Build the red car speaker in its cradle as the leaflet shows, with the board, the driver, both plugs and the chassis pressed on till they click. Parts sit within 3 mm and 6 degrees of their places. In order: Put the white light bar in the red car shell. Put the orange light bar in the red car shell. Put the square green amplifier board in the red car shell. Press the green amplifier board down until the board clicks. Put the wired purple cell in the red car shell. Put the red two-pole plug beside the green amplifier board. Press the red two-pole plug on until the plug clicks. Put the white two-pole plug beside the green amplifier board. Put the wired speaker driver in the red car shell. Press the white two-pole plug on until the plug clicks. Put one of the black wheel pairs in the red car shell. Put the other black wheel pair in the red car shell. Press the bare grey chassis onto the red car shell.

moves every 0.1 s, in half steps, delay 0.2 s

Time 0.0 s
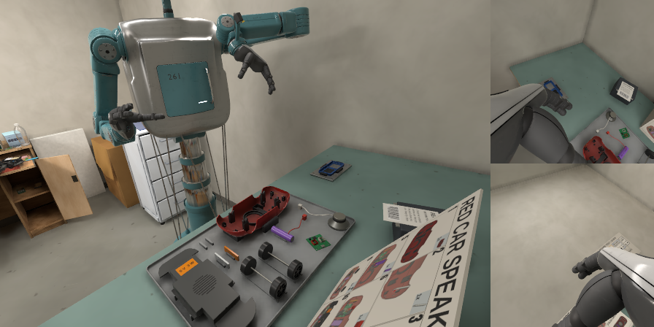C523 R435523401596483476471464411096t515488623i521606624m504606625e353546490 L510513444496566425417456466096t515512623i521394624m504394625e552470501

hold
B505500504
B516501515
B531503529
B545505541
B553507548
B555507550
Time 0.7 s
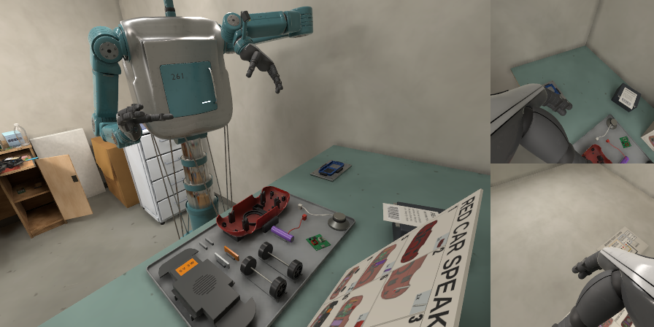C523 R446523395597483482476464410096t515488623i521606624m504606625e358546481 L519513442501565424419456461096t515512623i521394624m504394625e557470501

B551506547
B543505539
B530503528
B515501514
hold
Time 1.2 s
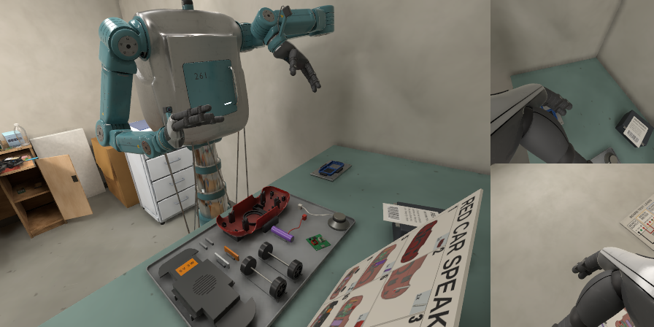C523 R485523378598483498492464407096t515488623i521606624m504606625e383546447 L548514436513566426427456448096t515512623i521394624m504394625e575470502

hold
hold
hold
hold
hold
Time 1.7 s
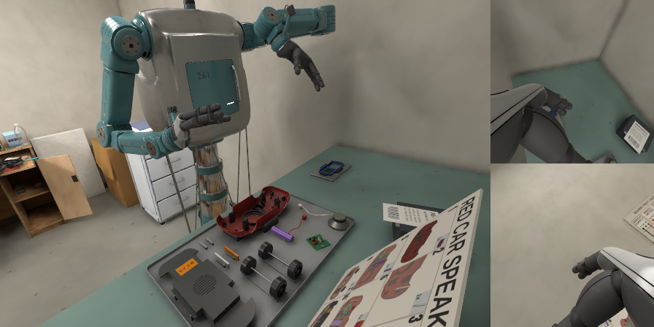C523 R487523377598483500493464407096t515488623i521606624m504606625e386546443 L550513437514566426427456447096t515512623i521394624m504394625e577470503

hold
hold
hold
hold
R504502498498500503500
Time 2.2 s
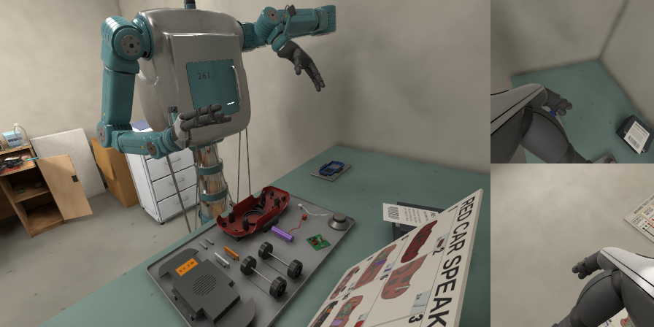C523 R487523377599483500493464407096t515488623i521606624m504606625e386546443 L550513437514566426428456447096t515512623i521394624m504394625e577470503

R511506493497502508500
R519510489496502512500
R524514486493502515500e508504473
R531516483490502520500e508504463
R536522483485502526500e511504460
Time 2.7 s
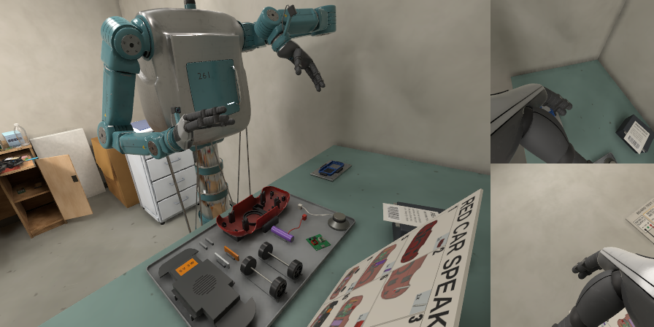C523 R490525376599489499495461408096t515488623i521606624m504606625e388546442 L550513437514566426428456447096t515512623i521394624m504394625e577470503

R542524482484500531500e516504457
R546526480480498535500
R549528482476494537500
R549532482471492541500
R545534484469488544500e520494442
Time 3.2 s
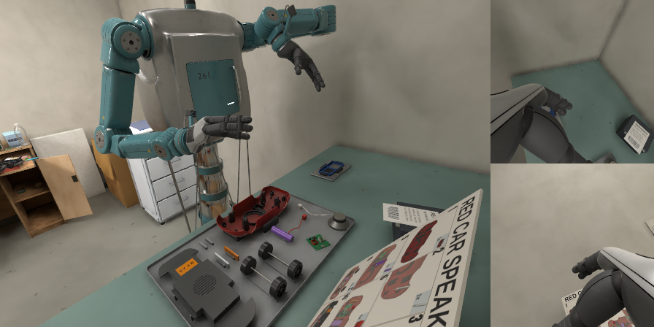C523 R501532371599514499507448415096t515488623i521606624m504606625e391547431 L550513437514566426428456447096t515512623i521394624m504394625e577470503

R541536483467484546500e520492442
R532540484465480546500e517488442
R519544482462478546500e513486444
R503544480463474545500e505482448
R489544479465472541500e500480452
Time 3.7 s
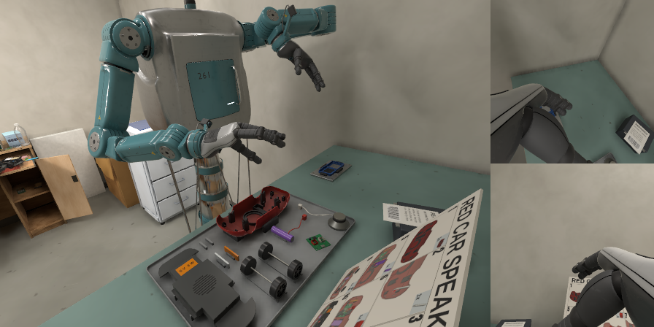C523 R511543367586551502540434436096t515488623i521606624m504606625e396546416 L550513437514566426428456447096t515512623i521394624m504394625e577470503

R474542475467470536500e493478459
R461538475470468530500e488478463
R453528476472466524500e484476468
R449518478475466516500e481478473
R446504481477466507500
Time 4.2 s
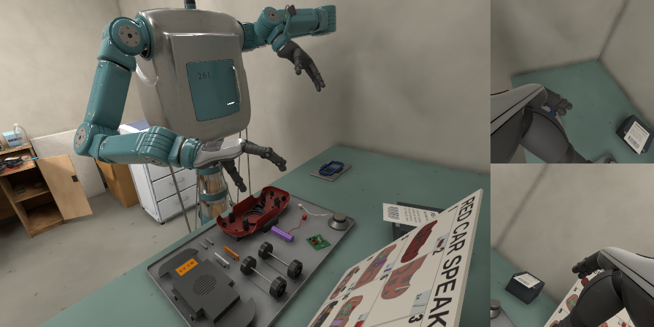C523 R504555361564576502574439471096t515488623i521606624m504606625e396541404 L550513437514566426428456447096t515512623i521394624m504394625e577470503

R446494481474468500500
R449484481475470493500e480478480
R453478482477472490500e480476480
R458472483480476487500e483478482
R464470485479480484500e484484488
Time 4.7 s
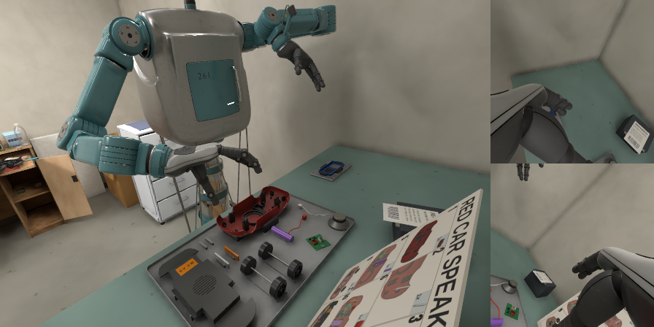C523 R490554356562578503578438507096t515488623i521606624m504606625e391535398 L550513437514566426428456447096t515512623i521394624m504394625e577470503

R468472486481484485500e487486490
R473474486484488485500e489488491
R477476490487492487500e492490494
R485482493490494490500e492494497
R492488497494496495500
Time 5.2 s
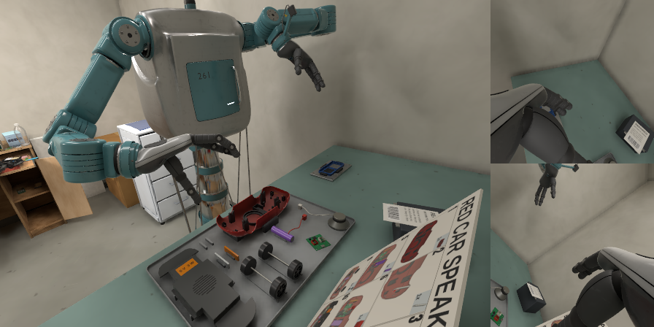C523 R482546352572569500566431530096t515488623i521606624m504606625e387531395 L550513437514566426428456447096t515512623i521394624m504394625e577470503

R497496498
hold
hold
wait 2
L498504496496498505500
L492510491492492514500
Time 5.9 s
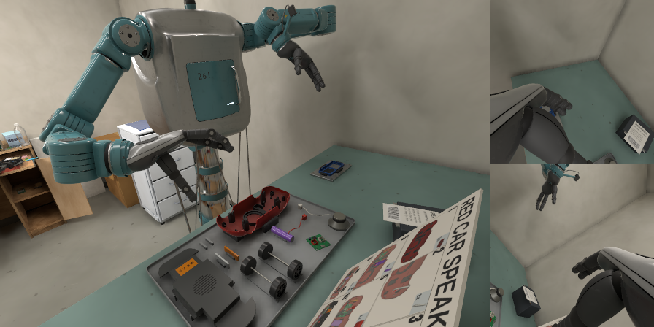C523 R480544351574567499563430534096t515488623i521606624m504606625e386530394 L550513437514566426428456447096t515512623i521394624m504394625e577470503

L485516483486484525500
L478524476480478535500
L473530469477470546500
L467534464473462558500
L462538461473452568500
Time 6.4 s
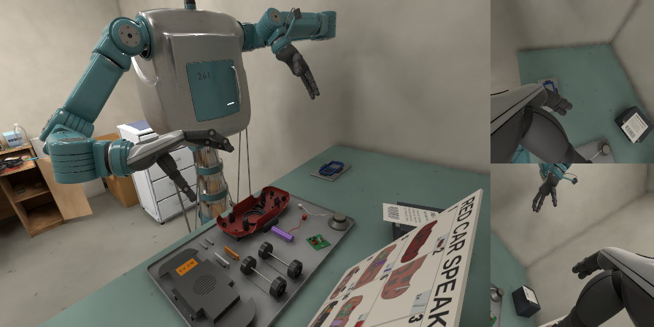C523 R480544351574567499563430534096t515488623i521606624m504606625e386530394 L546517432512559420446437445096t515512623i521394624m504394625e577474502

L460540457473442578500e496556505
L460540454475434587500
L460538454479428592500
L461536455484422599500
L467532454489416605500
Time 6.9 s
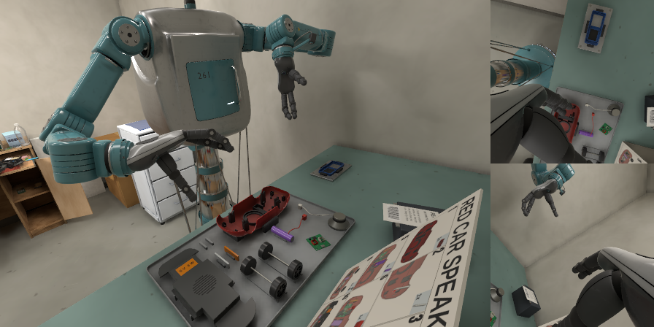C523 R480544351574567499563430534096t515488623i521606624m504606625e386529394 L537527421518549415526414456096t515512623i521394624m504394625e576488502

L476530456496414610500
L485526458500414611500
L496524459504416612500e474566530
L507522462507422609500e474560533
L519520466508426605500
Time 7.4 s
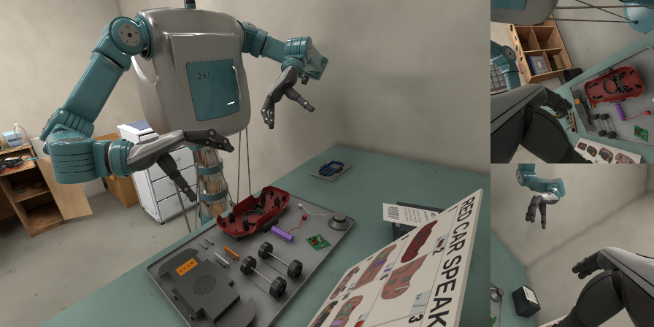C523 R480544351574567499563430534096t515488623i521606624m504606625e386529394 L530535410524568431597480514096t515512623i521394624m504394625e571508507

L528520474507432599500
L536520480506438590500
L541520486503446581500e474538533
L542518492503454568500
L538518497502462557500
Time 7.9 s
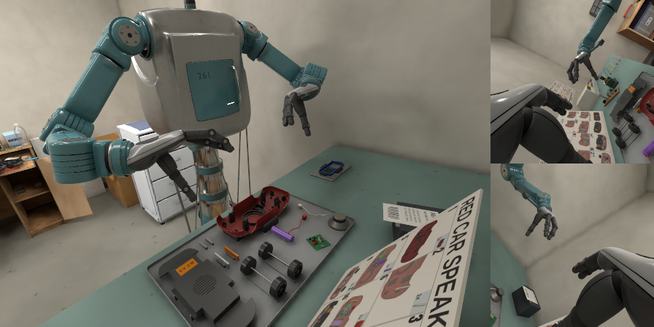C523 R480544351574567499563430534096t515488623i521606624m504606625e386530394 L536541403493581442554552567096t515512623i521394624m504394625e563523515

L531514499501472544500
L523512500500480530500
L513506500499488514500
hold
L500500500500500500500
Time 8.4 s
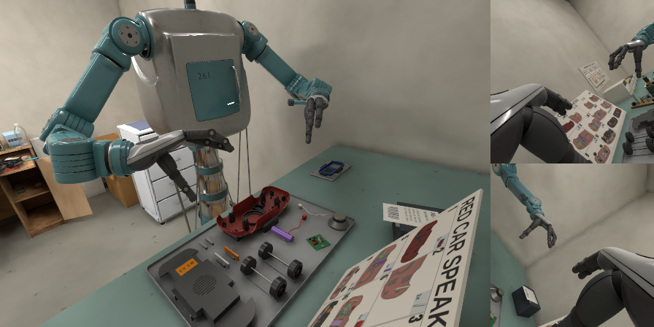C523 R480544351574567499563430534096t515488623i521606624m504606625e386530394 L543545402476576439509564576096t515512623i521394624m504394625e558529521

hold
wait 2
Lm500503500
Li498500500m500520498
Li496500500m500547483
Li495500500m502556459
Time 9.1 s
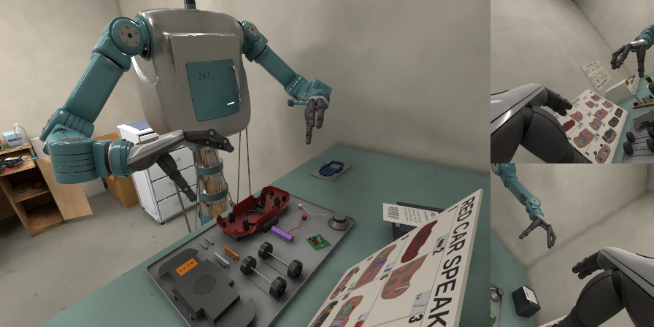C523 R480544351574567499563430534096t515488623i521606624m504606625e386530394 L543545402476575439508564576096t515512623i521394624m504396625e558530521

Lm502539454
Li498500500m502515467
hold
hold
hold
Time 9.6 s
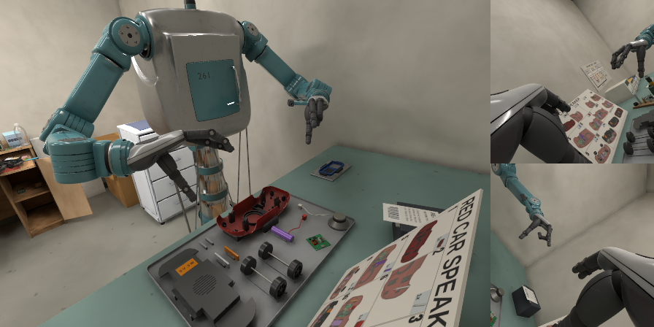C523 R480544351574567499563430534096t515488623i521606624m504606625e386530394 L543545402476575439508564576071t515512623i516395624m506456576e558530521

Rm500497500
Ri498500500m500480498
Ri496500500m500453483
Ri495500500m502444459
Rm502461454
Ri498500500m502485467
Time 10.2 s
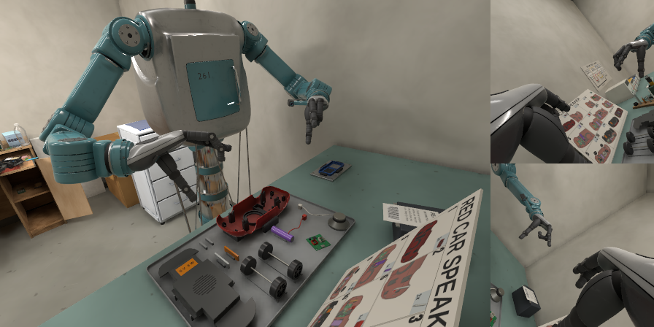C523 R480544351574567499563430534085t515488623i518605624m504570616e386530394 L543545402476575439508564576072t515512623i516394624m506456575e558530521

hold
hold
hold
R500506500e509516507 L501506498
R500520500e522542514 L501520498e503518500
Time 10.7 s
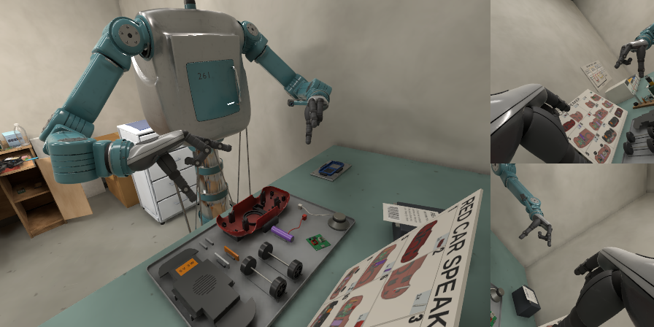C523 R480544351574567499563430534072t515488623i516605624m506544575e386530394 L543545402476575439508564576072t515512623i516394624m506456575e558530521

R501536498e529564518 L500536500e503536500
R503550500e529572518 L500550500502500501500e502548501
R501556498e528570516 L500556500e500550500
R500550500e521562512 L500552500e502548501
R500544500e517556508 L500546500e503546500
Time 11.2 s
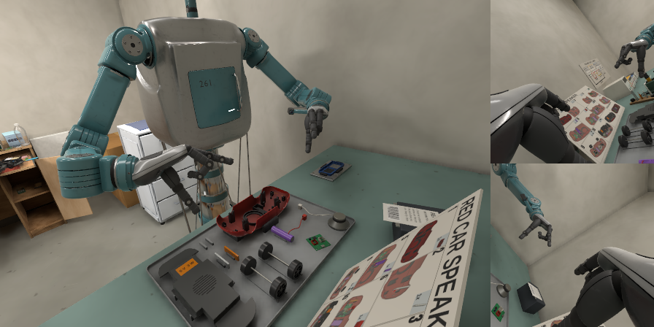C523 R481553351574567499563430534072t515488623i516606624m506544575e391541398 L543553402476576439507564577072t515512623i516394624m506456575e558536521

R500542500e514552505 L500542500e504544501
R500540500e514552505 L500540500e504544501
R500536500e514552505 L500536500e507542501
R500528500e513552503 L500528500e507542501
R500514500e512536501 L500514500498500499500e507528501
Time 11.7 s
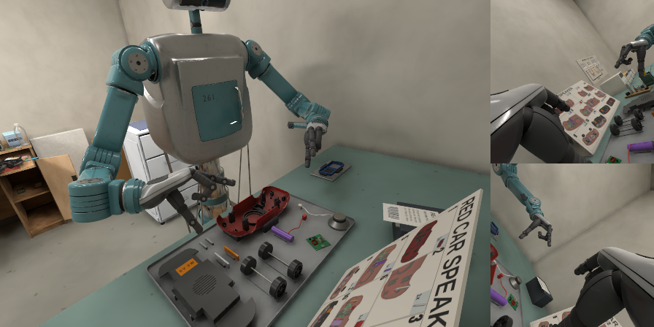C523 R480565351574567499563430534072t515488623i516606624m506544575e395556400 L543565402476576439507564577072t515512623i516394624m506456575e559548521

L500502500
hold
hold
hold
hold
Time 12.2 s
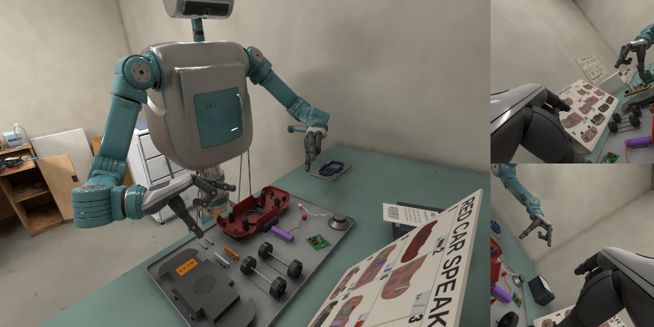C523 R480567351574567499563430534072t515488623i516606624m506544575e398563401 L543568402476575439508564576072t515512623i516394624m506456575e560554521

R502508501509510507500t500504501i500496501 Lt500496501i500504501
R502516501519520515500t500510501i500491501 Lt500490501i500509501
R502520501524526518500t500511501i500489501 Lt500489501i500511501
R502520501524526518500t500513500i500487500 Lt500487500i500513500
R502520501522526517500t500512500i500488500 Lt500488500i500513500
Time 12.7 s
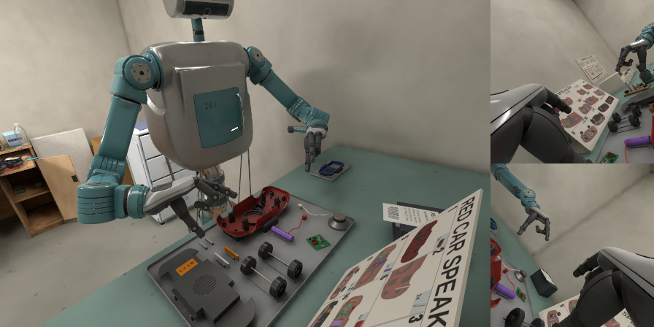C523 R481569351569572499571433522061t515495624i516598625m506544575e396563402 L543568402476575439508564576061t515505624i516402625m506456575e560554521

R500520500522526517500t500509501i500490501m500500499 Lt500488500i500513500
R500520500524526518500t500503500i500498500m500499500 Lt500486500i500513500
R503520500523526520500t500506500i500494500 Lt500495500i500505500
R503520500523526520500t501516499i501485499m500500497 Lt501484498i501515498m500500497
R503520500524526518500t499500500i500499500m500501500 Lt500499500i500502500m500501500
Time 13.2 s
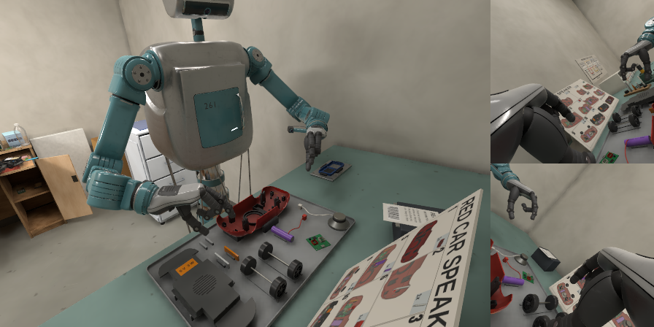C523 R480575351556583501582444490041t515508625i516585626m506543574e391563405 L543568402476575439508564576032t515486624i516422625m506456575e560554521

R501520498524526518500i499506500m500500501 Lt499498500m500500501
R501520498524526518500t499492500
R501520498524526518500 Li499498500
R503520500524526518500
R503520500523526520500e522510497
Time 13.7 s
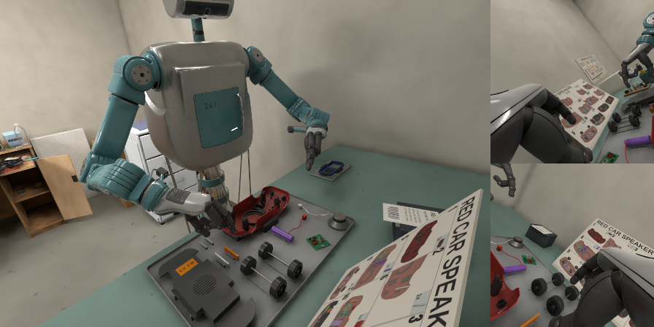C523 R480581351542591507585464461039t515510625i515584625m506543575e390562405 L543568402476575439508564576026t515482624i516425625m506456575e560554521

R503520500523526520500
R503520500522524517500
R501522498522524517500
R501532498519520515500
R501538498513516513500
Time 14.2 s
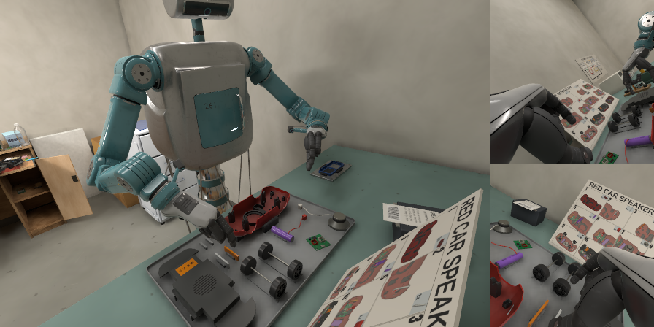C523 R481586351530594518577488437040t515509625i515585625m506543575e395564403 L543568402476575439508564576026t515482624i515424625m506456575e560554521

R500526500507508508500
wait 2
R500500500500500500500
hold
R500508500
R497522500500502500500
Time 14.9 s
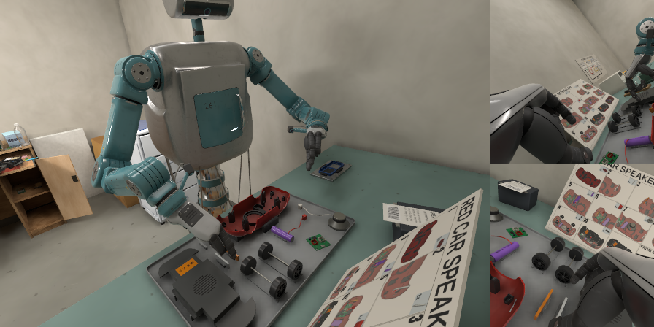C523 R480592352524594524571500429040t515509625i515585625m506543575e399565403 L543568402476575439508564576026t515482624i515424625m506456575e560554521

R494532501
R497532500
R498528499
R500526500
R499518502
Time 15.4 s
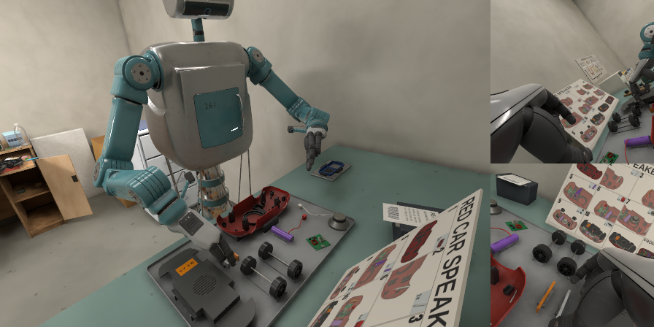C523 R480598352524594524570500429040t515509625i515585625m506543575e399566405 L543568402476575439508564576026t515482624i515424625m506456575e560554521

R500508500
hold
R500502500
hold
Rt500503500i500497500
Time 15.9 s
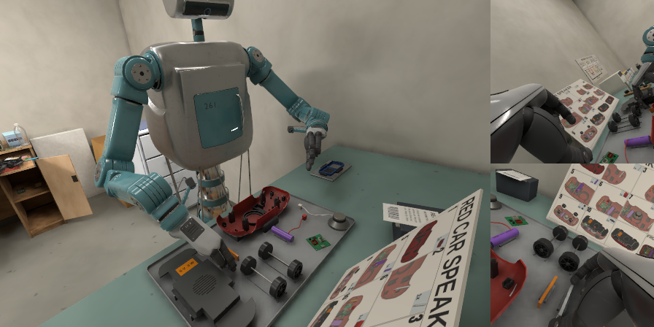C523 R480601351525594524570500429040t515509625i515585625m506543575e399566406 L543568402476575439508564576026t515482624i515424625m506456575e560554521

Rt500506500i500495500
Ri500495500
Ri500495500
Rt500503500i500495500
Rt500503500i500495500
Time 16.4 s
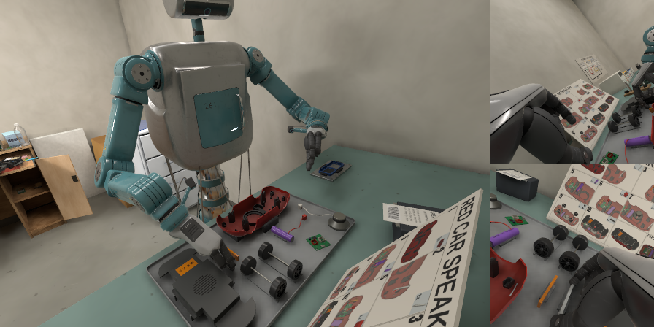C523 R480601352524594524570500429032t515514625i515580625m506543575e399566406 L543568402476575439508564576026t515482624i515424625m506456575e560554521

Rt501500500i500499500
Rt501505499i501496499m500500498
Rt501509499i501492499m500500497
Rt500510499i501490499m500500497
R500496500t500511499i501489499m500500497
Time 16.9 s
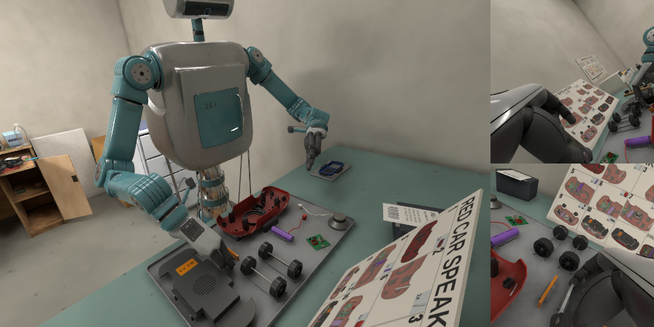C523 R480601352524594524570500429030t515515624i515577625m506543574e399566406 L543568402476575439508564576026t515482624i515424625m506456575e560554521

R500480500m500500497
R500460503i501489498m500500497
R503440510m500500497
R506432522
R509442545m500500497
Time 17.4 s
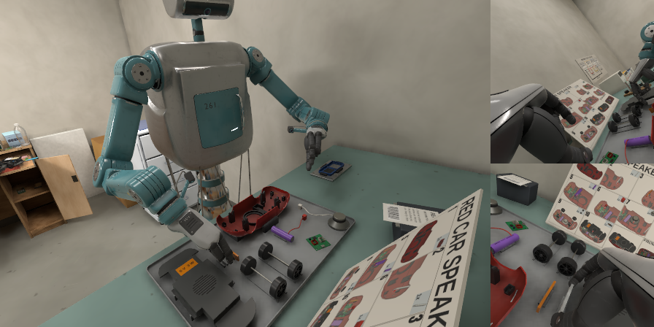C523 R480596352524594524570500429029t515516624i515576625m506543569e398566405 L543568402476575439508564576026t515482624i515424625m506456575e560554521

R511462564
R513486581m500500497e500516543
R515506582
R511522564
R506530538500500500500m500501499
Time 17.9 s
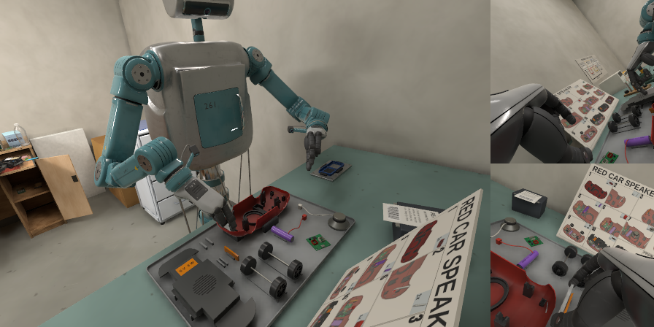C523 R482586367525594523570500429029t515516624i515576625m506543565e397567408 L543568402476575439508564576026t515482624i515424625m506456575e560554521

R504522518
hold
hold
hold
R500508497503500500500
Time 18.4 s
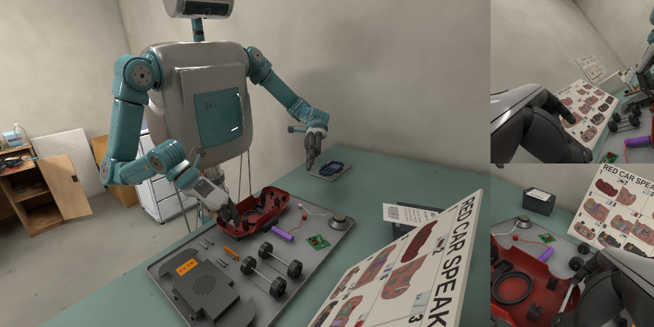C523 R484590374525594523570499429029t515516624i515576625m506544563e396569416 L543568402476575439508564576026t515482624i515424625m506456575e560554521

R500516497504500498500
R500518497
R500512500
R500510500
R500510500
hold
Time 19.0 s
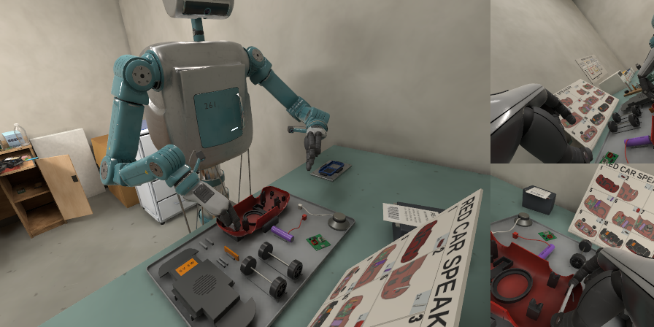C523 R484593374525593525570500429029t515516624i515576625m506544563e396569417 L543568402476575439508564576026t515482624i515424625m506456575e560554521

hold
hold
Rt500506499i500495499
Rt500499500i500499500
Ri500501500
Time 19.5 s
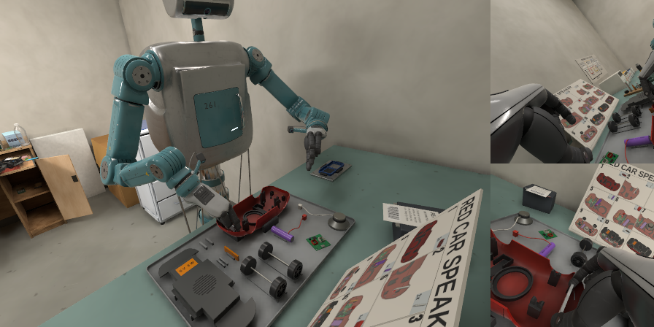C523 R484594374525593525570500429029t515516624i515576625m506544563e396569417 L543568402476575439508564576026t515482624i515424625m506456575e560554521

Rt500499500i500502500
Rt500498500i500502500
Rt500497500i500503500
Rt500496500
Rt500498500i500502500m500500501
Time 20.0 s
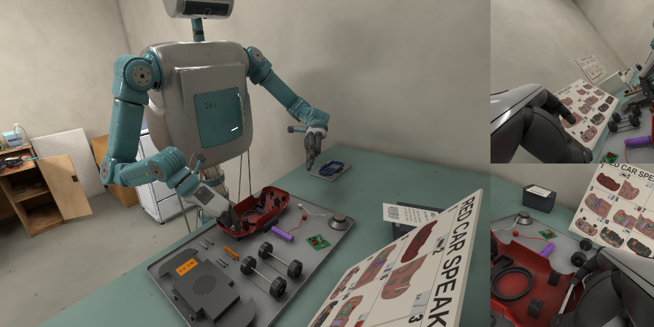C523 R484594374525593525570500429033t515513624i515578625m506544563e396569417 L543568402476575439508564576026t515482624i515424625m506456575e560554521

Rt500498500i500503500
Rt500497500
R500496500
R500486500i500503500
R501476493504500498500
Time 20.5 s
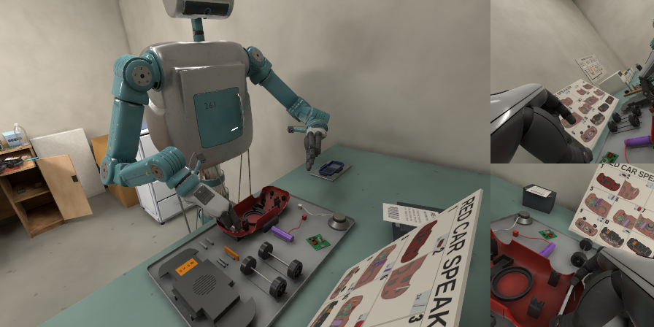C523 R484594374525593525570500429036t515512625i515580625m506544564e396569417 L543568402476575439508564576026t515482624i515424625m506456575e560554521

R501472483508500493500t500499500i500501500m500499502
R500480467511500489500t500501500i500499500m500499505
R498492453516500482500t500502500i500499500m500499507
R498500443520500477500m500500506
R499504439521500476500m500500505
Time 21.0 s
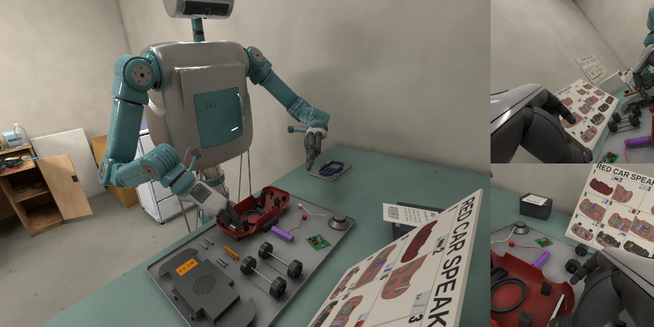C523 R484589369531590531570501429038t515510624i515582625m506543568e397568414 L543568402476575439508564576026t515482624i515424625m506456575e560554521

R499508446519500479500
R499520459515500484500
R500524477509500489500
R500514490
hold
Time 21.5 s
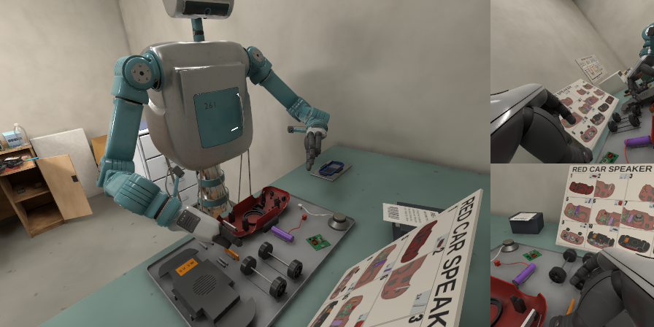C523 R484591357545577545571500429036t515511624i515582625m506543574e399567407 L543568402476575439508564576026t515482624i515424625m506456575e560554521

hold
hold
R502516501t500497500i500503500
R502530501
R502534501t500498500
R500530500500500503500
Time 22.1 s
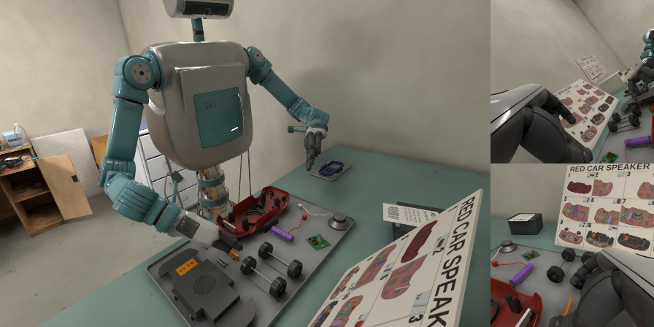C523 R484593356546576545570499429037t515511625i515582625m506543574e400567407 L543568402476575439508564576026t515482624i515424625m506456575e560554521

R500526500
R500522500
R500514500
hold
hold
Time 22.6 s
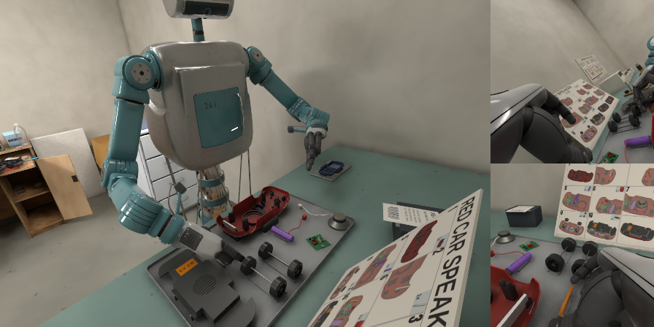C523 R485601357546577545571500429040t515509625i515584625m506543574e401568408 L543568402476575439508564576026t515482624i515424625m506456575e560554521

hold
Rt500505500i500494500
hold
hold
Rt500503500i500495500
Rt500503500i500495500
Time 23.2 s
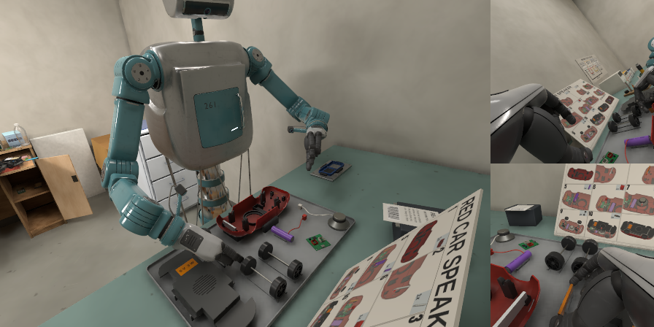C523 R485601357546577545570500429033t515513625i515579625m506543574e401568408 L543568402476575439508564576026t515482624i515424625m506456575e560554521

Rt500503500i500495500
Rt500502500i500499500
Rt501506499i501495499m500500498
Rt501510499i501491499m500500497
Rm500500497
R502486501t501511499i501489499m500500497
R502462504m500500497
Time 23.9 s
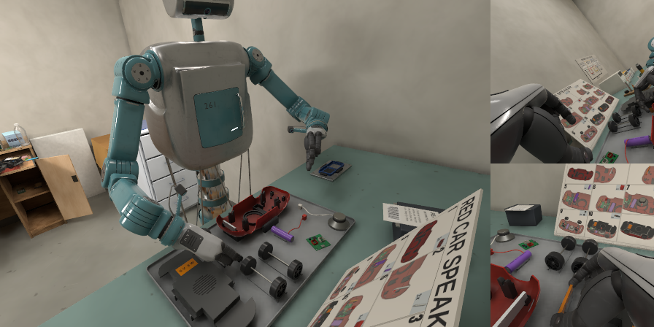C523 R485601357546577545570500429029t515515624i516576625m506543572e401568408 L543568402476575439508564576026t515482624i515424625m506456575e560554521

R509436512m500500497
R519418527m500500497e498500499
R530418546
R541434562m500500497
R549456574
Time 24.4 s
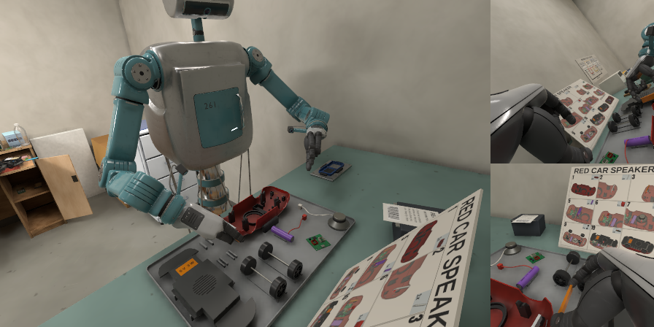C523 R487587360546577545570500429029t515515624i516575626m506543567e400567407 L543568402476575439508564576026t515482624i515424625m506456575e560554521

R556476584
R560488592m500501498
R563496595e541522552
R563500595e546522555
R563504595e535514543
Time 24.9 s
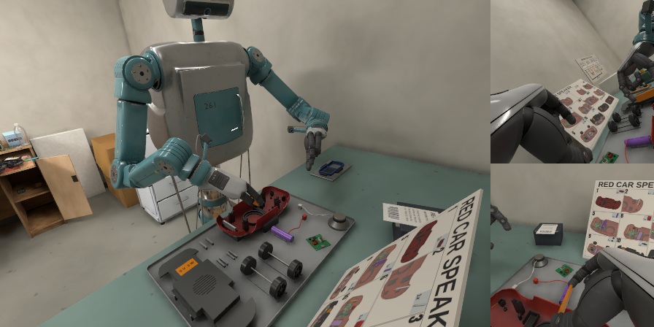C523 R501579381546577545570500429029t515515624i516575626m506544564e405571413 L543568402476575439508564576026t515482624i515424625m506456575e560554521

R561514591e514506518
R557528587e507502511
R548542572e501502506
R534554551e497502510
R516548528e496502512
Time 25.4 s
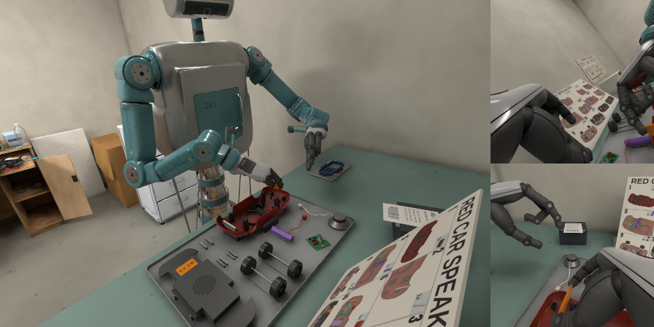C523 R517583405545577545570500429030t515515624i516575626m506544563e413574422 L543568402476575439508564576026t515482624i515424625m506456575e560554521

R506526512e497502510
Re499502504
hold
hold
R500508497501502498500
R501514496500504497500
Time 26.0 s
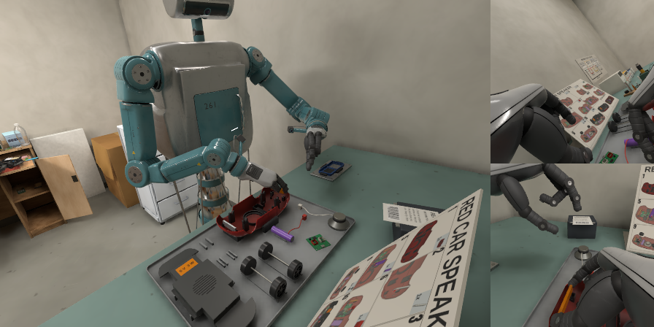C523 R520591410546577545570500429030t515515624i516575626m506544563e413574424 L543568402476575439508564576026t515482624i515424625m506456575e560554521

R500514497
R500512497
R498512499
R500510500
hold
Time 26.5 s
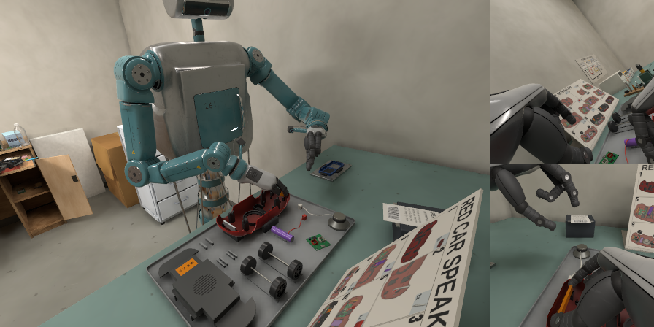C523 R520593410547576544569499428030t515515624i516575626m506544563e412574425 L543568402476575439508564576026t515482624i515424625m506456575e560554521

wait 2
Rt500506499i500494499
Rt499500500i500499500
Rt500499500i500501500
Rt500499500i500502500
Rt500498500i500502500
Rt500497500i500503500
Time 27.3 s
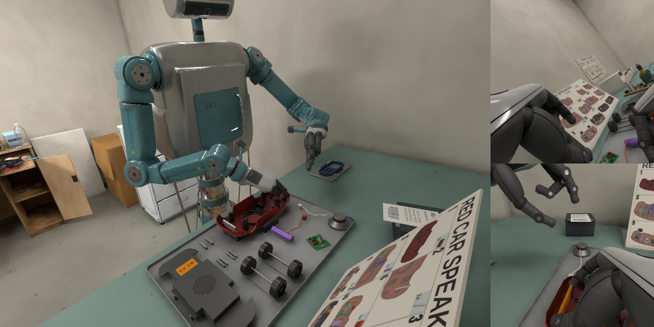C523 R520594410547576544569499428031t515514624i515576626m506544563e412574425 L543568402476575439508564576026t515482624i515424625m506456575e560554521

Rt500495500i500504500
Rt501494500
Rt501494500i501504500
Rt501494500i501504500
Rt501494500i501505500
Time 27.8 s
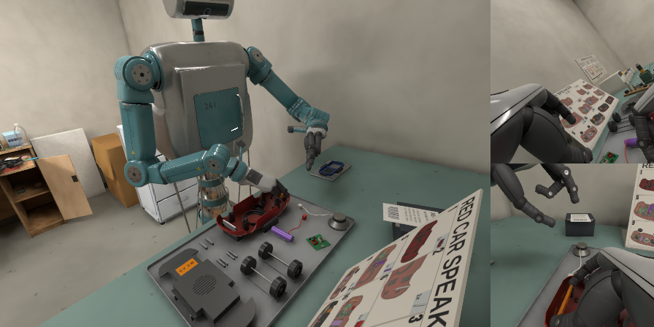C523 R520594410547576544569499428034t515513624i515579626m506544563e412574425 L543568402476575439508564576026t515482624i515424625m506456575e560554521

Rt501494500
R502494501 L501506488508496503500
R502482501t501494500i500504500 L501518466518490509500
R496470492498498496500 L500528447525486514500
R490462477490492490500 L501532443527484514500
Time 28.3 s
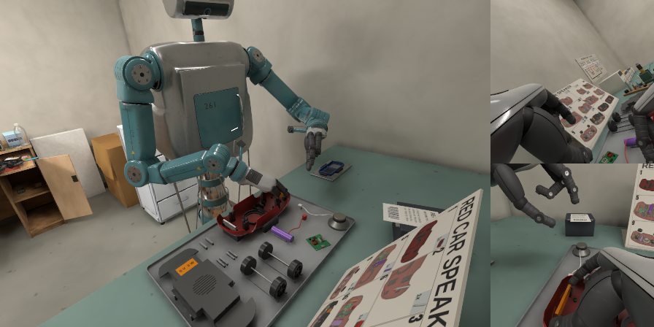C523 R520594410547576544569499428037t514510624i516581625m506544563e412574425 L543568402476576440506563577026t515482624i515424625m506456575e560554520

R482466458481488485500t502500500m500500501 L500530444527484514500
R476474446476484482500t500505500i499499500m500499506 L501530443527484514500
R472478441475482480500i499498500m500498507 L501532443527484514500
R472480441475482480500t499504500m500499507 L501532443527484514500
R472480441474482478500m500501505 L501530443527484514500
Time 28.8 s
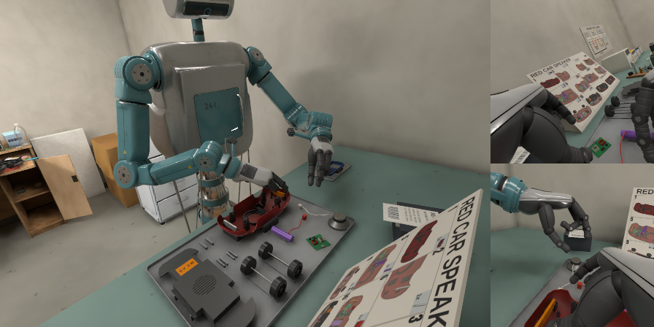C523 R517586402551577539574484434042t516507624i516584625m506544565e406572417 L543576388472585456488543590026t515482624i515424625m506456575e553558502

R472480441474482478500m500501504 L501530443529484512500
R472480441475482480500t500501500 L502530446529484512500
R476480446475482480500 L502528448526486512500
R476484449478484483500 L503528454521488512500
R480488454483490487500e483458464 L500526467515490507500
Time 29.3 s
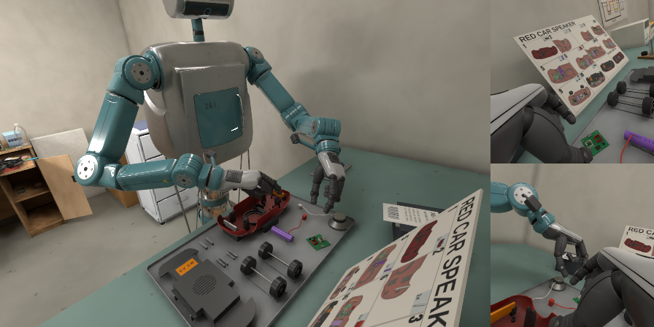C523 R510581386559575530578457454037t515511624i515582626m506543574e392559397 L544585374466590474472516595026t515482624i515424625m506456575e548552481

R482490461486492489500e493512519 L500524480509494505500
R485490473487490487500 L500524487506496502500
R483486467485488486500 L503520490506496502500
R480486454479486484500 L501514493e499488489
R476482443475484480500
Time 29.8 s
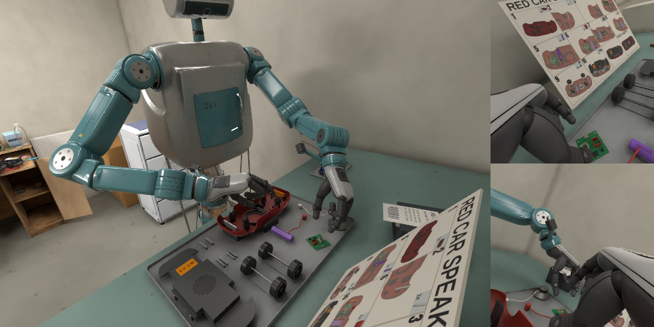C523 R505577375565571525575441471036t515512624i515582626m506543574e388552390 L543592366461590484464501593026t515482624i515424625m506456575e542545468

R472480441473482479500 L502500501
R472480441473482479500
R474480439473482479500
R478484447476484482500
R488490470
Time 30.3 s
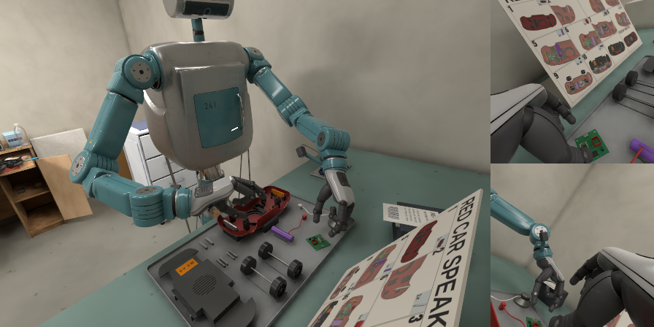C523 R499572361574564521566425495036t515512624i515582626m506543574e394558395 L544593366460591485463500593026t515482624i515424625m506456575e542543467

hold
hold
hold
R500502500500500500500 Le512494501
Le523484503
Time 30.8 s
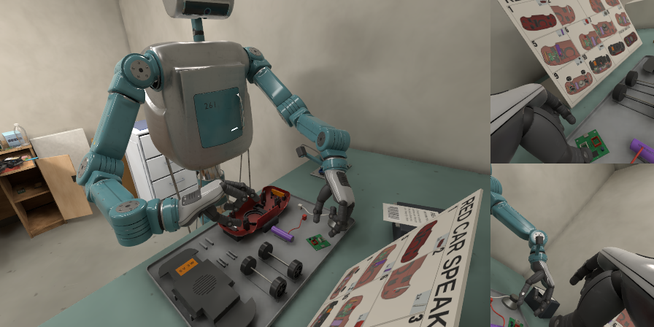C523 R496570354577560520560420508036t515512624i515582626m506543574e399558392 L544593366461591485463500593026t515482624i515424625m506456575e542543467

Le529476502
L500500500e527474501
Le526472500
Le522470497
Le521468496
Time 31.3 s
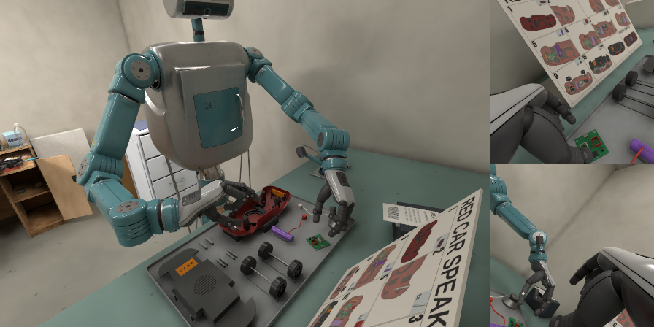C523 R496570354577560520560420508036t515512624i515582626m506543574e399558392 L544593366461591485463500593026t515482624i515424625m506456575e547539467

Le518468493
Le516468492
Le513466493
Le510466490
Le506466489
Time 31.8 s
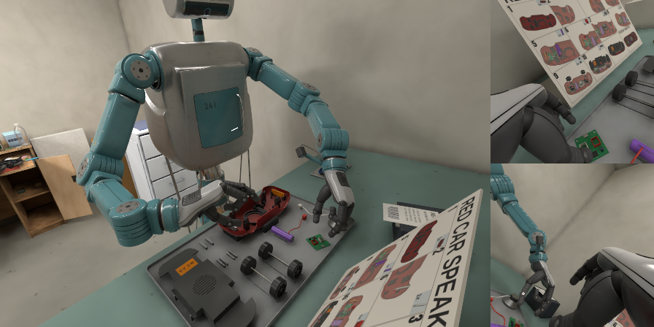C523 R496570354577560520560420508036t515512624i515582626m506543574e399558392 L544593365461591485463500593026t515482624i515424625m506456575e553531466

Le503470490
L500500500
hold
hold
Rt500502500i500498500 L500520500
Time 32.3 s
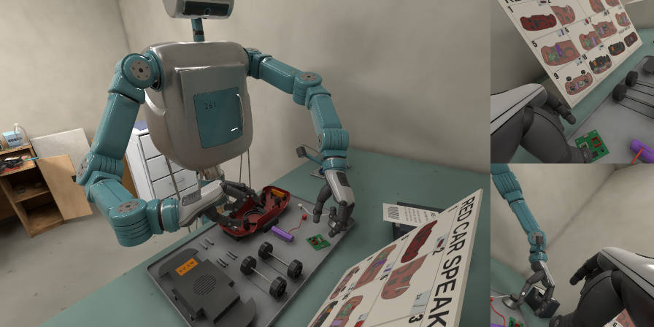C523 R496570354577560520560420508036t515512624i515582626m506543574e399558392 L544593365461591485463500593026t515482624i515424625m506456575e554524463

Rt500507500i500492500 L500538500
R500500500t500511500i500488500 L500542500
Rt500511500i500488500 L500534500
Rt500508500i500494500 L500524500
Rt500503500i500497500 L500516500
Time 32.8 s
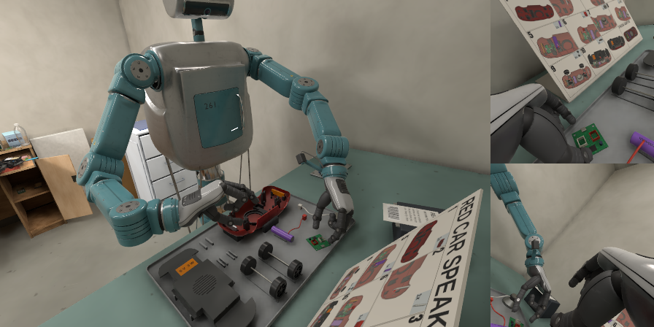C523 R496570354577560520560420508027t515517624i515575626m506543574e399558392 L544599365460590485463500593026t515482624i515424625m506456575e550529462

R500500500t500499500i500498500
Rt500503499i500494499 L502508501
Rt500502500i500499500
Li500497501
Li499497501
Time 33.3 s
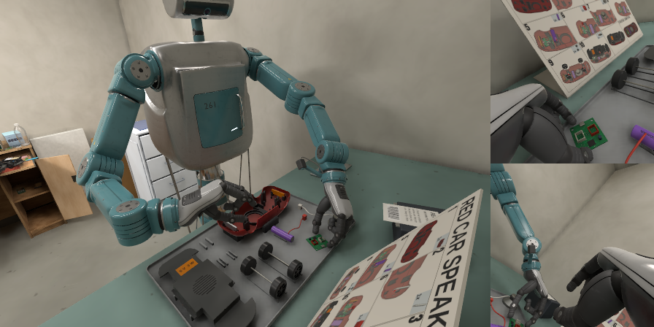C523 R496570354577560520560420508016t515524624i515567626m506543574e399558392 L544602366460590485463500593025t515481624i515427625m506456575e548531462

Lt500496500i500503500
Li499504500
Li500504500
Lt500495500i500504500
Lt499495500i500505500
Li500505500
Lt499494500i500506500
Lt499494500i500507500
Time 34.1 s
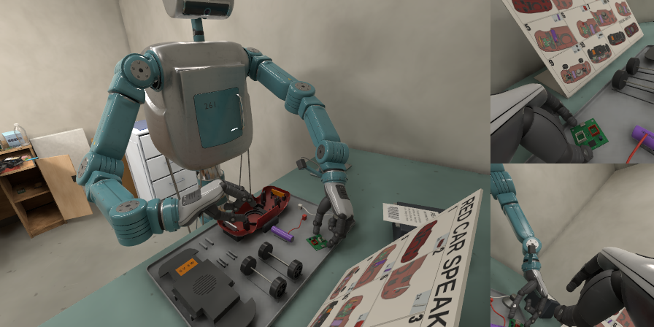C523 R496570354577560520560420508015t515526624i515567626m506543574e399558392 L544602365460591484463500593022t516480625i515430626m506456575e548531462

Lt499494500i500507500
Lt499494499i500509499
Lt500494500i501510499
Lt500499500i501507499
Lt500496499i501509498m500500498
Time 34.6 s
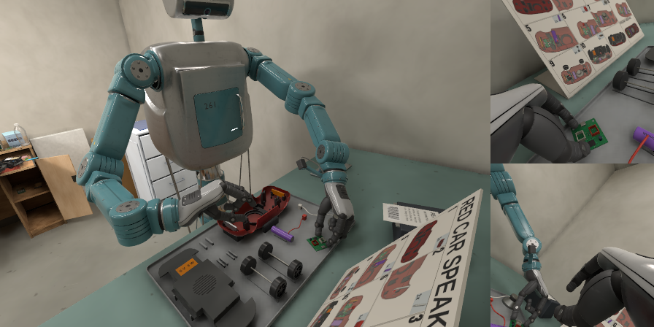C523 R496570354577560520560420508015t515526624i515567626m506543574e399558392 L544602365461590484463501593014t515473625i515433627m506456575e548531462

Lm500500497
L496504505m500500497
L496498505m500500498
L498486503
L500470500502500501500
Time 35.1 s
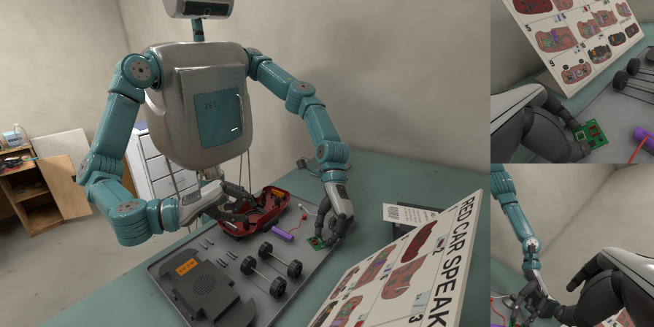C523 R496570354577560520560420508015t515526624i515567626m506543574e399558392 L544602365461591484463500593014t515474625i515434627m506456572e548531462

L500468500
L499482502
hold
L500500500
hold
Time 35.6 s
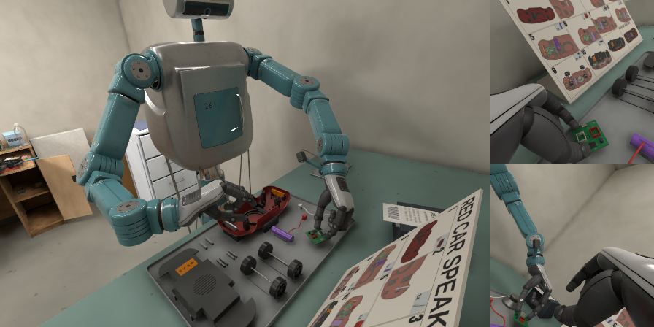C523 R496570354577560520560420508015t515526624i515567626m506543574e399558392 L544597366460591485463499593015t515475625i515435627m506456571e552527463

L500500500500498500500
L499502504500486500500
L497502508500474500500e519482507
L494502511500466500500e518486509
L493504512502464501500
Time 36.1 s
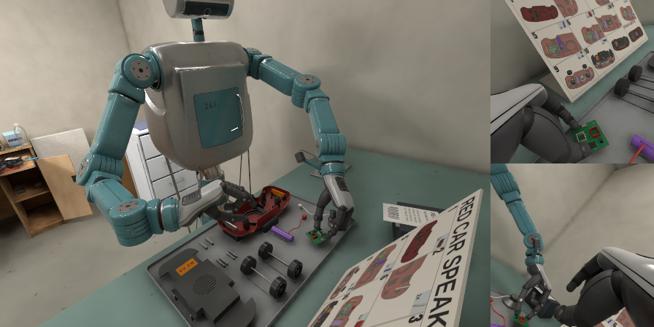C523 R496570354577560520560420508015t515526624i515567626m506543574e399558392 L544597366462591483457499590015t515475625i515435627m506456571e553526463

L494502511500462500500
L495502509500462500500
L497502508500462500500
L495502509500462500500
L493502509498464499500
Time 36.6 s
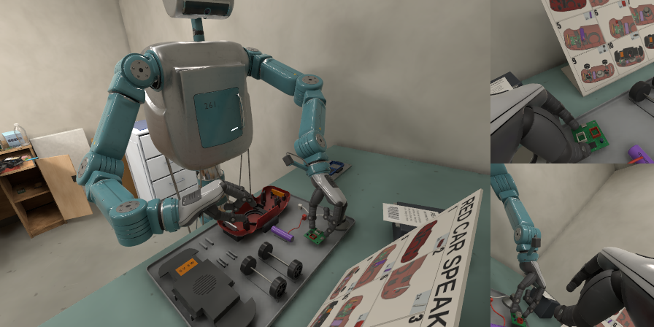C523 R496570354577560520560420508015t515526624i515567626m506543574e399558392 L543598368469591472431499572015t515475625i515435627m506456571e556527466

L494502508498464499500e486512492
L493502509500464500500e481508488
L493502509500462500500e479510488
L493502509500462500500e474512488
L493504509500464500500
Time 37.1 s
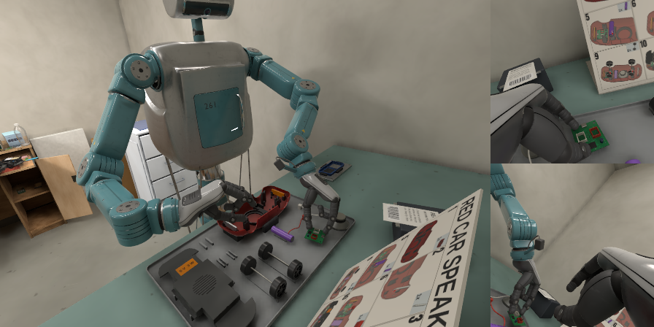C523 R496570354577560520560420508015t515526624i515567626m506543574e399558392 L541598370480590462411499546015t515475625i515435627m506456571e553530465

L494502508501464498500
L493504509501464498500e461524488
L493504509500464500500e459524488
L495504509500464500500e458516485
L494502508500464500500e457506477
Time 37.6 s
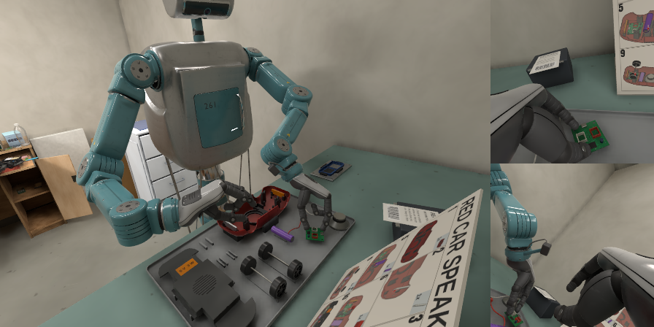C523 R496570354577560520560420508015t515526624i515567626m506543574e399558392 L540599373494591458401500514015t515475625i515435627m506456571e545535462

L494504508500462500500
L492502507500462500500
L494502508501464498500
L494504508501468498500
L495506506500470500500
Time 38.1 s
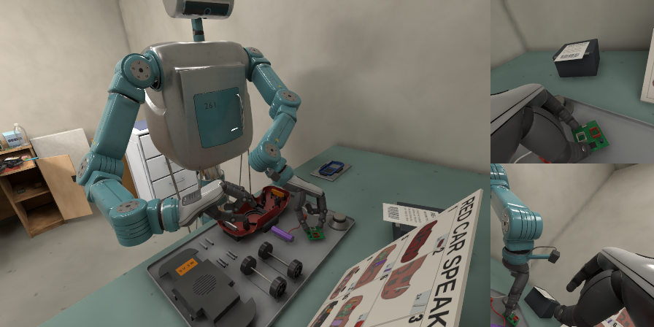C523 R496570354577560520560420508015t515526624i515567626m506543574e399558392 L539599375507590458402499481015t515475625i515435627m506456571e534537457

L496510505500480500500
L498512503501490498500
L499510502500496500500
L500504500500498500500
hold
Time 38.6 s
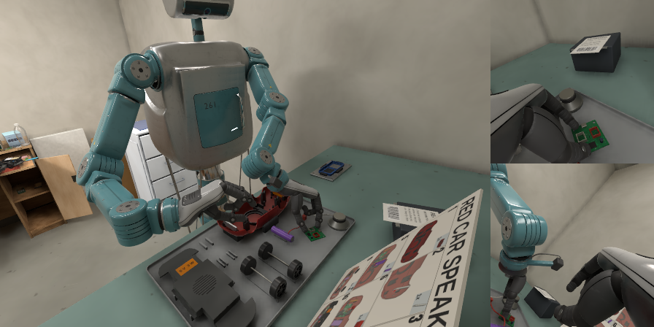C523 R496570354577560520560420508015t515526624i515567626m506543574e399558392 L539601376516591461407500463015t515475625i515435627m506456571e522536453

hold
Lm500500499
Lt500497499i500503499
Lt500501499i500497499m500500502
Lt500504499i500491499m500501503
Lt500505500i500491499
Lm500500502
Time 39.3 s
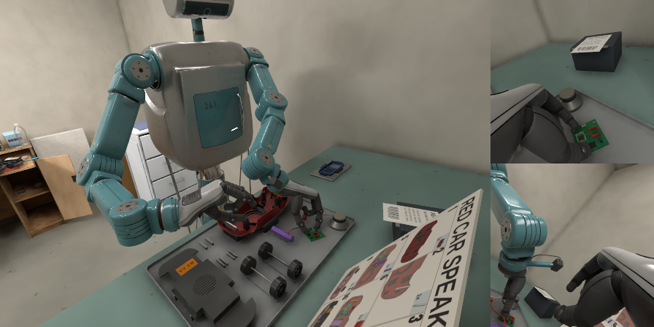C523 R496570354577560520560420508015t515526624i515567626m506543574e399558392 L539602376516591461407500462016t515476624i515434626m506456572e521536453

hold
hold
hold
L500490500
L500480500
L501474498500506500500
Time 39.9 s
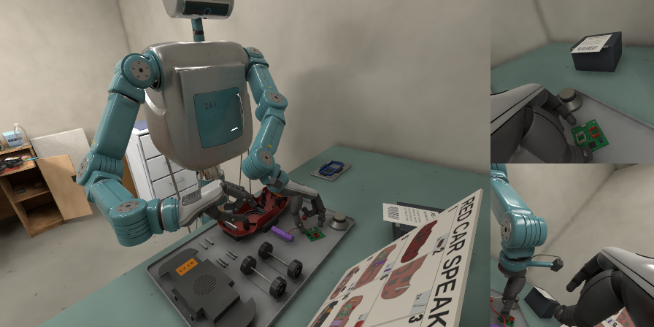C523 R496570354577560520560420508015t515526624i515567626m506543574e399558392 L539602376516591461407500462025t515481625i515426625m506456574e521536453

L503472500500514500500
L504478498500524500500
L506486499500532500500
L506492499500534500500e560498524
L507494498500536500500e557494524
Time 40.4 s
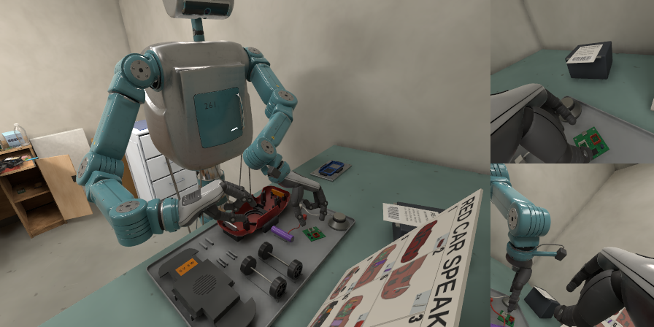C523 R496570354577560520560420508015t515526624i515567626m506543574e399558392 L539595376511591459403500474025t515481625i515426625m506456574e530536455

L505494496500536500500
L504494498499538502500
L506494499499538502500
L507496498500538500500
L507496498500538500500
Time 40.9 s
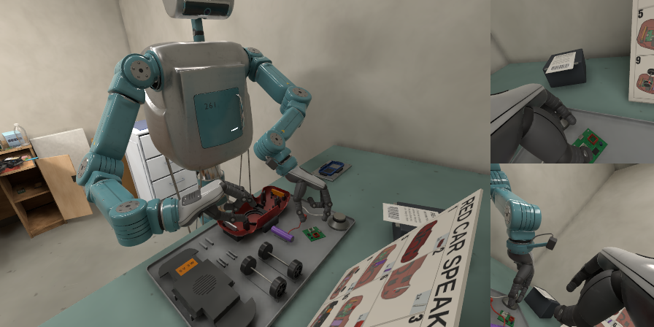C523 R496570354577560520560420508015t515526624i515567626m506543574e399558392 L540594375497590457400500507025t515481625i515426625m506456574e544535462

L505496496500538500500e538484522
L507496498500536500500
L508494496500536500500
L507496498502538501500
L505494496499538502500
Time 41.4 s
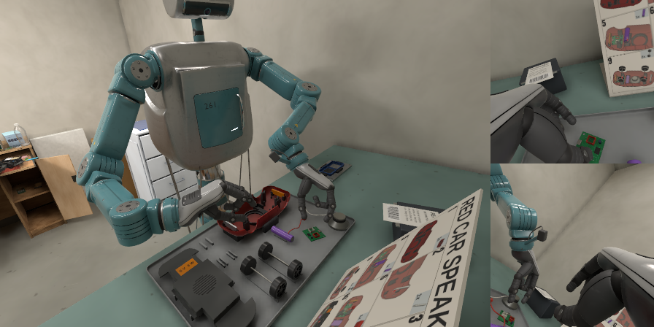C523 R496570354577560520560420508015t515526624i515567626m506543574e399558392 L541593375484591461408500539025t515481625i515426625m506456574e554532468

L505496496499538502500
L505496496500538500500e521476509
L506496495500538500500
L506496495500538500500
L505496496502536501500
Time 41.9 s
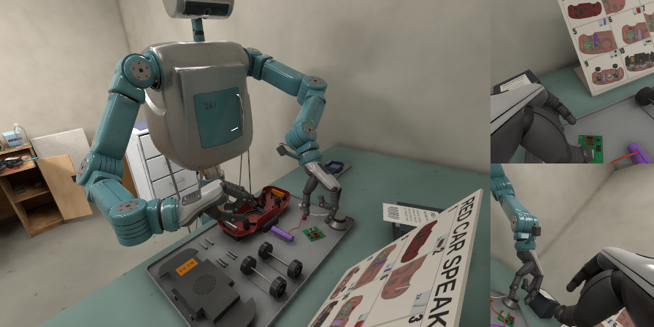C523 R496570354577560520560420508015t515526624i515567626m506543574e399558392 L542591374471591469427500568025t515481625i515426625m506456574e561528472

L505496496502536501500
L505496496500536500500
L505500496500536500500
L505508496500530500500
L504516495499524502500e488502486
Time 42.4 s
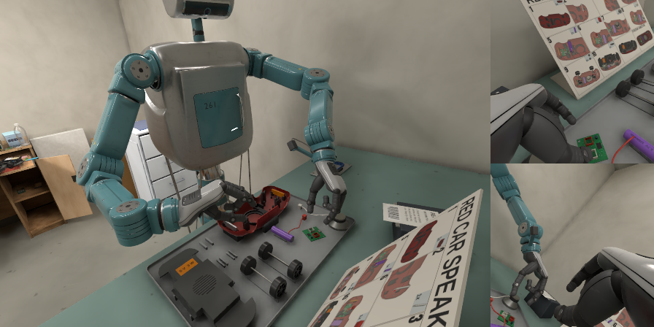C523 R496570354577560520560420508015t515526624i515567626m506543574e399558392 L543591374463591481453500588025t515481625i515426625m506456574e563522472

L498516499500516500500
L500506500500506500500
hold
hold
hold
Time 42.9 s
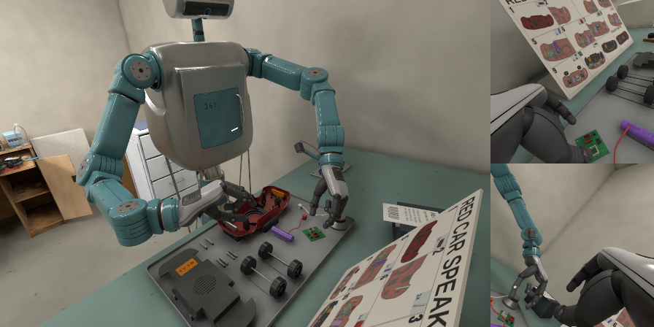C523 R496570354577560520560420508015t515526624i515567626m506543574e399559392 L543593373460591486467500594025t515481625i515426625m506456574e561521469

L500520500
L500538500
L498542499
L498534499
L500524500
L500514500
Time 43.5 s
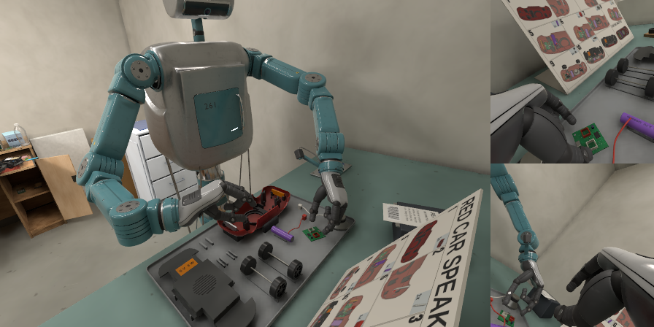C523 R496570354577560520560420508015t515526624i515567626m506543574e399558392 L543599373460590486467500594025t515481625i515426625m506456574e559526469

L500508500
hold
hold
Lt499496500i500502500
Lt500494500i500504500
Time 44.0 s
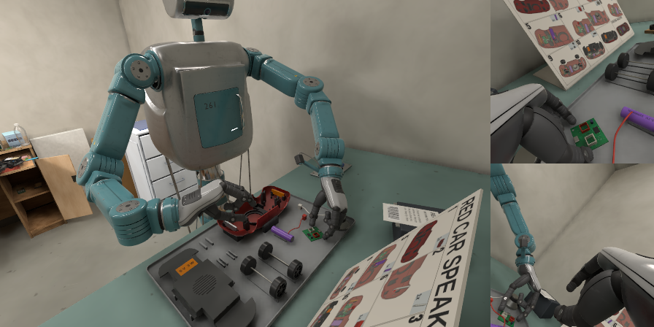C523 R496570354577560520560420508015t515526624i515567626m506543574e399558392 L543602373460590486467500594025t516481625i515426625m506456574e557529468

L500506500500502500500
L500506500t500494499i500504500
Lt499493499i500504500
hold
Li500504500
Lt499496500i500504500
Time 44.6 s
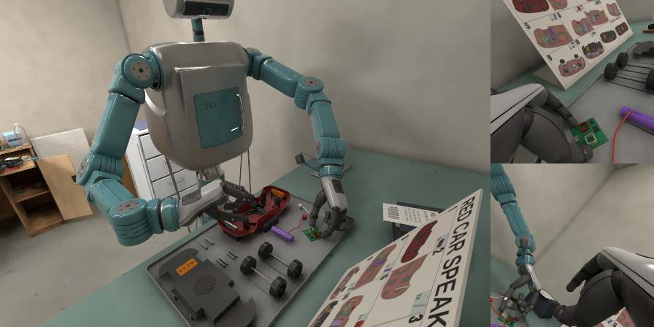C523 R496570354577560520560420508015t515526624i515567626m506543574e399559392 L543602373459590487468499595019t516477624i515430625m506456574e557529468

Lt499496500i500505500
Lt499496500i500506500
Lt499495500i500506500
Lt500498499i500503499
L499506502t500496499i500504499m500500498
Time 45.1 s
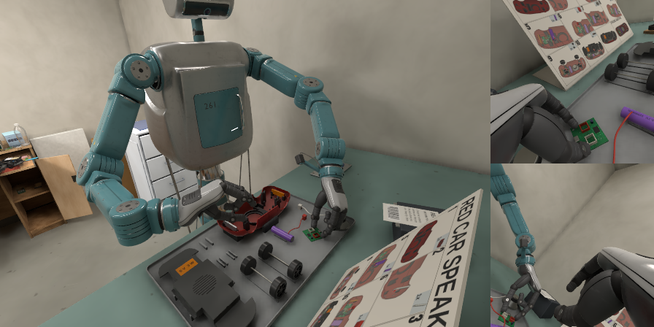C523 R496570354577560520560420508015t515526624i515567626m506543574e399558392 L543602373460590486467500595014t516474625i515433626m506456574e557529468

L499500502m500500497
L499492502
L499476502m500500498
L500466500
L500476500
L500490500
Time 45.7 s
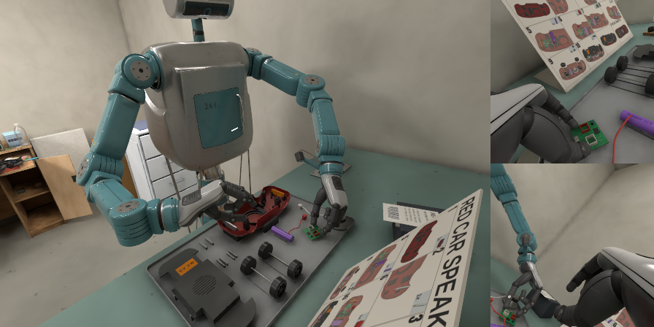C523 R496570354577560520560420508015t515526624i515567626m506543574e399559392 L543599373460590486468500595015t516474625i515433626m507456571e558527469

hold
hold
hold
L489472517500494500500e526470515
L479444534502488501500e546454533
L464442553502482501500e549468551
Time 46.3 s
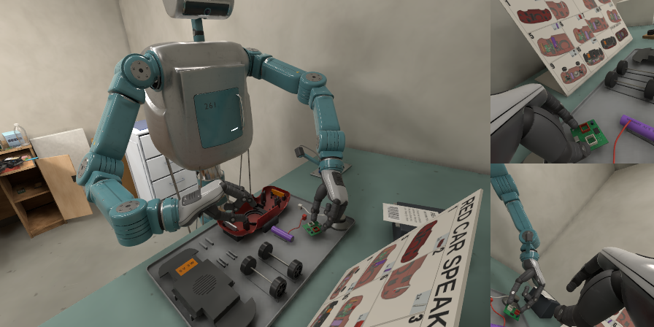C523 R496570354577560520560420508015t515526624i515567626m506543574e399558392 L543597373460590487468500595015t516474625i515433626m507456571e560525469

L453462567500476503500
L446478580499472502500
L441488586499470502500
L439496589499468502500e508548549
L437502591498468503500e498548539
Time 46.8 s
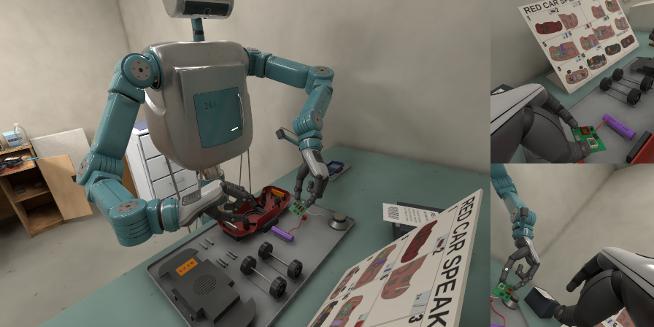C523 R496570354577560520560420508015t515526624i515567626m506543574e399558392 L534586387462590480452499587015t516474625i515433626m507456571e570522482

L446508577499472502500e491546528
L458518558500480503500e485540516
L474520533502488501500t500498499i501503499m500500499
L489514514t499499500i500502500m500500503
Lt499497500i500504500
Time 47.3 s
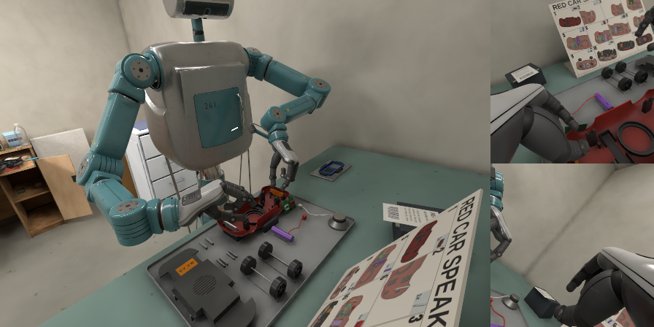C523 R496570354577560520560420508015t515526624i515567626m506543574e399558392 L520586407467589469431500572009t516471624i515437625m507456571e570534492

hold
Lt500497500i500504500
Lt500497500i500504500
Lt500497500i500504500
Lt500497500i501505500
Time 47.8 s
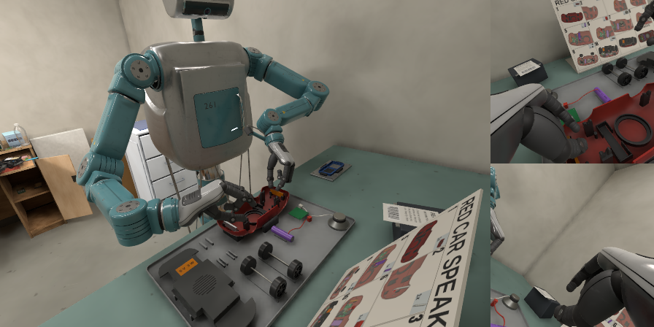C523 R496570354577560520560420508015t515526624i515567626m506543574e399558392 L519588409468589469430500571004t515468624i516441625m507456574e569535492

Lt500497500i501505500
Lt500497501i501505500
L501500498501500498500t500502500i499497500
L504500488510500490500t500508500i498487500
L510500477519500479500t500514500i498479500
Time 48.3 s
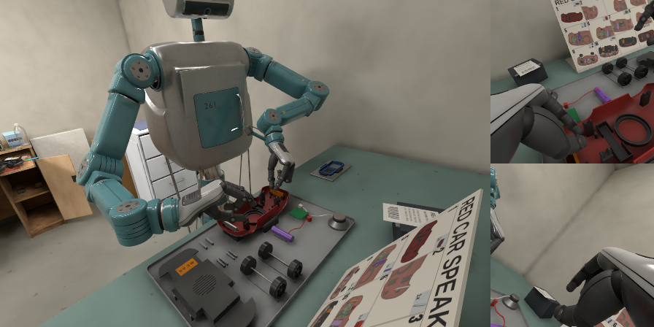C523 R496570354577560520560420508015t515526624i515567626m506543574e399558392 L519588409468589469430499571000t515463624i517448626m507456574e569535492

L510498470524502476500i499485500
L513498470525502474500
L513498470525502474500t500503500e473470434
L512500471524502473500e469470436
L512500471524502473500e464474439
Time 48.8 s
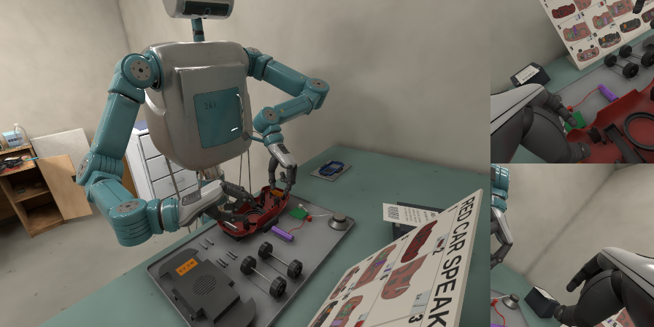C523 R496570354577560520560420508015t515526624i515567626m506543574e399558392 L522588404483597484430500572018t515476624i515430626m507456574e565531480

L512502471524500473500e459478445
L512502471524500476500
L513504470524502476500
L513506470524502473500e446498456
L510506470524502473500e439510461
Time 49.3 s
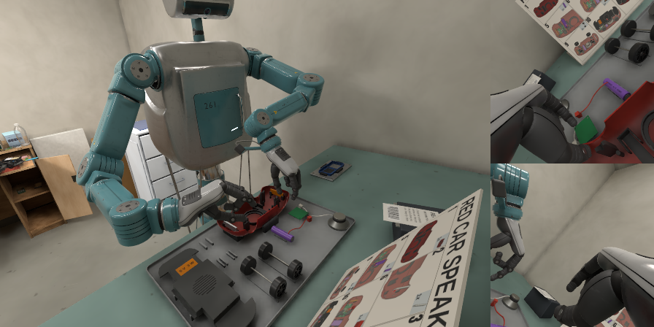C523 R496570354577560520560420508015t515526624i515567626m506543574e399558392 L526589397506600505431500572020t515477624i515429626m507456574e555525465

L510506470524502473500e436516465
L511506473521502476500e436514468
L507504485514500485500e459508481
L504500495505500494500
hold
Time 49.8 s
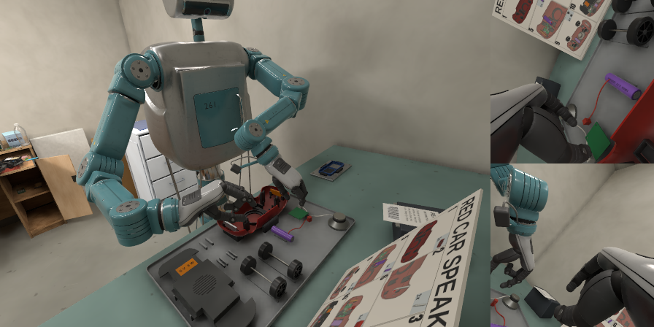C523 R496570354577560520560420508015t515526624i515567626m506543574e399558392 L530590391528592526432500573020t515477624i515429626m507456574e540526455

L500500500
hold
hold
L501518498t500502500i500498500e494518505
L501534498e485534509
L500540500e483538512
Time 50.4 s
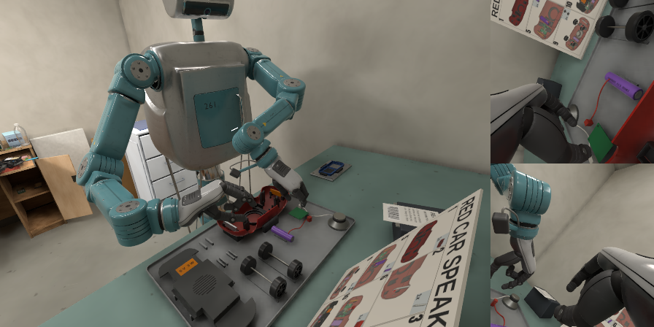C523 R496570354577560520560420508015t515526624i515567626m506543574e399558392 L530590390531591529432500573020t515477624i515429626m507456574e538527454

L500534500e484534511
L500528500e487528510
L500522500e488522509
L500516500e491516505
L500512500e494512505
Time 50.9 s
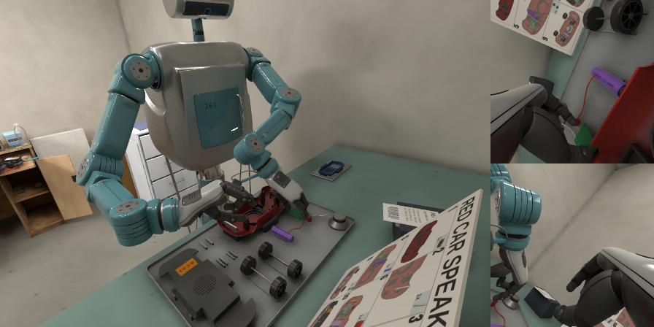C523 R496570354577560520560420508015t515526624i515567626m506543574e399559392 L531598390531591529432500573022t515479624i515427626m507456574e534535456

L500506500e498508503
hold
hold
hold
L500498500t500494500i500506500
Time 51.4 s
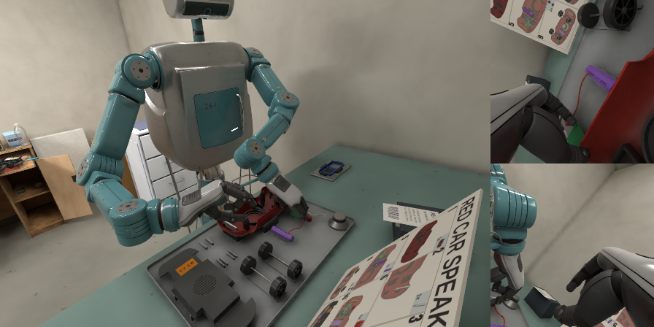C523 R496570354577560520560420508015t515526624i515567626m506543574e399559392 L531601390531591529432500573022t515479624i515427626m507456574e532538457

hold
Li500507500
Lt500498499i500504499
Lt500497499m500500499
Lm500500498
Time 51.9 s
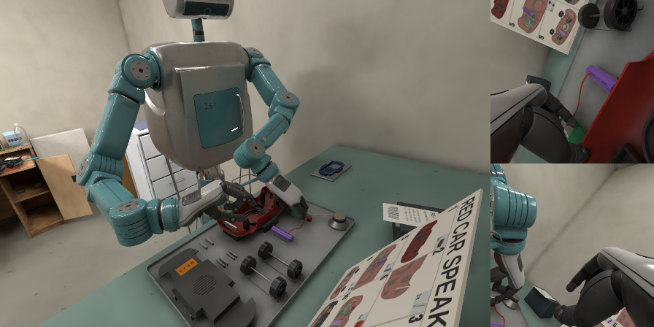C523 R496570354577560520560420508015t515526624i515567626m506543574e399559392 L531601390531591528432500573018t515477625i515431626m507456574e533538457

Lm500500497
hold
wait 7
L500498500
L500496500
L500494500
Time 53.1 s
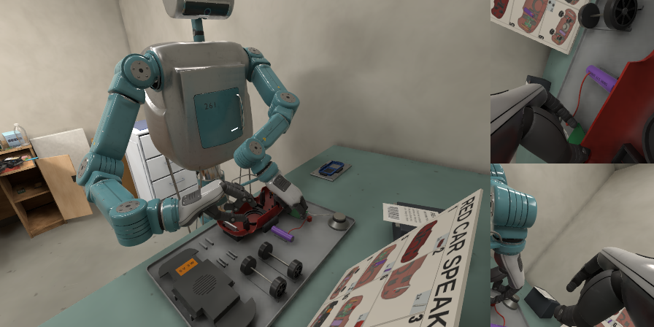C523 R496570354577560520560420508015t515526624i515567626m506543574e399559392 L531601390531591528432500573018t515477624i515431626m507456571e533538457

L500494500i500502500m500500499
L500494500t500499500
L500494500t500497500i500503500m499500504
L500492500i500504500
L500490500t500497500i500504500
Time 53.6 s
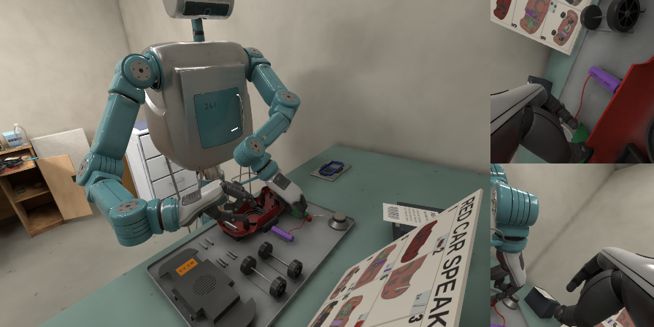C523 R496570354577560520560420508015t515526624i515567626m506543574e399559392 L531599390531591528432500573013t515474624i515435625m507456570e533537457

L500490500t500497500i500504500m500500501
L500492500t500497500i500504500
Lt500497500i501504500
Lt500497500i501505500
Lt500497500i501505500
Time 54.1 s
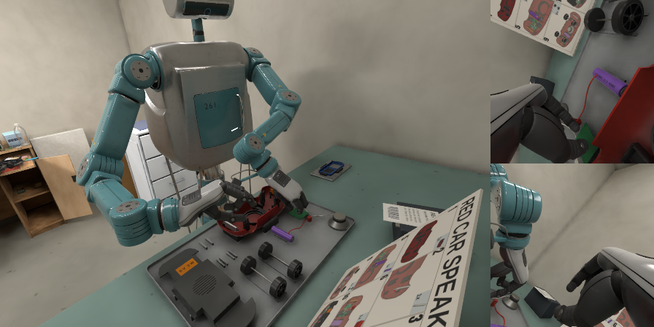C523 R496570354577560520560420508015t515526624i515567626m506543574e399559392 L530597390531591528432500573005t515469624i516441625m506457574e534537457

Lt500497500i500505500
Lt500497500i500505500
Lt499497501
Lt500497501
Lt500504500i499489500
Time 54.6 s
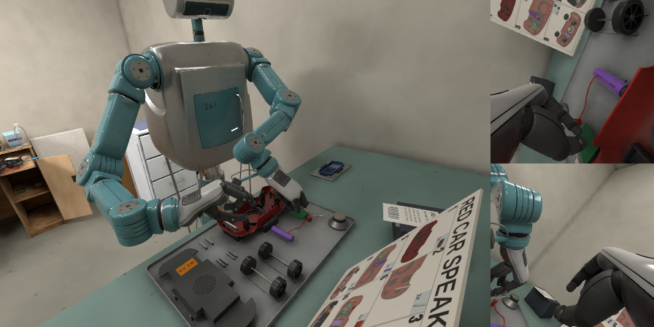C523 R496570354577560520560420508015t515526624i515567626m506543574e399559392 L531597390531591528432500573000t515465624i516447626m506457574e534537457

Lt500510500i498484500
Lt500516499i498478500
Lt500512500i499486500
hold
Lt500503500
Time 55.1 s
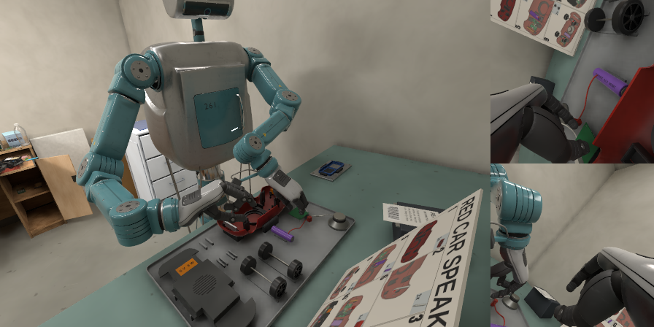C523 R496570354577560520560420508015t515526624i515567626m506543574e399559392 L530597390531591528432500573016t515475624i515431626m506456574e534537457

hold
hold
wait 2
L498502503500504500500
L494504508500512500500
L493506509501514498500
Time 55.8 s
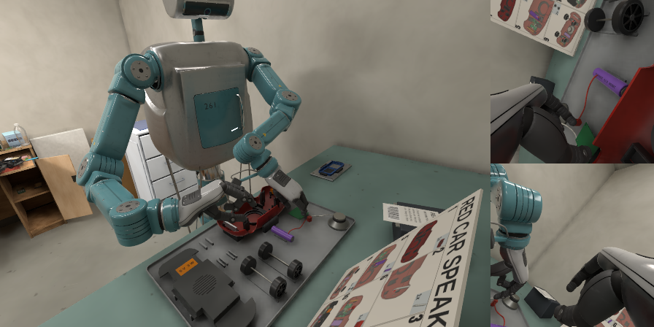C523 R496570354577560520560420508015t515526624i515567626m506543574e399559392 L530597390531591528432500573022t515479624i515427626m506456574e534537457

hold
L499500502500502500500
L500500500
hold
hold
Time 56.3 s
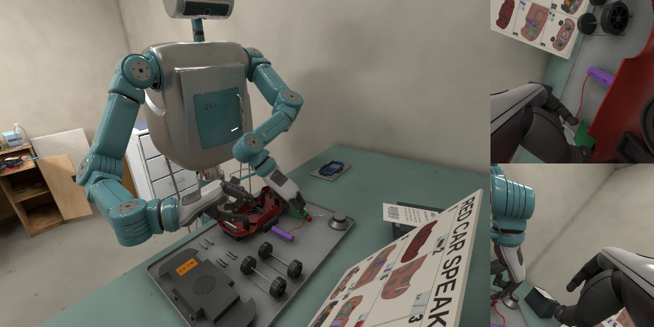C523 R496570354577560520560420508015t515526624i515567626m506543574e399559392 L529598391533591526438500578022t515479624i515427626m506456574e536537459

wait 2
L505502494500492500500
L510504490500486500500
L506506492
L502508497500496500500
L500510500
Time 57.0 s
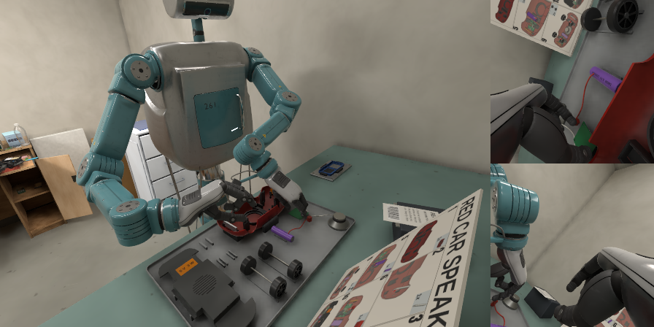C523 R496570354577560520560420508015t515526624i515567626m506543574e399559392 L531598390532591528433500574022t515479624i515427626m506456574e534537457

L500508500
L500506500
hold
hold
L500500500
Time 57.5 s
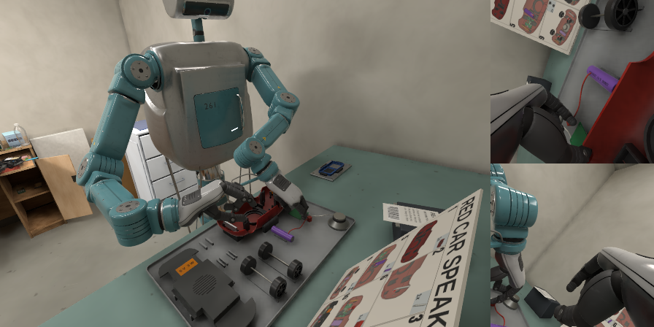C523 R496570354577560520560420508015t515526624i515567626m506543574e399559392 L531600390531591529432500574022t515479624i515427626m506456574e533538457

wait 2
Lt500495500i500507499
L499502502
Lt500495500i500506500
L500500500t500496500i500504500
Lt500496500i500504500
Lt500496500i500504500
Lt500497499i500504499
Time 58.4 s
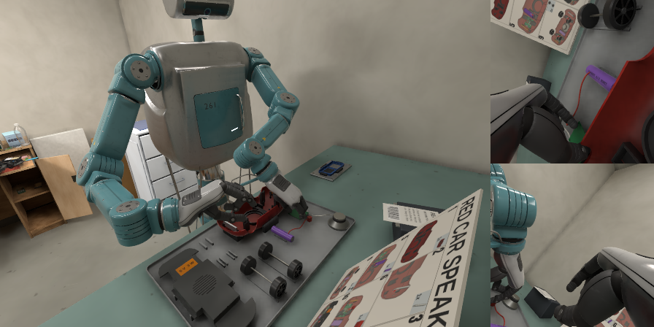C523 R496570354577560520560420508015t515526624i515567626m506543574e399559392 L531601390531591529432500574014t515474624i515433626m506457574e532538457

Lt501495498i501506498m500500497
hold
Lt501495499m500500497
Lm500500497
Lm500500497
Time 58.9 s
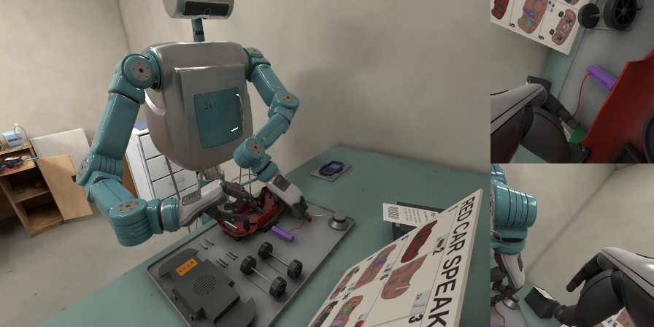C523 R496570354577560520560420508015t515526624i515567626m506543574e399559392 L531601390531591529432500574014t515475624i515434625m506457572e532538457

hold
Lm500500497
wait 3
Lt500495499i500504499
Lt500496499m500500501
Li500503499
Lm500500502
hold
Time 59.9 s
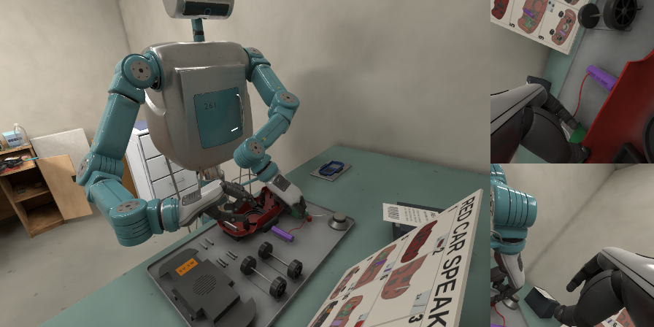C523 R496570354577560520560420508015t515526624i515567626m506543574e399559392 L531601390531591529432500574014t515475624i515434625m506456567e532538457

Lt500497500i501503500
L500498500m500500501
hold
Lm500500501
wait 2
L500498500m500500501
hold
L500498500
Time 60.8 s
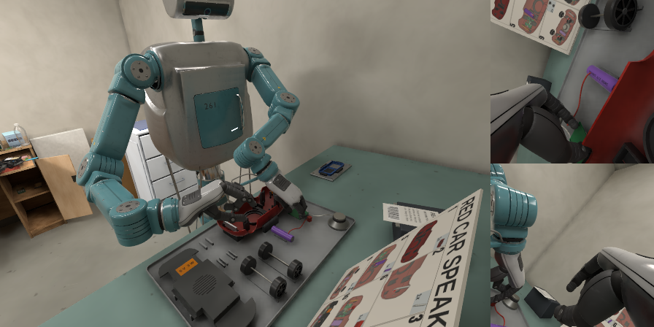C523 R496570354577560520560420508015t515526624i515567626m506543574e399559392 L531600390531591529432500574014t515474625i516434626m506457569e533538457

L500498500
hold
L500498500
L500498500
L500498500
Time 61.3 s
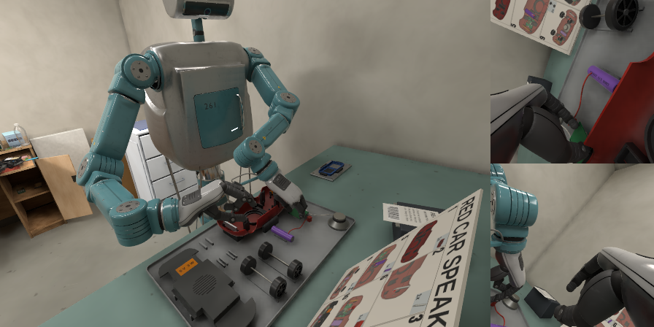C523 R496570354577560520560420508015t515526624i515567626m506543574e399559392 L531600390531591529432500574014t515474625i516434626m506457570e533538457

L500498500
hold
hold
hold
L500492500
L500484500
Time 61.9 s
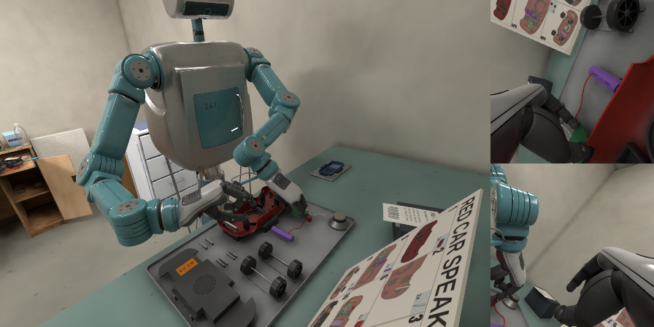C523 R496570354577560520560420508015t515526624i515567626m506543574e399559392 L531599390531591529432500574014t515474625i516434626m506457570e533538457

L500478500499500502500
L501476498
L502476491495500506500
L503480482490500510500
L506484476485498513500
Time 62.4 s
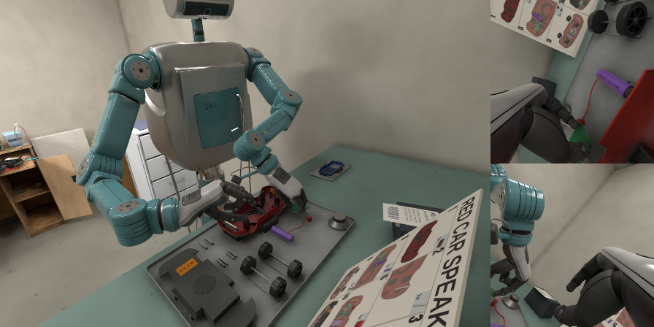C523 R496570354577560520560420508015t515526624i515567626m506543574e399559392 L531595390530591528432500574014t515474625i516434626m506457570e535536457

L508486473481498518500
L509488472477498520500
L509492472477498520500e526498512
L508494473477498520500e529492512
L507492478476496522500e533490516
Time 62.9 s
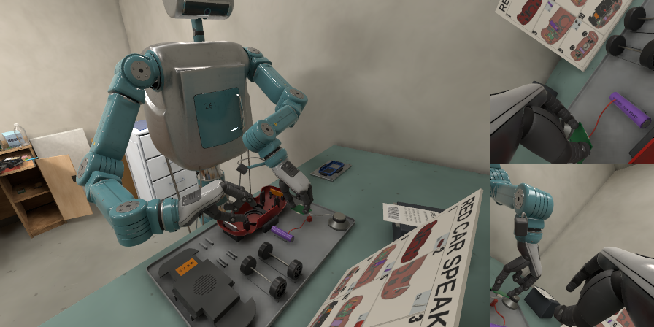C523 R496570354577560520560420508015t515526624i515567626m506543574e399559392 L532591383516598513431502572014t515474625i516434626m506457570e540536459

L506492482477496523500e533498520
L508494483477498523500e527506524
L508496483476498522500
L508496483477498520500
L507496485477498520500
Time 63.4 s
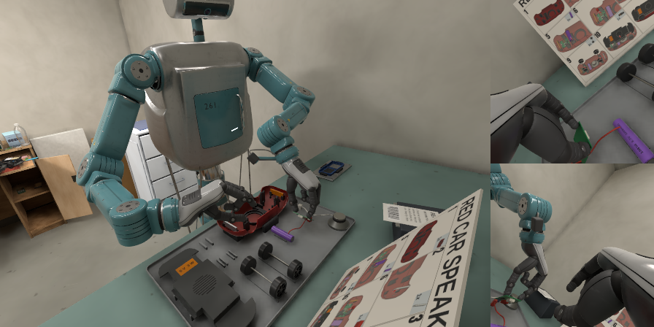C523 R496570354577560520560420508015t515526624i515567626m506543574e399559392 L533589376497600492429503570014t515474625i516434626m506457570e547535464

L507498485476498522500
L505498486476498522500
L506500489476498522500
L506502489477498520500
L506502489477498520500
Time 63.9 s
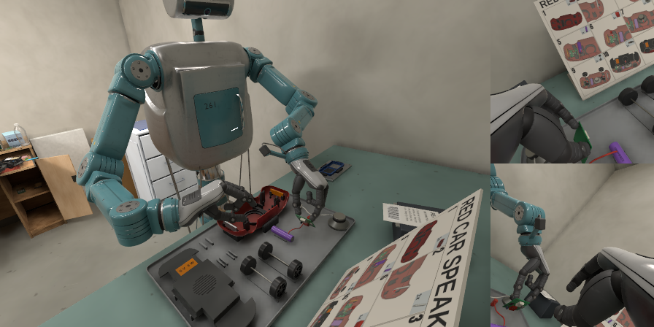C523 R496570354577560520560420508015t515526624i515567626m506543574e399558392 L534588372479593471427504568014t515474625i516434626m506457570e551540470

L506502489476496522500e506518525
L506502489476496522500
L505506491476498522500
L503506490477498523500
L505506491477498520500
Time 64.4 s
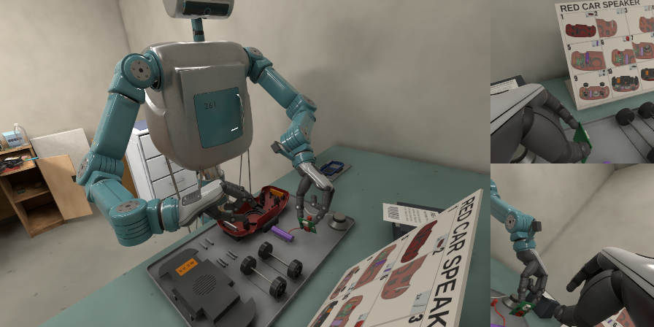C523 R496570354577560520560420508015t515526624i515567626m506543574e399558392 L535588368463580452424504565013t515474625i516434626m506457570e553545477

L505508491477498520500
L505510491476496522500
L503508490476496522500
L502510491476498522500
L503510492476498522500
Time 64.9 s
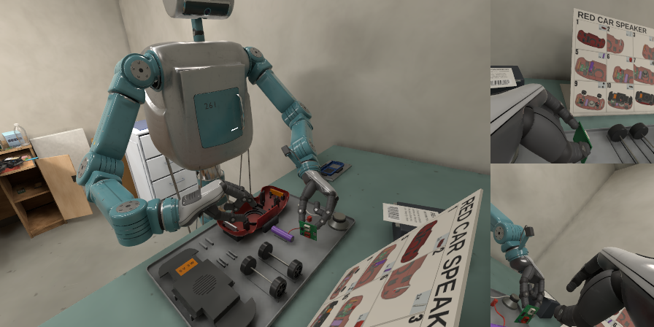C523 R496570354577560520560420508015t515526624i515567626m506543574e399558392 L535589365451560436422503563013t515474625i516434626m506457570e549552482

L503512492477496520500
L503514492477496520500
L502514491476498522500
L503512492478498521500
L502508494487498513500t500497499i500503499
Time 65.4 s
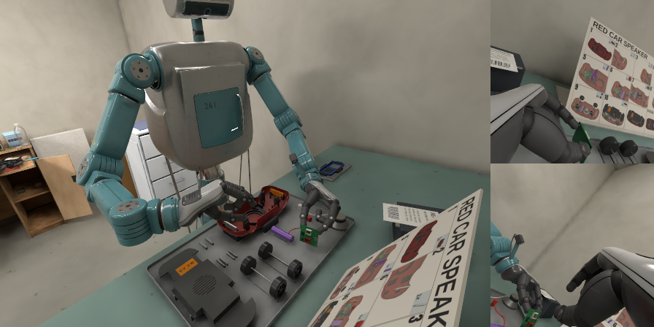C523 R496570354577560520560420508015t515526624i515567626m506543574e399558392 L536591362443535425421501561013t515474625i516435626m506457570e541558483

L501504498495498504500i500502500
Lt500499500i500501500m500500505
Lt500497501i500503501
Li500504500
Lt500496500i500505500
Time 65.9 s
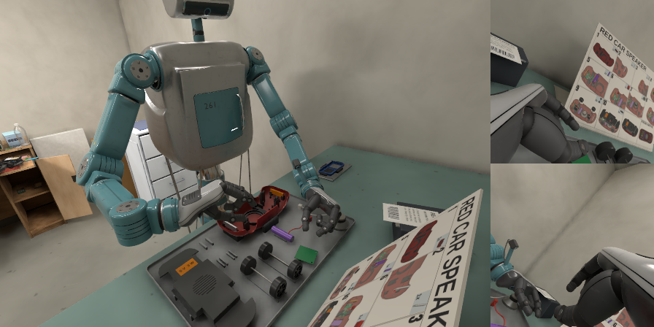C523 R496570354577560520560420508015t515526624i515567626m506543574e399558392 L536592361442524422420500560008t515471624i516438625m506457572e536559480

Lt500494500i501506500
hold
Lt500495500i501505500
Rt500498500i500502500 L500498500t500501500i499500500
R512506501488496503500t500493500i500508500 L507488508511502493500t499508500i498490500
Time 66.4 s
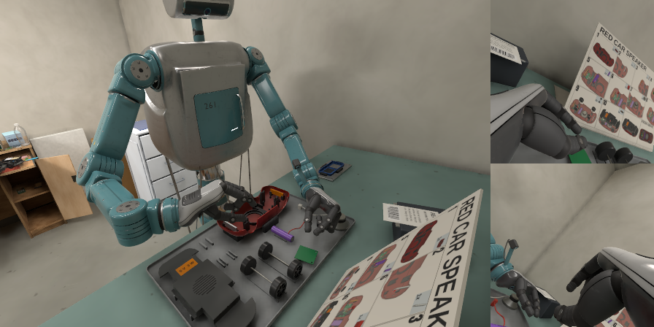C523 R496570354577560520560420508015t515526624i515567626m506543574e399558392 L536592361442524422420500560000t515464625i517445626m506457575e536559480

R523514503475492506500t500489500i500512500 L512478517522502484500t499514500i498483500
R530518503468488508500 L516472522527502478500t500516500i499481500
R532520504465488509500 L514472524528502476500
R530520503465488509500 L513474523528504476500
R530520503467488507500t500499500 L512474524526504477500
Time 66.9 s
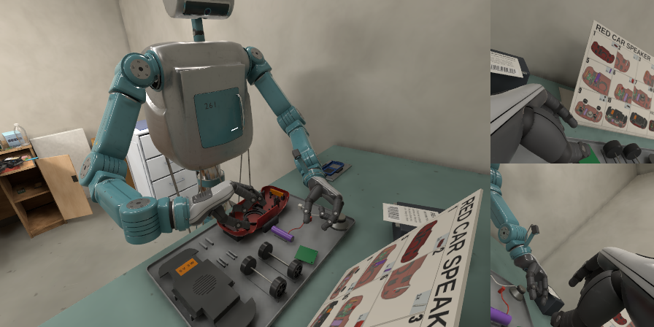C523 R501573354574566513562426525030t515516624i515579626m506543574e402558390 L539589365445542428420501561020t515478625i515429626m506457575e545557485

R530520503467488507500 L510476526520506475500
R532520504467490507500 L508478526515508474500
R530518503467490507500 L505480526509510472500e533474513
R530518503467488510500 L501482528505510471500e529482518
R530520503467488510500 L500482530498512470500e523490526
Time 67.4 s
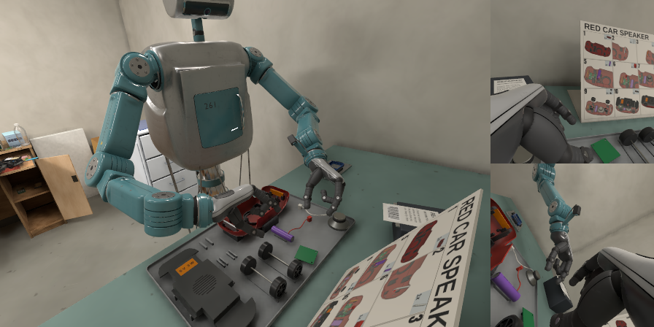C523 R509579355569573499562442552032t515514624i515579626m506543574e409557386 L541583372455566440424507565026t515482625i515425626m506457575e557548488

R531520506467490507500 L498484532494514468500e517496531
R529520505467490507500 L497486533492514468500e516498532
R529520505467488507500 L494488534492514468500
R530520503468488508500 L496488532492514468500
R530520503467488507500 L496486532492514468500
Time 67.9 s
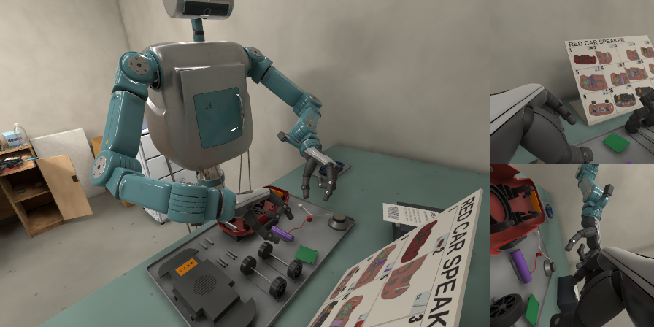C523 R516584355564575484559465573032t515514624i515580626m506543574e415555384 L542579380469575442436529571026t515482625i515425626m506457575e563546495

R530520503465490509500 L494488534492514468500
R529522505468490508500 L494488534492516468500
R525530504472490506500 L497488533492516468500
R518538503481494505500 L497488533492514468500
R509526502488496503500 L496488535492514468500
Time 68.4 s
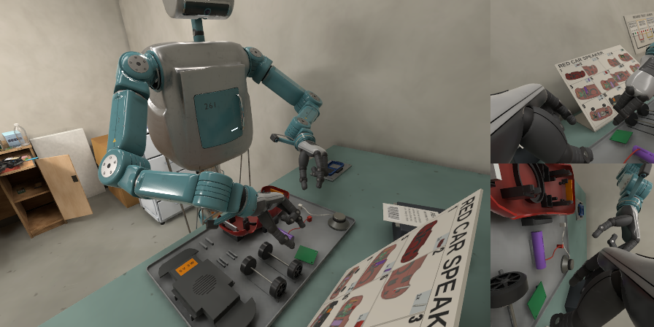C523 R524590356561572468552492585032t515514624i515580626m506543574e422554382 L541576389484578439458550576026t515482625i515425626m506457575e566546503

L494488534492514468500
R500502500500500500500 L496488532490514467500
L496488532492514468500e511488531
L497488533493514467500e514484531
L497488533492514468500e511486531
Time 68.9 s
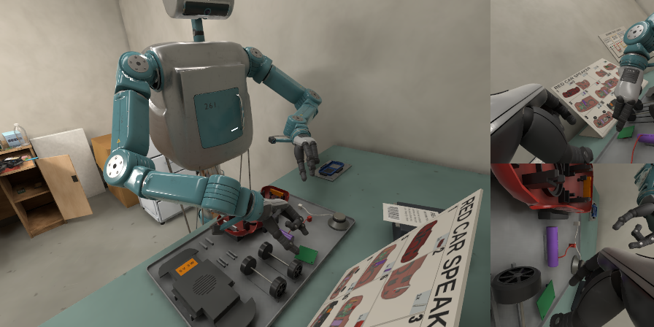C523 R526594356561571465550500586032t515514624i515580626m506543574e424555383 L540573397498575434485565574026t515482625i515425626m506457575e568545512

L498494522495510481500e504494524
L499498507498504493500
R500500500
hold
hold
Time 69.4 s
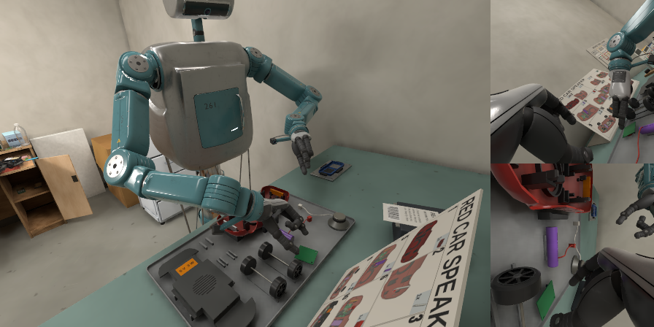C523 R526594356561571465551499586032t515514624i515580626m506543574e424555383 L540571403506572431503569572026t515482625i515425626m506457575e570543519

R500514500
R498526499500502500500
R498532499 L500500500
R500528500
R500524500
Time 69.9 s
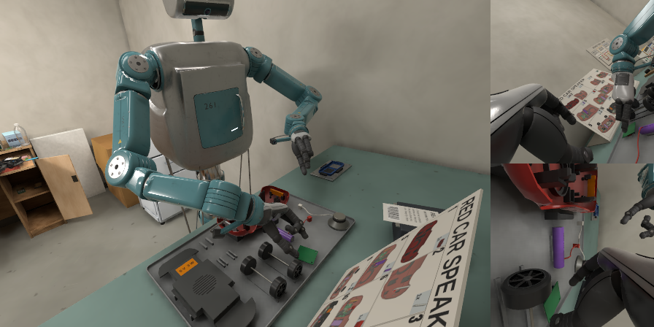C523 R526598356561571464551499586032t515514624i515580626m506543574e425556384 L540571403506572431503569572026t515482625i515425626m506457575e570543519

R500516500
R500512500
hold
R500504500
hold
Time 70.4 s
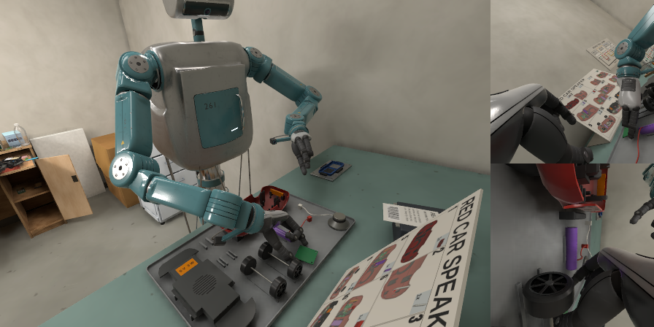C523 R526602356561571464551499586032t515514624i515580626m506543574e426557386 L540571403506572431503569572026t515482625i515425626m506457575e570543519

hold
hold
R500504500501498498500
hold
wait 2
Rt501505500i500495500
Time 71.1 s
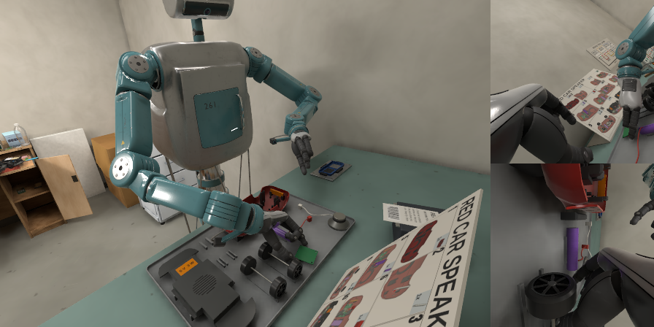C523 R526602356561571465551499586032t514514624i515579626m506543574e426557386 L540571403506572431503569572026t515482625i515425626m506457575e570543519

R501502498
Ri500495500
Rt501505500i500494500
Ri500494500
Rt501505500i500493500
Rt502503499i501496499
Rt502507499i501493498m500500498
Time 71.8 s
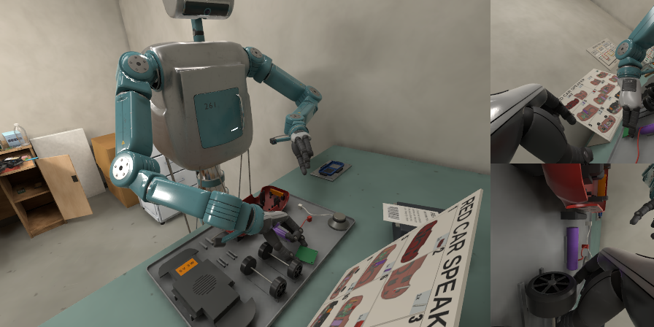C523 R526602356561571465551499586027t514517625i515574626m506543574e426557386 L540571403506572431503569572026t515482625i515425626m506457575e570543519

Rm500500497
Rt502508499i501493499m500500497
Rm500500497
R500502500
Rm500500497
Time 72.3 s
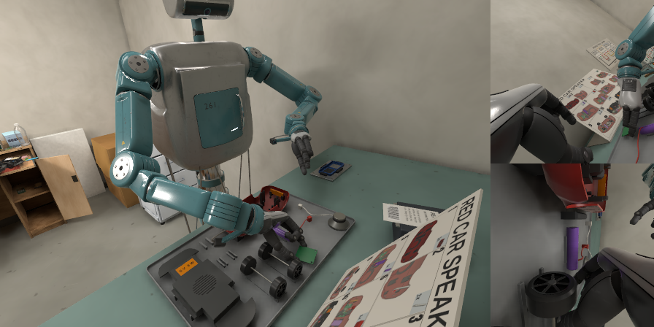C523 R526603356561571465551499586025t514517624i515572625m506543571e426557386 L540571403506572431503569572026t515482625i515425626m506457575e570543519

hold
Rm500500497
hold
hold
Rm500501498
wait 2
R500500500
R500498500
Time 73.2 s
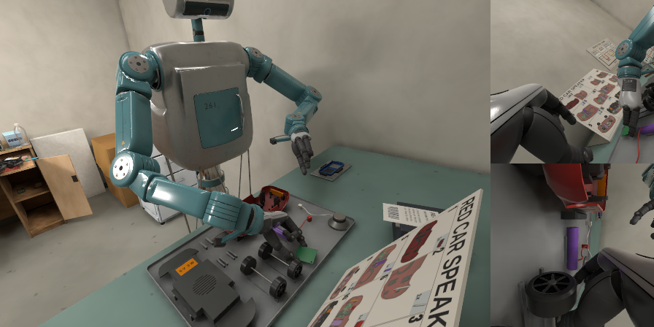C523 R526602356562571465551499586025t514518624i515572625m506544565e426557386 L540571403506572431503569572026t515482625i515425626m506457575e570543519

R500496500t501507499i500494499
R500494500t501505500i500496500m500500501
R500490500i500496500m500500502
R501488498t500502500i500497500m500499503
R501486498t500503500i500496499
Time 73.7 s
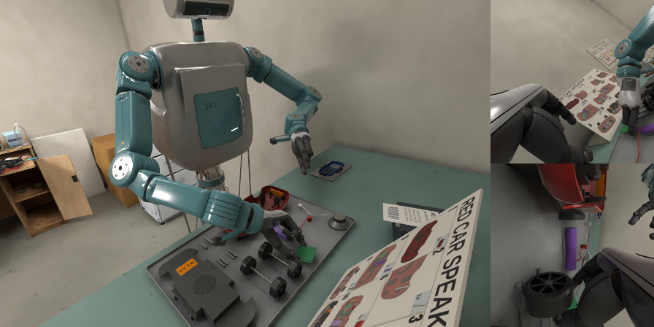C523 R526602356561571465551499586020t515522624i515569625m506545565e426557386 L540571403506572431503569572026t515482625i515425626m506457575e570543519

R500484500
R500482500t500503500i500497500
R500480500
R500482500t500503501i500498501m500500507
R500490500t500504500i500496500
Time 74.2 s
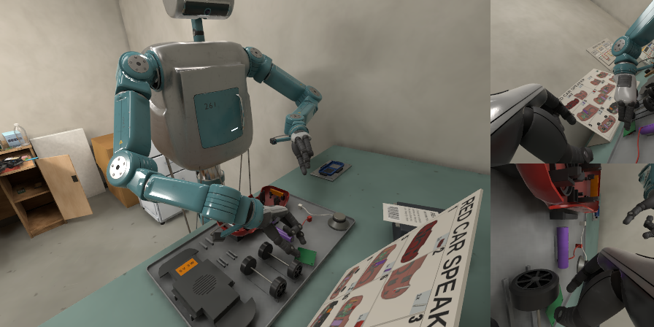C523 R526598356561571465551499586015t515525624i515566625m506543567e425556384 L540571403506572431503569572026t515482625i515425626m506457575e570543519

Rt500504500i500495500
Rt500505500i501495500
Rt500504500i501495500
Rt500504500i501495500
Rt500505500i500495500
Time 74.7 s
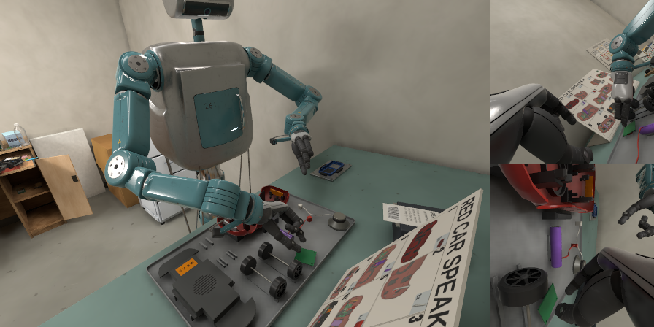C523 R526596356561571465551499586007t515530624i516561625m506543574e424555384 L540571403506572431503569572026t515482625i515425626m506457575e570543519

Rt500505500i500495500
Rt500505500i501495500
Rt499500500i500499500
R498498499504498505500t500493500i499510500
R500498497506496512500t500487500i498519500
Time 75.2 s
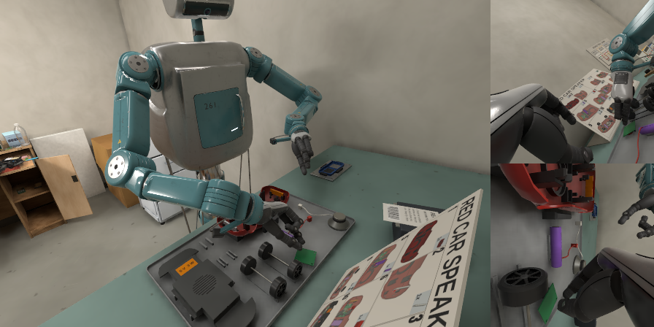C523 R526596356561571465551499586000t515537625i516554626m506543574e425555384 L540571403506572431503569572026t515482625i515425626m506457575e570543519

R501496496508496516500t500485500i499519500
R501498496508494519500
R501498496508494519500
R501498496509494517500
R501496496509496517500
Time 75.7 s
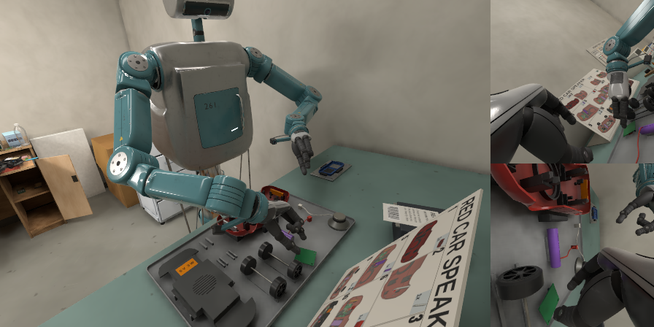C523 R525595355555578470548500588020t515522625i515572626m506543574e429552381 L540571403506572431503569572026t515482625i515425626m506457575e570543519

R501496496508496519500
R502498497508494519500
R502498497508494516500
R500498497506496512500
hold
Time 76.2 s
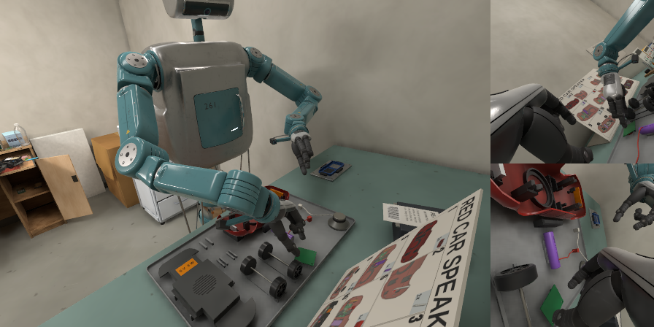C523 R525595354543588479544500590023t515520625i515573626m506543574e438546378 L540571403506572431503569572026t515482625i515425626m506457575e570543519

hold
hold
R500510500
R500520500
R500522500
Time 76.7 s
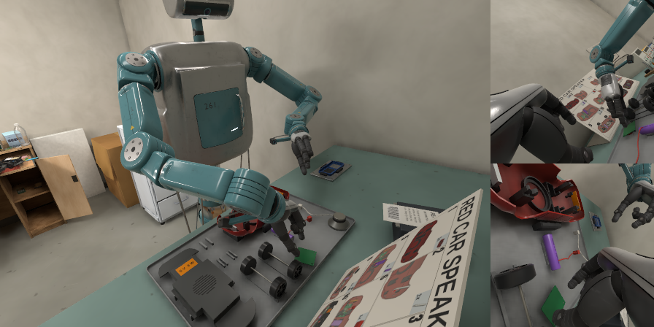C523 R525595354538591482542500591023t515520625i515573626m506543574e441544377 L540571403506572431503569572026t515482625i515425626m506457575e570543519

R501518498
R500512500
R500508500
R500506500
hold
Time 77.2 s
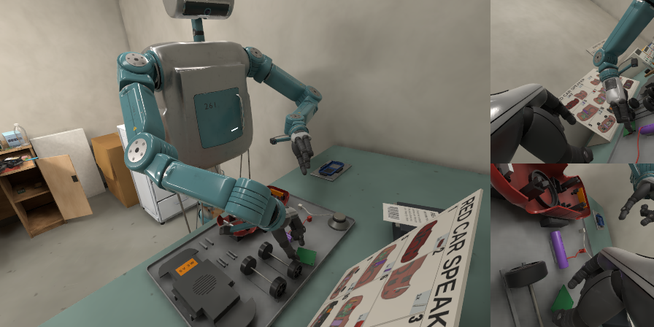C523 R525600354538591482542500591023t515520625i515573626m506543574e443545378 L540571403506572431503569572026t515482625i515425626m506457575e570543519

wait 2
R500502500t500506500i500493500
hold
Rt500506500i500493500
Rt500505500i500493499
Rt500502499i500495499
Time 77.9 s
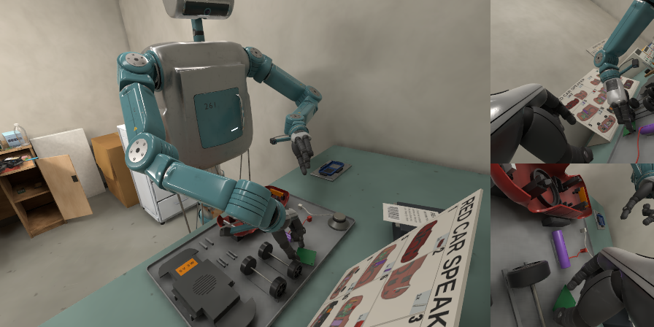C523 R525601354538591482542500591017t515524625i515570626m506543574e443545379 L540571403506572431503569572026t515482625i515425626m506457575e570543519

Rt501504499i501494499m500500497
Rt501504499i501495499
Rm500500497
Rt501505499m500500497
Rm500500497
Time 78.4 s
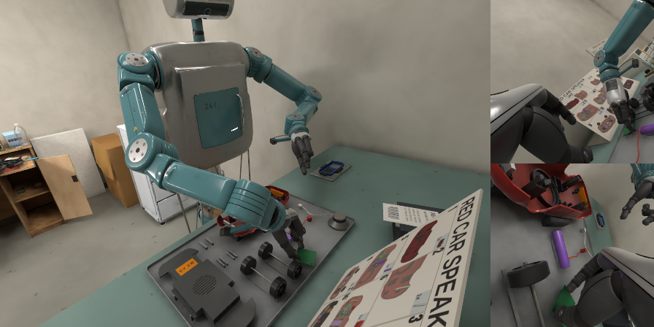C523 R525600354538591482542500591014t515525625i515565626m507544571e443545379 L540571403506572431503569572026t515482625i515425626m506457575e570543519

Rm500500497
Rm500500497
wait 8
Rt500504499 L503506492503496510500t500494500i500507500
Ri500496499 L508512483504492518500
R500500500t500503499i500497499m500500501 L510514480506490522500t500494500i500507500
L509514482506490522500t500495500i500507500
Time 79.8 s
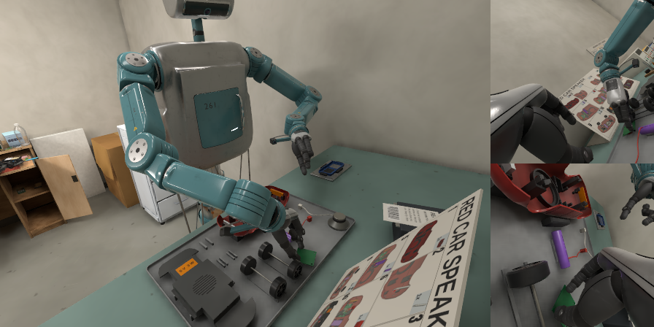C523 R525600354538591482542500591014t515525624i515565626m507544567e443545379 L540571402505572431500569572024t515481625i515426626m506457575e570543518

R500498500m500500502 L509514482506490522500t500495500i500507500
R500496500 L509516482506490522500t500495500i501507500
L510514480506490522500t500495500i501508500
R501496498m500500501 L510514480506490522500t500495500i501507500
R501494498t501502500 L509514482506490522500t500495500i501507500
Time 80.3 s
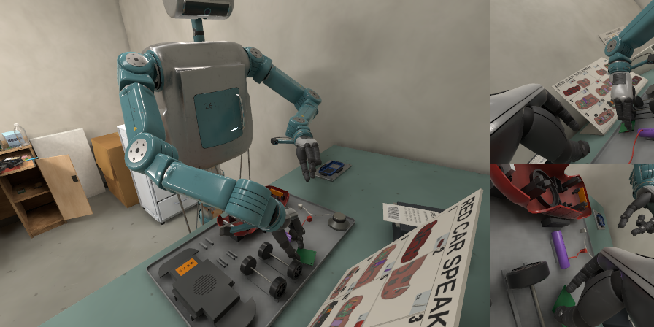C523 R525600354538591482542500591014t515525624i515566625m507543568e443545378 L543575397496576435481563575010t515472625i515438626m506457575e568545514

R500492500 L509514482506490522500t500495500i501507499
R500492500m500500501 L509514482506490522500t500494500
R500492500500502500500i500498499 L510516480506490522500t499494500
R506492505502516501500 L509516482506490522500t500494500
R511494509504530505500 L509514482506490522500e500496480
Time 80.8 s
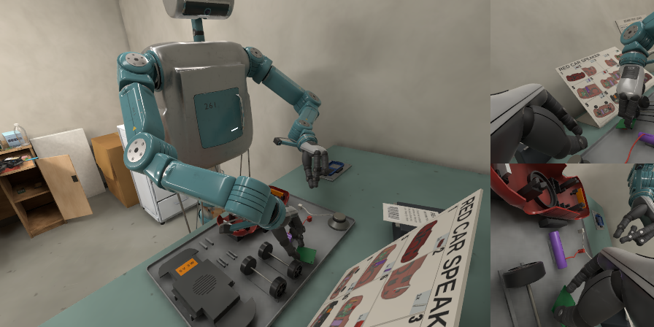C523 R525599354538591482542500591014t515525624i515565625m507543569e442545378 L545579393486577438462554575000t516464625i517448626m506457575e566547509

R514496511505538506500 L511514483506490522500t500496498i500504499m500500498
R515498509507538508500i500499500 L512514481506490522500m500500497
R514498508508538509500t499504500i500498501m499500505 L509516482507490521500t500497499
R514496508510536510500 L509516482507492521500m500500498
R514496508510536510500t499504500i500497500 L509516482506492522500
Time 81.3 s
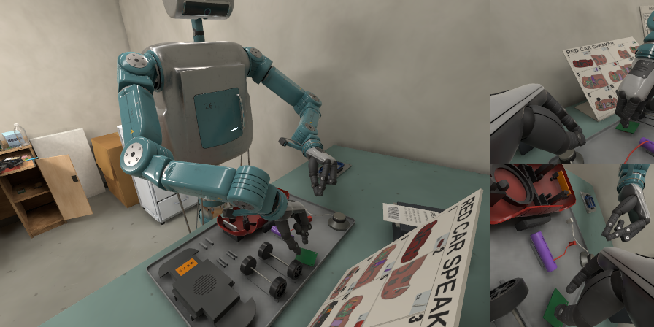C523 R527597356529593477563500578012t516527624i515564625m507543570e439547379 L547583388476576440446540574000t515460624i517449626m506457573e565547504

R514496508511536509500t500504500i501495500 L509516482506490522500m500500499
R514498508512536507500t500504500i500495500 L509514482506490522500m500500499
R509498505509522505500t500504500i500496500 L507510488
R503498502503508502500t500504500i500495500 L502504497502498504500
Rt500504500i501495500 L500500500
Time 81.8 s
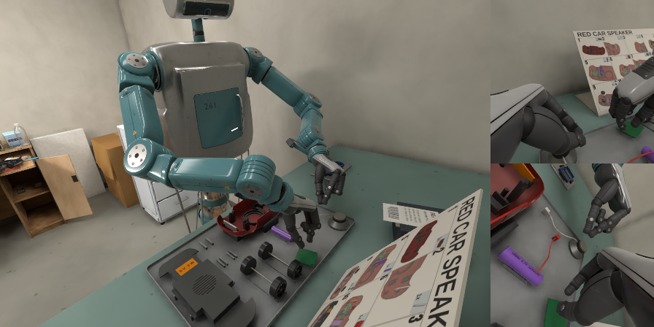C523 R530597358513597479585500553003t515533624i516559626m506543574e440549381 L549587383466574442433524570000t515461625i517449625m506457571e564547499

Rt500504500i501495500
Rt500504500i501495499 Li500502499
Rt500504500
Rt500501500i499500500
R497500498498492499500t500494500i499509500
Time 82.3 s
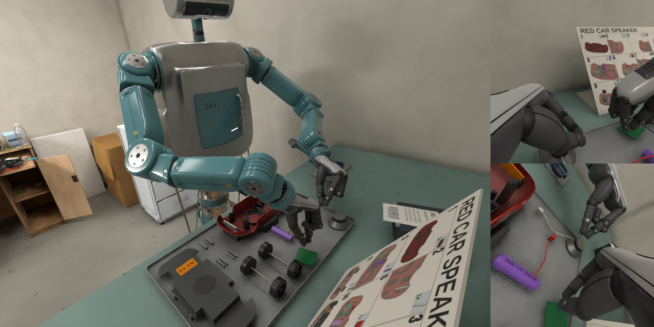C523 R531596358512597480587500550000t515539624i517552626m506543574e441549381 L549587382465574442432522570000t515461625i517449625m506457570e564546498

R494500495495482496500t500488500i499514500
R491500493493476492500t500483500i499518500
R491500493493474492500t500486500i499515500
R489500494493474492500
R492500494493474492500
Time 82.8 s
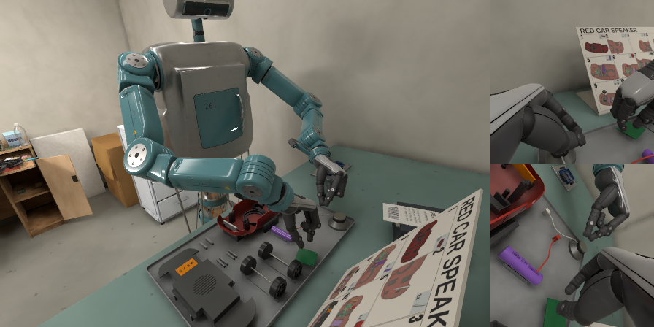C523 R530596357516596479581499559010t515529625i516564625m506543575e440548380 L549587382465574442432522570000t515460625i517448625m506457570e564546498

R489502494494474495500
R491500493494474495500
R489500491495476494500
R491500493493476492500
R491500493492474494500
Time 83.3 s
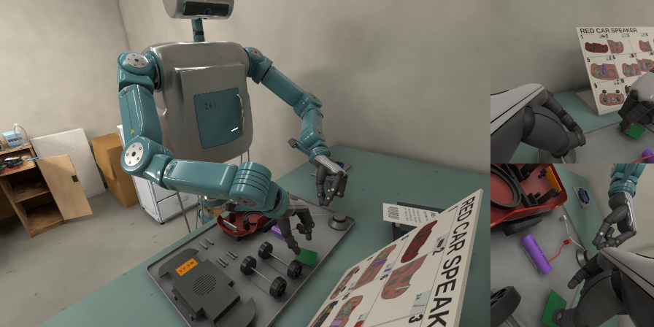C523 R528596356527594478565499576023t515520625i515573625m506543575e440547379 L549587382465574442432522570000t515460625i517448625m506457570e564546498

R491500493492474494500
R494500495496482495500
hold
R500500500500498500500
hold
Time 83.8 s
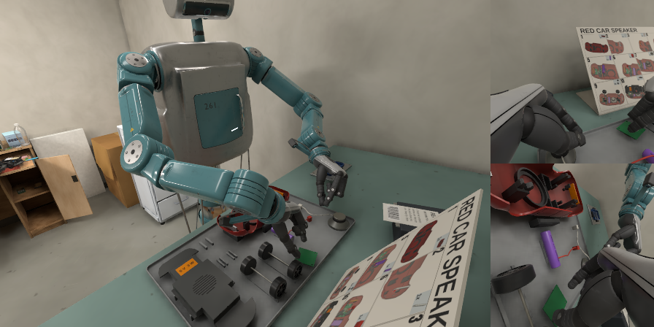C523 R526596354537591480547500588023t515520625i515573625m506543575e440545378 L549587382465574442432522570000t515460625i517448625m506457570e564546498

hold
R500510500
R499518502
R499520502
R500516500
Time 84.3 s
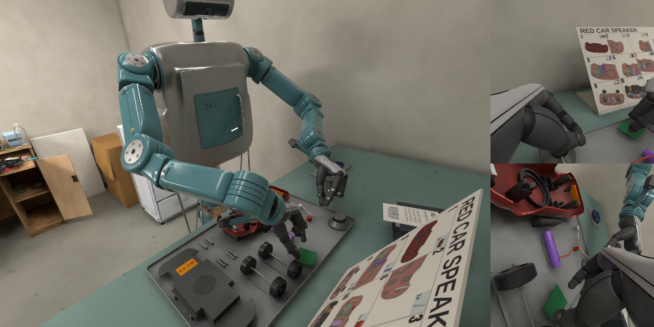C523 R526597354538590480546500589023t515520625i515573625m506543575e441545378 L549587382465574442432522570000t515460625i517448625m506457570e564546498

R500510500
R500506500
R500504500
R500504500
Li501503499
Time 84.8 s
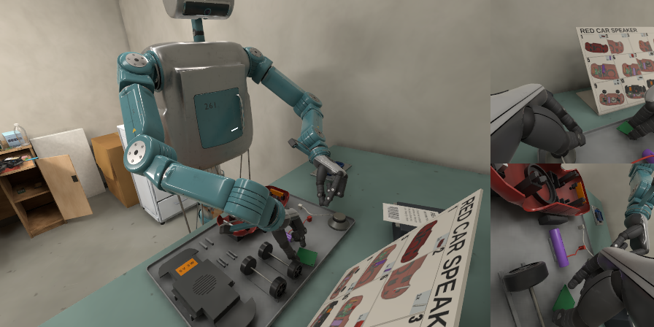C523 R526600354538591480546500589023t515520625i515573625m506543575e442546379 L549587382465574442432522570000t515460625i517448625m506457570e564546498

hold
hold
Rt500507500i500495500
hold
Ri500499500
Rt500506500i500501500
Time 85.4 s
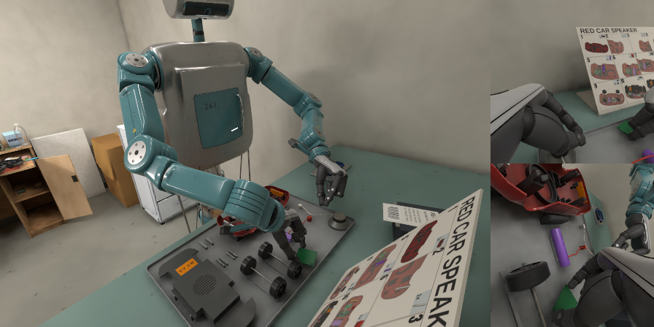C523 R526601354538591480547500589022t515521625i515573625m506543574e442546379 L549587382465574442432522570000t515460625i517449625m506457570e564546498

Rt500501500i500498500
Rt501504499i501493499m500500499
Rt501506498i501490498m500500497
Ri501492498
Rt501507498i500492498m500500497
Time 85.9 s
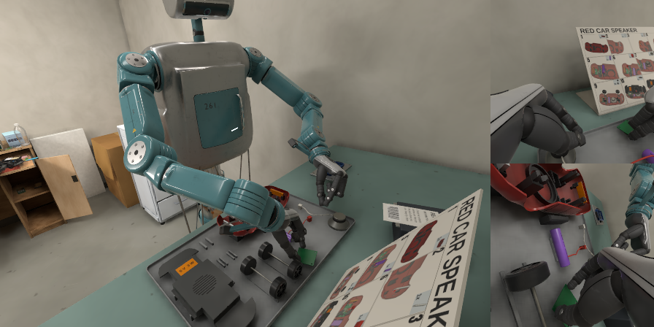C523 R525601354538591480547500589016t515526625i515571626m506543574e442546379 L549587382465574442432522570000t515460625i517449625m506457570e564546498

Ri500495499m500500497
Rm500500497
hold
Rm500500497
hold
hold
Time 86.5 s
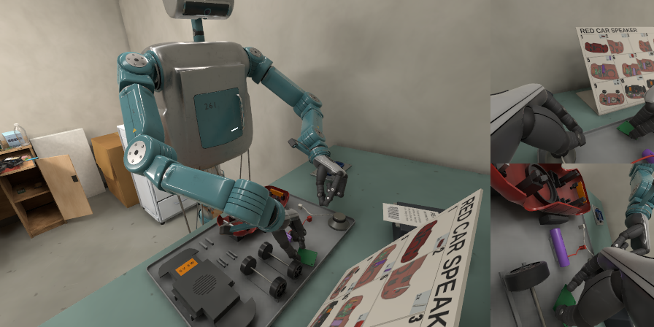C523 R526601354538590480547500589014t515527624i515568625m506543568e442546379 L549587382465574442432522570000t515460625i517449625m506457570e564546498

R504502505499516502500m500501498 L513500510501498506500
R509502512499530502500 L526498522503496510500
R511502516500536500500 L534498528503496512500
R514502518501536498500 L534498528503496512500
R514502518500536500500 L533500526503494512500
R515502519500536500500 L532498527503494510500
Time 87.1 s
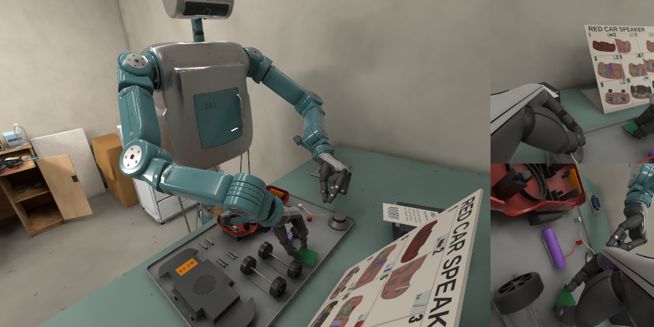C523 R527601355533591474561501580014t514526624i515567625m506544565e437549380 L553587386462572442430518569000t515460625i517449625m506457570e566545501

R517502521501538498500 L532498527503496510500
R518500519501538498500 L534498529503496512500
R520502520500536500500 L533500526503496512500
R520502520500536500500 L533498526503494512500
R518502519500536500500 L534500529504494511500e518474519
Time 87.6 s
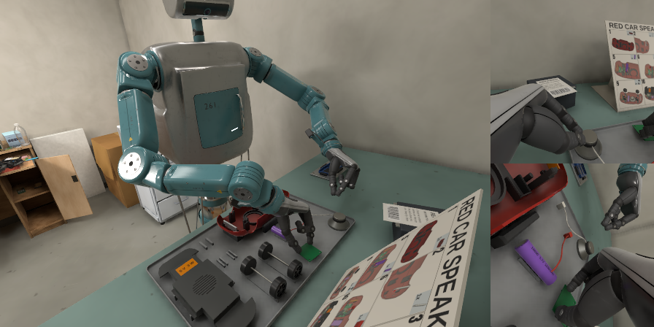C523 R530601359523591465583500555014t514526624i515567625m506544565e433555384 L562587393457570442425509566000t515460625i517449625m506457570e571541508

R521502519500536500500 L530500526503496510500e517472518
R522502517500536500500 L521500516501498506500t500498498i500502499
R521502516500536500500
R519500515500538500500 L500500500502500501500t500498499
R521500516500538500500e530508526
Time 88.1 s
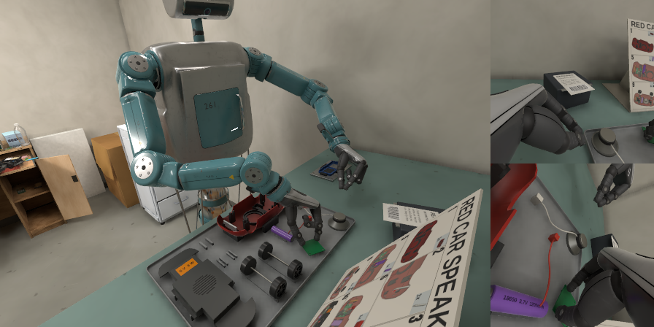C523 R534601364511591459596500526014t514527624i515567625m506544565e438559392 L569586400454567442422501563000t515460625i517448625m506457570e574535513

R523500516498536499500e532502517
R522502514498536499500e536500523 Lt500497499
R522502514500536500500 L500500500
R520500513500536500500
R520500510500536500500
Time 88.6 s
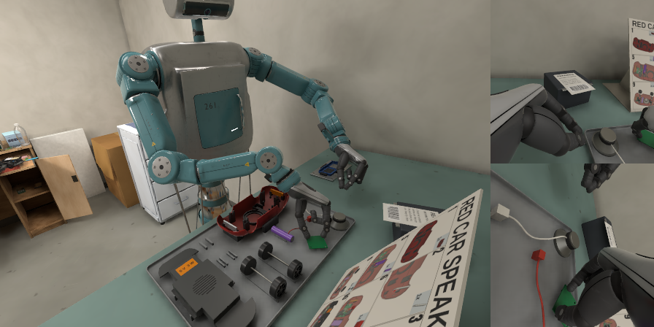C523 R539601367497591458600500493014t514527624i515567625m506544565e446561399 L569586400453567442422500563000t515460624i517448625m506457570e574535513

R520502510500536500500 Li500503500
R518502509500536500500e545486520
R518502509500536500500e544478509
R518502506500536500500e545472504 Li501503499
R515502504500536500500e548466504
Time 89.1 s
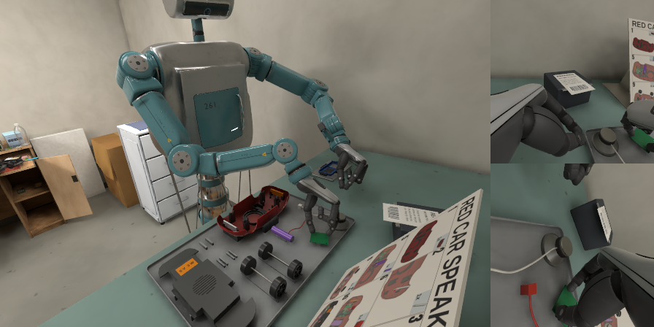C523 R543600370484591461592500461014t514527624i515567625m506544565e457560407 L569586400453567442422500563000t515460624i517448626m506457570e574535513

R513500503500536500500t500502500i500498500e548464504
R512498501500534500500e546462505
R507498501500520500500i500498500
R503498500500508500500t500497501i500502501m500499510
Rt500500501i500499501
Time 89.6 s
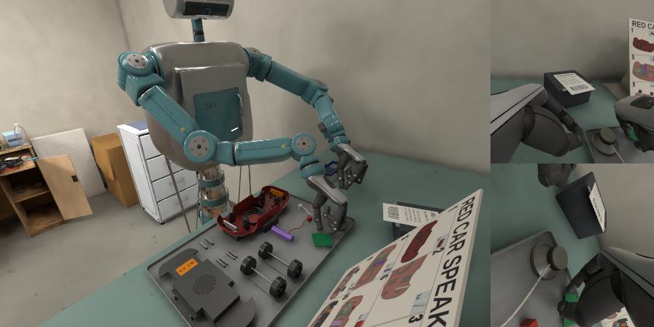C523 R547601372472591468575500434005t516534623i516563624m506544565e469551408 L569586400453567442422500563000t515460624i517449625m506457570e574535513

hold
Rt500502501i500497500
Rt500503500i500496500
Rt500503500i500496500
R500500500t499504500i500496500
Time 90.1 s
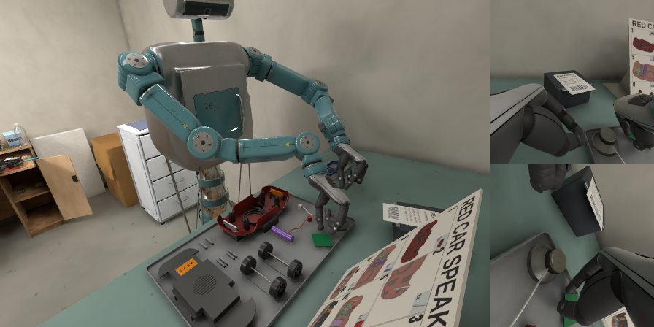C523 R547601372471591469573500431004t516534624i516562625m506543574e470550408 L569586400453567442422500563000t515460624i517449625m506457570e574535513

Ri500495500
Rt500503500
Rt500504500i500495500
Rt500504500i500495500
Rt500504500
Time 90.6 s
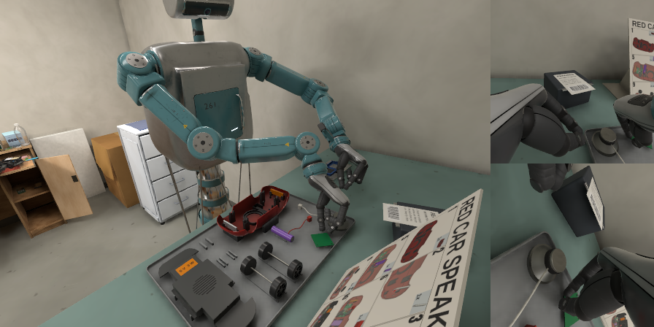C523 R547601372471591469573500431000t515538624i516556626m506543574e470550408 L569586400453567442422500563000t515460624i517449625m506457570e574535513

Rt500503499i501495498m500500499
Rt501508498i502491497m500500497
Rt501505498i501494498
Rm500500497
Rt500504499m500500497
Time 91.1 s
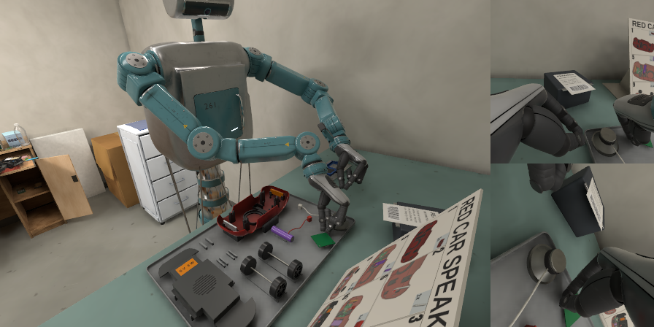C523 R547601372471591469573500431000t515541624i517552626m506543573e470550408 L569586400453567442422500563000t515460624i517449625m506457570e574535513

Rt500504499m500500497
Ri501495499m500501498
hold
Le509480492
Rt501504498 Le517464485
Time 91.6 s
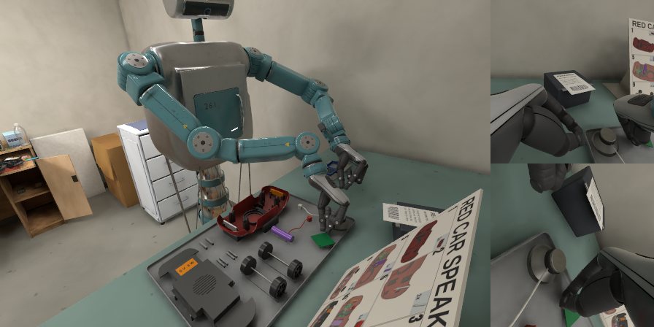C523 R547601372471591469573500431000t515541625i517552626m506544569e470550408 L569586400453567442422500563000t515460624i517449625m506457570e574535513

Ri501496498 Le518458483
Le513462483
Rt500504499 Le512464481
Rt500503499i500496499 Le510464480
Le509466479
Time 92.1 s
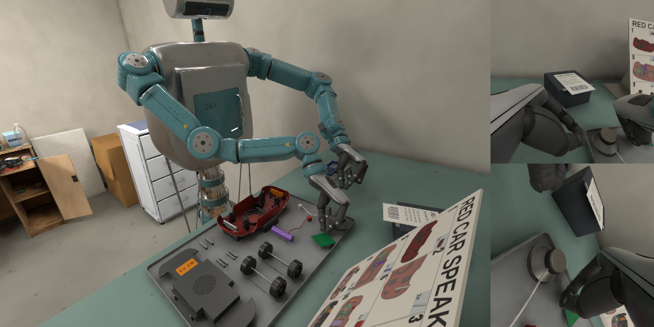C523 R547601372471591469573500431000t515541624i517552625m506544568e470550408 L569586400453567442422500563000t515460624i517449625m506457570e577527510

Ri500496499 Li500503499e506466479
Le506466479
Ri501497499 Le506466476
hold
Le500486490
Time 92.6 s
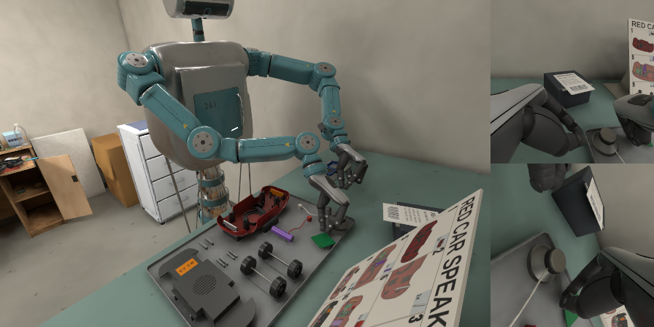C523 R547601372471591469573500431000t515541624i517552626m506544568e470550408 L569586400453567442422500563000t515460624i517449625m506457570e580519505

hold
hold
hold
hold
R498480499501500498500e495500486 Li500502500
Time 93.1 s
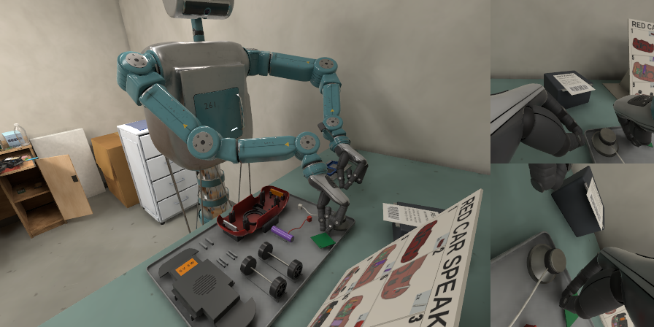C523 R547601372471591469573500431000t515541624i517552626m506544568e470550408 L569586400453567442422500563000t515460624i517449625m506457570e580515502

R497462498504500495500e486498472 L498500499500502497500t500502500i499496500m500500501
R493462492507502488500t500503499e475502460 L487504487497508488500t500508500i499489500m500500503
R489476489513504480500e462508458 L474508475494514475500t500510500i498487500m500500504e490530487
R485488483518504473500e450518464 L467510467493518469500e485542486
R482494481519502469500 L467510467493520467500t500504500e484542485
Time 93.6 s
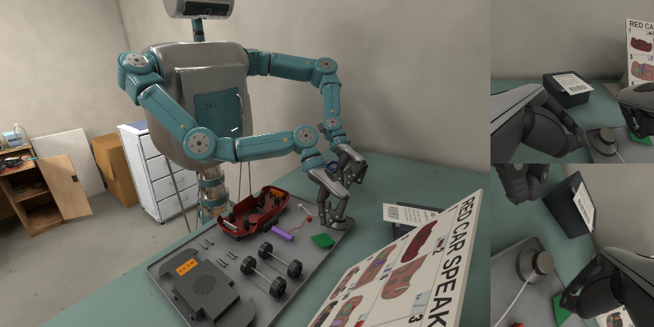C523 R547595371475593472572499431000t515541624i517552626m506544568e468550404 L568586399454568443424503565000t515463624i516446626m506457571e580516502

R480496480520502467500 L467510467493520467500i500498500e483534479
R480498480520504467500 L466510469493520467500e484526475
R480498480520504467500 L467510467492520468500e484522472
R481500483520504467500 L469510468492520468500
R482500481521504466500 L469510468493518467500
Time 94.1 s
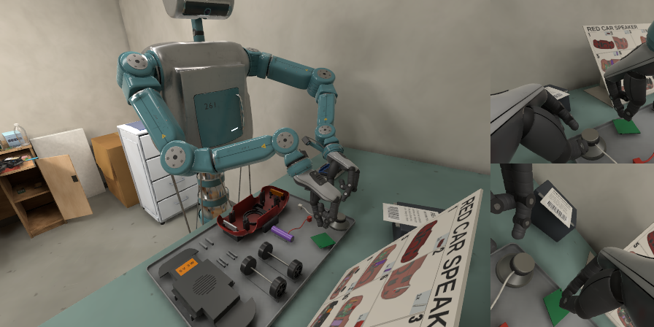C523 R543593367500599488569491428000t515541624i517552626m506544568e453556396 L560589390466577446441527576009t515470624i515436626m507457574e576525496

R482500481521504466500 L466510469493518467500
R480502480521504466500t500502499 L466512469493520467500
R480502480520504467500 L466512469492520468500
R480502480520502467500i500498499 L466510469492520468500
R482502484519502469500 L468512470494520468500e476510466
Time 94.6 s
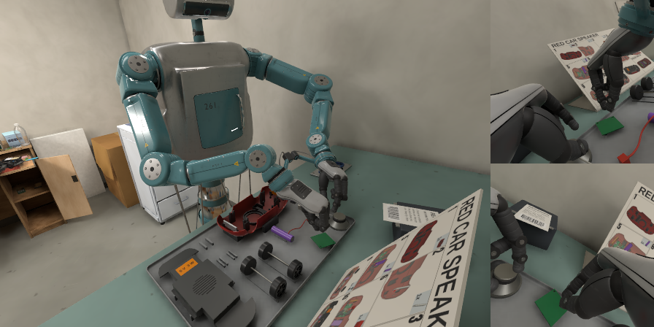C523 R539593363530595507563485424000t515540624i517552626m506544568e439562395 L552592382480581445466546582009t515471624i515436626m507457574e571530489

R489502489512502479500t500503499 L468512470494520468500e474506465
L468512470493518469500e473512469
L474524478494514475500e472524478
R500500500 L484530485495510484500e473528486
L491522493
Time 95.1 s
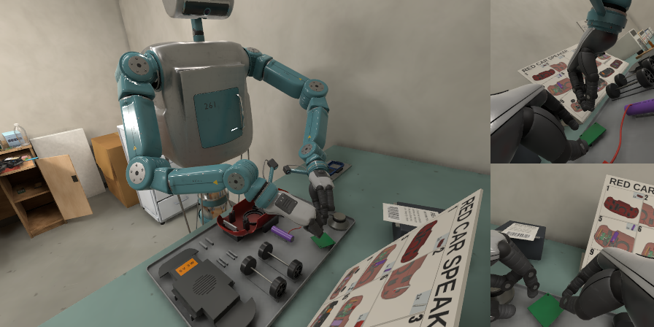C523 R537593360549585517558482421000t515540624i517552625m506544568e430564395 L544596374493582443496557582009t515471624i515436626m507457574e564533480

L497508498500502497500
hold
Lt501500501
hold
Rt503503499i500504501m500499501
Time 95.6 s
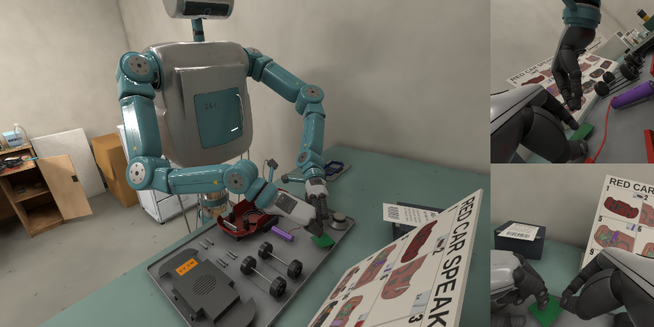C523 R537593360549585517558482421000t515540624i517552625m506544568e430564395 L542600372497581441505559581008t515470624i515436626m507457574e560537478

Rt523513495i499528503m500496514
Rt541526484i499560495m498521547
Rt543538471i505579475m497573552
Rt524544461i509561470m497604521
Rt500540463i510534475m500584491
Rt493525476i506512488 Lt500501500
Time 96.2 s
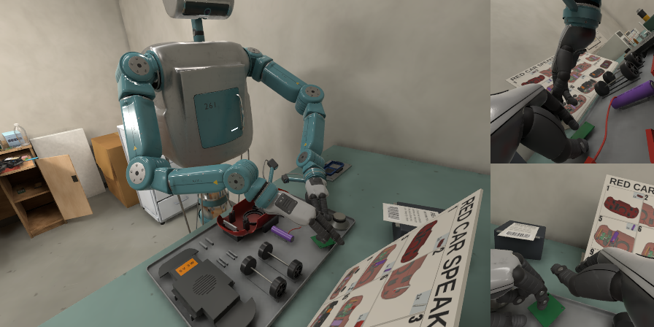C523 R537593360549585517558482421019t561571604i518624615m503586626e430564395 L542600372497581442504558581008t515469625i515436626m507457574e560537478

Rt496510489i502500499m501509493
Rt499496504i494477519m500480511
Rt496479512i491445530m500432514
Rt485466514i492420522m501405481
Rt473456504i497429508m502424455
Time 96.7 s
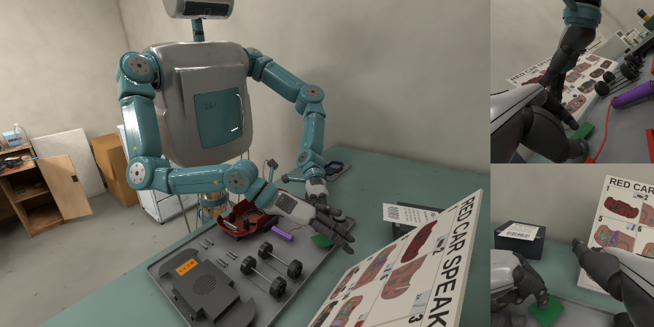C523 R537593360549585517558482421018t558599578i522630610m504634617e430564395 L542600372497581442504558581008t515470624i515436626m507457574e560537478

Rt471462495m501465455
Rt480477493i501482496
Rt490490496i500496499
Rt495497497i500497499m501500498
R503508500t497498498m501500498 L498498496499492502500
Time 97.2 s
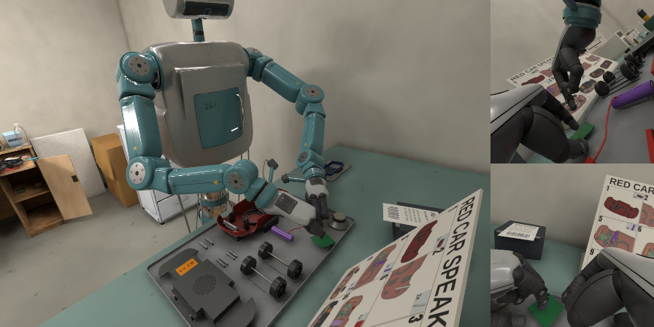C523 R537593360549585517558482421000t525548582i517550625m505544577e430564395 L542600372497581442504559581008t515470624i515436626m507457574e560537478

R506524495 L495494491500478500500t500502500
R508534493t499498500m500500499 L493494489503468500500t500501500
R508534493502500501500 L493498492504466501500
R505526496 L493502492504468501500t500499500
R504518498 L493504492503468500500
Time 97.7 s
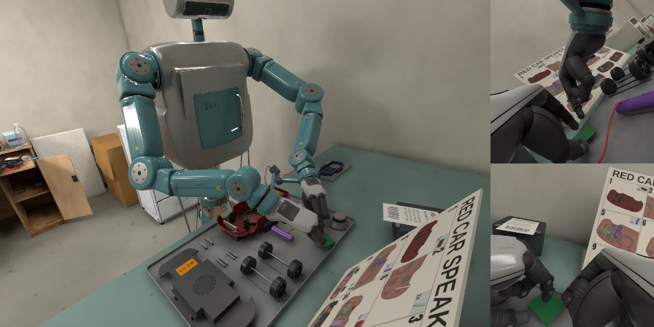C523 R538598359549585517558483421000t521545580i517548624m506544575e431564396 L541599370506582442491558581009t515471625i515436626m507457574e559536476

R501512498 L495506494503476500500
hold
R498504499 L500500500500496500500
R498504499
R500506497
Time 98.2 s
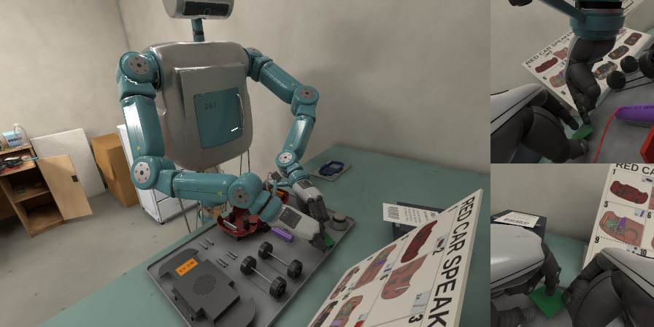C523 R538601358549585518558483421000t521544580i517548624m506544574e433564396 L541600369516583446475556579009t515470625i515436626m507457574e554537471

R500504497i500498500
hold
Ri500499500
R500502500i500501501
Ri500502501
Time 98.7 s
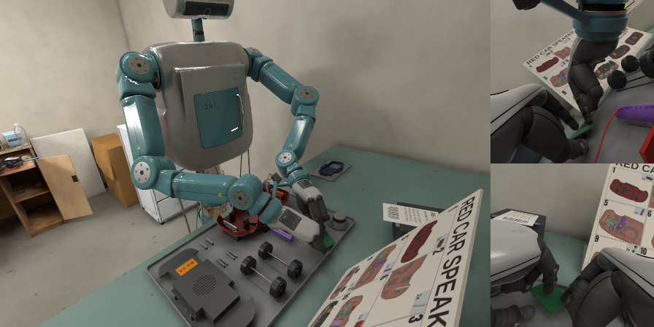C523 R538602358549585518558483421000t521544580i517546624m506544574e433563396 L541600369517583446475556579009t515470625i515436626m507457574e554537471

hold
R500502500
Ri499502501 L502502494e496494492
L501502488
L503502487
L503502487
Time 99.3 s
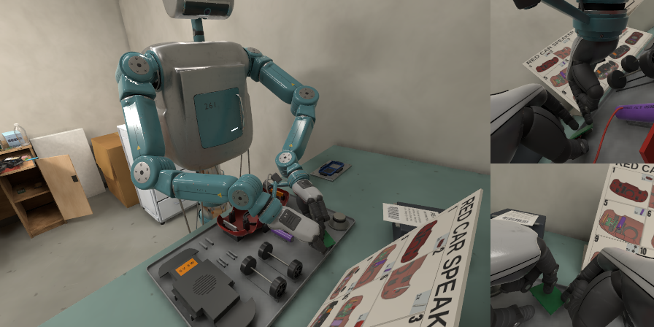C523 R538602358549585518558483421000t521544580i517547624m506544574e433563396 L541600369517583446475556579008t515470624i515436626m507457574e554537471

L504500488
L503500490
L505498491
Ri499502501 L502498491
L502496491
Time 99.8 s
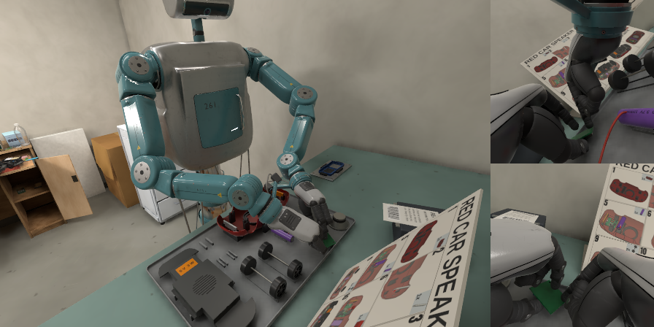C523 R538602358549585518558483421000t521544580i517547624m506544574e433563396 L542600366517583446475556579009t515470624i515436626m507457574e552536469

R500502500 L502496494
R500502500 L502494494
hold
R500502500 L500496497
hold
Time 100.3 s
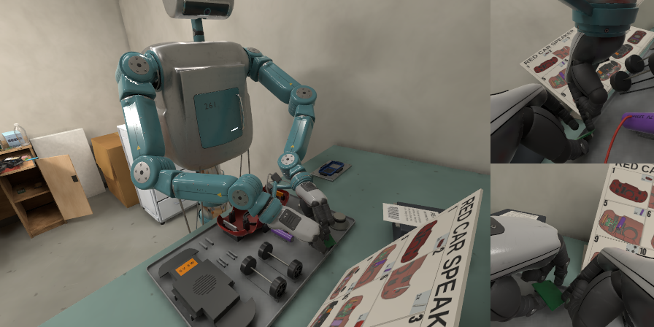C523 R538602358549585518558483421000t521544580i517548625m506544574e433563396 L542599364517583446475556579009t515471625i515436626m507457574e551536468

Lt500499499
hold
hold
R500500500
R500496500 Lt500498500
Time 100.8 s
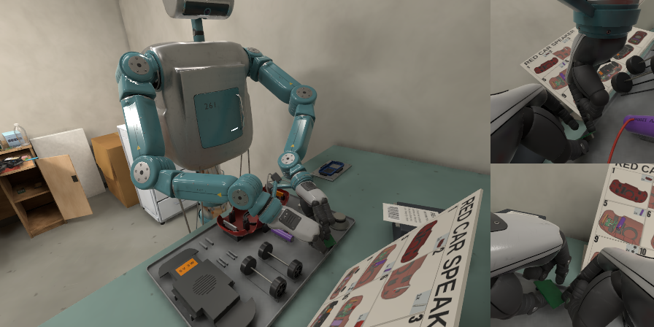C523 R538602358549585518558483421000t521544580i517549625m506544574e433563396 L542598364517583446475556579009t515471624i515436626m507457574e551536468

R498490499
R495482496 L501500498t500499500
R491474493i500499500 Lt500501500
R487466490 L500498497
R483464489 L500496497
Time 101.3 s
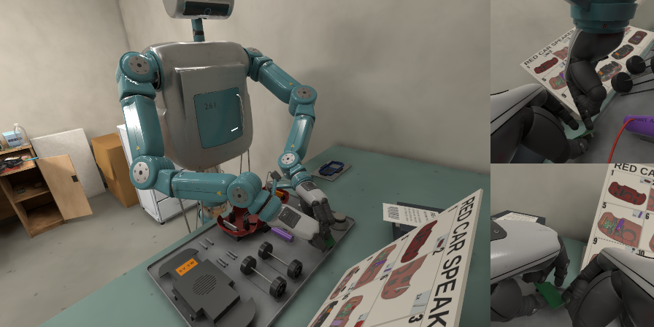C523 R538600357549586518558483421000t521544580i517549625m506544574e432563396 L542598364517583446475556579007t515469624i515436626m507457574e551536467

R480462490 L501492496
R479466488e476490482 L501492496
R480470487e479490481 L499492494
R485478491e484492488 L498494496
R489486494e491496493 L498496496
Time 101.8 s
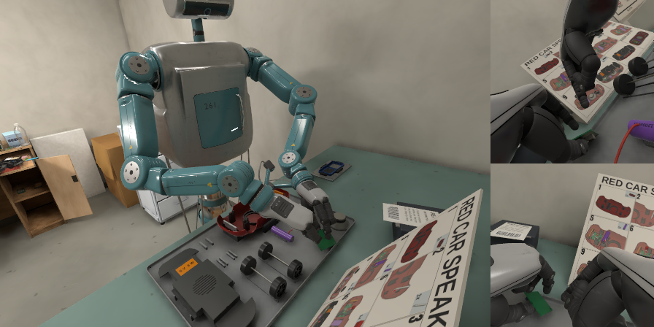C523 R533591355549585518558483420000t521544580i517548625m506544574e428562392 L542597363517583446475556579009t515470624i515436626m507457574e551535467

R495494496e495498496
Re498500499
hold
hold
L500498500503502500500t500498500i500503500
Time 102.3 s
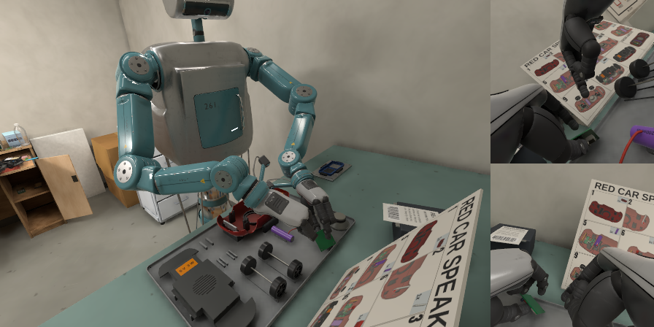C523 R531588353549585518558483421000t521544580i517548625m506544574e425561390 L542596362517583446475556579009t515470624i515436626m507457574e551535466

Lt500496500i500505500
L500498500504502501500i500505500
L499498502503502502500t500497500i501505500
L500496500503502502500t500497500i501505500
L500498500504502501500t500497501i501506500
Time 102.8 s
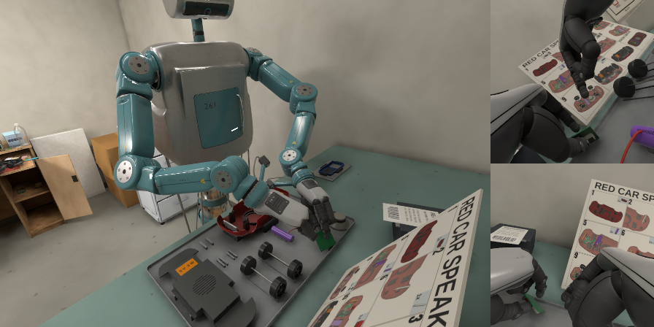C523 R531588353549585518558483421000t521544580i517548625m506544574e425561390 L542596362516584448476554580003t515467624i516441626m507457574e552534466

Lt500497501i501506500
Lt500496500i500505499
Lt500494499
Lt500497499i500503499
Lt500494498i501507498m500500499
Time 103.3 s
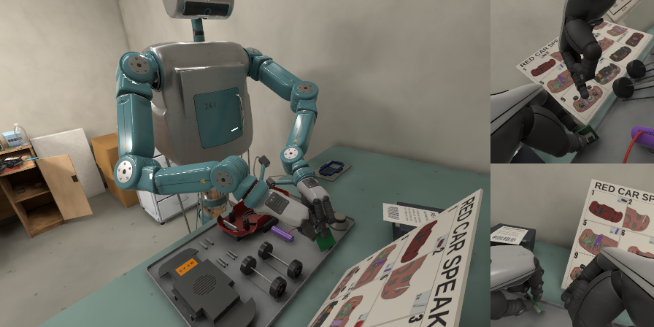C523 R531588353549585518558483421000t521544580i517548625m506544574e425561390 L542595362515585450476552582000t515463625i516448626m507457574e552532466

Lt501491497i502511496m500500497
Lt501489496i502512495
Li502511496m500500497
Lm500500497
Lm500500497
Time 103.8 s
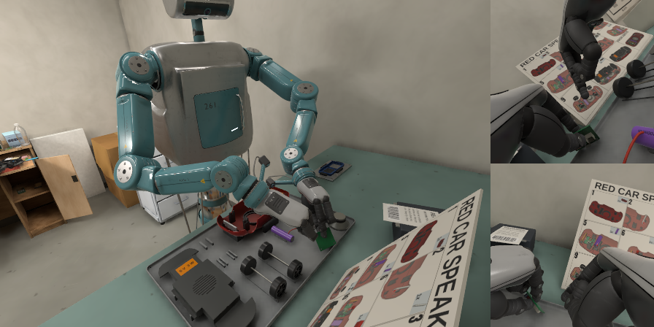C523 R531588353549585518558483421000t521544580i517548625m506544574e425561390 L542595362515585450476552582000t515462624i517449625m507457572e552532466

Lm500500497
R496498499498498506500 L500496503500502500500
R487494500497494518500 L499486507503506500500m500500497
R482490501495492529500 L502484514506514499500
R480490500494490534500 L504488521510524497500m500500497e533462510
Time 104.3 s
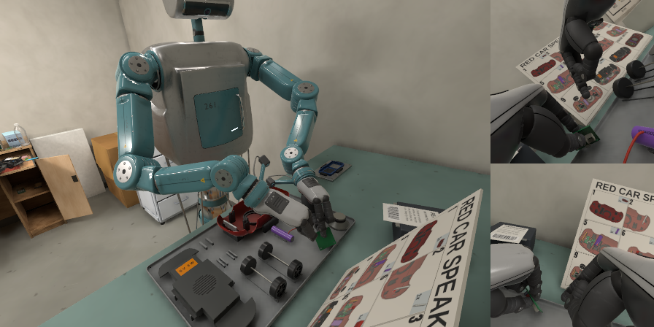C523 R530587353546587517560484421000t521544580i517548625m506544574e425560390 L542595363514585450477552582000t515462624i517449626m507456568e553532466

R480492500494490534500 L507496523514532495500
R478490498493490532500 L509496525516536495500
R483492499495492526500 L508498526516536495500m500499498
L508498526516536495500
L506500528516536495500
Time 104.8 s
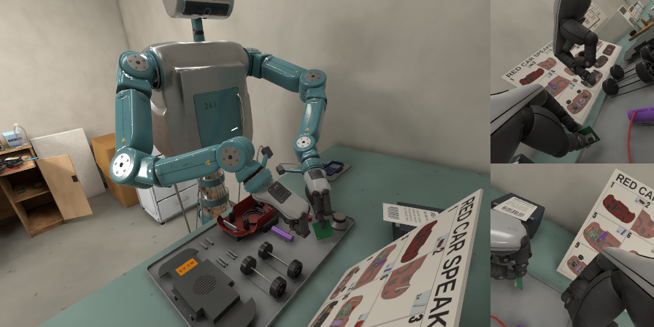C523 R524585353518597515569498427000t521544580i517548625m506544574e428554383 L543593368506590457500543590000t515462624i517449626m507456564e560523469

L508500526516536495500
L508500526516536495500
L505502526516536495500
L504502521512528497500
L501500511
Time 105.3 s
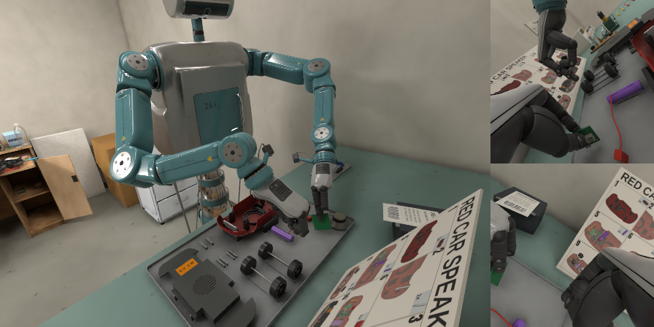C523 R523585353515598515569500428000t521544580i517548625m506544574e429553382 L544593376498595469532530590000t515462624i517449626m507455563e564515470

hold
L500500500501500498500
hold
hold
L500504500498498503500t502490497
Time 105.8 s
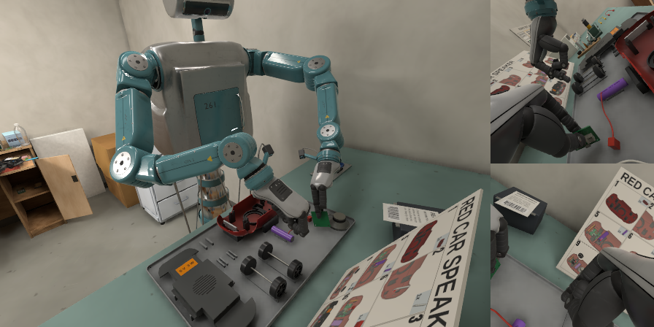C523 R523585353515598515569500428000t521544580i517548625m506544574e429553382 L544593378497596474541525588000t515462624i517449626m507455563e565513470

L501508498495496504500t502491498i501509497
L504510498t502492498
L509508495i501508497
L511508493
L508508493i501507498
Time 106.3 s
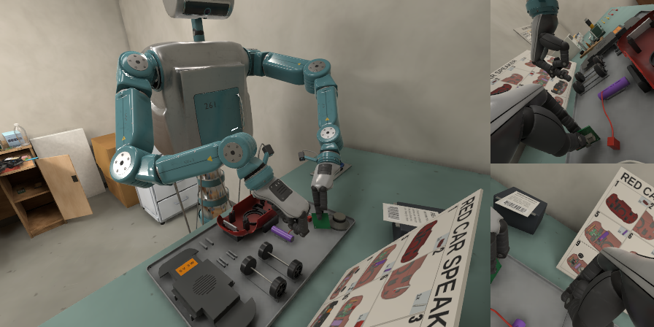C523 R523585353515598515569500428000t521544580i517548625m506544574e429553382 L545594378496596471539528588000t515462625i517449625m507455563e565515471

L503506492t502491497i501505498
L499504492m500500501
L496504489
L496504489
L493504489t502494498
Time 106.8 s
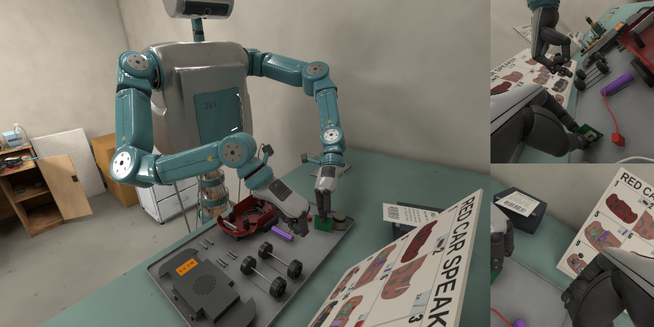C523 R523585353515598515569500428000t521544580i517548625m506544574e429553382 L546595376496596472539528588000t515461624i517448626m507455563e563517470

L493504489
L493504492
L496504495
hold
L497504498
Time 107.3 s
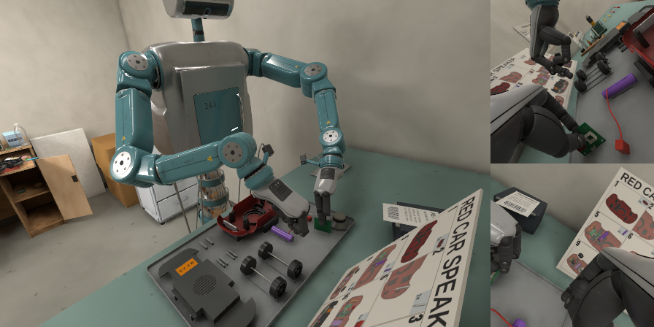C523 R523585353515598515569500428000t521544580i517548625m506544574e430553382 L545596374496596472539528588000t515462624i517448626m507455564e561518468

hold
hold
L496504499502502497500t502495499i501506498
L496504499503504492500t500498500i500502500
L496506499503504492500t500501500i500499500
L497508498503504492500t500502500i500499500
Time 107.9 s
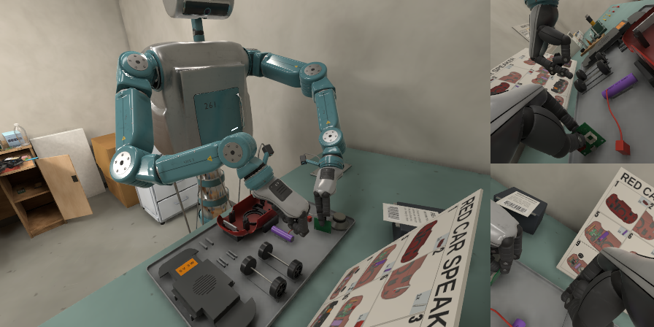C523 R523585353515598515569500428000t521544580i517548625m506544574e429553382 L545596373497596472539527588000t515462624i517448626m507455564e561517467

L497510498502504494500t501503500i500499499
L497510498502504494500t501504500i500499499
L498512499502504494500t501507500i499494499m500500502
L498510499503504492500t502514500i499487499m500502504
L497510498501504493500t502521500i499482499m500503505
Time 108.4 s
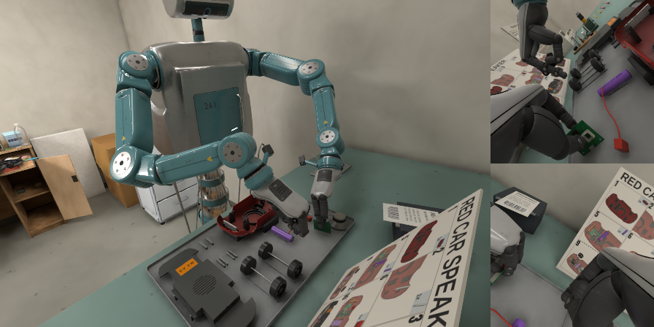C523 R523585353515598515569500428000t521544580i517548625m506544574e429553382 L544597373502597475544522587000t514464624i516444626m507455564e558515464

L498508496501504493500t500518500i499482500m500502505
L500508497502502494500t500509500m500499506
L498506496502502494500i500495501
L495506496502504494500t500499500m500499503
L498504496502504494500
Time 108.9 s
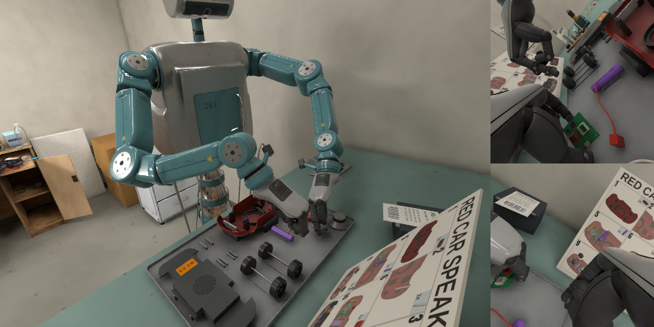C523 R523585353515598515569500428000t521544580i517548625m506544574e429553382 L544599372507597476548517586030t515486624i515423625m507458571e556516462

L498504496501504496500
L498502496500504497500
L496502495
L496500492500502500500
L495502494
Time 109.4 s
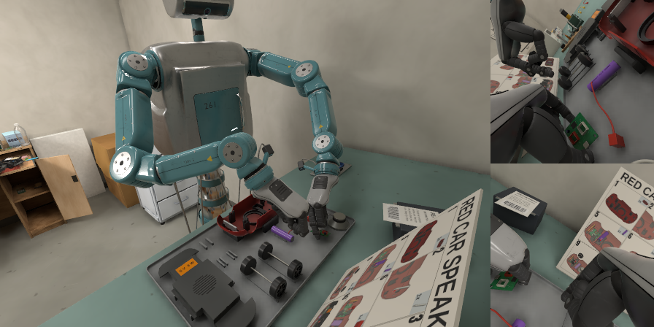C523 R523585353515598515569500428000t521544580i517548625m506544574e429553382 L544600371510597477551514585030t515485624i515422626m507457574e554516460

L496500495
L498492496
L498482499e510488503
L502470504499496504500
L504460508497492510500
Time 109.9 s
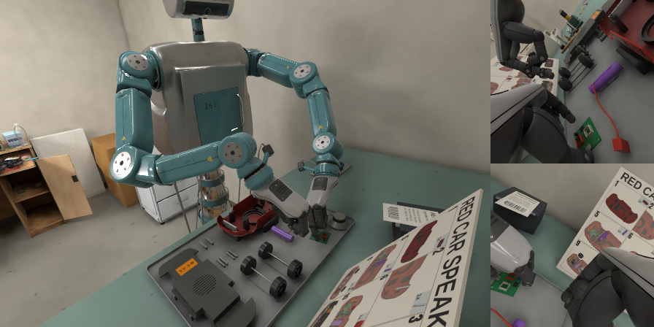C523 R523585353515598515569500428000t521544580i517548625m506544574e429553382 L543600370510597477552514584030t515485624i515422626m507457574e552516459

L507456513495488519500
L508462516493488522500
L507476511495492516500
hold
hold
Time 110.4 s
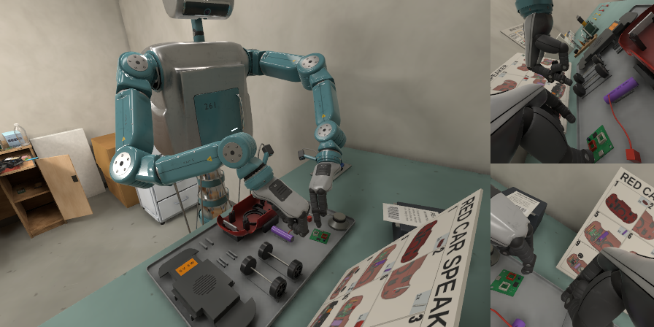C523 R523585353515598515569500428000t521544580i517548625m506544574e429553382 L543591372501597474544523587030t515485624i515422626m507457574e560511464

hold
R500500500
Rt500500502i500503501
Rt499498518i498517504
Rt497481538i498536504
Rt495458540i498546500
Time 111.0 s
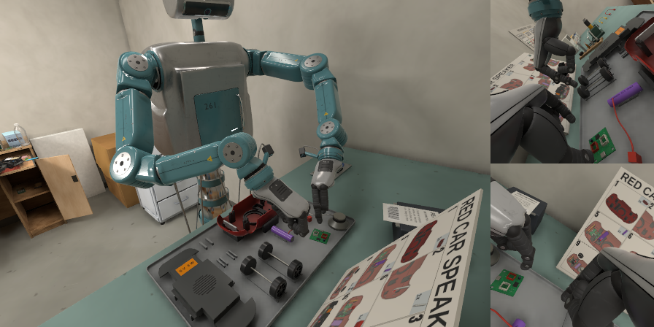C523 R523585353515598515569500428000t521544581i517548625m506544574e429553382 L544589373499596474542525587030t515485624i515422626m507457574e561511466

Rt496448524i500541496
Rt497461506
Rt499482499
Rt500494499
Rt500497499i500503499
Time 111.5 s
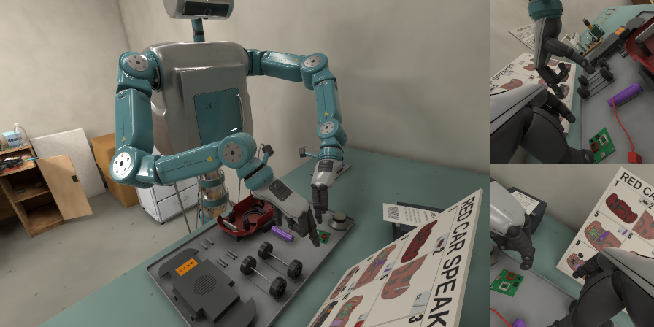C523 R523585353515598515569500428062t516495625i515601625m506544574e429553382 L544589373499596474542525587030t515485624i515422626m507457574e561511466

hold
Rt500508501i500494501 L503494512496498502500
Rt500514501i500488501 L509480535488492503500
R505500506498498503500t500516501i500488501 L515468552479488504500
R519502517490494510500t500512500i500492499 L516464558478488506500
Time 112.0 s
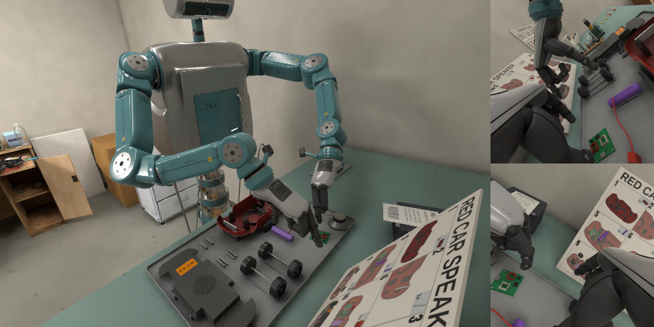C523 R523585353515598515569500428068t515490623i515603625m506544574e429553382 L544589373498596473542525587030t515485624i515422626m507457574e562511467

R529504525482492514500t500512500i500492499 L515466559478488506500
R532506527481490515500t500513500i500489500 L513464558478488506500
R531506529481490515500t500506500i500488500 L513466558477486507500
R532504530481492515500t500503500i500495500 L514466557477486507500
R532506530481492515500t500502500i500495500 L516466558478488506500
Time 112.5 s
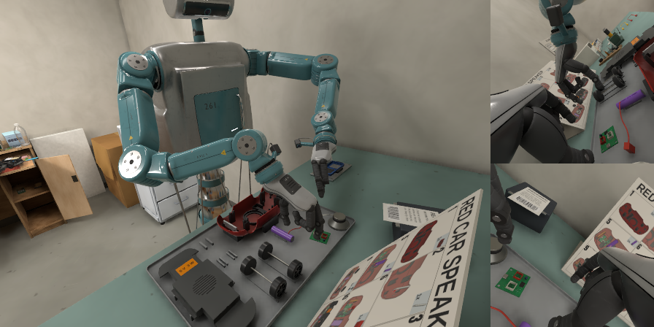C523 R527586357506600505573499432037t515512624i516585625m506544574e436553383 L547580387499589455531543585030t515485624i515422626m507457574e576512488

R531506529481492515500 L516464558476488504500e508538595
R530506530481490515500t500503500 L515466559475488506500e499538593
R531506529481490515500t500505499i500495499m500500499 L513466558477488507500e492538592
R531506529481490515500t500501500i500499500m500500499 L513466558478488506500e487536589
R531506529481492515500m500499500 L514468557478486506500e484532583
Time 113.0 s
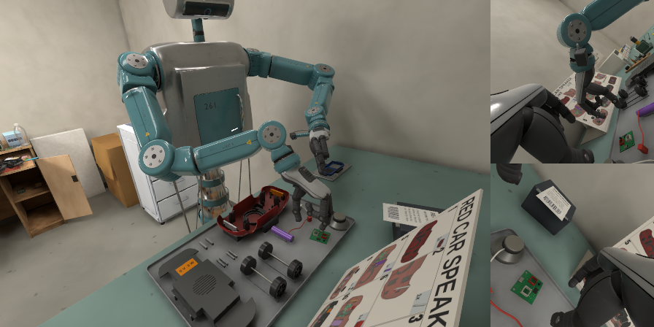C523 R535587364493599488578498438028t515517624i516576626m506544574e447551386 L551570401501578437518562576030t515485624i515422626m507457574e580522513

R529508528481492515500t500499500m500500501 L514468557477486507500e480526578
R528510526483492515500 L513468555477488507500e479516573
R524516524486492512500 L509474547481490505500
R519522517488494509500 L504486524
R513524513492496507500
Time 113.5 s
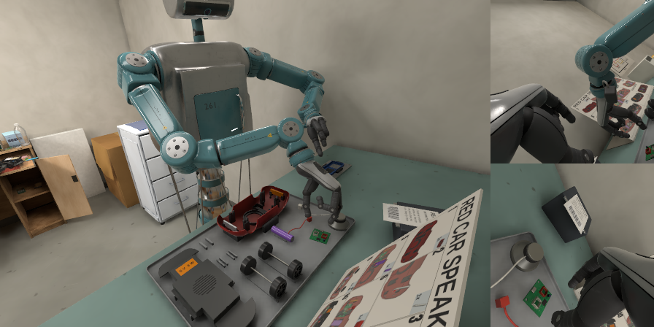C523 R542589370481594470583499444026t515518624i516575626m506543575e458549391 L555560416506564423506577564030t515485624i515422626m507457574e576528534

L500502497
hold
hold
hold
hold
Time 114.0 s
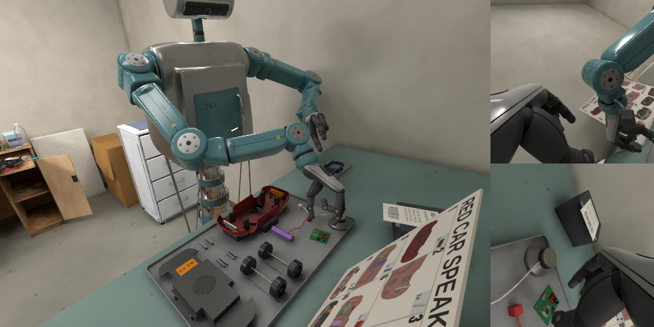C523 R545593373477590464585500447026t515518624i516575626m506544575e463548395 L556558419507560420504579561030t515485624i515422626m507457574e575528538

hold
R500520500 L500500500498500499500
R500538500
R500542500
R500532500
R499524502
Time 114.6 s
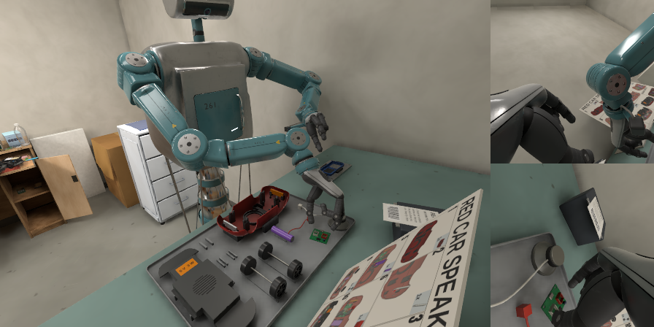C523 R545598373477590464585501447026t515518624i516575626m506544575e462549396 L556558419507560420504580560030t515485624i515422626m507457574e574528538

R500516500
R500508500
Ri500501500
hold
Ri500502500
hold
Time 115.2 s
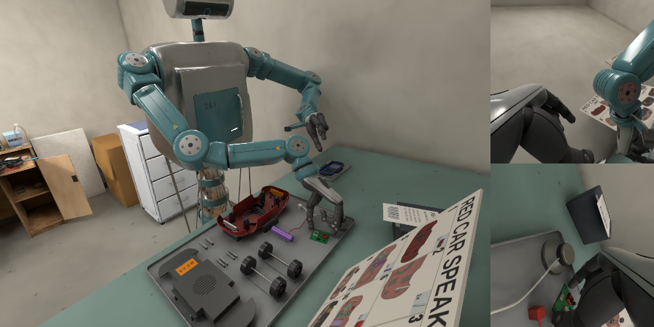C523 R545602373478591464585500447026t515518624i515574625m506544575e463550398 L556558419507560420504580560030t515485624i515422626m507457574e574528538

Rt500504500i500496500
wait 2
Rt500504500i500495500
hold
Rt501504500i501494500
Ri501493500
Rt501504500
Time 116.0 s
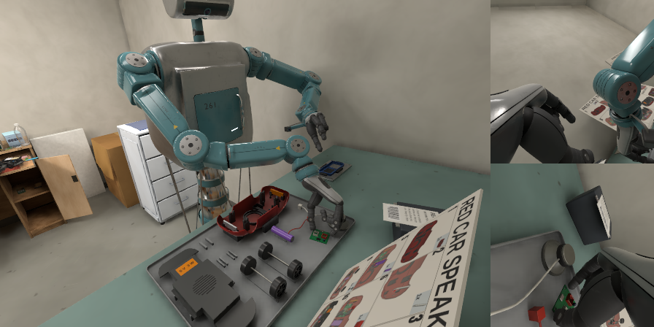C523 R545602373478591464585500447021t514522624i514573626m506544575e463550398 L556558419507560420504580560030t515485624i515422626m507457574e574528538

Ri501492499
Rt500503500i501491499
Rt500504500i501491499
hold
Rt500501500i501493499
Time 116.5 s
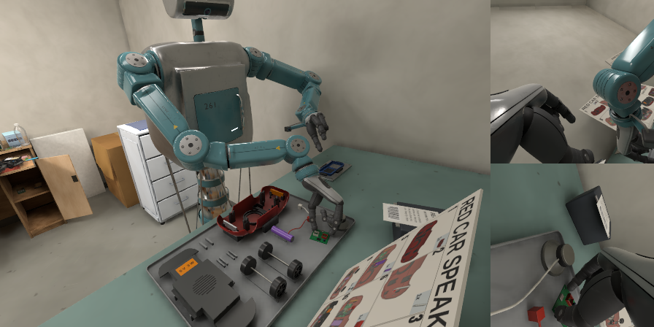C523 R545602373478591464585500447015t515526624i515568626m506544575e463550398 L556558419507560420504580560030t515485624i515422626m507457574e574528538

Rt501502500i501495499m500500499
R496502499m500500497
R496496499
R498484499t500502499m500500497
R500468500e501488486
R500468500
hold
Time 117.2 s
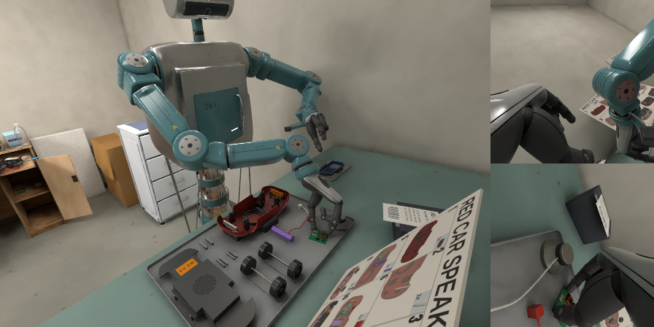C523 R545601373477591464585500447014t515526625i515565626m506544572e462550397 L556558419507560420504580560030t515485624i515422626m507457574e574528538

hold
hold
hold
R487464520500502500500
R470434542499506502500
R454438563499510502500
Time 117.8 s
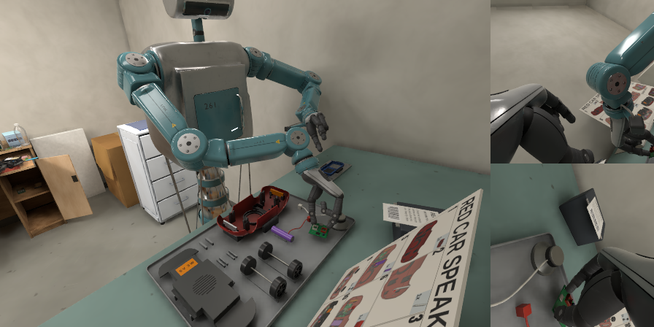C523 R545597373477591464585500447014t515525624i515565626m506544571e462549395 L556558419507560420504580560030t515485624i515422626m507457574e574528538

R444462576500512503500
R438484586500514503500
R435494591499516504500e488528526
R433500593499516504500
R437504588498514503500e483544558
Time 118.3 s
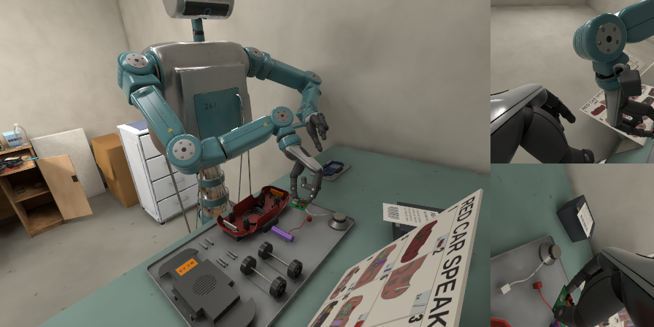C523 R533585389474590466580501440014t515525624i515565626m506544571e458553397 L556558419507560420504580560030t515485624i515422626m507457574e574528538

R451514570500510503500e476552577
R465518549500508503500e477544573
R482514524e487524543
Re496508515
hold
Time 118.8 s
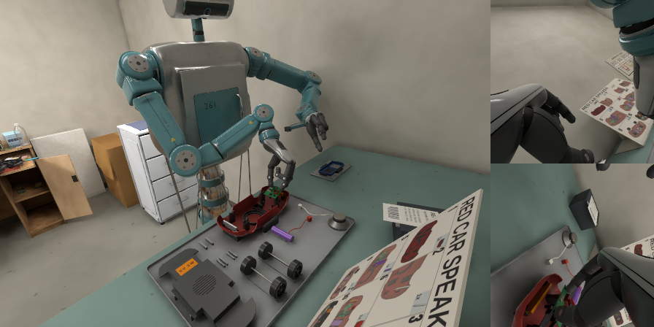C523 R519587408469590468574501432014t515525624i515565626m506544571e453564411 L556558419507560420504580560030t515485624i515422626m507457574e574528538

Rt500502500
Ri500499500
Rt500503500i500496500m500500504
Rt500504500
Ri500496500
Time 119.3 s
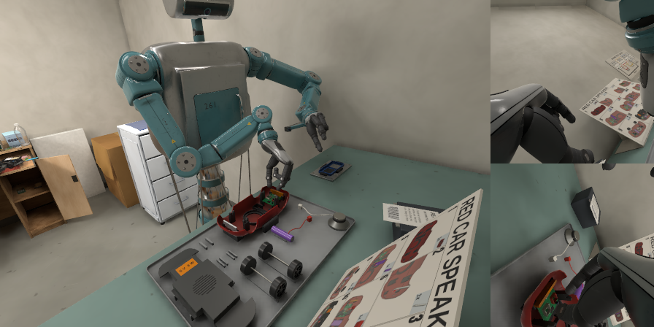C523 R518588409468589468573502432009t515529624i516562625m506544571e452565413 L556558419507560420504580560030t515485624i515422626m507457574e574528538

Rt500503500i500496500
Rt500503500i501496500
Rt500503500i501496500
Rt500503500i501496500
Rt500503500i500496500
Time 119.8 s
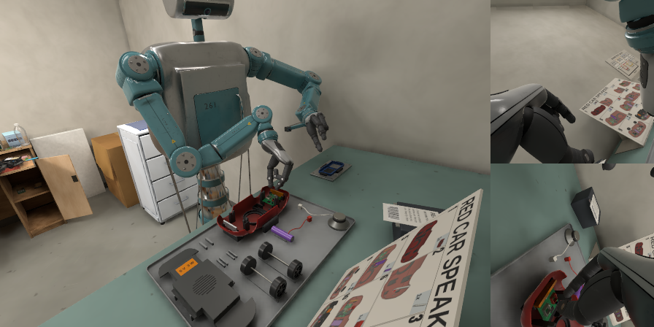C523 R518588409468589468573502432000t515534624i516555625m506544574e452565413 L556558419507560420504580560030t515485624i515422626m507457574e574528538

Rt500503501
R498500499504494498500t500503501
R495500496512482494500t499504500
R495502496511484496500i500499499
Rt501512496i502488496m500500498
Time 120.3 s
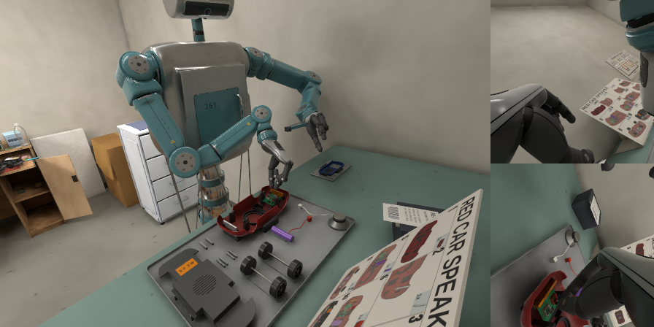C523 R518588409470590469575502434000t516538625i517552626m506544574e451565412 L556558419507560420504580560030t515485624i515422626m507457574e574528538

Rt503524490i505476489m500500497
Rt503523490i505476489m500500497
R500500500501498498500t502515494i503485494m500500497
R498498499502494497500t501507498i501494498m500500497
R497500498508486496500t501502499i501499500m500500497
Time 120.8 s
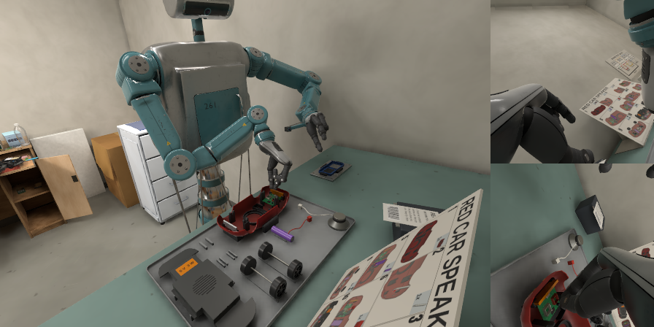C523 R518588409473592471579504439000t514541624i517549625m506544571e448565410 L556558419507560420504580560030t515485624i515422626m507457574e574528538

R494500495515476494500t501501499i501500500m500500497
R492500494519470492500t501503498m500500499
R491500493520468490500i500498499
R493502492520468490500
R493502492520468490500
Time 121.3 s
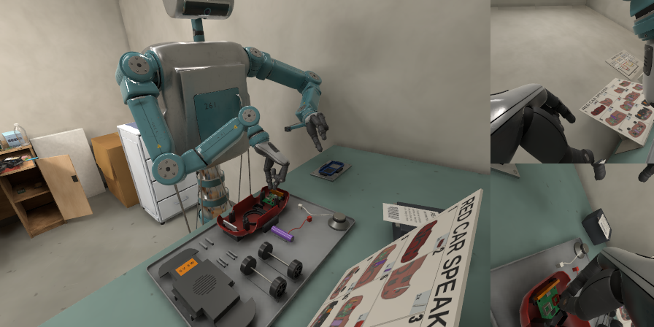C523 R517588408483596477589505455000t515539624i518550625m506544568e441566406 L556558419507560420504580560030t515485624i515422626m507457574e574528538

R492502491520468490500
R492500491520468490500i500501500
R493502489520468490500
R495502491519468492500
R495500494515478494500
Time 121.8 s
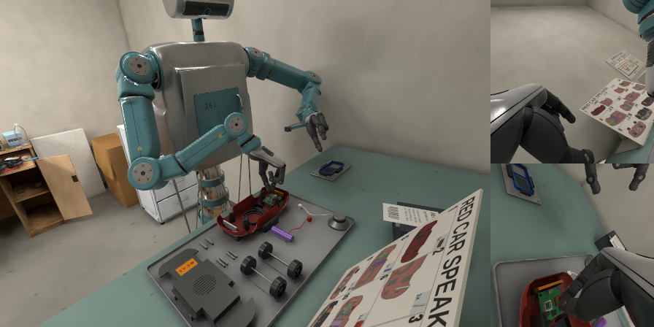C523 R516588407496600492599502483000t515538624i518548625m506544568e429565398 L556558419507560420504580560030t515485624i515422626m507457574e574528538

Rt500504498
hold
R500502500500500500500i500502500
hold
hold
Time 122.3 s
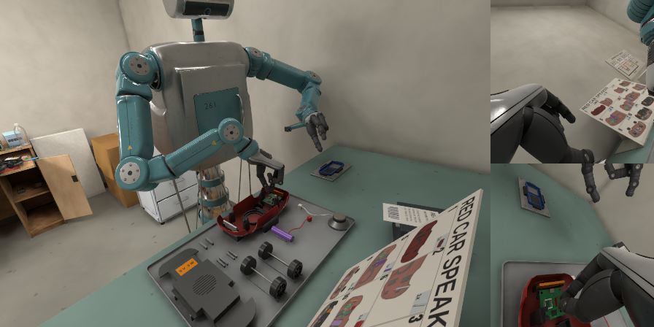C523 R515588406500600500600500496000t514537624i518548625m506544568e423563394 L556558419507560420504580560030t515485624i515422626m507457574e574528538

R504510501i500502500
R506520502
R508522503t500504499
R505520504i500502500
R503514502
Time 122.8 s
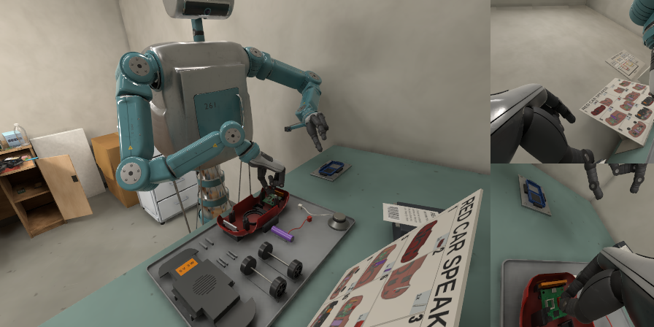C523 R516591406500600500600500496000t514537623i518548625m506544568e423564395 L556558419507560420504580560030t515485624i515422626m507457574e574528538

R502508501
R501506498
hold
R500504500t500503499
Ri500503500
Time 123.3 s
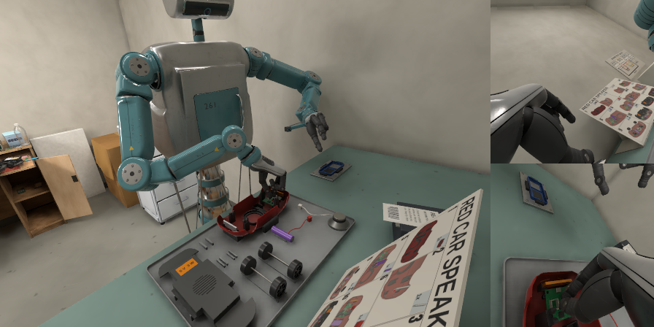C523 R517594406500600500600500496000t514537624i518548625m506544568e423564396 L556558419507560420504580560030t515485624i515422626m507457574e574528538

Rt501507498i501497498m500500501
Rt501508498i501498499m500500502
Rt501509498i500496498
R498502499
Rm500500501
R497502498t501509498
Ri501496498
R497502498t502510498
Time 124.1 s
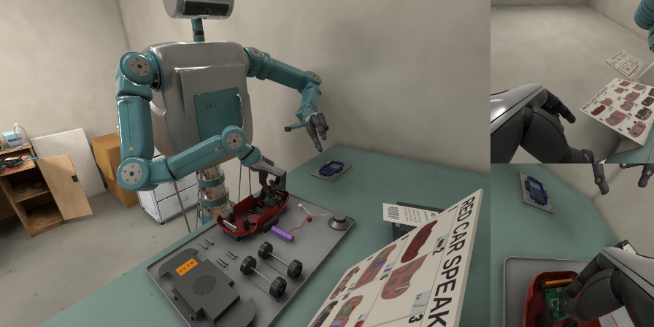C523 R516594406500600500600500496000t514538624i518547624m506544570e423564396 L556558419507560420504580560030t515485624i515422626m507457574e574528538

R498502499t502509498i500498499
R498502499m500500501
R498502499t502508499i499499500
Rt502508498m500500501
R497502498t502506499i499500500m500500501
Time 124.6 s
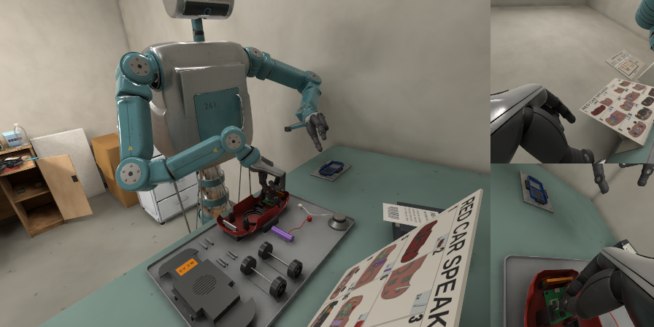C523 R516594406500600500600500496000t514538625i518548624m506544571e423564396 L556558419507560420504580560030t515485624i515422626m507457574e574528538

Rt501504499i500501500m500500502
Rt501504499i500499500
Ri501498499m500500501
Rm500500499
Rt501505498i501496498m500500498
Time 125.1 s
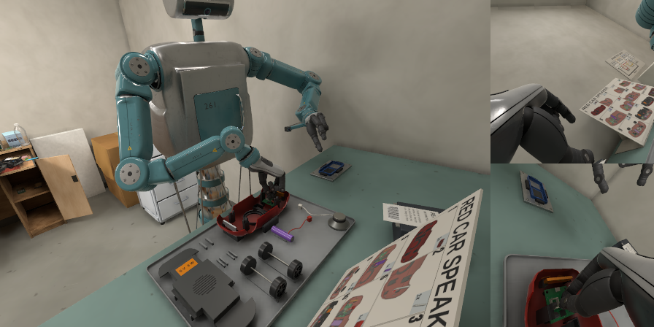C523 R515594406500600500600500496000t514540625i517551626m506544573e422564395 L556558419507560420504580560030t515485624i515422626m507457574e574528538

R500502500m500500497
R500508500t501508497i501492497m500500497
R500512500m500500497
R499518502i501491497
R499524502m500500501
R499528502i501491497
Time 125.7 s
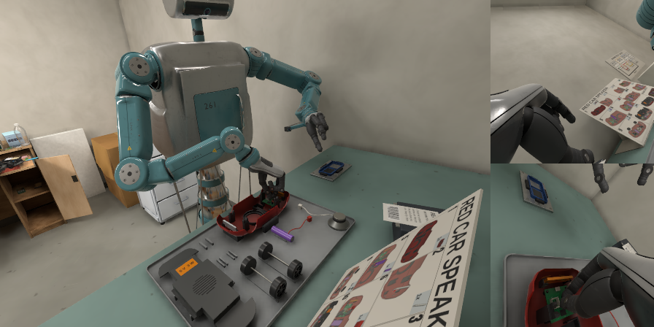C523 R515594406501600500600499496000t514541624i517551625m506544569e422564396 L556558419507560420504580560030t515485624i515422626m507457574e574528538

R500532500t502509498i501491497
hold
R502502497500500500500
hold
hold
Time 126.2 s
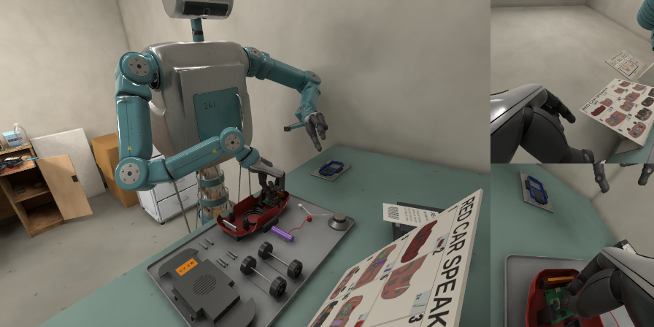C523 R516595406501600499600499496000t513540625i517550625m506544570e422564396 L555558419507560420504580560030t515485624i515422626m507457574e574528538

R499504502
hold
Rm500500501
Rt502508498m500500501
Rt502505498i501494498m500500499
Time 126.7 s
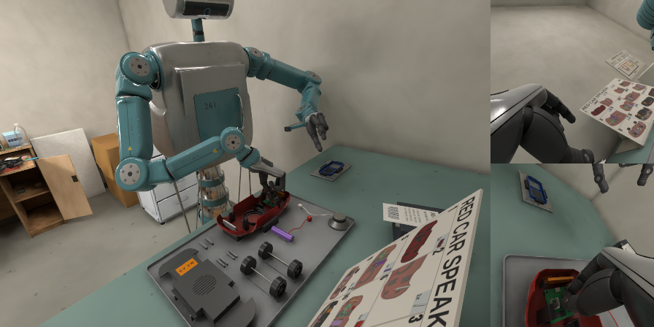C523 R516595406501600499600499496000t513540625i517550625m506544570e422564396 L556558419507560420504580560030t515485624i515422626m507457574e574528538

Ri501495498m500500498
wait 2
Rt502505498m500500499 Le495508504
Ri501495498 Le483528512
Ri501496498 Le474542518
Rt501504499 Le468548518
Rt502507498i502493498 Le465548516
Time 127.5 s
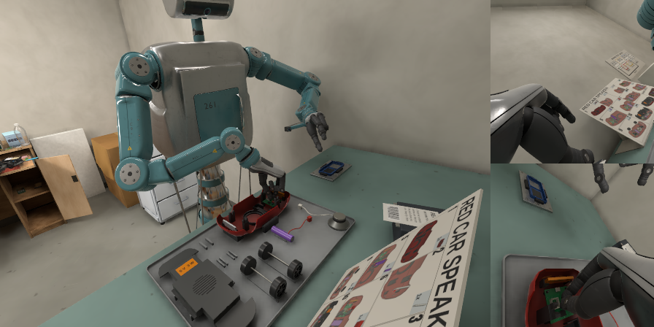C523 R516595406501600499600499496000t514540624i517550625m506544568e422564396 L556558419507560420504580560030t515485624i515422626m507457574e573531539

Rt502508498i501492498m500500501 Le466544511
Ri501492497m500500502 Le468540508
Ri500492497 Le472534506
Rt502508498 Le475530503
Ri501492497 Le478526503
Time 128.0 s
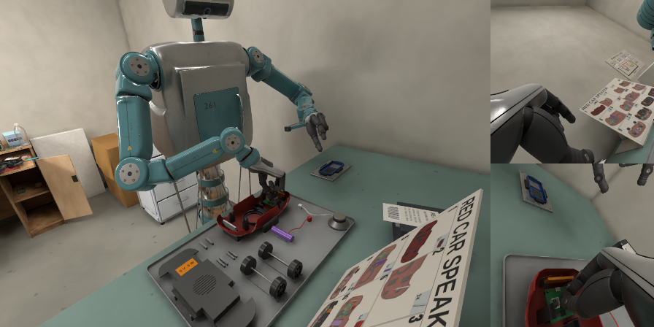C523 R516595406501600499600499496000t513540624i518550625m506544569e422564396 L556558419507560420504580560030t515485624i515422626m507457574e565542543

Le480522503
Rt502509498i501491497 Le482518501
hold
Rt502506498i500494498 Le486516499
Rt502505498i501495498m500500499
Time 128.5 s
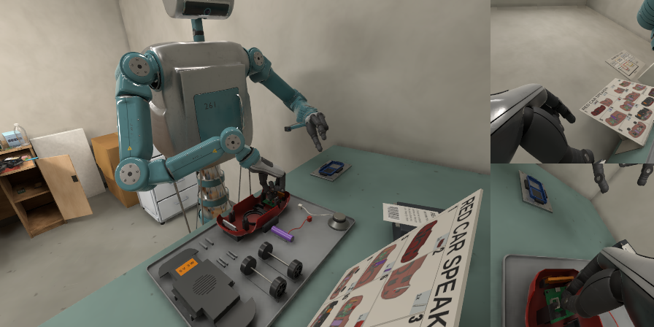C523 R516595406501600499600499496000t513540625i518550625m506544570e422564396 L556558419507560420504580560030t515485624i515422626m507457574e559548544

Le484516501
Rt502505498
Rt502505498i501497499m500500499 Le486512499
hold
Rt502505498i501498499
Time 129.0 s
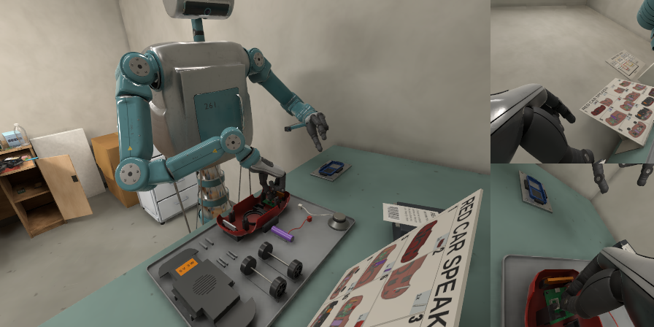C523 R516595406501600499600498496000t513539625i517548625m506544569e422564396 L556558419507560420504580560030t515485624i515422626m507457574e556552544

hold
Rt501504498
Ri500499499
hold
Rt501504499
R500496500t501503499i501500499 L498502496501502498500t500497501i500504500
R500474497500498500500t501497500i501507501m500500501 L493510487505514491500t500491501i500510500
R499456492497494498500t501489500i500517502m500500504 L490520477511526483500t500488500i500513500
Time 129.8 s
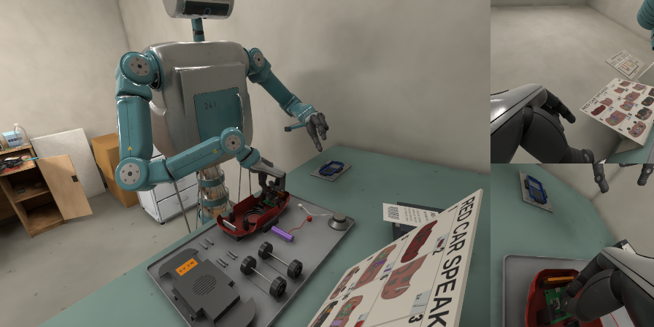C523 R516595406501600499600499496000t513539623i518548625m506544569e422564396 L556558419507560420504580560030t515485624i515422626m507457574e555552543

R500462477492486491500t500484500i498523503m500500506 L491524473513530480500t500489500i500506500
R501482466487478487500t500487500i497522501 L491524473513530480500t500495500i500505500
R500494457485472483500t501493500i498509499 L488524473512530479500t500499500
R498500453485470483500t501499500 L491524473513530480500t500496498i501509498
R500502452483470482500i499498499 L489524471513532480500t500499499i500502499
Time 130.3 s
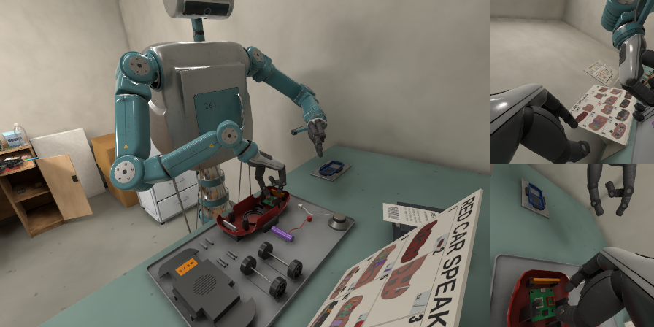C523 R516588401507600494600494506017t514524624i517569627m506544574e421561391 L553563413500565424527573563012t516472625i515433626m507457574e569540535

R500504452483470482500t500502500 L488524473513532480500
R498504453482468484500i499499499 L488524473514532478500t499501501i499497501
R500504452482468484500 L486524472514530478500
R500504452483468482500 L486524472514530478500
R498504450483470482500 L486524472513530480500
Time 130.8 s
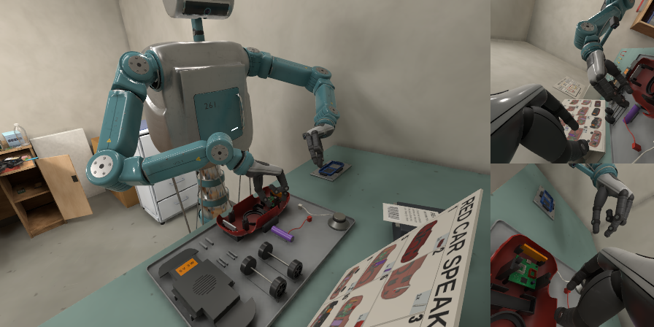C523 R517588389525596484592482534018t514524624i516570626m507544575e412554383 L550570407493574433557558558009t515471624i515437625m507457574e580521517

R498502450483470482500 L488524470513532480500
R500506452482470484500 L486524472514532478500
R499518459485476486500t500501501 L486524472513530477500
R499526472490482490500 L486522472512530479500
R500518487495490494500 L485524471513530480500
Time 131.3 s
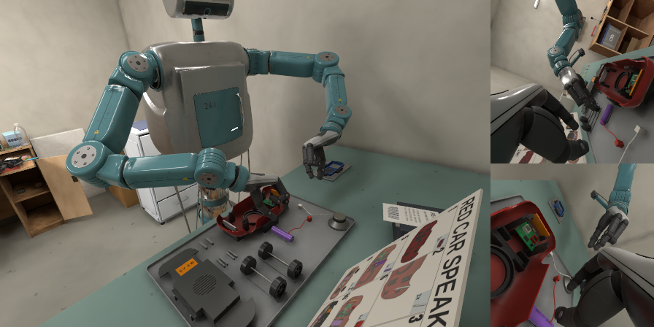C523 R517589376544587479576476561017t514525624i516569625m507544575e409547377 L546576399491582444581539545010t515471624i515436626m507457574e579509495

L485524471513530480500
R500502500 L485524471513530477500
L485524471512530479500
L485522471512530479500e449516435
L486526472513528480500e447534444
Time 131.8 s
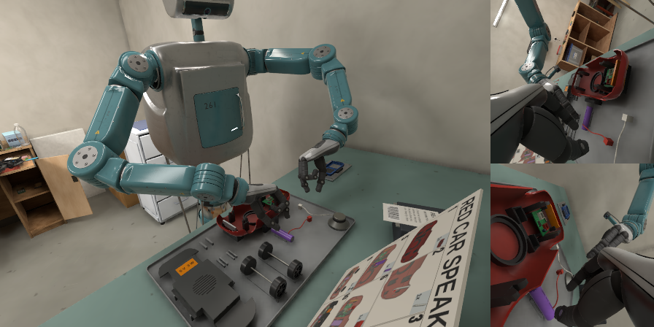C523 R518592372550584479569476568016t515526625i516569625m507544575e409547377 L543583392494589456596518523010t515471624i515436626m507457574e570504475

L488536476511524483500e446544456
L491540483507516488500e454546465
L493526492503508492500e473528482
hold
hold
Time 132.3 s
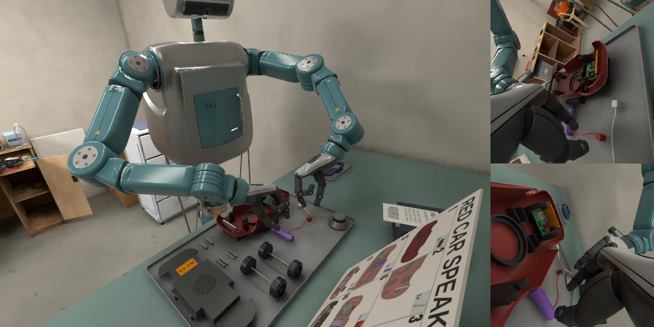C523 R518592372550584479569476568016t515526625i516569625m507544575e409547377 L540591386499594465600502501010t515471624i515436626m507457574e556512461

hold
hold
Rt501500500
Le507516508
Le509528512
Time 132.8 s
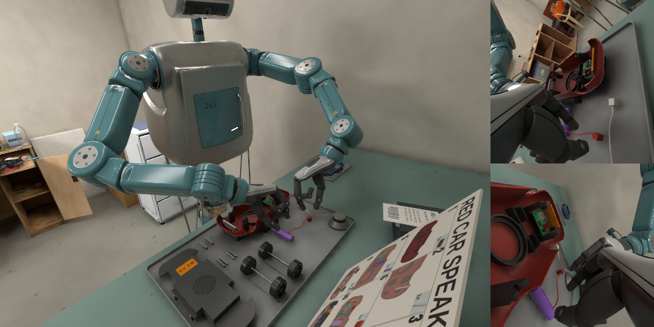C523 R518592372550584479569476568016t515526625i516569625m507544575e409547377 L540592386500594466600500500010t515471624i515436626m507457574e555513461

Le507530513
Le504528511
Le501528508
Le498528509
Le498530509
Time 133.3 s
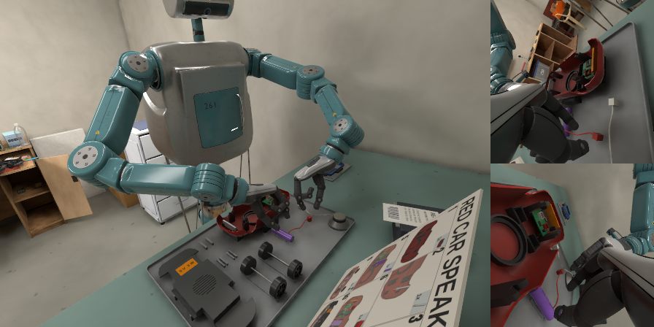C523 R518592372550584479569476568016t515526625i516569625m507544575e409547377 L540592386500594466600500500010t515471624i515436626m507457574e557519464

L500500500500500500500e495532509
L501500498e494524505
hold
hold
R500516500 L499516502
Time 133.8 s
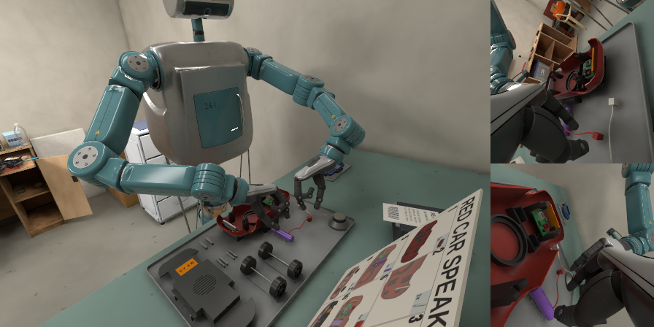C523 R518592372550584479569476568016t515526625i516569625m507544575e409547377 L540592386500594466600500500010t515471624i515436626m507457574e556526466

R502530501500498500500 L499530502
R502534501 L499534502
R500528500 L498528499
R500524500 L498524499
R500522500 L500522500
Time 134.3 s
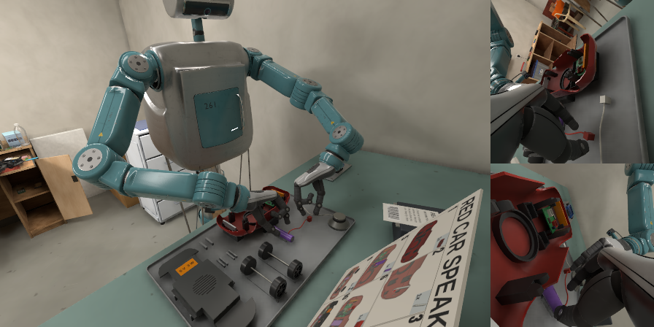C523 R518598372550584480568476569016t515526625i516569625m507544575e411549379 L540598386500594466600501500010t515471624i515436626m507457574e553529465

R500514500 L500514500
hold
hold
hold
hold
hold
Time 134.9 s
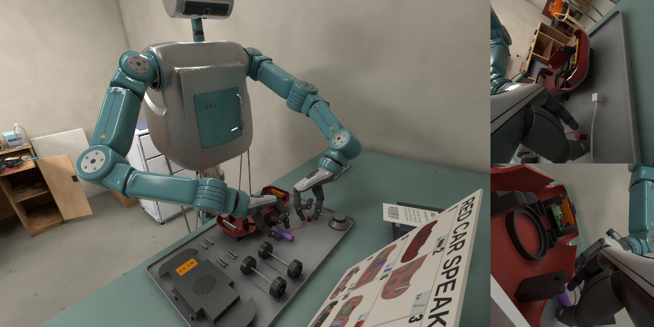C523 R518601372550584479569476569015t514527624i516569625m507544575e411551380 L539601386500594466600500500010t515471624i515436626m507457574e550530463

L501500498
Rt502498500 L502500497
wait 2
Rt503498500 L500500500
Rt503498501
Rt501503501i499497501 Lt500494500i501506500
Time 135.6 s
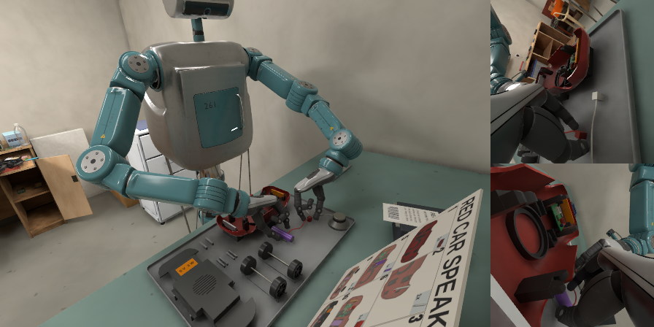C523 R518601372550584479569476569015t514526624i516569625m507544575e411551380 L540601386500594466600500500010t515471624i515436626m507457574e550530463

hold
Rt501504500i500496500 Lt500494500i501506500
Rt501506500i501493500 Lt500495500i500506500
Ri501493500 Lt500496499i500505499
R502504501t501505500i500494500 Lt501494498i501507498m500500498
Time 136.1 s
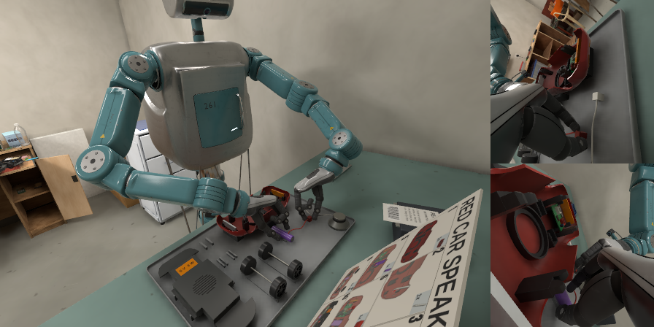C523 R517601372550584479569476569012t514528625i515566626m507544575e411551380 L540601386500594466600500500003t515467625i516440626m507457574e550530463

Rt502506500i501493500 Lt501493498i501508498m500500497
Rt502504499i501496499m500500499 Lm500500497
Rt502505498i501495498m500500497 Lm500500497
Ri501494497
R502500501m500500497 L500498500
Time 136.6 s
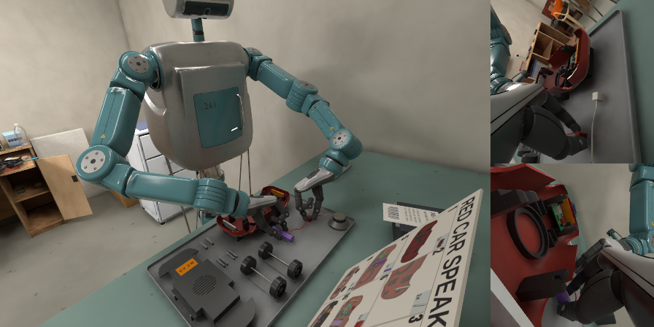C523 R518601372550584479569476569005t514532625i516560627m507544574e411551380 L540601386500594466600500500001t515466625i516442627m507457571e550530463

R500494500m500500497 L500492500
R500482500 L500482500
R500468500i500496499m500500498 L500472500
R500462500 L502464501
R500460500 L500458500
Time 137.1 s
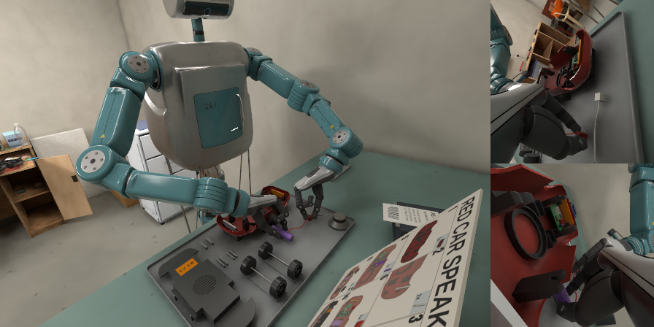C523 R518600372550584480568476569005t515531624i516559625m507544570e411550380 L540599386500594466600500500002t515466625i516442627m507457569e551530464

R500466500 L500466500
hold
hold
L500500500
hold
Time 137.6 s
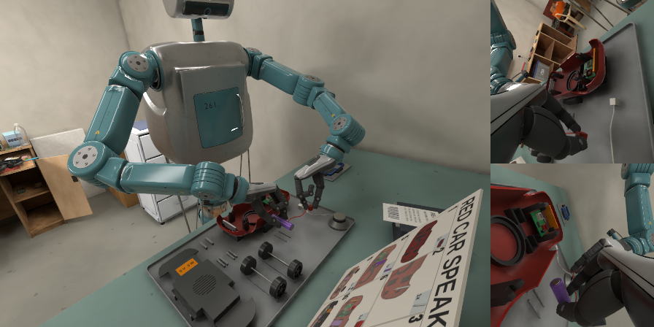C523 R518591372550584480569476569005t515531624i516559626m507544569e410547377 L540591386500594466600500500002t515466625i516442627m507457569e556526466

hold
hold
hold
Rt500505499m500500499 L499500502
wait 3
R492482524499500502500 L488478519500492500500
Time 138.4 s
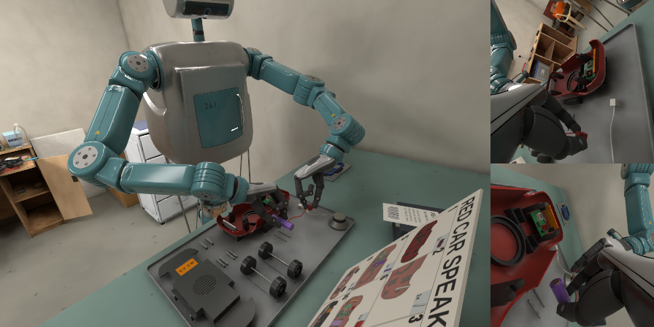C523 R518591372550584480568476569005t514531624i516559626m507544568e410547377 L540591386500594466600500500002t515466625i516442627m507457569e556526466

R482464549499498502500 L476454537500484500500
R476460567499496502500 L468444554499480502500
R474470573499496502500 L464448560500480503500
R474482576499496502500 L461462563500478503500
R473496578499496502500 L461474563500478503500
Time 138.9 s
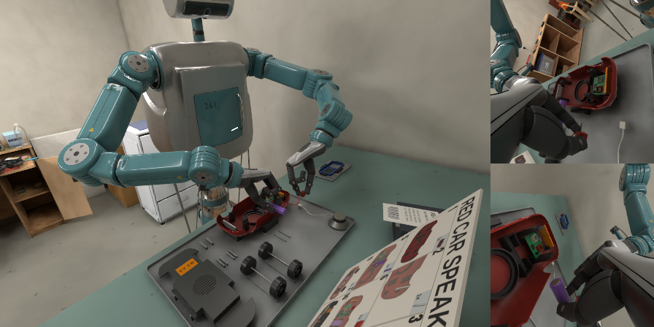C523 R514585382550584479568477570005t514531624i516559626m507544568e405545376 L535582394504594466599500512001t515466625i516442627m507457569e567522476

R476514567499496502500 L466496554499482504500
R481530551 L473516542499486504500
R491540528 L484532523500492503500
R497542510 L493538509
R499528502 L499528502
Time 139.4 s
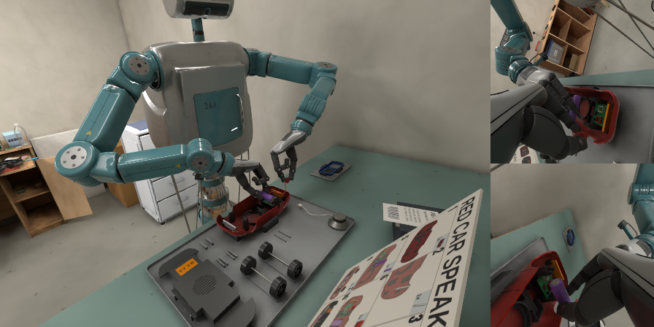C523 R508588399549585480566479572005t514531624i516559626m507544568e399548380 L527580408507594466596503528001t515466625i516442627m507457569e576517490

R500510500
hold
L500500500
hold
R500504500499500502500
R500512500498502503500
R500520500
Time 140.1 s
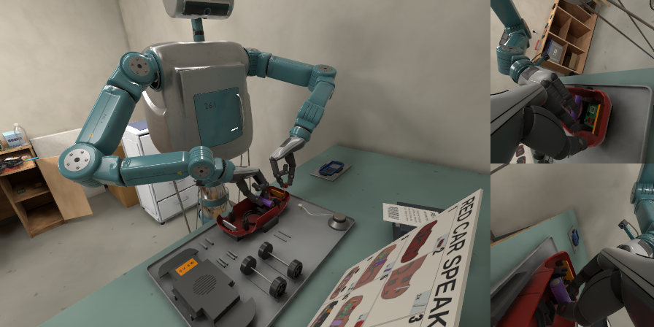C523 R508593399549585480566479572005t514531624i516559626m507544568e399549382 L526585408507594466596503528001t515466625i516442627m507457569e575520491

R500524500
R498524499
R498518499
R500512500
hold
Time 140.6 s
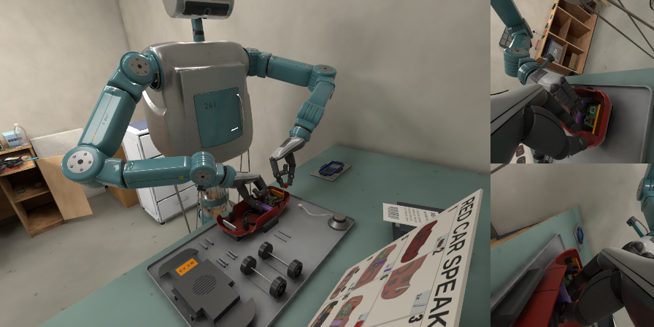C523 R508598399548585479567480572005t514531624i516559625m507544568e400551383 L526585408507594466596503528001t515466625i516442627m507457569e575520491

hold
Rt499505499
Rt500502500i500499500
Rt500499500i500501500
Ri500502500
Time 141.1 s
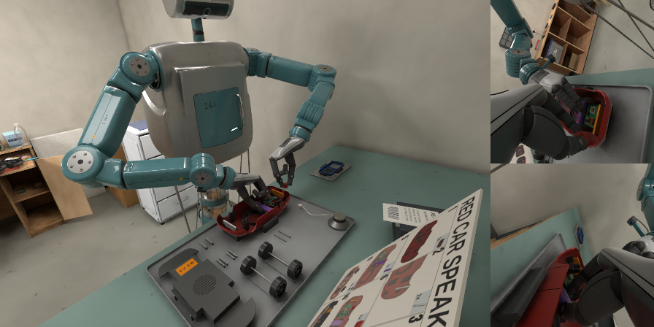C523 R508598399548585479567480571006t514530625i516558625m507544568e400551383 L526585408507594466596503528001t515466625i516442627m507457569e575520491

Rt500499500
hold
hold
R499494502i499504501
R500482500
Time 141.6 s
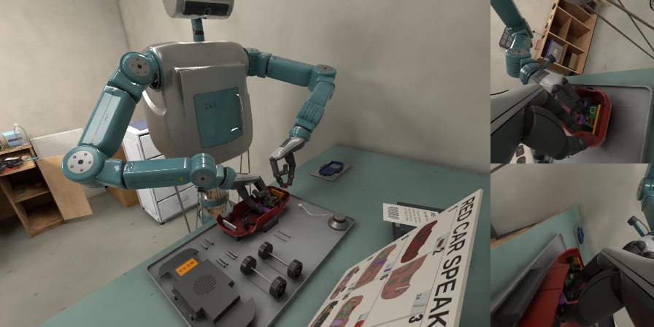C523 R508598399548585479567480571007t514528625i516557625m507544568e400551383 L526585408507594466596503528001t515466625i516442627m507457569e575520491

R501464496500502500500t500501500
R499452492503504500500t501502500i500502500m500500502
R498452476514508498500t501503500m500499503
R497460458522512497500t501502499m500499504 L497502498
R496466444526516495500m500499503 L476510489
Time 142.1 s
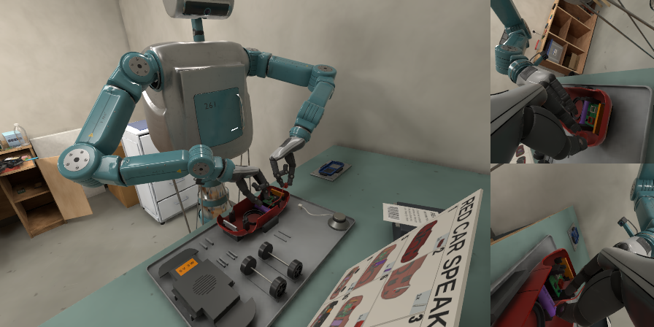C523 R508591398548585479568479570008t515529625i516561625m507544569e399549382 L526585408507594466596503528001t515466625i516442627m507457569e575520491

R495468438529518495500m500500502 L452520480
R495468438529518495500m499501502 L449526481
R495470438529518495500 L463526486
R494470440529518495500 L482518494
R495470441529518495500m500500501
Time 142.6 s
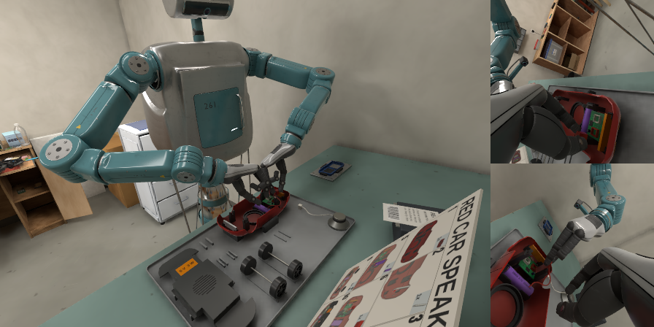C523 R506582384549587494576461551007t515531624i516562625m506543573e395542377 L518589405507594466596503528001t515466625i516442627m507457569e572522485

R494470439531518496500
R494470439531518496500 L500500500
R494470439529518495500
R494472442528518494500
R497482462518512496500
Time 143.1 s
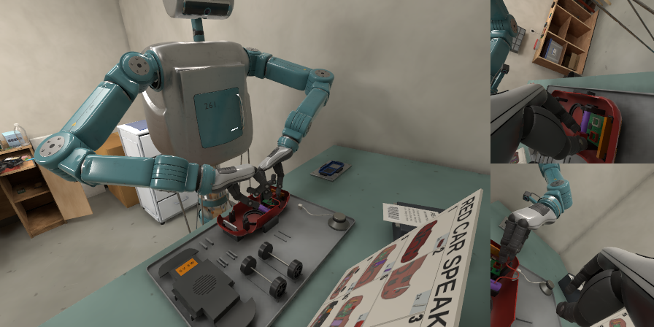C523 R505573369553584509581447526007t515531624i516562625m506544574e394541377 L517591404507594466596503528001t515466625i516442627m507457569e571524483

hold
hold
R500500500500500500500
R500500500
hold
Rt500495500i499506500 L500504500500498500500
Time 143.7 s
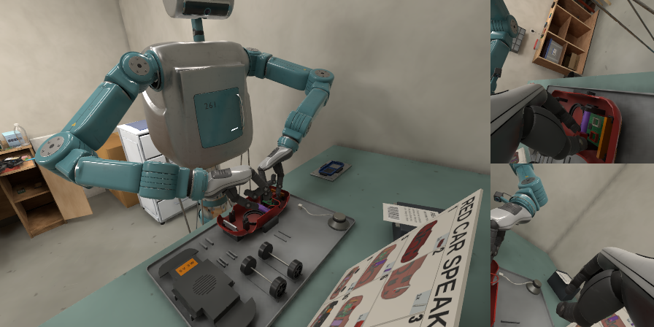C523 R504570362555582515581443514007t515531624i516562625m506544574e394541377 L517591404507594466596503528001t515466625i516442627m507457569e571524483

Rt500489500i499511500 L499512502501496498500
Rt500487500i500513500 L499518502501496498500
Ri500509500 L500514500
L500510500
L500508500
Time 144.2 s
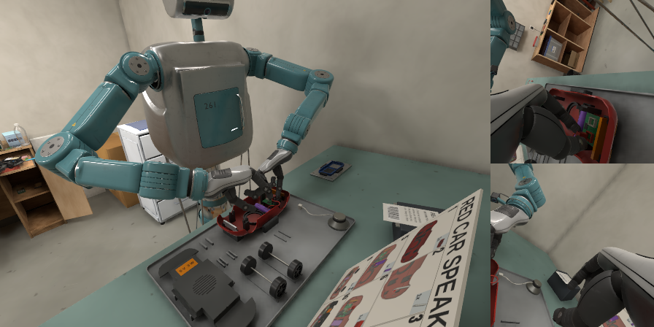C523 R504570362555582515581443514023t515520624i515573625m506544575e394541377 L516593404509594467595502530001t515466625i516442627m507457569e570524483

L500506500
hold
hold
Lm500500499
Lt501494499i501504498m499500500
Lt500498499i500500499m500500502
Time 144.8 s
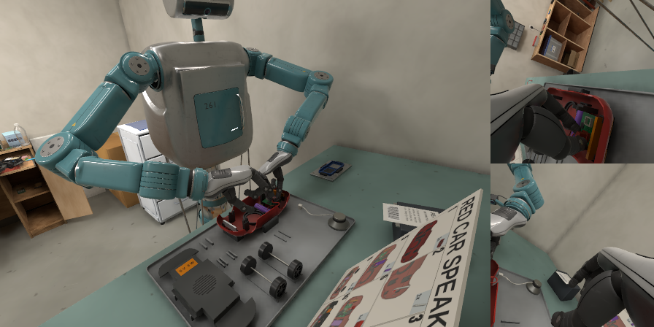C523 R505570362555582515581443514028t515517624i515576625m506544575e394541377 L517595404509594467595502530001t515466625i516443626m507457569e570525483

Lt501501499i500496499m500501504
Lt501501499
Li500496500m500500502
Lt500501500i499498500m500499502
L500494500500498500500
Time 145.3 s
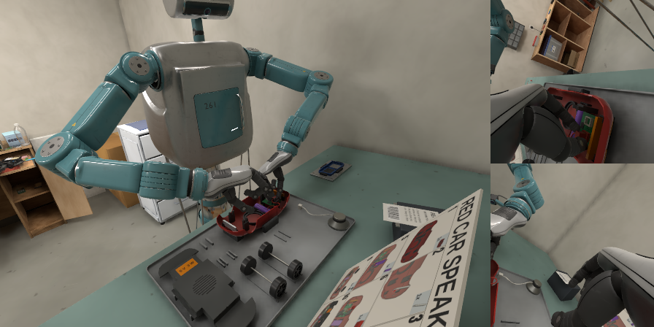C523 R505570362555582515581443514028t515517624i515576625m506544575e394541377 L517595404509594467595502530004t515468624i516440625m507457572e570525483

L500486500502496501500
L501484498505490504500
L501490498508480506500
L500494497512474507500e502488494
L500496497514472508500
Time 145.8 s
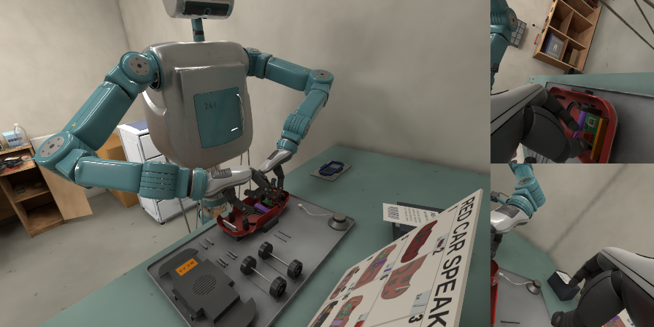C523 R504570362555582515581443514028t515517624i515576625m506544575e394541377 L517592404509594468594503534006t515468624i515438625m507456574e570524483

L500498497514472508500
L501498498513470510500
L501498498513470510500
L502498497514470508500
L501498496514470508500
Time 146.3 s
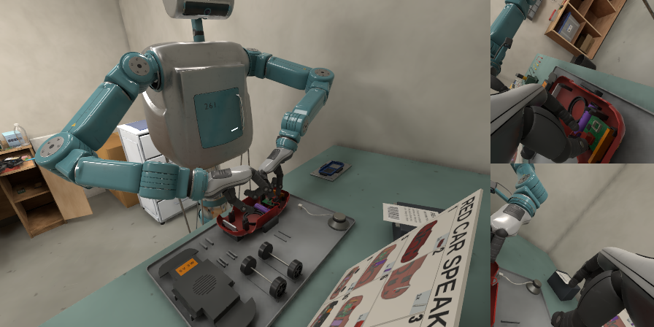C523 R505570362555582515581443514028t515517624i515576625m506544575e394541377 L517591404508598482583504556006t515468624i515438625m507456574e570523482

L498498496514470508500e491528505
L497498498513472510500e476580524
L500498497513472510500e455616536
L507502501511480506500e461588528
L504502501504490501500
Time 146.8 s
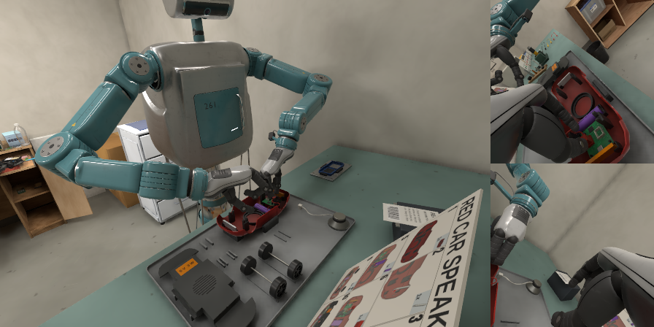C523 R504570362555582515581443514028t515517624i515576625m506544575e394541377 L516591404502600495565502576006t515468624i515438625m507456574e568530484

L501500498
hold
hold
Lt500495500i501505500
hold
Lt500495500i501505500
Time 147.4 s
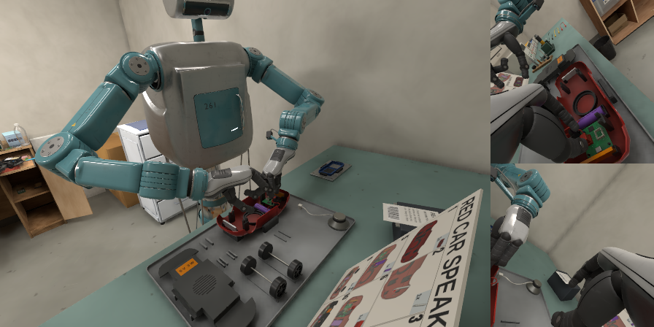C523 R505570362555582515581443514028t515517624i515576625m506544575e394541377 L517591404500600500557500582006t515468624i515438625m507456574e563542487

Lt500495500i500505500
Lt500496500i500505500
Lt500496500i501505500
L500502500t500495500i501504500
L500508500t500496499i501505499m500500499e494510505
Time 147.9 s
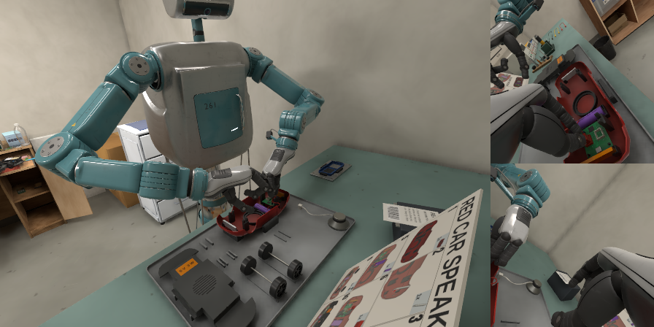C523 R505570362555582515581443514028t515517624i515576625m506544575e394541377 L517591404500600500557500582000t515461624i516445626m507456574e563542487

L500510500499500502500t500491497i501510497m500500497e489518507
L500510500t500495498i500506498e488518506
L500506500500502500500m500500497e492512504
L500504500500506500500t501494498i501506498m500500497
L500506500500510500500t501490497i502510496m500500497
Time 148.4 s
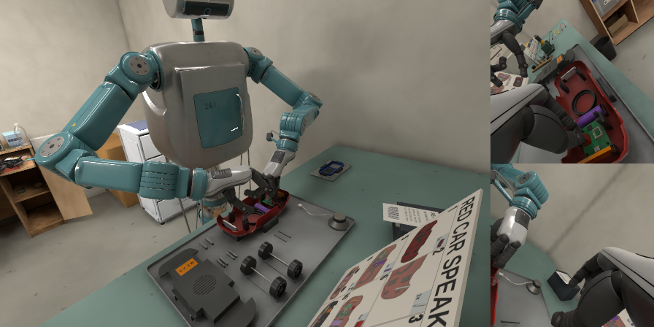C523 R505570362555582515581443514028t515517624i515576625m506544575e394541377 L517592404500600499557501582000t515459624i517448626m507456572e561544488

L500506500500510500500t501489496i502512495m500500497
L500508500500510500500i502512496m500500497
L502508501500510500500m500500497
L502508501501510498500m500500497
L500510500501510498500m500500497
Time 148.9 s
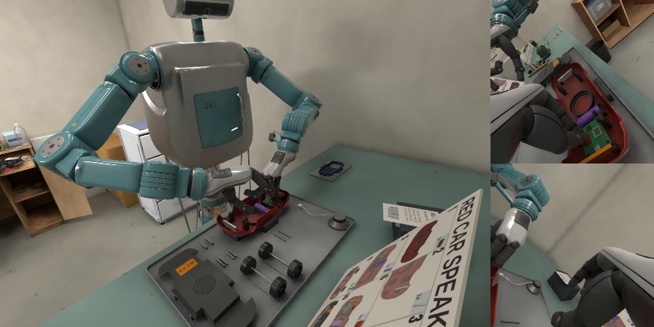C523 R504570363555582515581443514028t515517624i515576625m506544575e394541377 L517593404499600499563501578000t515459624i517449625m507456567e561544488

L500510500500510500500m500499498
L500512503502510501500m500499498
L502514501502508501500
L502518501
L500522503
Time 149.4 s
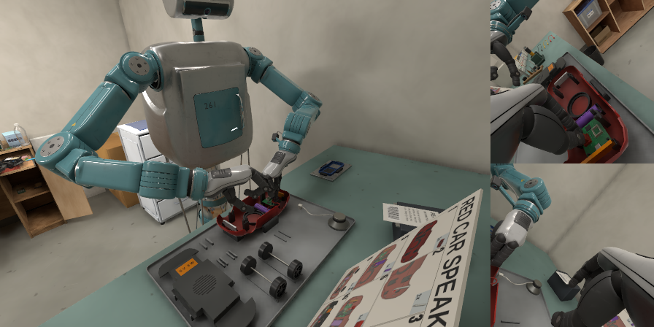C523 R504570363555582515581443514028t515517624i515576625m506544575e394541377 L517593404499600499569501572000t515459624i517450625m507455563e561543486

L500526503
hold
L499526502
hold
hold
L500510503
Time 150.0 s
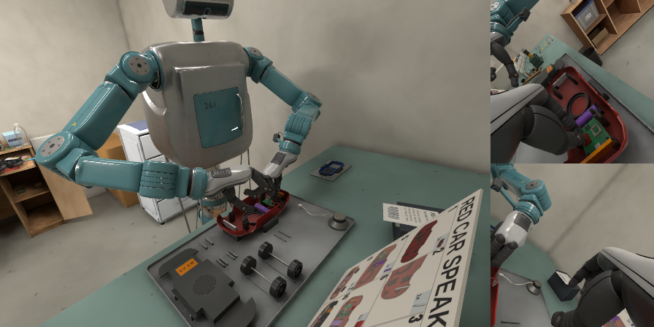C523 R504570363555582515581443514028t515517624i515576625m506544575e394541377 L517593404499600499570502571000t515459624i517450625m507455563e560544486

L500494503t501493498i501506498m500500502
L502476501t501503500i500495500m500501507
L500458500t500510500i498487500m500501507
L500466500t500510500i498485501m500500506
Li499491500m500500506
Lm500501504
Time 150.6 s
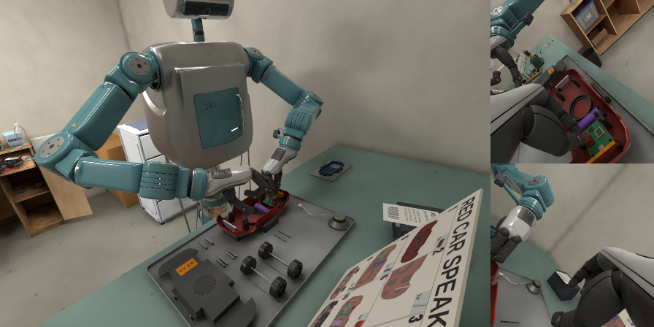C523 R505570362555582515581443514028t515517624i515576625m506544575e394541377 L517589404499600499571501571000t515462624i517446625m507456568e562542486

Lm499500502
Lm499500501
L503490500
L506470499
L515452497
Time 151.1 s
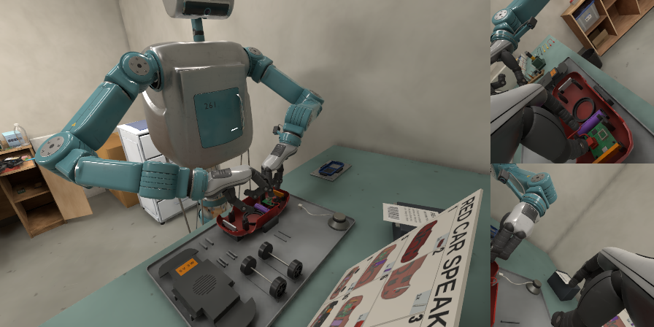C523 R504570362555582515581443514028t515517624i515576625m506544575e394541377 L517587404499600499571501571008t515470624i516437625m506456574e562541486

L529446495
L529456495
L515478497
hold
L500500500
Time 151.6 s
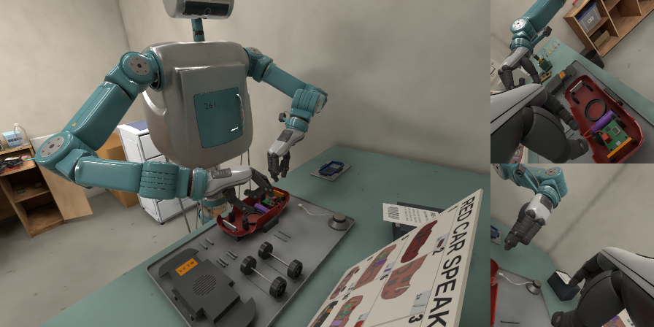C523 R505570362555582515581443514028t515517624i515576625m506544575e394541377 L522576403499600499571501571008t515470624i516437625m506456574e565536485

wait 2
L498500499500502500500
L492498497496504502500e503496500
L482494497491510505500e503498502
L474490495487514510500e502502504
L465486493481518515500e499504504
L460482489474520518500e499506507
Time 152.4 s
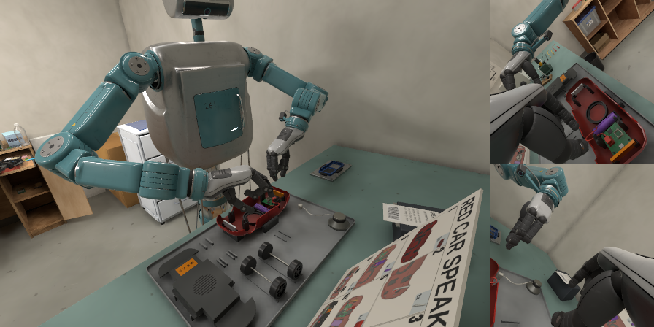C523 R504570362555582515581443514028t515517624i515576625m506544575e394541377 L520575402498600496573504568008t515470624i516437625m506456574e566535485

L456474489470522520500e499508507
L454468485463522522500e499508507
L455460480459518524500e498508509
L458452475453512525500e499510512
L465448473450506525500e499512512
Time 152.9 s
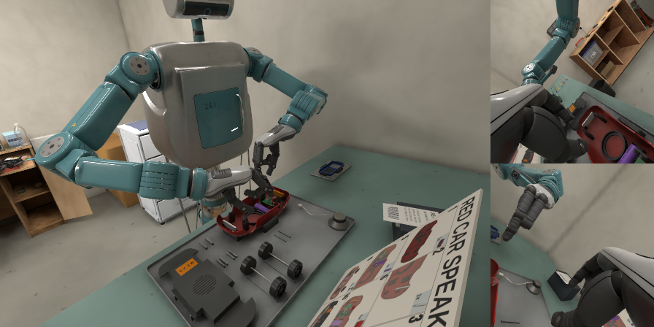C523 R505570362555582515581443514028t515517624i515576625m506544575e394541377 L509569399480595475581531550008t515470624i516437625m506456574e566537486

L477446467447496522500e497512513
L493444464448486521500e497512513
L508448461451478515500e497514513
L527460458456468511500e497516513
L546474457464458505500e496514515
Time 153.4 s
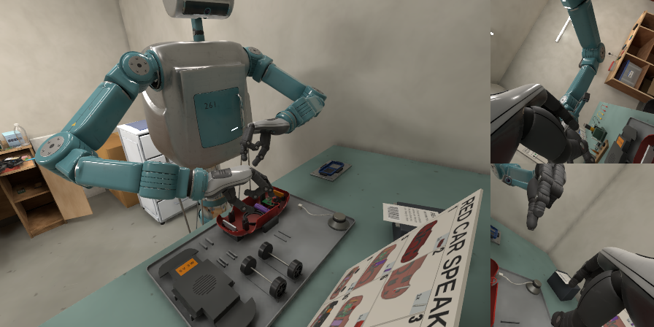C523 R505570362555582515581443514028t515517624i515576625m506544575e394541377 L501554389463569438572563527008t515470624i516437625m506456574e565539489

L561492461474452498500e496514515
L570512468486448489500e496516515
L578538477499446482500e496516515
L581560490511448476500e496512515
L576578506523452470500e496512515
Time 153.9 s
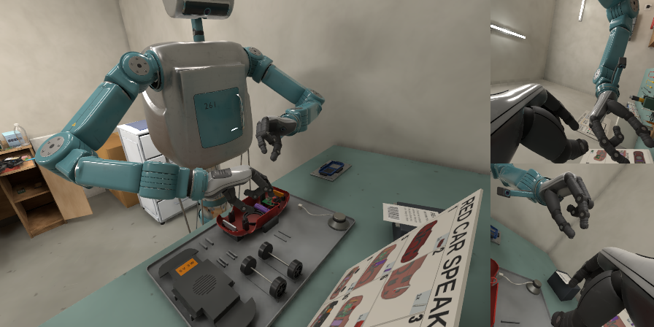C523 R504570362555582515581443514028t515517624i515576625m506544575e394541377 L514548378491547412561572532008t515470624i516437625m506456574e565542493

L571590522536458467500e496512515
L563596536546466470500e496510512
L553582539550474481500e498506506
L537558537548480497500e497504498
L520538533544484509500e496502495
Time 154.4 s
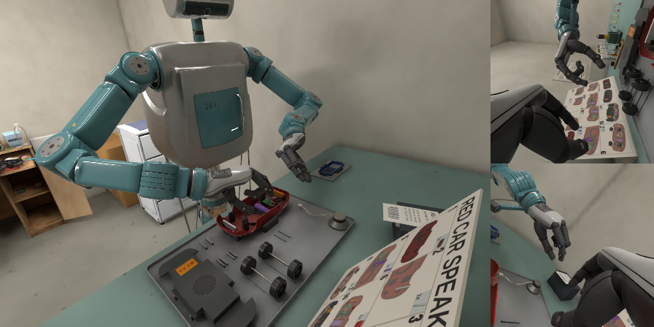C523 R505570362555582515581443514028t515517624i515576625m506544575e394541377 L536569382537562431556544570008t515470624i516437625m506456574e564545496

L506526532539488515500e496500492
L497520533538494517500e496500492
L493516532533500516500e498500493
L487512530529502515500e498500493
L485508529526504512500e496500495
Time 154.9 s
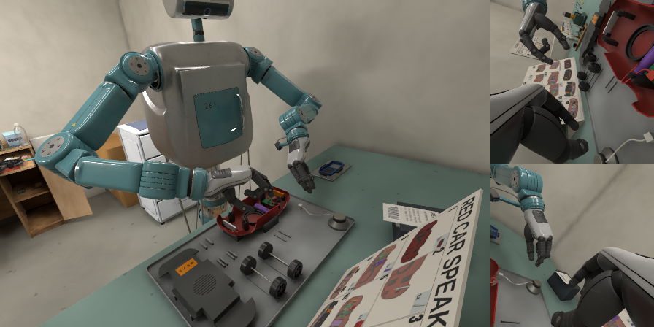C523 R504570362555582515581443514028t515517624i515576625m506544575e394541377 L541581392539585465545516588008t515470624i516437625m506456574e563546496

L486504525520506510500e498500496
L488502519517506508500e498500496
L492502514511504506500
L494500508508502503500
hold
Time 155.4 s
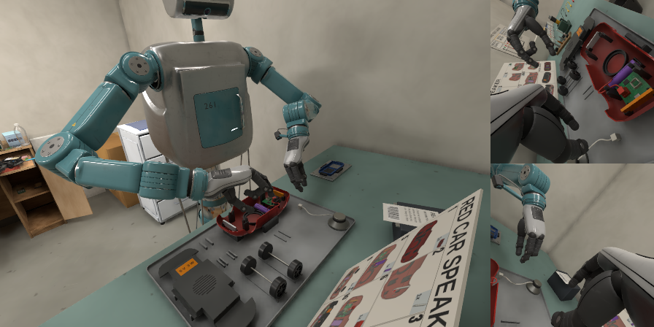C523 R504570362555582515581443514028t515517624i515576625m506544575e394541377 L537583400529594482548502588008t515470624i516437625m506456574e562546495

hold
hold
R525508510489492501500 L500532500
R549514518478482503500 L500560500499498502500
R563516523472478504500 L500552500
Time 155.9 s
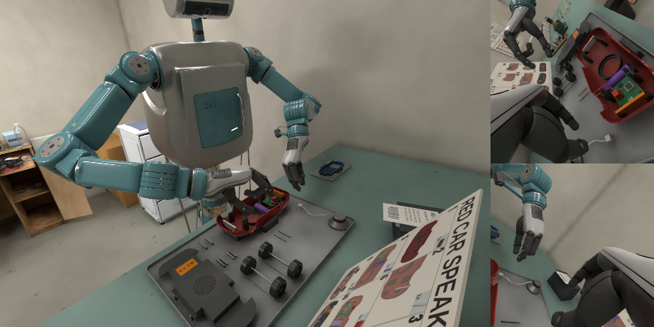C523 R505570362555582515581443514028t515517624i515576625m506544575e394541377 L536583401527595485549500587008t515470624i516437625m506456574e562546494

R561516522470478502500
R558516522470476502500
R560516521470476502500
R561516522472478504500
R560518524472478504500e568496494
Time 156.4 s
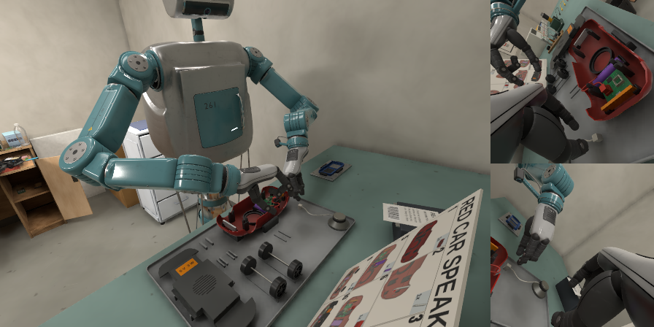C523 R519575367552585505577451542028t515517624i515576625m506544575e409544375 L536592401527595485548500588008t515470624i516437625m506456574e560549496

R560518524470478502500e566494496
R560516521470478502500
R561516522472478504500
R560516524472478504500
R560518524472478501500
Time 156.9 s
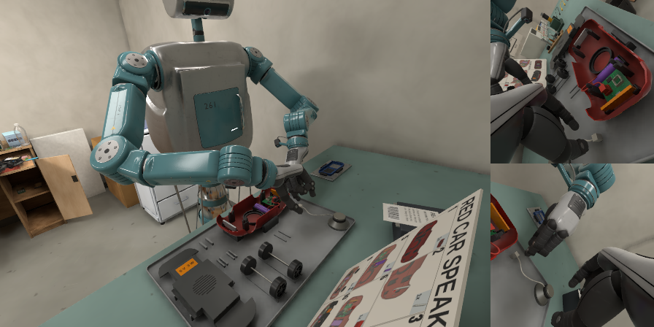C523 R535579373550586493566467567028t515517624i515576625m506544575e428544374 L536592401527595485548500588008t515470624i516437625m506456574e560549496

R558518522472478501500
R560518521470478502500
R557518521472480504500
R547526518478482503500
R533534513483488502500
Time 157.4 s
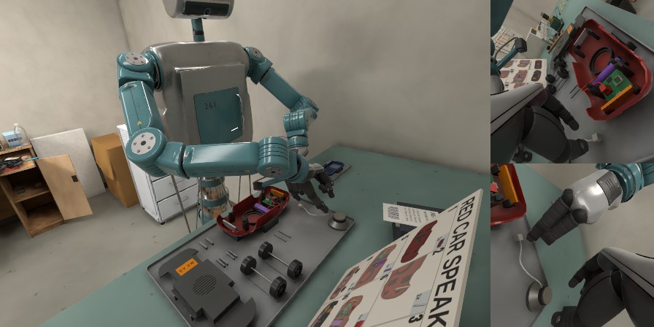C523 R550584378551584481551488585028t515517624i515576625m506544575e447542378 L536592401527595485548500588008t515470624i516437625m506456574e560549496

R518526506490494500500
hold
hold
hold
R500514500 L500516500
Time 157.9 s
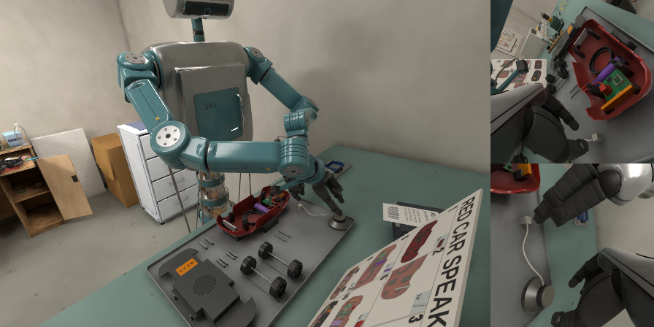C523 R558590381552582475543500590028t515517624i515576625m506544575e456541383 L536592401527595485548500588008t515470624i516437625m506456574e560549496

R500530500 L500530500
R500534500 L500534500
R498528499 L501528498
R499524502 L500526500500498500500
R500522500 L500522500
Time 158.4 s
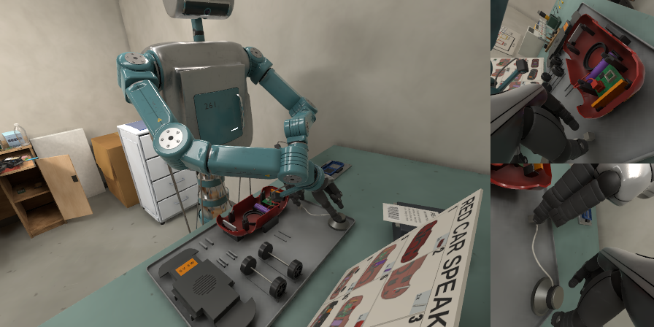C523 R558595381552582476543500590028t515517624i515576625m506544575e457542384 L536597401527595485548500588008t515470624i516437625m506456574e559551496

R500514500 L500514500
hold
hold
hold
Rt500505500i500495500 Lt500495500i500504500
hold
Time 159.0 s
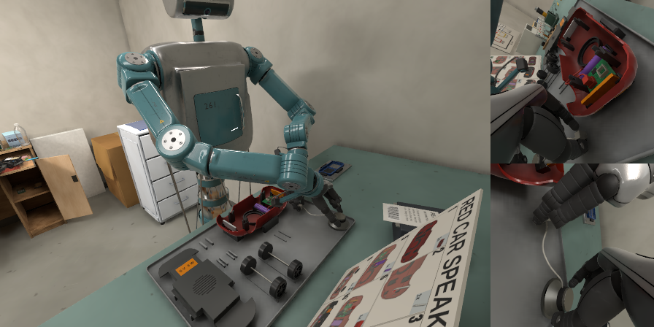C523 R558598381552582475543500590028t515517624i515576625m506544575e458543386 L536601401527595485547500588008t515470624i516437625m506456574e558552497

Ri500495500 Lt500495500i500505500
Rt500504500i500495500 Lt500496500i500505500
Ri500495500 Lt500496500i500505500
Rt500503500i500495500 Lt500499500i500502500
Rt500501500i500498499 Lt501496498i501504498m500500499
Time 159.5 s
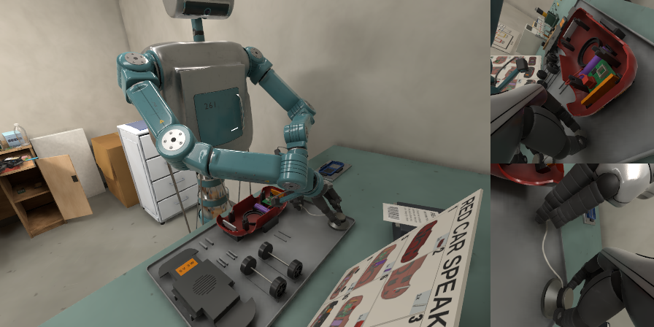C523 R558598381552582475543500590019t515523624i515570626m506544574e458543386 L536601401527595485547500588000t515465625i516442626m506456574e558552497

Rt500505499i500494498m500500498 Lt501494497i501506497m501500497
R500496500i501494498m500500497 L500496500
R500490500t501506499i501493499m500500497 L500490500t500493498i501506498m500500497
R500482500i501494499m500500497 L500480500m500500497
R500472500t500506499m500500497 L500472500m500500497
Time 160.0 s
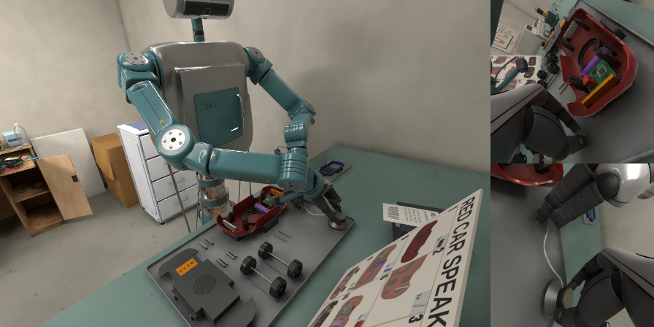C523 R558598381552582475543500590018t515523624i515568625m506544572e458543386 L536601401527595485547500588000t516464624i516444625m507456572e558552497

R500472500m500500497 L502474501t500494499m500500497
R501484498 L500484500
Rm500500497 Lm500500497
hold
hold
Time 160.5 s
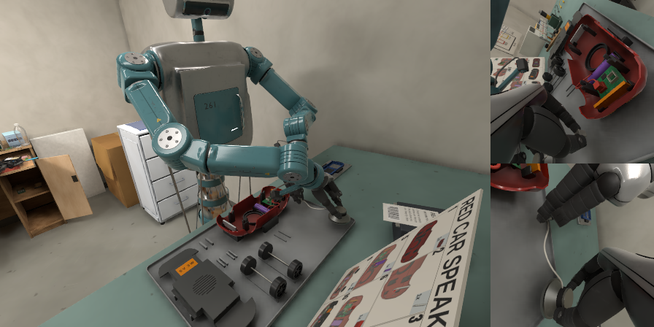C523 R558593381552582475543500590018t515523624i516567625m506544568e457542384 L536595401527595485547500588000t515463624i516443625m506456568e559551496

R488496496499514502500m500501498e477498484 L499496504500514500500m500499498
R477492490499530502500 L499492507500528500500
R470490487500536500500 L501490508500536500500
R471494488500536500500 L501492508500536500500
R474494488500536500500 L504494505500536500500
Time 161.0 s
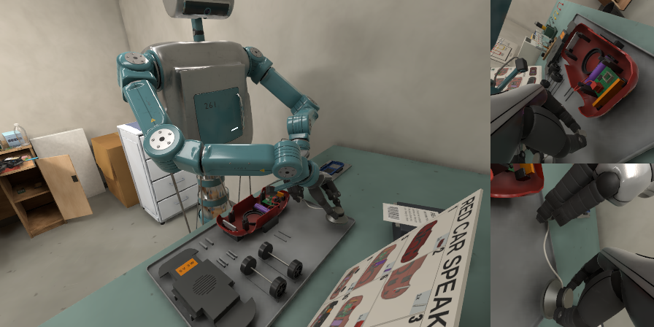C523 R555592379547582468555501584018t515523624i516567625m506545565e452542381 L536594402525595482558500581000t515463624i516443625m507455565e561549497

R473494489500536500500 L502496504500536503500
R471494488500536500500 L504496501500536503500
R473498486500536500500 L506496499500536500500
R475498486500536500500 L506498495500536500500
R474500485499536502500 L508498493500534500500
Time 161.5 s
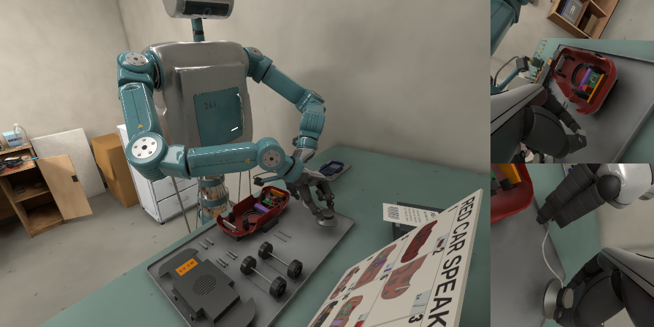C523 R547590375535582454578501562018t515523624i516567625m506545565e442545379 L536593403517595475581501558000t515463624i516443625m507455564e566543496

R474500485497538500500 L507500491500534500500
R474500485497538500500 L509500489500536500500
R474502485499536502500 L508502486500536500500
R474504485500536500500 L508506486500536500500
R474508485498536499500 L508508483500536500500
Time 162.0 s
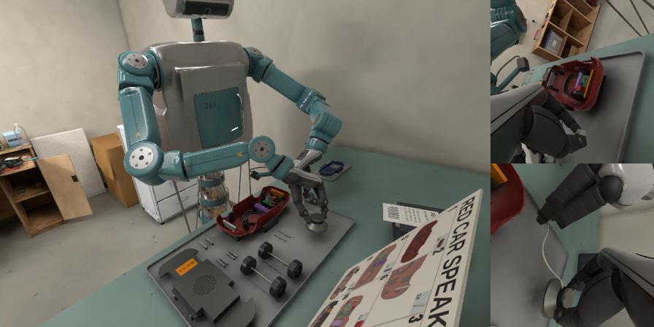C523 R539590371518581445594502533018t515523624i516567625m506545565e438552383 L538593400508595471595501530000t515463624i516443625m507455564e565540489

R475512486497536500500 L507512481500534500500
R481520488499530502500 L505520481500528497500
R486528492499520502500 L504528485500520497500
R492528497500510500500 L502528494
R497522498 L501522498
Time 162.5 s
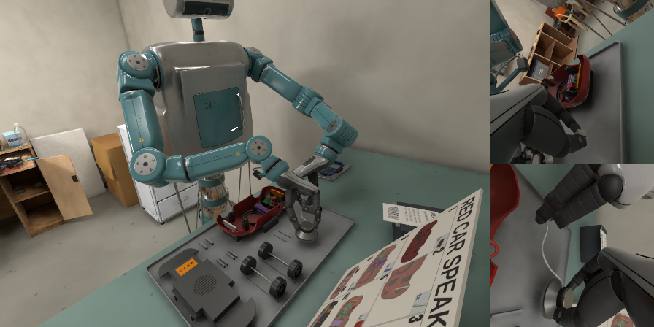C523 R533594367500581442600502504018t515523624i516567625m506545565e437557388 L539596396500595469600501501000t515463624i516443625m507455564e559538477

R500516500 L500516500500500500500
R499510502499500502500 L500510500
Rt501507499i500495499
R500502500 L500502500
hold
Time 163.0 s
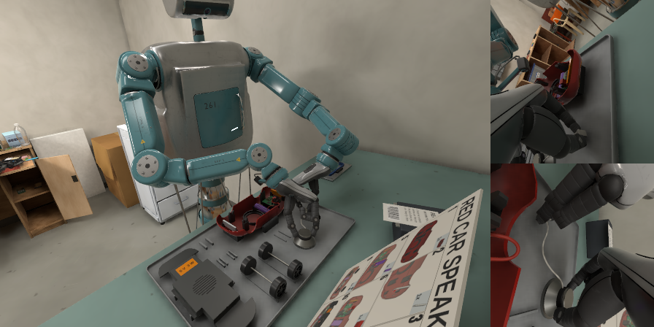C523 R532598367499581441600503501018t515523624i516567625m506545565e437559391 L539601395499595470600501499000t515463624i516443625m507455564e555538474

hold
hold
Rt500503499i500497499 Lt500497499i500503499
Rt500499500i500499500 Lt500499500i500501500
Ri500501500 Lt500501500i500499500
Rt500499500i500502500 Lt500502500i500498500
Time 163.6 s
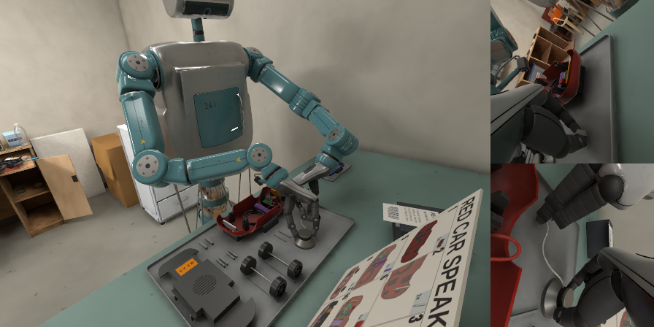C523 R532598367498581441600503501018t515523624i515568625m506545565e437559391 L539601395499595470600501499000t515464624i516443625m507455564e555539474

Rt500498500i500502500 Lt500502500i500498500
Rt500497500i500503500 Lt500503500i500497500
Rt500495500i500506500m500499504 Lt500505500i499495500m500500502
Rt500497500m500499506 Lm500503504
Rt500498500m500499507 Lm500502505
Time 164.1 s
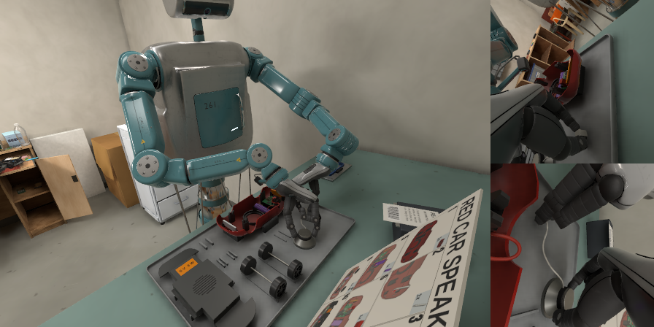C523 R532599367498581441600503501023t515520624i515571625m506545565e437559391 L539601395499595470600501499004t515467625i516440625m507455564e555539474

Rm500500505 Lm500500503
R500490500m500500503 L500492500m500500502
R500474500503498500500m500500502 L500476500501496498500m500500502
R500466497509494502500 L500470500504488498500
R500470497516490502500 L498476499508480496500m500500502
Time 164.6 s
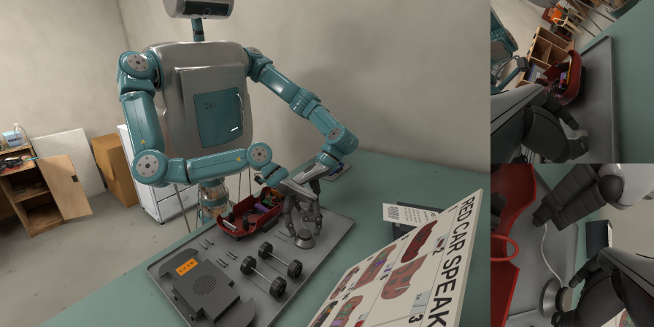C523 R532597367499581442600503502027t515518624i515576625m506544573e437559391 L539600395499595470600501499009t515470624i515436625m507457570e555538474

R498476496524486506500 L500484497511472496500m500500502e517488508
R498482496529482505500 L498488496514468495500m500500502
R498484493531480506500 L497492498514466495500m500500502
R498486493532480507500 L497494498514466495500
R498484493534480506500 L500492497514466495500m499499501
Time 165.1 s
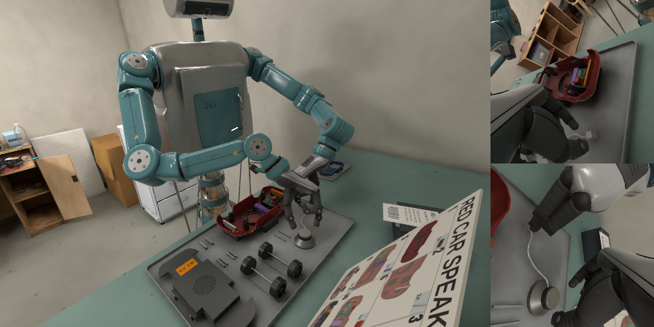C523 R532591367502590457599505514027t515517624i515576625m506543574e436553384 L539595395508597479598496521008t515470624i515436625m507457573e559536476

R499484494534480506500 L500494497514464495500
R499486494532480504500 L498496496512464494500
R502486494532480504500 L498496496511464496500m500500501
R501496496529482505500 L500494497510464497500
R501508496525486504500 L501494498508464499500
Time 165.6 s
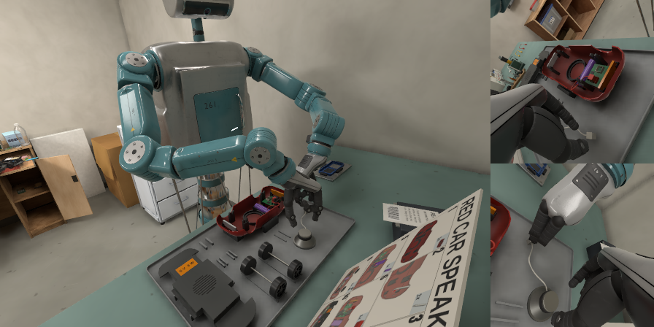C523 R531588366502599485594503533027t515517624i515576625m506543574e439546379 L539593395517598495586487550009t515470624i515436625m506457574e561534476

R500516500516490502500 L501494498507464501500
R500510500 L500494497504464501500e508492503
L501494498503462500500
L501496498502462501500
L500496500500462503500
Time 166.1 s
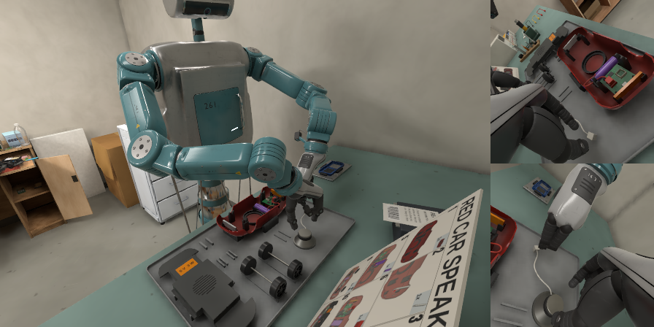C523 R531589366500600500591499542027t515517624i515576625m506543574e445543378 L539592395517598507565483574009t515470624i515436625m506457574e562533477

L500496500499464504500
L502494501496464505500
L502494501494462505500
L502496501492462504500
L502496501491462505500
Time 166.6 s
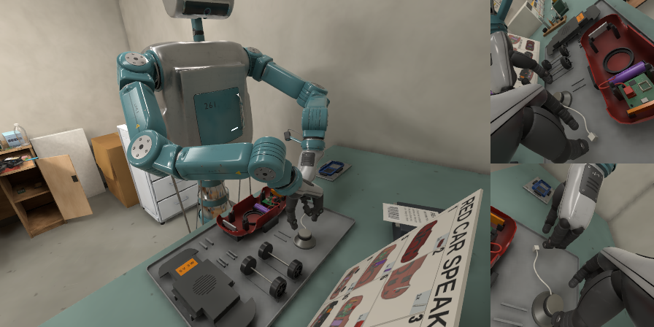C523 R531589366500600500591500542027t515517624i515576625m506543574e445543378 L540591395511599511538486592009t515470624i515436625m506457574e563534479

L502496501491462505500
L500496500491462505500
L500498500491464505500
L502498501491464505500
L502504501492468504500
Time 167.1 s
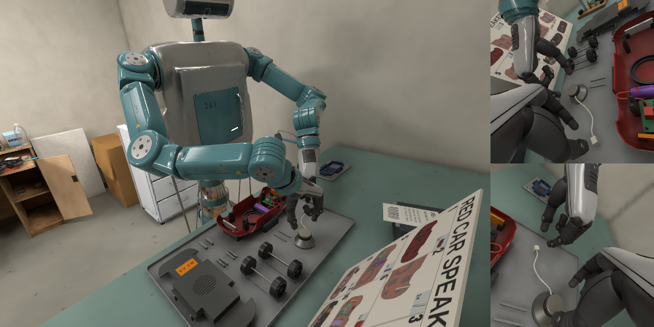C523 R531589366500600500591500542027t515517624i515576625m506543574e445543378 L540589395504600505505495600009t515470624i515436625m506457574e564538484

L502516501493472502500
L500518500496480502500e494514505
hold
hold
L500500500
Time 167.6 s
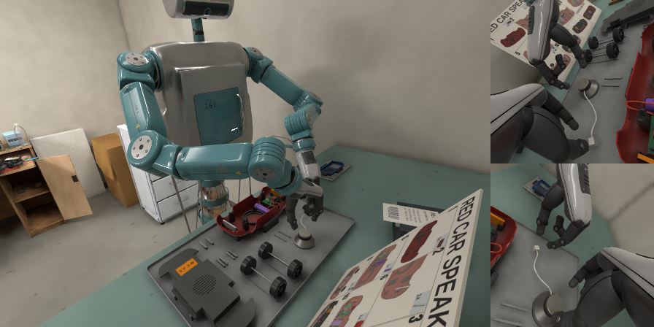C523 R531589366500600500591500542027t515517624i515576625m506543574e445543378 L540592395500600500481500598009t515470624i515436625m506457574e562543487

hold
R500502500 L500502500
R501516498 L500516500500496500500
R503530500 L499528502500494500500
R502534501500502500500 L499532502500494500500
R500528500 L499528502498496499500
R498526499 L500526500
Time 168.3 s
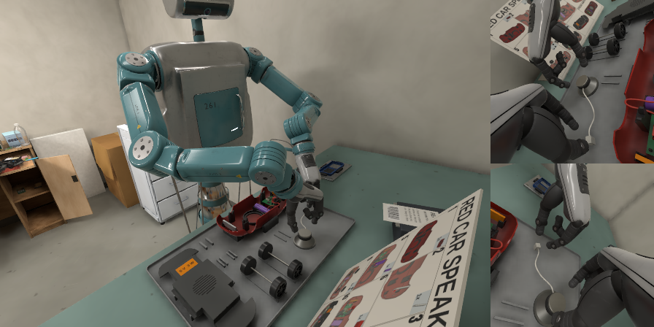C523 R532592366500600500591500542027t515517624i515576625m506543574e445544379 L540595395500600500478500598009t515470624i515436625m506457574e561544487

R500522500 L498522499
R500514500 L500512500
L500504500
hold
hold
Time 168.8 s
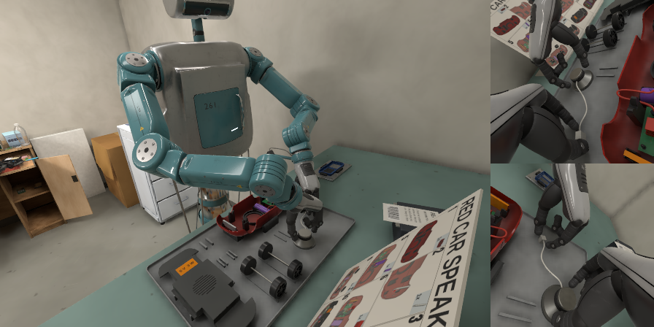C523 R532598366500600500591500541027t515517624i515576625m506543574e446546381 L540601395500600500477501597009t515470624i515436625m506457574e559547488

Rt500505500i500495500 Lt500495500i500505500
hold
Rt500505500i500495500 Lt500495500i501505500
Rt500504500i500495500 Lt500495500i501505500
Rt500504500i500495500 Lt500500499i501506500
Rt500504500i500495500 Lt500495499i500505499m500500499
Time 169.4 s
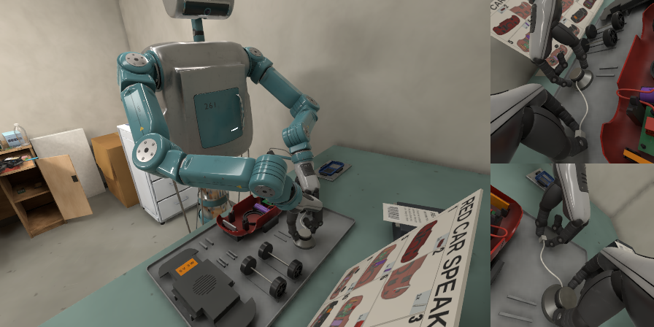C523 R532598366500600500591500541021t515522624i515571625m506543574e446546381 L540601395500600499477501597003t515466625i516440626m506457574e559547488

Rt500501500i500498500 Lt501492498i501508497m500500497
Rt500505499i501494499m500500498
R500496500i501493498m500500497 L500498500m500500497
R500490500t500508498i501491498m500500497 L500492500t500492498m500500497
R500480500i501492498m500500497 L500480500i501507498m500500497
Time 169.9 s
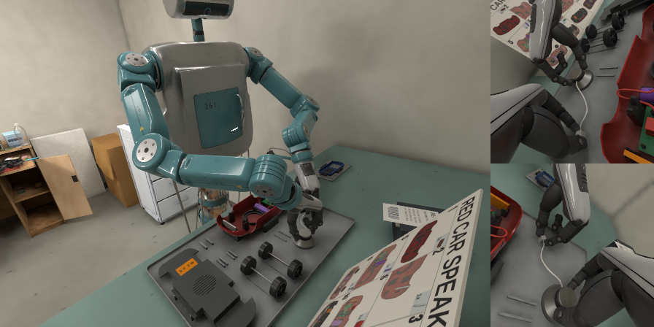C523 R532598366500600500591500541018t515524625i515569626m506543573e446546381 L540601395500600499477501597001t515465625i516443626m506457572e559547488

R500472500m500500497 L500470500m500500497
R501464498m500500497e497482485 L500462500
R500460500m500500497e497482485 L500460500m500500497
R500466500 L500468500
Rt501507499m500500497 L500484500
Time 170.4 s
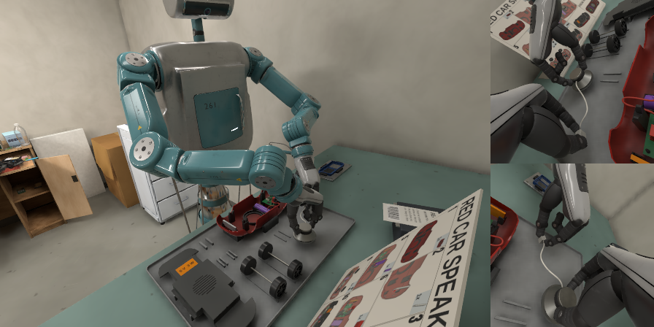C523 R532593366500600500591500541017t515524624i515568625m506544568e445544379 L540595395500600499477501597000t515464625i516442626m506456568e560545488

R500496500
L500500500
hold
R496498502 L498498503499502502500
R475488519502510501500 L485482513496514505500
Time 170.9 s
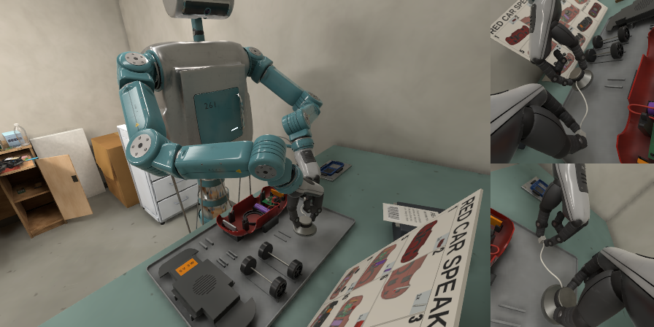C523 R532588366501600500591500541017t515524624i515568625m506544565e444543378 L540591395500600499477501597000t515464625i516442626m506456566e561543487

R453478537502518501500 L470466525492526507500t500495498i501505498
R439474549500522500500 L461462533489534507500m500500501
R438480551500524500500 L459468534489536507500e527484536
R439486549502524501500 L460474532490536510500t500495499i501505499
R440490548502524501500 L458476531491534511500t500494499i501506499
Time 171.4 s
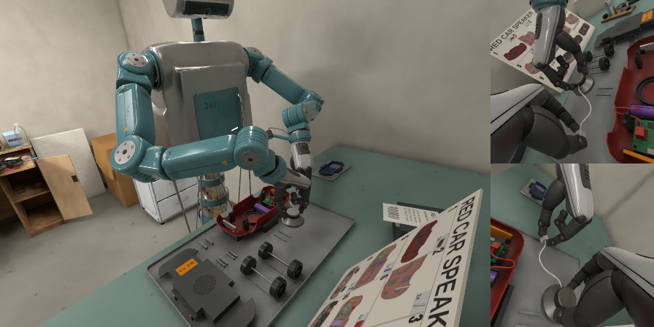C523 R524584372500600500595500532017t515524624i515568625m506544565e433546377 L534585399496600495492505600001t515465624i516442625m506456566e565542493

R439496549502524501500 L457484530491534511500i501507498
R441504550502522501500 L455492529491534511500t500493498i501508498m500500499
R443516547500522500500 L458504528491534511500t500492498
R448526541500520500500 L460514525493530509500m500499498
R466534527502512501500 L475528516497520508500i501508497
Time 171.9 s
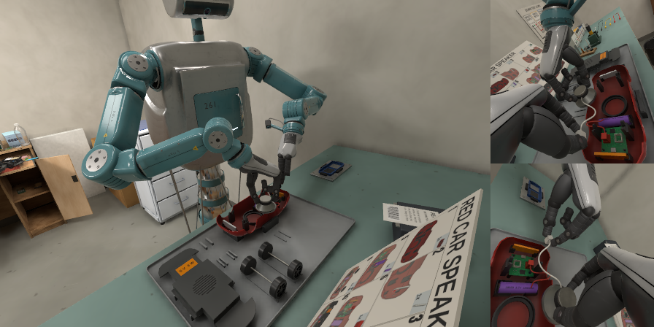C523 R508583385500600500599500510017t515524624i515568625m506544565e414550379 L523580407485598489522514596000t515465625i516442626m506456567e569540500

R486538512502504501500 L488536506499510504500t500494498i501507498
R498528503 L497526500i501506498m500500501
Lm500501502
hold
hold
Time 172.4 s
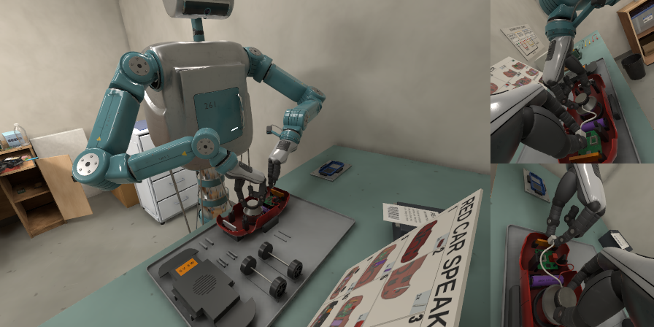C523 R500591391500600501600500501017t515524624i515568625m506544565e405553384 L517586410478597488536519591001t515464625i516442626m506455565e569541502

hold
hold
R500508500
R498518499
R498522499
R500520500
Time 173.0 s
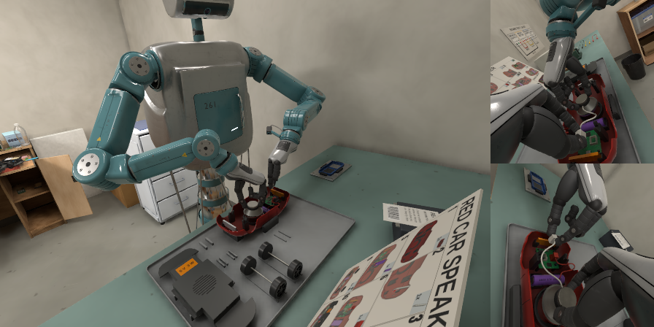C523 R500592391500600501600500501017t515524624i515568625m506544565e405554384 L517586410478597488536519591000t515464625i516442626m506456567e569541502

R502516501
R500510500
hold
R500502500
hold
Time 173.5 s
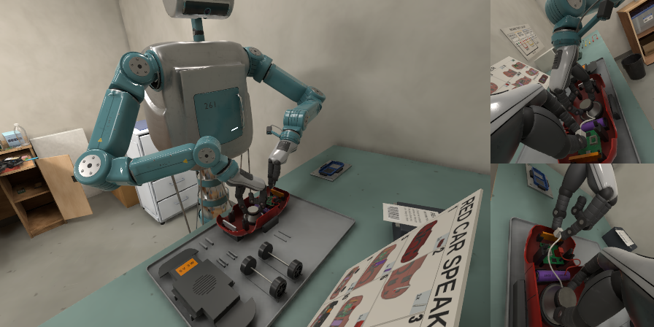C523 R500596391500600501600500501017t515524624i515568625m506544565e405555385 L517586410478597488536519591000t515464625i516442626m506456567e569541502

R500500500
hold
R500502500
R500508500
R500512500
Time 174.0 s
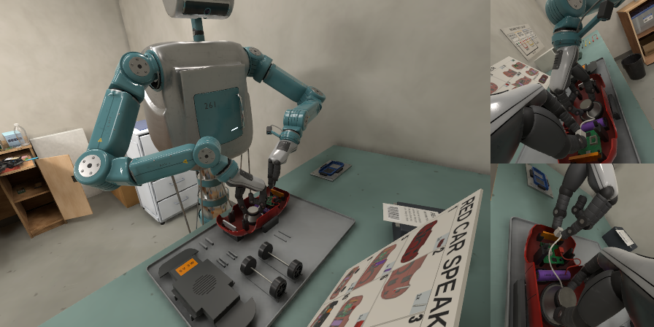C523 R500596391500600501600500501017t515524624i515568625m506544565e405555385 L517586410478597488536519591000t515464625i516442626m506456567e569541502

R500516500 L500502500
R499520502t501508499i500494499m500501500
R497520500
R497524500
R497528500
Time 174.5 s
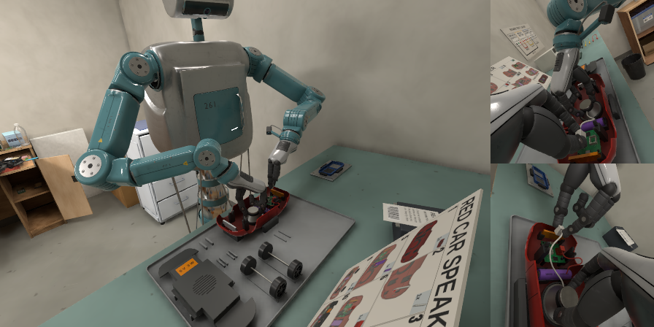C523 R501597391501600501600499501017t515523624i515567625m506544564e405555386 L517586411478597488536519591000t515464625i516442626m506456567e569541502

R497530500 L501500498
hold
hold
R496514499t501507499i501496499
R496498499t500502500i500499500
R498486499t500499500i500501500
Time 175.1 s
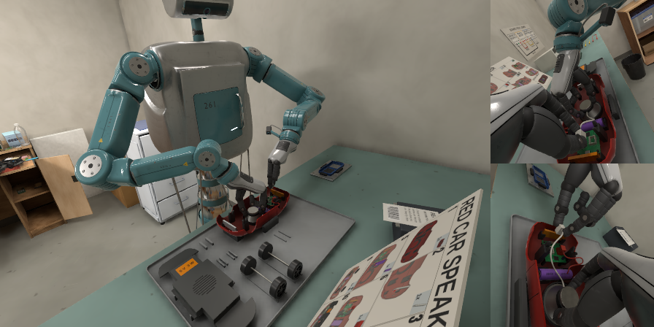C523 R501598391501600500600499501018t515522624i515566625m507544564e405555386 L516586411478597488536519591000t515464625i516442626m506456567e568541502

R498474499t500498500 L498500499501500498500
R498462499500500497500t500497500i500501500 L489504491510498490500
R499458494501500496500t500497500i500502500 L482510484520498480500
R501462483504498485500i500505500m500499503 L482516481522498479500
R502468471505496474500t500499500m500499506 L485520486518498483500
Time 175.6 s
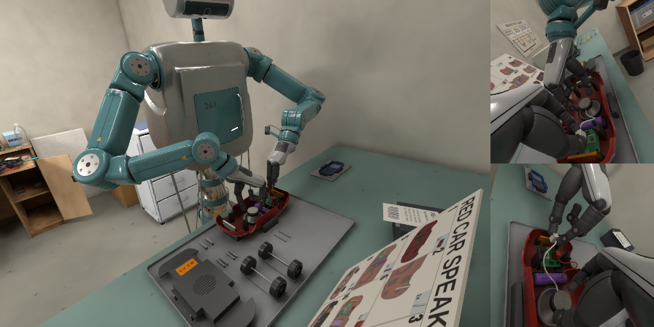C523 R500592391501600501600499501021t515520625i515568625m506544565e405554385 L515587410483598493536513592000t515464624i516442626m506456567e568541500

R500472464506494466500i500504500m500500506 L492514494510498490500
R499474462505492464500m500500506
R501476460505492464500
R501476460505494464500t500501500m500500503
R501476460505494464500
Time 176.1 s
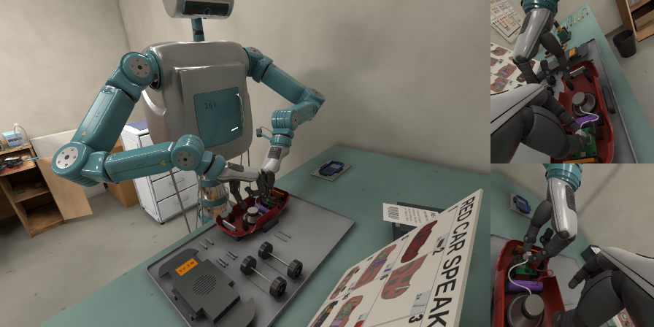C523 R501584383526597506596474505025t515519625i515574625m507543572e396548383 L513590408493600503536499593000t515464624i516442626m506456567e564541490

R502478458507494465500
R503478457507494465500
R503478457505494464500
R502478461507494462500
R502478461507494462500
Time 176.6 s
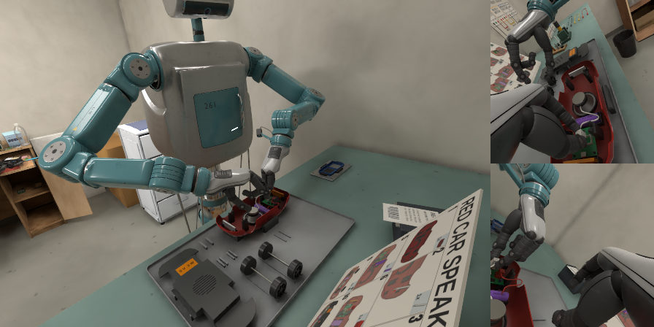C523 R503577372554583513583445508025t515519625i515574625m507544574e390545383 L513590408493600503536500593000t515464624i516442626m506456567e564541490

R503478460505494464500
R504480462504494465500
R503486477503496477500
hold
hold
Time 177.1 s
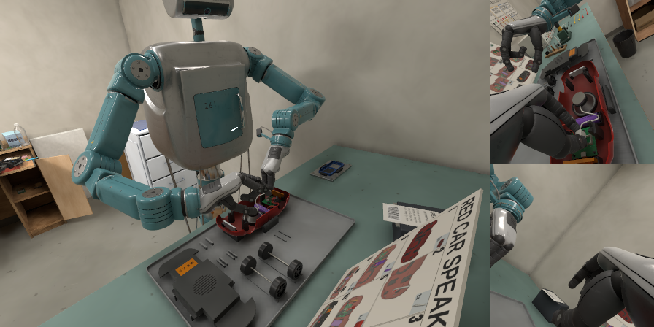C523 R504571363576561520561421508025t515519625i515574625m507544574e397557391 L514590408493600503536500593000t515464624i516442626m506456567e564541490

hold
Rt500503500i500498501 L500512497500504500500
Rt500509500i500493501 L500520497500506500500
Rt500512500i500488500 L498518499
Rt500504499i500496499 L497512500
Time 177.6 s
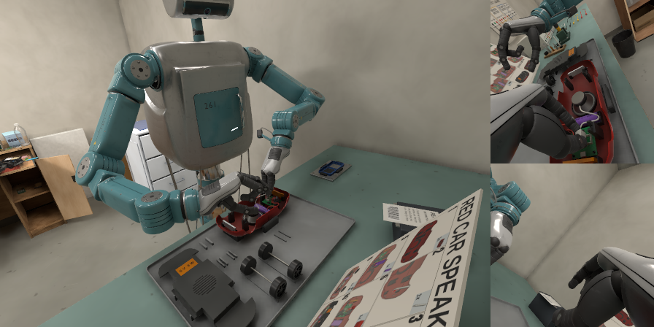C523 R504570362577560521560420508023t515521625i515574626m507544574e399558392 L514592407493600503537500593000t515464624i516442626m506456567e564541490

Rt501507498i501492498m500500497 L497508500
Rt500503500i500496500m499500500 L500508500
Rt500501500i500497500
Rt500503499i500496499m500500498
Rt500498500i500501500m500500501
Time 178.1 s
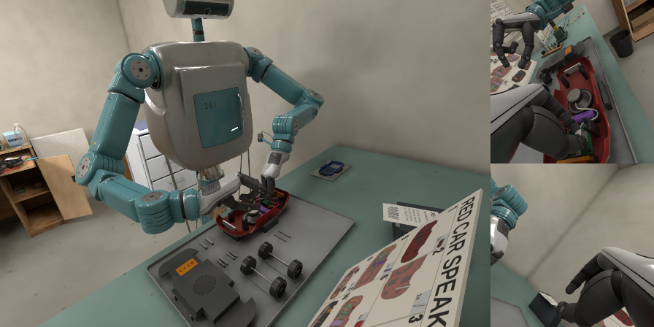C523 R504570362577560521560420508006t515532624i515562625m506543573e399558392 L513595407493600503538500592000t515464624i516442626m506456567e563542490

Rt500502500i500498500m501500500
Rt500498501i500502501m500500502
Rt500501500i500499500 Lt500495499i501505499m500500502
Rt500505499i500495499m500500498 Lt500499499i500502499m500501503
Rt500501500i500499500m500500501 Lt500502500i500498500m500500505
Rt500504499i500496499m500500499 Lt499503500i499497500m500500505
Rt500497501i500504501m500500502 Lt499503500i499497500m500500504
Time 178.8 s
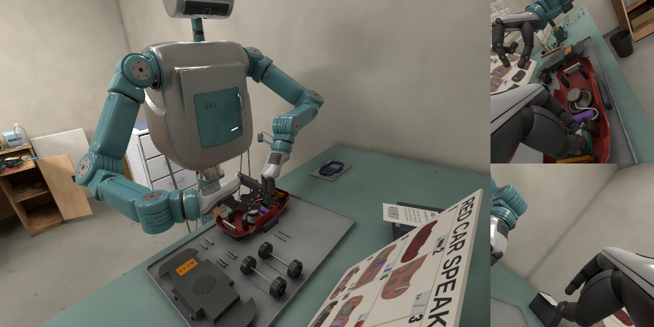C523 R504570362577560521560420508004t515533624i516560625m506543573e399558392 L513595407493600503538500592001t515465625i516442626m506457569e563542490

Rm500500501 Lt500502500m500500502
hold
hold
L500496500500502500500
L500486500
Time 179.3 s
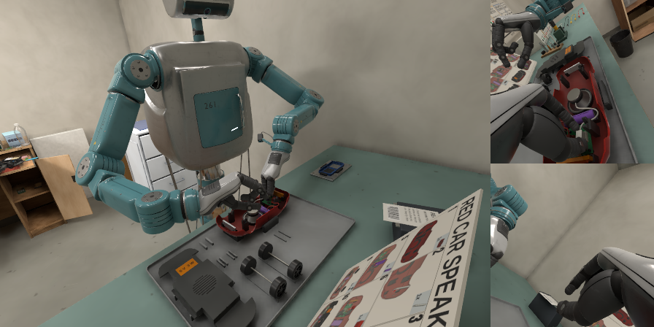C523 R504570362577560521560420508005t515532624i516562625m506543574e399558392 L513595407493600503538500592005t515468625i515439626m506457574e563542490

L500482500498508499500
L497488500497518498500
L497494500496526495500
L497494500496530495500
L496496502496532495500e508478486
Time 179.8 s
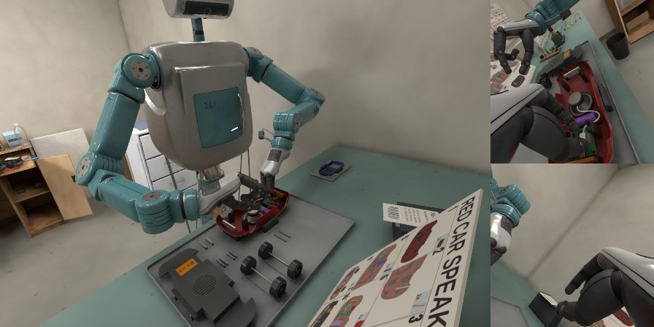C523 R504570362577560521560420508006t515532624i516562626m506543574e399558392 L513592407494600503544500590005t515468625i515438626m506457574e564541489

L498496503495534494500
L499498502496528495500
hold
hold
hold
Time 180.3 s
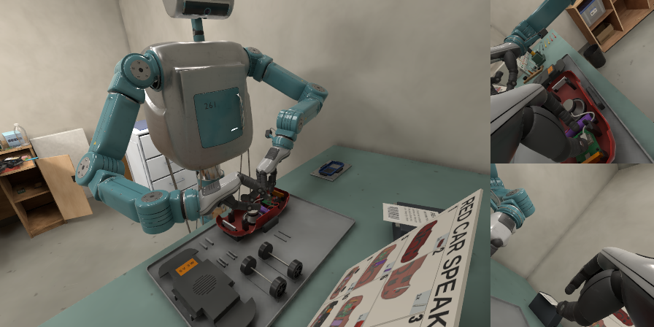C523 R504570362577560521560420508006t515532624i516562626m506543574e399558392 L513591408500600500567500574005t515468625i515438626m506457574e566536486

Lt500494500i501507500
hold
Lt500494500i501507500
Lt500495500i501507499
L500502500t500495500
L500508500i500503499
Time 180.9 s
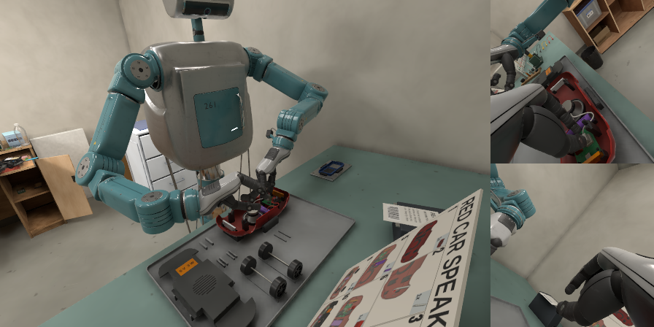C523 R504570362577560521560420508006t515532624i516562626m506543574e399558392 L513591408500600500568500573000t515463625i516445626m506457574e566536486

L500510500t500495498i501506498
L500508500m500500497
L500506500
L500504500500496500500t500494498i501507498m500500497
L500504500500492500500t501490497i502510497m500500497
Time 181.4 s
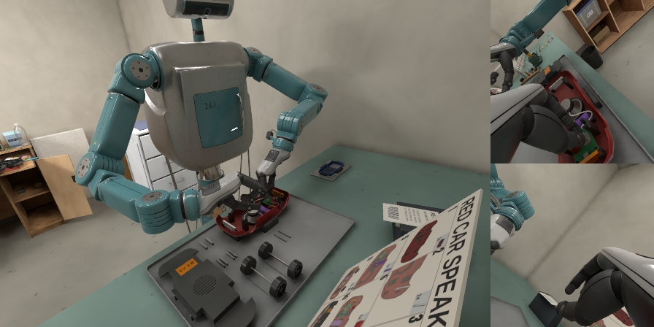C523 R504570362577560521560420508006t515532624i516562626m506543574e399558392 L513592407500600500568500573000t515460624i517449625m506457573e565537486

L500504500500490500500t501489496i502511496m500500497
L500506500500490500500m500500497
L500506500500490500500m500500497
L500506500500490500500m500500497
L500508500500490500500m500500497
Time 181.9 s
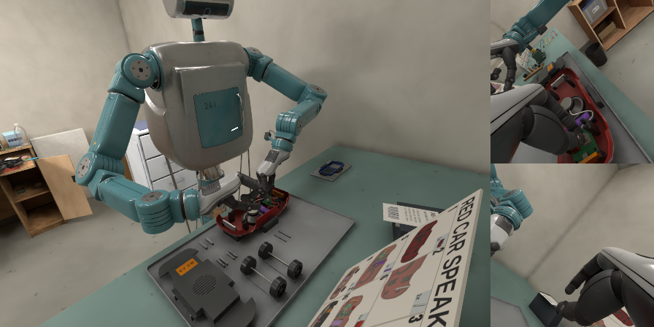C523 R504570362577560521560420508006t515532624i516562626m506543574e399558392 L513593407500600500563500577000t515460624i517450625m507457568e565537487

L499508502500490500500m500500497
L499510502500490500500m500499498
L502512501500492500500
L502516501m500499499
L499520502
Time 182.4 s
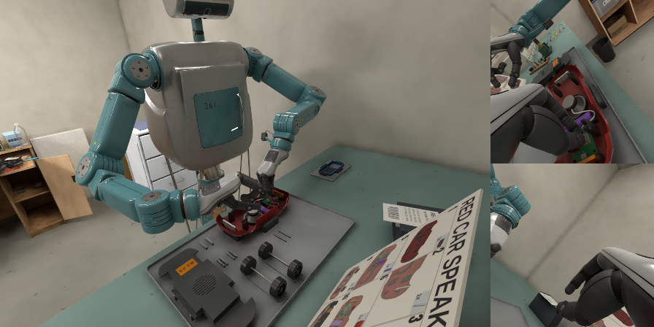C523 R504570362577560521560420508006t515532624i516562626m506543574e399558392 L513593407500600499556501583000t515460624i517450625m507456564e565539488

L500524503
L500524503
hold
hold
L500508503t502491497i501508497m500500501
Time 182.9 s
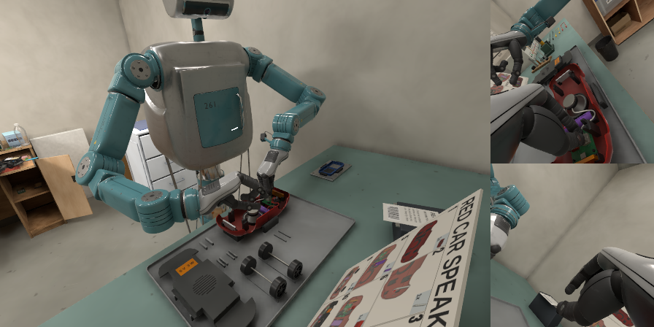C523 R504570363577560521560420509006t515532624i516562626m506543574e399558392 L513593407499600498555502584000t514460624i517451625m507455563e565540488

L500492503t501498499i500499499m500501505
L500474500t501507500i498489501m500501509
L500458500t500510500i498486500m500499508
L500466500i498489500m500500506
hold
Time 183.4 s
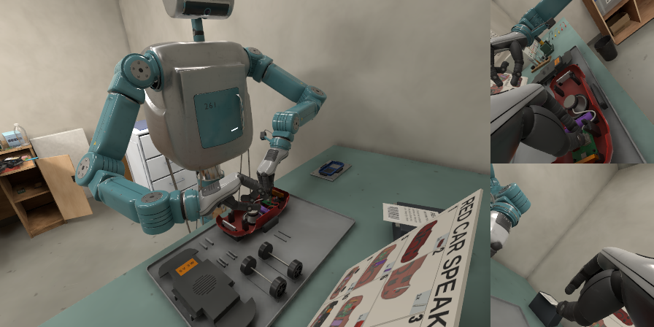C523 R504570362577560521560420508006t515532624i516562626m506543574e399558392 L513591407500600500555501584000t515461624i517447625m507456568e565539488

Li500498500
Lm500500501
hold
R502506497493498502500 L503492500498498499500t501506500i500494500
R509514489481496511500 L508478499494496501500t501511500i500489500
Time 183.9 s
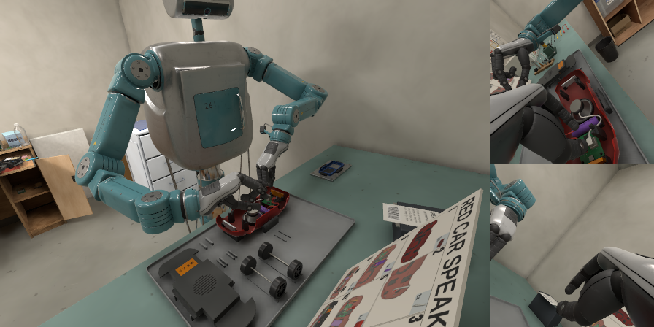C523 R504570362577560521560420508006t515532624i516562626m506543574e399558392 L513587408500600499555501584008t515470624i515437625m507456574e566537488

R513520483472494516500 L518470496488490503500
R513522480469494517500 L528474496478486506500t500506500
R513522480468492518500 L532482497472482506500
R513522483470492520500 L535484497472480506500
R515522481470494520500e513476470 L536484495472480506500
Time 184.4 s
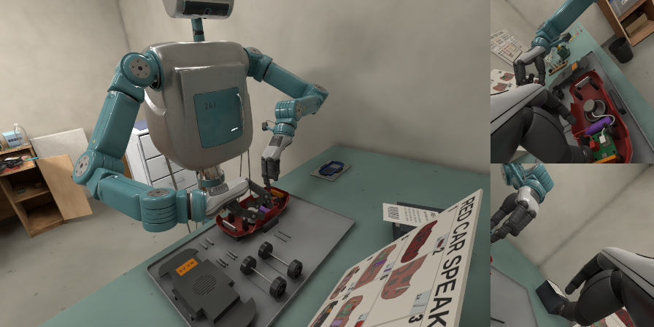C523 R507575358570571511567430526006t515532624i516562626m506543574e402556387 L517581406498599488548512587024t515480624i515426625m507456574e568537492

R513524480469494517500 L536486495471480505500
R513522480469494517500 L535486497471480505500
R513522483469494517500 L534486496471482505500
R513522483468494518500 L535486494472482506500
R513524483468494518500 L535486494472480506500
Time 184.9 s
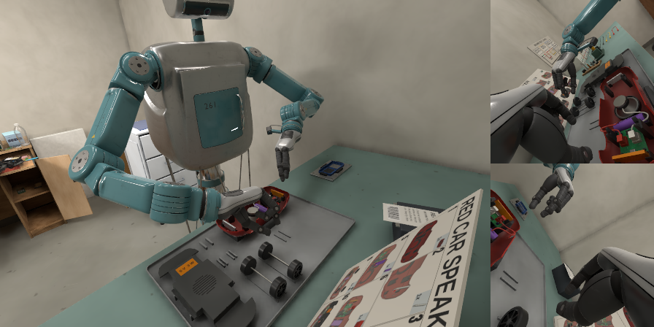C523 R510581353557582493574452547006t515532624i516562626m506543574e406551381 L526577404497593463530537588025t515481624i515426625m507456574e568543507

R512530484473494515500 L534486496471480505500
R511538489480496513500 L534486496471480505500
R508534493488498509500 L535488494471480505500
R502518497494498505500 L535488494469480507500
L527490498476484504500
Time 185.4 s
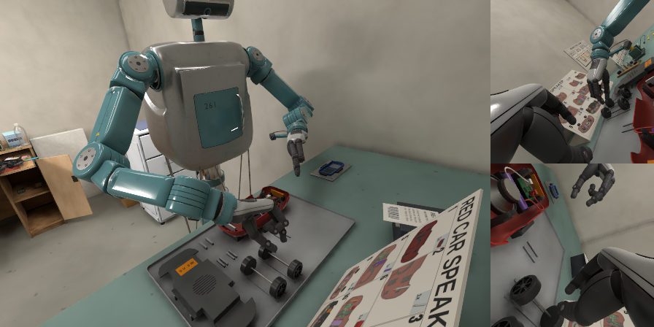C523 R513589348546585476577475559006t515532624i516562626m506543574e412548378 L535572402501580440513559579025t515481624i515426625m507456574e562553518

L513496500
L504500498
hold
hold
R500514500
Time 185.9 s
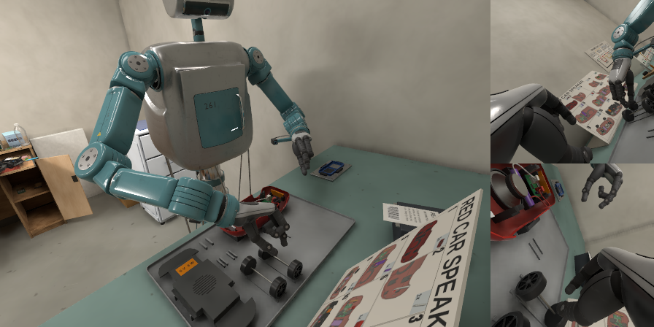C523 R513590348545586475576477560006t515532624i516562626m506543574e413549378 L540571401505572431505569572025t515481624i515426625m507456574e553560523

R500528500
R500534500501502498500
R500530500
R500526500
R500522500
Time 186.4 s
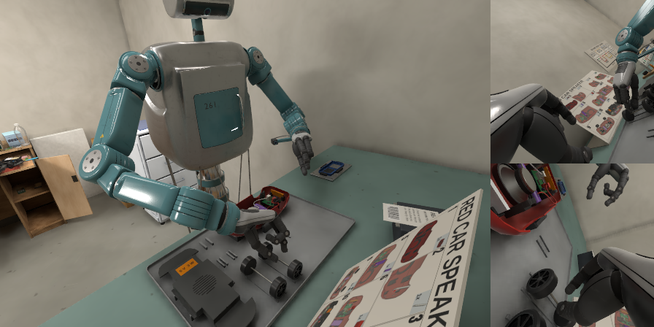C523 R513596348546585475577476559006t515532624i516562626m506543574e414550379 L540571401505572431505569572025t515481624i515426625m507456574e553560523

R500514500
hold
R500500500
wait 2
Rt500505500i500495500
hold
Rt500505500i500494500
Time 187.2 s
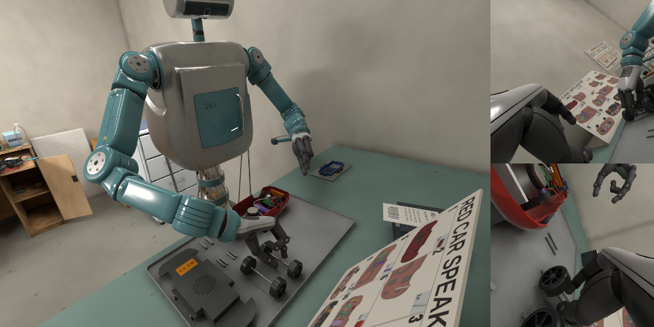C523 R513599348546585475577476559006t515532624i516562626m506543574e415552380 L540571401505572431505569572025t515481624i515426625m507456574e553560523

Rt500504500i501494500
Rt500504500i501494500
Rt500504500i501495499
R500488500t500501500i500497499
R499466502t500504498i500494498m500500499
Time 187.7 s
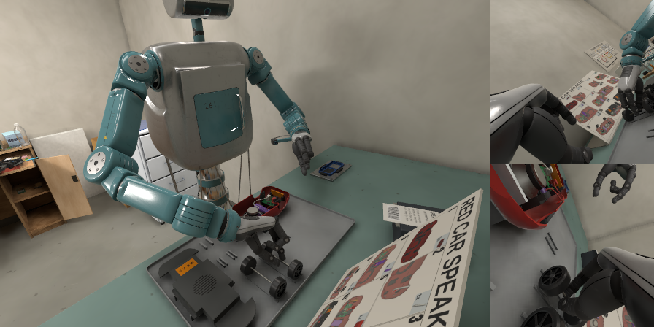C523 R513599348546585475577476559000t515538625i516554626m506543574e415552380 L540571401505572431505569572025t515481624i515426625m507456574e553560523

R500446510t500508497i501492497m500500497
R499434524t501508497e471474482
R500436548t501508497i501492497m500500497
R501446571i501494498m500500497
R500464591t501505499i501496499m500500497
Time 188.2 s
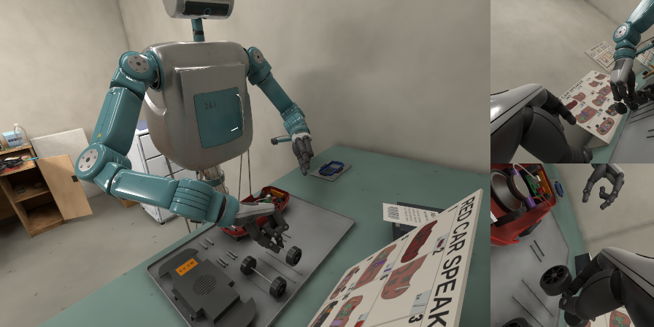C523 R513590350546585475577476559000t515539624i517551625m506543572e411549378 L540571401505572431505569572025t515481624i515426625m507456574e553560523

R500480601t500503499i500497499m500500497
R499492606m500500497
R501498607m500500499
R500502608t501503499
R500506608
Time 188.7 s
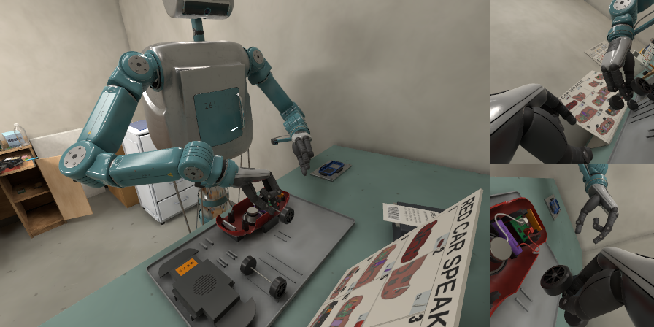C523 R513581373546585475577476559000t515539624i517552625m507544568e403548379 L540571401505572431505569572025t515481624i515426625m507456574e553560523

R500510601
R500514591
R500524568
R500538536
R499538512
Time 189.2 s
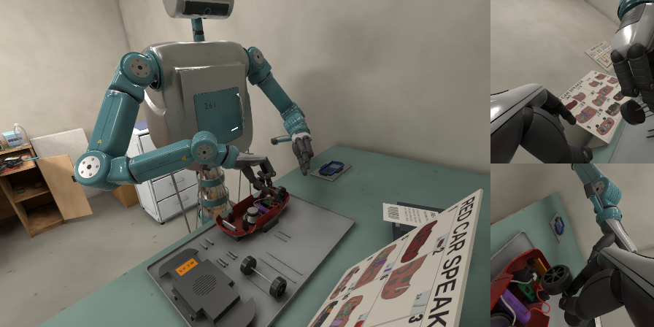C523 R512583400546585475577476559000t515539624i517552625m507544567e403557389 L540571401505572431505569572025t515481624i515426625m507456574e553560523

R499522502
hold
hold
R501508498496496505500
R504514498492492507500
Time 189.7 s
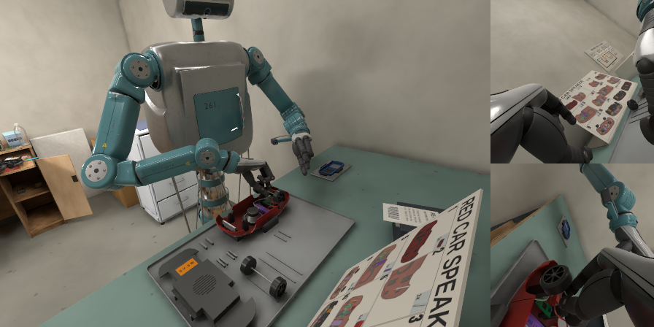C523 R512589405546585475577476559000t515539624i517552625m507544567e402560393 L540571401505572431505569572025t515481624i515426625m507456574e553560523

R503516500494494505500
R500514500498498503500
R500512500
R500510500
hold
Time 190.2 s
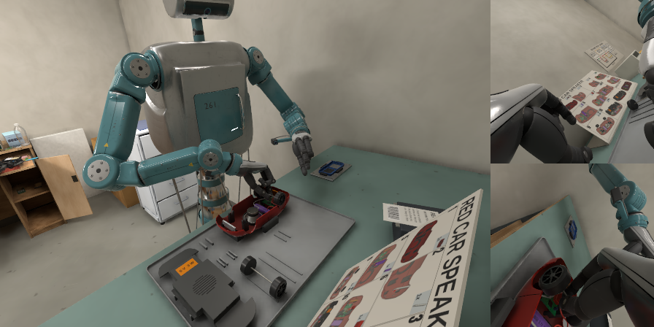C523 R513592404544586474575481563000t515539624i517552625m507544567e404560392 L540571401505572431505569572025t515481624i515426625m507456574e553560523

hold
hold
hold
Rt500502500i500499500
Rt500499500i500499500
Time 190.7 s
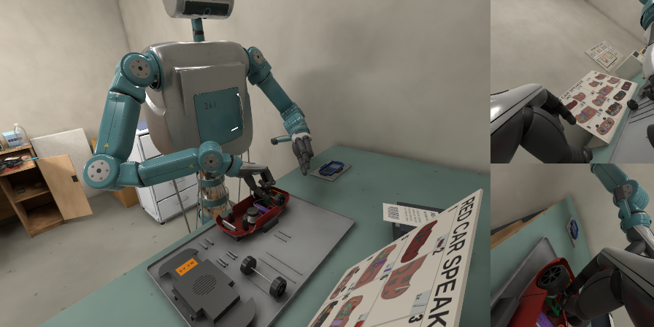C523 R513593404544586474575481563000t515539624i517552625m507544567e404560392 L540571401505572431505569572025t515481624i515426625m507456574e553560523

Ri500501500
Rt500498500i500502500
Rt500498500i500503500
Rt500497500i499503500
Rt500497500i499508500m500500503
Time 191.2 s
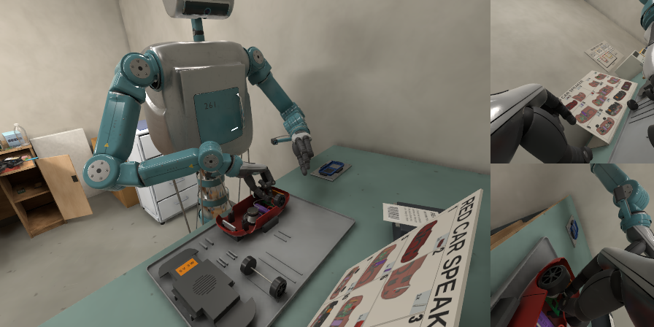C523 R513594404544586474575481563000t515537624i517553626m507544567e404560392 L540571401505572431505569572025t515481624i515426625m507456574e553560523

Ri499509500m500500505
Ri499509500m500500505
Rt500499500i499506500m500500502
R500494500i499502500m500500502
R500482500i500498500
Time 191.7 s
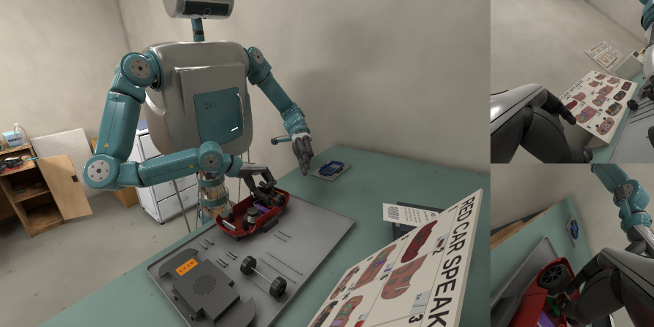C523 R513594404543586474576481563004t515534624i516562625m507544573e404560392 L540571401505572431505569572025t515481624i515426625m507456574e553560523

R499472489e501494493
R496468469e496484479
R491474440501500498500e489470466
R486488413i500499500
R484496397501502498500
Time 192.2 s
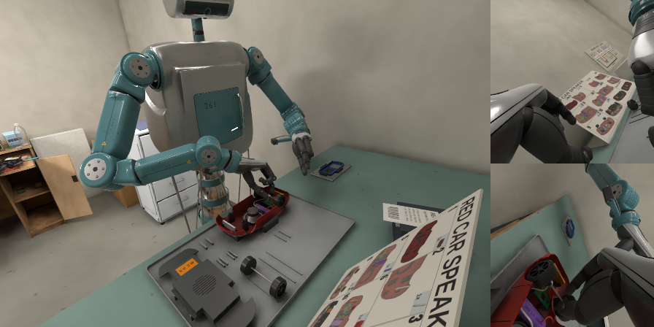C523 R512588400544586474575481563004t515534624i515561625m507543574e404558390 L540571401505572431505569572025t515481624i515426625m507456574e553560523

R485498392501502498500
R485500392501502498500
R482500393501502498500
R482500393501502498500
R484500394
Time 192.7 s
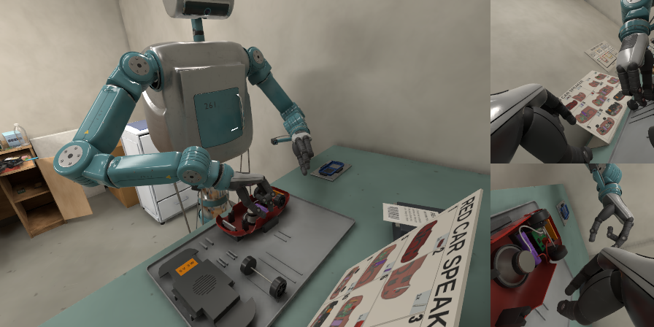C523 R508587373544586474576479562003t515534624i516560625m507543574e400547380 L540571401505572431505569572025t515481624i515426625m507456574e553560523

R484500394501502498500
R482500395
R484506407501500498500
R489518426501500498500
R493522454
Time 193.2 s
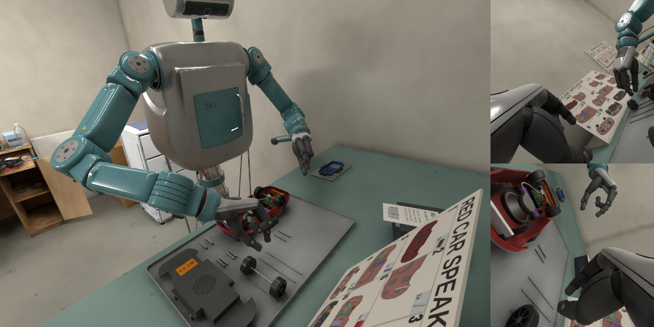C523 R504587346546585475576477560003t515534624i516560625m507543574e403543376 L540571401505572431505569572025t515481624i515426625m507456574e553560523

R497514480
hold
hold
hold
R500516500500502500500
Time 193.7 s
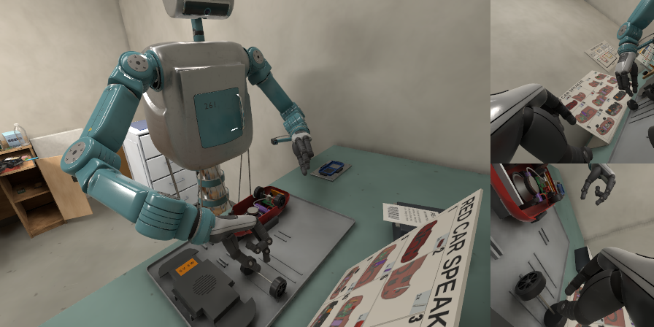C523 R502590338546585476576476560003t515534624i516560625m507543574e408544375 L540571401505572431505569572025t515481624i515426625m507456574e553560523

R500530500
R500534500
R500530500
R499526502
R499522502
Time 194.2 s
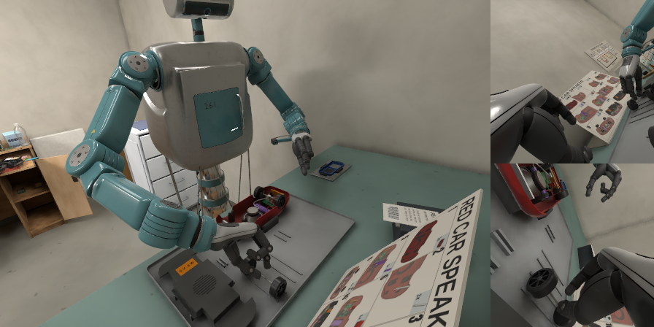C523 R502596338546585475577476560003t515534624i516560625m507543574e410546376 L540571401505572431505569572025t515481624i515426625m507456574e553560523

R500514500
hold
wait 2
Rt500504500i500496500
hold
Rt500504500i500496500
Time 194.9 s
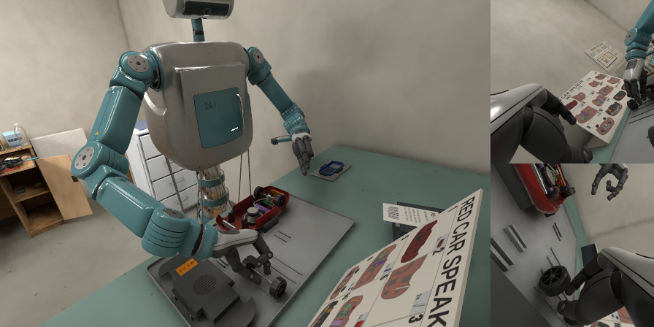C523 R502599338546585475577476560003t515534624i516560625m507543574e411548377 L540571401505572431505569572025t515481624i515426625m507456574e553560523

Rt500504500i501496500
Rt500504500i501496500
Rt500504500i501495500
R500488500t500501500i500498500
R499466502t500504498i500495498m500500499
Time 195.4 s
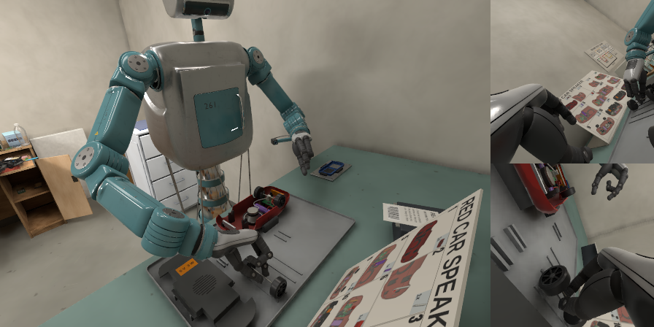C523 R502599338546585475577476560000t515539624i516555626m507543574e411548377 L540571401505572431505569572025t515481624i515426625m507456574e553560523

R498444509t501507497i501493497m500500497
R494430521t501508497
R487432543t501509498i501493498m500500497
R479446567t501507498i501494498m500500497
R473466588t501505499i501494498m500500497e427472507
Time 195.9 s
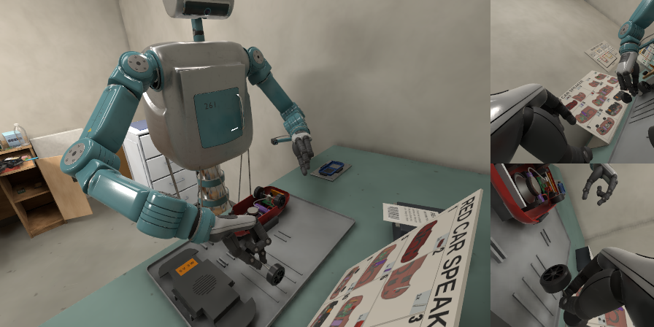C523 R502589340546585475577476560000t515540624i517553625m507544572e406544375 L540571401505572431505569572025t515481624i515426625m507456574e553560523

R470482598t501505498i501493497m500500497
R469496602t501506498i501492497m500500497
R468504604t501507497m500500497
R469510600i501493498m500500497
R471516589
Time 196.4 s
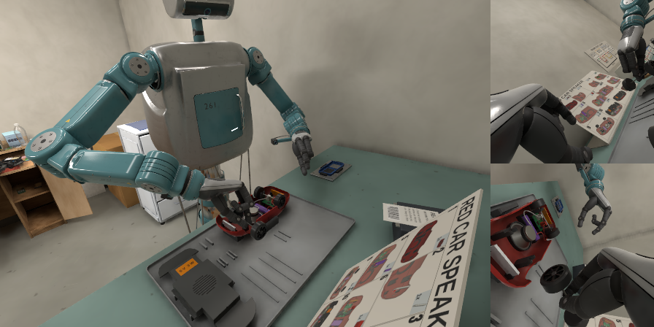C523 R495581361545585475577477559000t515540624i516553625m507544567e388537377 L540571401504572431505569572025t515481624i515426625m507456574e553560523

R480526565t501507498m500501498 L500500500
R490538535
R497538513t501506499i501494498
Rt501504499i501496498m500500501
R500506500t501503499i501497499m500500502
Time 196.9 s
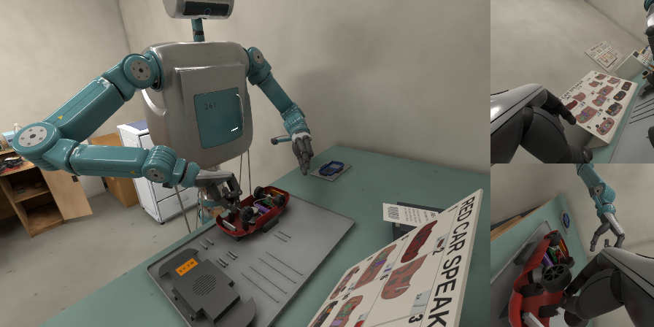C523 R489586381546585475577476560000t515540624i516553625m507545564e380536382 L540571401505572431505569572025t515481624i515426625m507456574e553560523

Rm500499503
Rt500504499m500499503
hold
R500506497502494501500
R500512497502488501500
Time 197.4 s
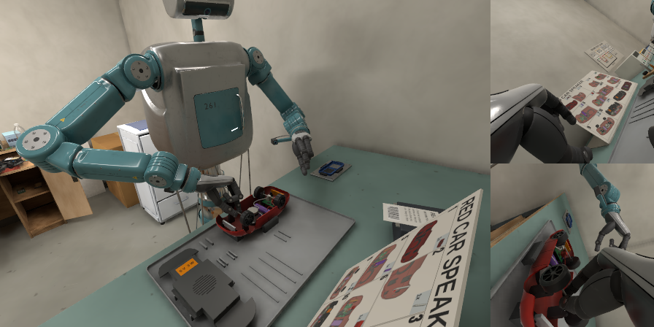C523 R489589381546585475577476560000t515540624i517554626m507544566e380537382 L540571401505572431505569572025t515481624i515426625m507456574e553560523

R500514497502490501500e511498493
R501512498
R500510500
R500510500
hold
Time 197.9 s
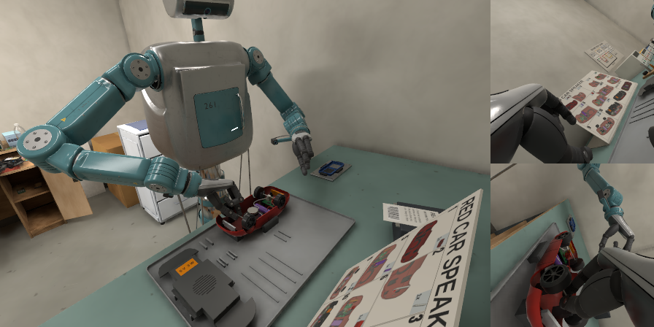C523 R489592381546586479573476564000t515540624i517554626m507544567e382537381 L540571401505572431505569572025t515481624i515426625m507456574e553560523

R500502500
hold
hold
Rt501502499i500498499
Rt500501500i500501500
Rt500499500
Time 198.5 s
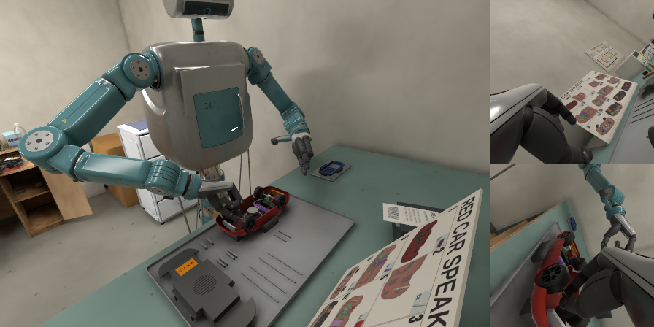C523 R489593381546586479573476564000t515540624i517554626m507544567e382537381 L540571401505572431505569572025t515481624i515426625m507456574e553560523

Rt500498500i500502500
Rt500498500i500502500
Rt500497500i500503500
Rt500495500i499505500m500500502
Rt500496500m500501503
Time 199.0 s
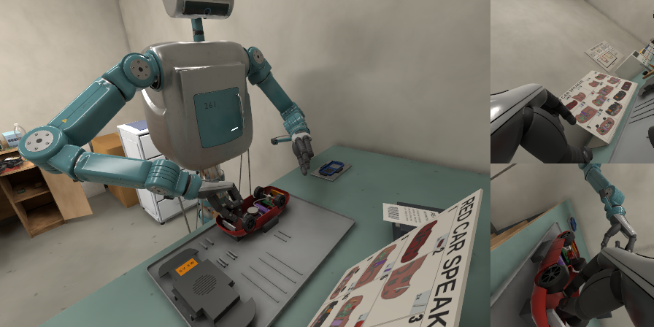C523 R489593381546586479573476564000t515538624i517556626m507544567e382537381 L540571401505572431505569572025t515481624i515426625m507456574e553560523

Rm500501504
Rm500500502
R500494500m500500502
R500480500m499500502
R497470485502500504500
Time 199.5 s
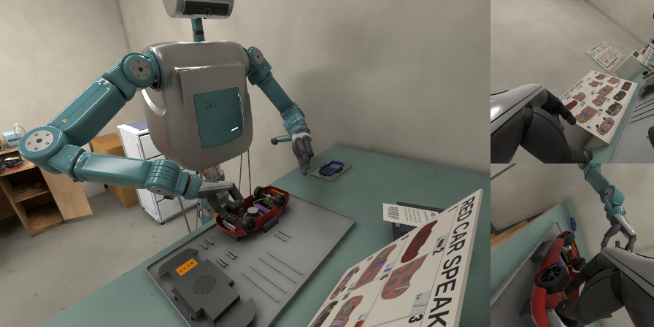C523 R489593381546586479573476564004t515533624i516561626m507544571e382537381 L540571401505572431505569572025t515481624i515426625m507456574e553560523

R488468460504498511500m500500502
R477476432508494522500
R471484407511492529500m500499501
R468490394513492533500
R466494390513492533500
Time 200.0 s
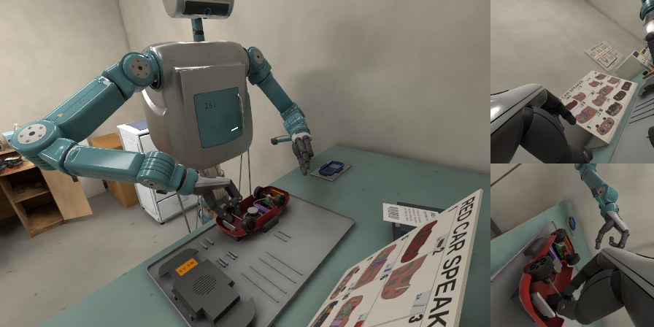C523 R486587373540590482574480565004t515533624i516561626m506544574e383533378 L540571401505572431505569572025t515481624i515426625m507456574e553560523

R466496390513492535500
R466498390513492535500
R470504401511494531500
R474518422508494526500
R482522451504496518500
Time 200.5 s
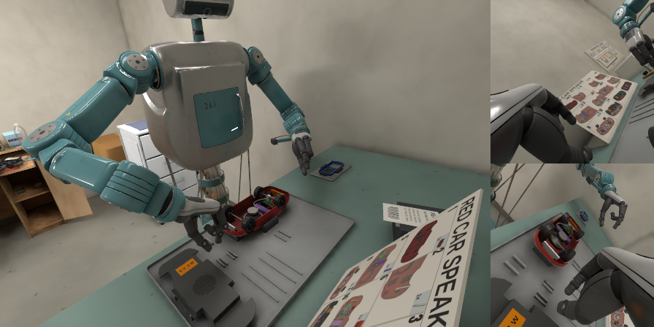C523 R476586346513599496572494569004t515533624i516561626m506543574e399532370 L540571401505572431505569572025t515481624i515426625m507456574e553560523

R493514477
R498506493499500504500
hold
hold
hold
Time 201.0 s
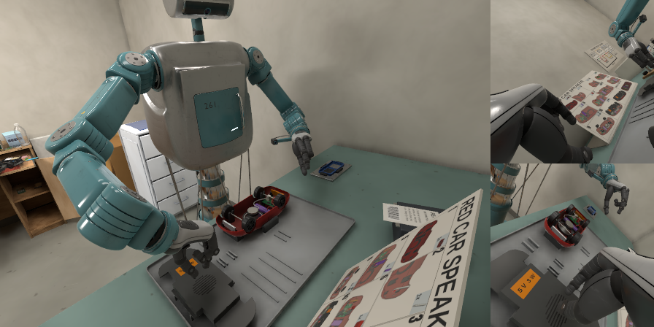C523 R472588334501600500571499571004t515533624i516561626m506543574e412531367 L540571401505572431505569572025t515481624i515426625m507456574e553560523

Rt500495501i499506501m500500504
Rt500482503i499521503m499502520
Rt500466501i500534501m498523542
Rt501462498i504535498m498555545
Rt501471496i504525496m499553529
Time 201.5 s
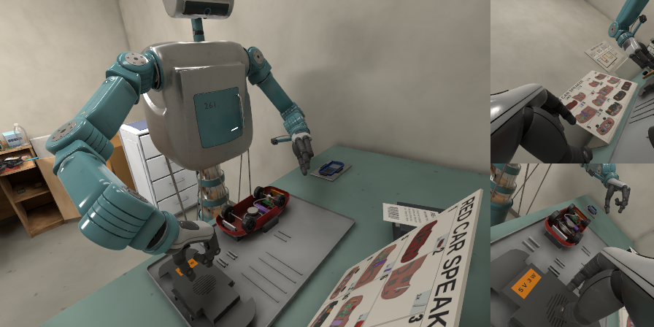C523 R472589334500600500571500571021t515523627i515575628m505543588e412531367 L540571401505572431505569572025t515481624i515426625m507456574e553560523

Rm500536508
Rt500494498i503505498m500518499
hold
Ri502501500
Rm500502500
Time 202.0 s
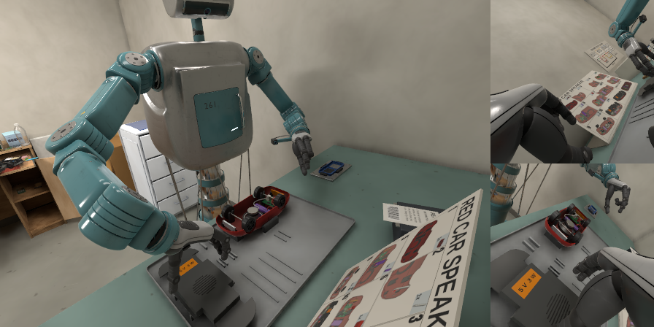C523 R472589334500600500571500571096t516488623i520605624m504603625e412531367 L540571401505572431505569572025t515481624i515426625m507456574e553560523

hold
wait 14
R500514497t500501500i500499500m500499500
R500528497
R500534497500502500500
R500530497
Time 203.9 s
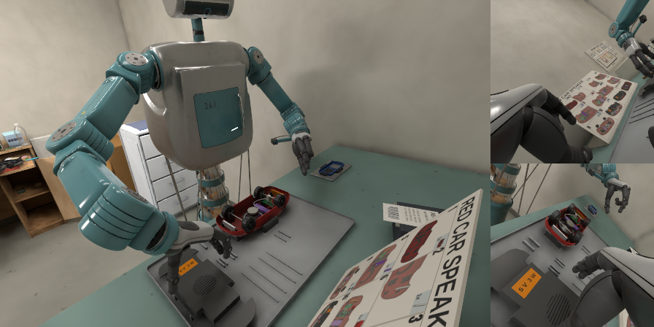C523 R472590334500600500571500571096t516488623i521606624m504606625e412532367 L540571401505572431505569572025t515481624i515426625m507456574e553560523

R500526500
R500522500
R500514500
hold
hold
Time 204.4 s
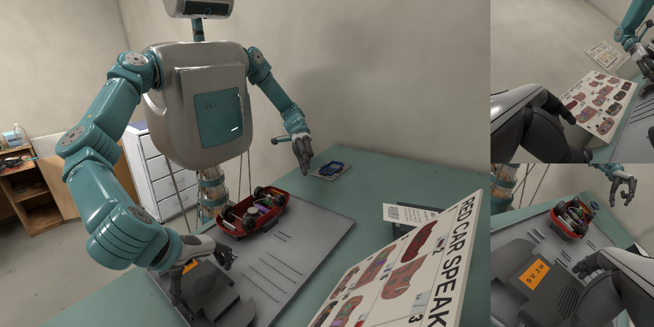C523 R472597334500600500572500570096t516489623i521605624m504606625e415534368 L540571401505572431505569572025t515481624i515426625m507456574e553560523

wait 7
Rt500505501i500496501m500498500
Rt500511501i500490501m500494500
Ri500491501
Rt499508500i500493500m500494500
Rt499501500i500499500m500494500
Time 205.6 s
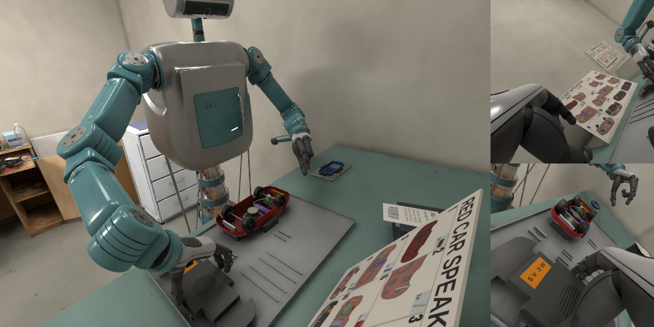C523 R472598334500600500571500570090t516496624i521598625m504602625e415534368 L540571401505572431505569572025t515481624i515426625m507456574e553560523

Rt499503501i500496501m500499501
Rt500508501i500493501m500499500
Rt501514501i500492501m500498500
R500498500t501516501i499490501m500496500
R500482503
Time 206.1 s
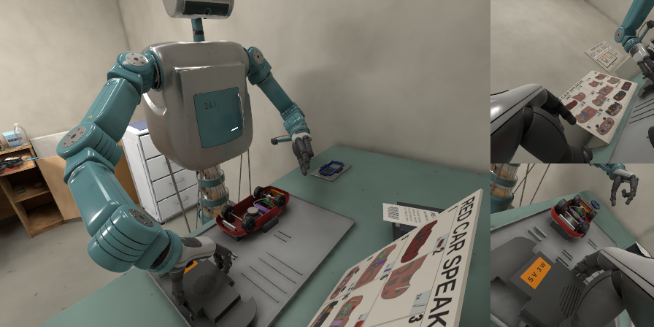C523 R472598334500600500571500570086t515497624i521597625m504599625e415534368 L540571401505572431505569572025t515481624i515426625m507456574e553560523

R504460505500504500500
R509444517500514500500e454482497
R516442532500526500500
R521452544500534500500
R523466548500538500500
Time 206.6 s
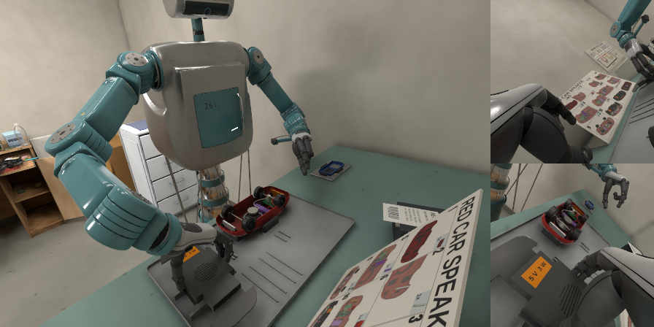C523 R473589336500600500576500565085t515498624i521598625m504599625e411532367 L540571401505572431505569572025t515481624i515426625m507456574e553560523

R525478550501538498500
R525486550501538498500
R525490550501538498500
R525494550501538498500
R525496550501538498500
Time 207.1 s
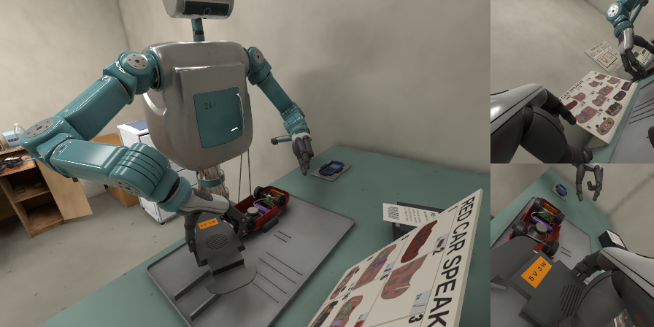C523 R480582349499600499593501536085t515499624i521598625m504599625e397530370 L540571401505572431505569572025t515481624i515426625m507456574e553560523

R523496548500538500500
R525498550500538500500
R525498550501538498500
R525498550501538498500
R525500550501538498500
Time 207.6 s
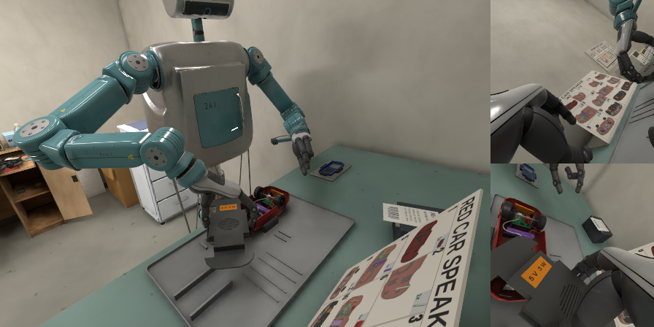C523 R486581362499600499600501503085t515499624i521598625m504599625e392530372 L540571401505572431505569572025t515481624i515426625m507456574e553560523

R525502550501538498500e522530507
R525502550500538500500e529536508
R525502550500538500500
R526502548500538500500
R525502547500538500500
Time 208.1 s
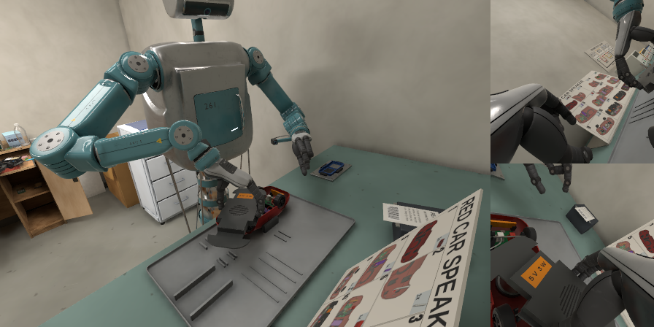C523 R492581374500600499595500469085t515498624i521598625m504599625e396537374 L540571401505572431505569572025t515481624i515426625m507456574e553560523

R525500550500538500500
R525498550500538500500
R525496550500536500500
R521506539500530500500
R514518528500520500500
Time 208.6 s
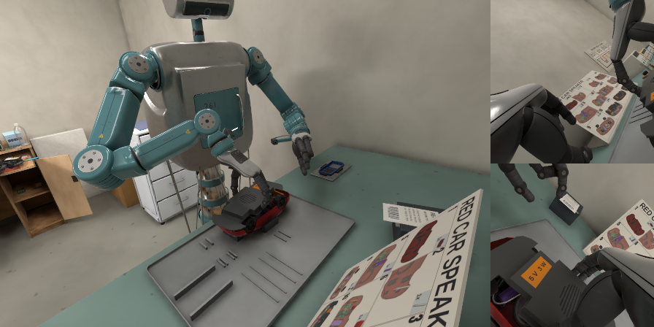C523 R499582387500600500579500439085t515498624i521598625m504599625e409550380 L540571401505572431505569572025t515481624i515426625m507456574e553560523

R506518515499510502500
hold
hold
R501500498500500500500
hold
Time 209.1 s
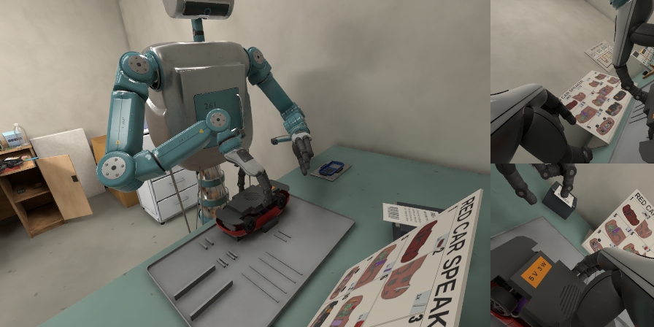C523 R501584392500600499570500429085t515498624i521598625m504599625e418557385 L540571401505572431505569572025t515481624i515426625m507456574e553560523

R500502500
R498508503500502500500
R498514503
R500518503502502501500
R500520500
R500516500
R499510502
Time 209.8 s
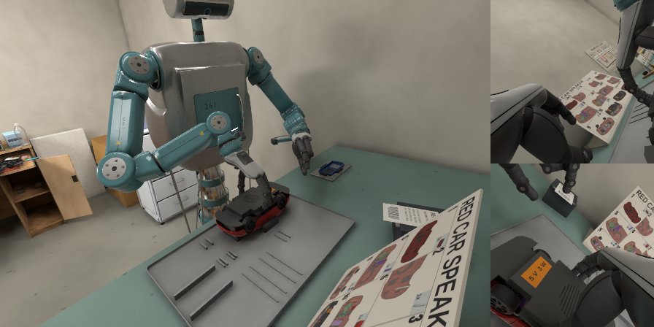C523 R501587392500600500569500428085t515498624i521598625m504599625e417558386 L540571401505572431505569572025t515481624i515426625m507456574e553560523

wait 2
R500500500
hold
Rt502516501i500488502
R500504500t502527500i500480502m500491501
R500508500t503541496i500471501m500486500
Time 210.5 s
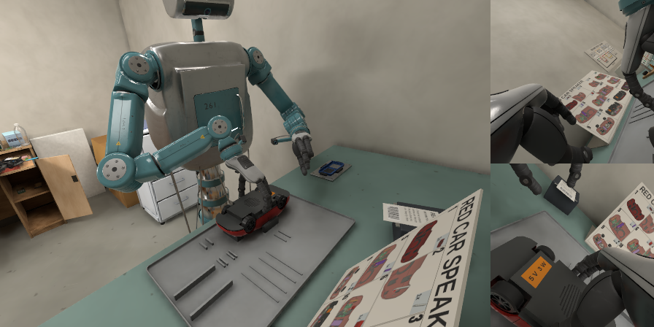C523 R501589393499600500569500428085t515499624i521598625m504599625e417558387 L540571401505572431505569572025t515481624i515426625m507456574e553560523

R500512500t503543495i499470500m500486500
R500516500
R500520500t503543495
R499524502
R497528500e494500501
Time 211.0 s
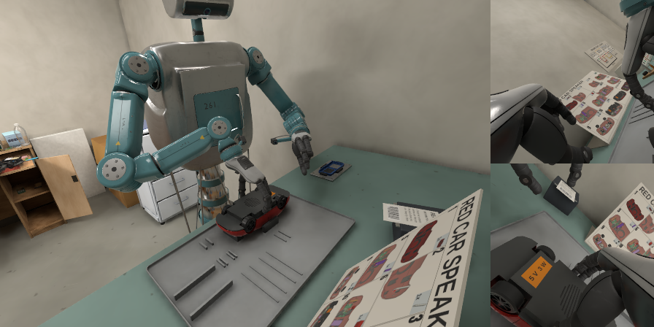C523 R501590393500600500569500428083t515499624i521597625m503598625e416558387 L540571401505572430505569572025t515481624i515426625m507456574e553560523

R497532500500500503500
R497532500
hold
hold
R497524500t501527499i500482501m501492500
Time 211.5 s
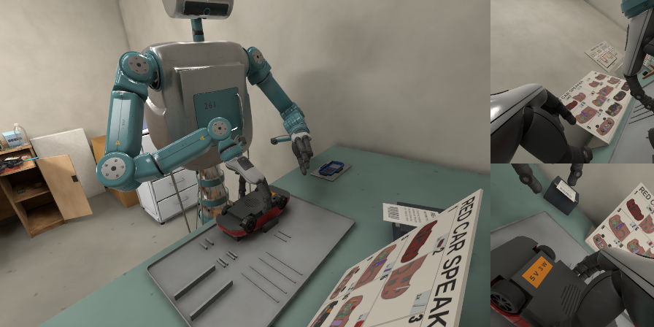C523 R501590393500600499569499428083t515499624i521597625m503598625e416558387 L540571402505572430505569572025t515481624i515426625m507456574e553560523

R497516500t500505500i500497500m500499500
R497510500t500499500i500501500m500501500
R498504499t500498500m500501501
R498498499t500498500i500501501m500502501
R500492500t500498500i500501500m500503500
R500480500t500493500i500505500m500507500
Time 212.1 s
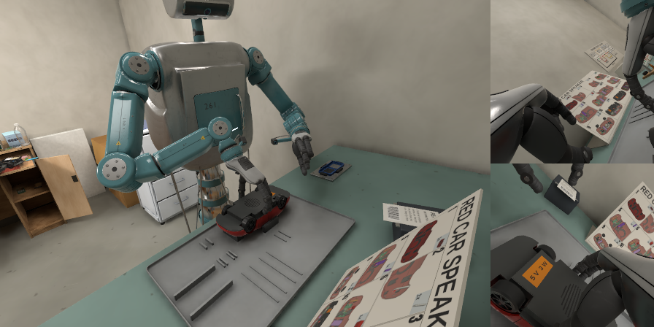C523 R501590393499600500569500428088t515497624i521600624m503600624e417558387 L540571401505572431505569572025t515481624i515426625m507456574e553560523

R500468500t500491499i500506499m501505500
R500460497500496497500t501494499
R500460490498492493500i500501500m501500500
R499468482497484488500i500499500
R500480474496478482500
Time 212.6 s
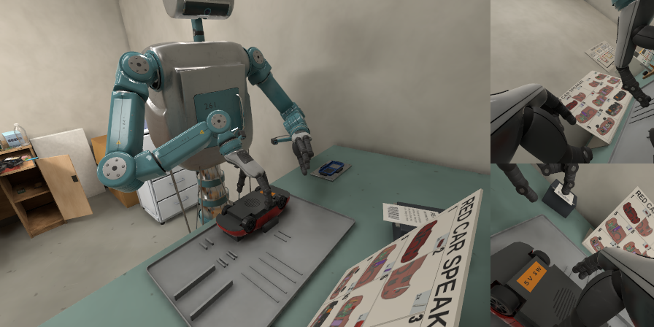C523 R501584392500600500570500428096t515488623i521606624m504606625e418557385 L540571401505572430505569572025t515481624i515426625m507456574e553560523

R499486472494474478500
R499488469496472476500
R499490469496472476500e431456482
R499492469496472476500
R499490469496472476500
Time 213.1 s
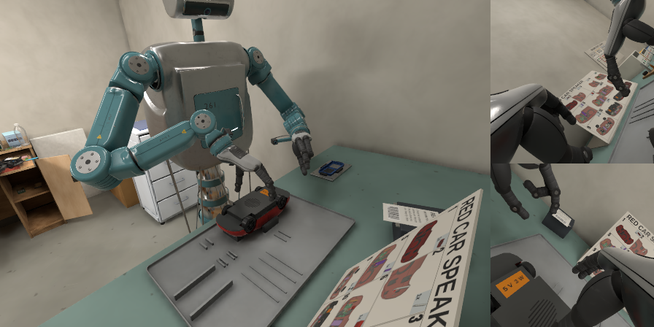C523 R502578386516599497581485444096t515488623i521605624m504606625e405550381 L540571401505572430505569572025t515481624i515426625m507456574e553560523

R500490467494472475500
R500490467494472475500
R500490467496472476500
R502490468496472476500
R500490470496472476500
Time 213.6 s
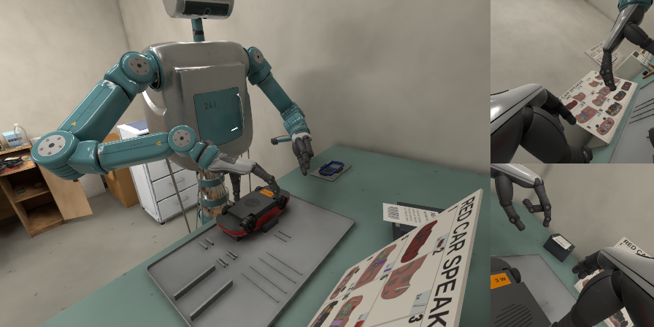C523 R502575378537593499588465467096t515488623i521605624m504606625e391539377 L540571401505572431505569572025t515481624i515426625m507456574e553560523

R501492473496474479500
R503492477496478482500
R503492477496482482500
R501492473496482482500e527432465
R499492472496482482500e532440469
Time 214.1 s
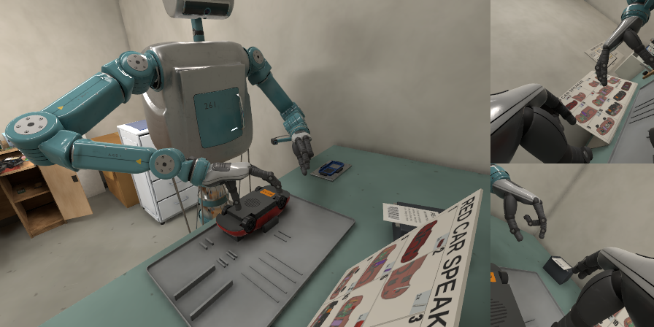C523 R503573371553585506585448489096t515488623i521605624m504606625e388526371 L540571401505572431505569572025t515481624i515426625m507456574e553560523

R500494474496478482500e534460476
R499494472495474481500
R500494474497476485500
R500498487499486492500
hold
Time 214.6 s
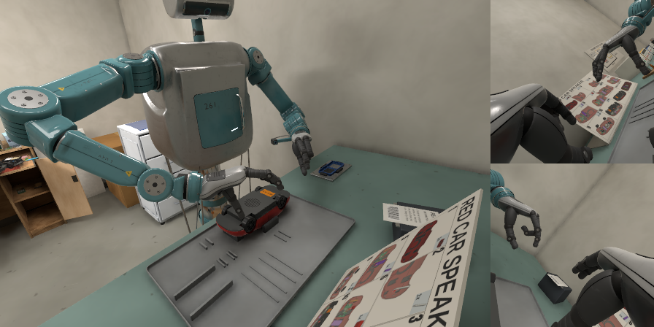C523 R504570364565575513574434506096t515488623i521605624m504606625e396514365 L540571401505572431505569572025t515481624i515426625m507456574e553560523

hold
hold
hold
hold
hold
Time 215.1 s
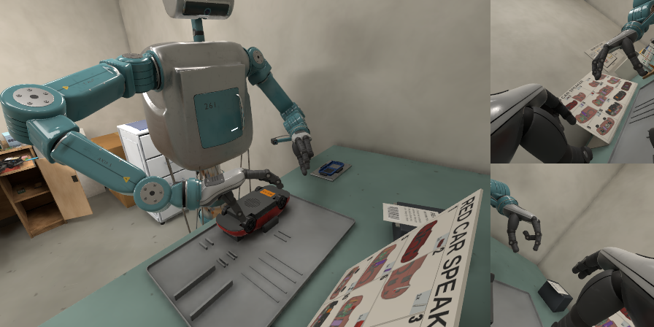C523 R504570362567572517571431511096t515488623i521605624m504606625e398513364 L540571401505572431505569572025t515481624i515426625m507456574e553560523

hold
hold
hold
hold
hold
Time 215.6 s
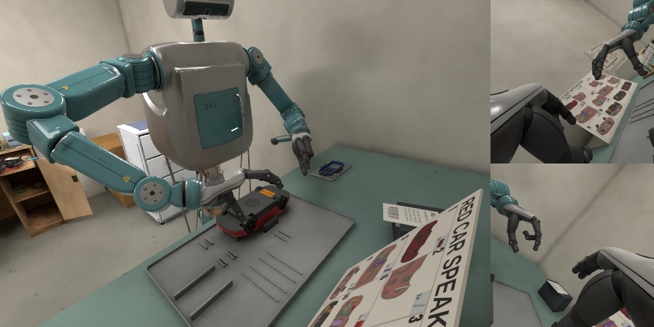C523 R504570362567572517571431511096t515488623i521605624m504606625e398513364 L540571401505572431505569572025t515481624i515426625m507456574e553560523

done
